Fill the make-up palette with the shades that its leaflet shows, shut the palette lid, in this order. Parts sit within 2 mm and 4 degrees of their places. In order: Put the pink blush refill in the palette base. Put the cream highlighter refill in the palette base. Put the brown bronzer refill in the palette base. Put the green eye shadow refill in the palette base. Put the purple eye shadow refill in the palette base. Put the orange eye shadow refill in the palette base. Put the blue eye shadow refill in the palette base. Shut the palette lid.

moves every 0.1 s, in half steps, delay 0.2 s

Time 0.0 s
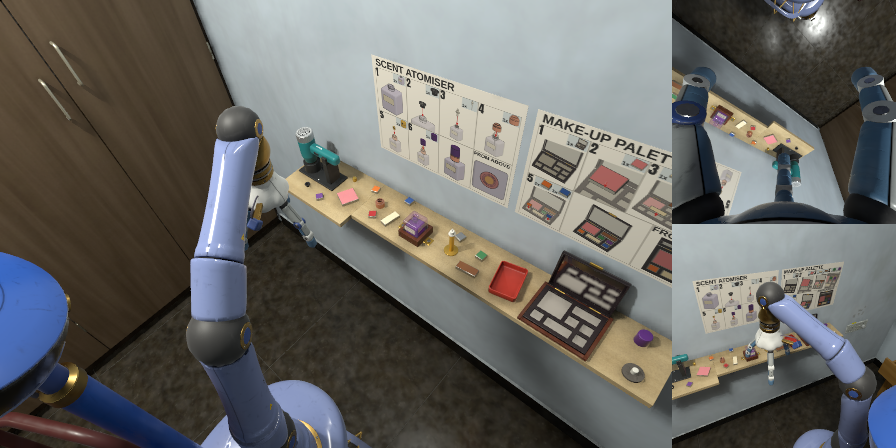C548 R447660387500600499417501556142t500418647i571541647m429541647e435640319

hold
B502500500
B507499500
B513497500
B520495500
B527494500
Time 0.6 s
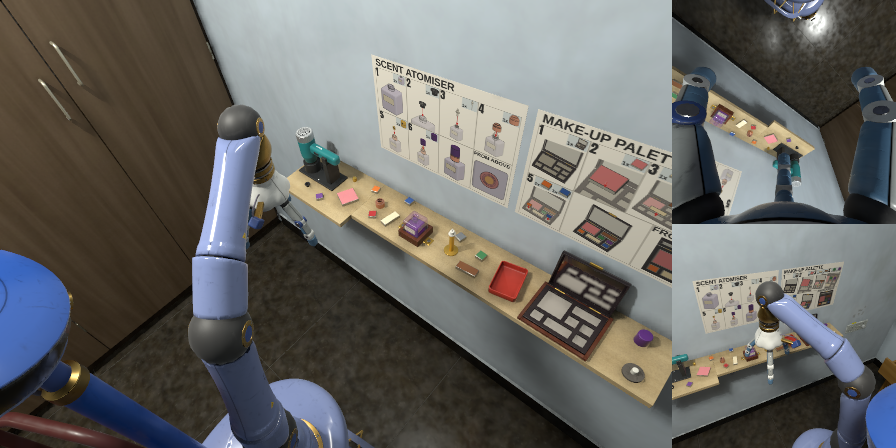C548 R449660389500600499417501556142t500418647i571541647m429541647e437640321

B533494500
B538493500
B542491500
B545490500
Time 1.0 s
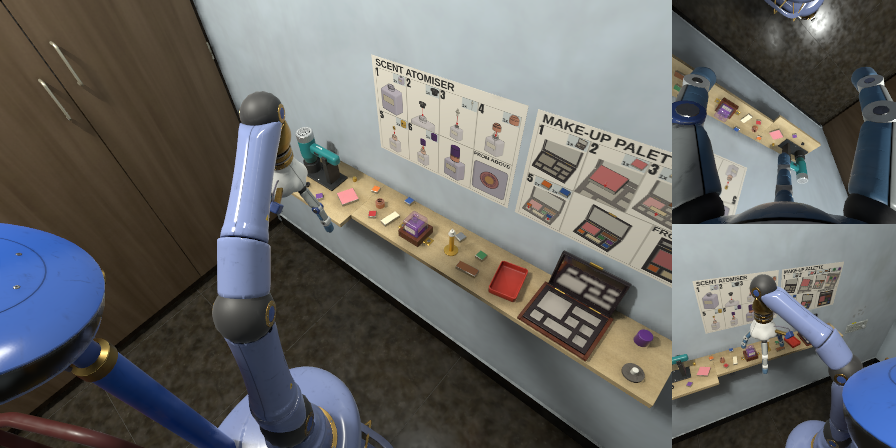C548 R459660399500600499417501556142t500418647i571541647m429541647e447640331

B547490500
B549490501
B550490501
B549490500
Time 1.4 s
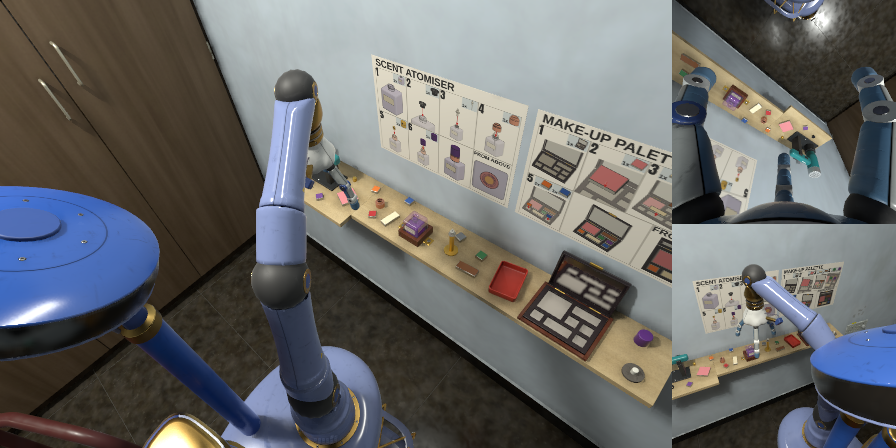C548 R473660412500600499417501556142t500418647i571541647m429541647e461640345

B547491500
B544491500
B541491500
B536492500
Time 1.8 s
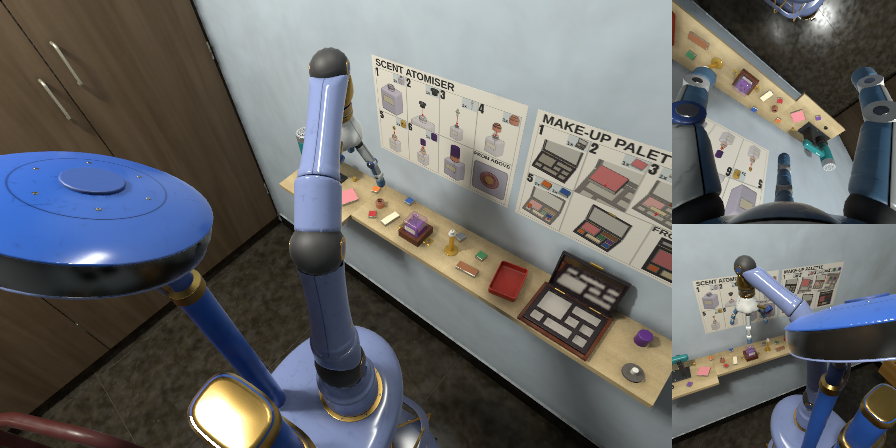C548 R488660427500600499417501556142t500418647i571541647m429541647e475640359

B530494500
B524496500
B517497500
B510498500
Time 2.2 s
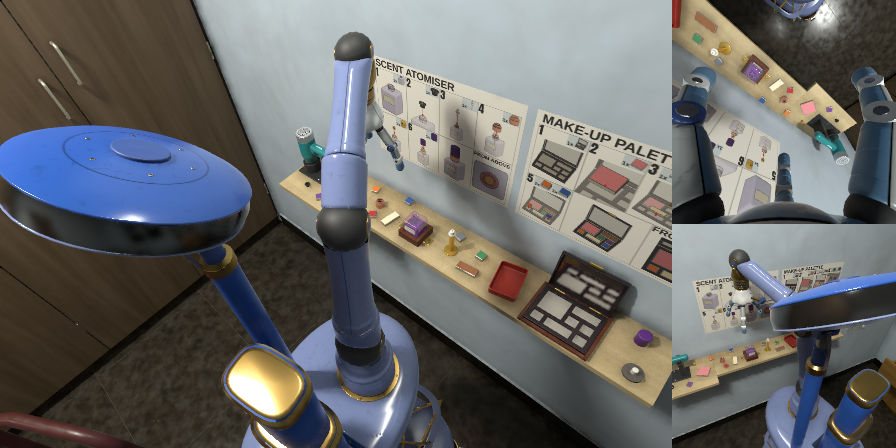C548 R497660436500600499417501556142t500418647i571541647m429541647e485640368

hold
hold
hold
hold
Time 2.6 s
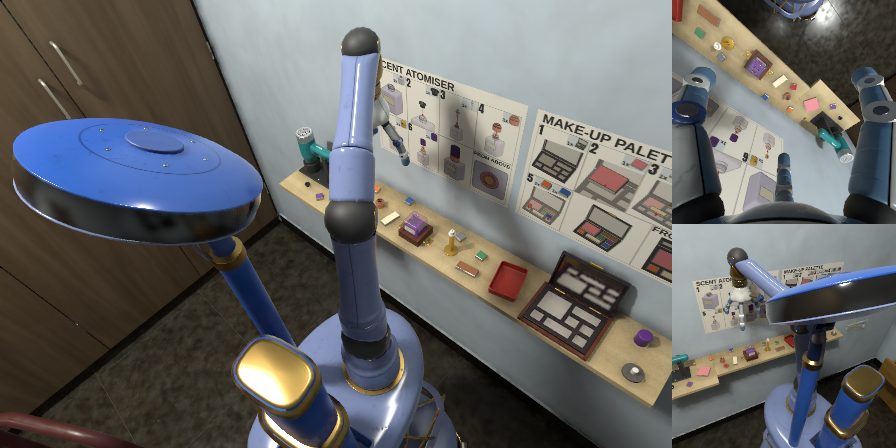C548 R499660438500600499417501556142t500418647i571541647m429541647e487640370

R495516512500504500500t500501500i499500500m501500500
R487536523500510500500t500507500i494497500m506497500
R478556539500514500500t500512500i490494500m510494500
R474568549500518500500t500511500i491494500m509494500
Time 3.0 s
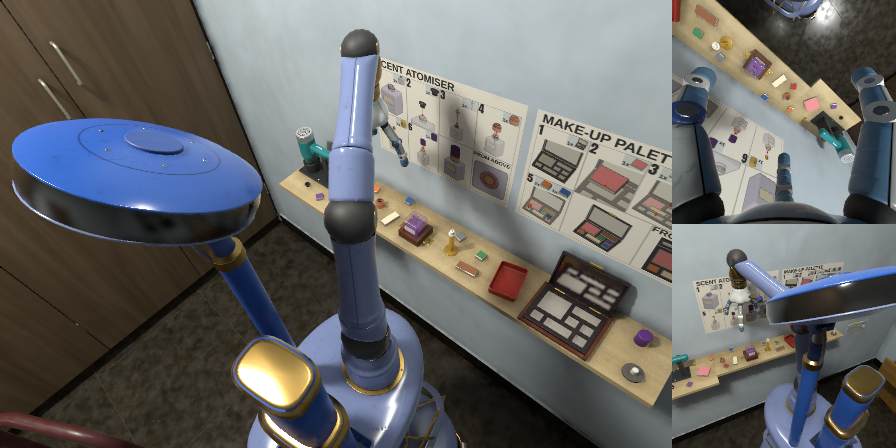C548 R497666441500600499420501559138t500423647i566539647m434539647e487640370

R473576554501520501500t500508499i491495499m509495499
R470578554501520501500t500506500i491495500m509495500
R470578554503520500500t500505500i490495500m510495500
R472576555503520500500t500506500i490494500m510494500
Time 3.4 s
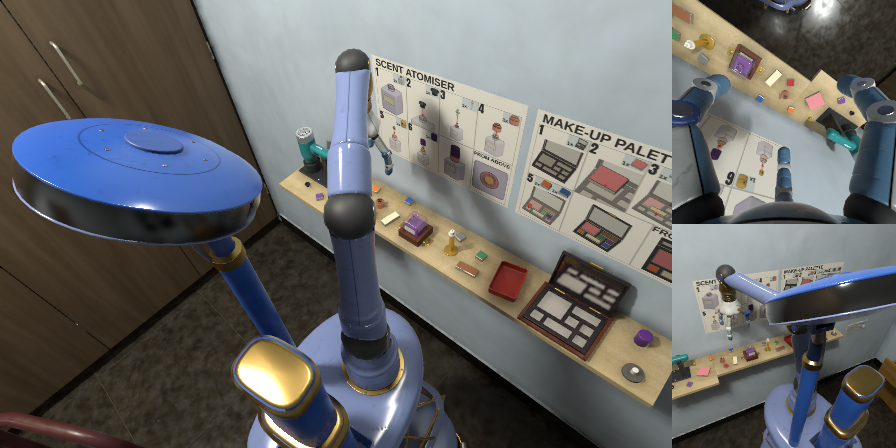C548 R492680451500600498428501569114t500434647i556532647m444532647e486641375

R471578552501522501500t500507500i490494500m510494500
R470578554501522501500t500508500i496498500m504498500
R470578554503520500500t500508500i496498500m504498500
R472578555503520500500t500508500
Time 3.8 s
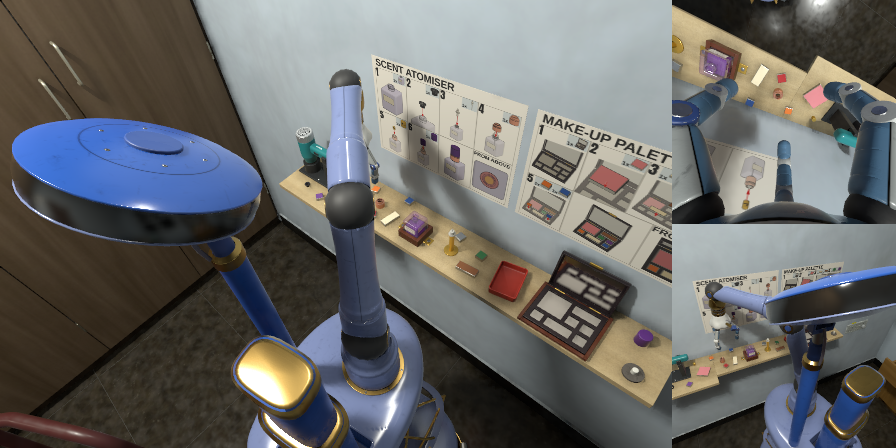C548 R486696462500600498439501579092t500442647i545526647m455526647e486643383

R472578555503520500500t500501500i493496499m507496499
R472578555501520501500t500512499i478487496m522487496
R470578554501520501500t500502500i501500500m499500500
R470578554503522500500
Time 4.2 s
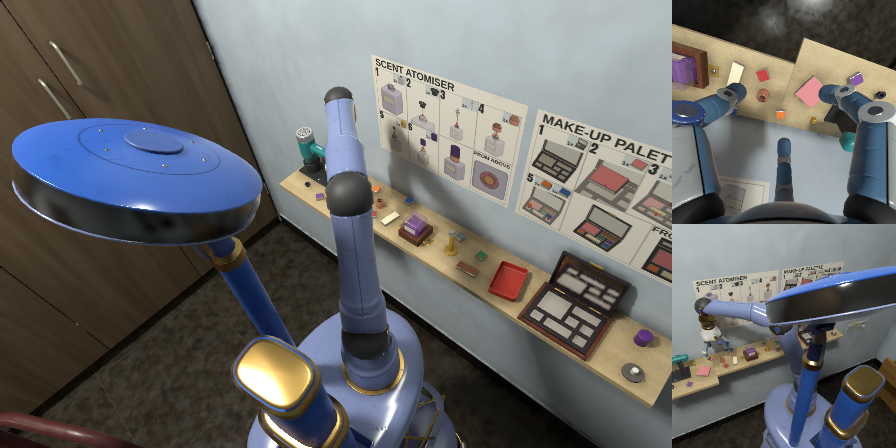C548 R479715475500600499453501588064t500453646i532519645m468519645e485648393

R470578554503522500500
R471574552501520501500t500499500
R481558542501514501500
R487538529503510500500
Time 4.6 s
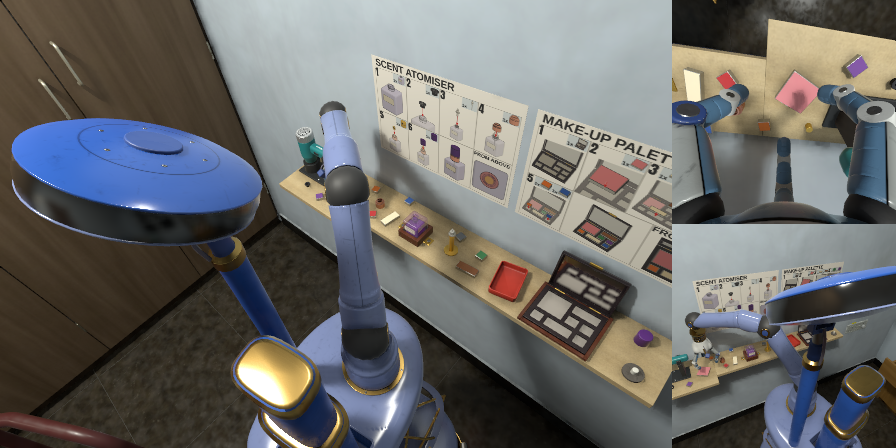C548 R473729485500600499465501594082t500451647i542524647m458524647e483655406

R494518513
hold
hold
hold
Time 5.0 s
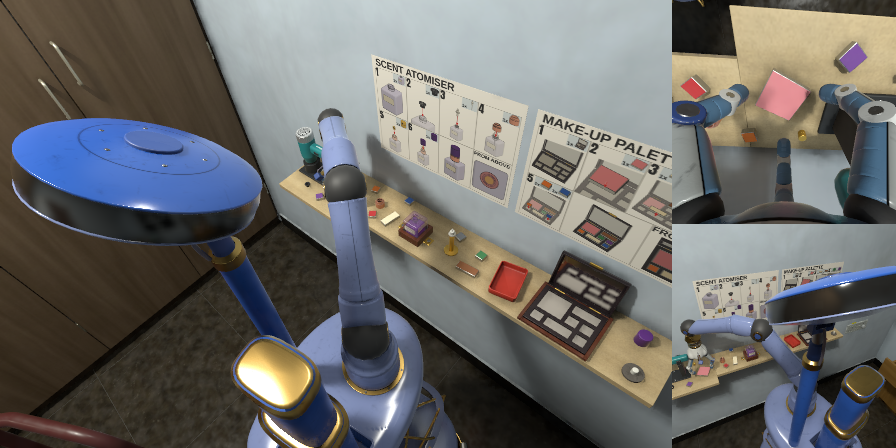C548 R472735489500600500469501595082t500451647i543525647m457524647e482658409

R500500500
R501504501
R501508501
R503512500
R501512499
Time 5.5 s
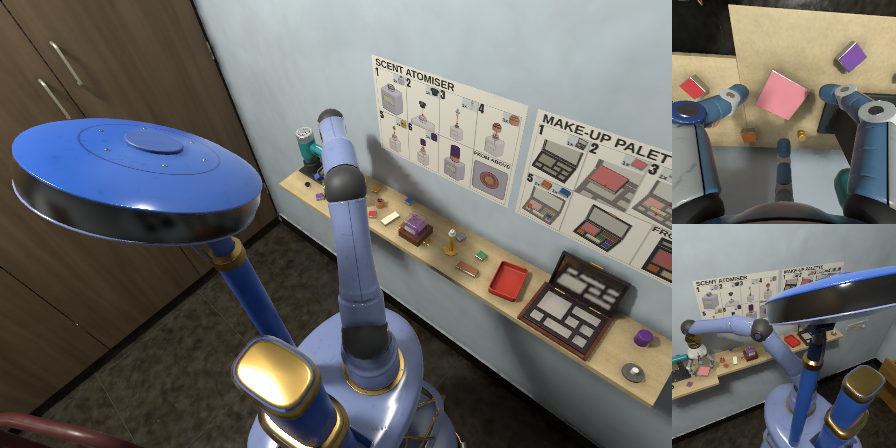C548 R472736489500600500469500595082t500451647i543525647m457524647e482658410

R501510501
R501510501
R501510501
R501512501
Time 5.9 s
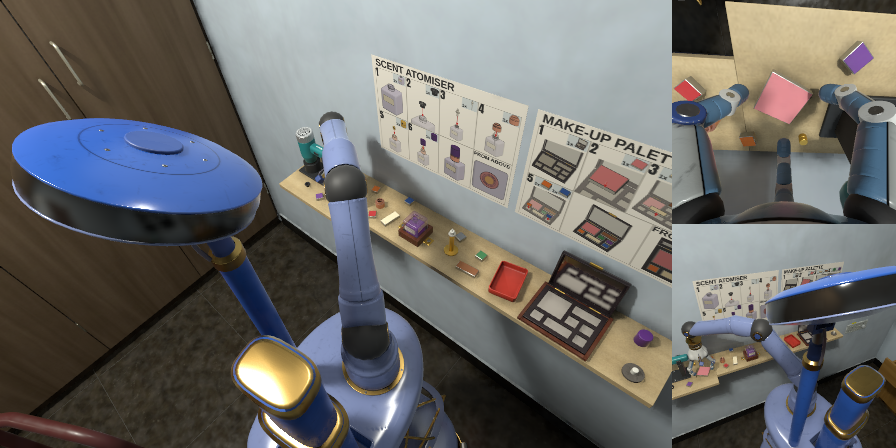C548 R472738489500600500469500595082t500451647i543525647m457524647e482659410

R501512501
R500512500
R501510499
R500512500
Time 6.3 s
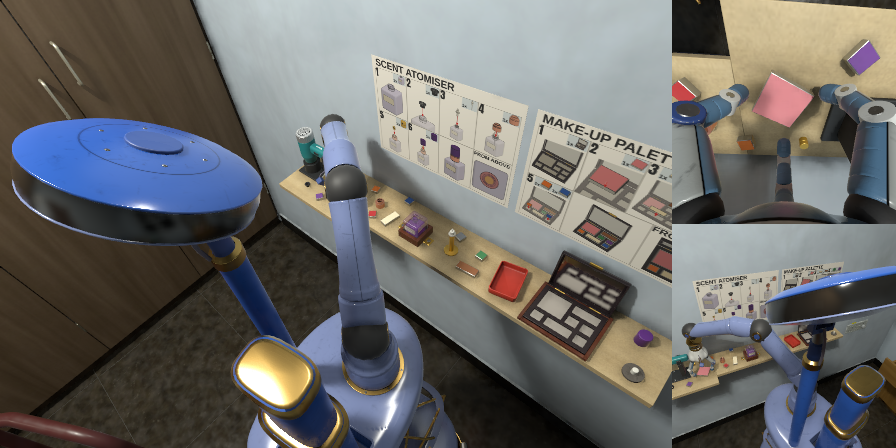C548 R472740489500600500469500595082t500451647i543525647m457524647e482659411

R501512501
R500512500
R500510500
R500510500
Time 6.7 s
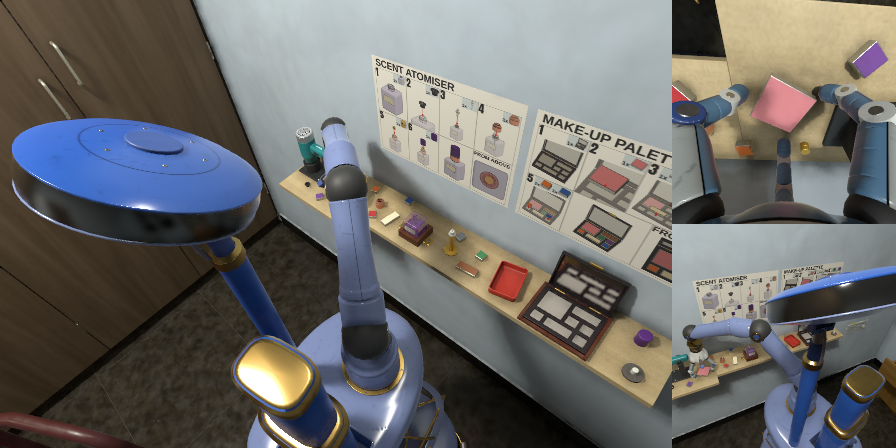C548 R472743489500600500469500595082t500451647i543525647m457524647e483660411

R500510500
R501508499
R500506500
R500500500
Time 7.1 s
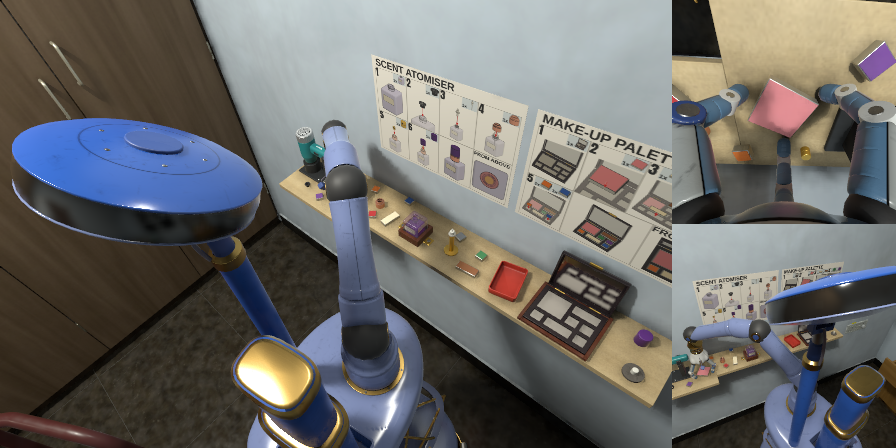C548 R472745489500600500469500595082t500451647i543525646m457525647e483660412

hold
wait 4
R500496500t500505500i496498500m504498500
Rt500511500i491495500m509495500
R500496500t500512500i490494500m510494500
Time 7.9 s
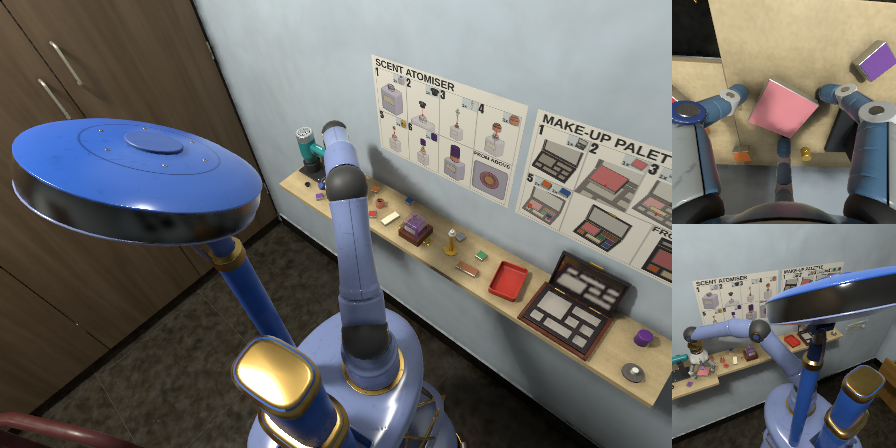C548 R472745489500600500469500595081t500452647i542524646m458524647e483660412

Rt500512500i490494500m510494500
Rt500504500i496498500m504498500
Rt500502499i495498499m505498499
Rt500505498i491496497m510496497
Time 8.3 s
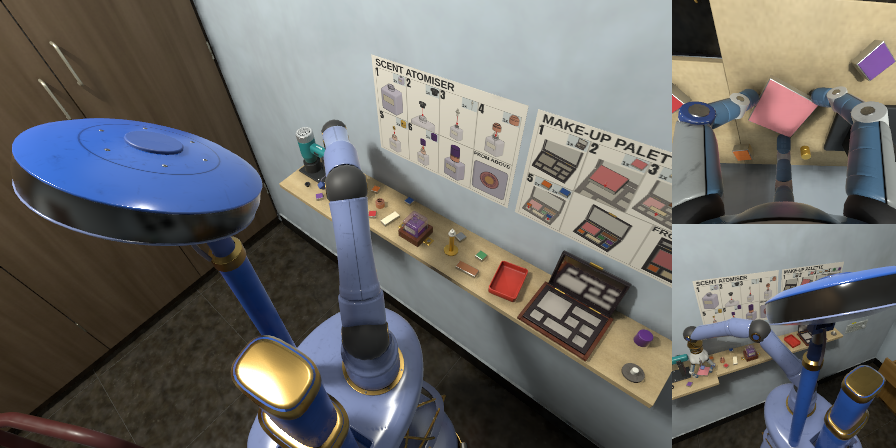C548 R472744489500600500469500595063t500463647i535520647m465520647e483660412

Rt500507497i487494496m513494496
Rt500507498
Ri488495497m512495497
hold
hold
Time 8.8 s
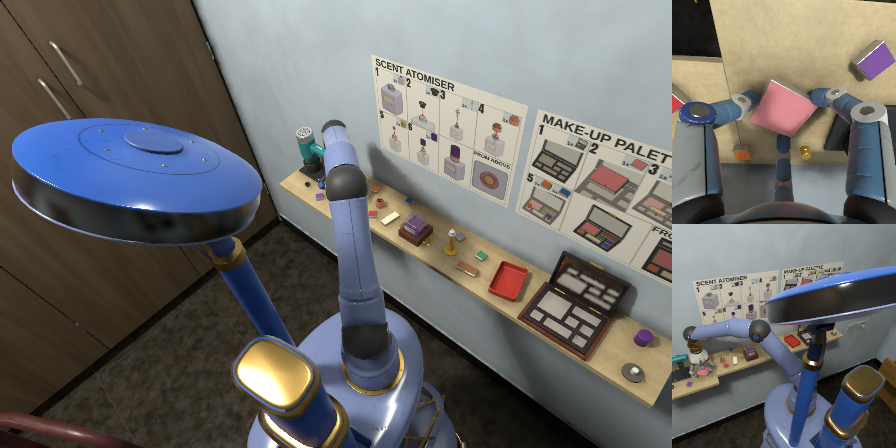C548 R472745489500600500469500595061t500464646i535519646m466519646e483660412

R503478494
R511458485501502501500
R532448462501510501500
R555452439500516500500
R563454428499518499500
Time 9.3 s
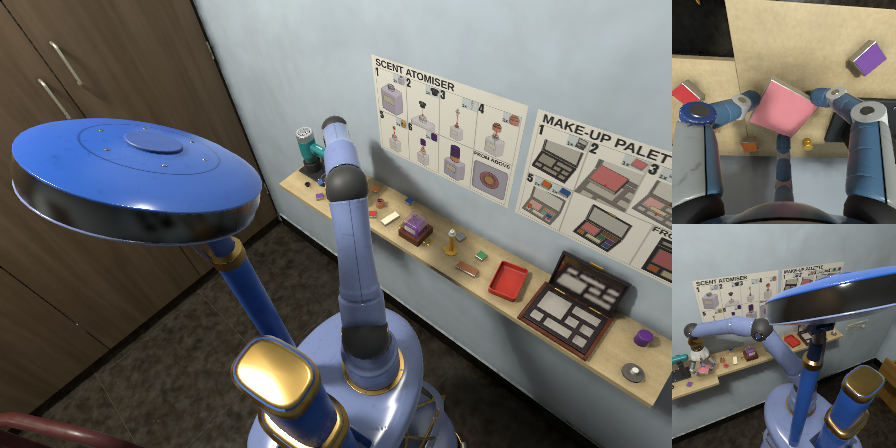C548 R477737484500600501474499596061t500464646i535519646m466519646e484656406

R566456425497520500500
R566456425499520501500i487496497m512496497
R567456423500520500500
R566456425499520499500
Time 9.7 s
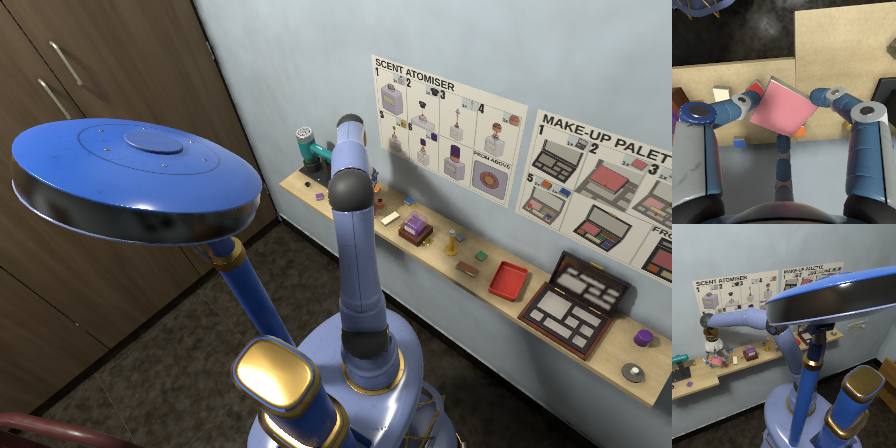C548 R489728470500600501486499599061t500464646i535519646m466519646e487646390

R568456424497520500500
R568458424497520500500
R568460422497520500500
R570468423497520500500
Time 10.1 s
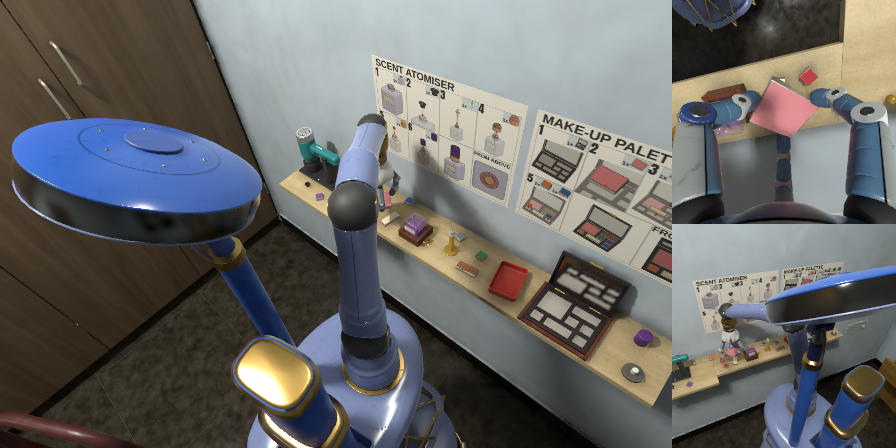C548 R503719454499600501500499600061t500464646i534520646m465519646e488641375

R576476425499520499500
R578484425499520499500i487496497m514496497
R581490425497520500500
R581496425497518500500
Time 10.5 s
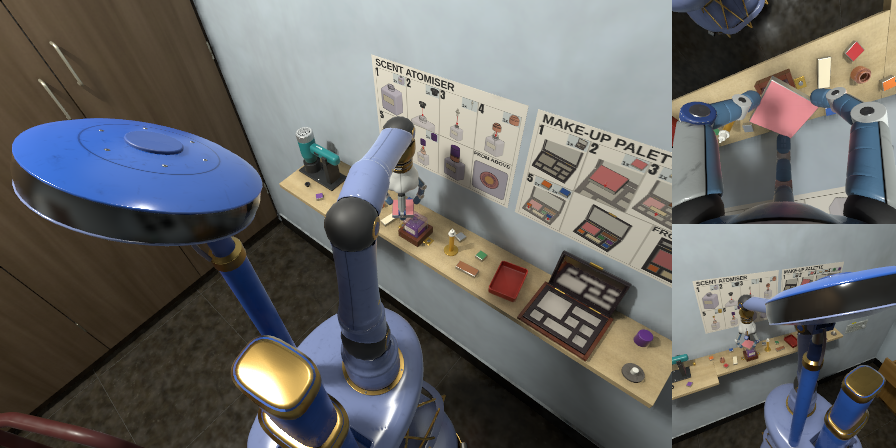C548 R518714438500600501515499599061t500464646i534520646m465520646e487639363

R583500427499518499500
R581500428499520499500
R584500428499520499500t500505499i488496497m513497497
R583506429499520499500
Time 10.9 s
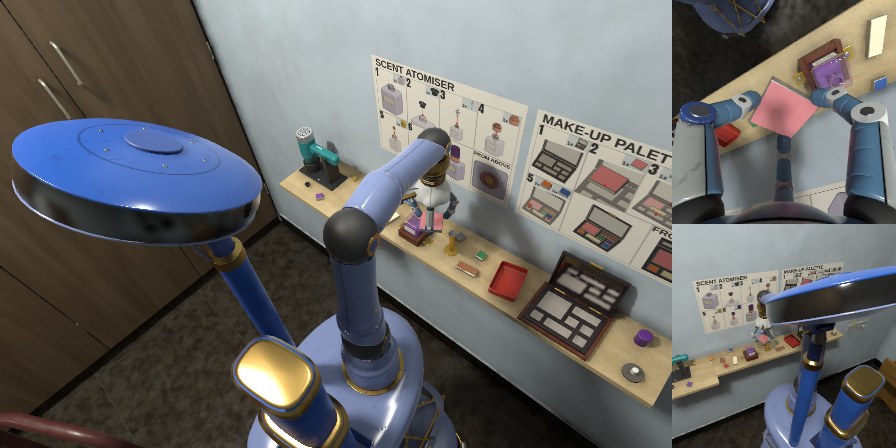C548 R537714421499600501530499595061t500464646i534520646m466520646e487639358

R582510431499520499500
R584518434499520499500i486496497m513496497
R585524436499520499500
R585528439497520497500
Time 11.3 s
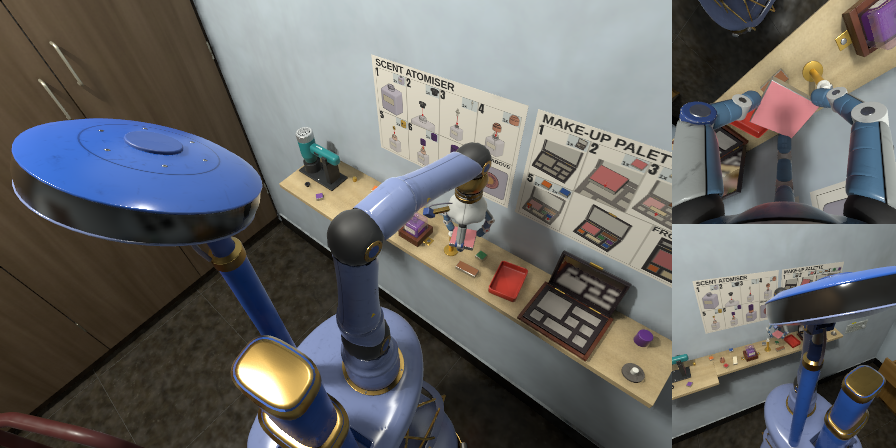C548 R553716408499600501542500591061t500464646i535520646m466520646e490639359

R586532441497518497500i487497497
R586534441499518499500
R586534441500520497500t500504499
R585534442500520497500
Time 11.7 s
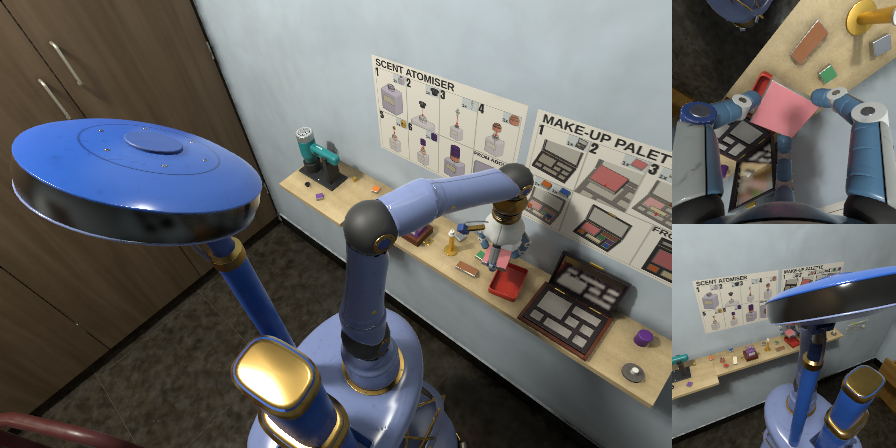C548 R571723395499600500554500584061t500464646i535520646m466520646e498640365

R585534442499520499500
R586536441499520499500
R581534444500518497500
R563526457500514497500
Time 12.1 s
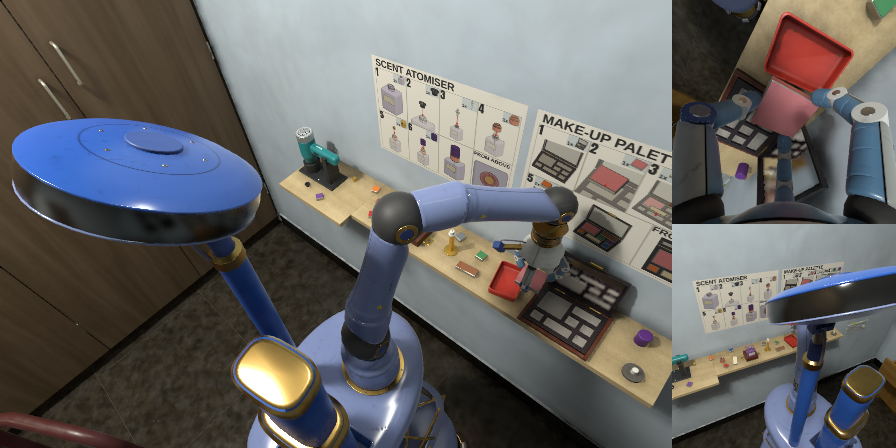C548 R591731381499600500567501574061t500464646i535520646m466520646e512645371

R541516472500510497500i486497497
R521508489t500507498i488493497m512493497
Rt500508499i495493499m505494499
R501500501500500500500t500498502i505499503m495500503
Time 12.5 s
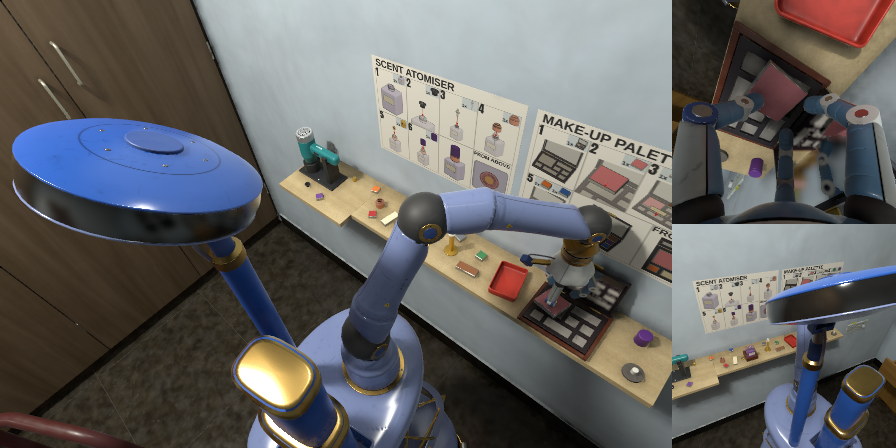C548 R598734376500600500571500570039t500470644i522515643m478515643e520649373

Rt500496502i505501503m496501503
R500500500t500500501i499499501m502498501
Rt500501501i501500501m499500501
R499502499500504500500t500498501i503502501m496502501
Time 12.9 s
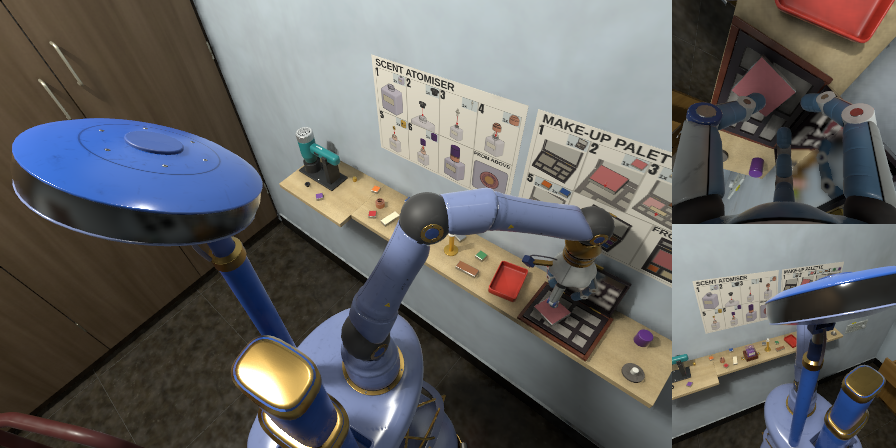C548 R598734376500600500571500570043t500469646i525514646m476514646e520649373

R497504494500510500500t500489501i511507501m488507501
R494506492500512500500t500483500i516509500m484510500
R493506493500512500500t500484500i515508500m485509500
R493506493500512500500i509505500
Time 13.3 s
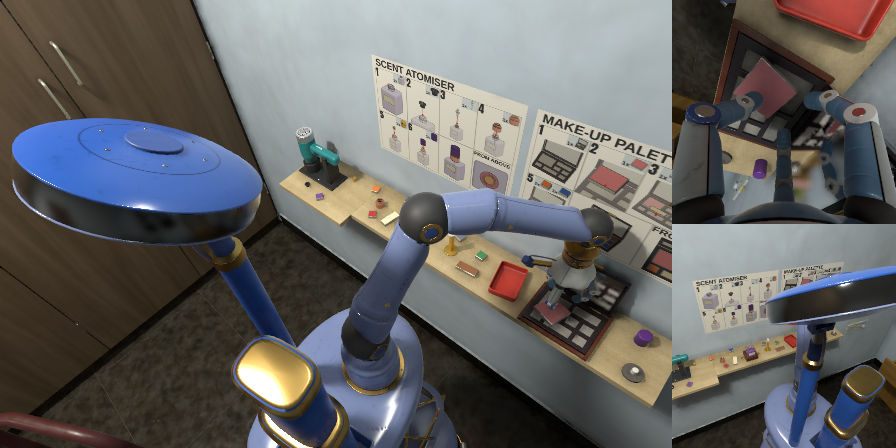C548 R598735375500600500575500566062t500460647i534520647m466519647e520649373

R493504493500514500500
R494506492500514500500
R494506492500512500500
R494506492500512500500
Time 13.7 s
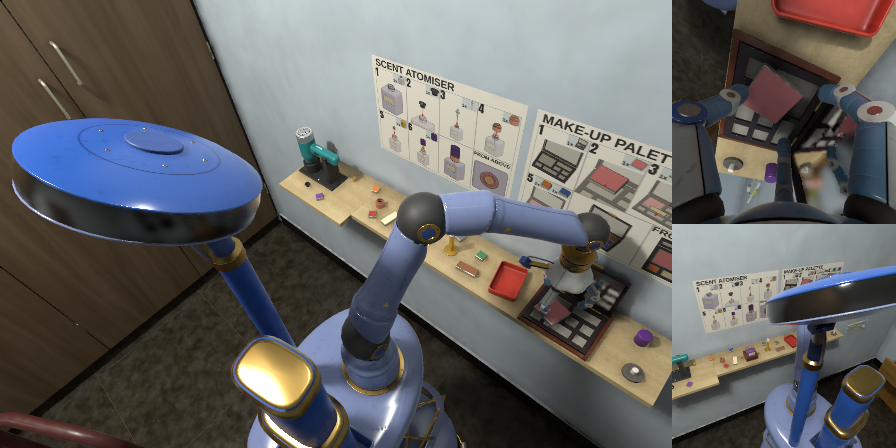C548 R596736374500600500581500558082t500451647i542524647m457525647e519648373

R493506493500514500500
R494508495500514500500
R494508495500510500500
R494508495500510500500
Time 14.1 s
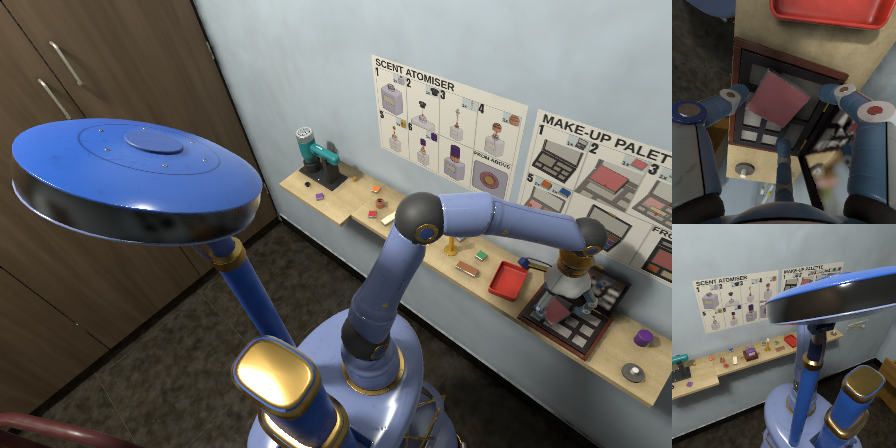C548 R595738372500600500587500550082t500451647i542524647m457525647e518648373

R497510494
R498510496
R499510499
R499510501
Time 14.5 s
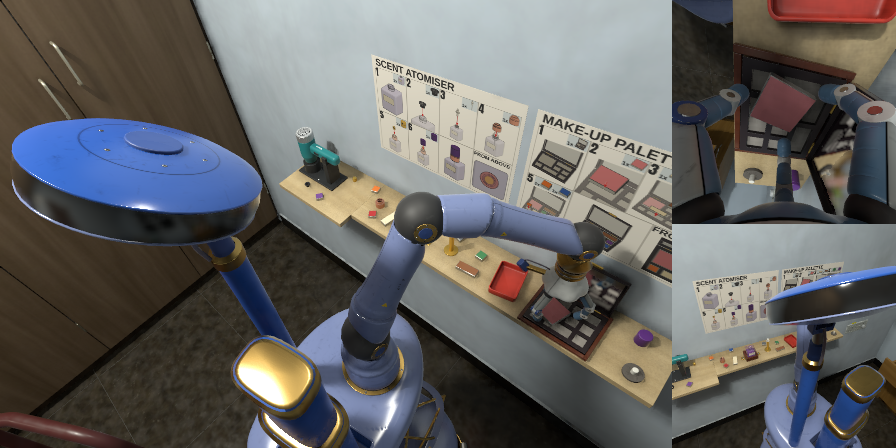C548 R594740371500600500589500546082t500451647i542524647m457525647e518648373

hold
hold
hold
R501502499t500505500i496498500m504497500
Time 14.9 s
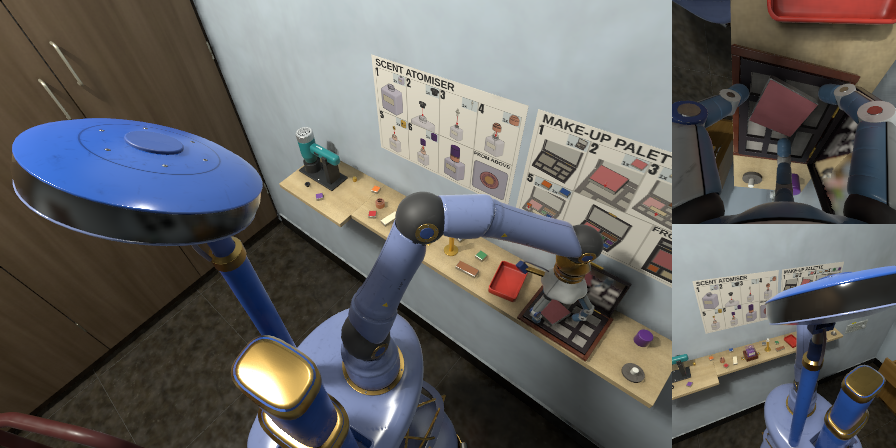C548 R594741372500600500589500546082t500451647i542524647m457525647e518648373

R501504499t500511500i491495500m509495500
Rt500512500i490494500m510494500
Rt500513500i489494500m511494500
Rt500506500i499500500m500500499
Rt500503499i495498499m505498499
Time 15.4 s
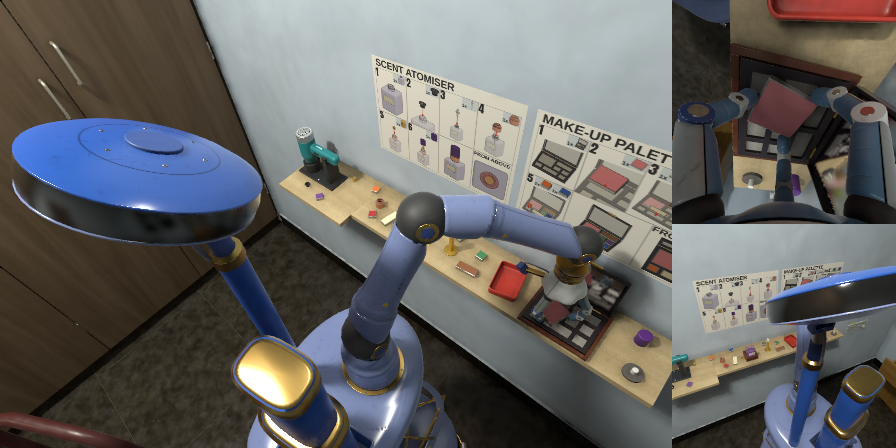C548 R594742371500600500589500546063t500462647i535520647m464520647e519648373

Rt500504498i490495497m510495497
Rt500506497i486492495m515493496
Ri486494496
Rm513495497
Ri487496497
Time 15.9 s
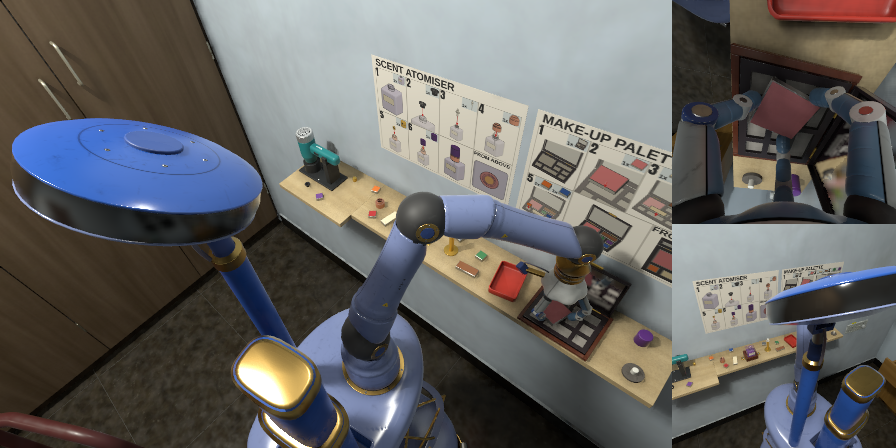C548 R594742371500600500589500546060t500465646i534518646m465519646e519648373

hold
R500496500
R501482501
R502468504500498500500i487496497m514496497
R505472510500486500500
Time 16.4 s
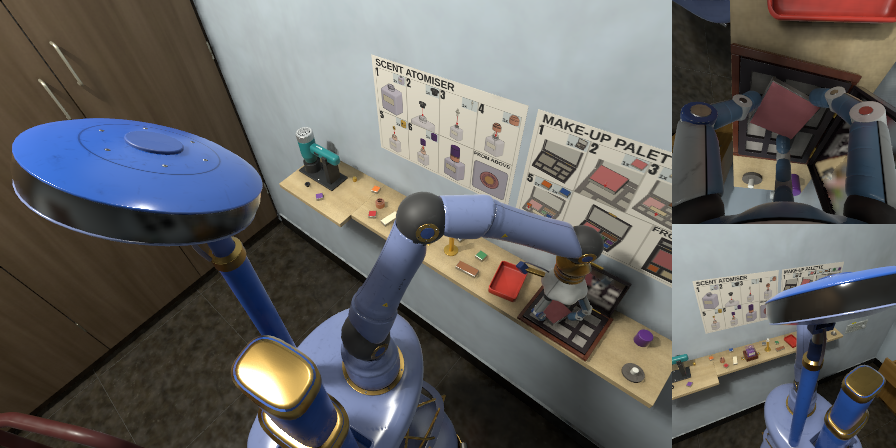C548 R594740371500600500589500546060t500465646i534519646m465519646e518648373

R508484512500474500500
R511494515500468500500
R511496518500468500500
R508498515500476500500
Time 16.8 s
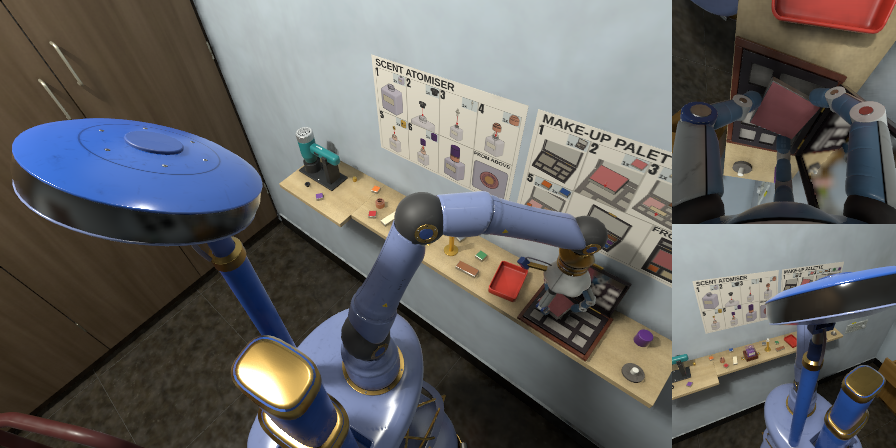C548 R596736374500600500578500562060t500465646i534519646m465519646e518648372

R506500511500484500500
R503500506500492500500i486497497m514497497
R501500501
hold
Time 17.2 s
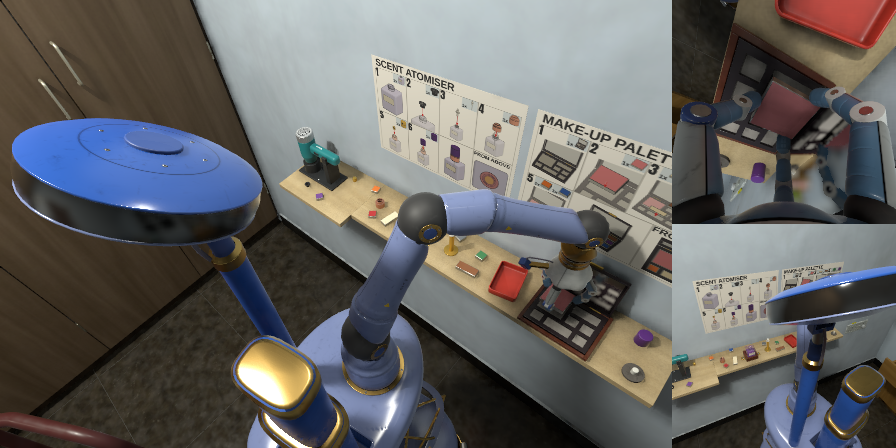C548 R597736376500600500572500570060t500465646i534519646m465520646e520649373

hold
R500502500
R500506500
R500508500
R500510500t500504499
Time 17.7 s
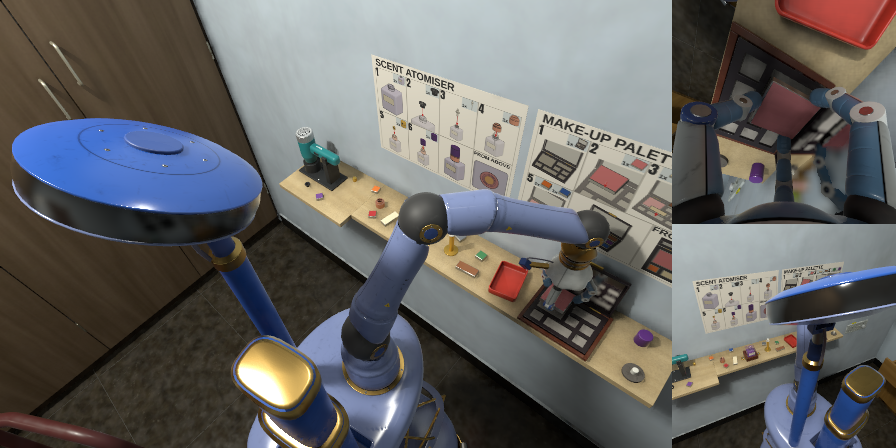C548 R597737376500600500572500570060t500465646i534519646m465520646e520649373

R500510500
R500510500500498500500m514497497
R500508500i486497496
R500508500
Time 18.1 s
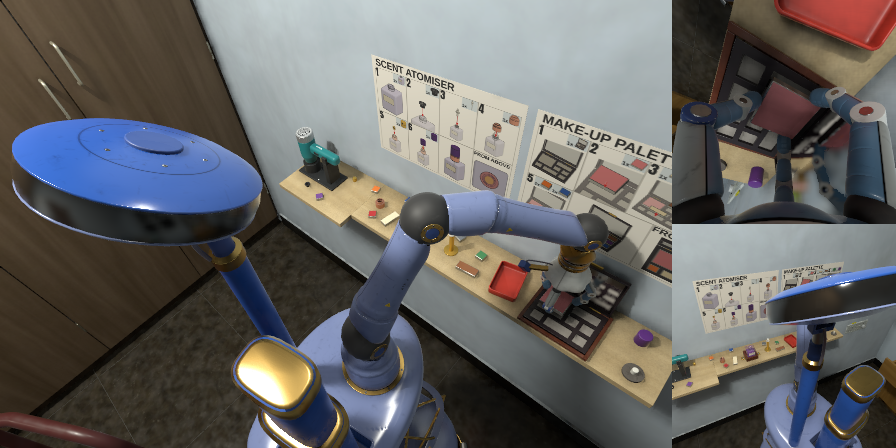C548 R597739376500600500571500570060t500465646i534519646m465520646e521649373

R500508500
R500508500t500503500i485498497
R500508500
R500506500m514497497
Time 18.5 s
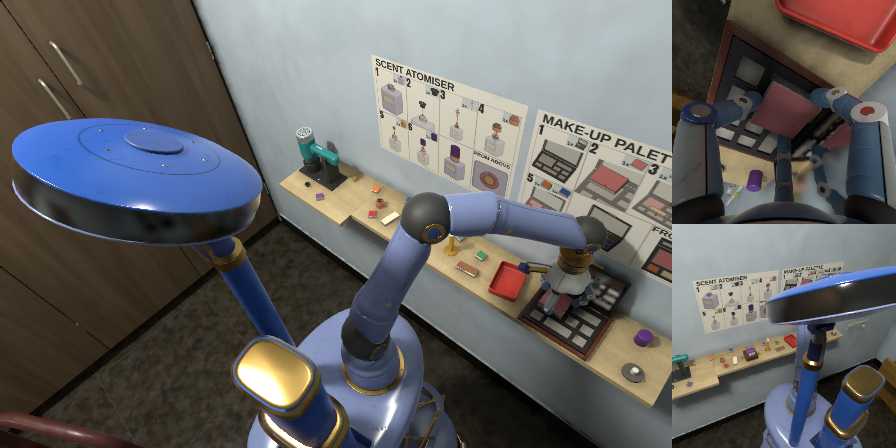C548 R597741376500600500571500570060t500465646i534520646m466520646e521650374

R500504500
hold
R500502500
R500504500
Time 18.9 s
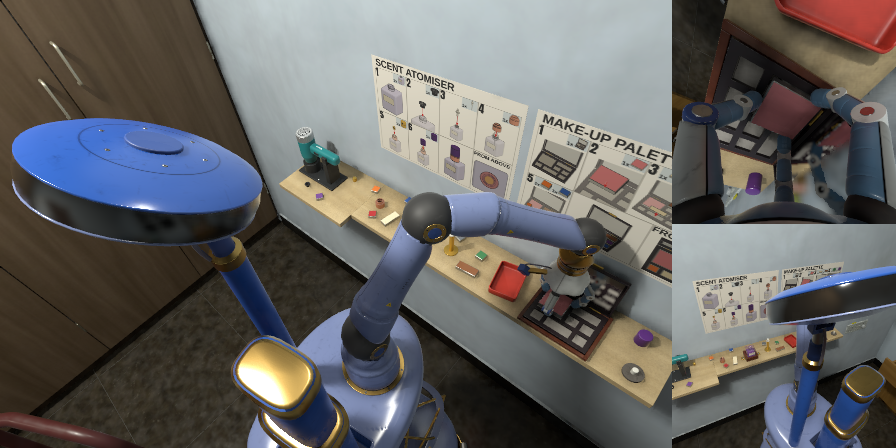C548 R597742376500600500571500570060t500465646i534520646m465520646e522650374

R500506500
R500500500
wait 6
R500498500
R499496499
hold
R499500499
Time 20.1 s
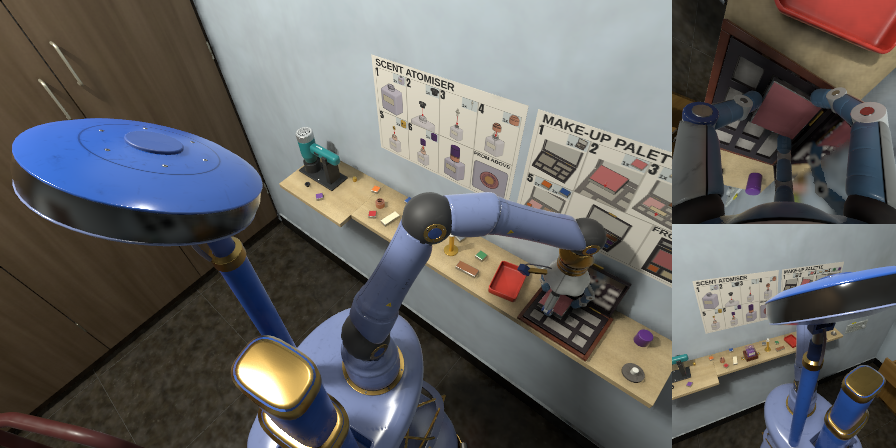C548 R597742376500600500571500570060t500465646i534520646m465520646e521650374

R500502500
R500502500
R500504500
R500504500
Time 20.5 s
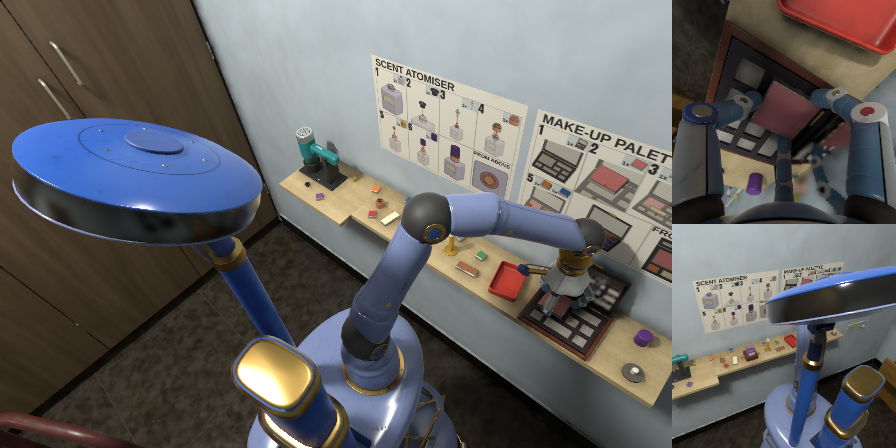C548 R597742376500600500571500570060t500465646i534520646m465520646e521650374

R500506500
R500500500
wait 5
Rt500501500i493498499m507499499
Rt500499500i499500500m501500500
R499500499i501501500m499500500
Rt500498500i501501500m499501500
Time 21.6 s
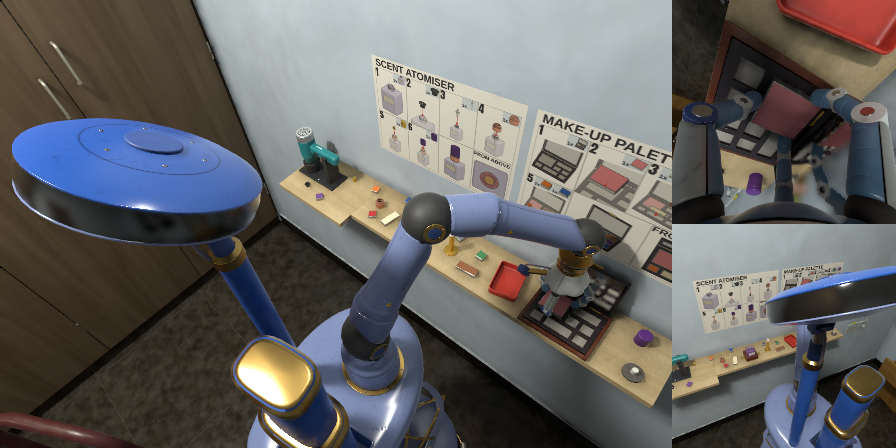C548 R597742376500600500571500570062t500465646i535521646m464521646e521650374

Rt500498500i502501500m499501500
Rt500497500i502502500m498502500
Rt500493500i505503500m495503500
Rt500493500i505503500
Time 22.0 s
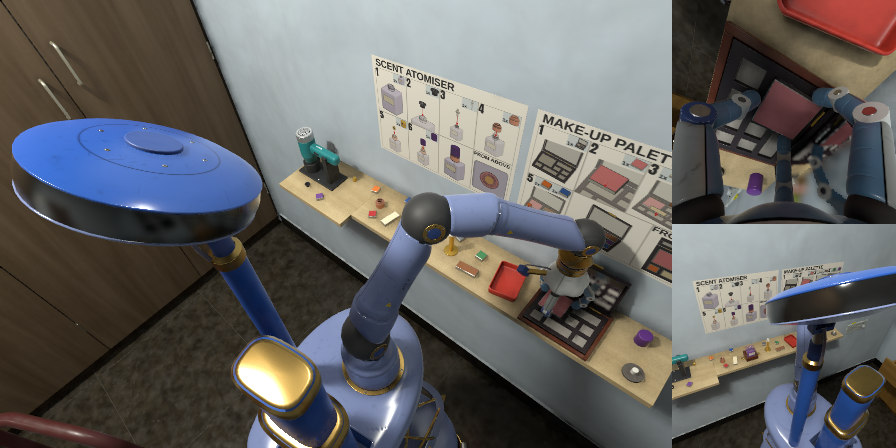C548 R597742376500600500571500570066t500463646i537522646m463522646e521650373

Ri505502500m497501500
Ri504501500m499500500
Rm501499500
R500498500i501500500m502499500
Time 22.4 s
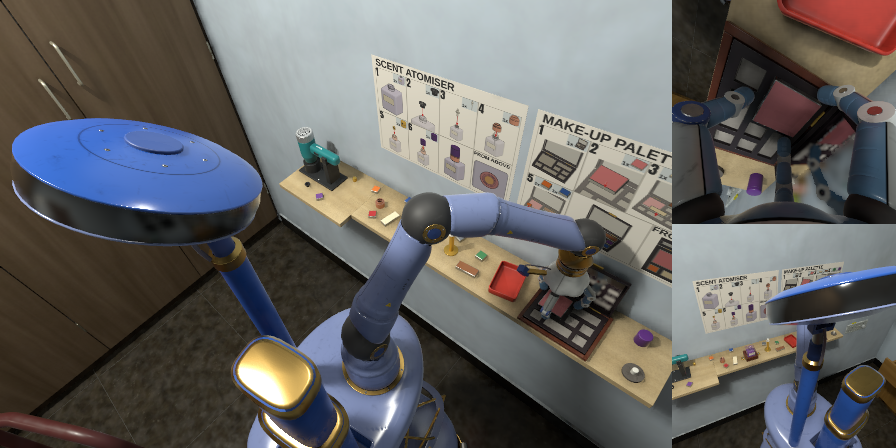C548 R597742376500600500571500570077t500456646i542524646m459524646e521650373

R500496500i497499500
R500492500i496498500
R500486500
R500480500
R500476500
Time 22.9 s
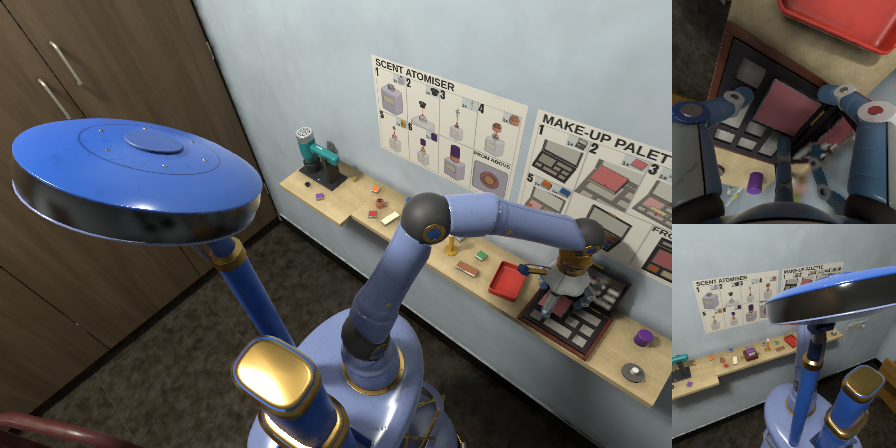C548 R597740376500600500571500570074t500456646i540523646m461523646e521649373

R500474500
R500474500
R500474500
R500480500
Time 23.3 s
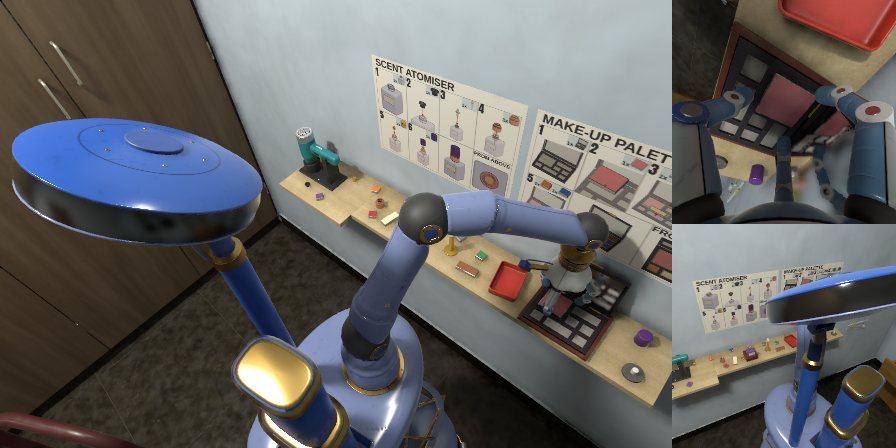C548 R597735376500600500571500570074t500456646i539523646m461523646e519648372

hold
hold
R500500500
hold
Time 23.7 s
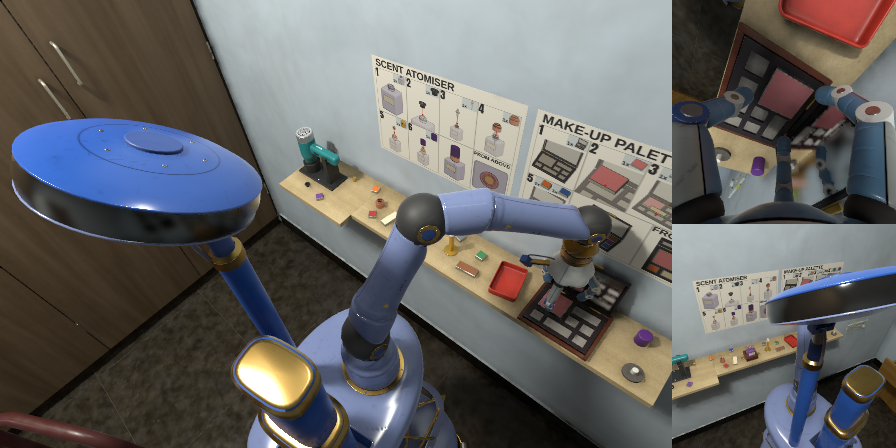C548 R597733376500600500571500570074t500456646i539523646m461523646e519648372

Rt500498501i501501501m499501501
Rt500489503i509505503m491505503
Rt500477503i520512503m480512503
Rt500472501i527515500m474515500
Rt500477498i522513497m478513497
Rt500484497
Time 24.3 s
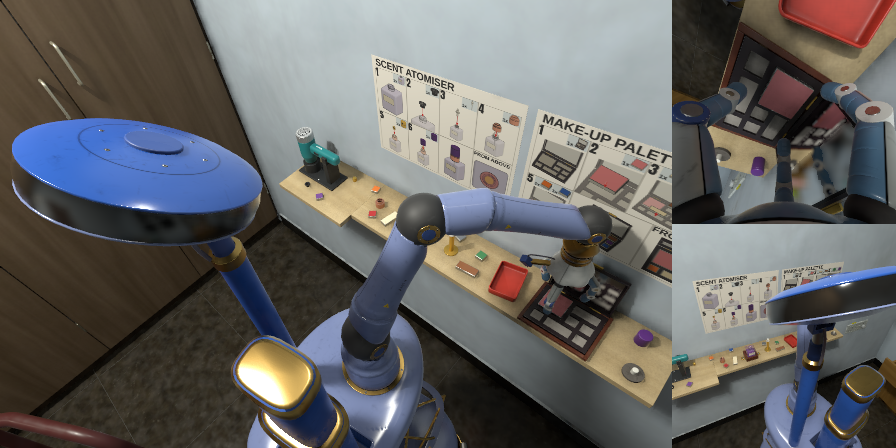C548 R597733376500600500571500570118t500433650i558534650m442534650e519648372

hold
Rm498501499
Rt500500499
R493492505t500507500i495497500m504497500
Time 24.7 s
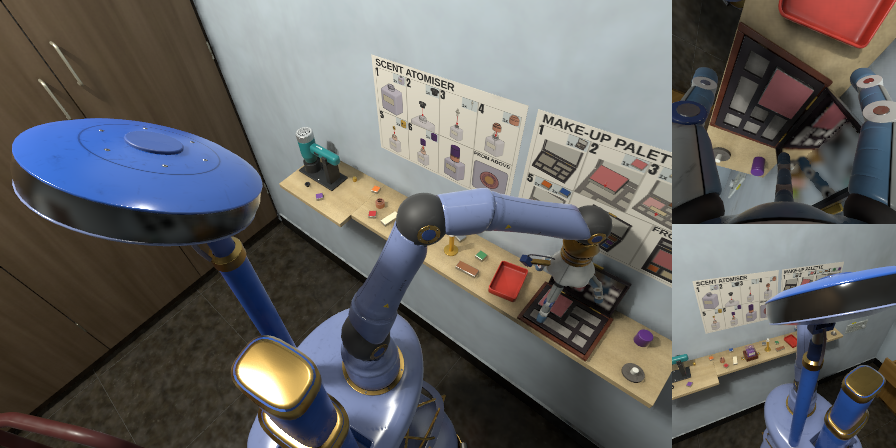C548 R597733376500600500571500570142t500417647i570541647m429541647e519648372

R481478509500496500500t500513500i490494500m510494500
R462460515500492500500t500512500i490494500m510494500
R447444522500488500500t500509500i491495500m509495500
R434436532500484500500t500506500i491494500m509495500
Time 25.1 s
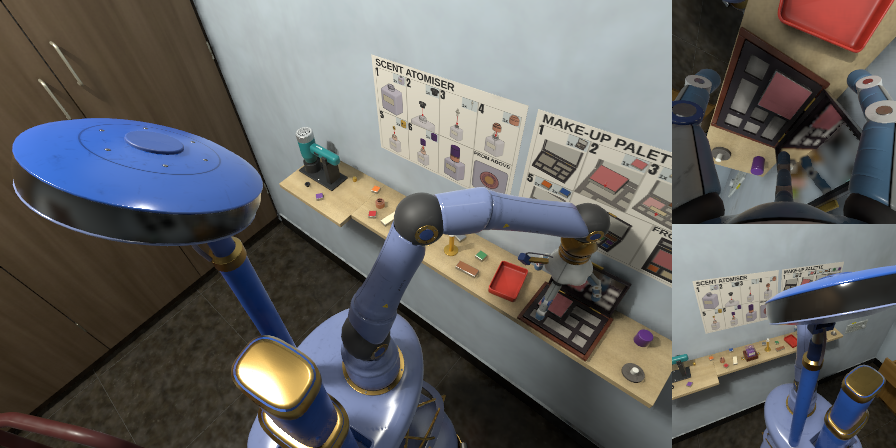C548 R593728378500600500569500572125t500430647i561535647m438536647e514646371

R427438539500484500500t500504500i490494500m509495500
R423450546499484501500t500505500i491495500m509495500
R422462556500484503500t500507500i490495500m509495500
R422476565500482503500t500508500i490494500m509494500
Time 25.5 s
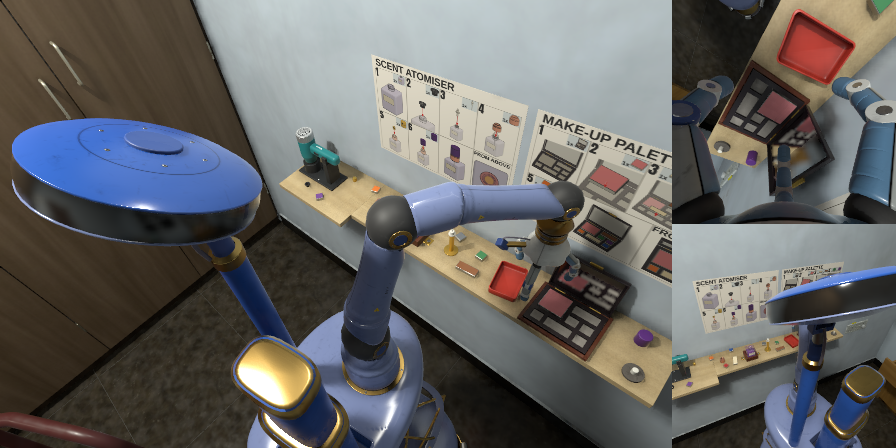C548 R578716385501600500560500580104t500437647i550529647m449530647e500641364

R424488569500484503500t500508500i490494499m510494500
R423496573500484503500t500508499i490494494m510494496
R422498575501484501500t500508500i490494490m510494492
R422498575501484501500t500508500i489494488m510494488
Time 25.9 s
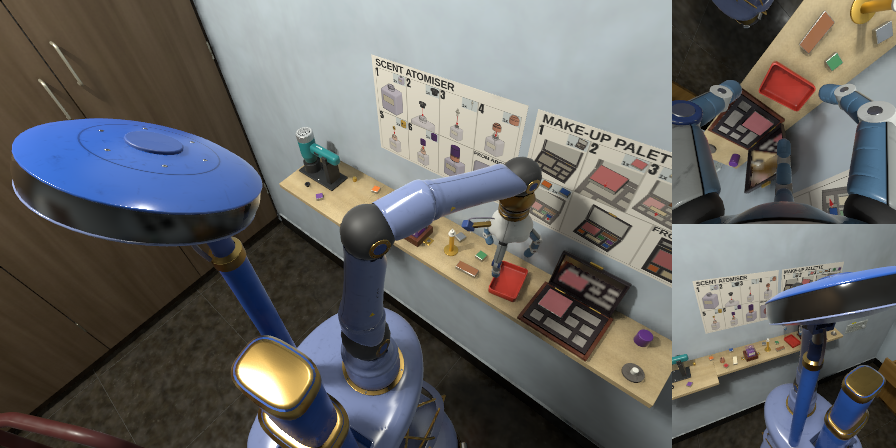C548 R564713398500600500552500586082t500445647i539523646m459523647e492639360

R424500575500484503500t500510495i491495491m510494489
R426500573500484503500t500512491i497498495m504498494
R424500575501484501500t500511488i498499498m504498497
R423500573501484501500t500511491m500500499
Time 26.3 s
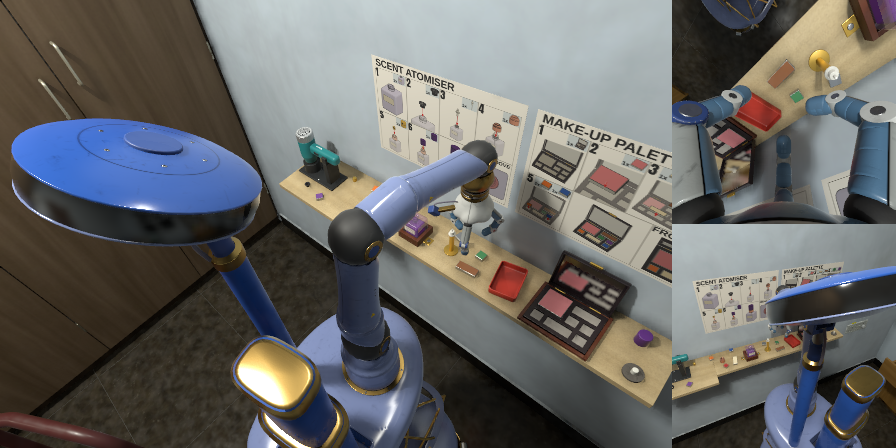C548 R546713415500600499540501592051t500460642i526515633m473515633e488639359

R424500575501484501500t500505500i496497499m503499499
R426500573501484501500t500496504i499499500m501499500
R426500573501484501500t500499499
R423502573501484501500t500503495
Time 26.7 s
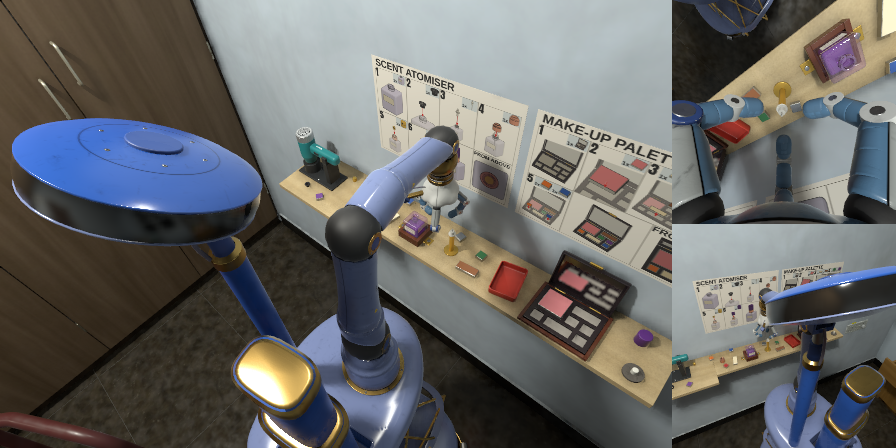C548 R532713429500600499530500595043t500469636i524514632m474515632e488639362

R424502575501484501500t500505495
R427506572501484501500t500501499i498499499m503499499
R431514573501484501500t500500499i501501500m501500500
R444532568501482501500t500501500
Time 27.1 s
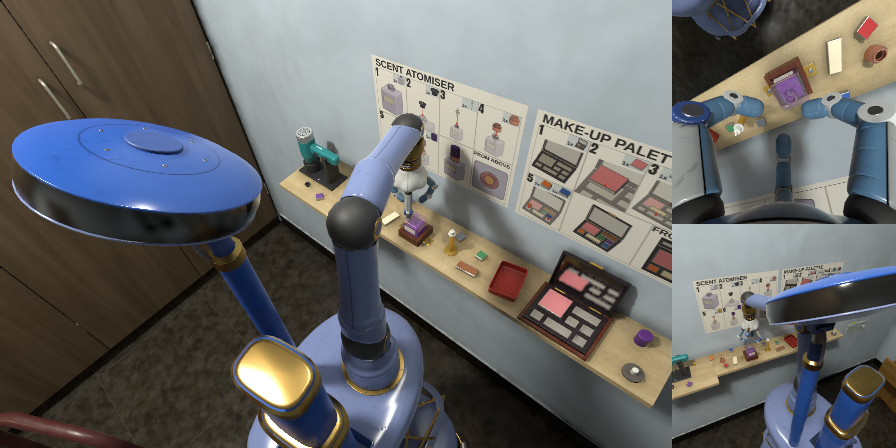C548 R516713444500600499519501598042t500470633i524514632m475514632e489640370

R463558561501480501500i501501501
R487578547501480501500
R506590532501482501500
R517582520503486500500
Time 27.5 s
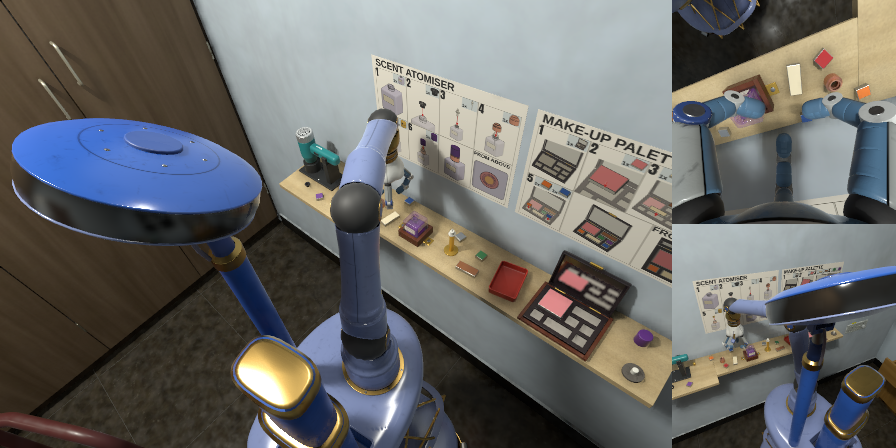C548 R505722458500600499506501600041t500471633i525514632m476514632e491643382

R515558511501492499500
R510532507501496499500
R504514501
hold
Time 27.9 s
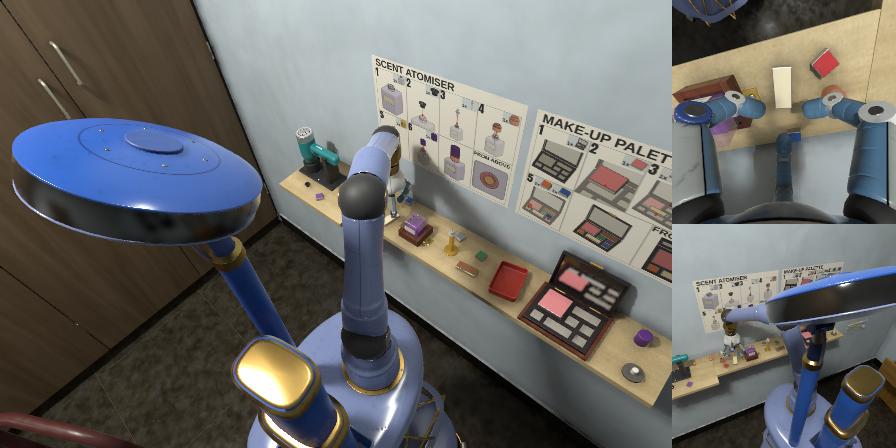C548 R507737462500600499497501600041t500471633i525515633m476514632e493646388

hold
hold
R500510500500498500500
R499522499
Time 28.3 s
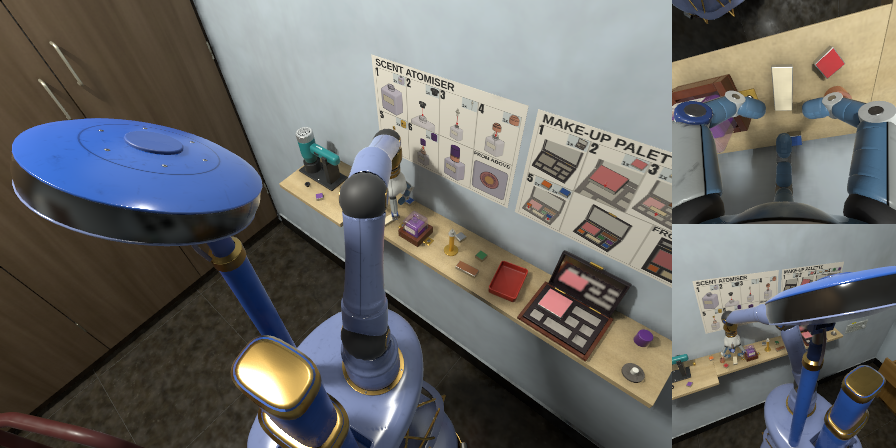C548 R508738462500600500497500600041t500471633i525515633m476514632e493646388

R499528499501496501500
R500526497
R501520499500498500500
R500514500
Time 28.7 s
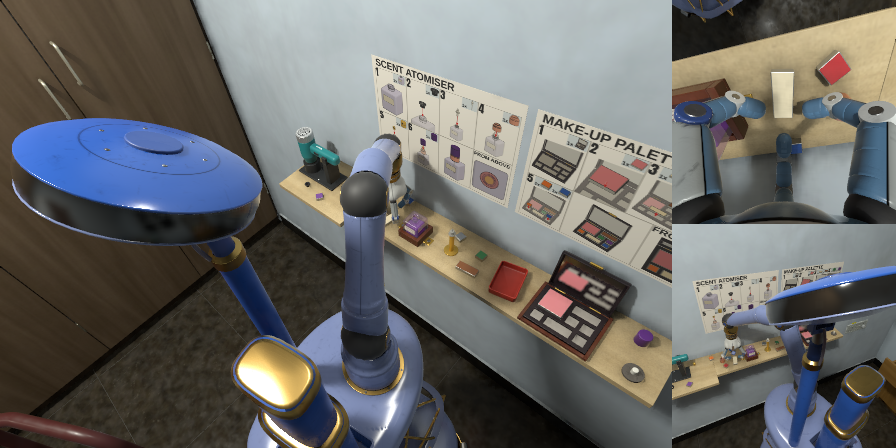C548 R508744462500600500494500600041t500471633i525514633m476514632e493646389

R499512501
R500510500
hold
hold
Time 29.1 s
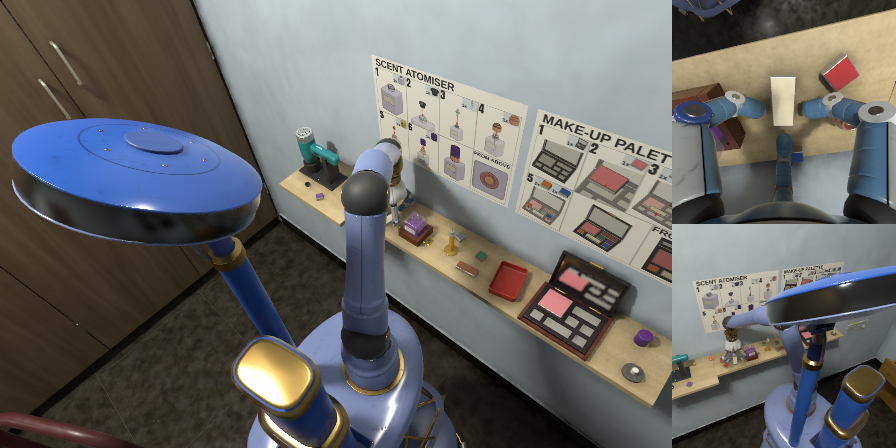C548 R508746462500600500494500600041t500471633i525514633m476514632e494647390

R500500500
hold
Rt500503500i498498500m502499500
R499500499t500509500i493496500m507496500
R500502500t500503500i497498500m503498500
R500502500t500502499i496498498m503498499
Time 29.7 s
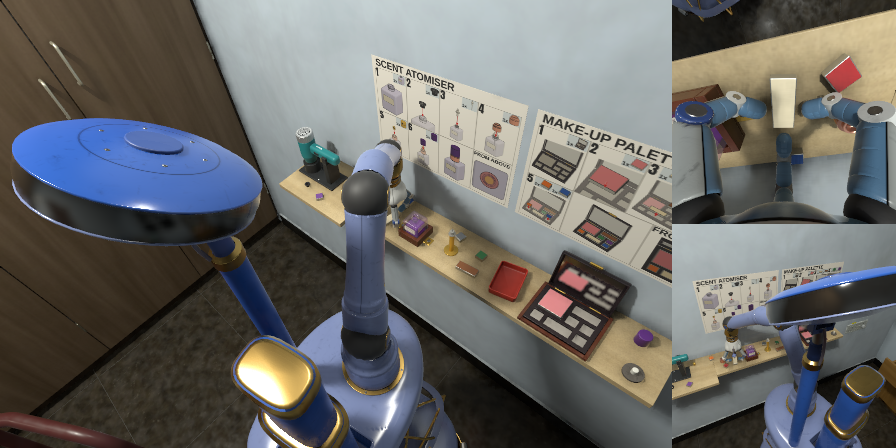C548 R508746462500600500494500600035t500475633i523513633m478513632e494647390

Rt500499500i498499500m501499500
Rt500503500i496498500m504498500
Rt500504501
Rt500504500i496498500m504498500
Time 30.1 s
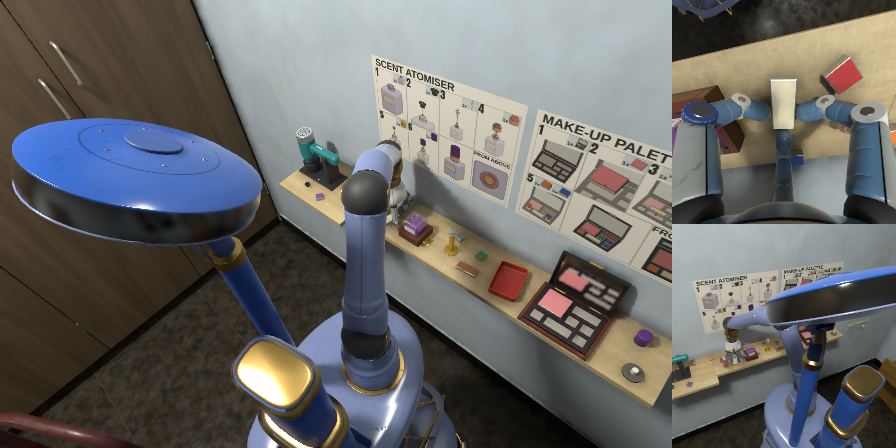C548 R508747462500600500494500600027t500478633i518510632m482510632e494647390

Rt500500499i498499499m501499499
Rt500502498i495497497m503498498
Rt500504496i493495494m506497496
Rt500505497i493495495
hold
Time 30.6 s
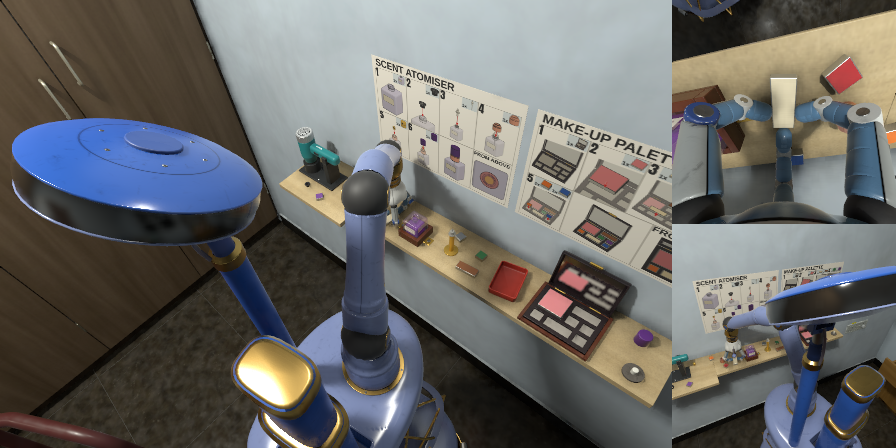C548 R508746462500600500494500600025t500478633i517511633m483509632e494647390

R500496500i494494496m504498498
R499476499
R497452494500504500500
R489424488500514500500
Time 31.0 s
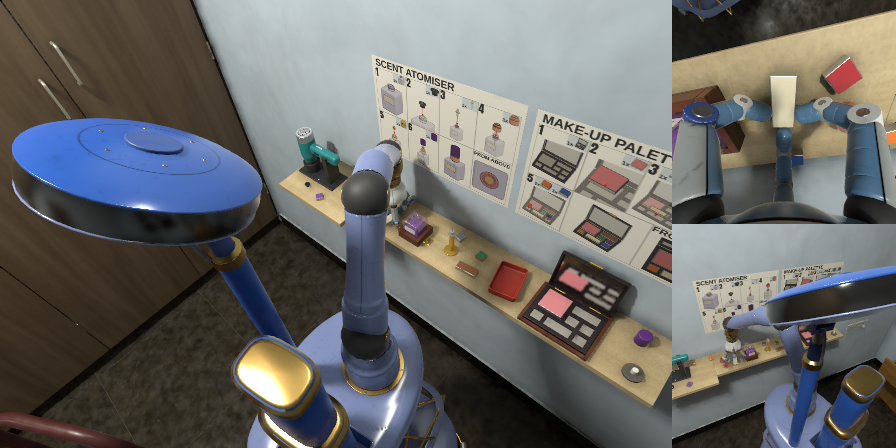C548 R507746462500600500494500600024t500478633i517511632m485509631e494647390

R483404480500522500500
R490400464500528500500
R506410449499532501500t500506497i495493496m502499499
R534440433499534501500
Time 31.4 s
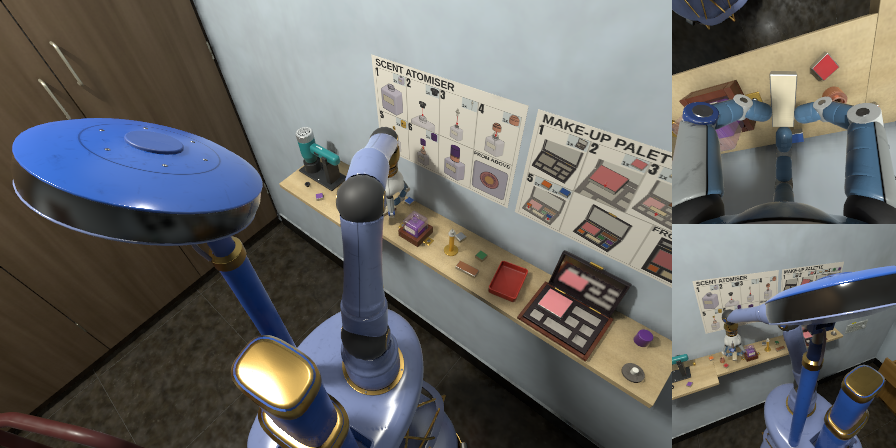C548 R505726457501600501508499600023t500478633i517511632m485508631e490642380

R557470419499532501500
R571488413497530500500
R574496413497528500500
R576500413497528500500t500506496i495492495
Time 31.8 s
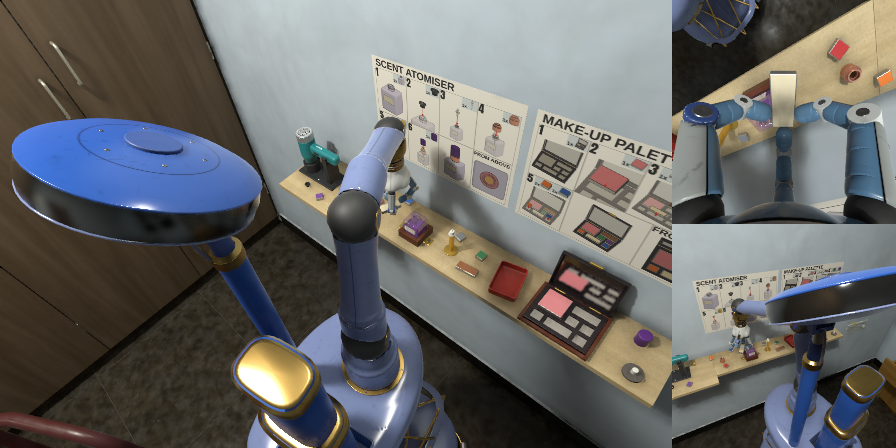C548 R513718444500600501528499596023t500478633i517511632m486508631e488639366

R576500413499528499500
R575500414499528499500
R575500411497528500500
R575500414497528500500
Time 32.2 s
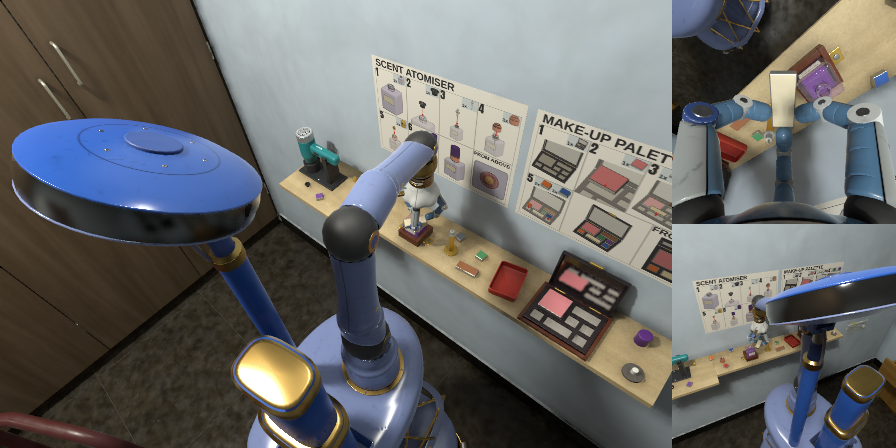C548 R531718424500600501549499587023t500478633i517511632m486508631e486638357

R575500414499528499500m501500500
R575500414499526499500
R574502413499526499500
R575506414499528499500
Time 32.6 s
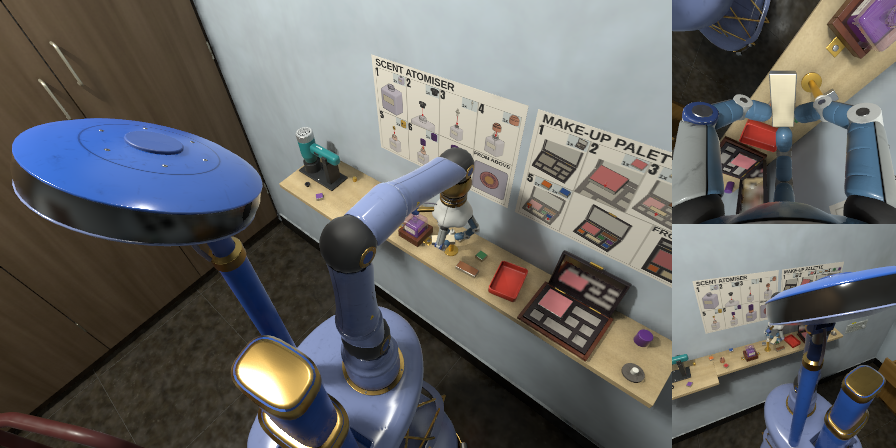C548 R544718408500600501564500577023t500478633i517511632m486508631e485638354

R577510418499528499500
R580520421499528499500
R581528422499528499500m500499500
R580536427499528499500
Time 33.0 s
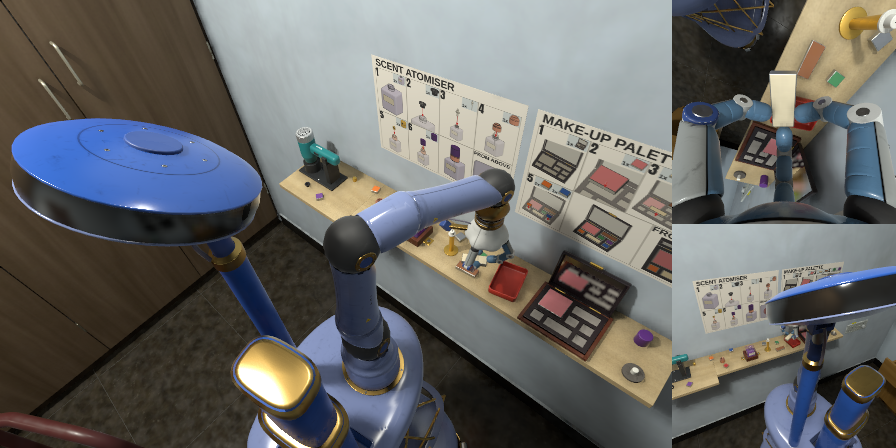C548 R562720388499600501579500561023t500478633i517511632m486509631e490639356

R580540432497526497500
R582544434497526497500
R580544432499528499500
R580544432499528499500
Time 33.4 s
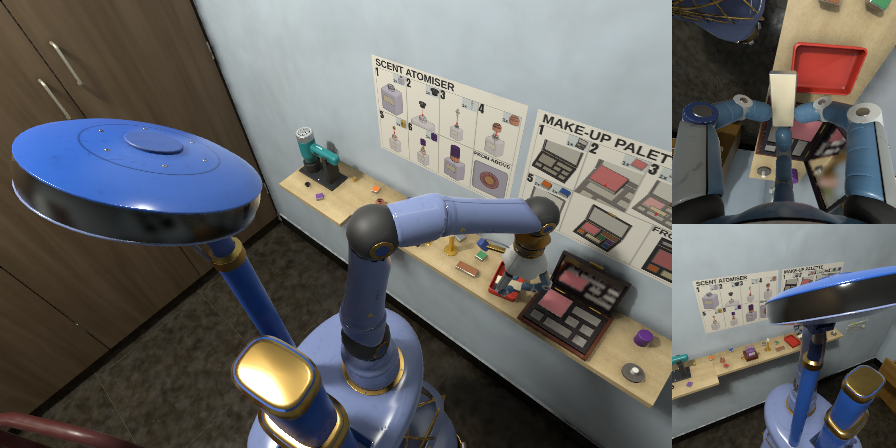C548 R579728374499600500590500544023t500478633i517511632m485508631e502641364

R578542435499526499500m502500498
R561534450500520497500
R539522468500512497500
R519510485
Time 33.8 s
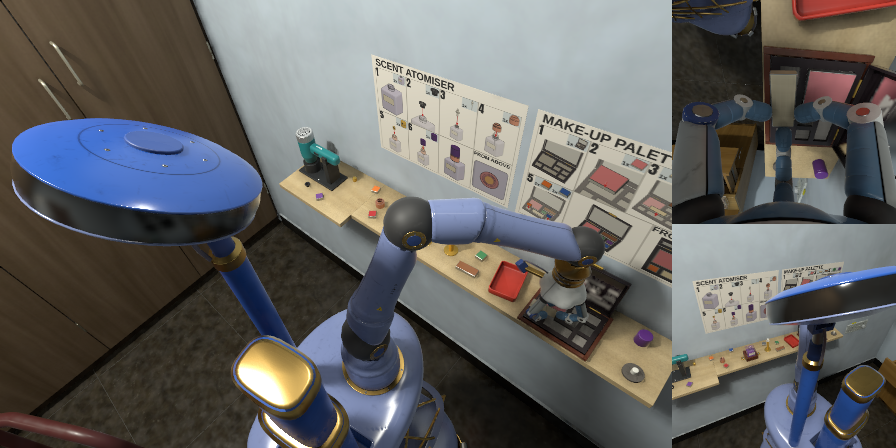C548 R594737361499600500596501527023t500478633i517511632m486508631e518647368

R505504494499502499500t500505497i496493496m500499500
Rt500504498i496495497m499500501
Rt500504497i496494497
R501500501t500503498i498496498
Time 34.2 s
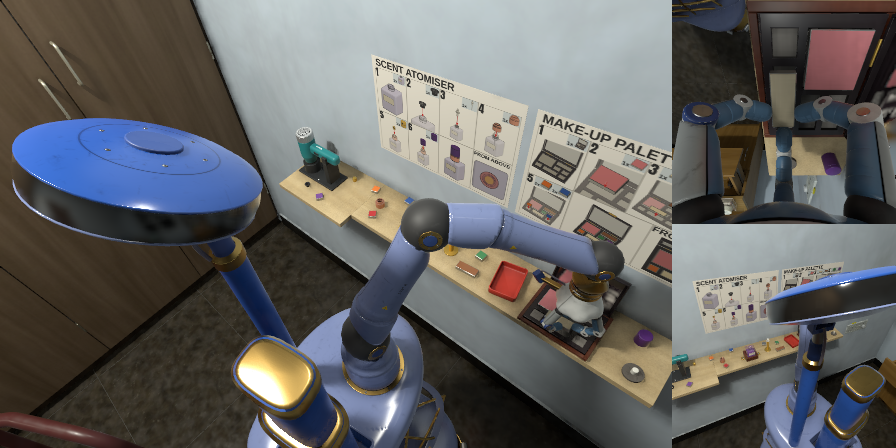C548 R596738359499600500597501525023t500478633i517511633m486508631e520648369

R503504500503500500500
R503508500504500501500
R503510497504500501500
R504510498504500501500
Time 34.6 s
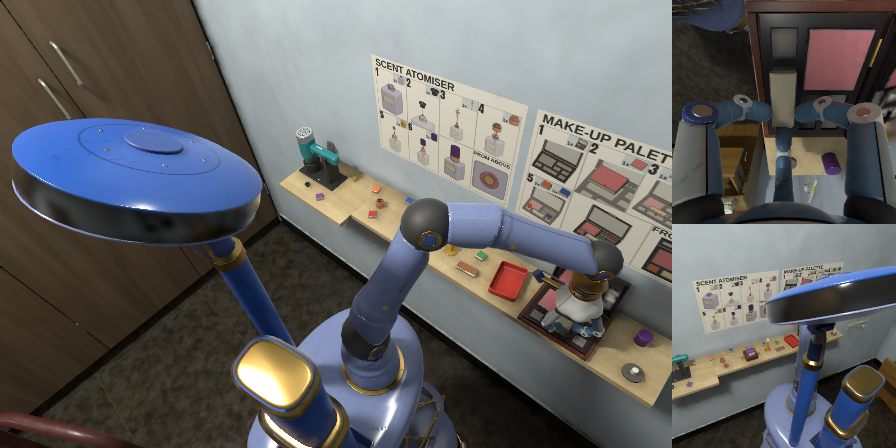C548 R597739359499600501597500525024t500478632i517511633m485508631e521648368

R504510498506500503500
R504510498
R503510500503500503500e510508507
R501508499
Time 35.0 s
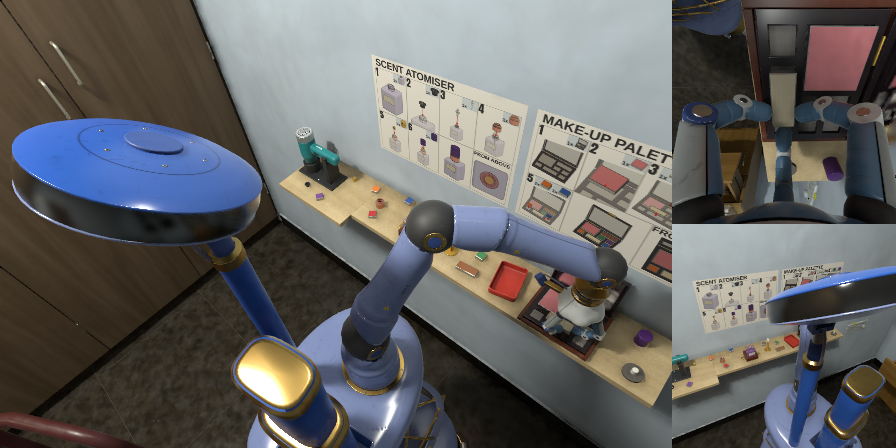C548 R597741358498600504597501525024t500478632i517511633m485508631e524650368

R500508500
R500508500
R500508500
R500506500
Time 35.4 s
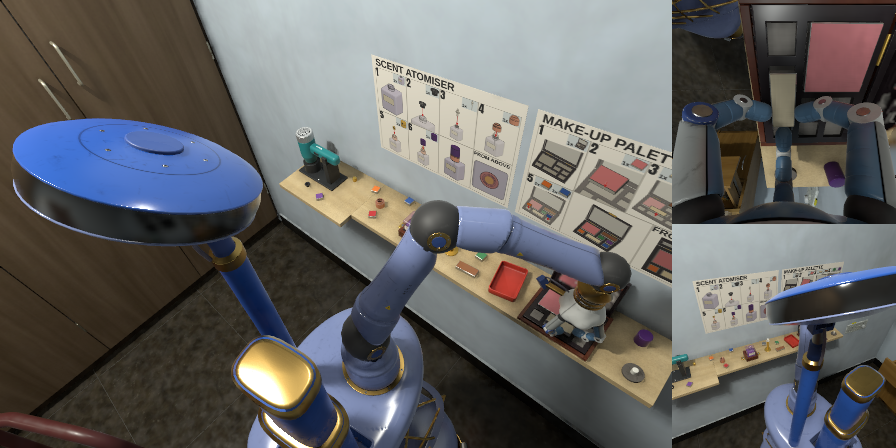C548 R597743358497600505597502525024t500478632i517511633m485508631e525651369

R500504500
R500502500
R500504500
R500506500
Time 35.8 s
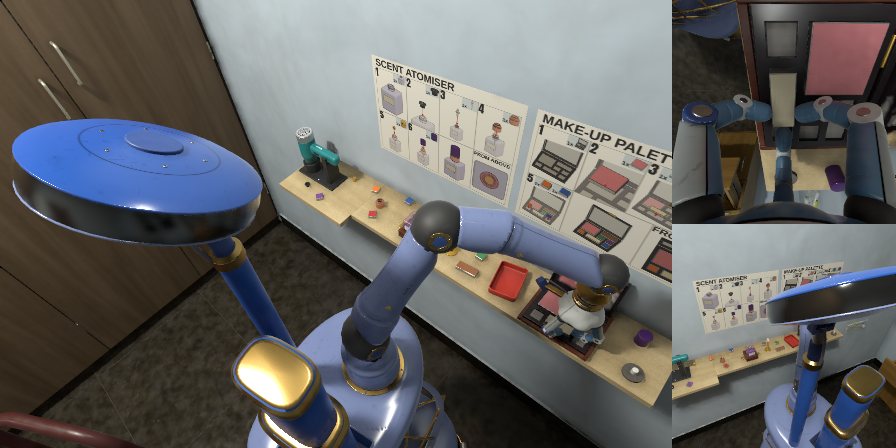C548 R597744358497600505597502525024t500478632i518511633m485508631e525651369

R500506500
R501504499
R500504500
R500506500m501500499
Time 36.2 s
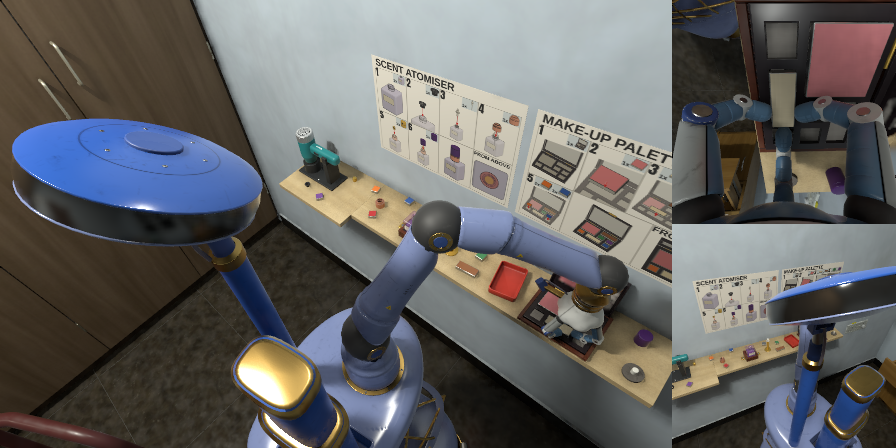C548 R597745358497600505597502525024t500478632i518510633m485508631e526651369

Ri497496498
Ri496495497
Rt500504498
Ri495494496m502499499
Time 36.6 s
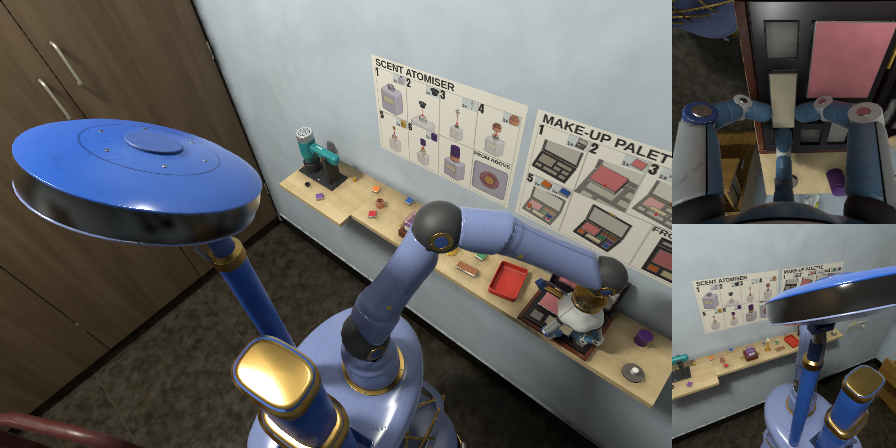C548 R598746358497600505597502525025t500477632i518511632m485508630e526651369

Ri496496497
Rt500501500i499498499m501500500
R500500500t500499500i501500500m499500500
Rt500498500i501501500m498501500
Rt500497500i502501500m497501500
Ri502501500m498502500
Rt500499500i502501500m496502501
Rt500501500m496502501
Rm497502501
R500496500m498502501
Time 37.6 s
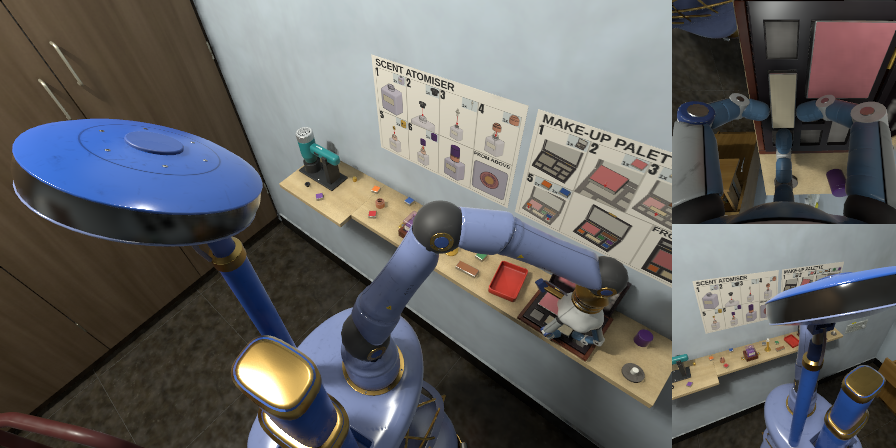C548 R598746358497600505597502525030t500475632i520512632m482510631e526651369

R500494500m499501501
R500490500
R500488500
R500484500
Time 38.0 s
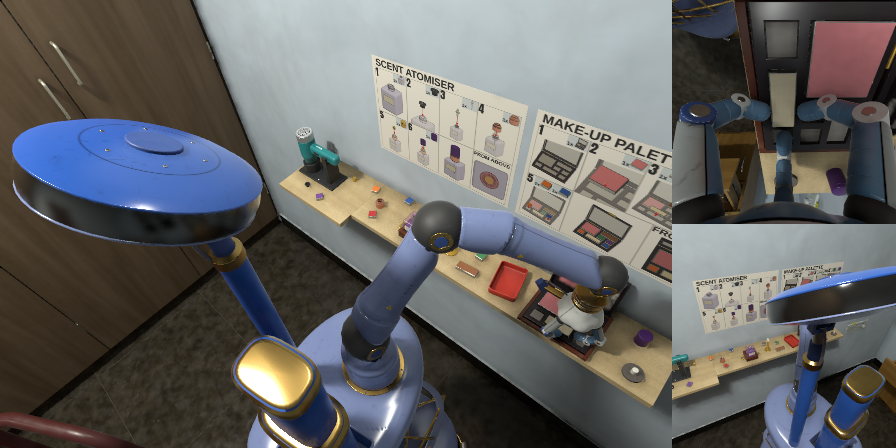C548 R597745358497600505597502525032t500476632i521512632m479512632e525651369

R500480500
R500476500
R500474500
R500482500
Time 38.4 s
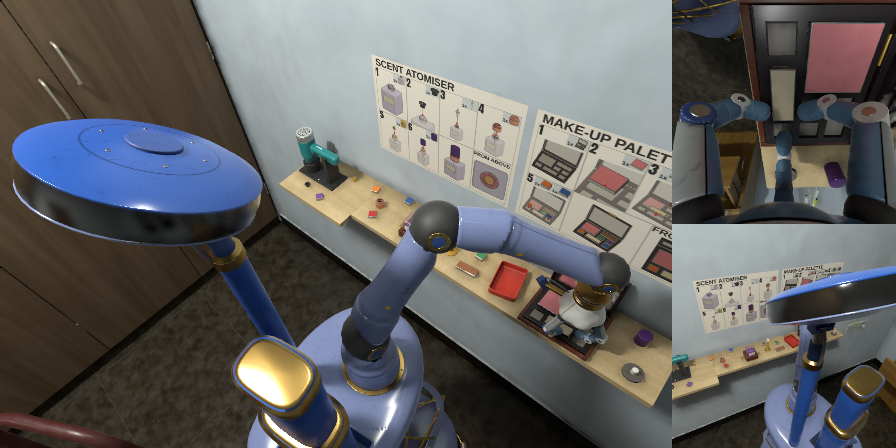C548 R597741358497600505597502525032t500476632i521512632m479512632e524650368

hold
hold
hold
R484500515500494500500t500494500i505503500m495503500
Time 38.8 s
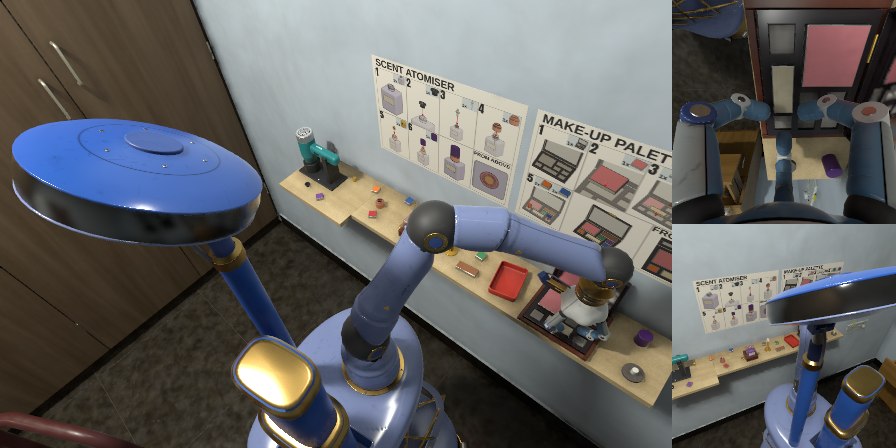C548 R598738358497600505597502525032t500476632i521512632m479512632e523650368

R466498531500488500500t500490503i510506504m490506504
R443496551500480497500t500488508i514508511m486508511
R428494564500474497500t500483513i515509513m485509513
R420494573500472497500t500485510i512507509m488507509
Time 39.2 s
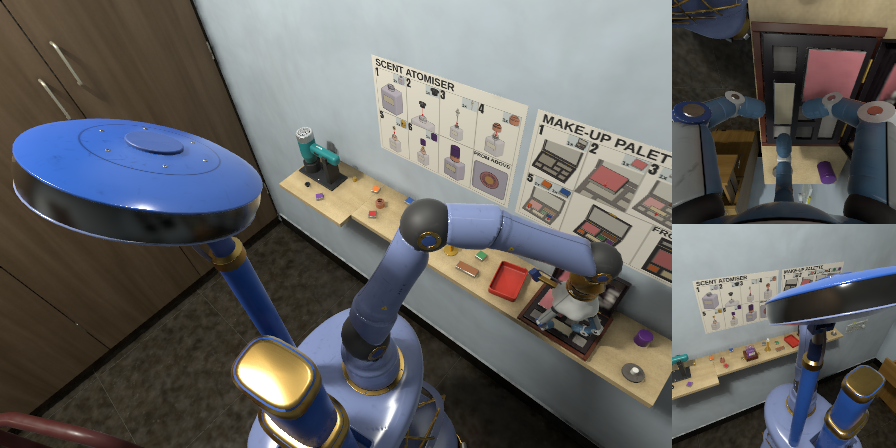C548 R591738364498600505595501533052t500466636i530517638m470517637e517646368

R420494573499472499500t500490506m493504504
R420494573499470499500
R419494575500470497500
R419494575500472497500
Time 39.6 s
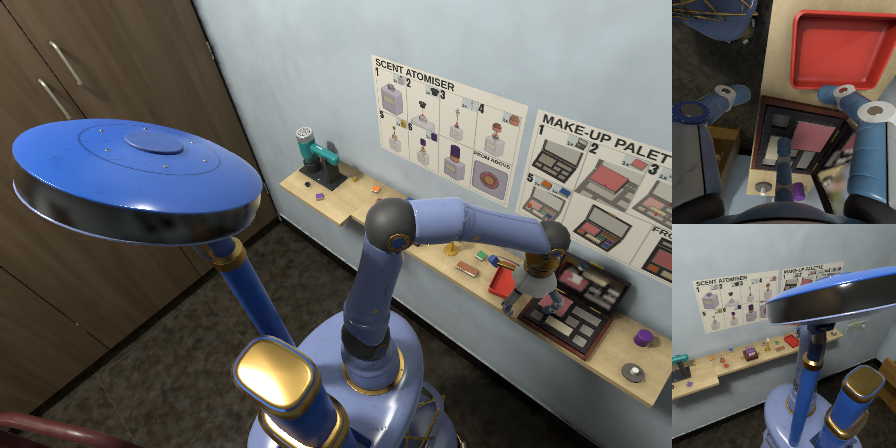C548 R574737379500600503585499552080t500452647i541524646m458524646e501641364

R419494572499472499500
R419494572499472499500
R423494570501472499500
R440496554500478500500
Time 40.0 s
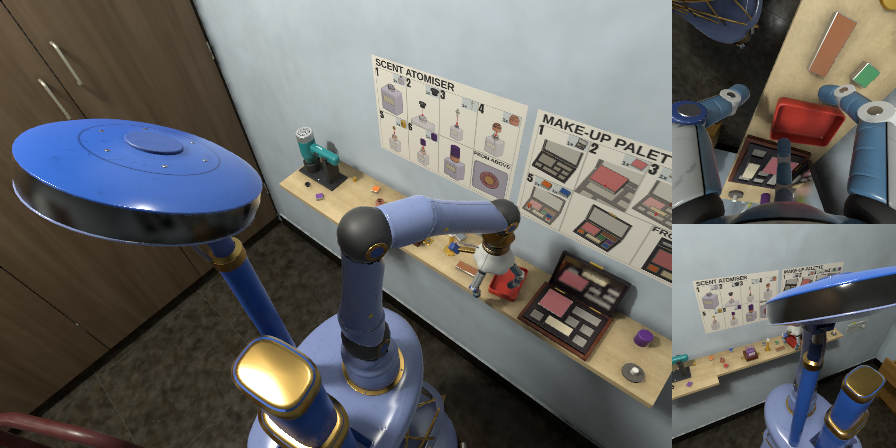C548 R555736397502600502571497571081t500451647i542524646m458524646e491639358

R462498536500486500500
R484498518501494501500
R496498504501498501500
R500500500
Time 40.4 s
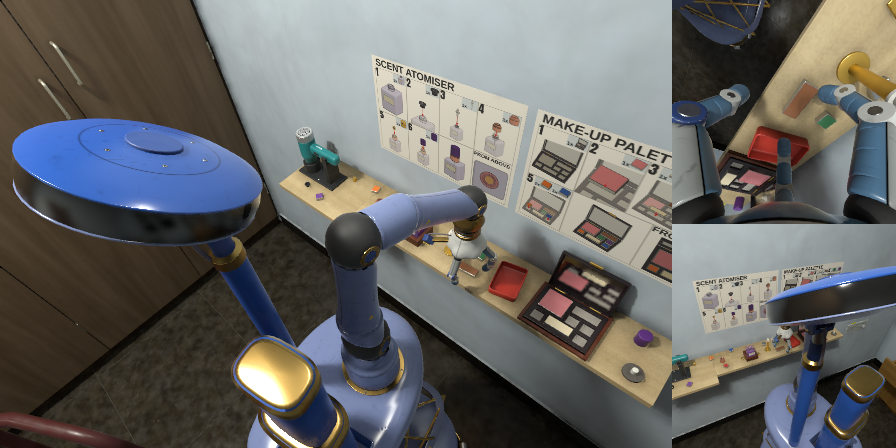C548 R548735403503600503564496577081t500451647i542524646m458524646e488639356

hold
R500502500
R501510501
R501522501500502500500
R500528503
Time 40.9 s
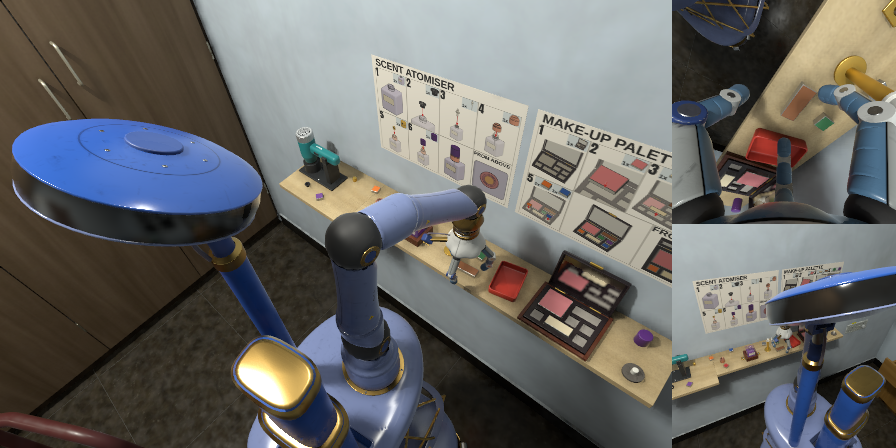C548 R548736403502600503564496577081t500451647i542524646m458524646e488639357

R500528503500502500500
R500522503500502500500
R500516500
R500512500
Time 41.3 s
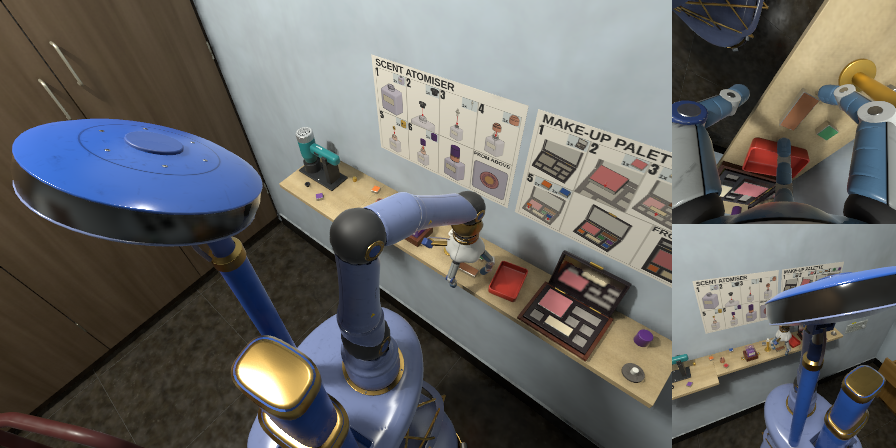C548 R548742404502600502565497576081t500451647i542524646m458524646e490639359

R500510500
hold
hold
hold
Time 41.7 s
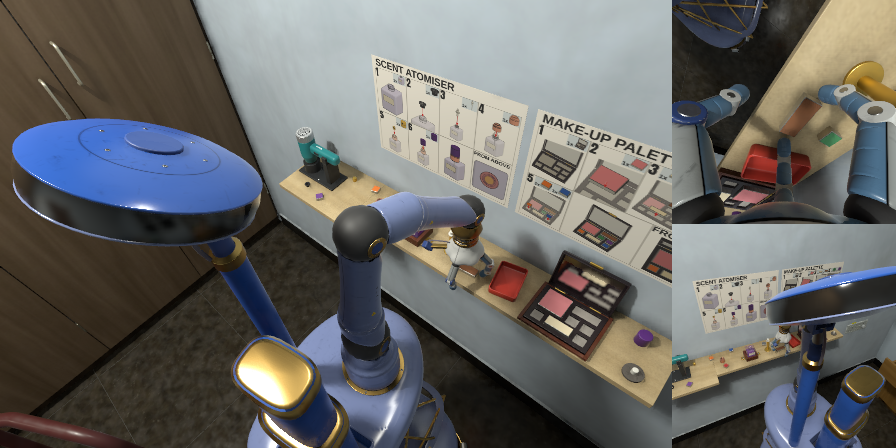C548 R548744404502600502565497576081t500451647i542524646m458524646e491639360

R500502500t500506499i495497499m505497499
Rt500511493i490494492m510494492
Rt500512490i490494490m510494491
Rt500512488i490494489m510494489
Rt500508496i498499500m503499500
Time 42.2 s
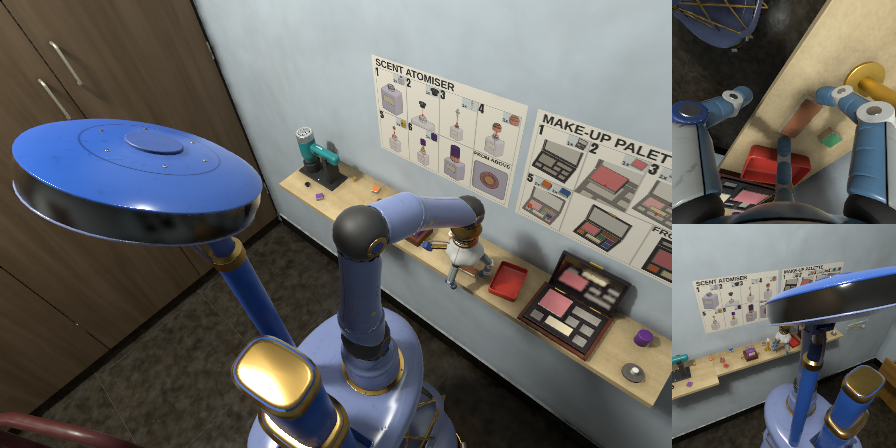C548 R548744404502600502565497576060t500462641i533519640m467519640e491639360

Rt500502503i494498502m507498501
Ri491497501m509497501
Rt500500503i490496497m510495497
Rt500502499i489496496m510496496
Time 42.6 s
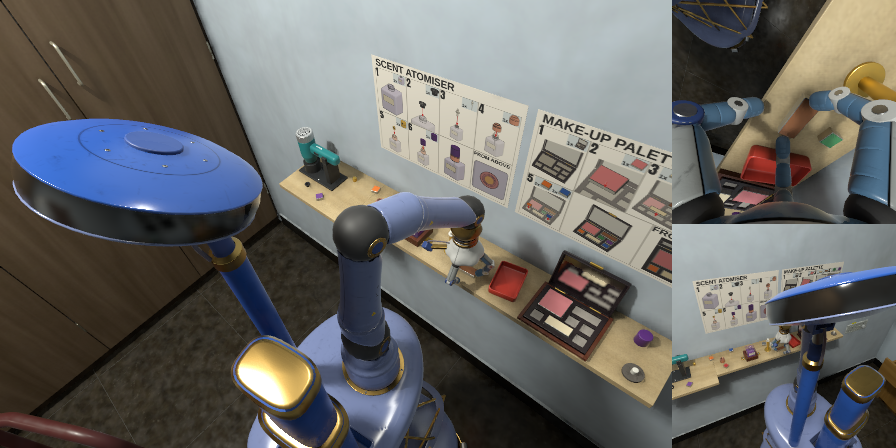C548 R548744404502600502565497576055t500468639i533517640m467517640e491639360

hold
hold
hold
hold
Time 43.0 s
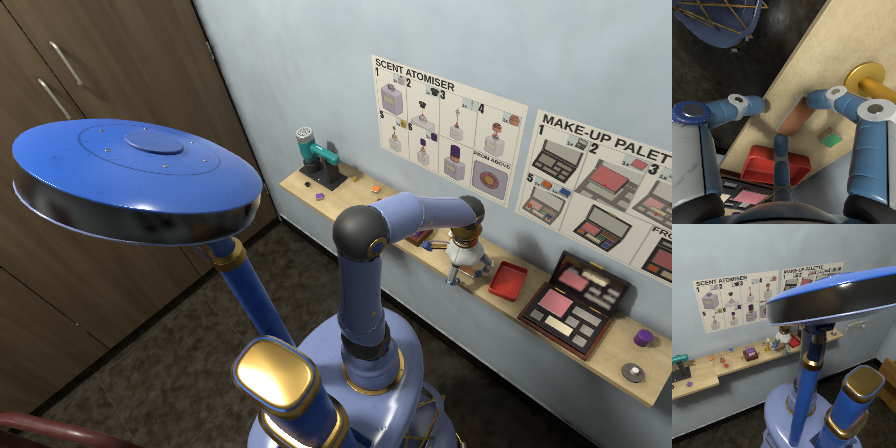C548 R548744404502600502565497576052t500470638i533515640m467514639e491639360

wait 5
R503478497
R512454492
R537440477500502500500
R563440460500504500500
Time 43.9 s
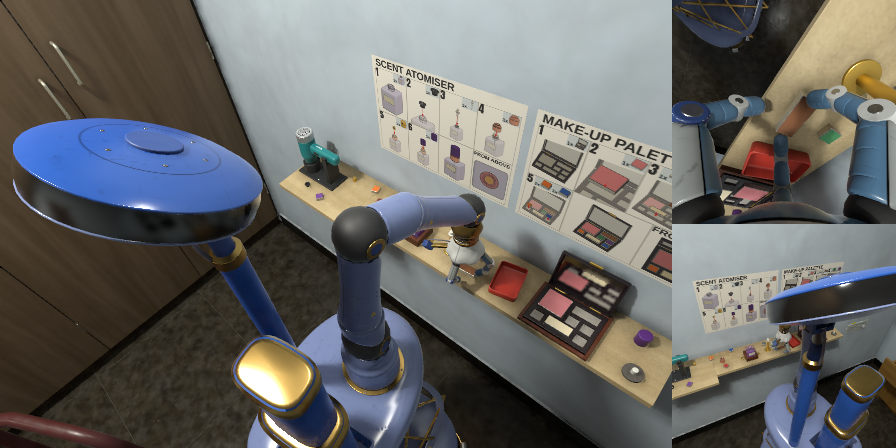C548 R550738402503600503565496576052t500470638i533515640m467514639e489639359

R580456448500504500500
R588474442
R592490440499504499500
R593498439
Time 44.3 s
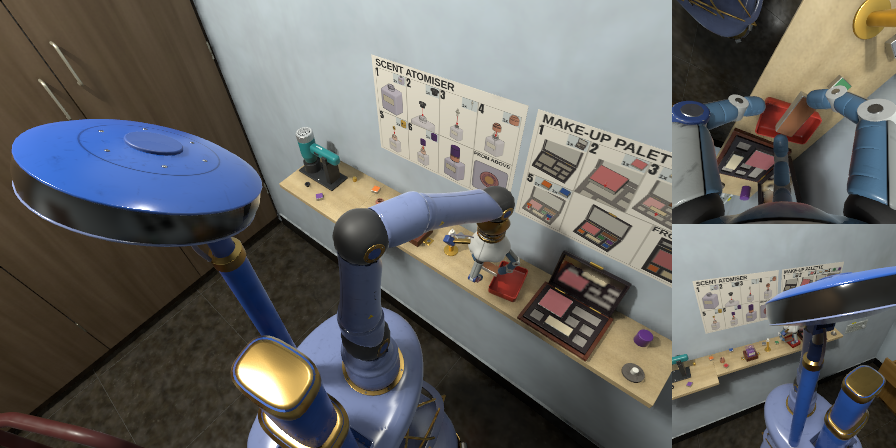C548 R564730393502600503567496574052t500470638i533515640m467514639e493639360

R593504439499504499500
R593506439
R595512440499504499500
R595518440
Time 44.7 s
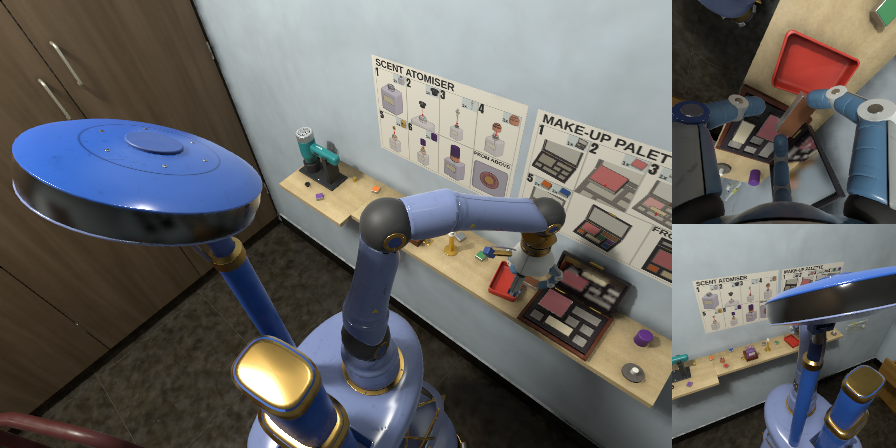C548 R584730380502600503569497572052t500470638i533515640m467514639e506643367

R592522440500504497500
R586524443
R567520456
R544514472499502499500
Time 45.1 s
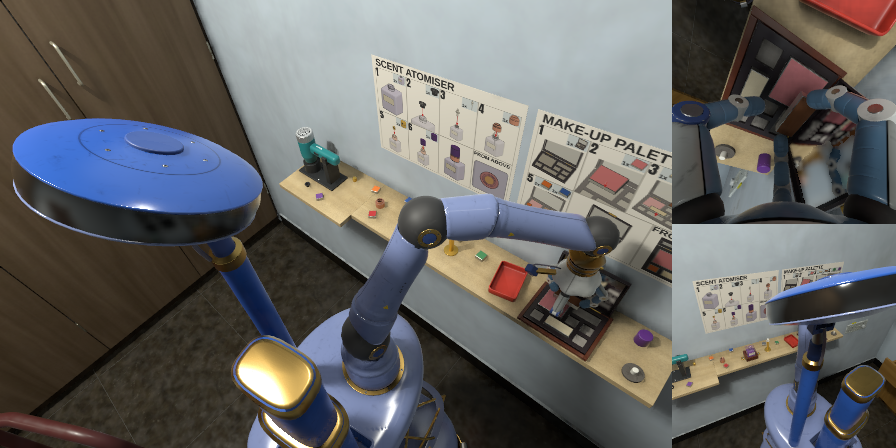C548 R605735367502600503571497571052t500470638i533515640m467514639e524650370

R519506488
hold
hold
hold
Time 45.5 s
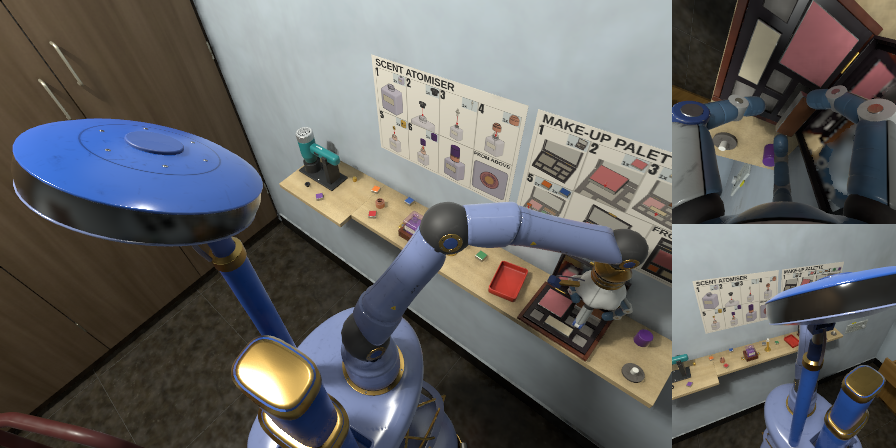C548 R609736364502600502571497570052t500470638i533515640m467514639e529654370

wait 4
R500500500
R501504501
R501510501500498500500
R500512500
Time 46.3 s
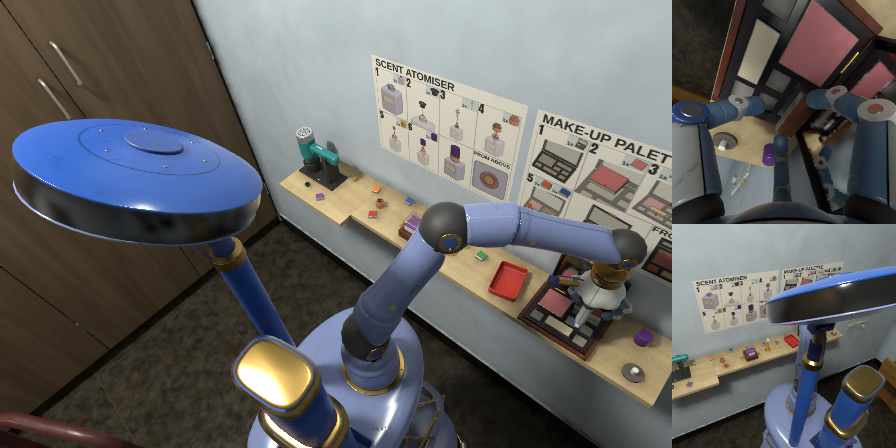C548 R609736364502600502571497570052t500470638i533515640m467514639e529654370

R500512500500498500500
R501510501500498500500
R501510501
R500508500
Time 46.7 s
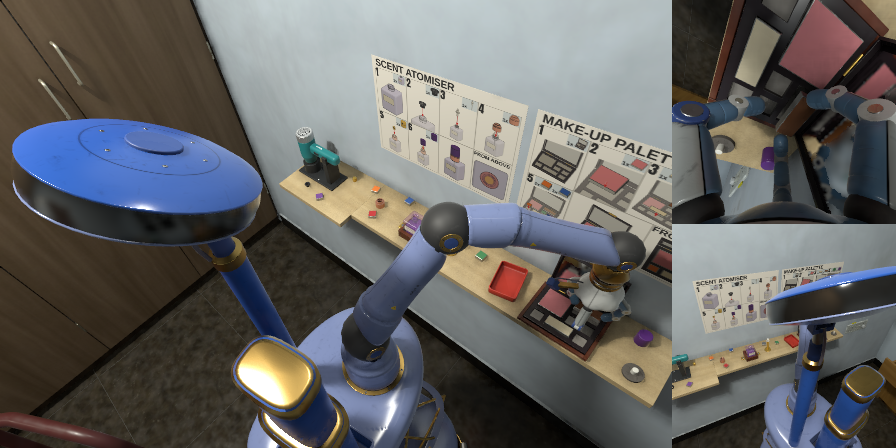C548 R609739364502600502570497571052t500470638i533515640m467514639e530654370

R499508499
R499508499
R500506500
R500504500
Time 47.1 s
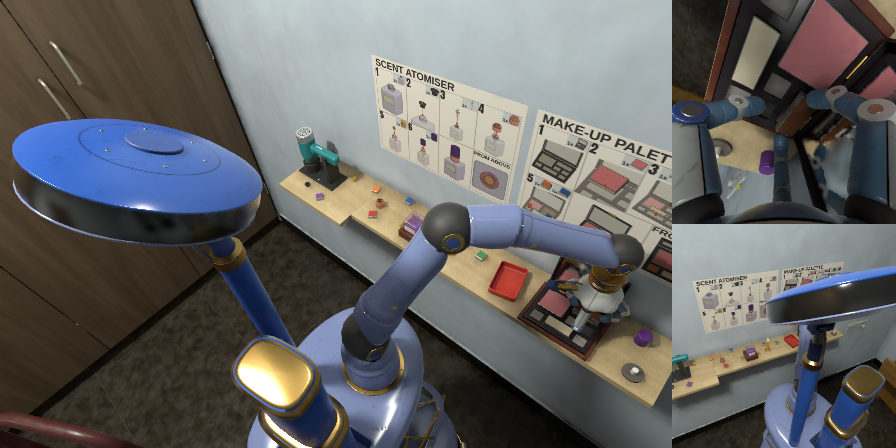C548 R609741364502600502570497571052t500470638i533515640m467514639e530654370

R500502500
R500504500
R500506500
R500506500
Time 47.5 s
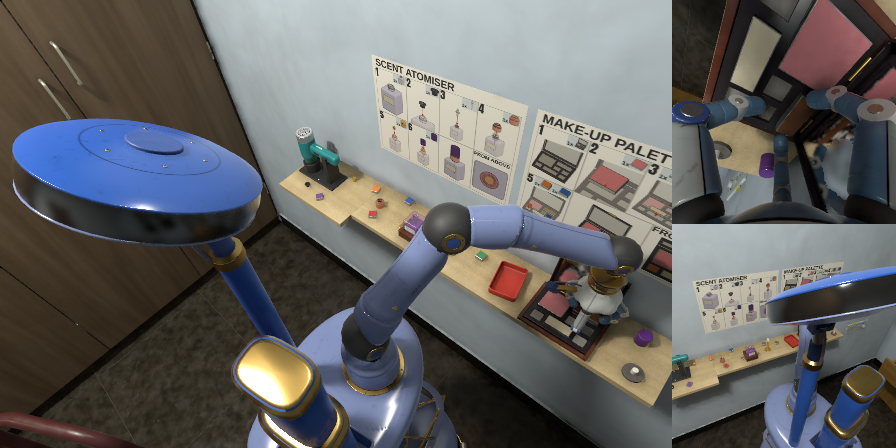C548 R609742364502600502570497571052t500470638i533515640m467514639e531655370

R500504500
R500504500
R500506500
hold
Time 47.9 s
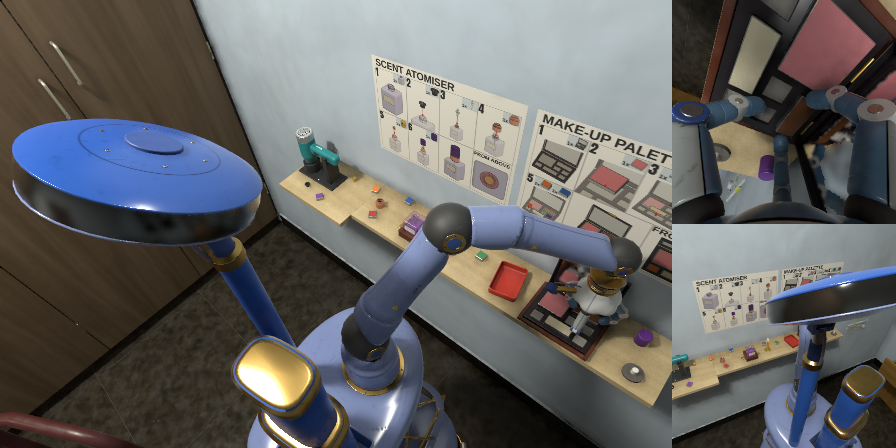C548 R609743364502600502570497571052t500470638i533515639m467514639e531655370

R500500500
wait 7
R499498499i490498497m510498497
Rt500498502i493499499m508499499
R497498497t500494504i498503503m502502503
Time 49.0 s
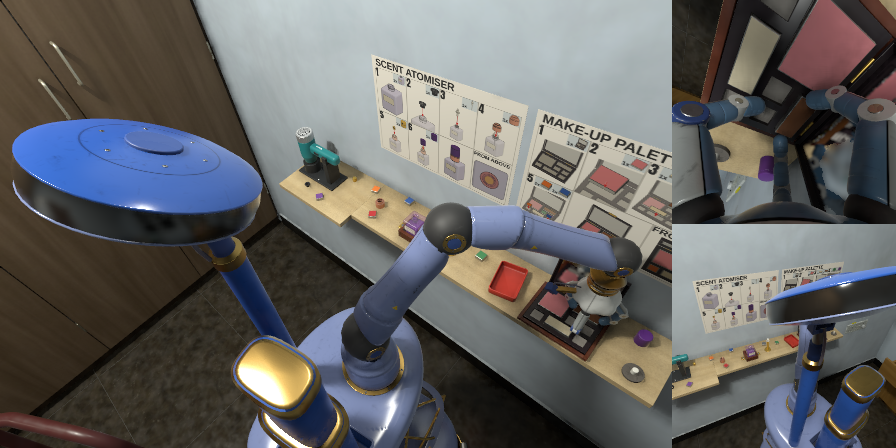C548 R609743364502600502570497571052t500470638i533515639m466514639e531655370

R497496497t500490506i503505505m497505505
R499494499t500491504i504506505m496506505
R500494500t500493503i505506504m496506503
R500492500i505505503m499503501
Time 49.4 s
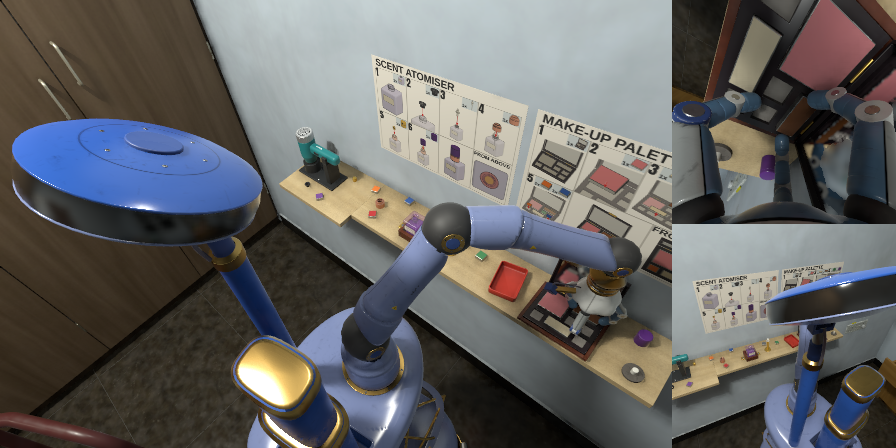C548 R609742364502600502570497571063t500461644i534519643m464519644e530654370

R500488500t500498501m500501500
R501484501t500499500i504502501
R501482501i501500500
R501478501i499498499
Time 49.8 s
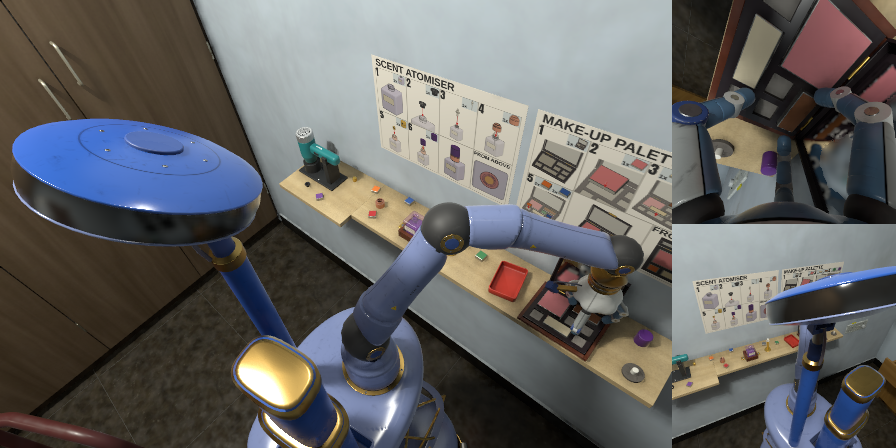C548 R609739364502600502570497571071t500457645i539523646m463522645e530654370

R501476501
R501484501
hold
hold
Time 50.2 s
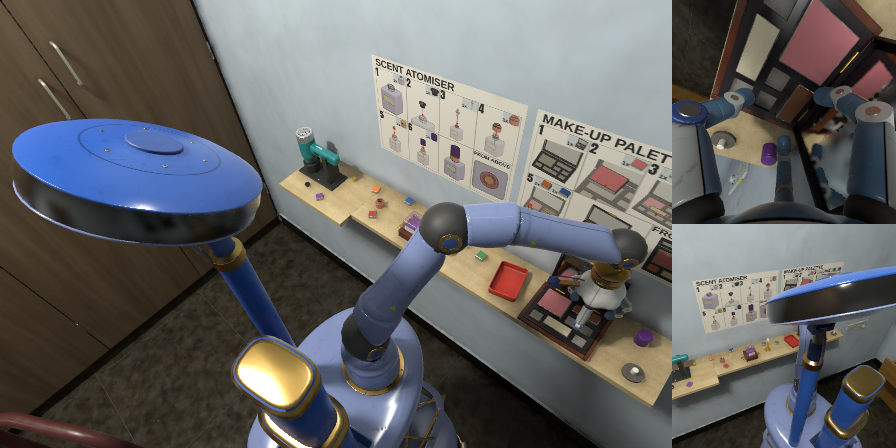C548 R609735364502600502570497571070t500457645i537521645m463522645e529653370

R479500505t500503497i497499497m502498497
R457500512t500507493i493496490m507496490
R433498523500502500500t500511489i490494488m510494488
R420498535499504501500t500511491i491495491m509495491
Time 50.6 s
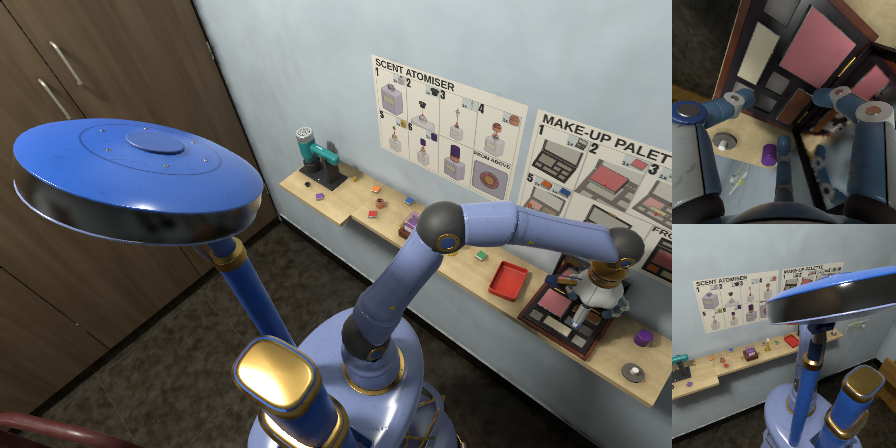C548 R605735365502600502570497571061t500461642i533519642m467519641e525651369

R418498552500504503500t500504499i499500501m501500501
R425500567500504503500t500494504i500500498m500500499
R431500573t500496501i498499499m502499499
R433500574499504501500t500502496i498499498m502499498
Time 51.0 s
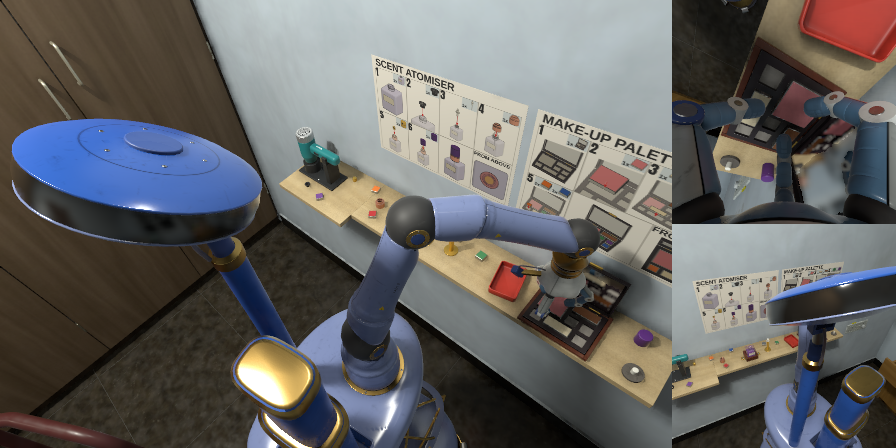C548 R587735378502600502572497569048t500466637i527516634m473516634e511644368

R434500575499504504500t500506495i498498499m502499499
R439502579500504503500t500505497
R443504584500504503500
R446504586t500498501i497499499m502498499
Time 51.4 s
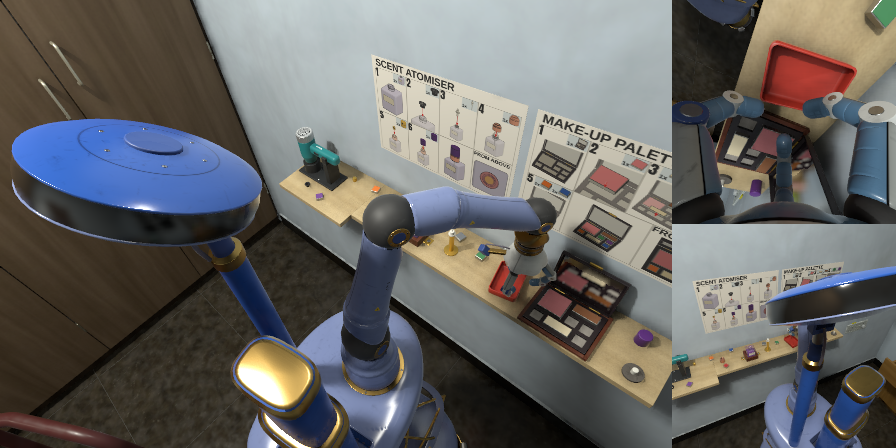C548 R575736392501600501574499567042t500471633i525514633m475515633e502642368

R451506587500502503500t500501500i499500500m500499500
R456508584
R466506567501502501500
R478504545501502501500i501500500m500501500
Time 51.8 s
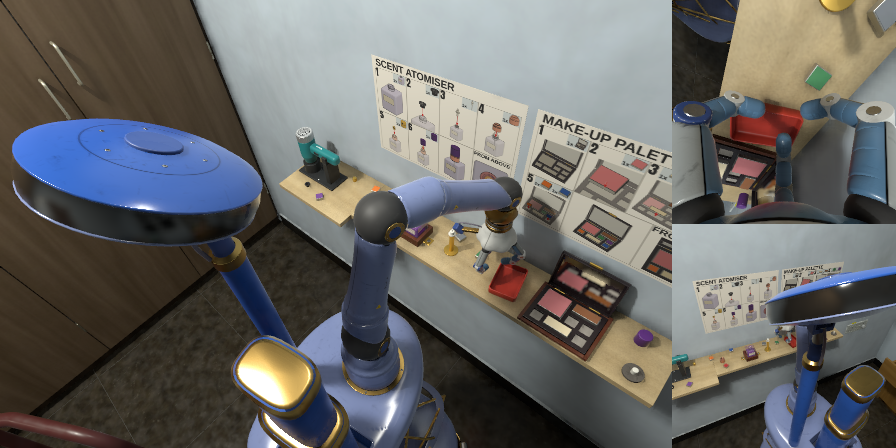C548 R563737412501600500575500566039t500472633i523514632m476513632e500642371

R490502523
hold
hold
hold
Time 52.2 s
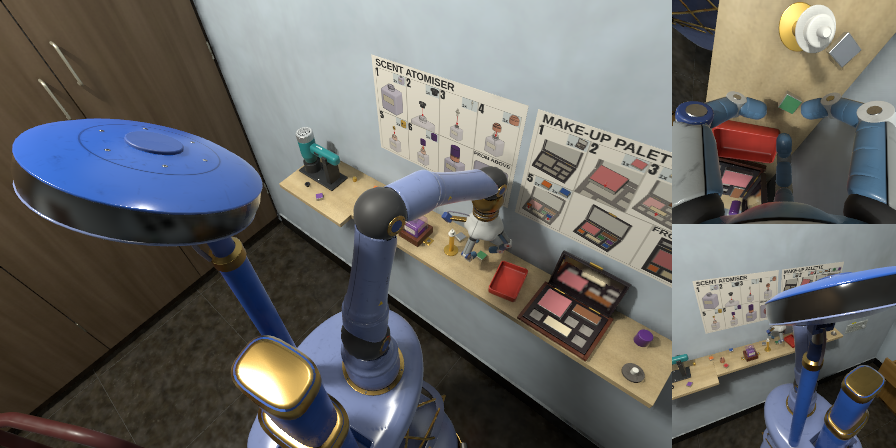C548 R561738416500600500576500565040t500472632i524514632m476514632e500642373

hold
hold
R501504501501500501500
R503508503503500503500
R506510503503500503500
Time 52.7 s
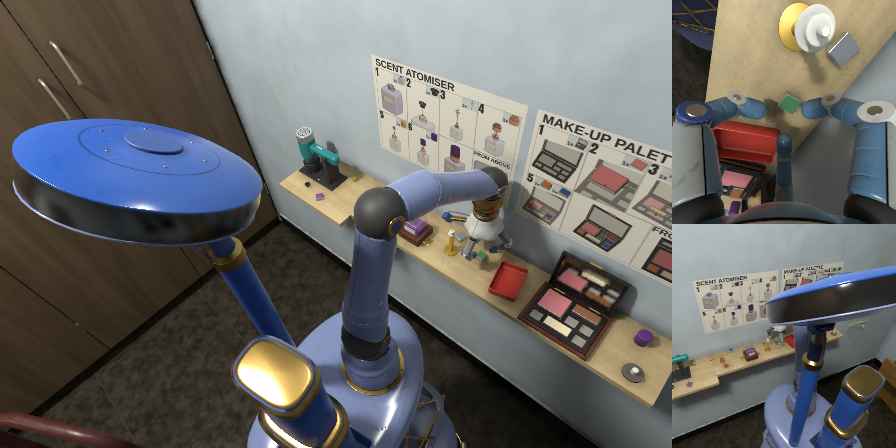C548 R561738416500600501576500565040t500472632i524514632m476514632e500642373

R506510503503502503500
R504510504503502503500
R503510503503500503500
R503510503503500503500
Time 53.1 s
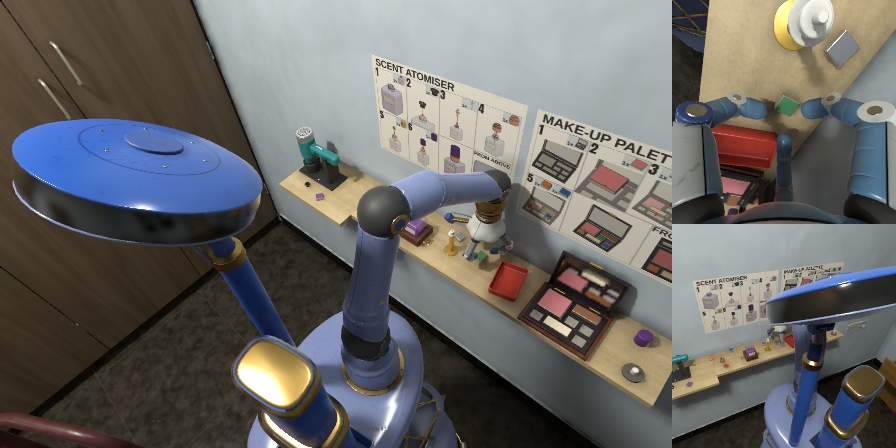C548 R562740417497600503576500564040t500472632i524514632m476514632e502643375

R504510501503500503500
R506510503503500503500
R504510504504500501500
R504510504504500501500
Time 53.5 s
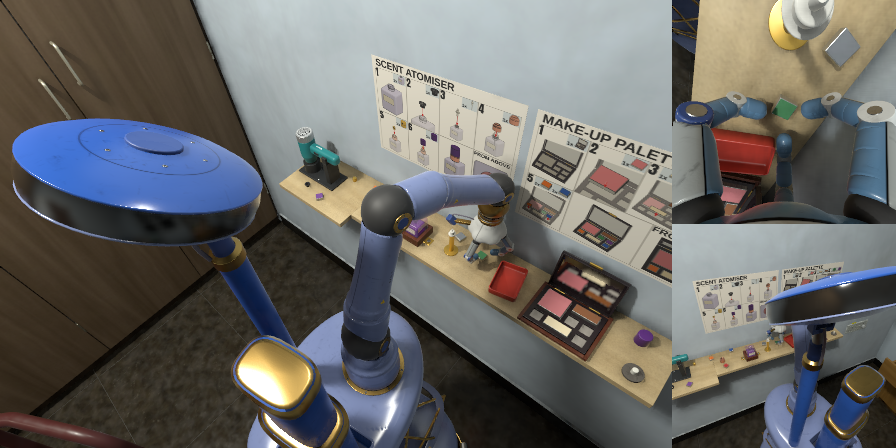C548 R563743417495600505576500564040t500472632i524514632m476514632e504644376

R503510500
R503512500501500501500
R500512500
R500510500
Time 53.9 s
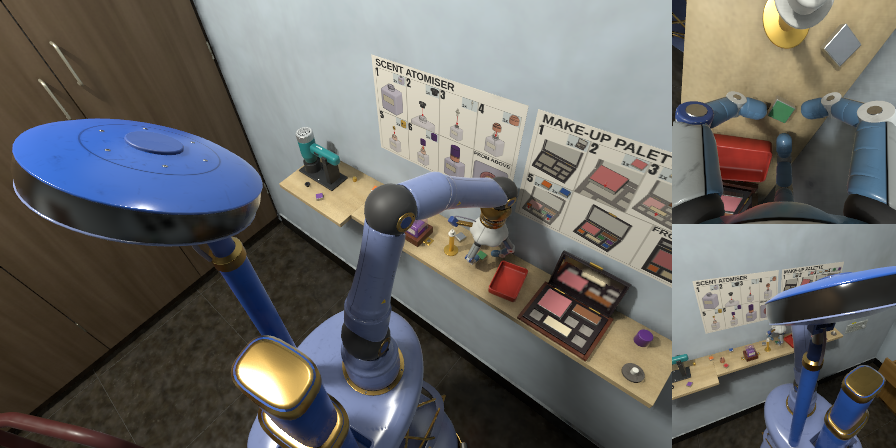C548 R564745418494600507576500564040t500472632i524514632m476514632e505644377

R500506500
hold
hold
hold
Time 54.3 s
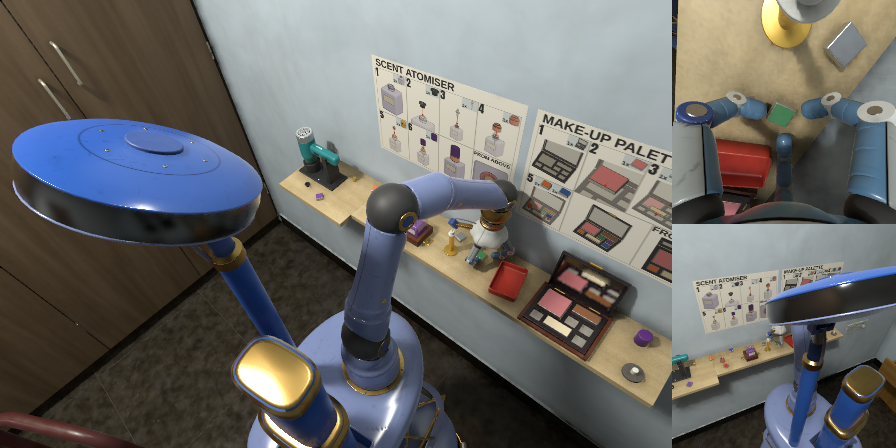C548 R564746418494600507576500564040t500472632i524514632m476514632e506645377

R500502500t500504500i496498500m504498500
R500504500t500505500m504497500
Ri496498500m504497500
Rt500503500i496498500m504497500
Rt500503500i496498500m504498500
Rt500503500i496498500m504498500
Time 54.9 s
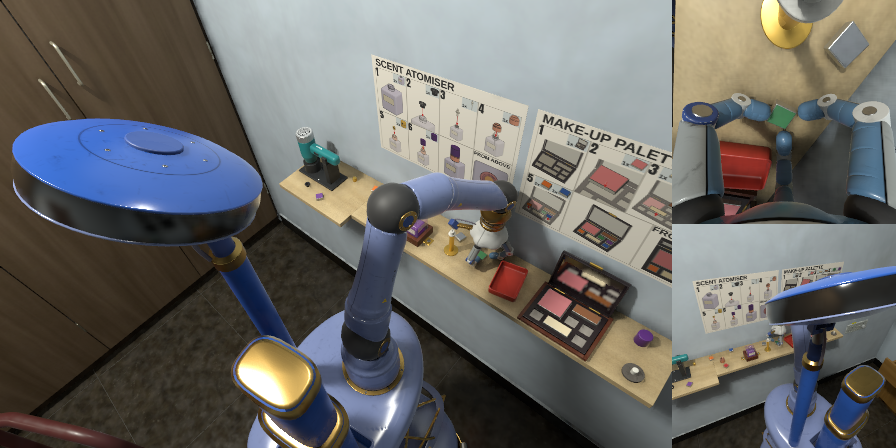C548 R564747418494600507576500564030t500477632i520512632m480511632e506645377

Rt500503500i496498500m504498500
Rt500499499i499499499m501499499
Rt500501498i496498497m504498497
Ri495498497
Rt500502499
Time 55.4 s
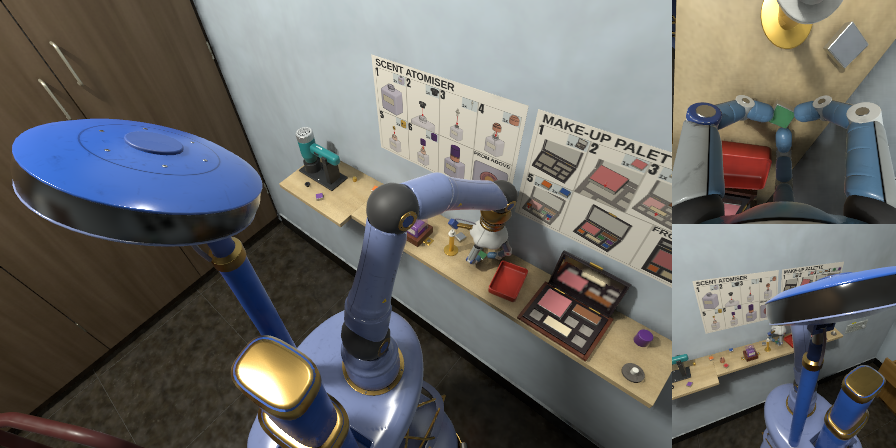C548 R564747418495600507576500564024t500479631i518510632m483509632e506645377

Ri495498497m505498497
R500498500
R501480496
R504462487
R516454455500498500500
R527458425
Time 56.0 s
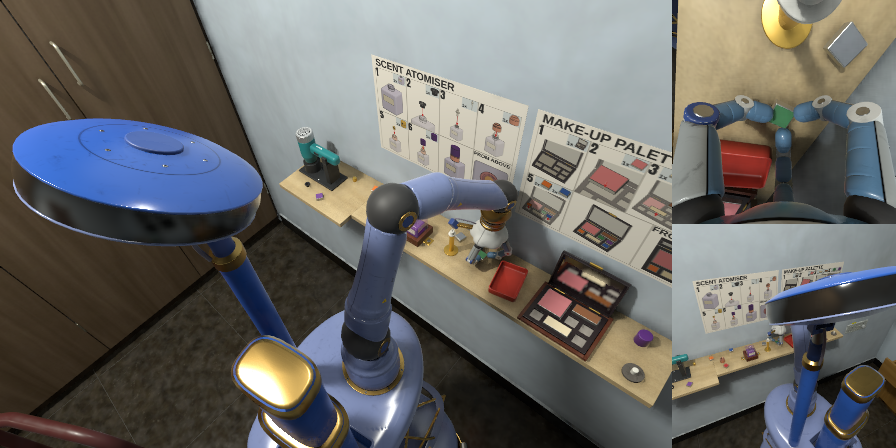C548 R564744417494600507576500564024t500479632i518509632m483509632e504644376

R537462409499498501500
R538466407497496500500t500503499i494497497
R545474409m506497496
R551482408499496499500t500504498i493497496m507497496
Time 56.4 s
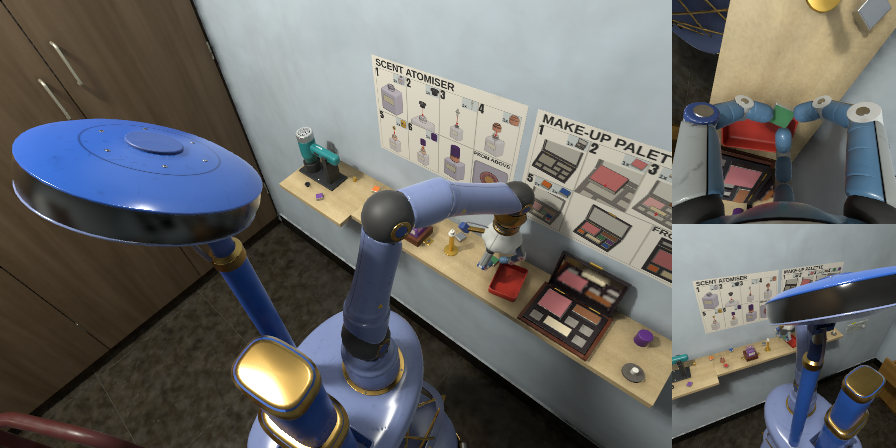C548 R570735402494600507575500566024t500479632i517509632m483509632e503642369

R558490412
R562496413499496501500
R562500416
R565504419499498499500
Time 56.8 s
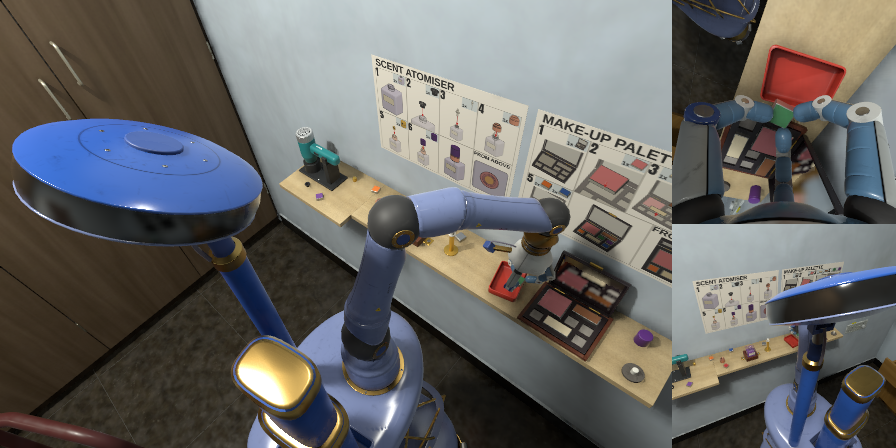C548 R581732383494600507574500568024t500479632i517509632m483509632e510644368

R575518435499498499500
R580530454499496499500
R565530473
R542522487
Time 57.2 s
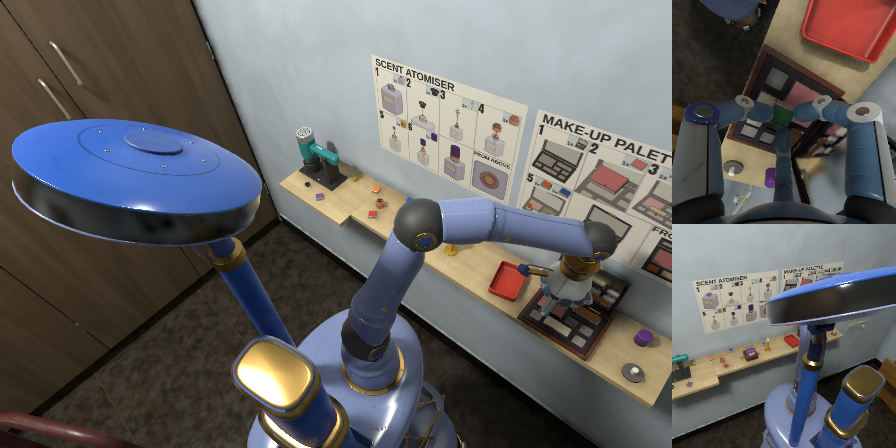C548 R598735367493600506572501570024t500479632i517509632m483509632e524650368

R520512496
R507504501t500502499i495498497m504498498
hold
hold
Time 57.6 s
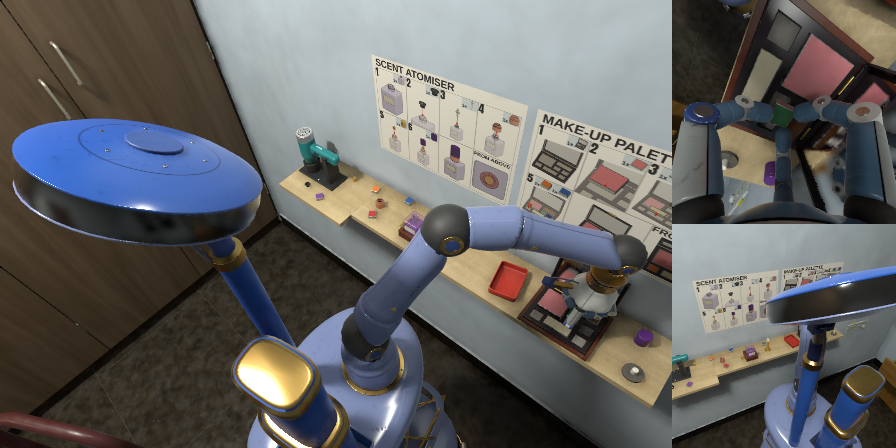C548 R604738365493600506571500570024t500479632i517509632m483509632e530654369

R500500500
R500504500
R499510499
R499512499
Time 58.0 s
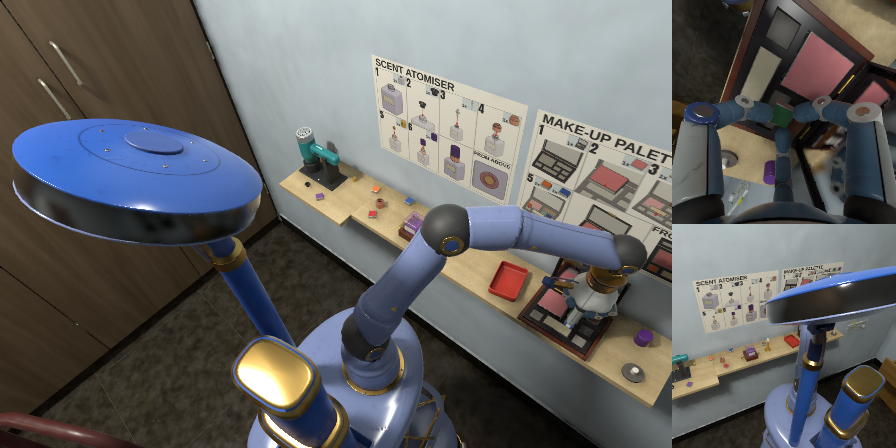C548 R604738365494600506571500570024t500479632i517509632m483509632e530654369

R500510500
R500510500
R499512499
R499510499
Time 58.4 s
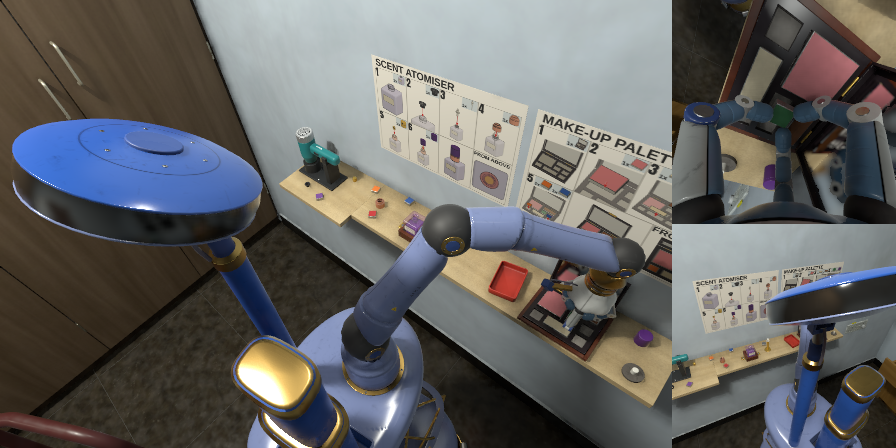C548 R603741365494600506571500570024t500479632i517509632m483509632e530654369

R500508500
R500508500
R500508500
hold
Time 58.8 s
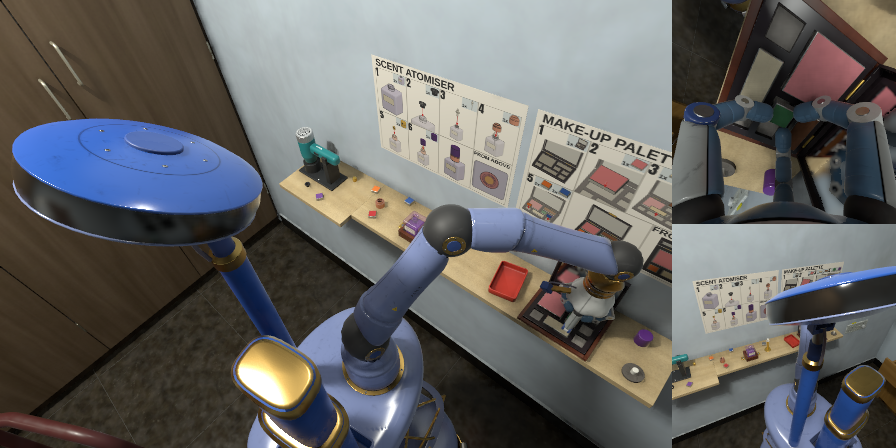C548 R603743365494600506571500570024t500479632i517509632m483509632e531654369

R501504499
R501504499
R500504500
R500504500
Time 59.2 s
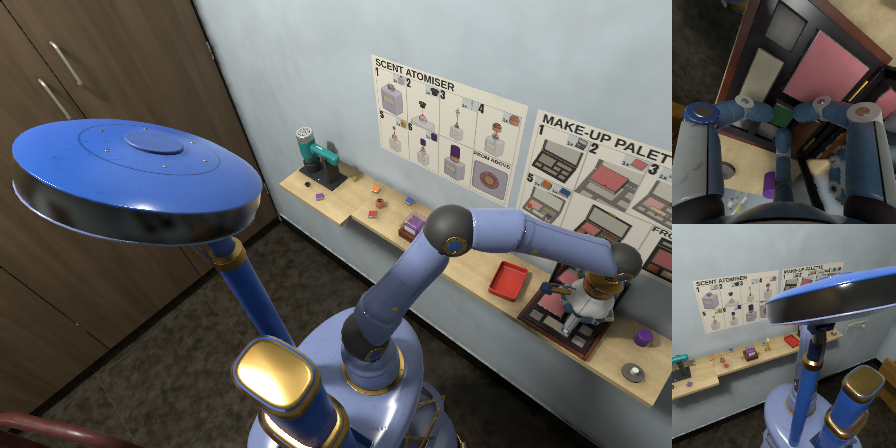C548 R604744365494600506571500570024t500479632i517509632m483509632e531655369

R500506500
R500506500
R500500500t500503498i494497496m506498497
hold
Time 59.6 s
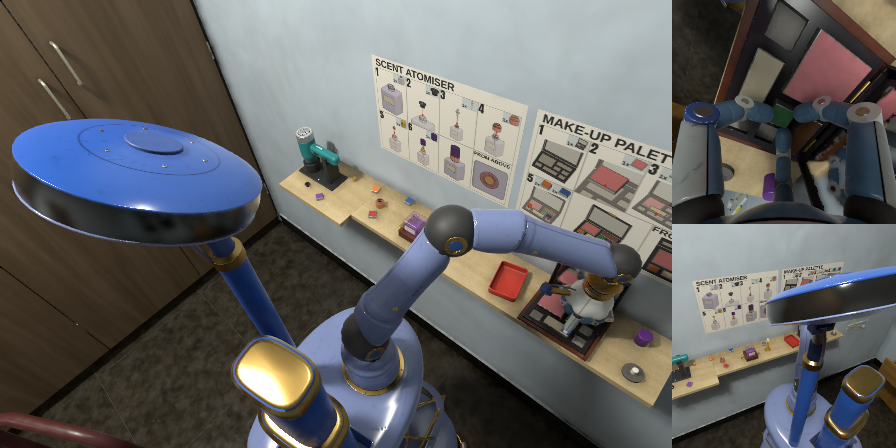C548 R604745365494600506571500570024t500479631i517510632m483509632e531655369

hold
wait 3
Ri494497497
Rt500501500i497499499m503499499
R500498500t500499500i501500500m499500500
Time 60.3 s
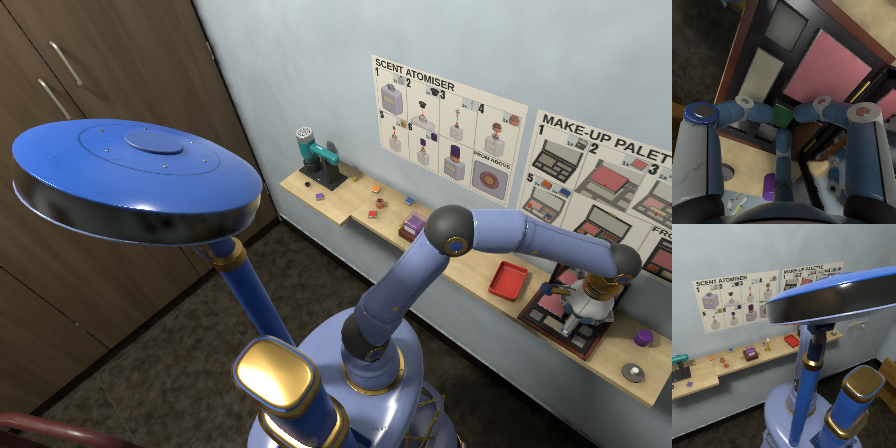C548 R604745365494600506571500570024t500479631i517510632m483509632e531655369

Ri501501500m499501500
Rt500498500i502501500m498501500
Rt500498500i503502500m497502500
Rt500498501
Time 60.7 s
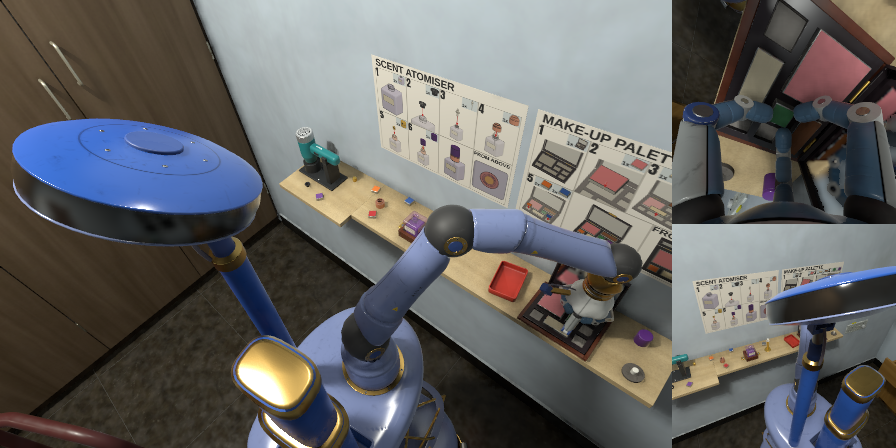C548 R604744365494600506571500570026t500478631i518510633m482510632e531655369

hold
hold
R500498500
R500496500
R500492500
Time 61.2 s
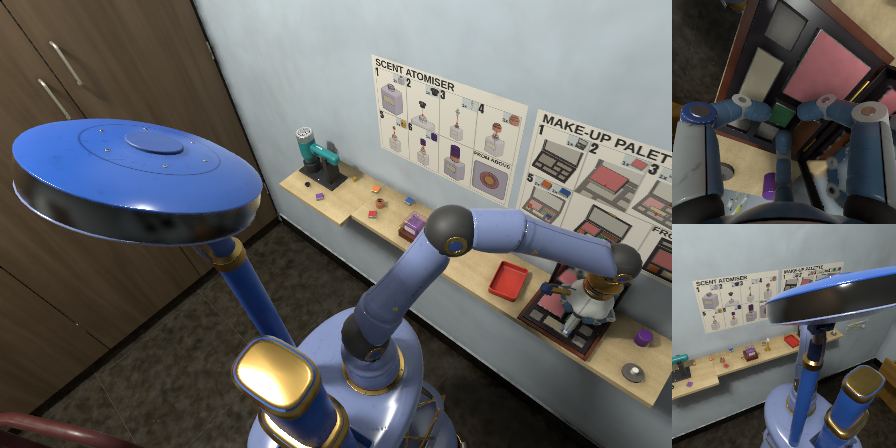C548 R604744365494600506571500570031t500477632i521512632m480511632e531655369

R500488500
R500484500
R500482500
R500478500
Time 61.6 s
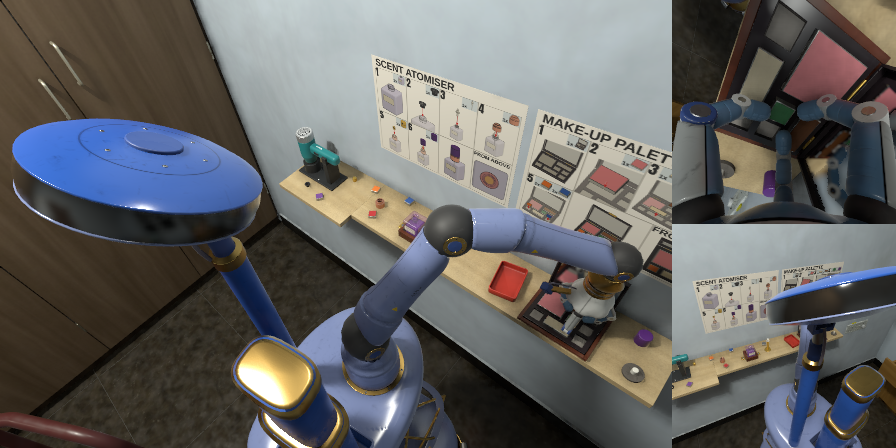C548 R604742365494600506571500570031t500476632i521512632m480511632e531654369

R500474500
R500480500m500501500
hold
R500498500
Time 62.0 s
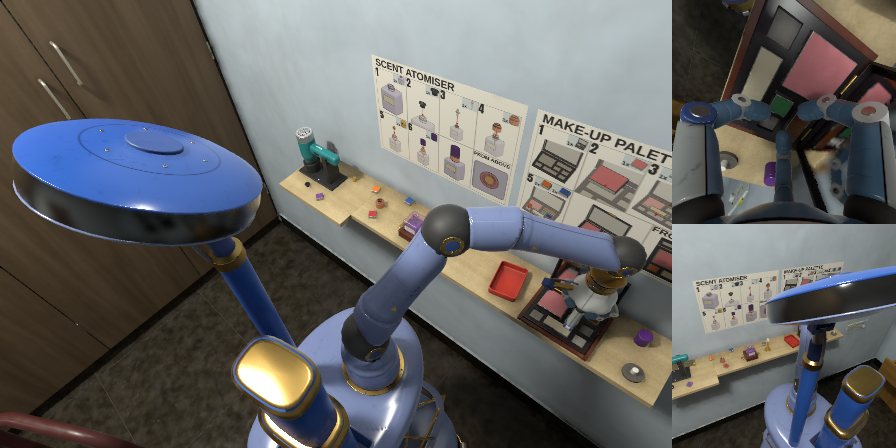C548 R604737365494600506571500570031t500476632i521512632m480511632e529653368

hold
Rt500499500i501501500m499500500
R486498506500496500500t500496500i504502500m496502500
R467496513500490500500
R437494524501482499500
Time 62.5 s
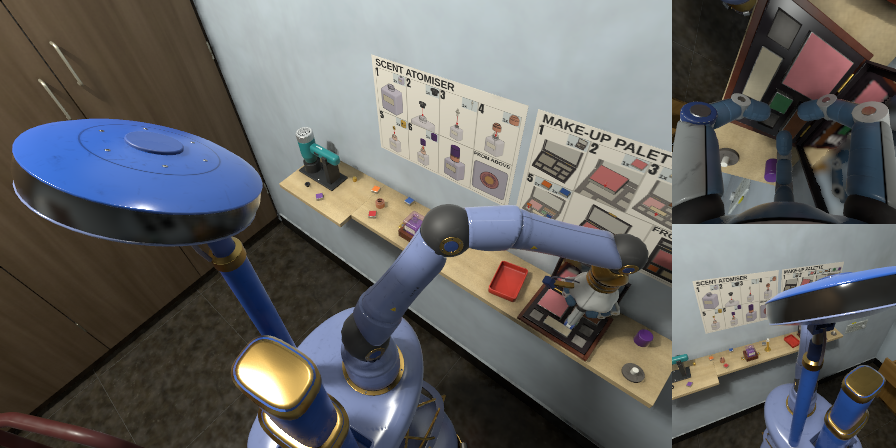C548 R603737365494600506571500571034t500475632i522513633m479512632e528653368

R412492534501476499500i501501500
R394490539501472499500
R393488541499470499500
R394488539500470500500
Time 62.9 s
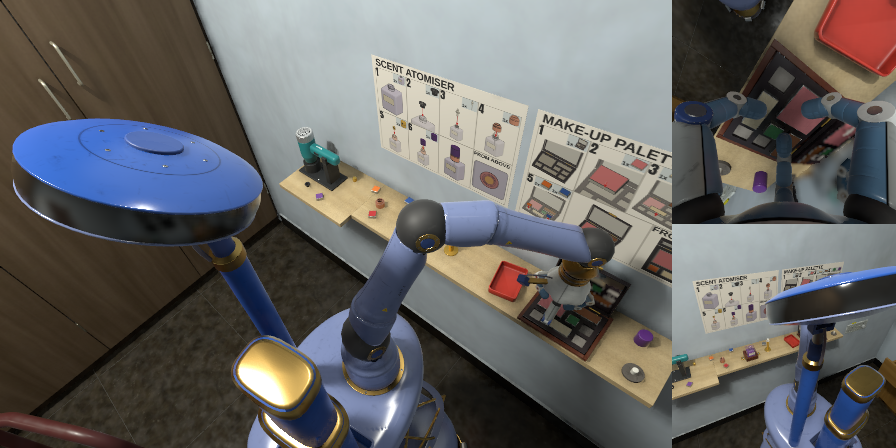C548 R586736372495600506559498581040t500472632i524514633m476514632e513645366

R394490539500470500500
R393490541500470500500
R393490541500470500500
R393490541500470500500
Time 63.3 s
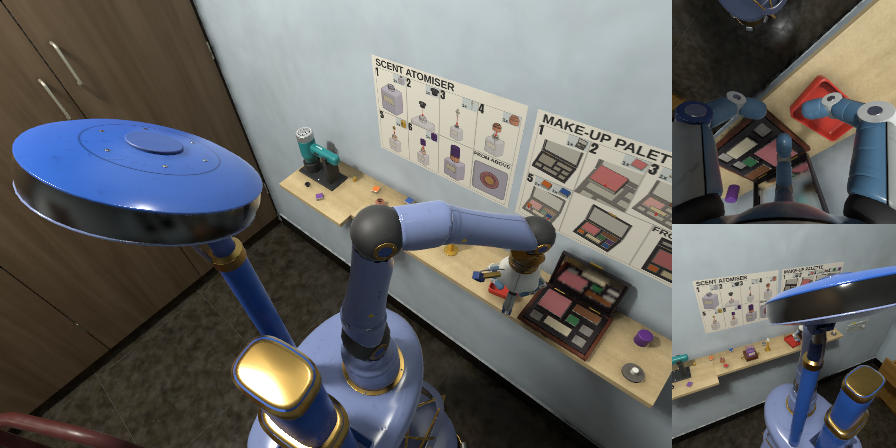C548 R561734381496600505537497593040t500472632i524514633m476514632e494639358

R394490542500470500500
R395490545501470501500
R398492548501470501500
R399494555501470501500
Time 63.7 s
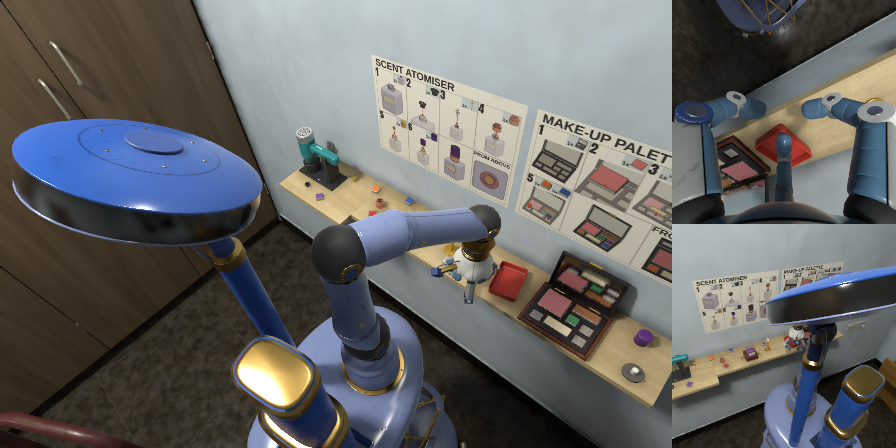C548 R541732388496600504518497598040t500472632i524514633m476514632e478639348

R401494562500468500500
R407496567500468500500
R410498572501470501500
R412498574501470501500
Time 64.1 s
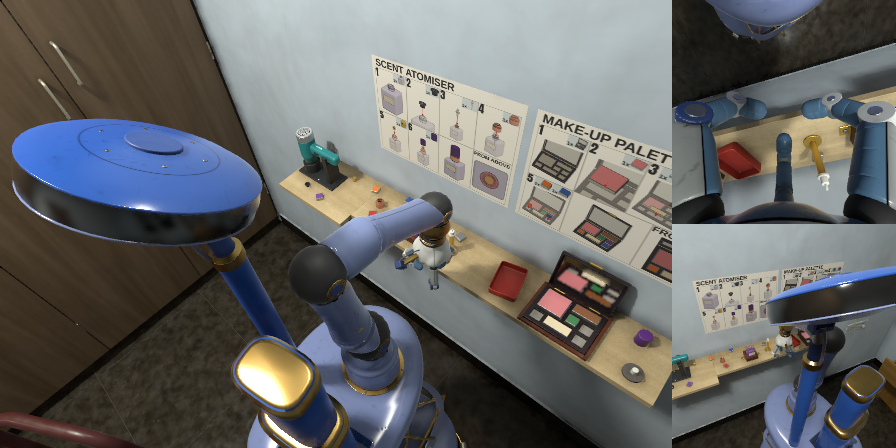C548 R521731400497600503496497600040t500472632i524514633m476514632e472640341

R412498574501470501500
R410500575501470501500
R410500575501470501500
R409498574501470501500
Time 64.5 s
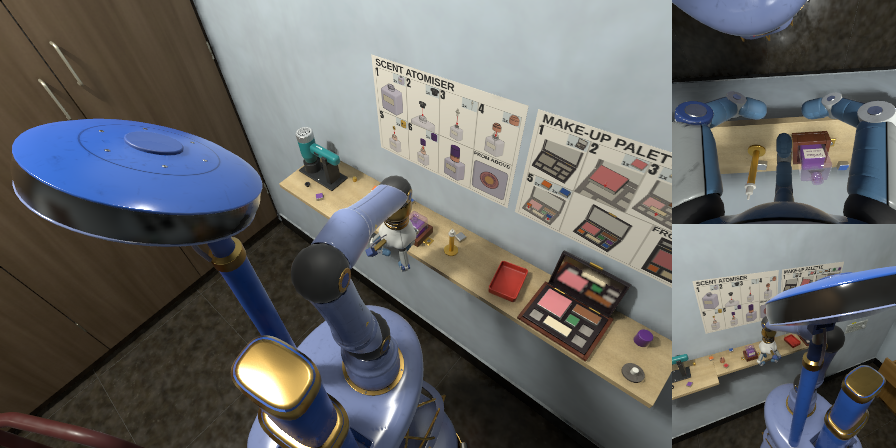C548 R500731417498600502472498596040t500472632i524514633m476514632e475640344

R410498575501470501500
R410500575501470501500
R410500575501470501500
R409500574501470501500
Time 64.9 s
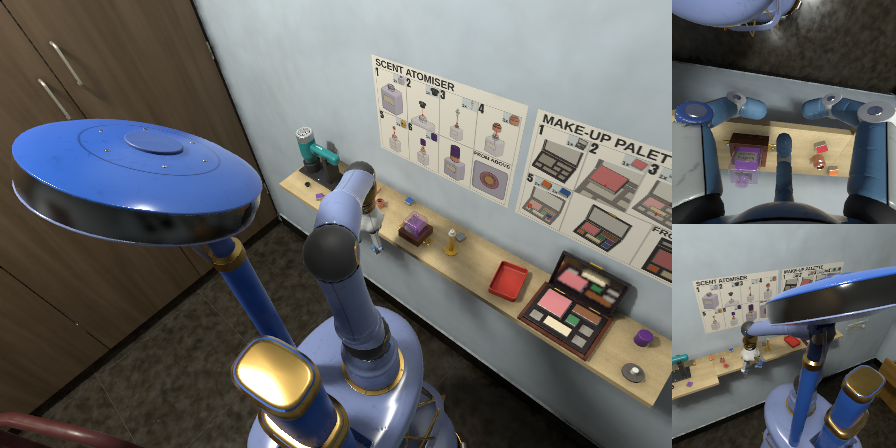C548 R482731432499600501451499587040t500472632i524514633m476514632e480639354

R410500575501470501500
R413500578501470501500
R416502581501470501500
R428506589501470501500
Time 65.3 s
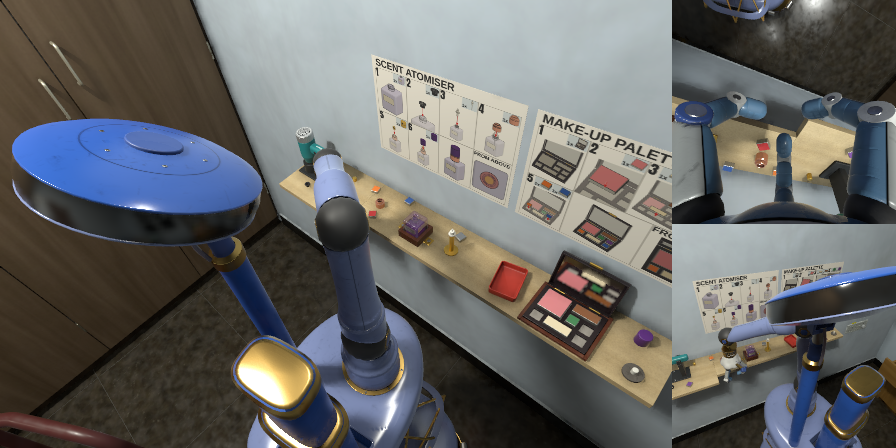C548 R464731448499600500433499575040t500472632i524514633m476514632e484640371

R441510598501468501500
R458514605501468501500
R470518611503470500500
R480520614501470499500
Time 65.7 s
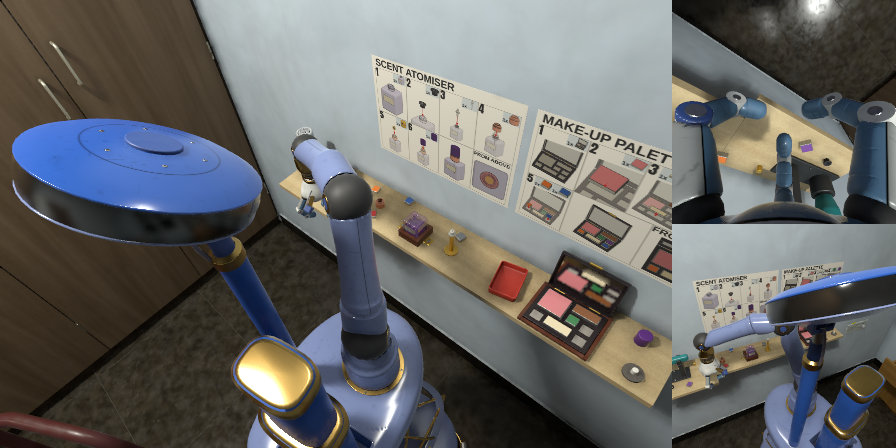C548 R452733468499600500418500557040t500472632i524514633m476514632e485648394

R484520613501470499500
R489518593501476501500
R492514563503484500500
R497508533503492500500
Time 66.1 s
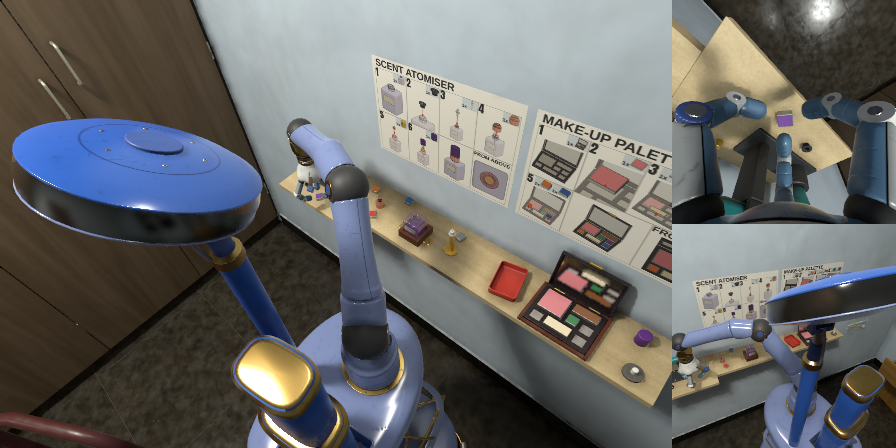C548 R449736487500600499409500542040t500472632i524514633m476514632e482663414

R499504516
R502500504
hold
hold
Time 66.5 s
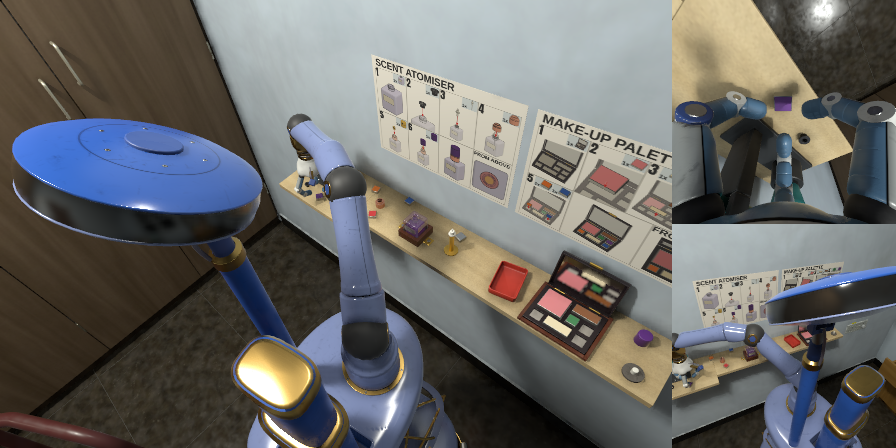C548 R449737492500600500408500539040t500472632i524514633m476514632e481667418

R501508501
R500518500
R500526500
R501528499
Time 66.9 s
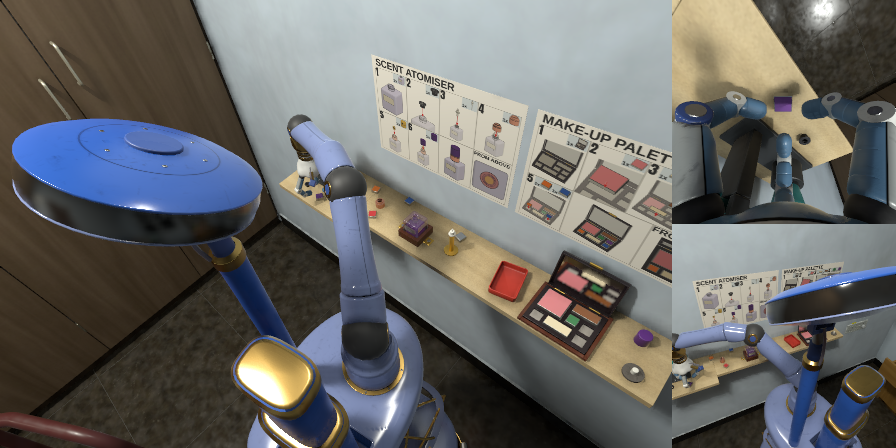C548 R449740492500600500408500539040t500472632i524514633m476514632e481667418

R501524501
R500516500
R500512500
R501510499
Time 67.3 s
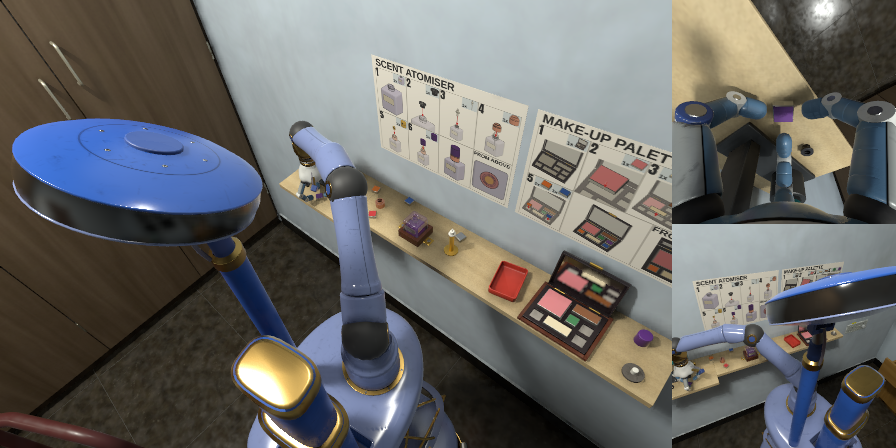C548 R449744492500600500408500539040t500472632i524514633m476514632e482668419

R501508499
hold
hold
R500500500t500502500i499499500m501499500
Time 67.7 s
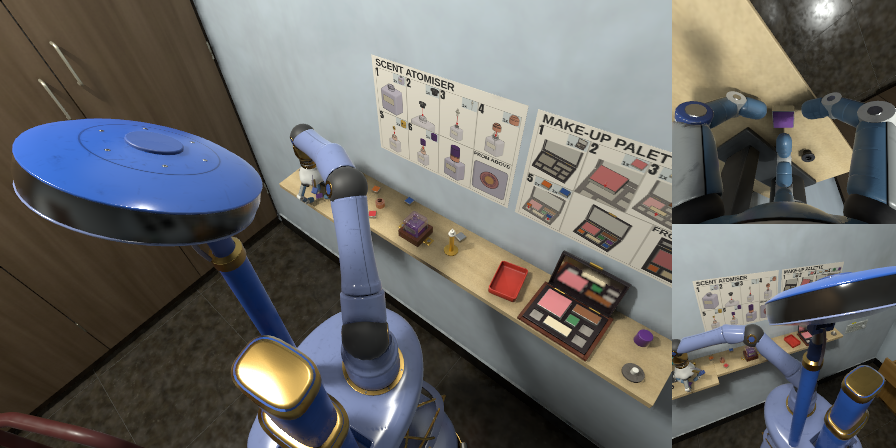C548 R449746492500600500408500539040t500472632i524514633m476514632e482668419

R500502500t500506500i496497500m504498500
hold
Ri496498500m504498500
Rt500502500i495498500m504497500
Rt500502500i496498500m504497500
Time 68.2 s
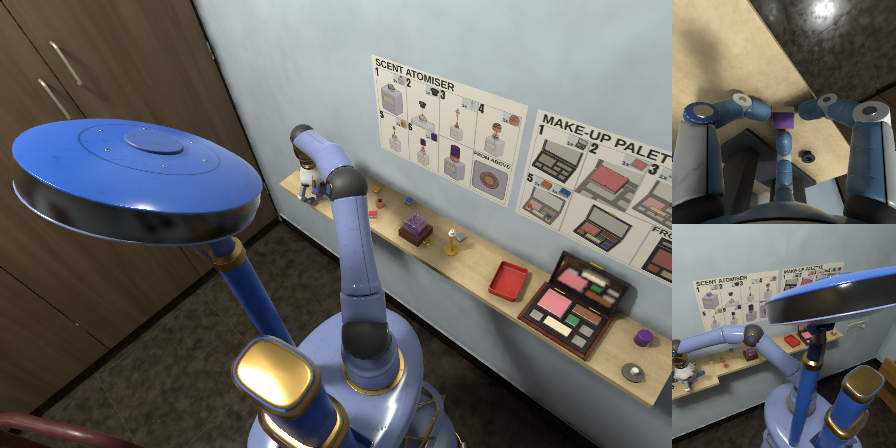C548 R449746492500600500408500539030t500478632i521512633m480512632e482668419

Rt500503500i496498500m504497500
Rt500503500i496497500m504498500
Rt500499500i499500500m501500500
Rt500501499i497498498m503498498
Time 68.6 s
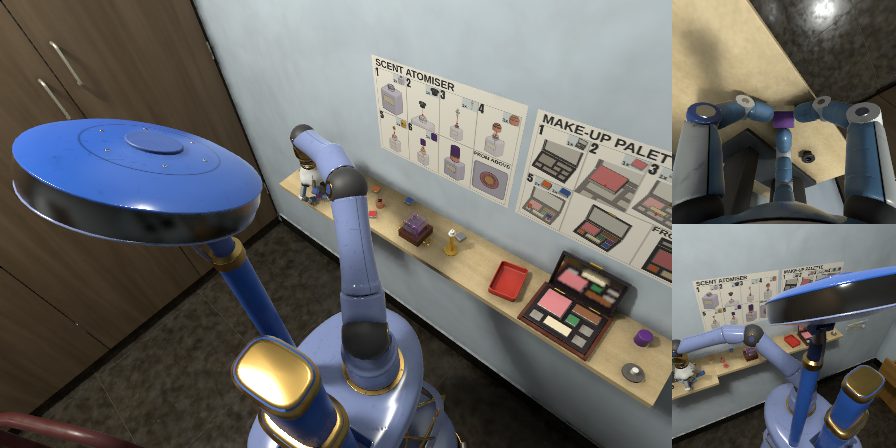C548 R449746492500600500408500539024t500479633i517510633m483509633e482668419

Rt500503497i494497495m506497495
Rt500504497i493496495
R500496500
R500476500500502500500t500504498
R497450497500506500500t500503499i495497497m505497498
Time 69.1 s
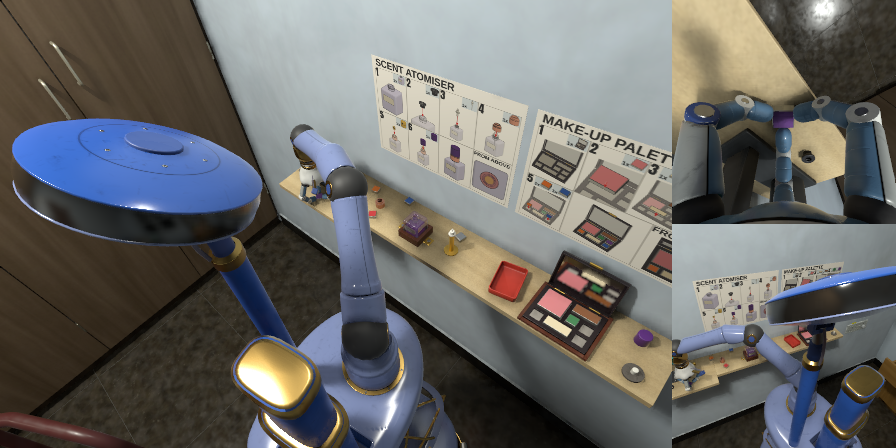C548 R449746492500600500408500539024t500479632i517510633m483509632e482668419

R489422488500516500500
R482404478500528500500t500503498
R490404467500536500500t500504498i494497497m506498497
R506416457500538500500t500504497i493497496m506497496
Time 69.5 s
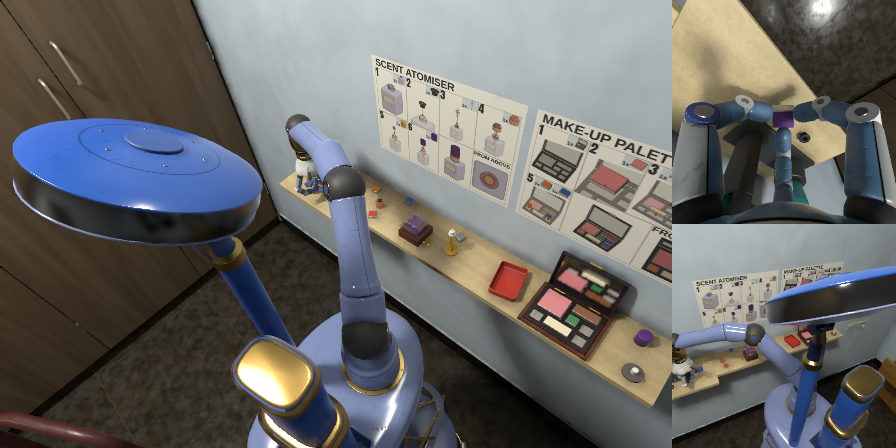C548 R447731489500600500413500549024t500479633i517509633m483509633e480664415

R536442446499538501500t500505497i493496495m507497495
R561466436497536500500i492496495
R580486429497536500500
R584496428497536500500
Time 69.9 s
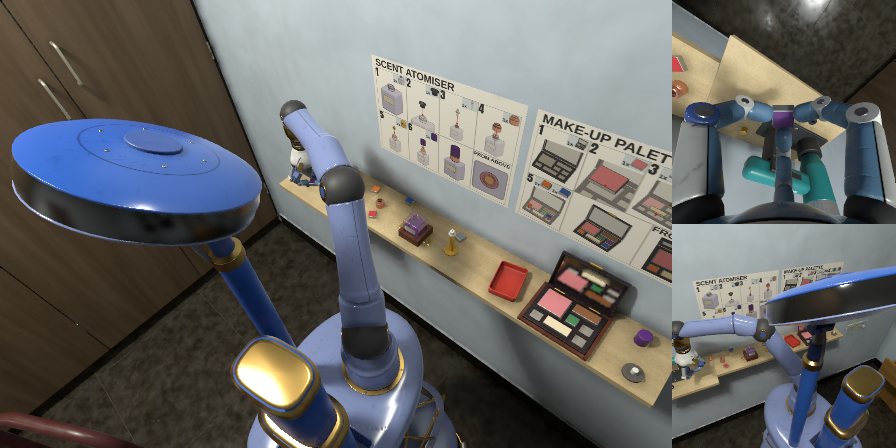C548 R453718479500600501430499571024t500479632i517510633m483509633e483653402

R588500426499534499500
R588500426499534499500
R591500426497534500500
R590500428497534500500
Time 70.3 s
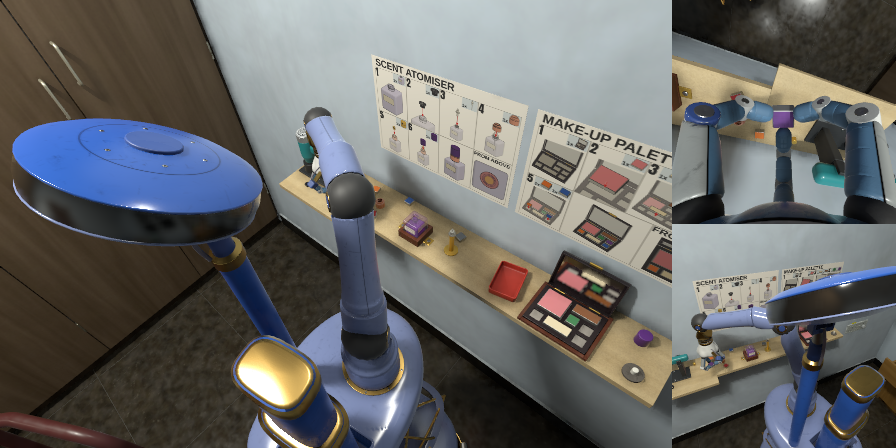C548 R473718461500600501453499588024t500479632i517510633m483509632e487644384

R588500426499534499500
R588500426499534499500
R588500426499534499500
R590500428499534499500
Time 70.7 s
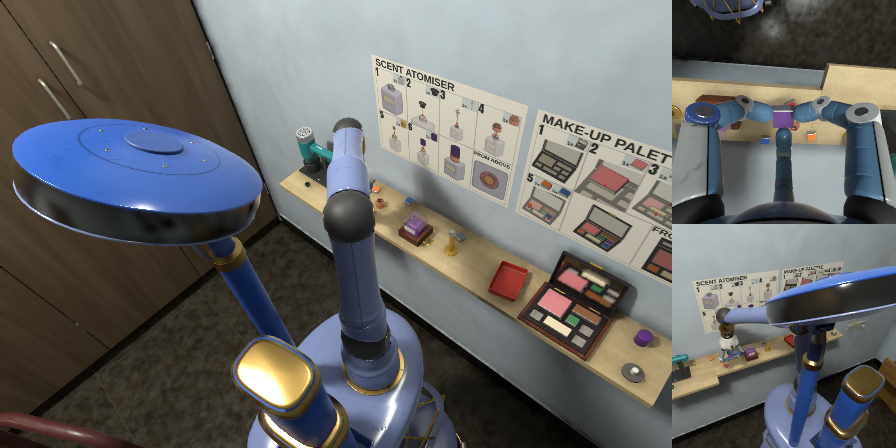C548 R489718448500600501473499596024t500479632i517510633m483509632e486640368

R590500425497534500500
R591500426497536500500
R590500428499536499500
R588500426499534499500
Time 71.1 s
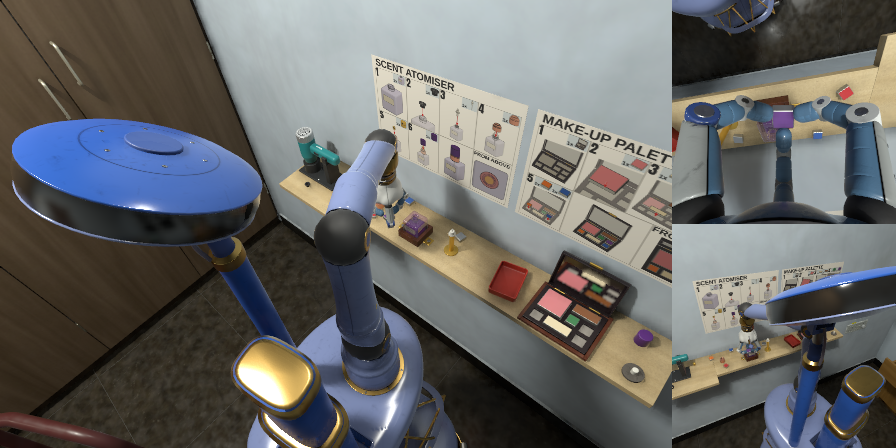C548 R508718433499600501498499600024t500479632i517510633m483509632e482639357

R590502425499534499500
R590502425499534499500
R590500425499534499500
R590500425497534497500
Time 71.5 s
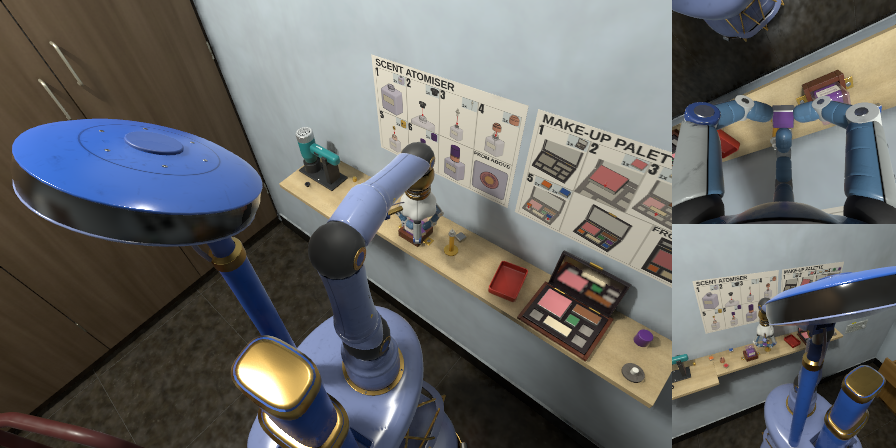C548 R526718417499600501523499597024t500479632i517510633m483509632e480639352

R590504428496534499500
R591508429497536500500
R591514432499536499500
R593520433499534499500
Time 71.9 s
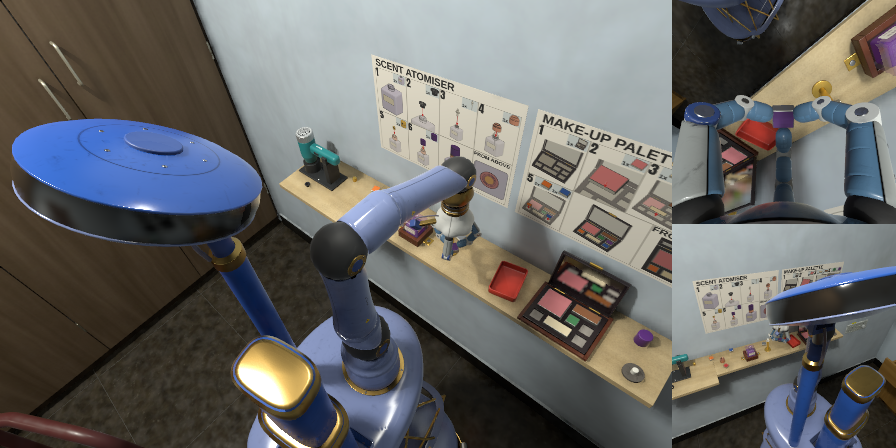C548 R545718402499600501547500588024t500479632i517510633m483509632e483639353

R594526434499534499500
R594530434499534499500
R593530436497534497500
R592530437497534497500
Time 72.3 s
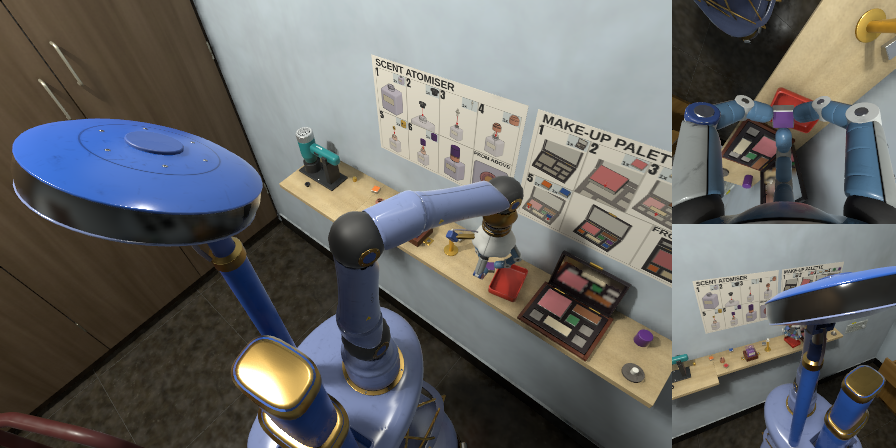C548 R564723389499600501568500574024t500479632i517510633m483509632e492639358

R593532436500534497500
R593532436500534497500
R593532436499534499500
R593532439499536499500
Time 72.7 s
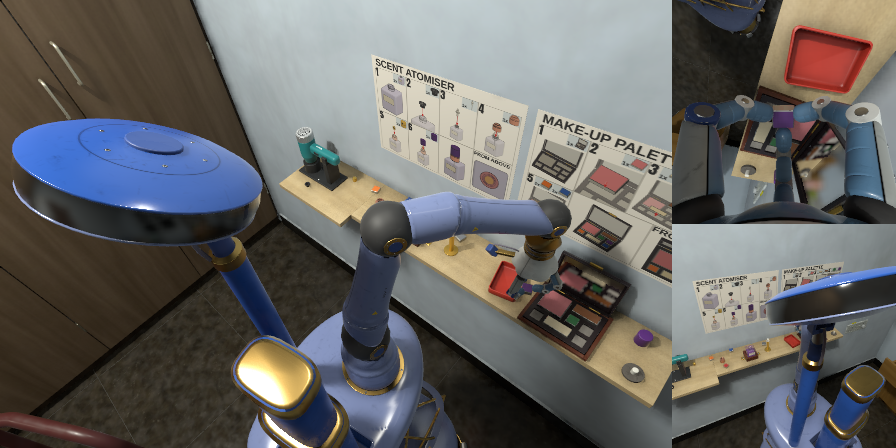C548 R585730374499600501586501552024t500479632i517510633m483509632e507642364

R593532436498536496500
R589530438498532496500
R570524453499524499500
R545516471499516499500
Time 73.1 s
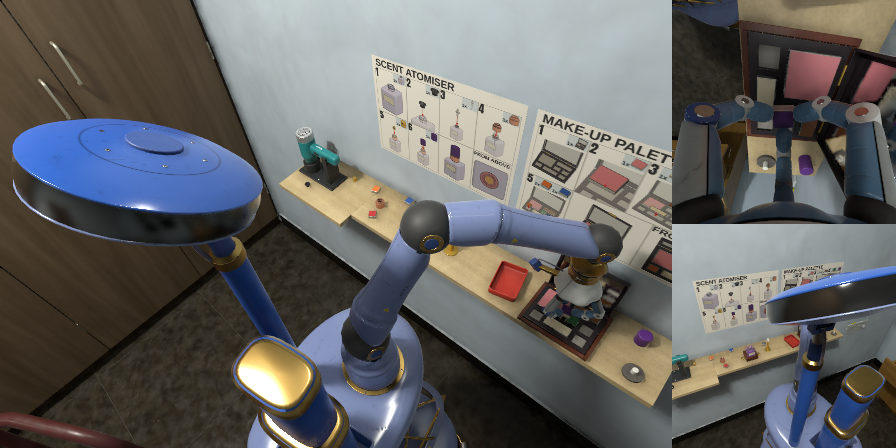C548 R604736361499600500596501529024t500479632i517510633m483509632e524650367

R522508485500508497500
hold
hold
hold
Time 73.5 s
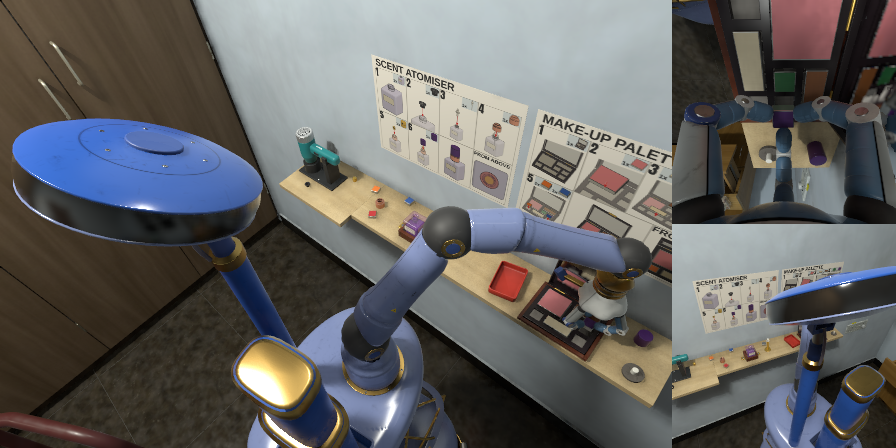C548 R608738359500600500597500524024t500479632i517510633m483509632e530654367

hold
R500504500
R501510501
R503512500
R503510500500502500500
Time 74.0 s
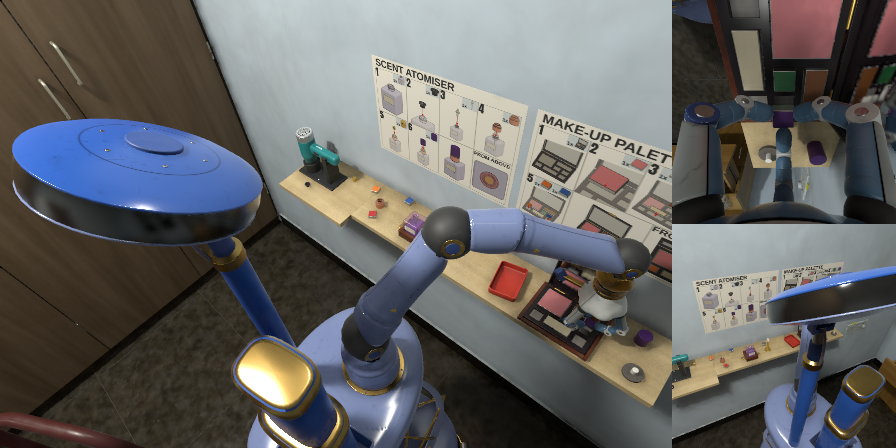C548 R608738359500600500597500525024t500479632i517510633m483509632e530654367

R501510499
R501512499
R500510500
R500508500
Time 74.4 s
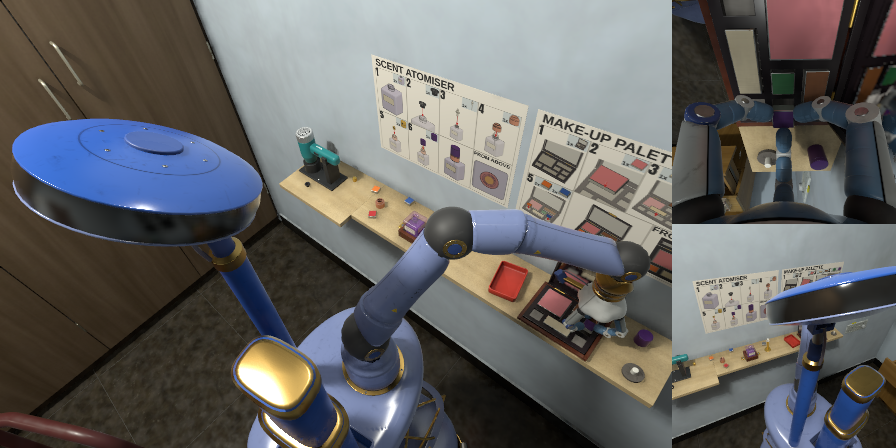C548 R608741359500600500597500524024t500479632i517510633m483509632e531654367

R500508500
R500508500
R500506500
hold
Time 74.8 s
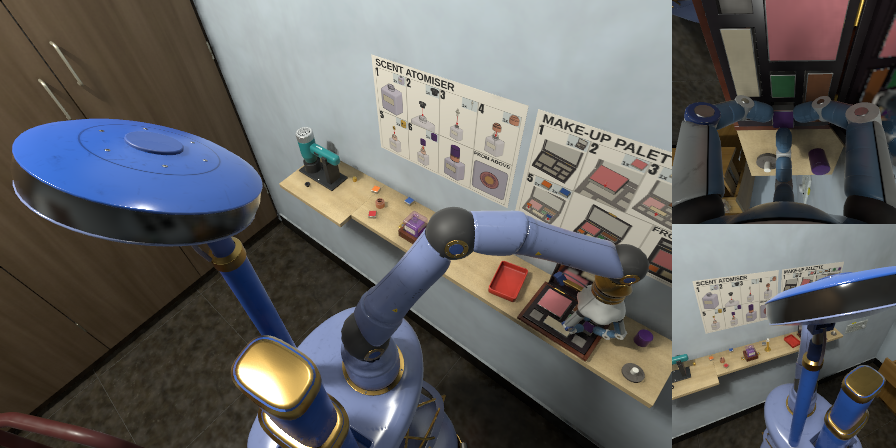C548 R608743359500600500597500524024t500479632i517510633m483509632e532655367

R500504500
R500504500
R500504500
R500504500
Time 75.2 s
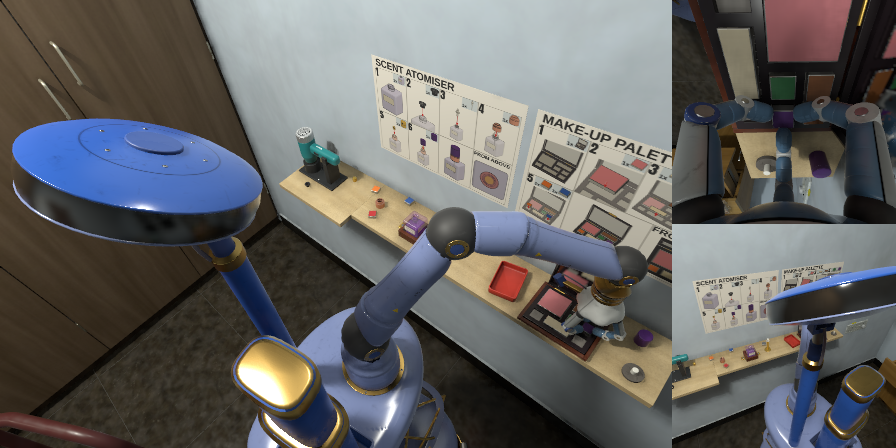C548 R608744359500600500597500524024t500479632i517510633m483509632e532655367

R500506500
R500508500i493497496m506496496
R500500500i493496496m507496496
hold
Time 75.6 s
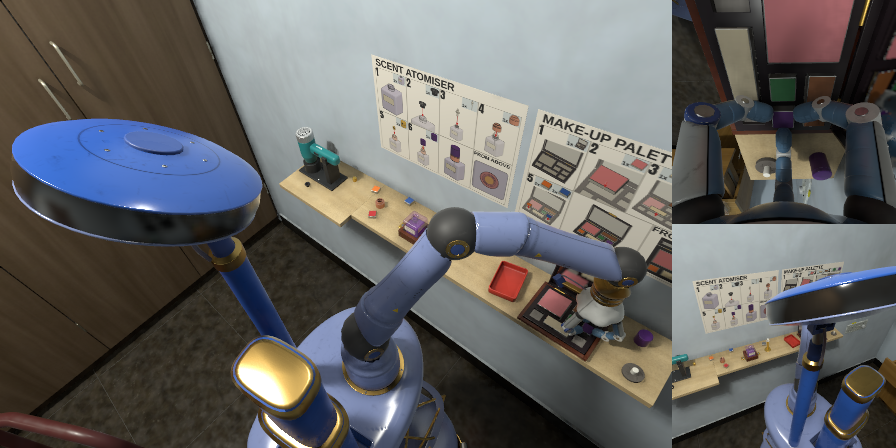C548 R608745359500600500597500524024t500479632i517510632m483509632e532655367

hold
hold
hold
hold
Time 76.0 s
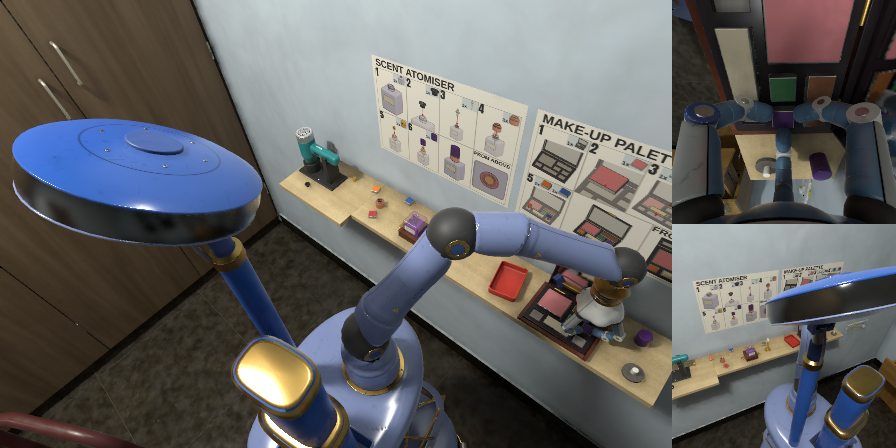C548 R608744359500600500597500524024t500479632i517510632m483509632e532655367

Rt500504498i495497498m505497498
R500498500t500501500i499499500m501499500
Rt500499500i501500500m499500500
Rt500498500i502501500m498501500
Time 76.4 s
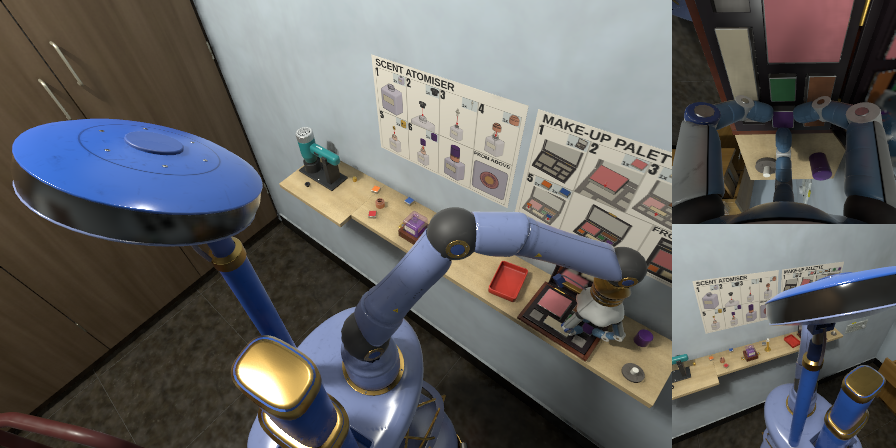C548 R608744359500600500597500524024t500479633i517510633m483509633e532655367

Rt500497500
Rt500499500i502502500m498502500
Ri502501500
hold
hold
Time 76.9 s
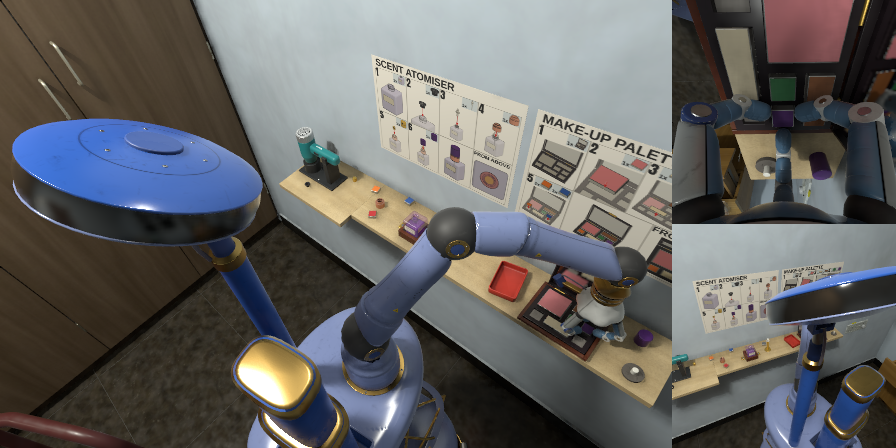C548 R608744359500600500597500524029t500477632i520511632m480511633e532655367

R500496500
R500492500
R500490500
R500488500
R500482500
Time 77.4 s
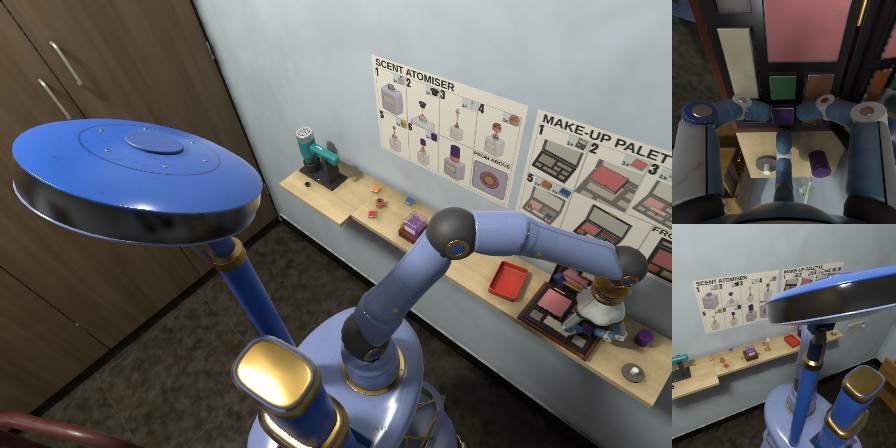C548 R608743359500600500597500524029t500477632i520511632m480511633e532655367

R500478500
R500476500
R500478500
R500486500
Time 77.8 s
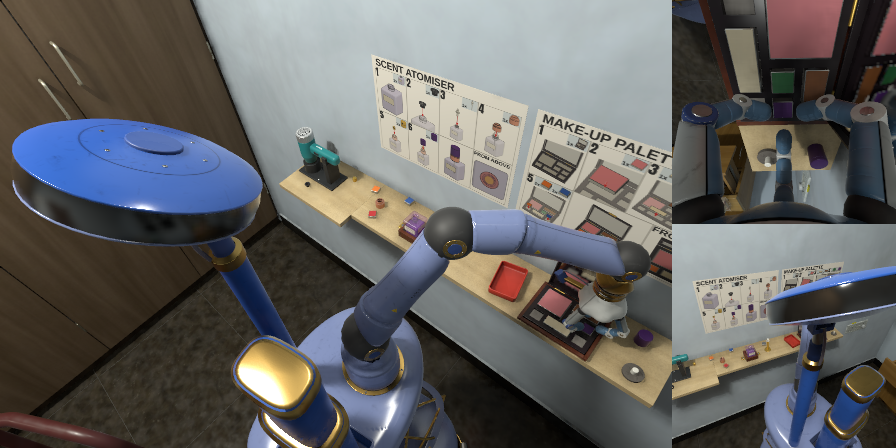C548 R609738359500600500597500524030t500477632i520511632m480511633e531654367

hold
hold
R482488505500498500500t500499500i501501500m499501500
R462474512501494499500t500495500i504503500m495503500
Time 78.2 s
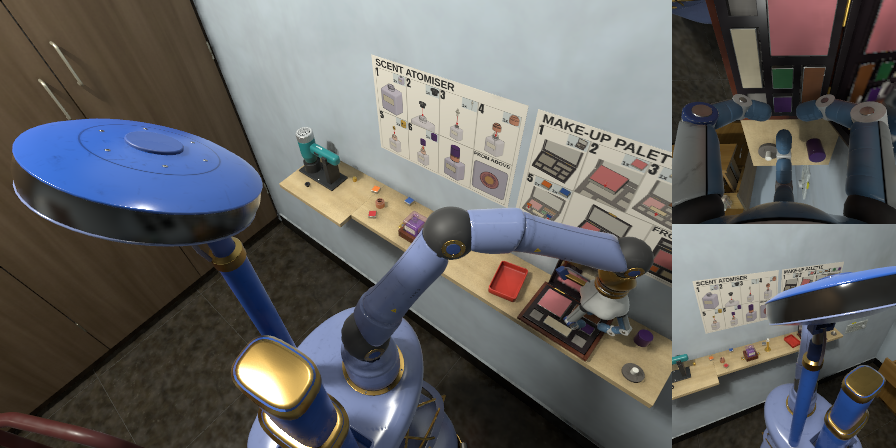C548 R609737359500600500597500524030t500477632i520511632m480511633e530654367

R439454520501492499500
R422442527501490499500i503502500
R411438533501488499500
R408442536501486499500
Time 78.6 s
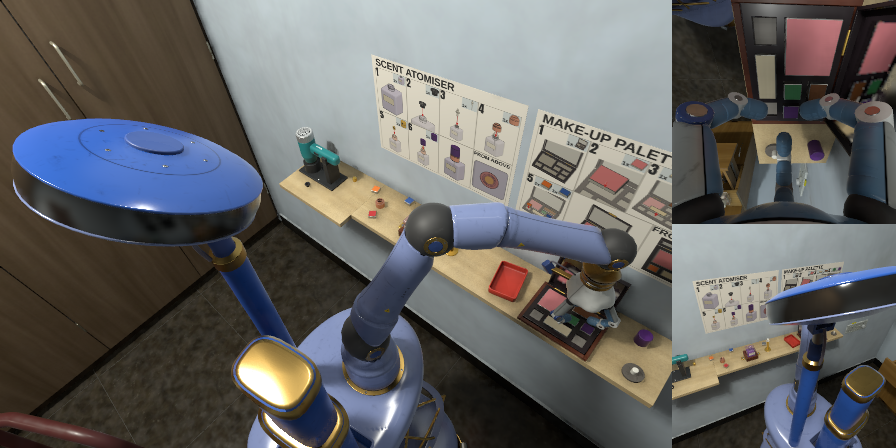C548 R597729363502600501596498529039t500472632i523514633m476514633e517646365

R410452546501486499500
R412462558501486499500
R417476571501488499500
R420488579501488499500
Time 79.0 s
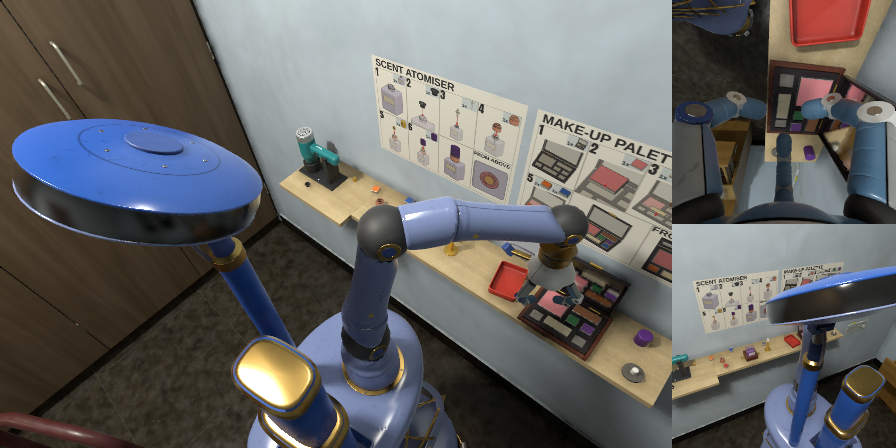C548 R576718374505600502592494540040t500472632i524514633m476514633e496640359

R423496585501488499500
R424498587501486499500
R424498587501486499500
R424500587501488499500
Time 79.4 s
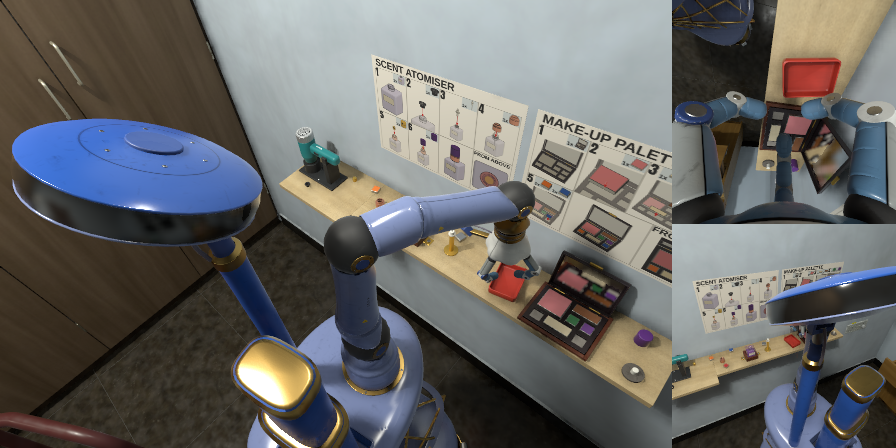C548 R562717389507600503588492547040t500472632i524514633m476514633e485639353

R425500586501488499500
R425500586501488499500
R425500586501488499500
R425500586501486499500
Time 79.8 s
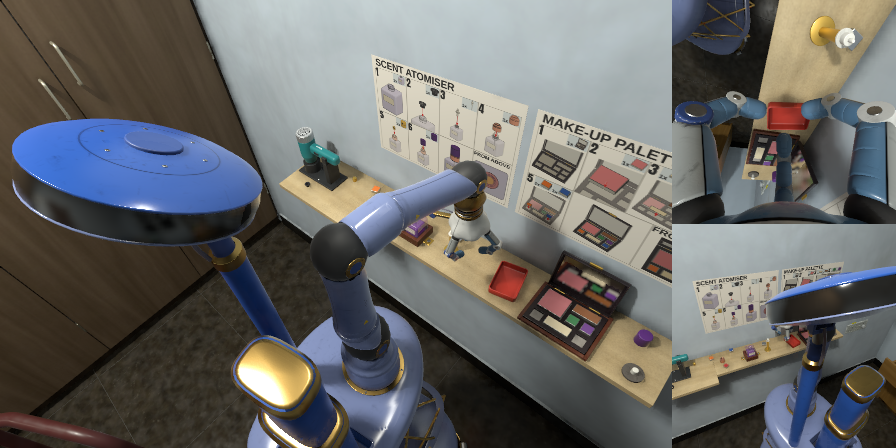C548 R544717409510599504583490555040t500472632i524514633m476514633e481639351

R424500587501486499500
R426502587503488497500
R428506589503488497500
R432512590501486499500
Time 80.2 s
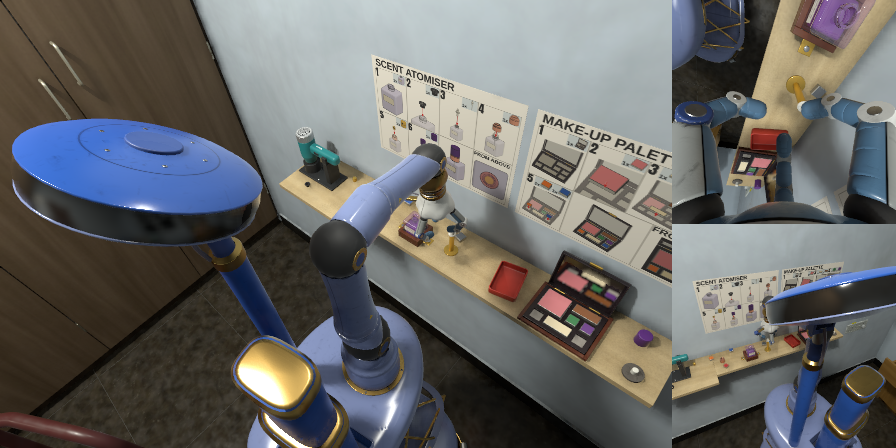C548 R531717425512599504578488562040t500472632i524514633m476514633e482639354

R438520592501486499500
R442528596503486497500
R445534596503488497500
R448536596501488499500
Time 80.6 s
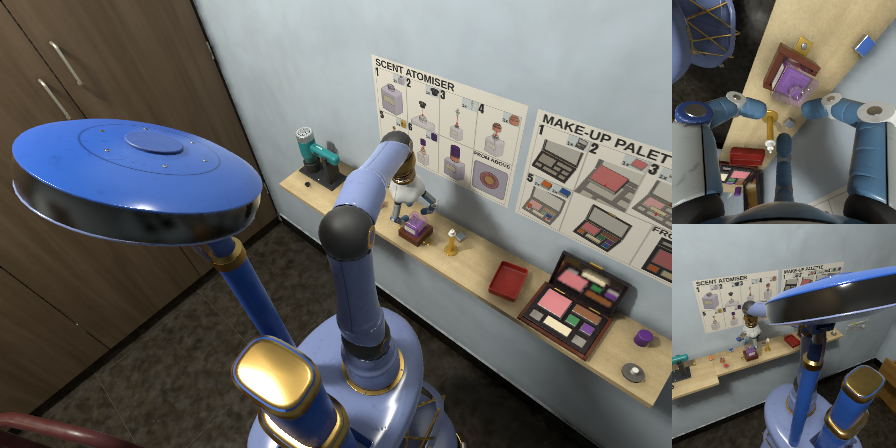C548 R517721444514599506571486569040t500472632i524514633m476514633e487639365

R450536597501488499500
R451536596501486496500
R449538595501486496500
R450538597503488497500
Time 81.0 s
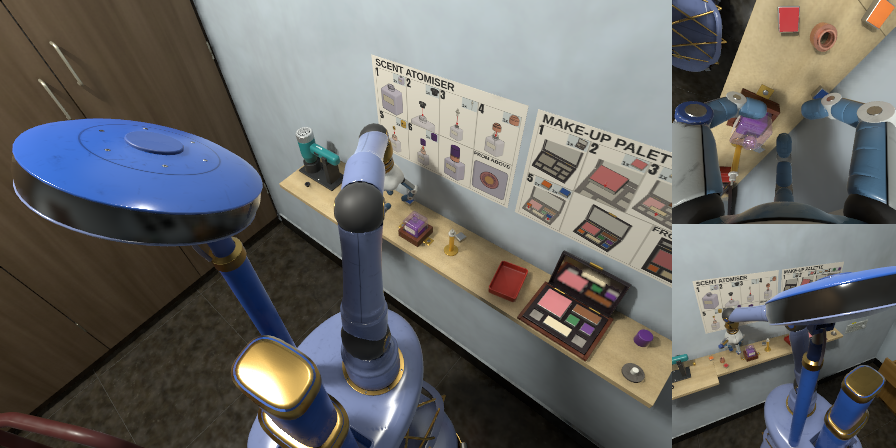C548 R505729466516598507563484576040t500472632i524514633m476514633e492643382

R450538597503488497500
R452536592501488496500
R464528570501490496500
R478518545503494497500
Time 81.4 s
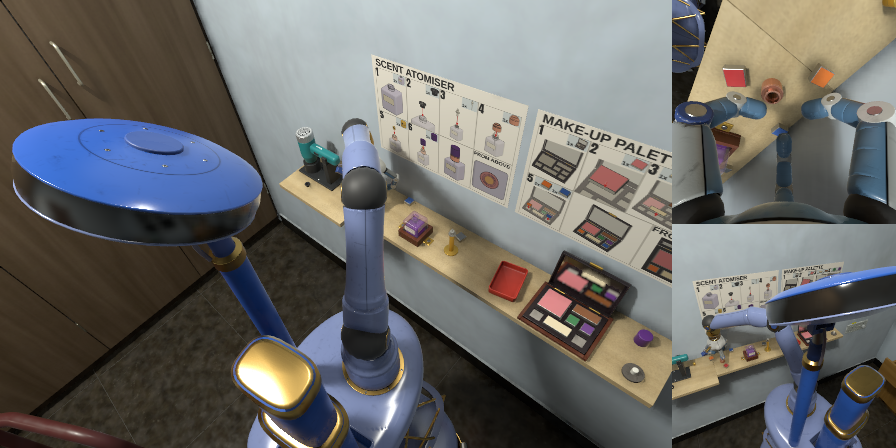C548 R496736484518598507557483581040t500472632i524514633m476514633e492653401

R491508522
hold
hold
hold
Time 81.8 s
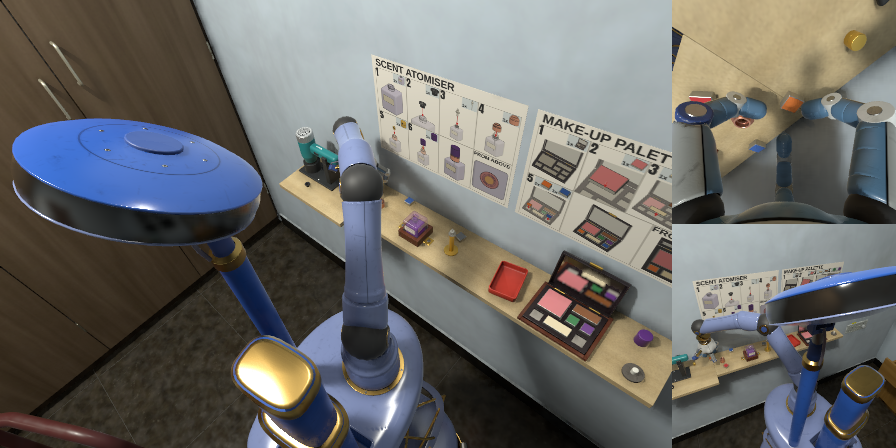C548 R493738490519598509554482582040t500472632i524514633m476514633e491656406

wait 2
R501504501501498501500
R503508503504498504500
R506510503504500504500
R506510503504500504500
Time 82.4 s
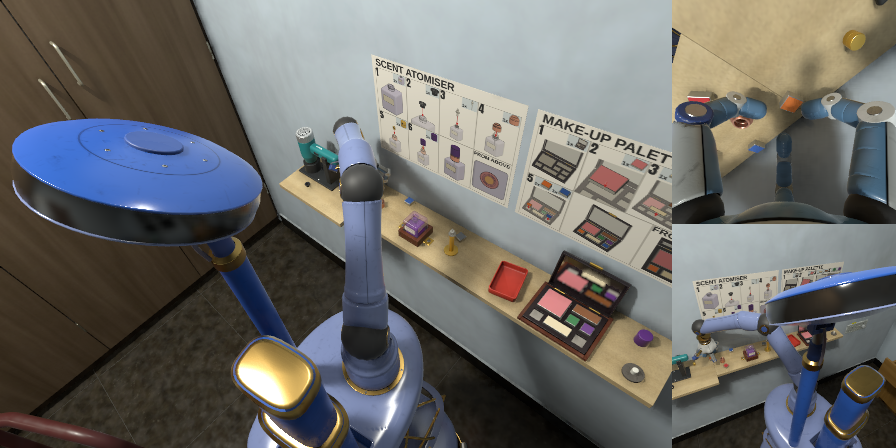C548 R493739490518598510554481582040t500472632i524514633m476514633e492656406

R503510503504500504500
R503510503504500504500
R504510501504500504500
R504510504504498504500
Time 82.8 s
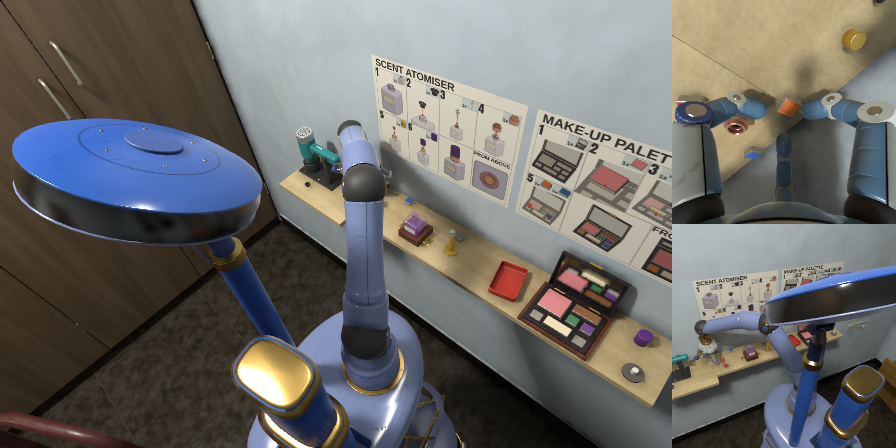C548 R494741491515598513555480581040t500472632i524514633m476514633e493656405

R503510503504498504500
R503510503504500504500
R504510501503500503500
R503510500
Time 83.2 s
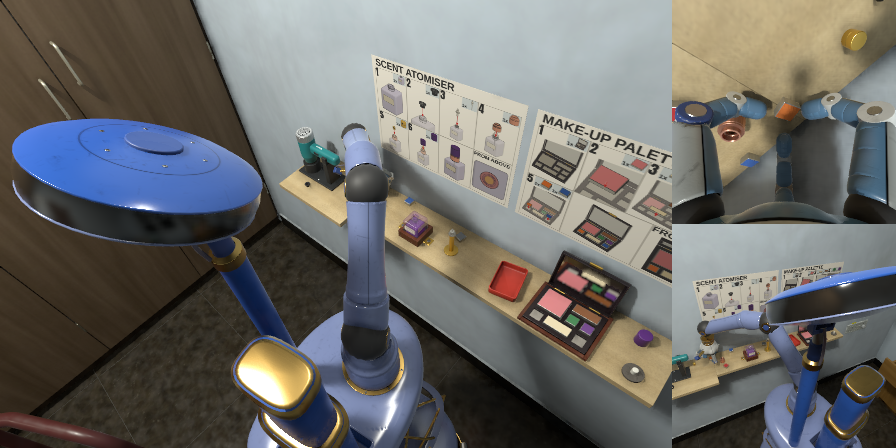C548 R495744491512598516555480581040t500472632i524514633m476514633e494656405

R500512500
R500512500
R500508500
hold
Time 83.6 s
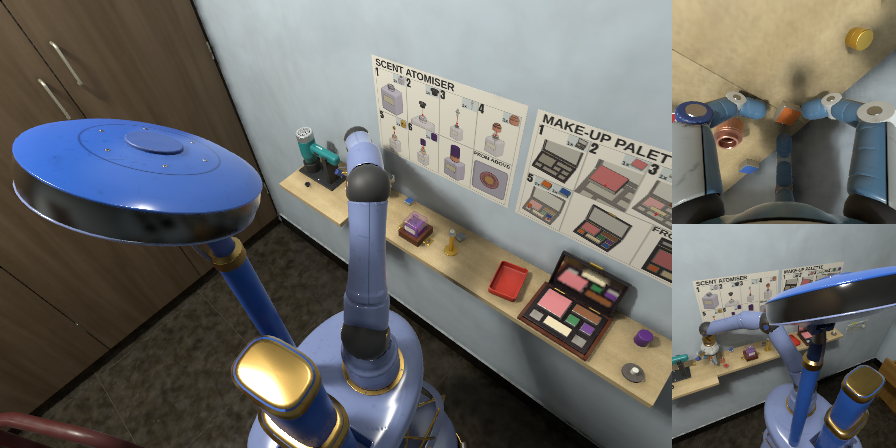C548 R495746492512598517555479581040t500472632i524514633m476514633e495656405

hold
R500502500t500505500i496498500m504497500
R500504500t500511500i491495500m509495500
Rt500512500i490494500m511494500
Rt500499500i499499499m502499499
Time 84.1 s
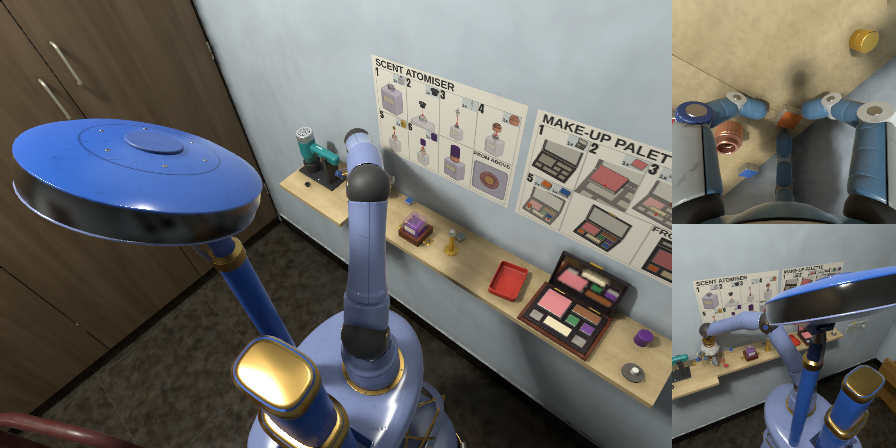C548 R495747492512598517555479581035t500475633i522513633m477513633e495656405

Rt500498499i497498497m504498497
Rt500500498i494497495m506497495
Rt500504497i493497495m507497495
Rt500503498i493497496
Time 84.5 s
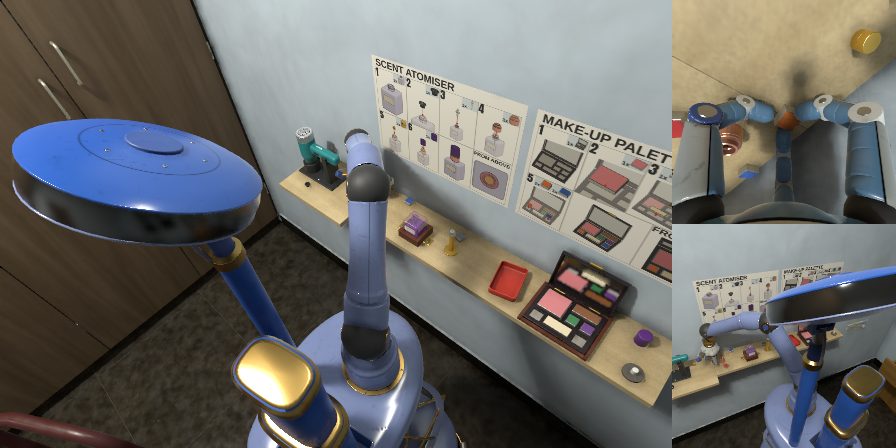C548 R495747492512598517555479581025t500480632i519509632m482509632e495656405

hold
Ri493499497
Rm507499497
hold
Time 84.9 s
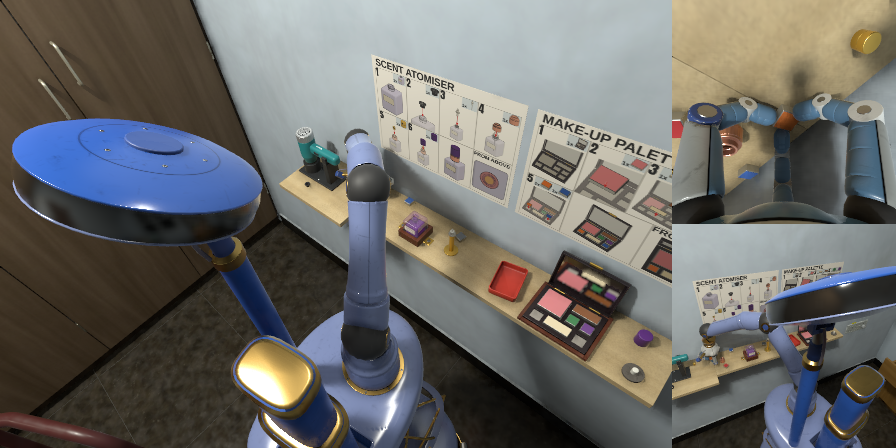C548 R495747492512598517555479581022t500483630i519508631m482508632e495656405

hold
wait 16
R501496499
R501478496
R501456487
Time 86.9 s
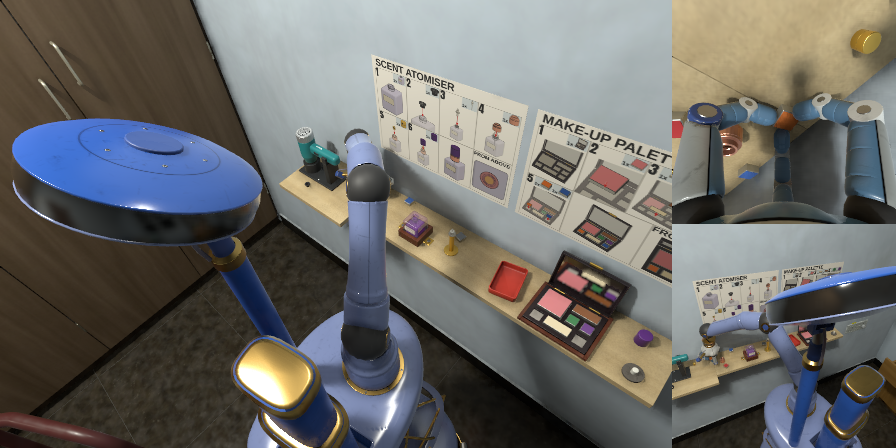C548 R495747492512598517555479581022t500483630i519508632m482508632e495656405

R502440459
R505432432500502500500
R507430418500504500500
R507432415499504501500
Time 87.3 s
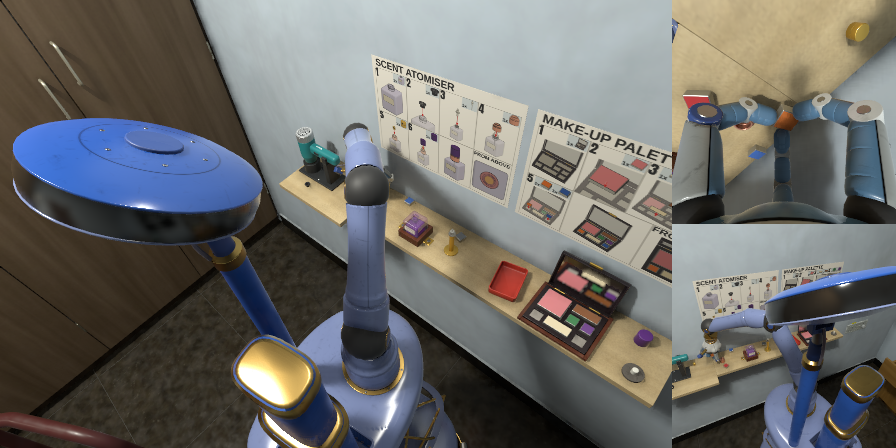C548 R496736484512598518555479581022t500483630i519508632m482508632e493649395

R514436413497504500500
R522442410497504500500
R534456406497506500500
R545470406497506500500
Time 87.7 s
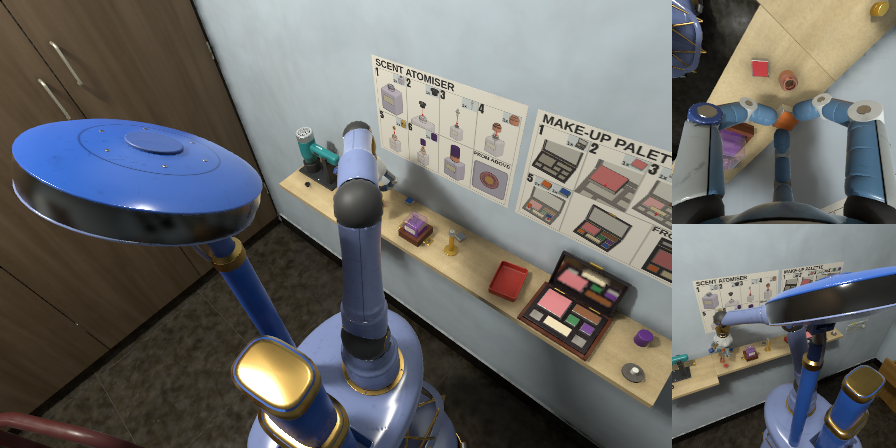C548 R499722466512598518557479579022t500483630i519508632m482508632e489641376

R556486408
R563496409497504500500
R565500410499506499500
R565500410
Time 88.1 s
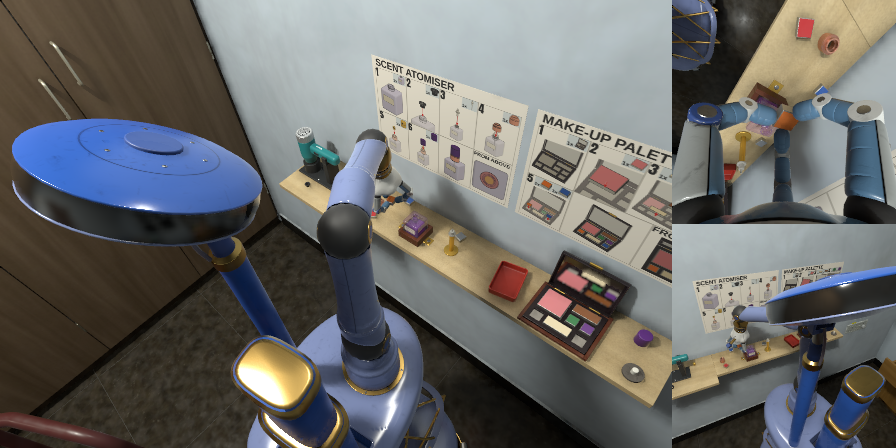C548 R510719446512598517560479577022t500483630i519508632m482508632e483639359

R565500410497504500500
R566500409497506500500
R566500409
R566500409499504499500
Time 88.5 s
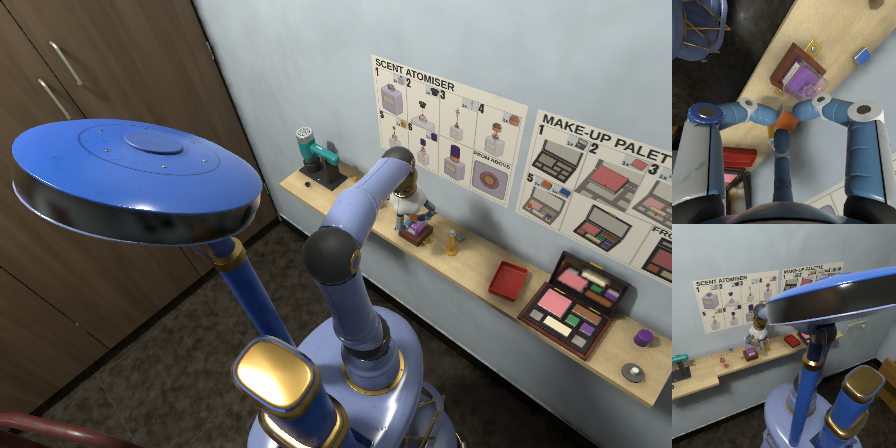C548 R523719428513598517562479575022t500483630i519508632m482508632e477639347

R565502410499504499500
R566504412496506499500
R572510414496506499500
R577518418
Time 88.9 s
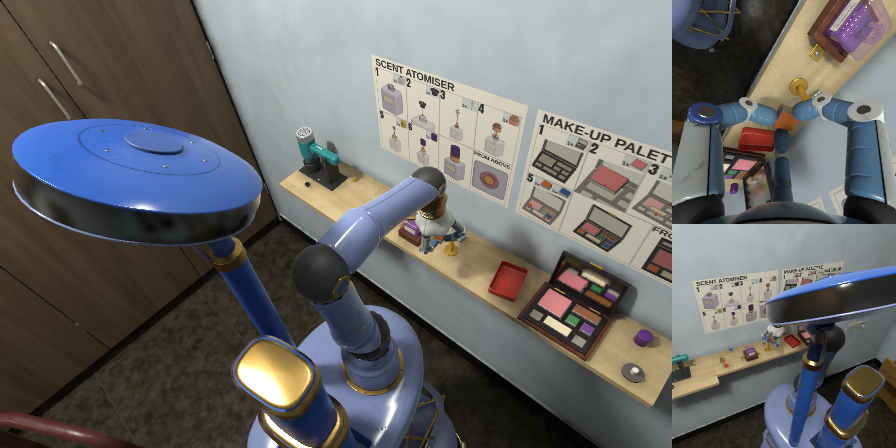C548 R537719409513598516564479574022t500483630i519508632m482508632e473640341

R577526424499504499500
R580532429499506499500
R582538434499506499500
R583540435
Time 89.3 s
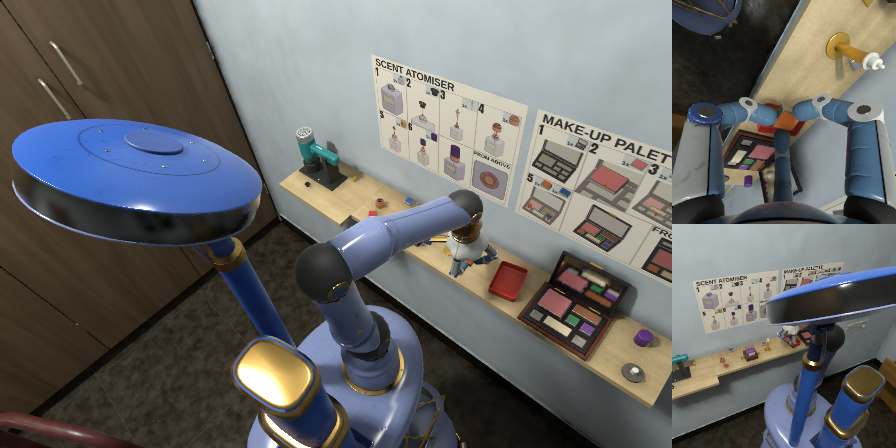C548 R555725392513598516567479571022t500483630i519508632m482508632e477639344

R583540435497504497500
R584538434497506497500
R584540434
R580538435499504499500
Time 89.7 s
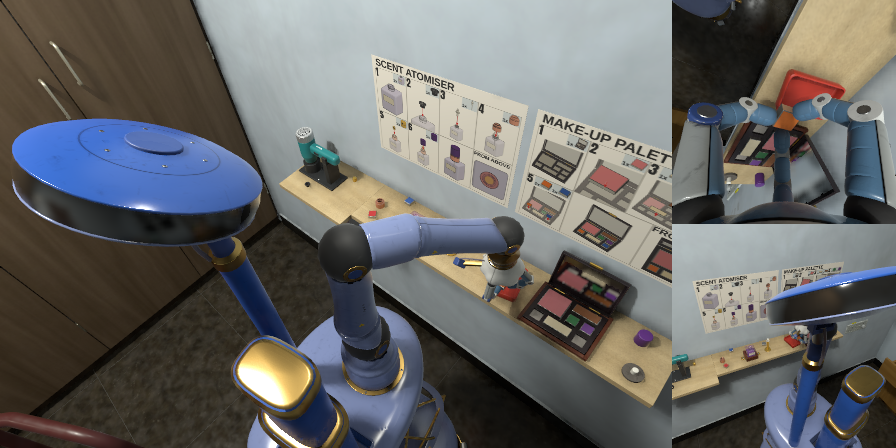C548 R570732380514598515569480570022t500483630i519508632m482508632e488639353

R561530450499504499500
R539520468
R520510483
R508504494500502497500
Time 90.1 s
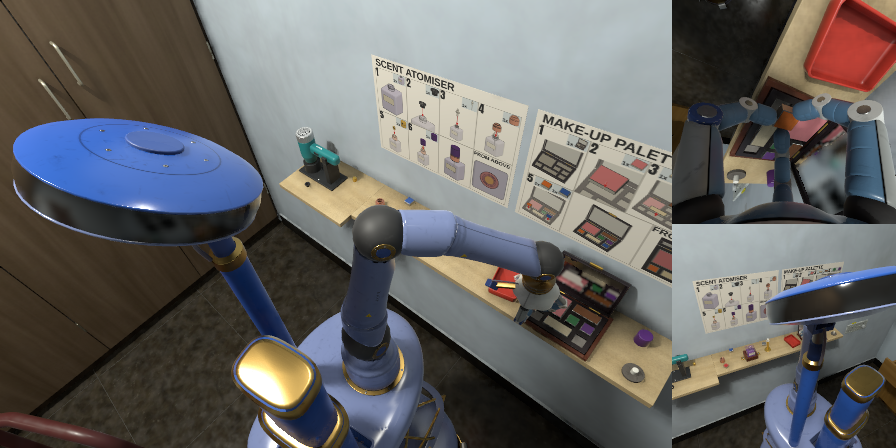C548 R583738369514598515570480568022t500483630i519508632m482508632e501641361

hold
hold
hold
hold
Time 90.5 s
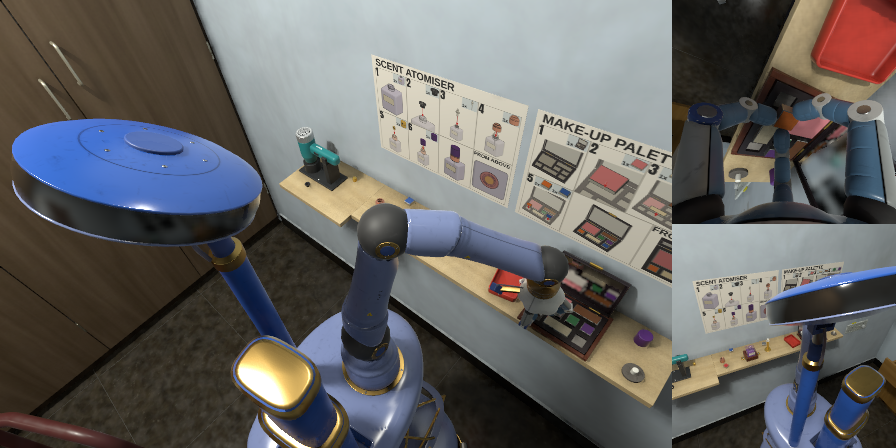C548 R583739369515598515570479568022t500483630i519508632m482508632e501641361

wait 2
R501502501
R501508501
R501510501
R500510503
R502510504
R503510503
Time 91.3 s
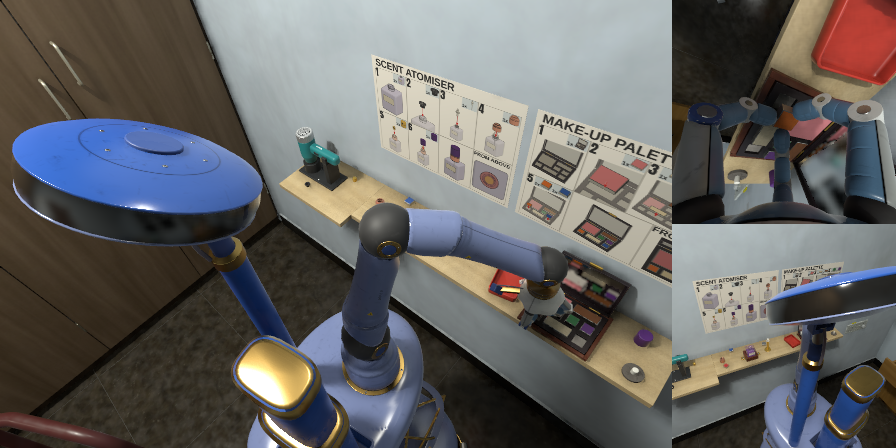C548 R584740370515598515570479568022t500483630i519508632m482508632e502641362

R501508501
R500508500
R499508499
R500508500
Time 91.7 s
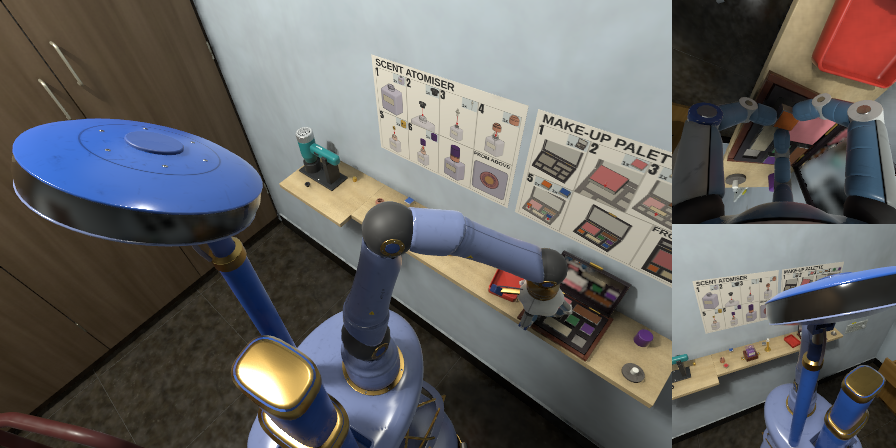C548 R584742370515598515570479568022t500483630i519508632m482508632e504641363

R500506500
R500504500
R500504500
hold
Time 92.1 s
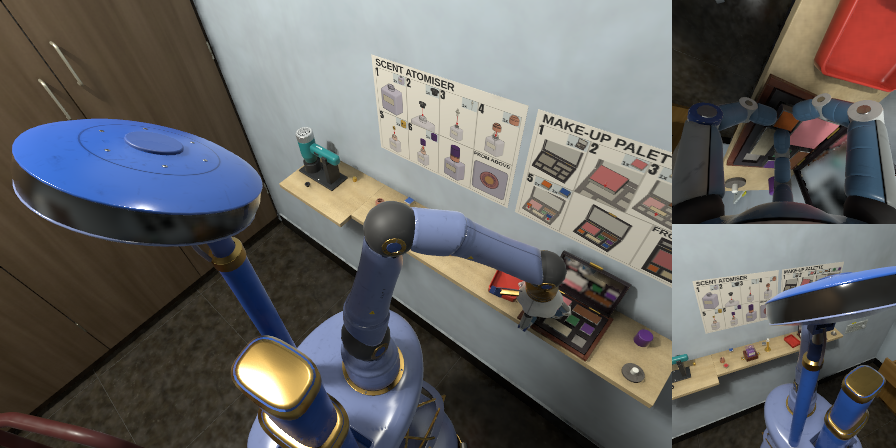C548 R584744370515598515570479568022t500483630i519508632m482508632e504642363

R500504500
R500504500
R500506500
R500506500
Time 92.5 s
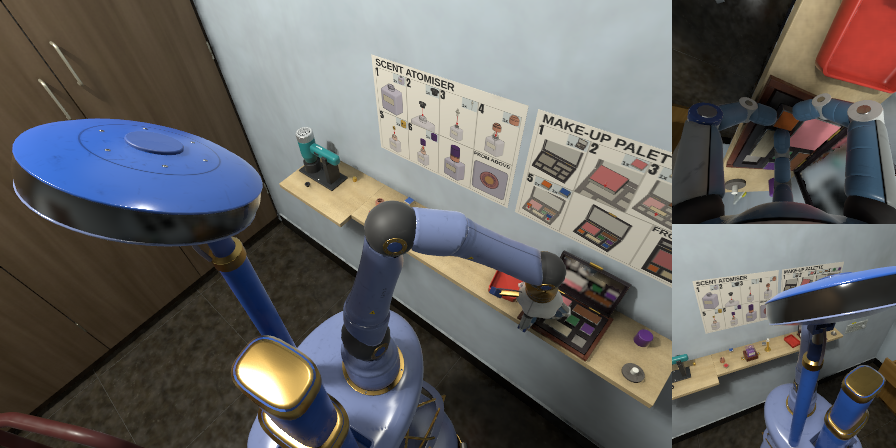C548 R584745370515598515570479568022t500483630i519508632m482508632e505642363

R500506500
R500500500
Ri492499496
hold
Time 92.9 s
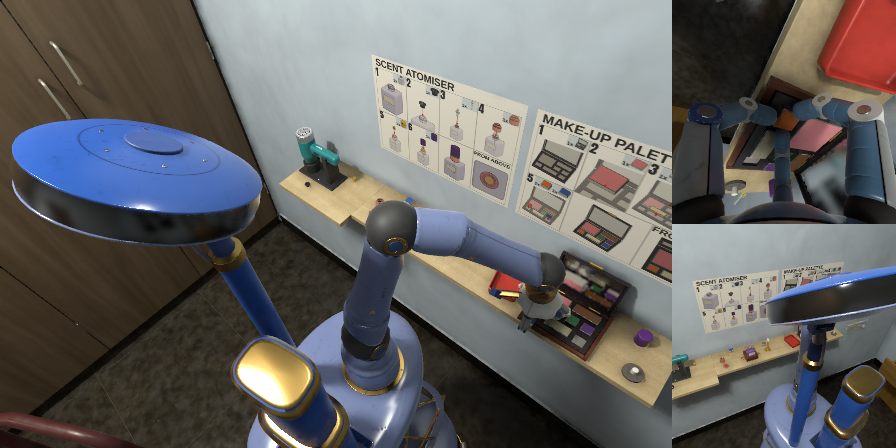C548 R584745370515598514570479568022t500483630i519508632m482508631e505642364

hold
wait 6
Rt500498501i495500497m504500498
R500498500t500495502i498502499m500502500
Rt500494503i501504501m498504502
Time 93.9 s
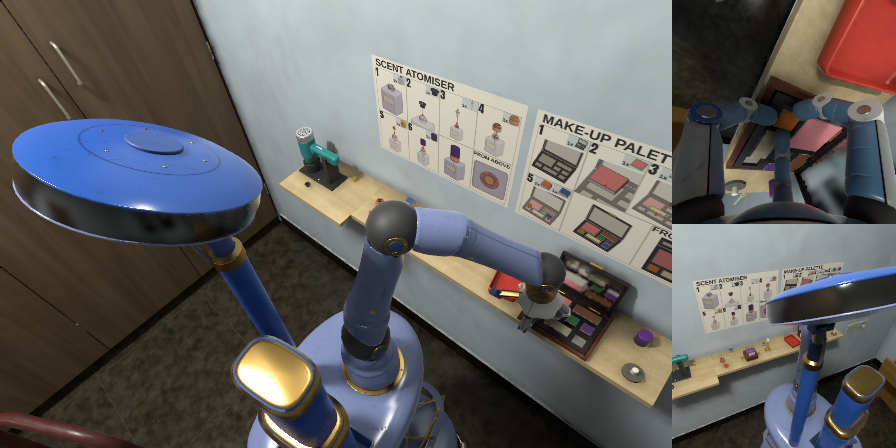C548 R584745370515598515570479568022t500483630i519508632m482508631e505642363

Ri501504501
R500500500m498503501
hold
R500498500
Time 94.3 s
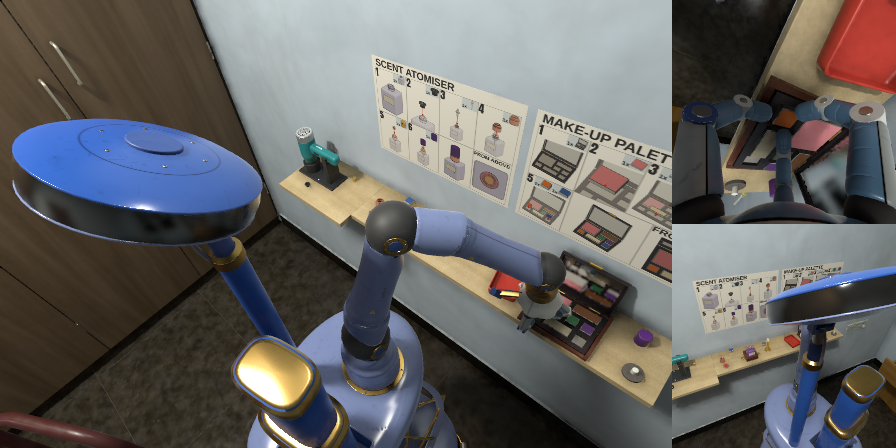C548 R584745370515598515570479568029t500477633i520511632m481511633e505642363

R500494500
R500490500
R500486500m500499500
R500482500
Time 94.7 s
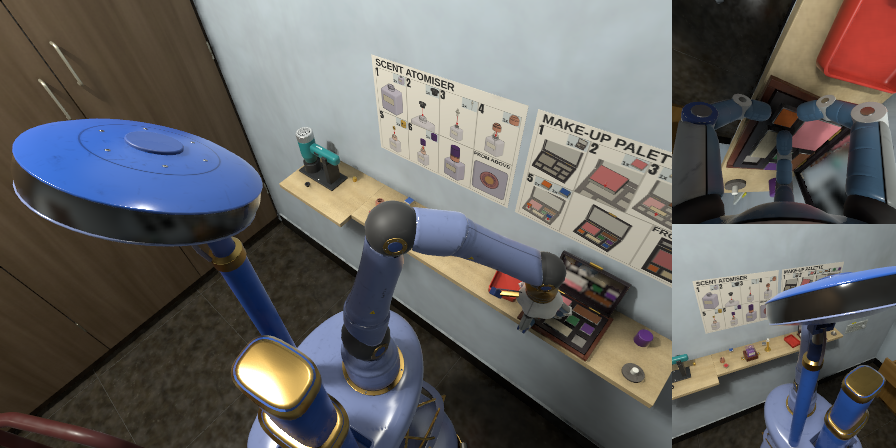C548 R584744370515598515570479568031t500477633i520512633m480512633e504642363

R500480500
R500476500
R500476500
R500484500
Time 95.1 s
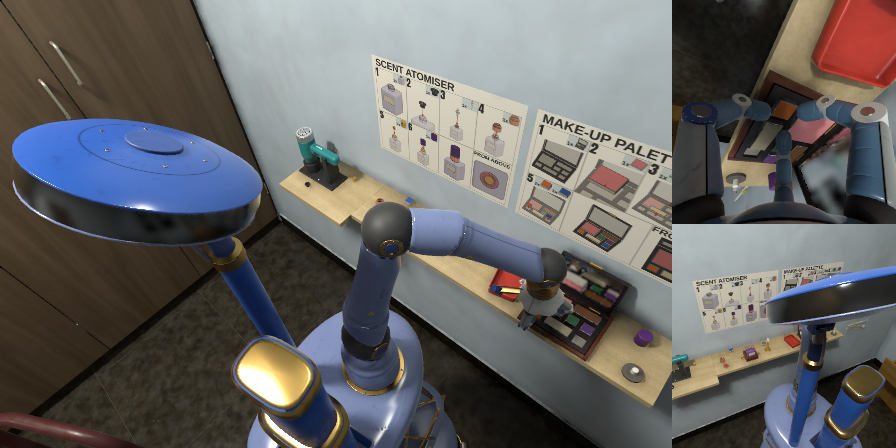C548 R584740370515598515570479568031t500476633i520512633m480511633e502641362

R500494500
hold
hold
Rt500504501i498498501m503499501
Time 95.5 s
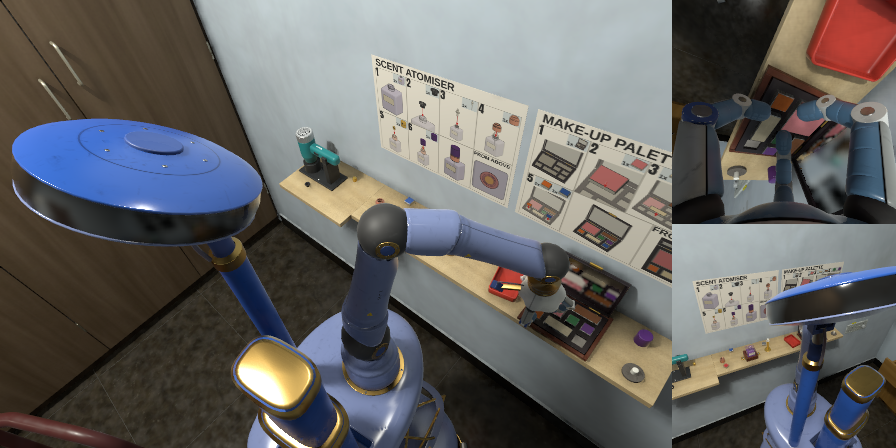C548 R584737370515598515570479568030t500477633i520512633m480511633e501641361

Rt500502503
Rt500506499
Rt500507497i497499501m502499501
Rt500507497m502498501
Rt500507497i497499501m502498501
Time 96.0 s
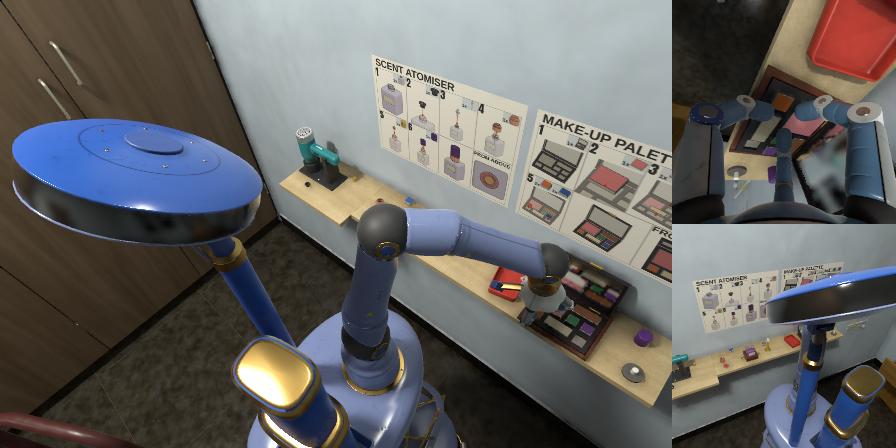C548 R584737370515598515570479568023t500483633i518510634m482510634e501641361

Rt500507497m502499501
Rt500507496i499499501m501500501
Rt500507496i500500501m500500501
Rt500506497i501500502m499500502
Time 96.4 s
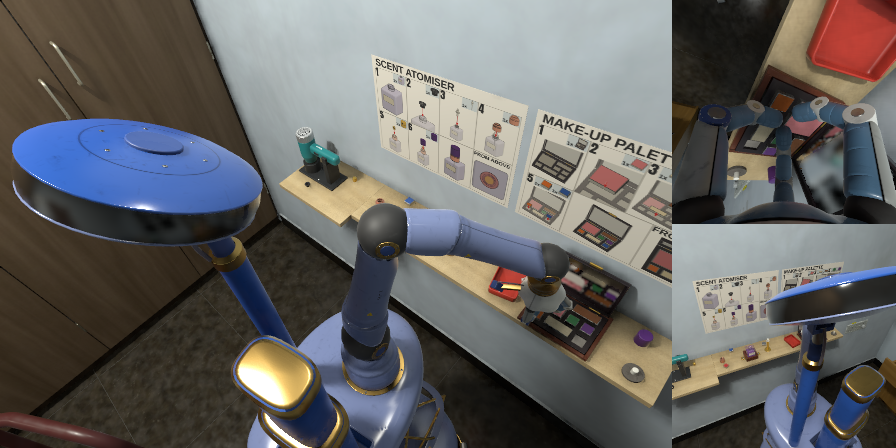C548 R584737370515598515570479568013t500493628i515509635m484509635e501641361

Rt500506498
Rt500505498i501500502m499501502
R499498501t500505498i501501502
R491488513t500505498i501501502m499501502
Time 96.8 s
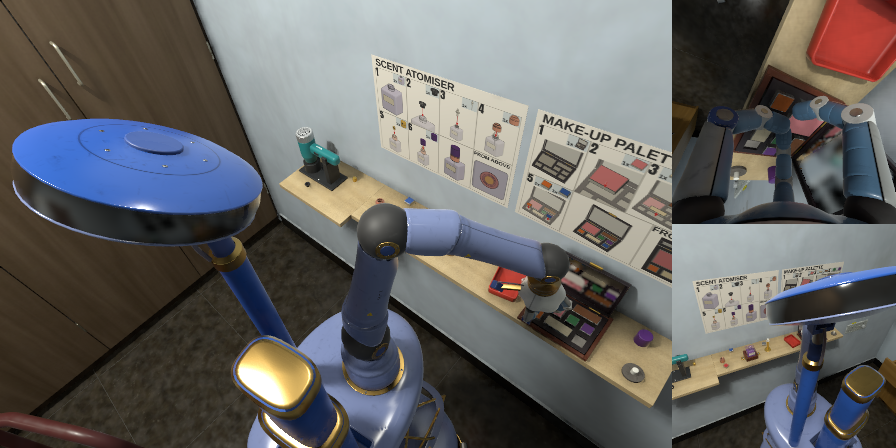C548 R584737370515598515570479568010t500500625i517509637m483510638e501641361

R480474531501500499500t500505498i502501502
R466456553503502497500t500505498m499501502
R455442570506502497500t500505497i502501502m498501502
R449436578506502497500t500505497
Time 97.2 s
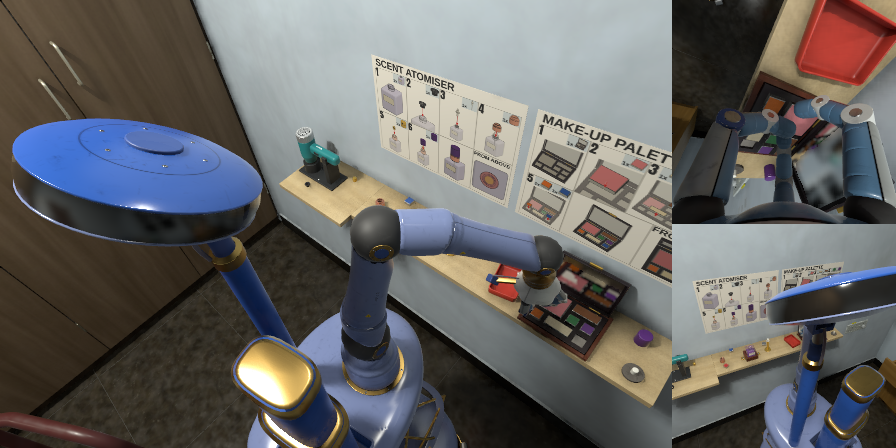C548 R579731378517597516571477567017t500506622i518510640m482511640e495639358

R449436578t500505497i502501502m498501502
R449436578503500497500t500505496
R449438578506500497500t500505496i502501501
R446444581506500497500t500505496i502501502m498501502
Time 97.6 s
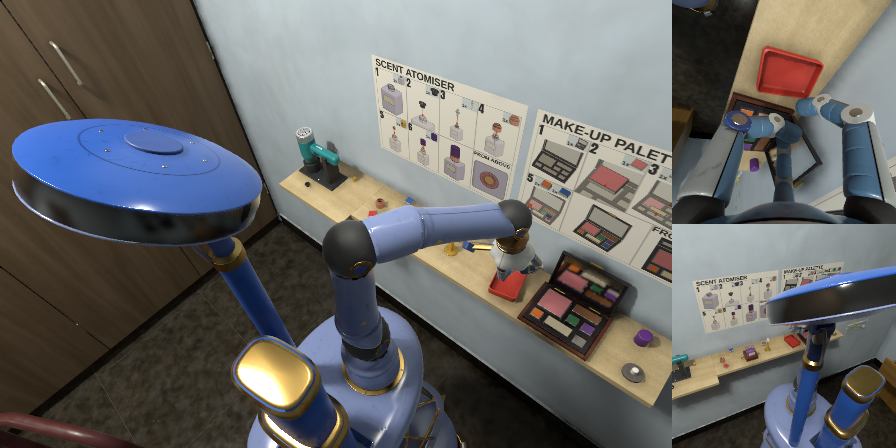C548 R569719392520597517571474566023t500512619i520512642m480512642e484639350

R445452585506500497500t500505496
R441468589506502497500t500505497
R441480592506502497500t500504497i502501501m498501501
R440490594504500498500t500504498i502501501m498501501
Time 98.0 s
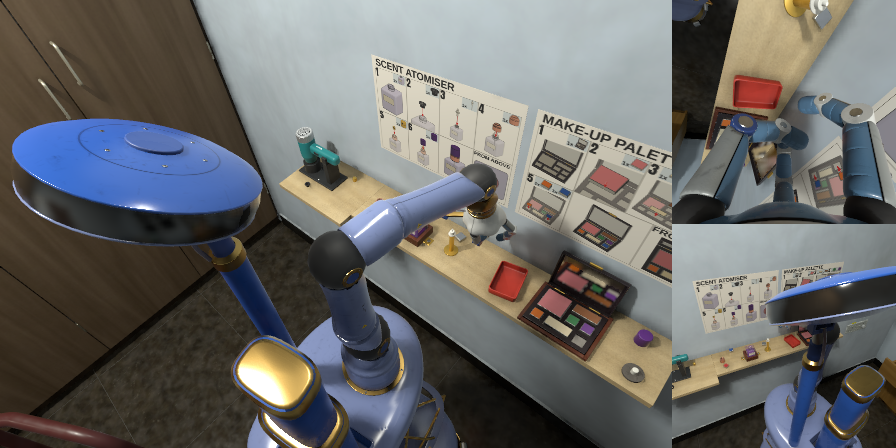C548 R556708412524595520570469564031t500519613i522513644m478513644e480639347

R439498594504500498500t500503499i502501501m498501501
R438510592506500497500t500502500i501501501m499501501
R439520591506500497500t500501502i501501501m499501501
R441534589506500497500t500501503i501501501m499501501
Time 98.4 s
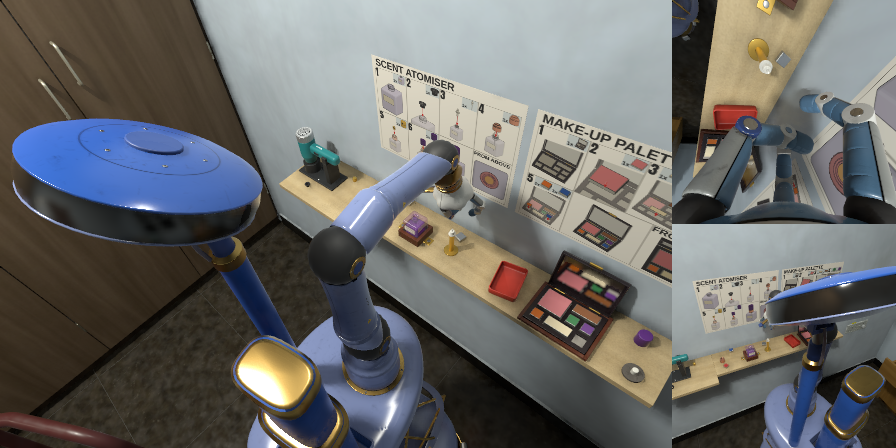C548 R543709432526594522570466563036t500523612i524514645m476514645e481639351

R445548585506500497500t500500503i501501501m499501501
R447558579506500497500m499501501
R450566576506502497500t500500499i501500501m499500501
R450568576506502497500i501500501
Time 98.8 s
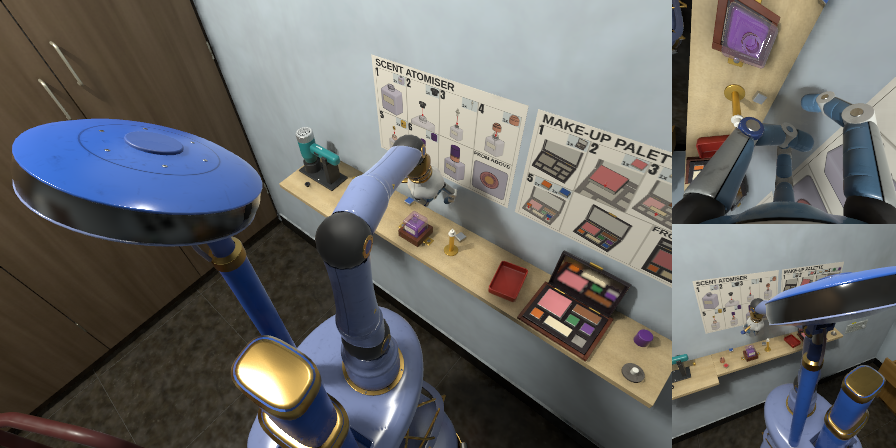C548 R533717448529593524570462561039t500523616i525515646m474515646e485639360

R451568575506500497500
R451568575506500497500t500500501
R451566572506500497500t500500502
R464550554504500496500
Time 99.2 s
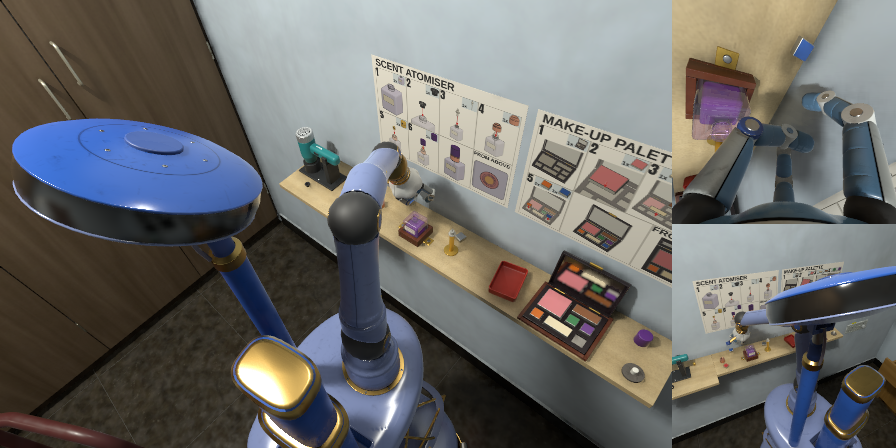C548 R521733466532591526569459559040t500523615i526515647m474515647e490641374

R478534534
R491516516t500500499
R497506506
Rt500500499
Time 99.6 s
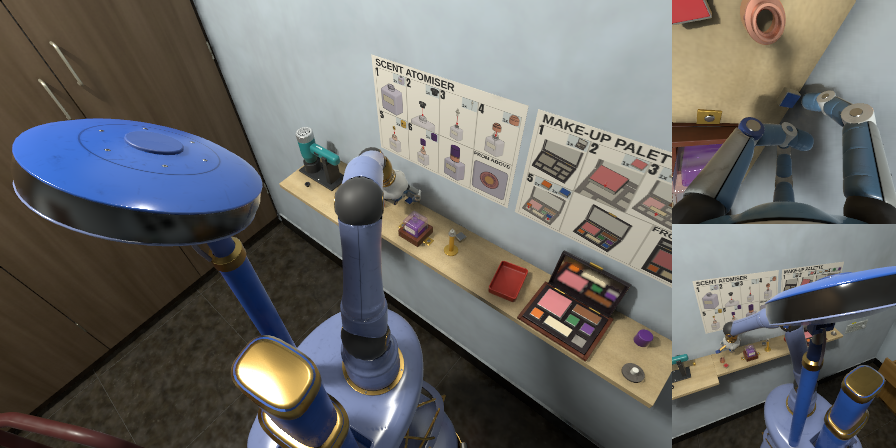C548 R517739472534590527568457559040t500523616i526515647m474515647e491644383

hold
Rt500500501
hold
R500502500
R501506501t500500499
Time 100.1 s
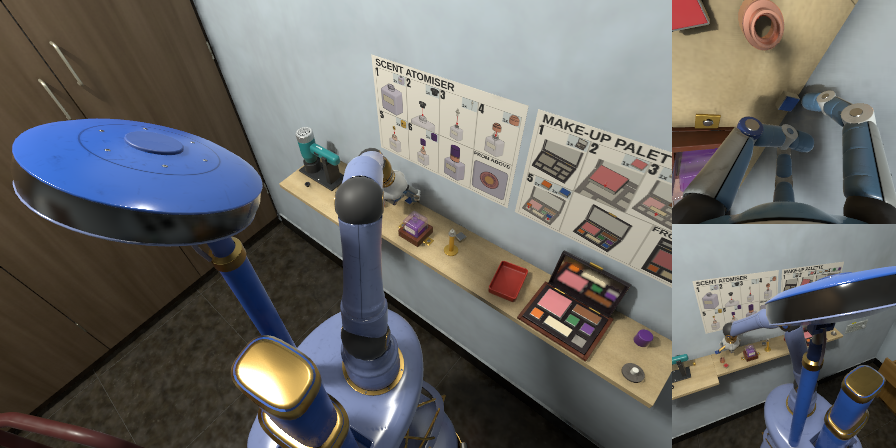C548 R517739472533590528568456559040t500523616i526515647m474515647e491644383

R503510503
R504510501t500500499
R503512500
R501512501500498500500t500500501
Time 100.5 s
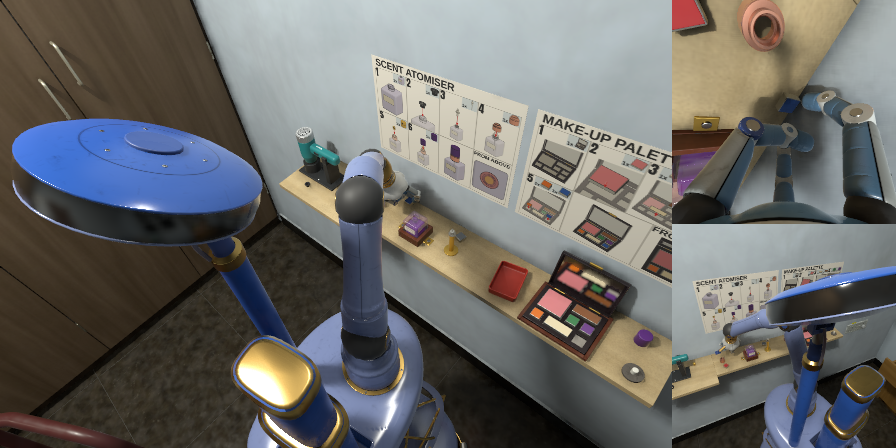C548 R517741473533590528568456559040t500523615i526515647m474515647e491644384

R500512503
R501510501
R500510500t500500499
R500510500
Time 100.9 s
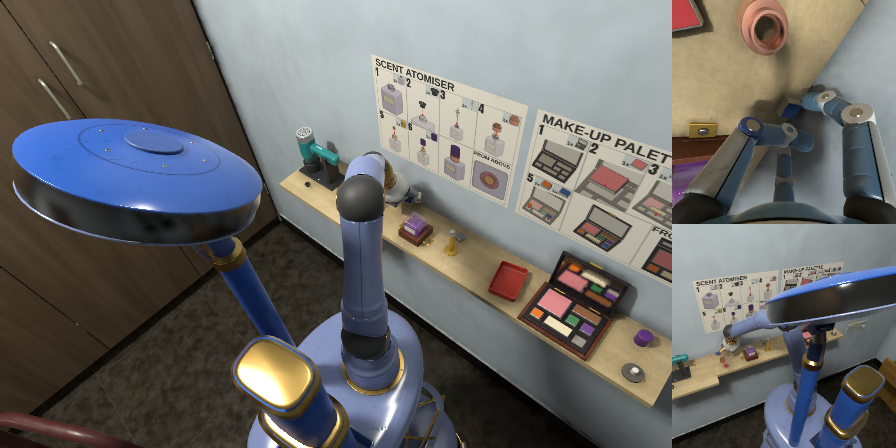C548 R518743473533590528568456559040t500523616i526515647m474515647e492645386

R500508500
R500508500
R500508500t500500502
hold
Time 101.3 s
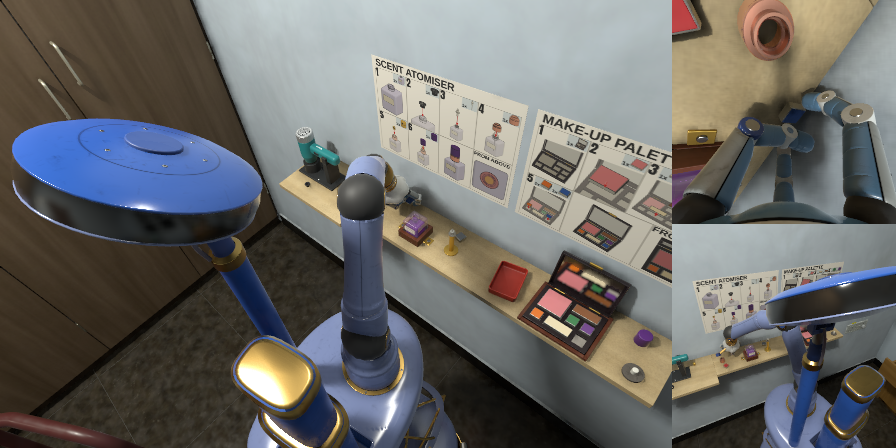C548 R518745473533590528568456559040t500523615i526515647m474515647e492645387

hold
Rt500500499
hold
Ri497499501m503499501
hold
Rt500500501
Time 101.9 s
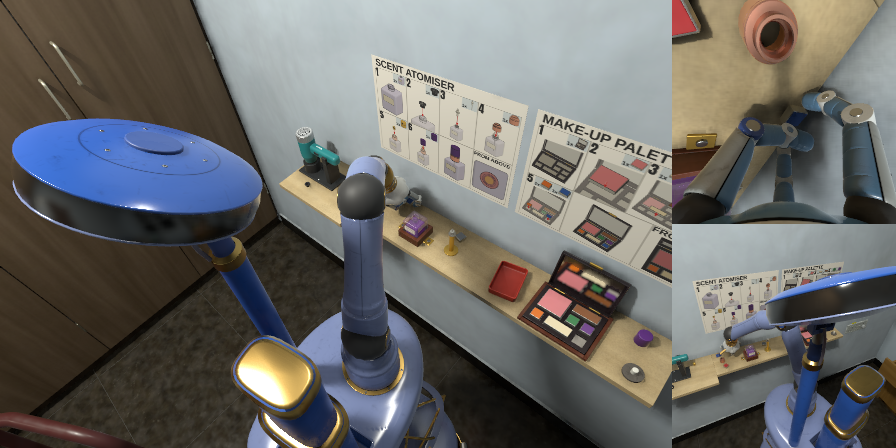C548 R518746473533590528568456559039t500523615i526515647m474515647e492645387

Ri497498500m503498500
Ri497498500m504498500
Rt500500499i496498500m504498500
Ri496498499m504497499
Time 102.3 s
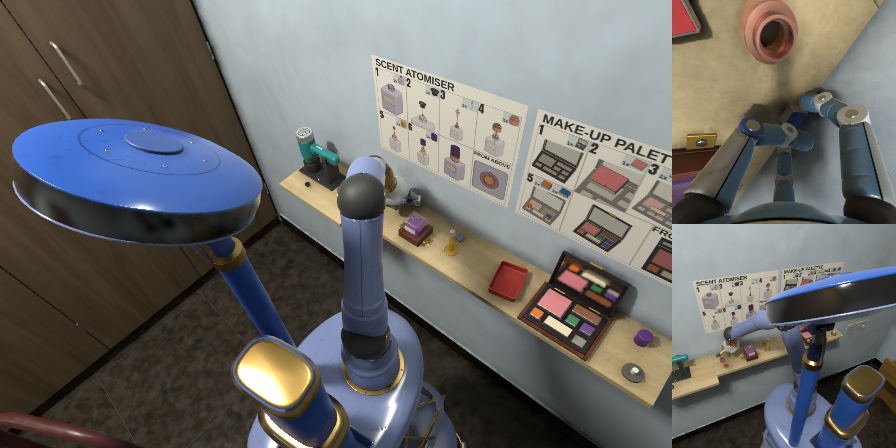C548 R518746473533590528568456559035t500523616i523513648m477513648e492645387

Ri496497499m504496499
Ri496498499m504496498
Rt500500501i496498499m504496498
Ri496498499m504496498
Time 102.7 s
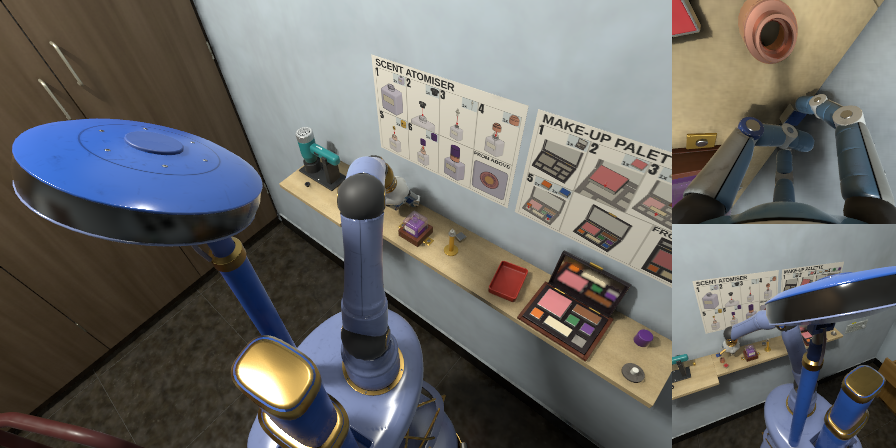C548 R518746473533590528568456559029t500523615i519511647m481511647e492645387

Rm504497499
Rt500500499i495499499m504498499
R499502499m504499500
R494502495i494499499m504500500
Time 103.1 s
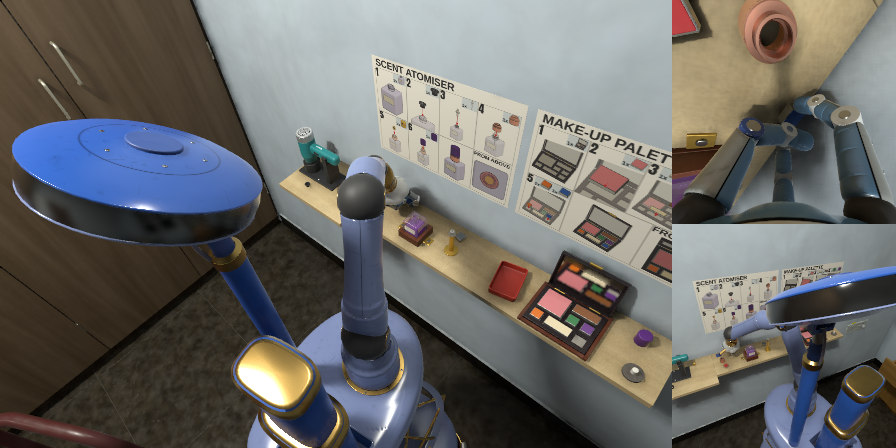C548 R518746473533590528568456559027t500523616i518510647m481510647e492645387

R491502489i494499498
R487502485t500500501m503498499
R482502481
R481502480i494498498
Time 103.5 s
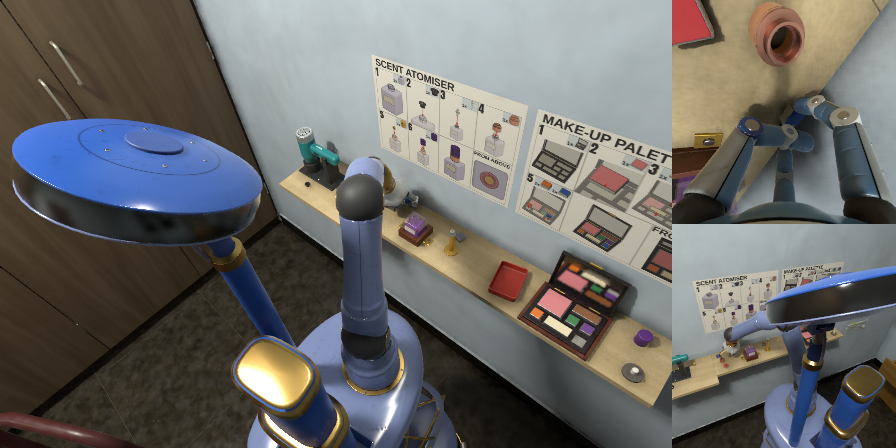C548 R516746471533590528568456559028t500523616i517510647m481513648e491645385

R481502480t500500499i495497498
R479502481
R481502483m503498499
R485502484
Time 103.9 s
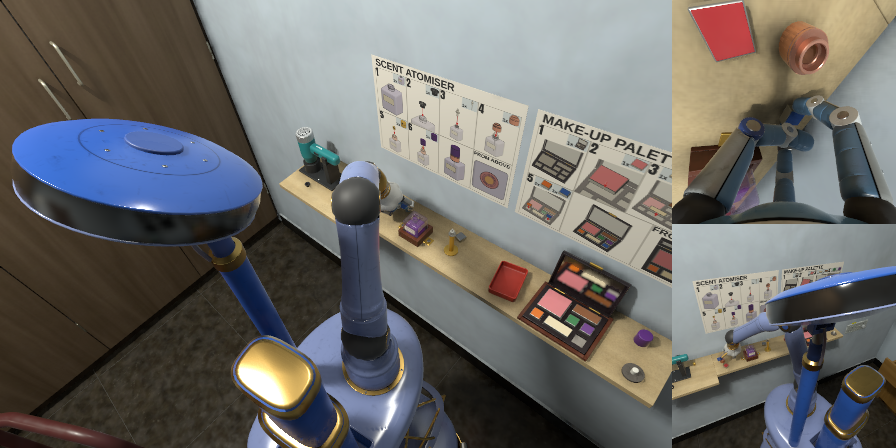C548 R511746467533590529568456559028t500524615i517510647m480513648e489643382

R491502489t500500501
R494502495
hold
Rt500500499m503497499
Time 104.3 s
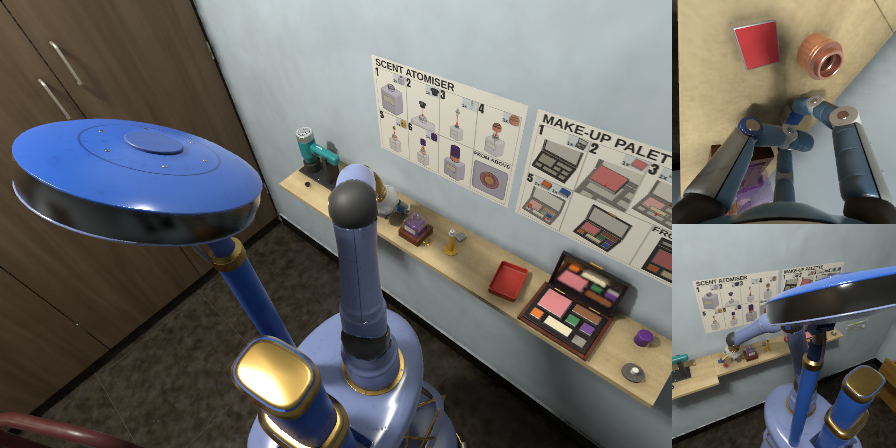C548 R510746465533590529568456559028t500523616i516509647m480513648e488643380

hold
Ri497499499m502498499
Rt500500501i499500500m501500500
R500500500t500499501i501500500m499500500
Rt500498502i502501500m499501501
Rt500497501i502501499m498501500
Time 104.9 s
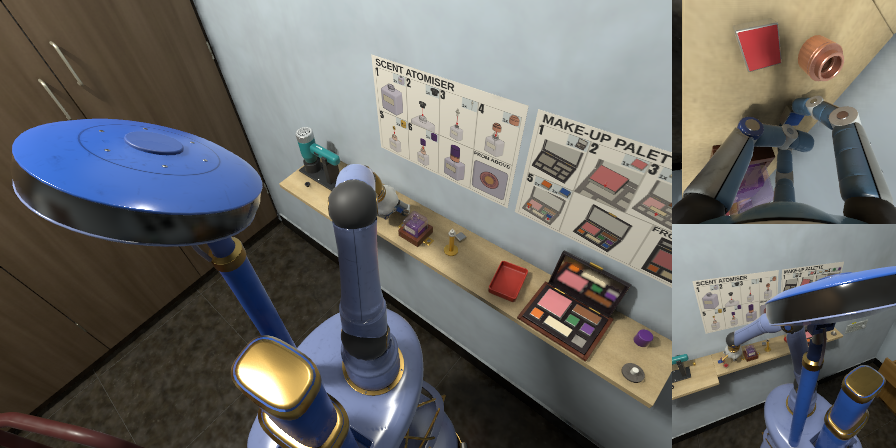C548 R510746465533590528568456559029t500523616i517510647m479513649e488643380

Rt500497501i503502499m497502500
Rt500479511i503502493m484509500
Rt500465514i508505490m476513499
Rt500463512i508505490m476512498
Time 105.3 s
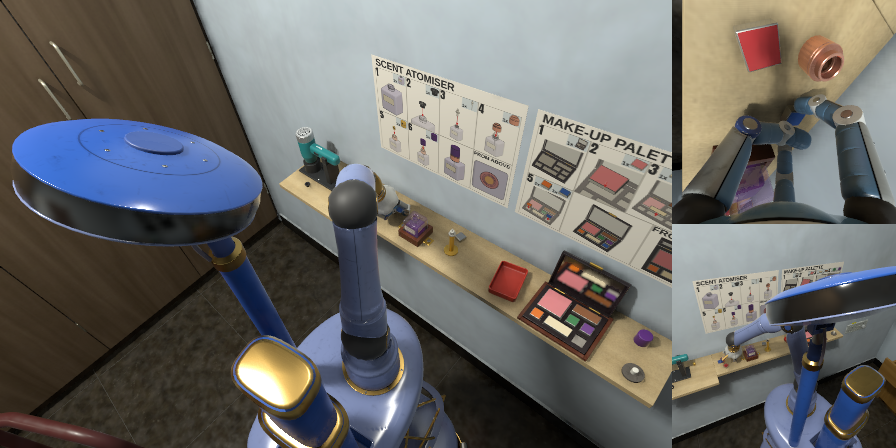C548 R510746465533590528568456559029t500509624i519511642m470519649e488643381

Rt500473506i505503494m485508498
Rt500484503i501501497m494503499
Rt500488502i499500498m499500499
Rt500488502m501499499
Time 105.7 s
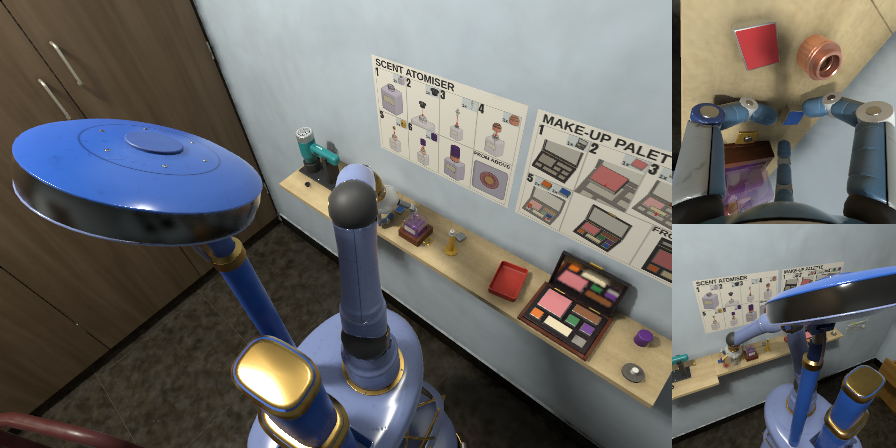C548 R510745465533590528568457559054t500479631i525515634m452528647e488643380

Rt500489503m502499499
Rt500491504m503498500
Rm504498500
Rm504498500
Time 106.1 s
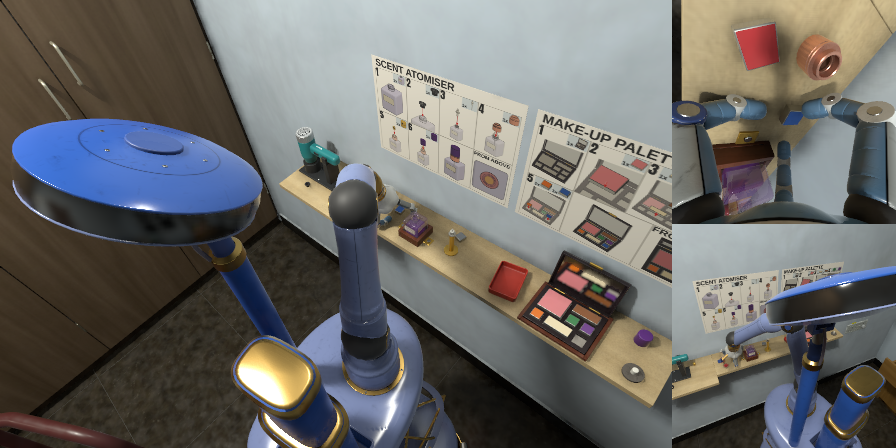C548 R510746465533590528568457559058t500471632i524514633m454527646e488643380

Rm504498500
Rt500496503m504498500
Rt500497503m504498500
Rt500498502m504497499
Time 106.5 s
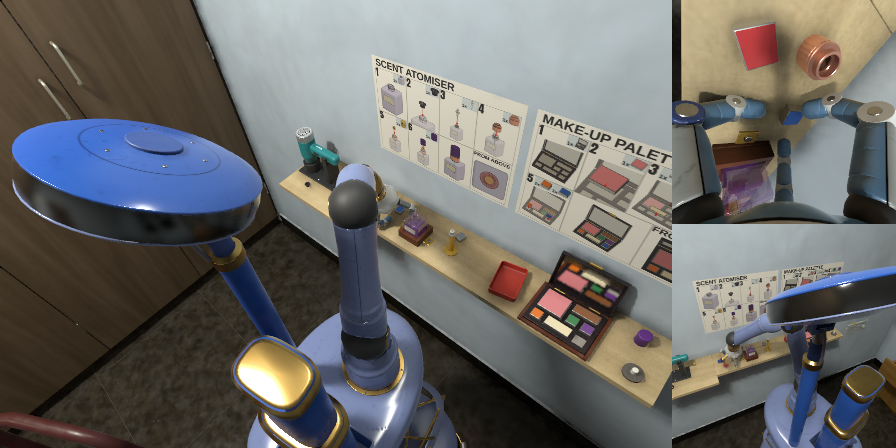C548 R510746465533590528568457559054t500471633i524514633m459524647e488643380

Rt500499503m504497498
Rm504497496
Rt500500502m504498495
Rt500500502m504498495
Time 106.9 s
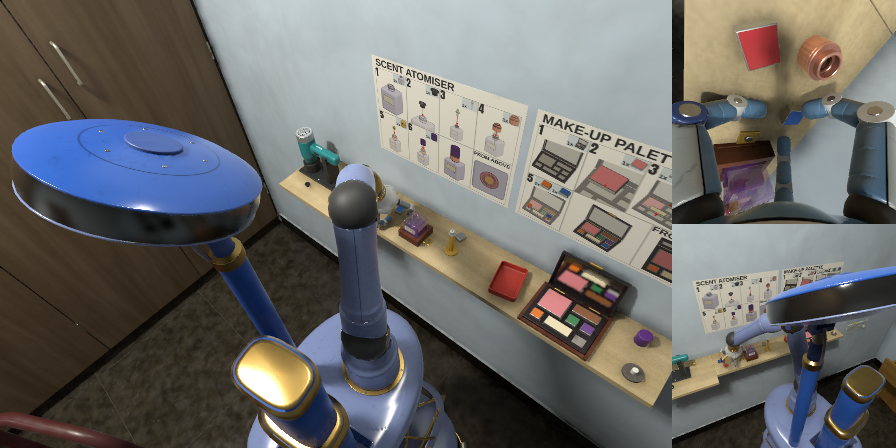C548 R509745465533590528568457559049t500473634i524514633m464521644e488643380

Rt500501501m504498495
Rt500501501m503498495
Rm503498495
Rm503498495
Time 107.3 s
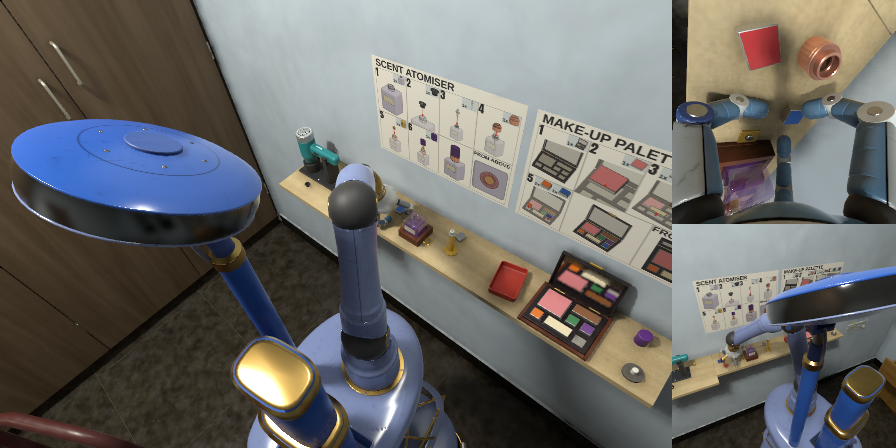C548 R509745464532591528568457560043t500475634i524514633m469517637e488642380

Rt500498501m504498497
Rt500498500m504498498
Rt500497500m504498499
R504506501t500496501
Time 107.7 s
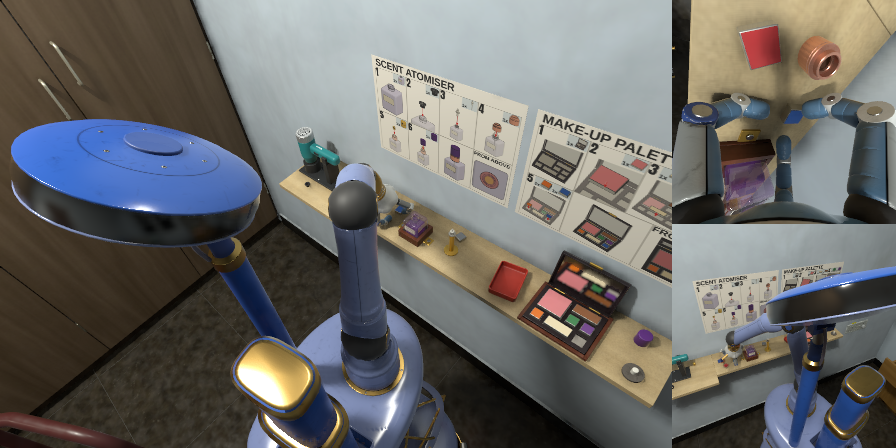C548 R509745464532591527568458560040t500475634i524514633m473515633e488642380

R504502501
R504494501t500495502
R506482503501500501500
R507476504496500507500
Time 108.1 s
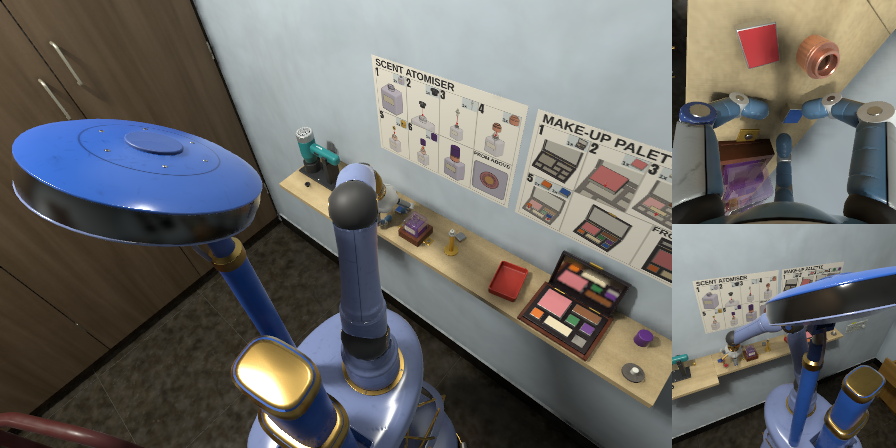C548 R510744465532591528568458559040t500472634i524514633m476514633e488642380

R510480507491500516500t500501499
R510490509487498523500t500502498
R512492511486498525500
R513494509484498526500
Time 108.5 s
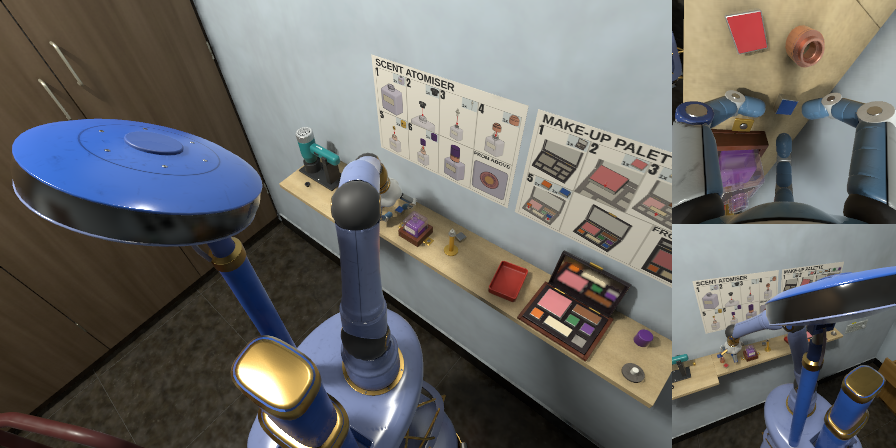C548 R511741466522595522572468562041t500471634i524514633m476514633e491643380

R513494509484498526500
R513496509486500525500
R509496508490500520500
R506498505494500513500
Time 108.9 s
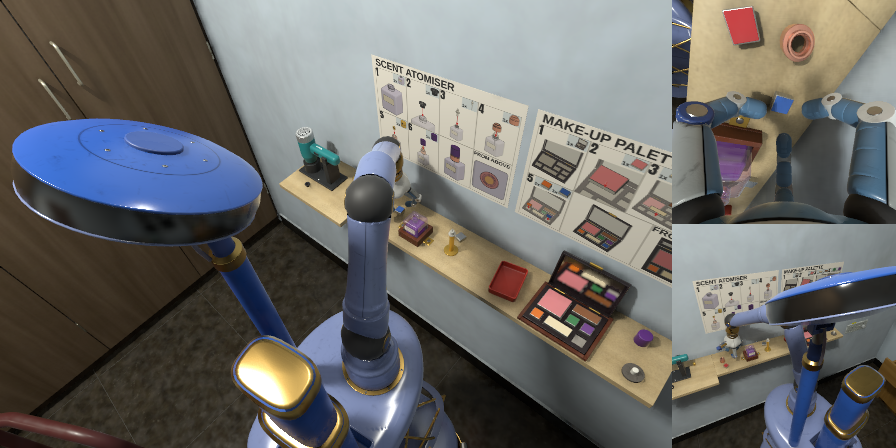C548 R513740468502599510576491565040t500472633i524515633m476514633e497646386

R501498501
hold
hold
hold
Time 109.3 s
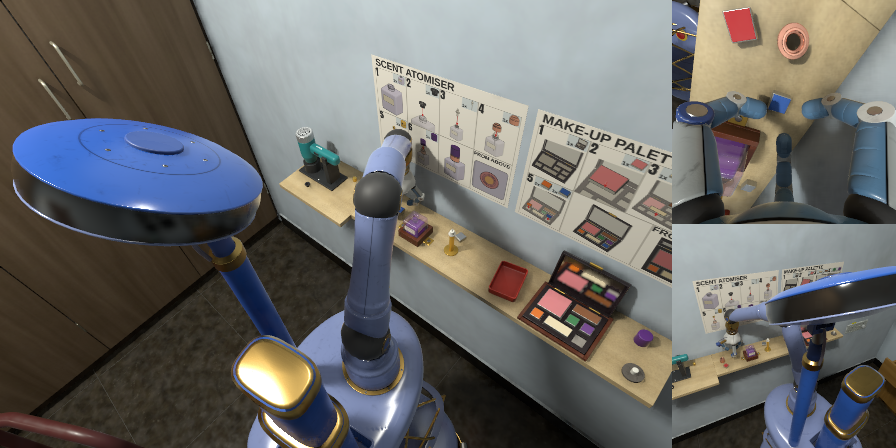C548 R513739468498600509576496565040t500472633i524515633m476514633e499647388

R500508500500492500500
R500516500500486500500
R500522500500482500500
R500522500500482500500
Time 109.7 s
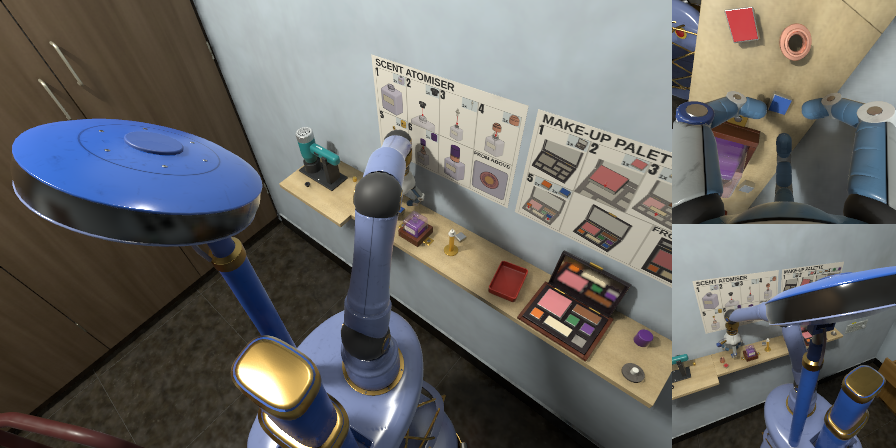C548 R513741468498600508571496570040t500472633i524515633m476514633e500647389

R500520500500488500500
R500514500
R500512500
R500510500
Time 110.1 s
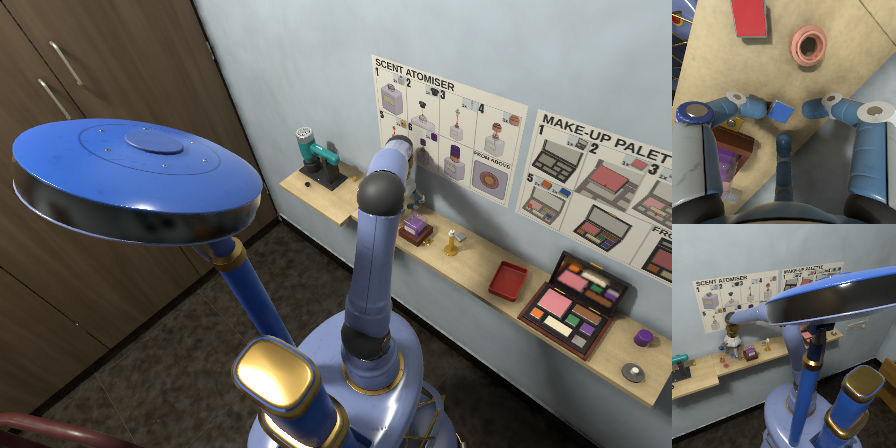C548 R513745468497600508566496575040t500472633i524515633m476514633e501648390

R500506500
hold
hold
R500502500t500503500i497498500m502499500
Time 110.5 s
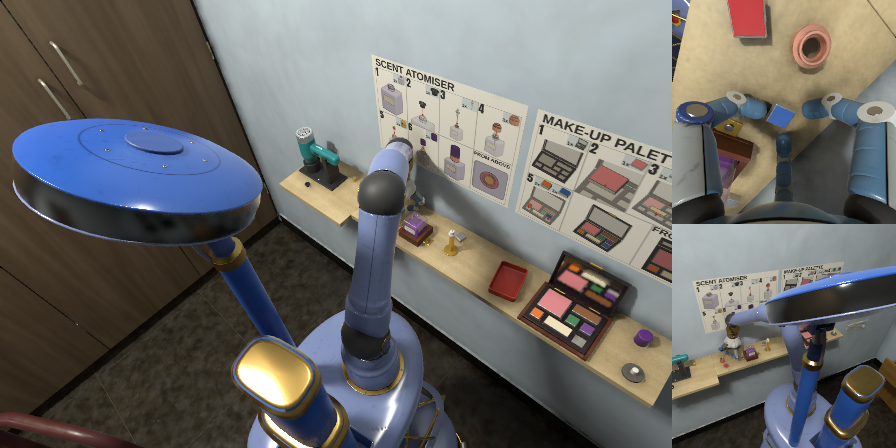C548 R513746468497600508566496575040t500472633i524515633m476514633e502649391

Rt500505500i495497500m504498500
Rm504498500
Rt500504500i495497500m504498500
Rt500503500i495497500m504497500
Rt500503500i495497500m504497500
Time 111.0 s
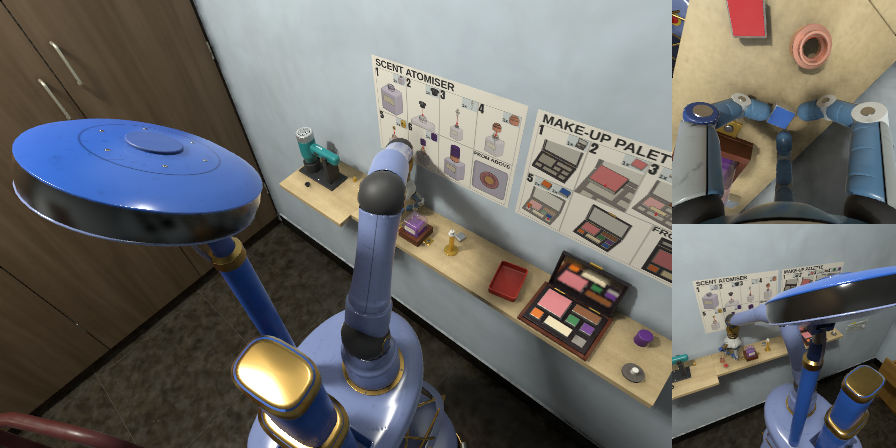C548 R513747468497600508566496575030t500477633i519512633m480512632e502649391

Rt500503500i495497500m504497500
Rt500499499i499499499m501500499
Rt500501498i496497497m504499498
Rt500502498i495497496m505498497
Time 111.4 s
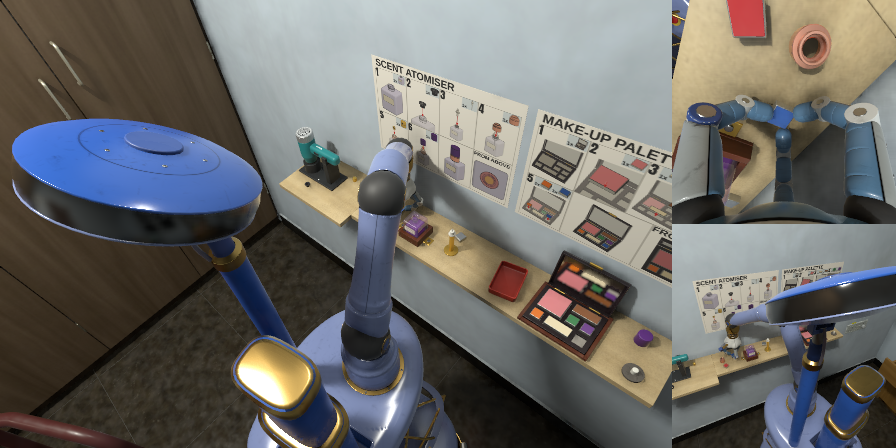C548 R513747468497600508566496575024t500479633i516509634m482510633e502649391

hold
Ri494497496m505497497
R500498500t500503498i493497495m506497496
R501478496t500504498i492496495m507497496
R504454490
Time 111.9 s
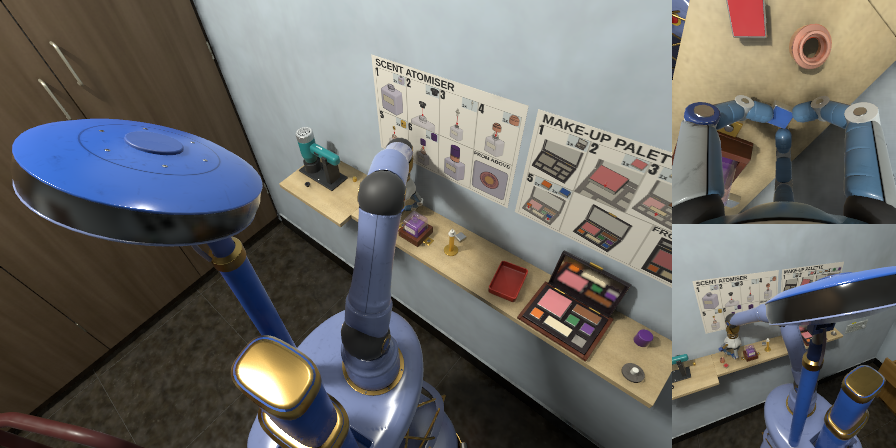C548 R513747468497600508566496575024t500479632i516509633m482509632e502649391

R510430471m508497496
R517416451
R520410440
R524410438499502499500
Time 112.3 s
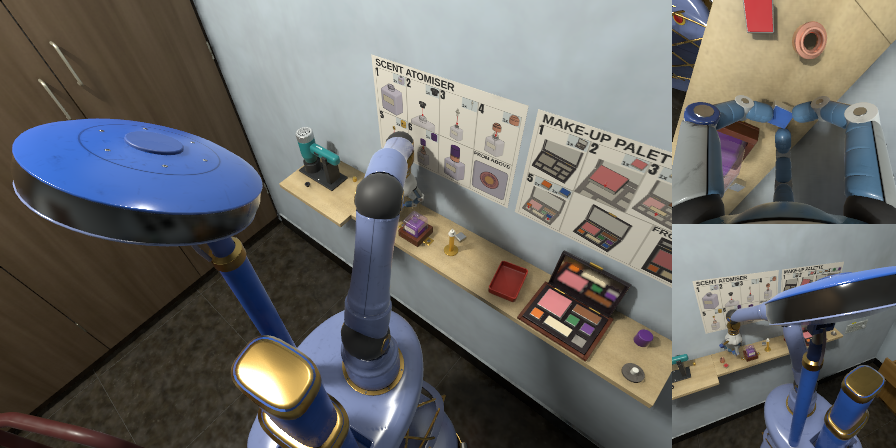C548 R515736464497600509566495575024t500479632i516509633m482509632e498644382

R527414435
R531418431
R542434424499502501500
R551452417
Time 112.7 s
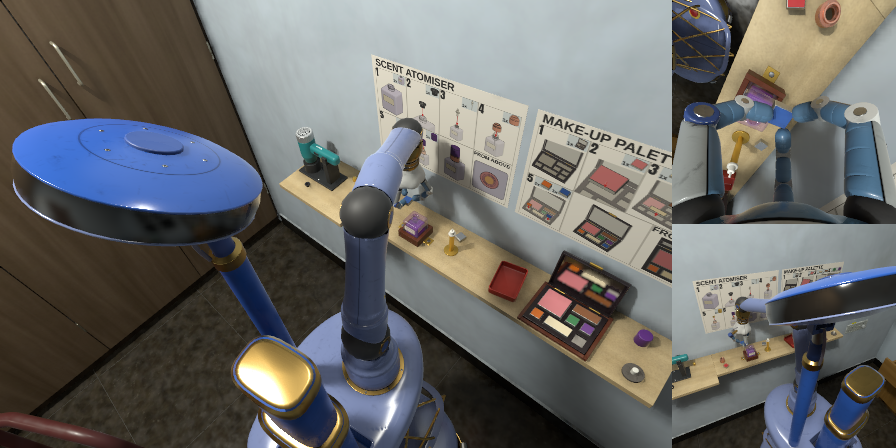C548 R521715449498600509567495574024t500479632i516509633m482509632e491640369

R561474412497502500500
R565490410
R569498412
R571500410
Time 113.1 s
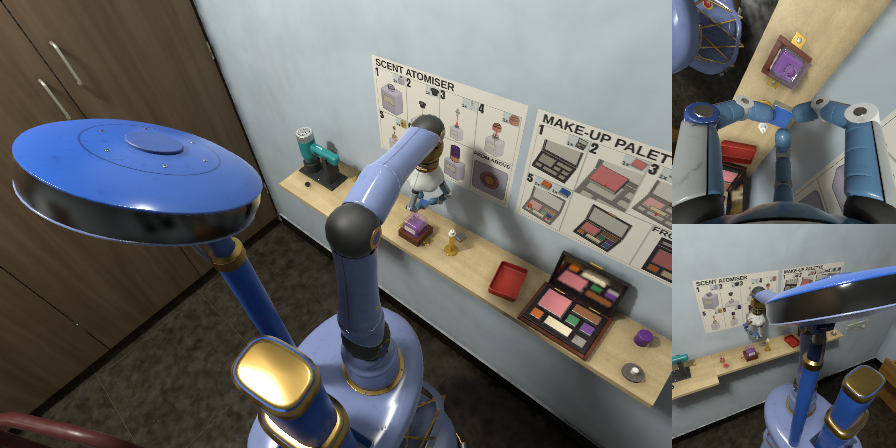C548 R531709433497600509568495573024t500479632i516509633m482509632e486639360

R572500409499502499500
R571500410
R571500410497502500500
R569502412497502500500
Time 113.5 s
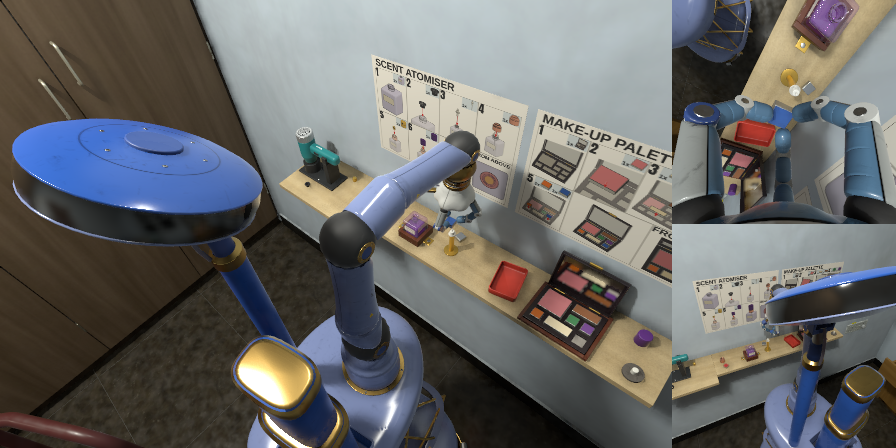C548 R547708412497600510568495573024t500479632i516509633m482509632e485639356

R569504412
R569506412499502499500
R571518416
R572530420497502497500
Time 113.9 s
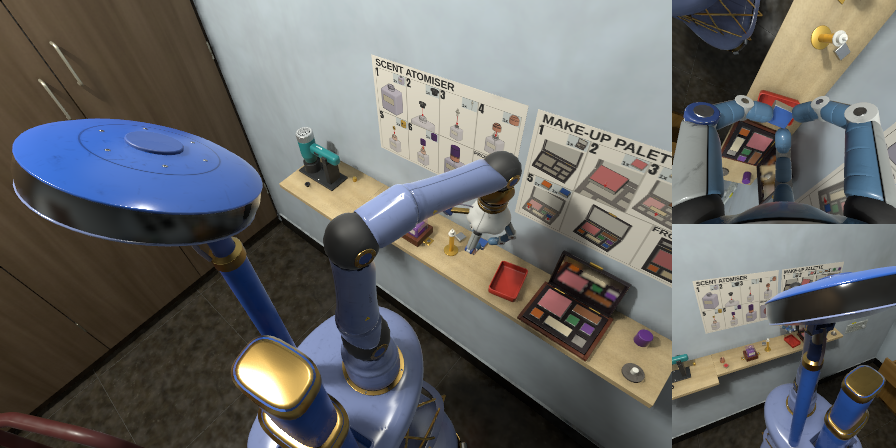C548 R560709396497600509569495572024t500479632i516509633m482509632e489639357

R571540424
R570548429499502499500
R570556431
R572558433499502499500
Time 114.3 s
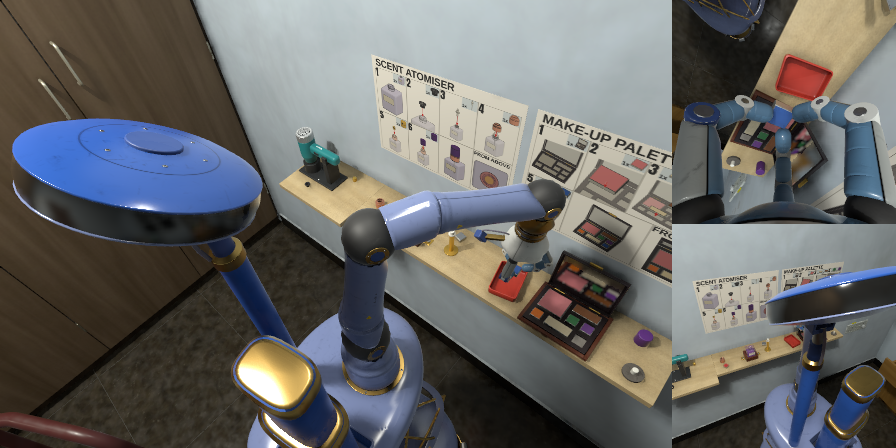C548 R576717378497600509570496571024t500479632i516509633m482509632e499640359

R572558433
R572558433499502499500
R572558433
R568556437500502497500
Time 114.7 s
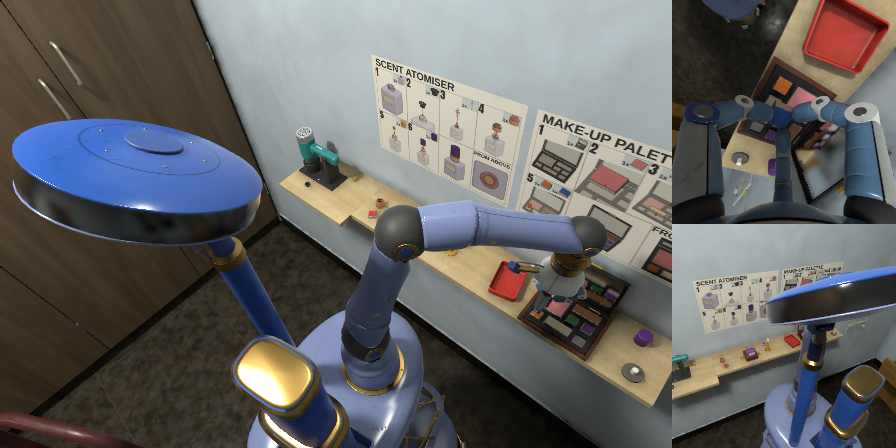C548 R589727366497600509570496571024t500479632i516509633m482509632e515645361

R550542451
R534528469
R516514485497502497500
hold
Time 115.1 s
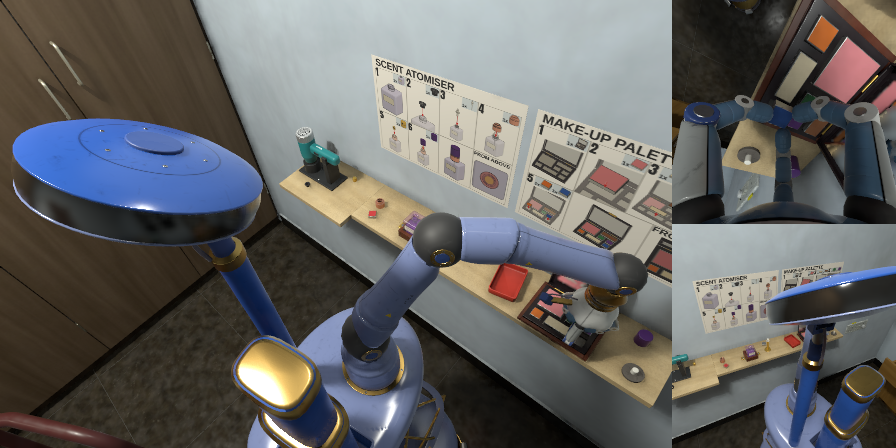C548 R602738353497600509571496570024t500479632i516509633m482509632e527651360

hold
hold
hold
R501504501
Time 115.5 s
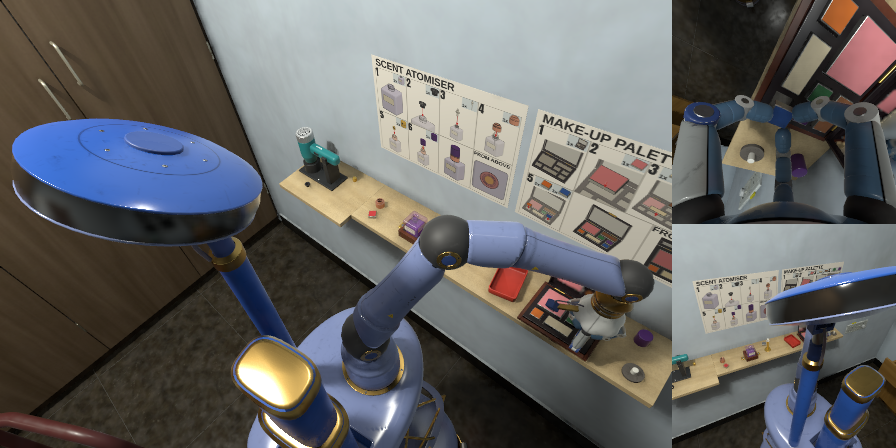C548 R603738353498600508572496570024t500479632i516509633m482509632e528651360

R501508501i492497496m509497495
R502510504
R500510503
R501510501
R500510500
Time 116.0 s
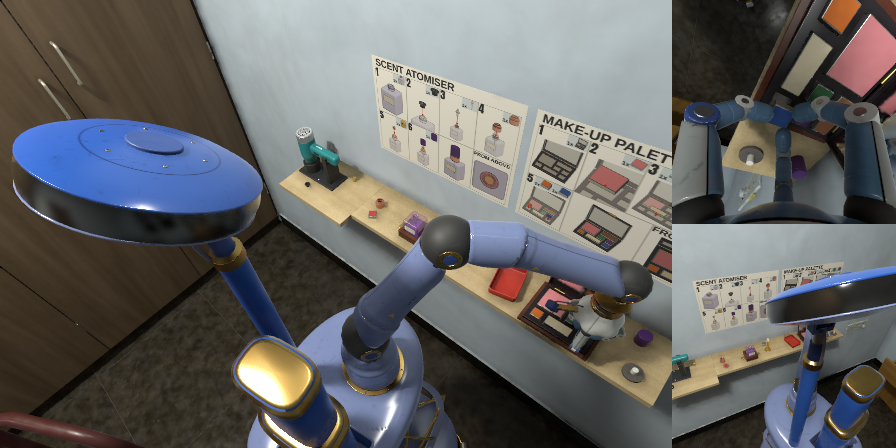C548 R603740353498600508572496570024t500479632i516509633m482510632e528652360

R500510500
R499508501
R500506500
R500504500
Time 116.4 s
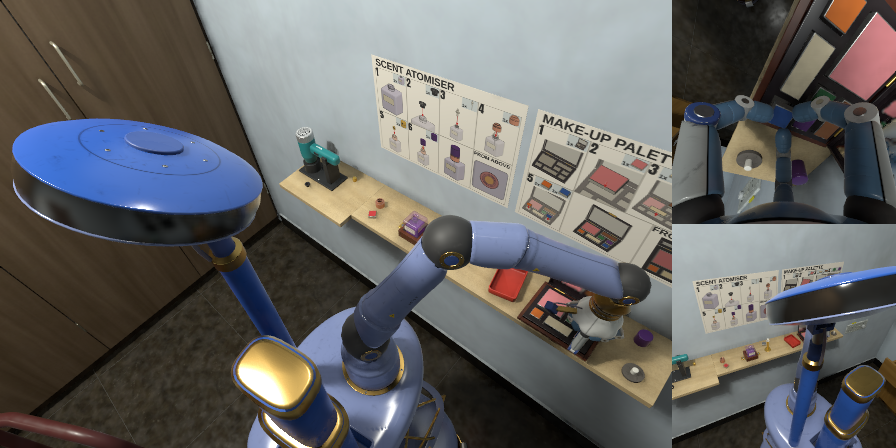C548 R603742353498600508572496570024t500479632i516509633m482510632e529652360

R500504500
R500504500
R500504500
R500504500
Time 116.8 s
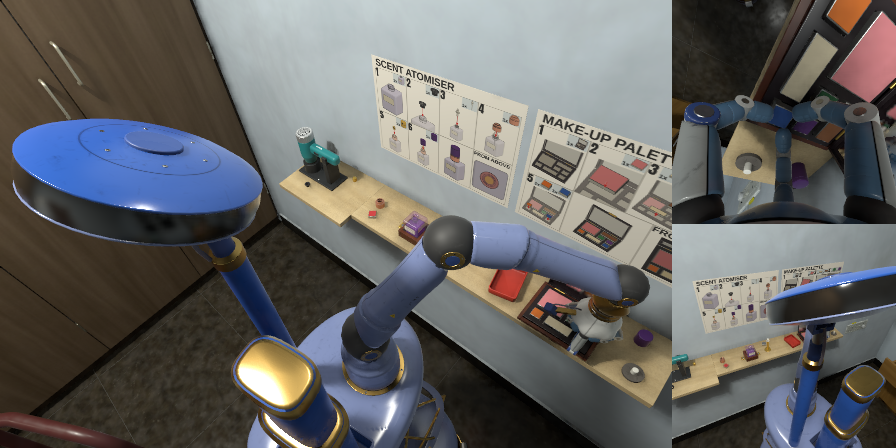C548 R603744353498600508572496570024t500479632i516509633m482510632e529652361

R501506501t500503499i493498496m507498496
R501506501t500502499i494498497
R500506500
R500506500
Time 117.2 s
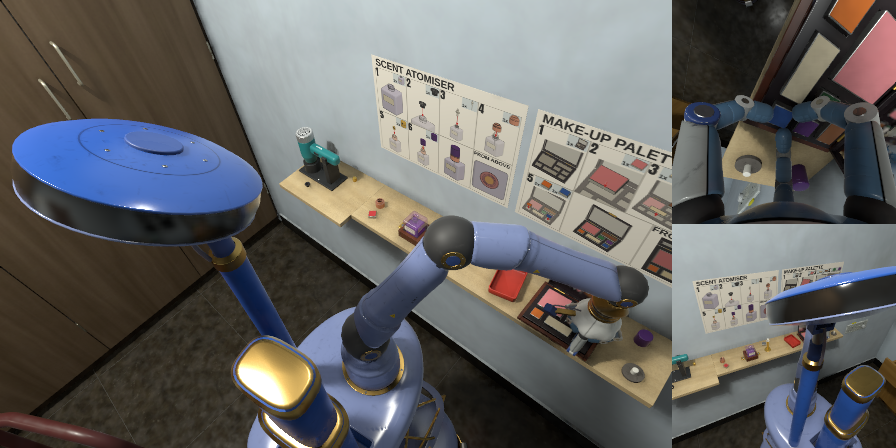C548 R603745353498600508572496570024t500479632i516509633m482510632e530653361

R500500500t500503498i493498496
hold
hold
hold
hold
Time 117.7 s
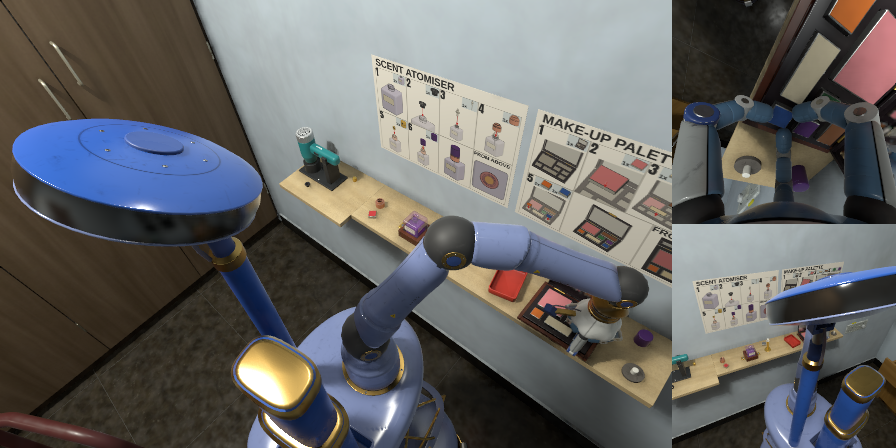C548 R603745353498600508572496570024t500479632i516509633m482510632e530653361

hold
Rt500502499i495498497m505498497
Rt500501500i498499499m502499499
R500498500t500499500i501500500m499500500
Rt500498500i501501500m499501500
Rt500497500i502501500m498502500
Rt500499500i504503500
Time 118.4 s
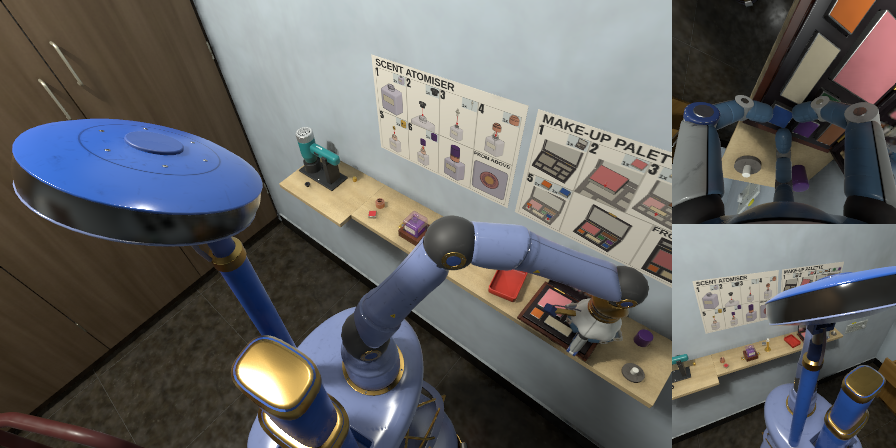C548 R603744353498600508572496570026t500478632i517509633m482510632e530652361

hold
hold
Rm499500500
R500496500
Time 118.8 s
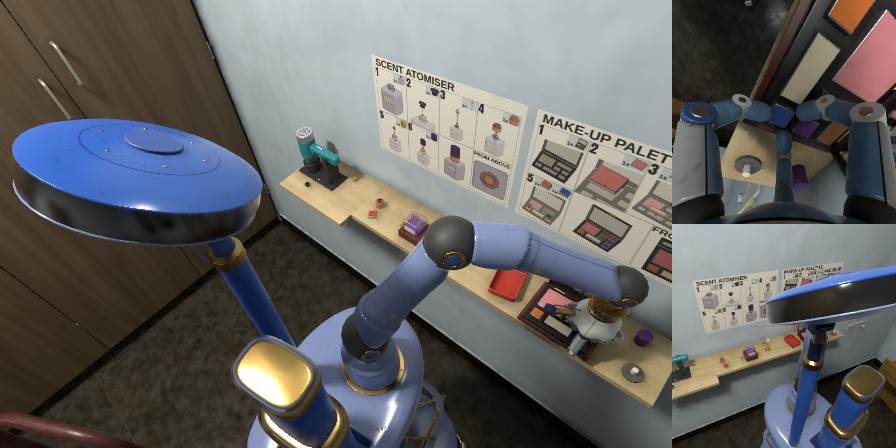C548 R603744353498600508572496570030t500477632i520512633m480512632e530652361

R500494500
R500490500
R500488500
R500482500
R500478500
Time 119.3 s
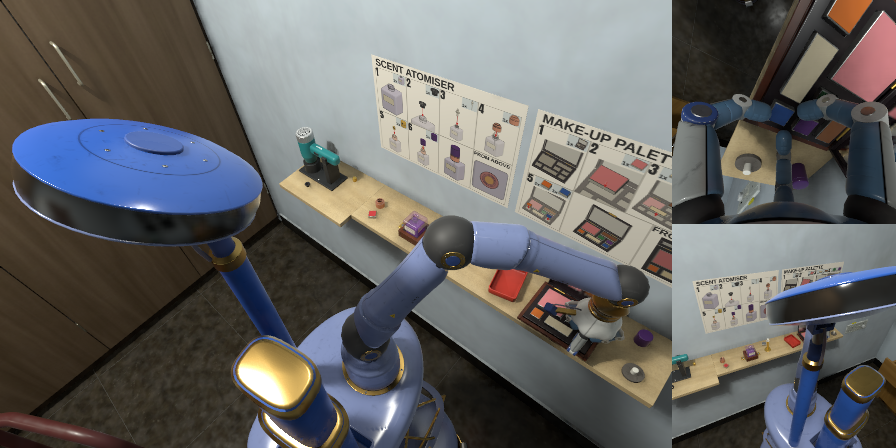C548 R603743353498600508572496570031t500477632i521512633m480511632e529652360

R500476500
R500476500
R500484500
hold
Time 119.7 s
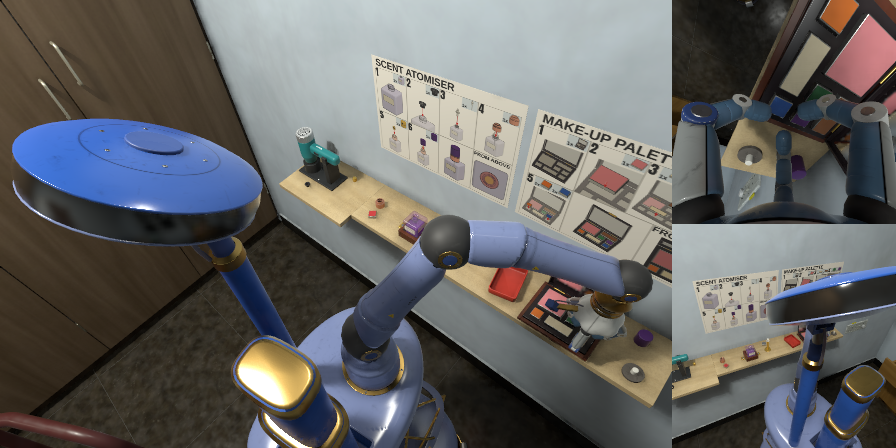C548 R603738353498600508572496570031t500477632i521512633m480511632e528651360

hold
R500500503t500499500
R502494510505500494500t500494500i505503499m495503500
R505484518511500488500
R508474526513500482500t500496501
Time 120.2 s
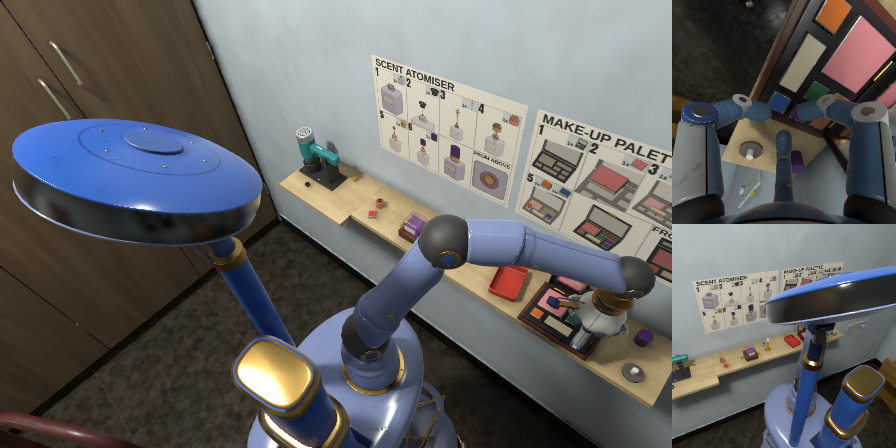C548 R604737354499600509572494570033t500475632i522512633m479512632e527651360

R512470535517502478500i501501500
R512468540520502475500
R510466539520502475500
R512468538520500475500
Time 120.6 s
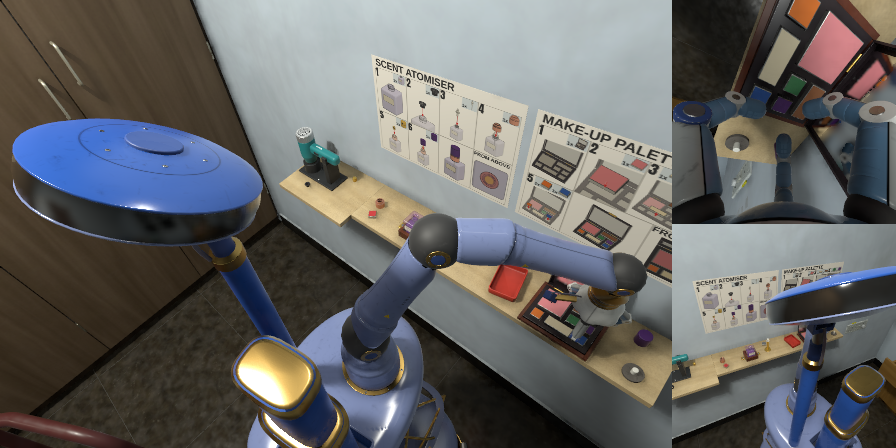C548 R606731362514597521570475567042t500471633i525515632m475514632e520647359

R512468540520500475500
R513468542520500475500
R512468540520502475500
R512470538520502475500
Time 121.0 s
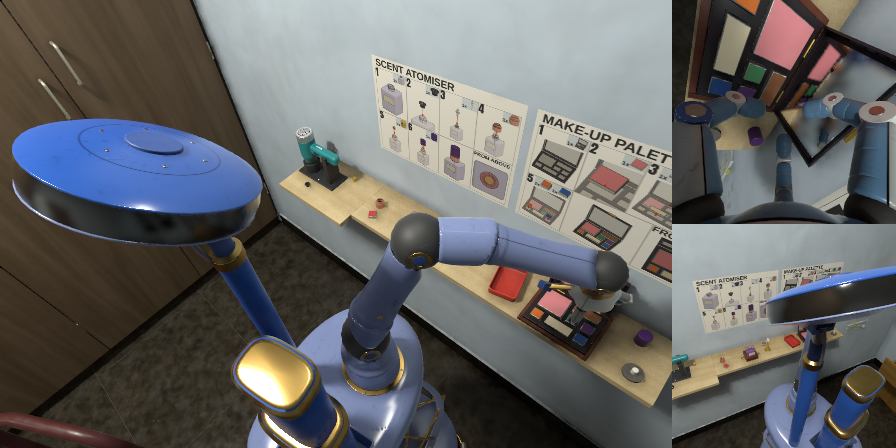C548 R609724371531589534564454562042t500471633i525515632m475514632e512644357

R510470536521502476500
R509476529517500481500
R505484521511500485500
R503492511
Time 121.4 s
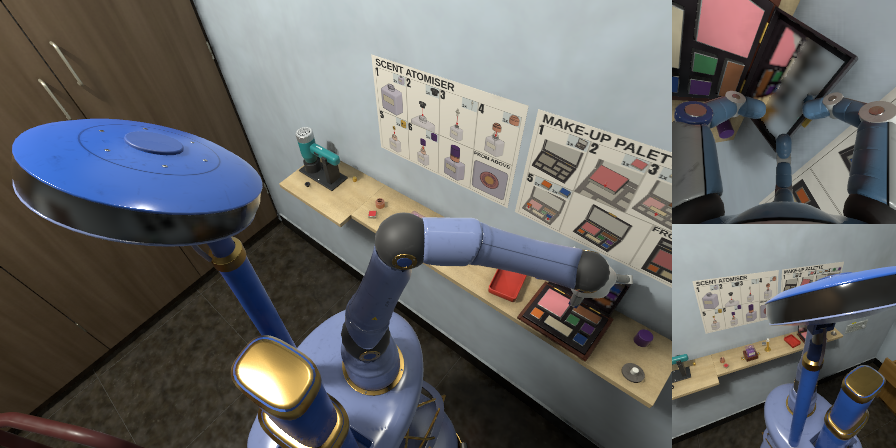C548 R612718378544578544556438554042t500471633i525515632m475514632e507642356

hold
hold
hold
R501500501
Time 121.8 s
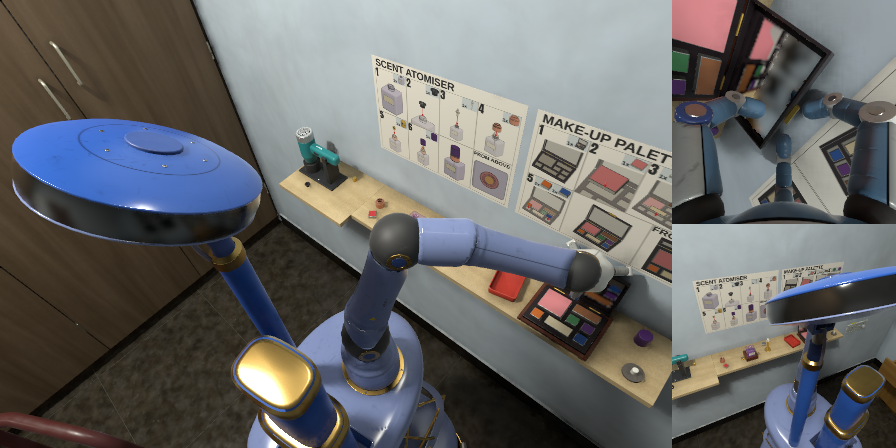C548 R612717380548575546553433552042t500471633i525515632m475514632e506642356

R502504504
R503508506
R503510506
R503510503
R501508501
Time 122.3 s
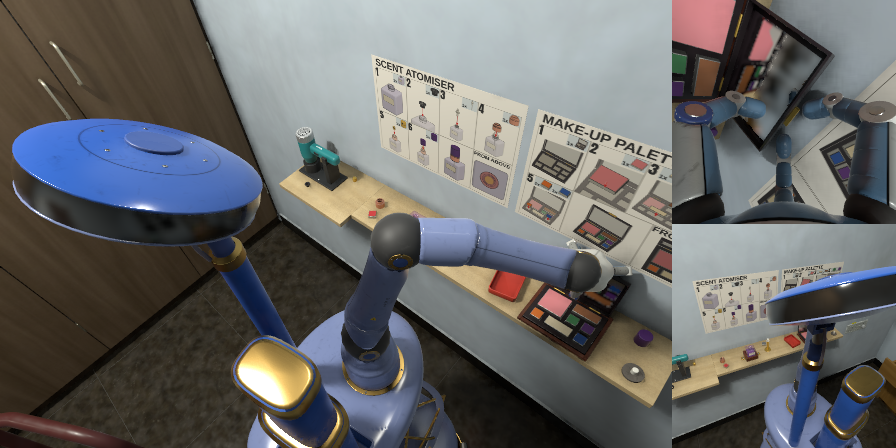C548 R613718381548575546553433552042t500471633i525515632m475514632e507642356

R501506501
R500506500
R500500500
hold
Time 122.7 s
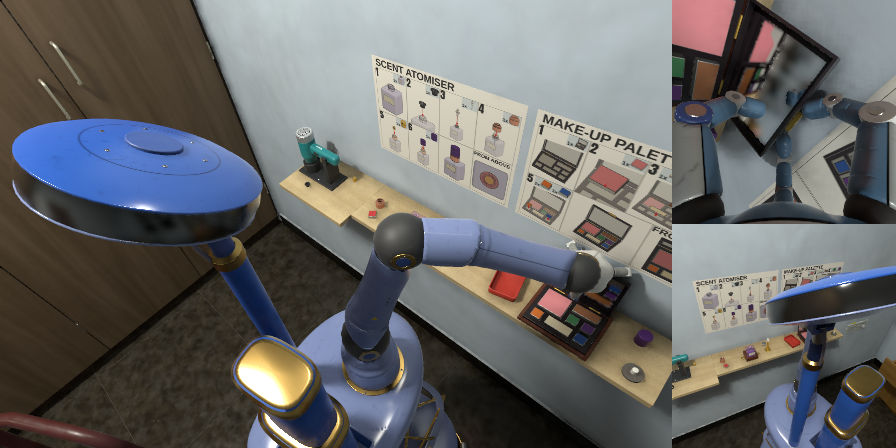C548 R613719381548575546553433552042t500471633i525515632m475515632e508642356

Ri501498501
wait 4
R497502500
hold
R494502495i501498500
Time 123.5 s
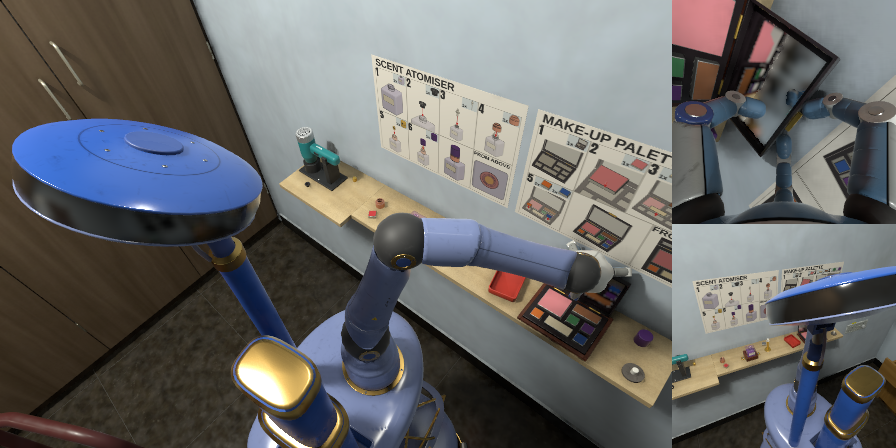C548 R613719381548575547553433552042t500471633i525515633m475515632e508642356

R490502491
R482500484
R479500478i501497500
R478500477499500501500
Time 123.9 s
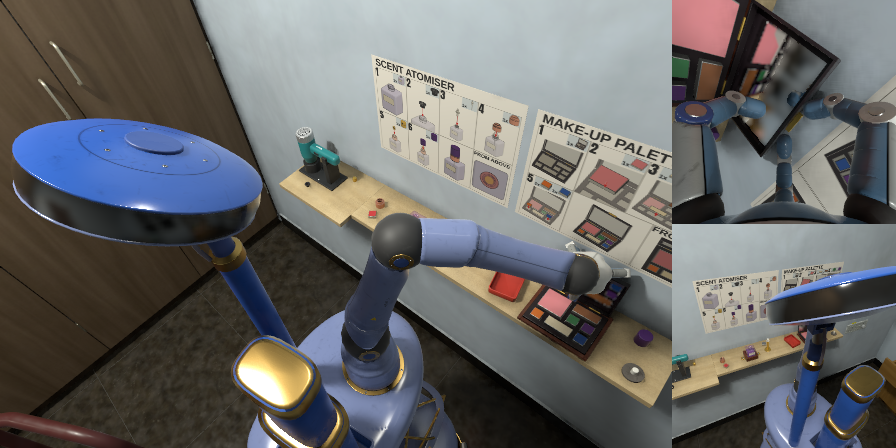C548 R612719380548574547553433552043t500471633i525516633m475515632e506642356

R478502480497500503500
R485498487496500504500i501497500
R496494496496500504500
R510494509496500504500
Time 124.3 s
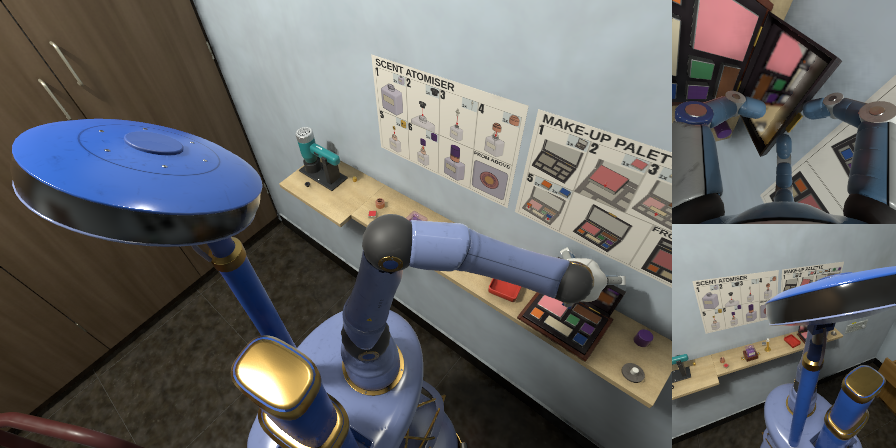C548 R607719375547575546554434553042t500471633i525515632m475515632e502641355

R522496520495500506500i500501500
R522502523493500507500i499502500
R518508519493500507500
R509514511495500506500
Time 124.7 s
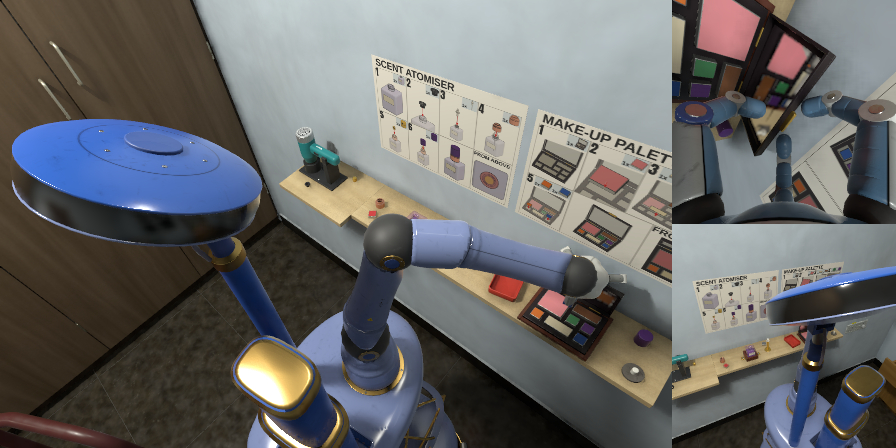C548 R610718377544579543556438555042t500471633i526513632m475515632e506642356

R501520501
R488514489496500502500
R476508479497500503500
R470504470496500504500
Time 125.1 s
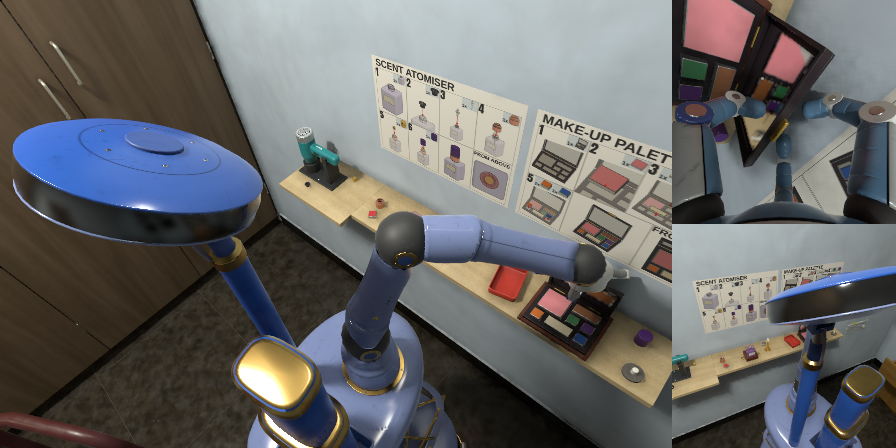C548 R611721379541582540559442557042t500471633i525514632m475515632e508642357

R469504466496500504500
R467506468496500504500
R467510470497500503500
R472514472
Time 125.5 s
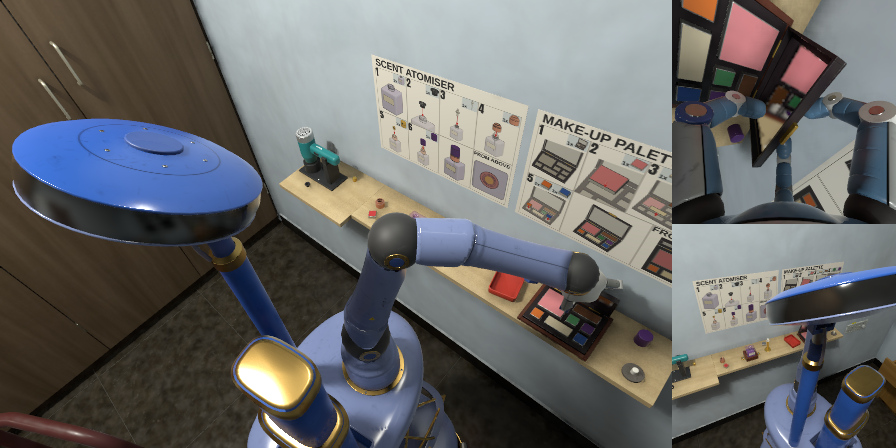C548 R605722373539584538560445559042t500471633i525514632m475515632e504641355

R473518473499500501500
R479522478
R487524485
R488526486
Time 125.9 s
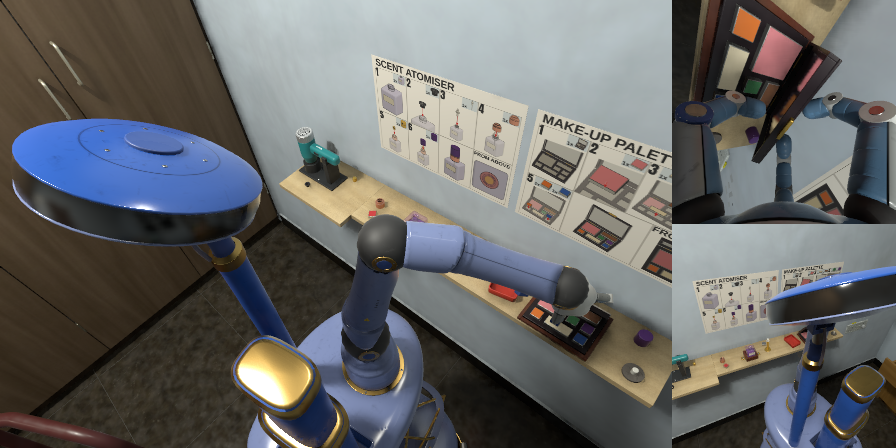C548 R598726366538585537560447559042t500471633i525514632m475515632e500640354

R485530487
R487534488
R488536489
R491536492
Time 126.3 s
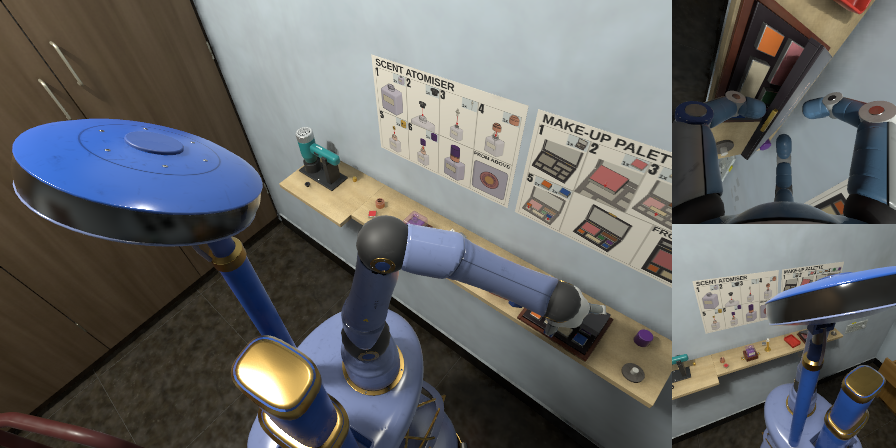C548 R595732364538585537561447559042t500471633i525514632m475515632e501640354

R495532493
R496528496
R496524496
R497520497
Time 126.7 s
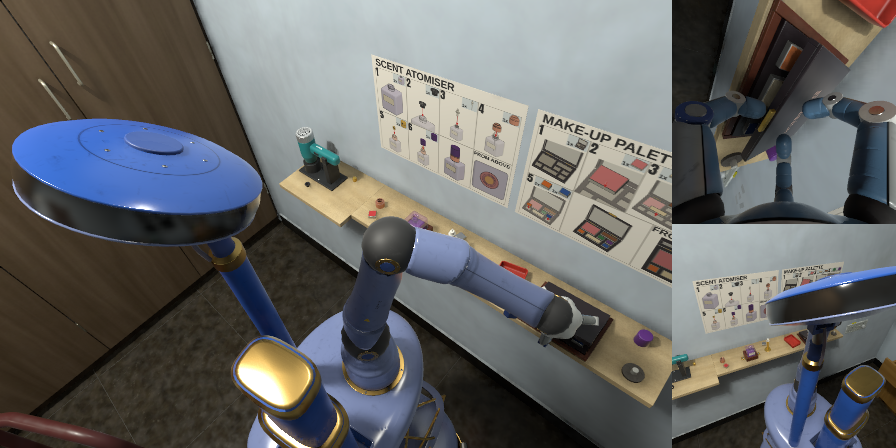C548 R594739362538585537561447559042t500471633i525514632m475515632e504641353

R499514499
R499508499
R497504497
R497504497t500499500
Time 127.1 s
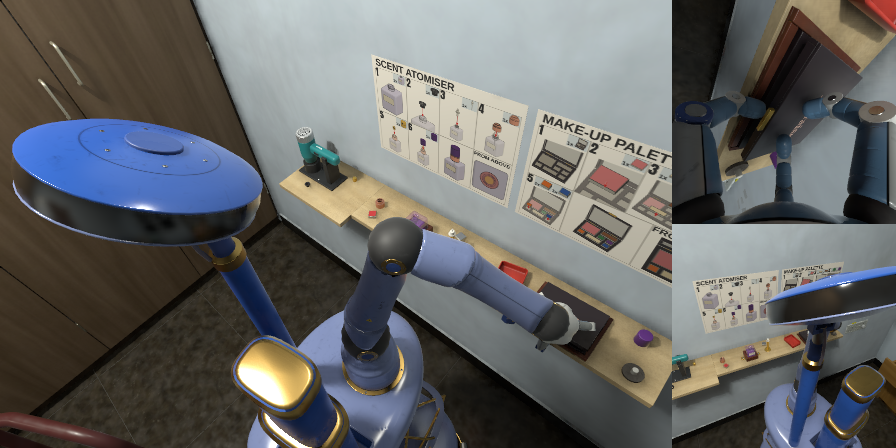C548 R593743362538585537561447559042t500472632i525515632m475515632e506641353

R497502497
R497500497t500498501
R496500496t500497501
R496498496497500503500
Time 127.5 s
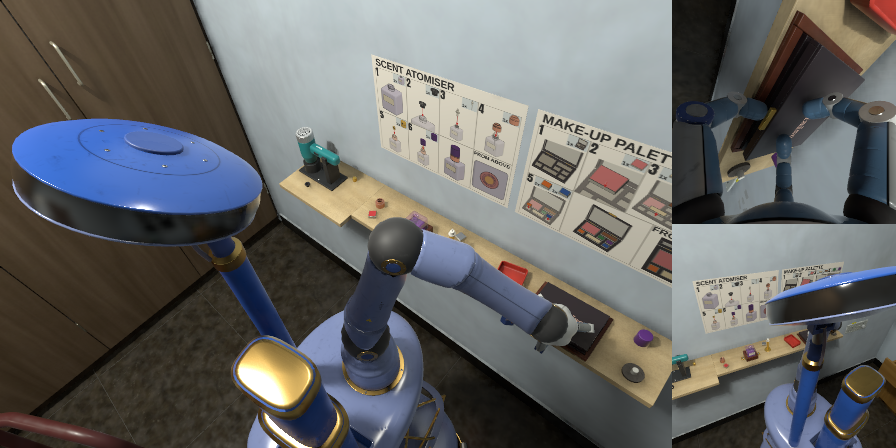C548 R593743361538585537561447559041t500472632i525515632m475515632e505641353

R496496496495500506500t500498501
R497496497t500500501
Rt500501500
hold
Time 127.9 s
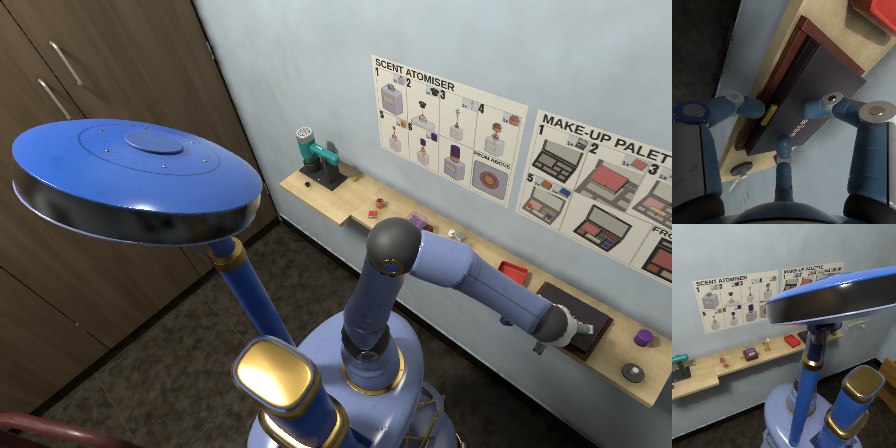C548 R592743360536587535562450560043t500470633i525515632m475515632e505641353

hold
R499488499t500496502i505503503m495503503
R497478497t500492507i510506510m491506510
R493468493t500487513i510506512m490506512
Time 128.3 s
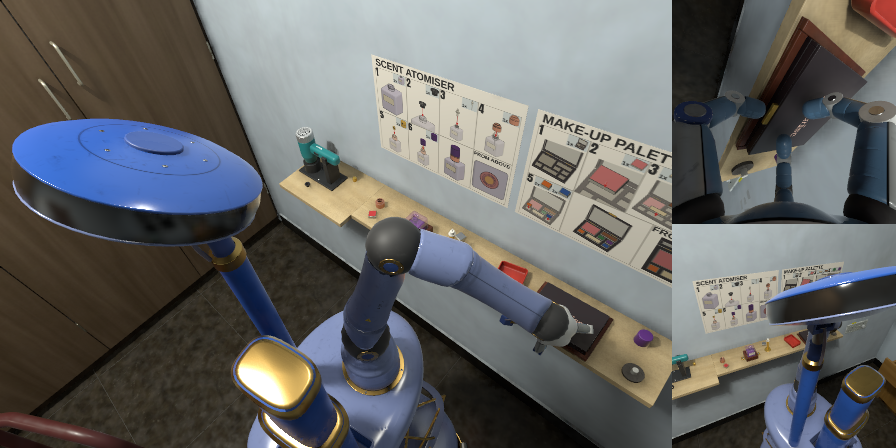C548 R592742360536587535562450560044t500470633i526515633m474515633e504641353

R491462489t500490510i509505510m491505510
R485458484
R481456480
R475454477t500499500
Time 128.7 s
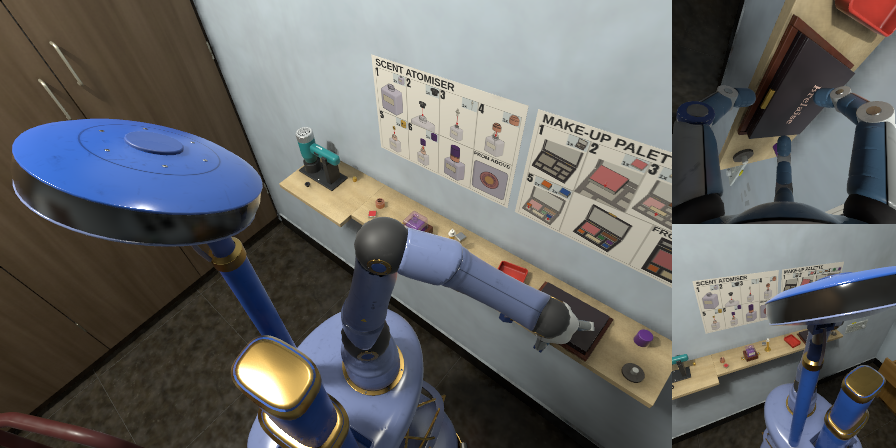C548 R589734358536586535562450560072t500457646i538522646m461522646e498640353

R475458477t500498500
R481466480
R487474485
R493486493
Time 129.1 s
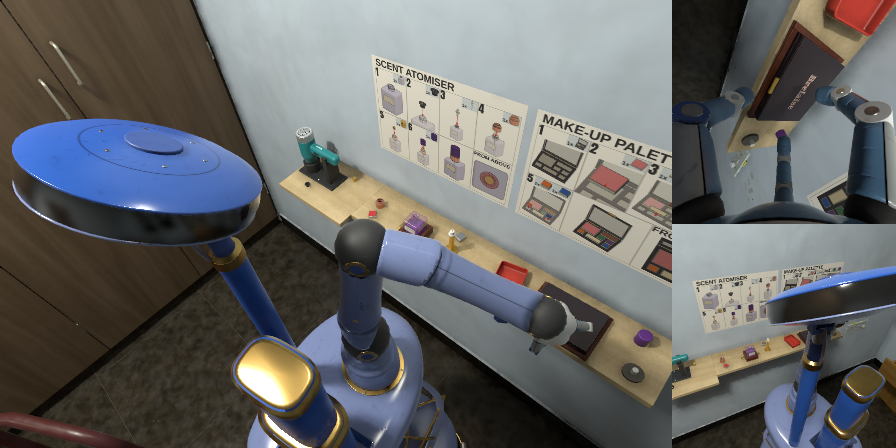C548 R584725353536586535562450560074t500455646i539522647m461523647e490639352

hold
R500500500
hold
hold
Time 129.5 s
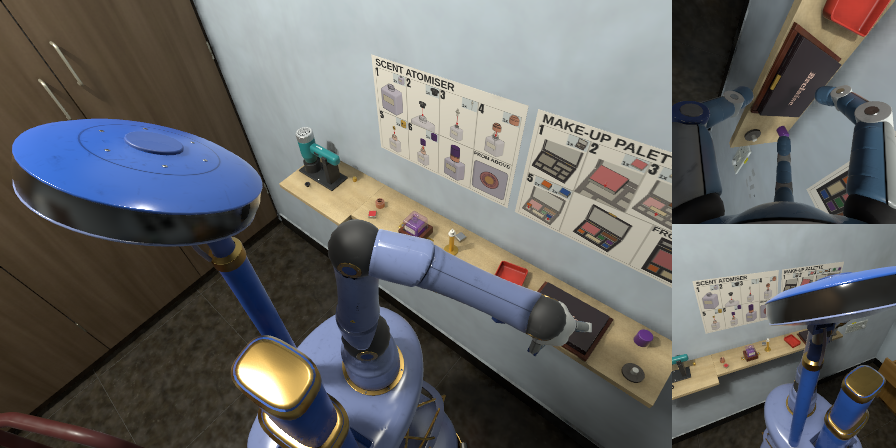C548 R584724352536587535562450560074t500455646i539522647m461523647e489639352

hold
hold
hold
hold
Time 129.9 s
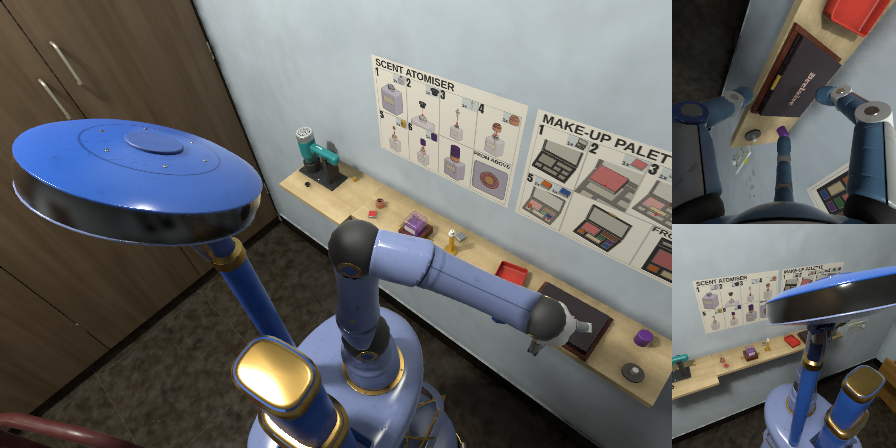C548 R583724352536587535562450560074t500455646i539522647m461523647e489639352

hold
hold
hold
hold
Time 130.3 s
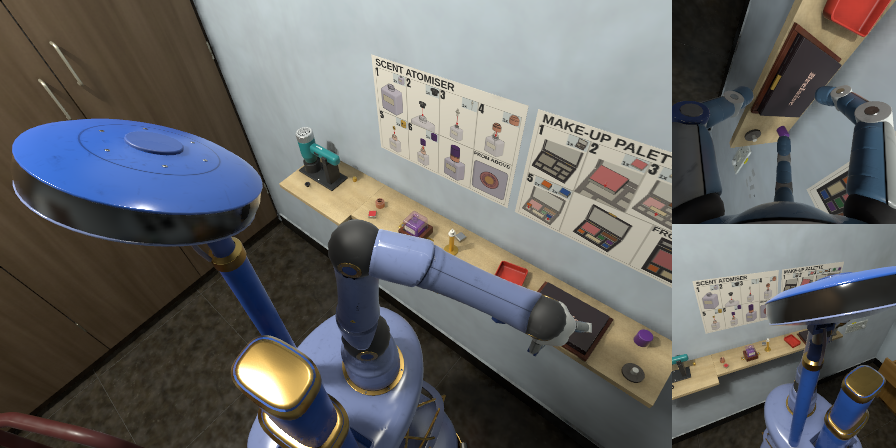C548 R583724352536587535562450560074t500455646i539522647m461523647e489639352

done
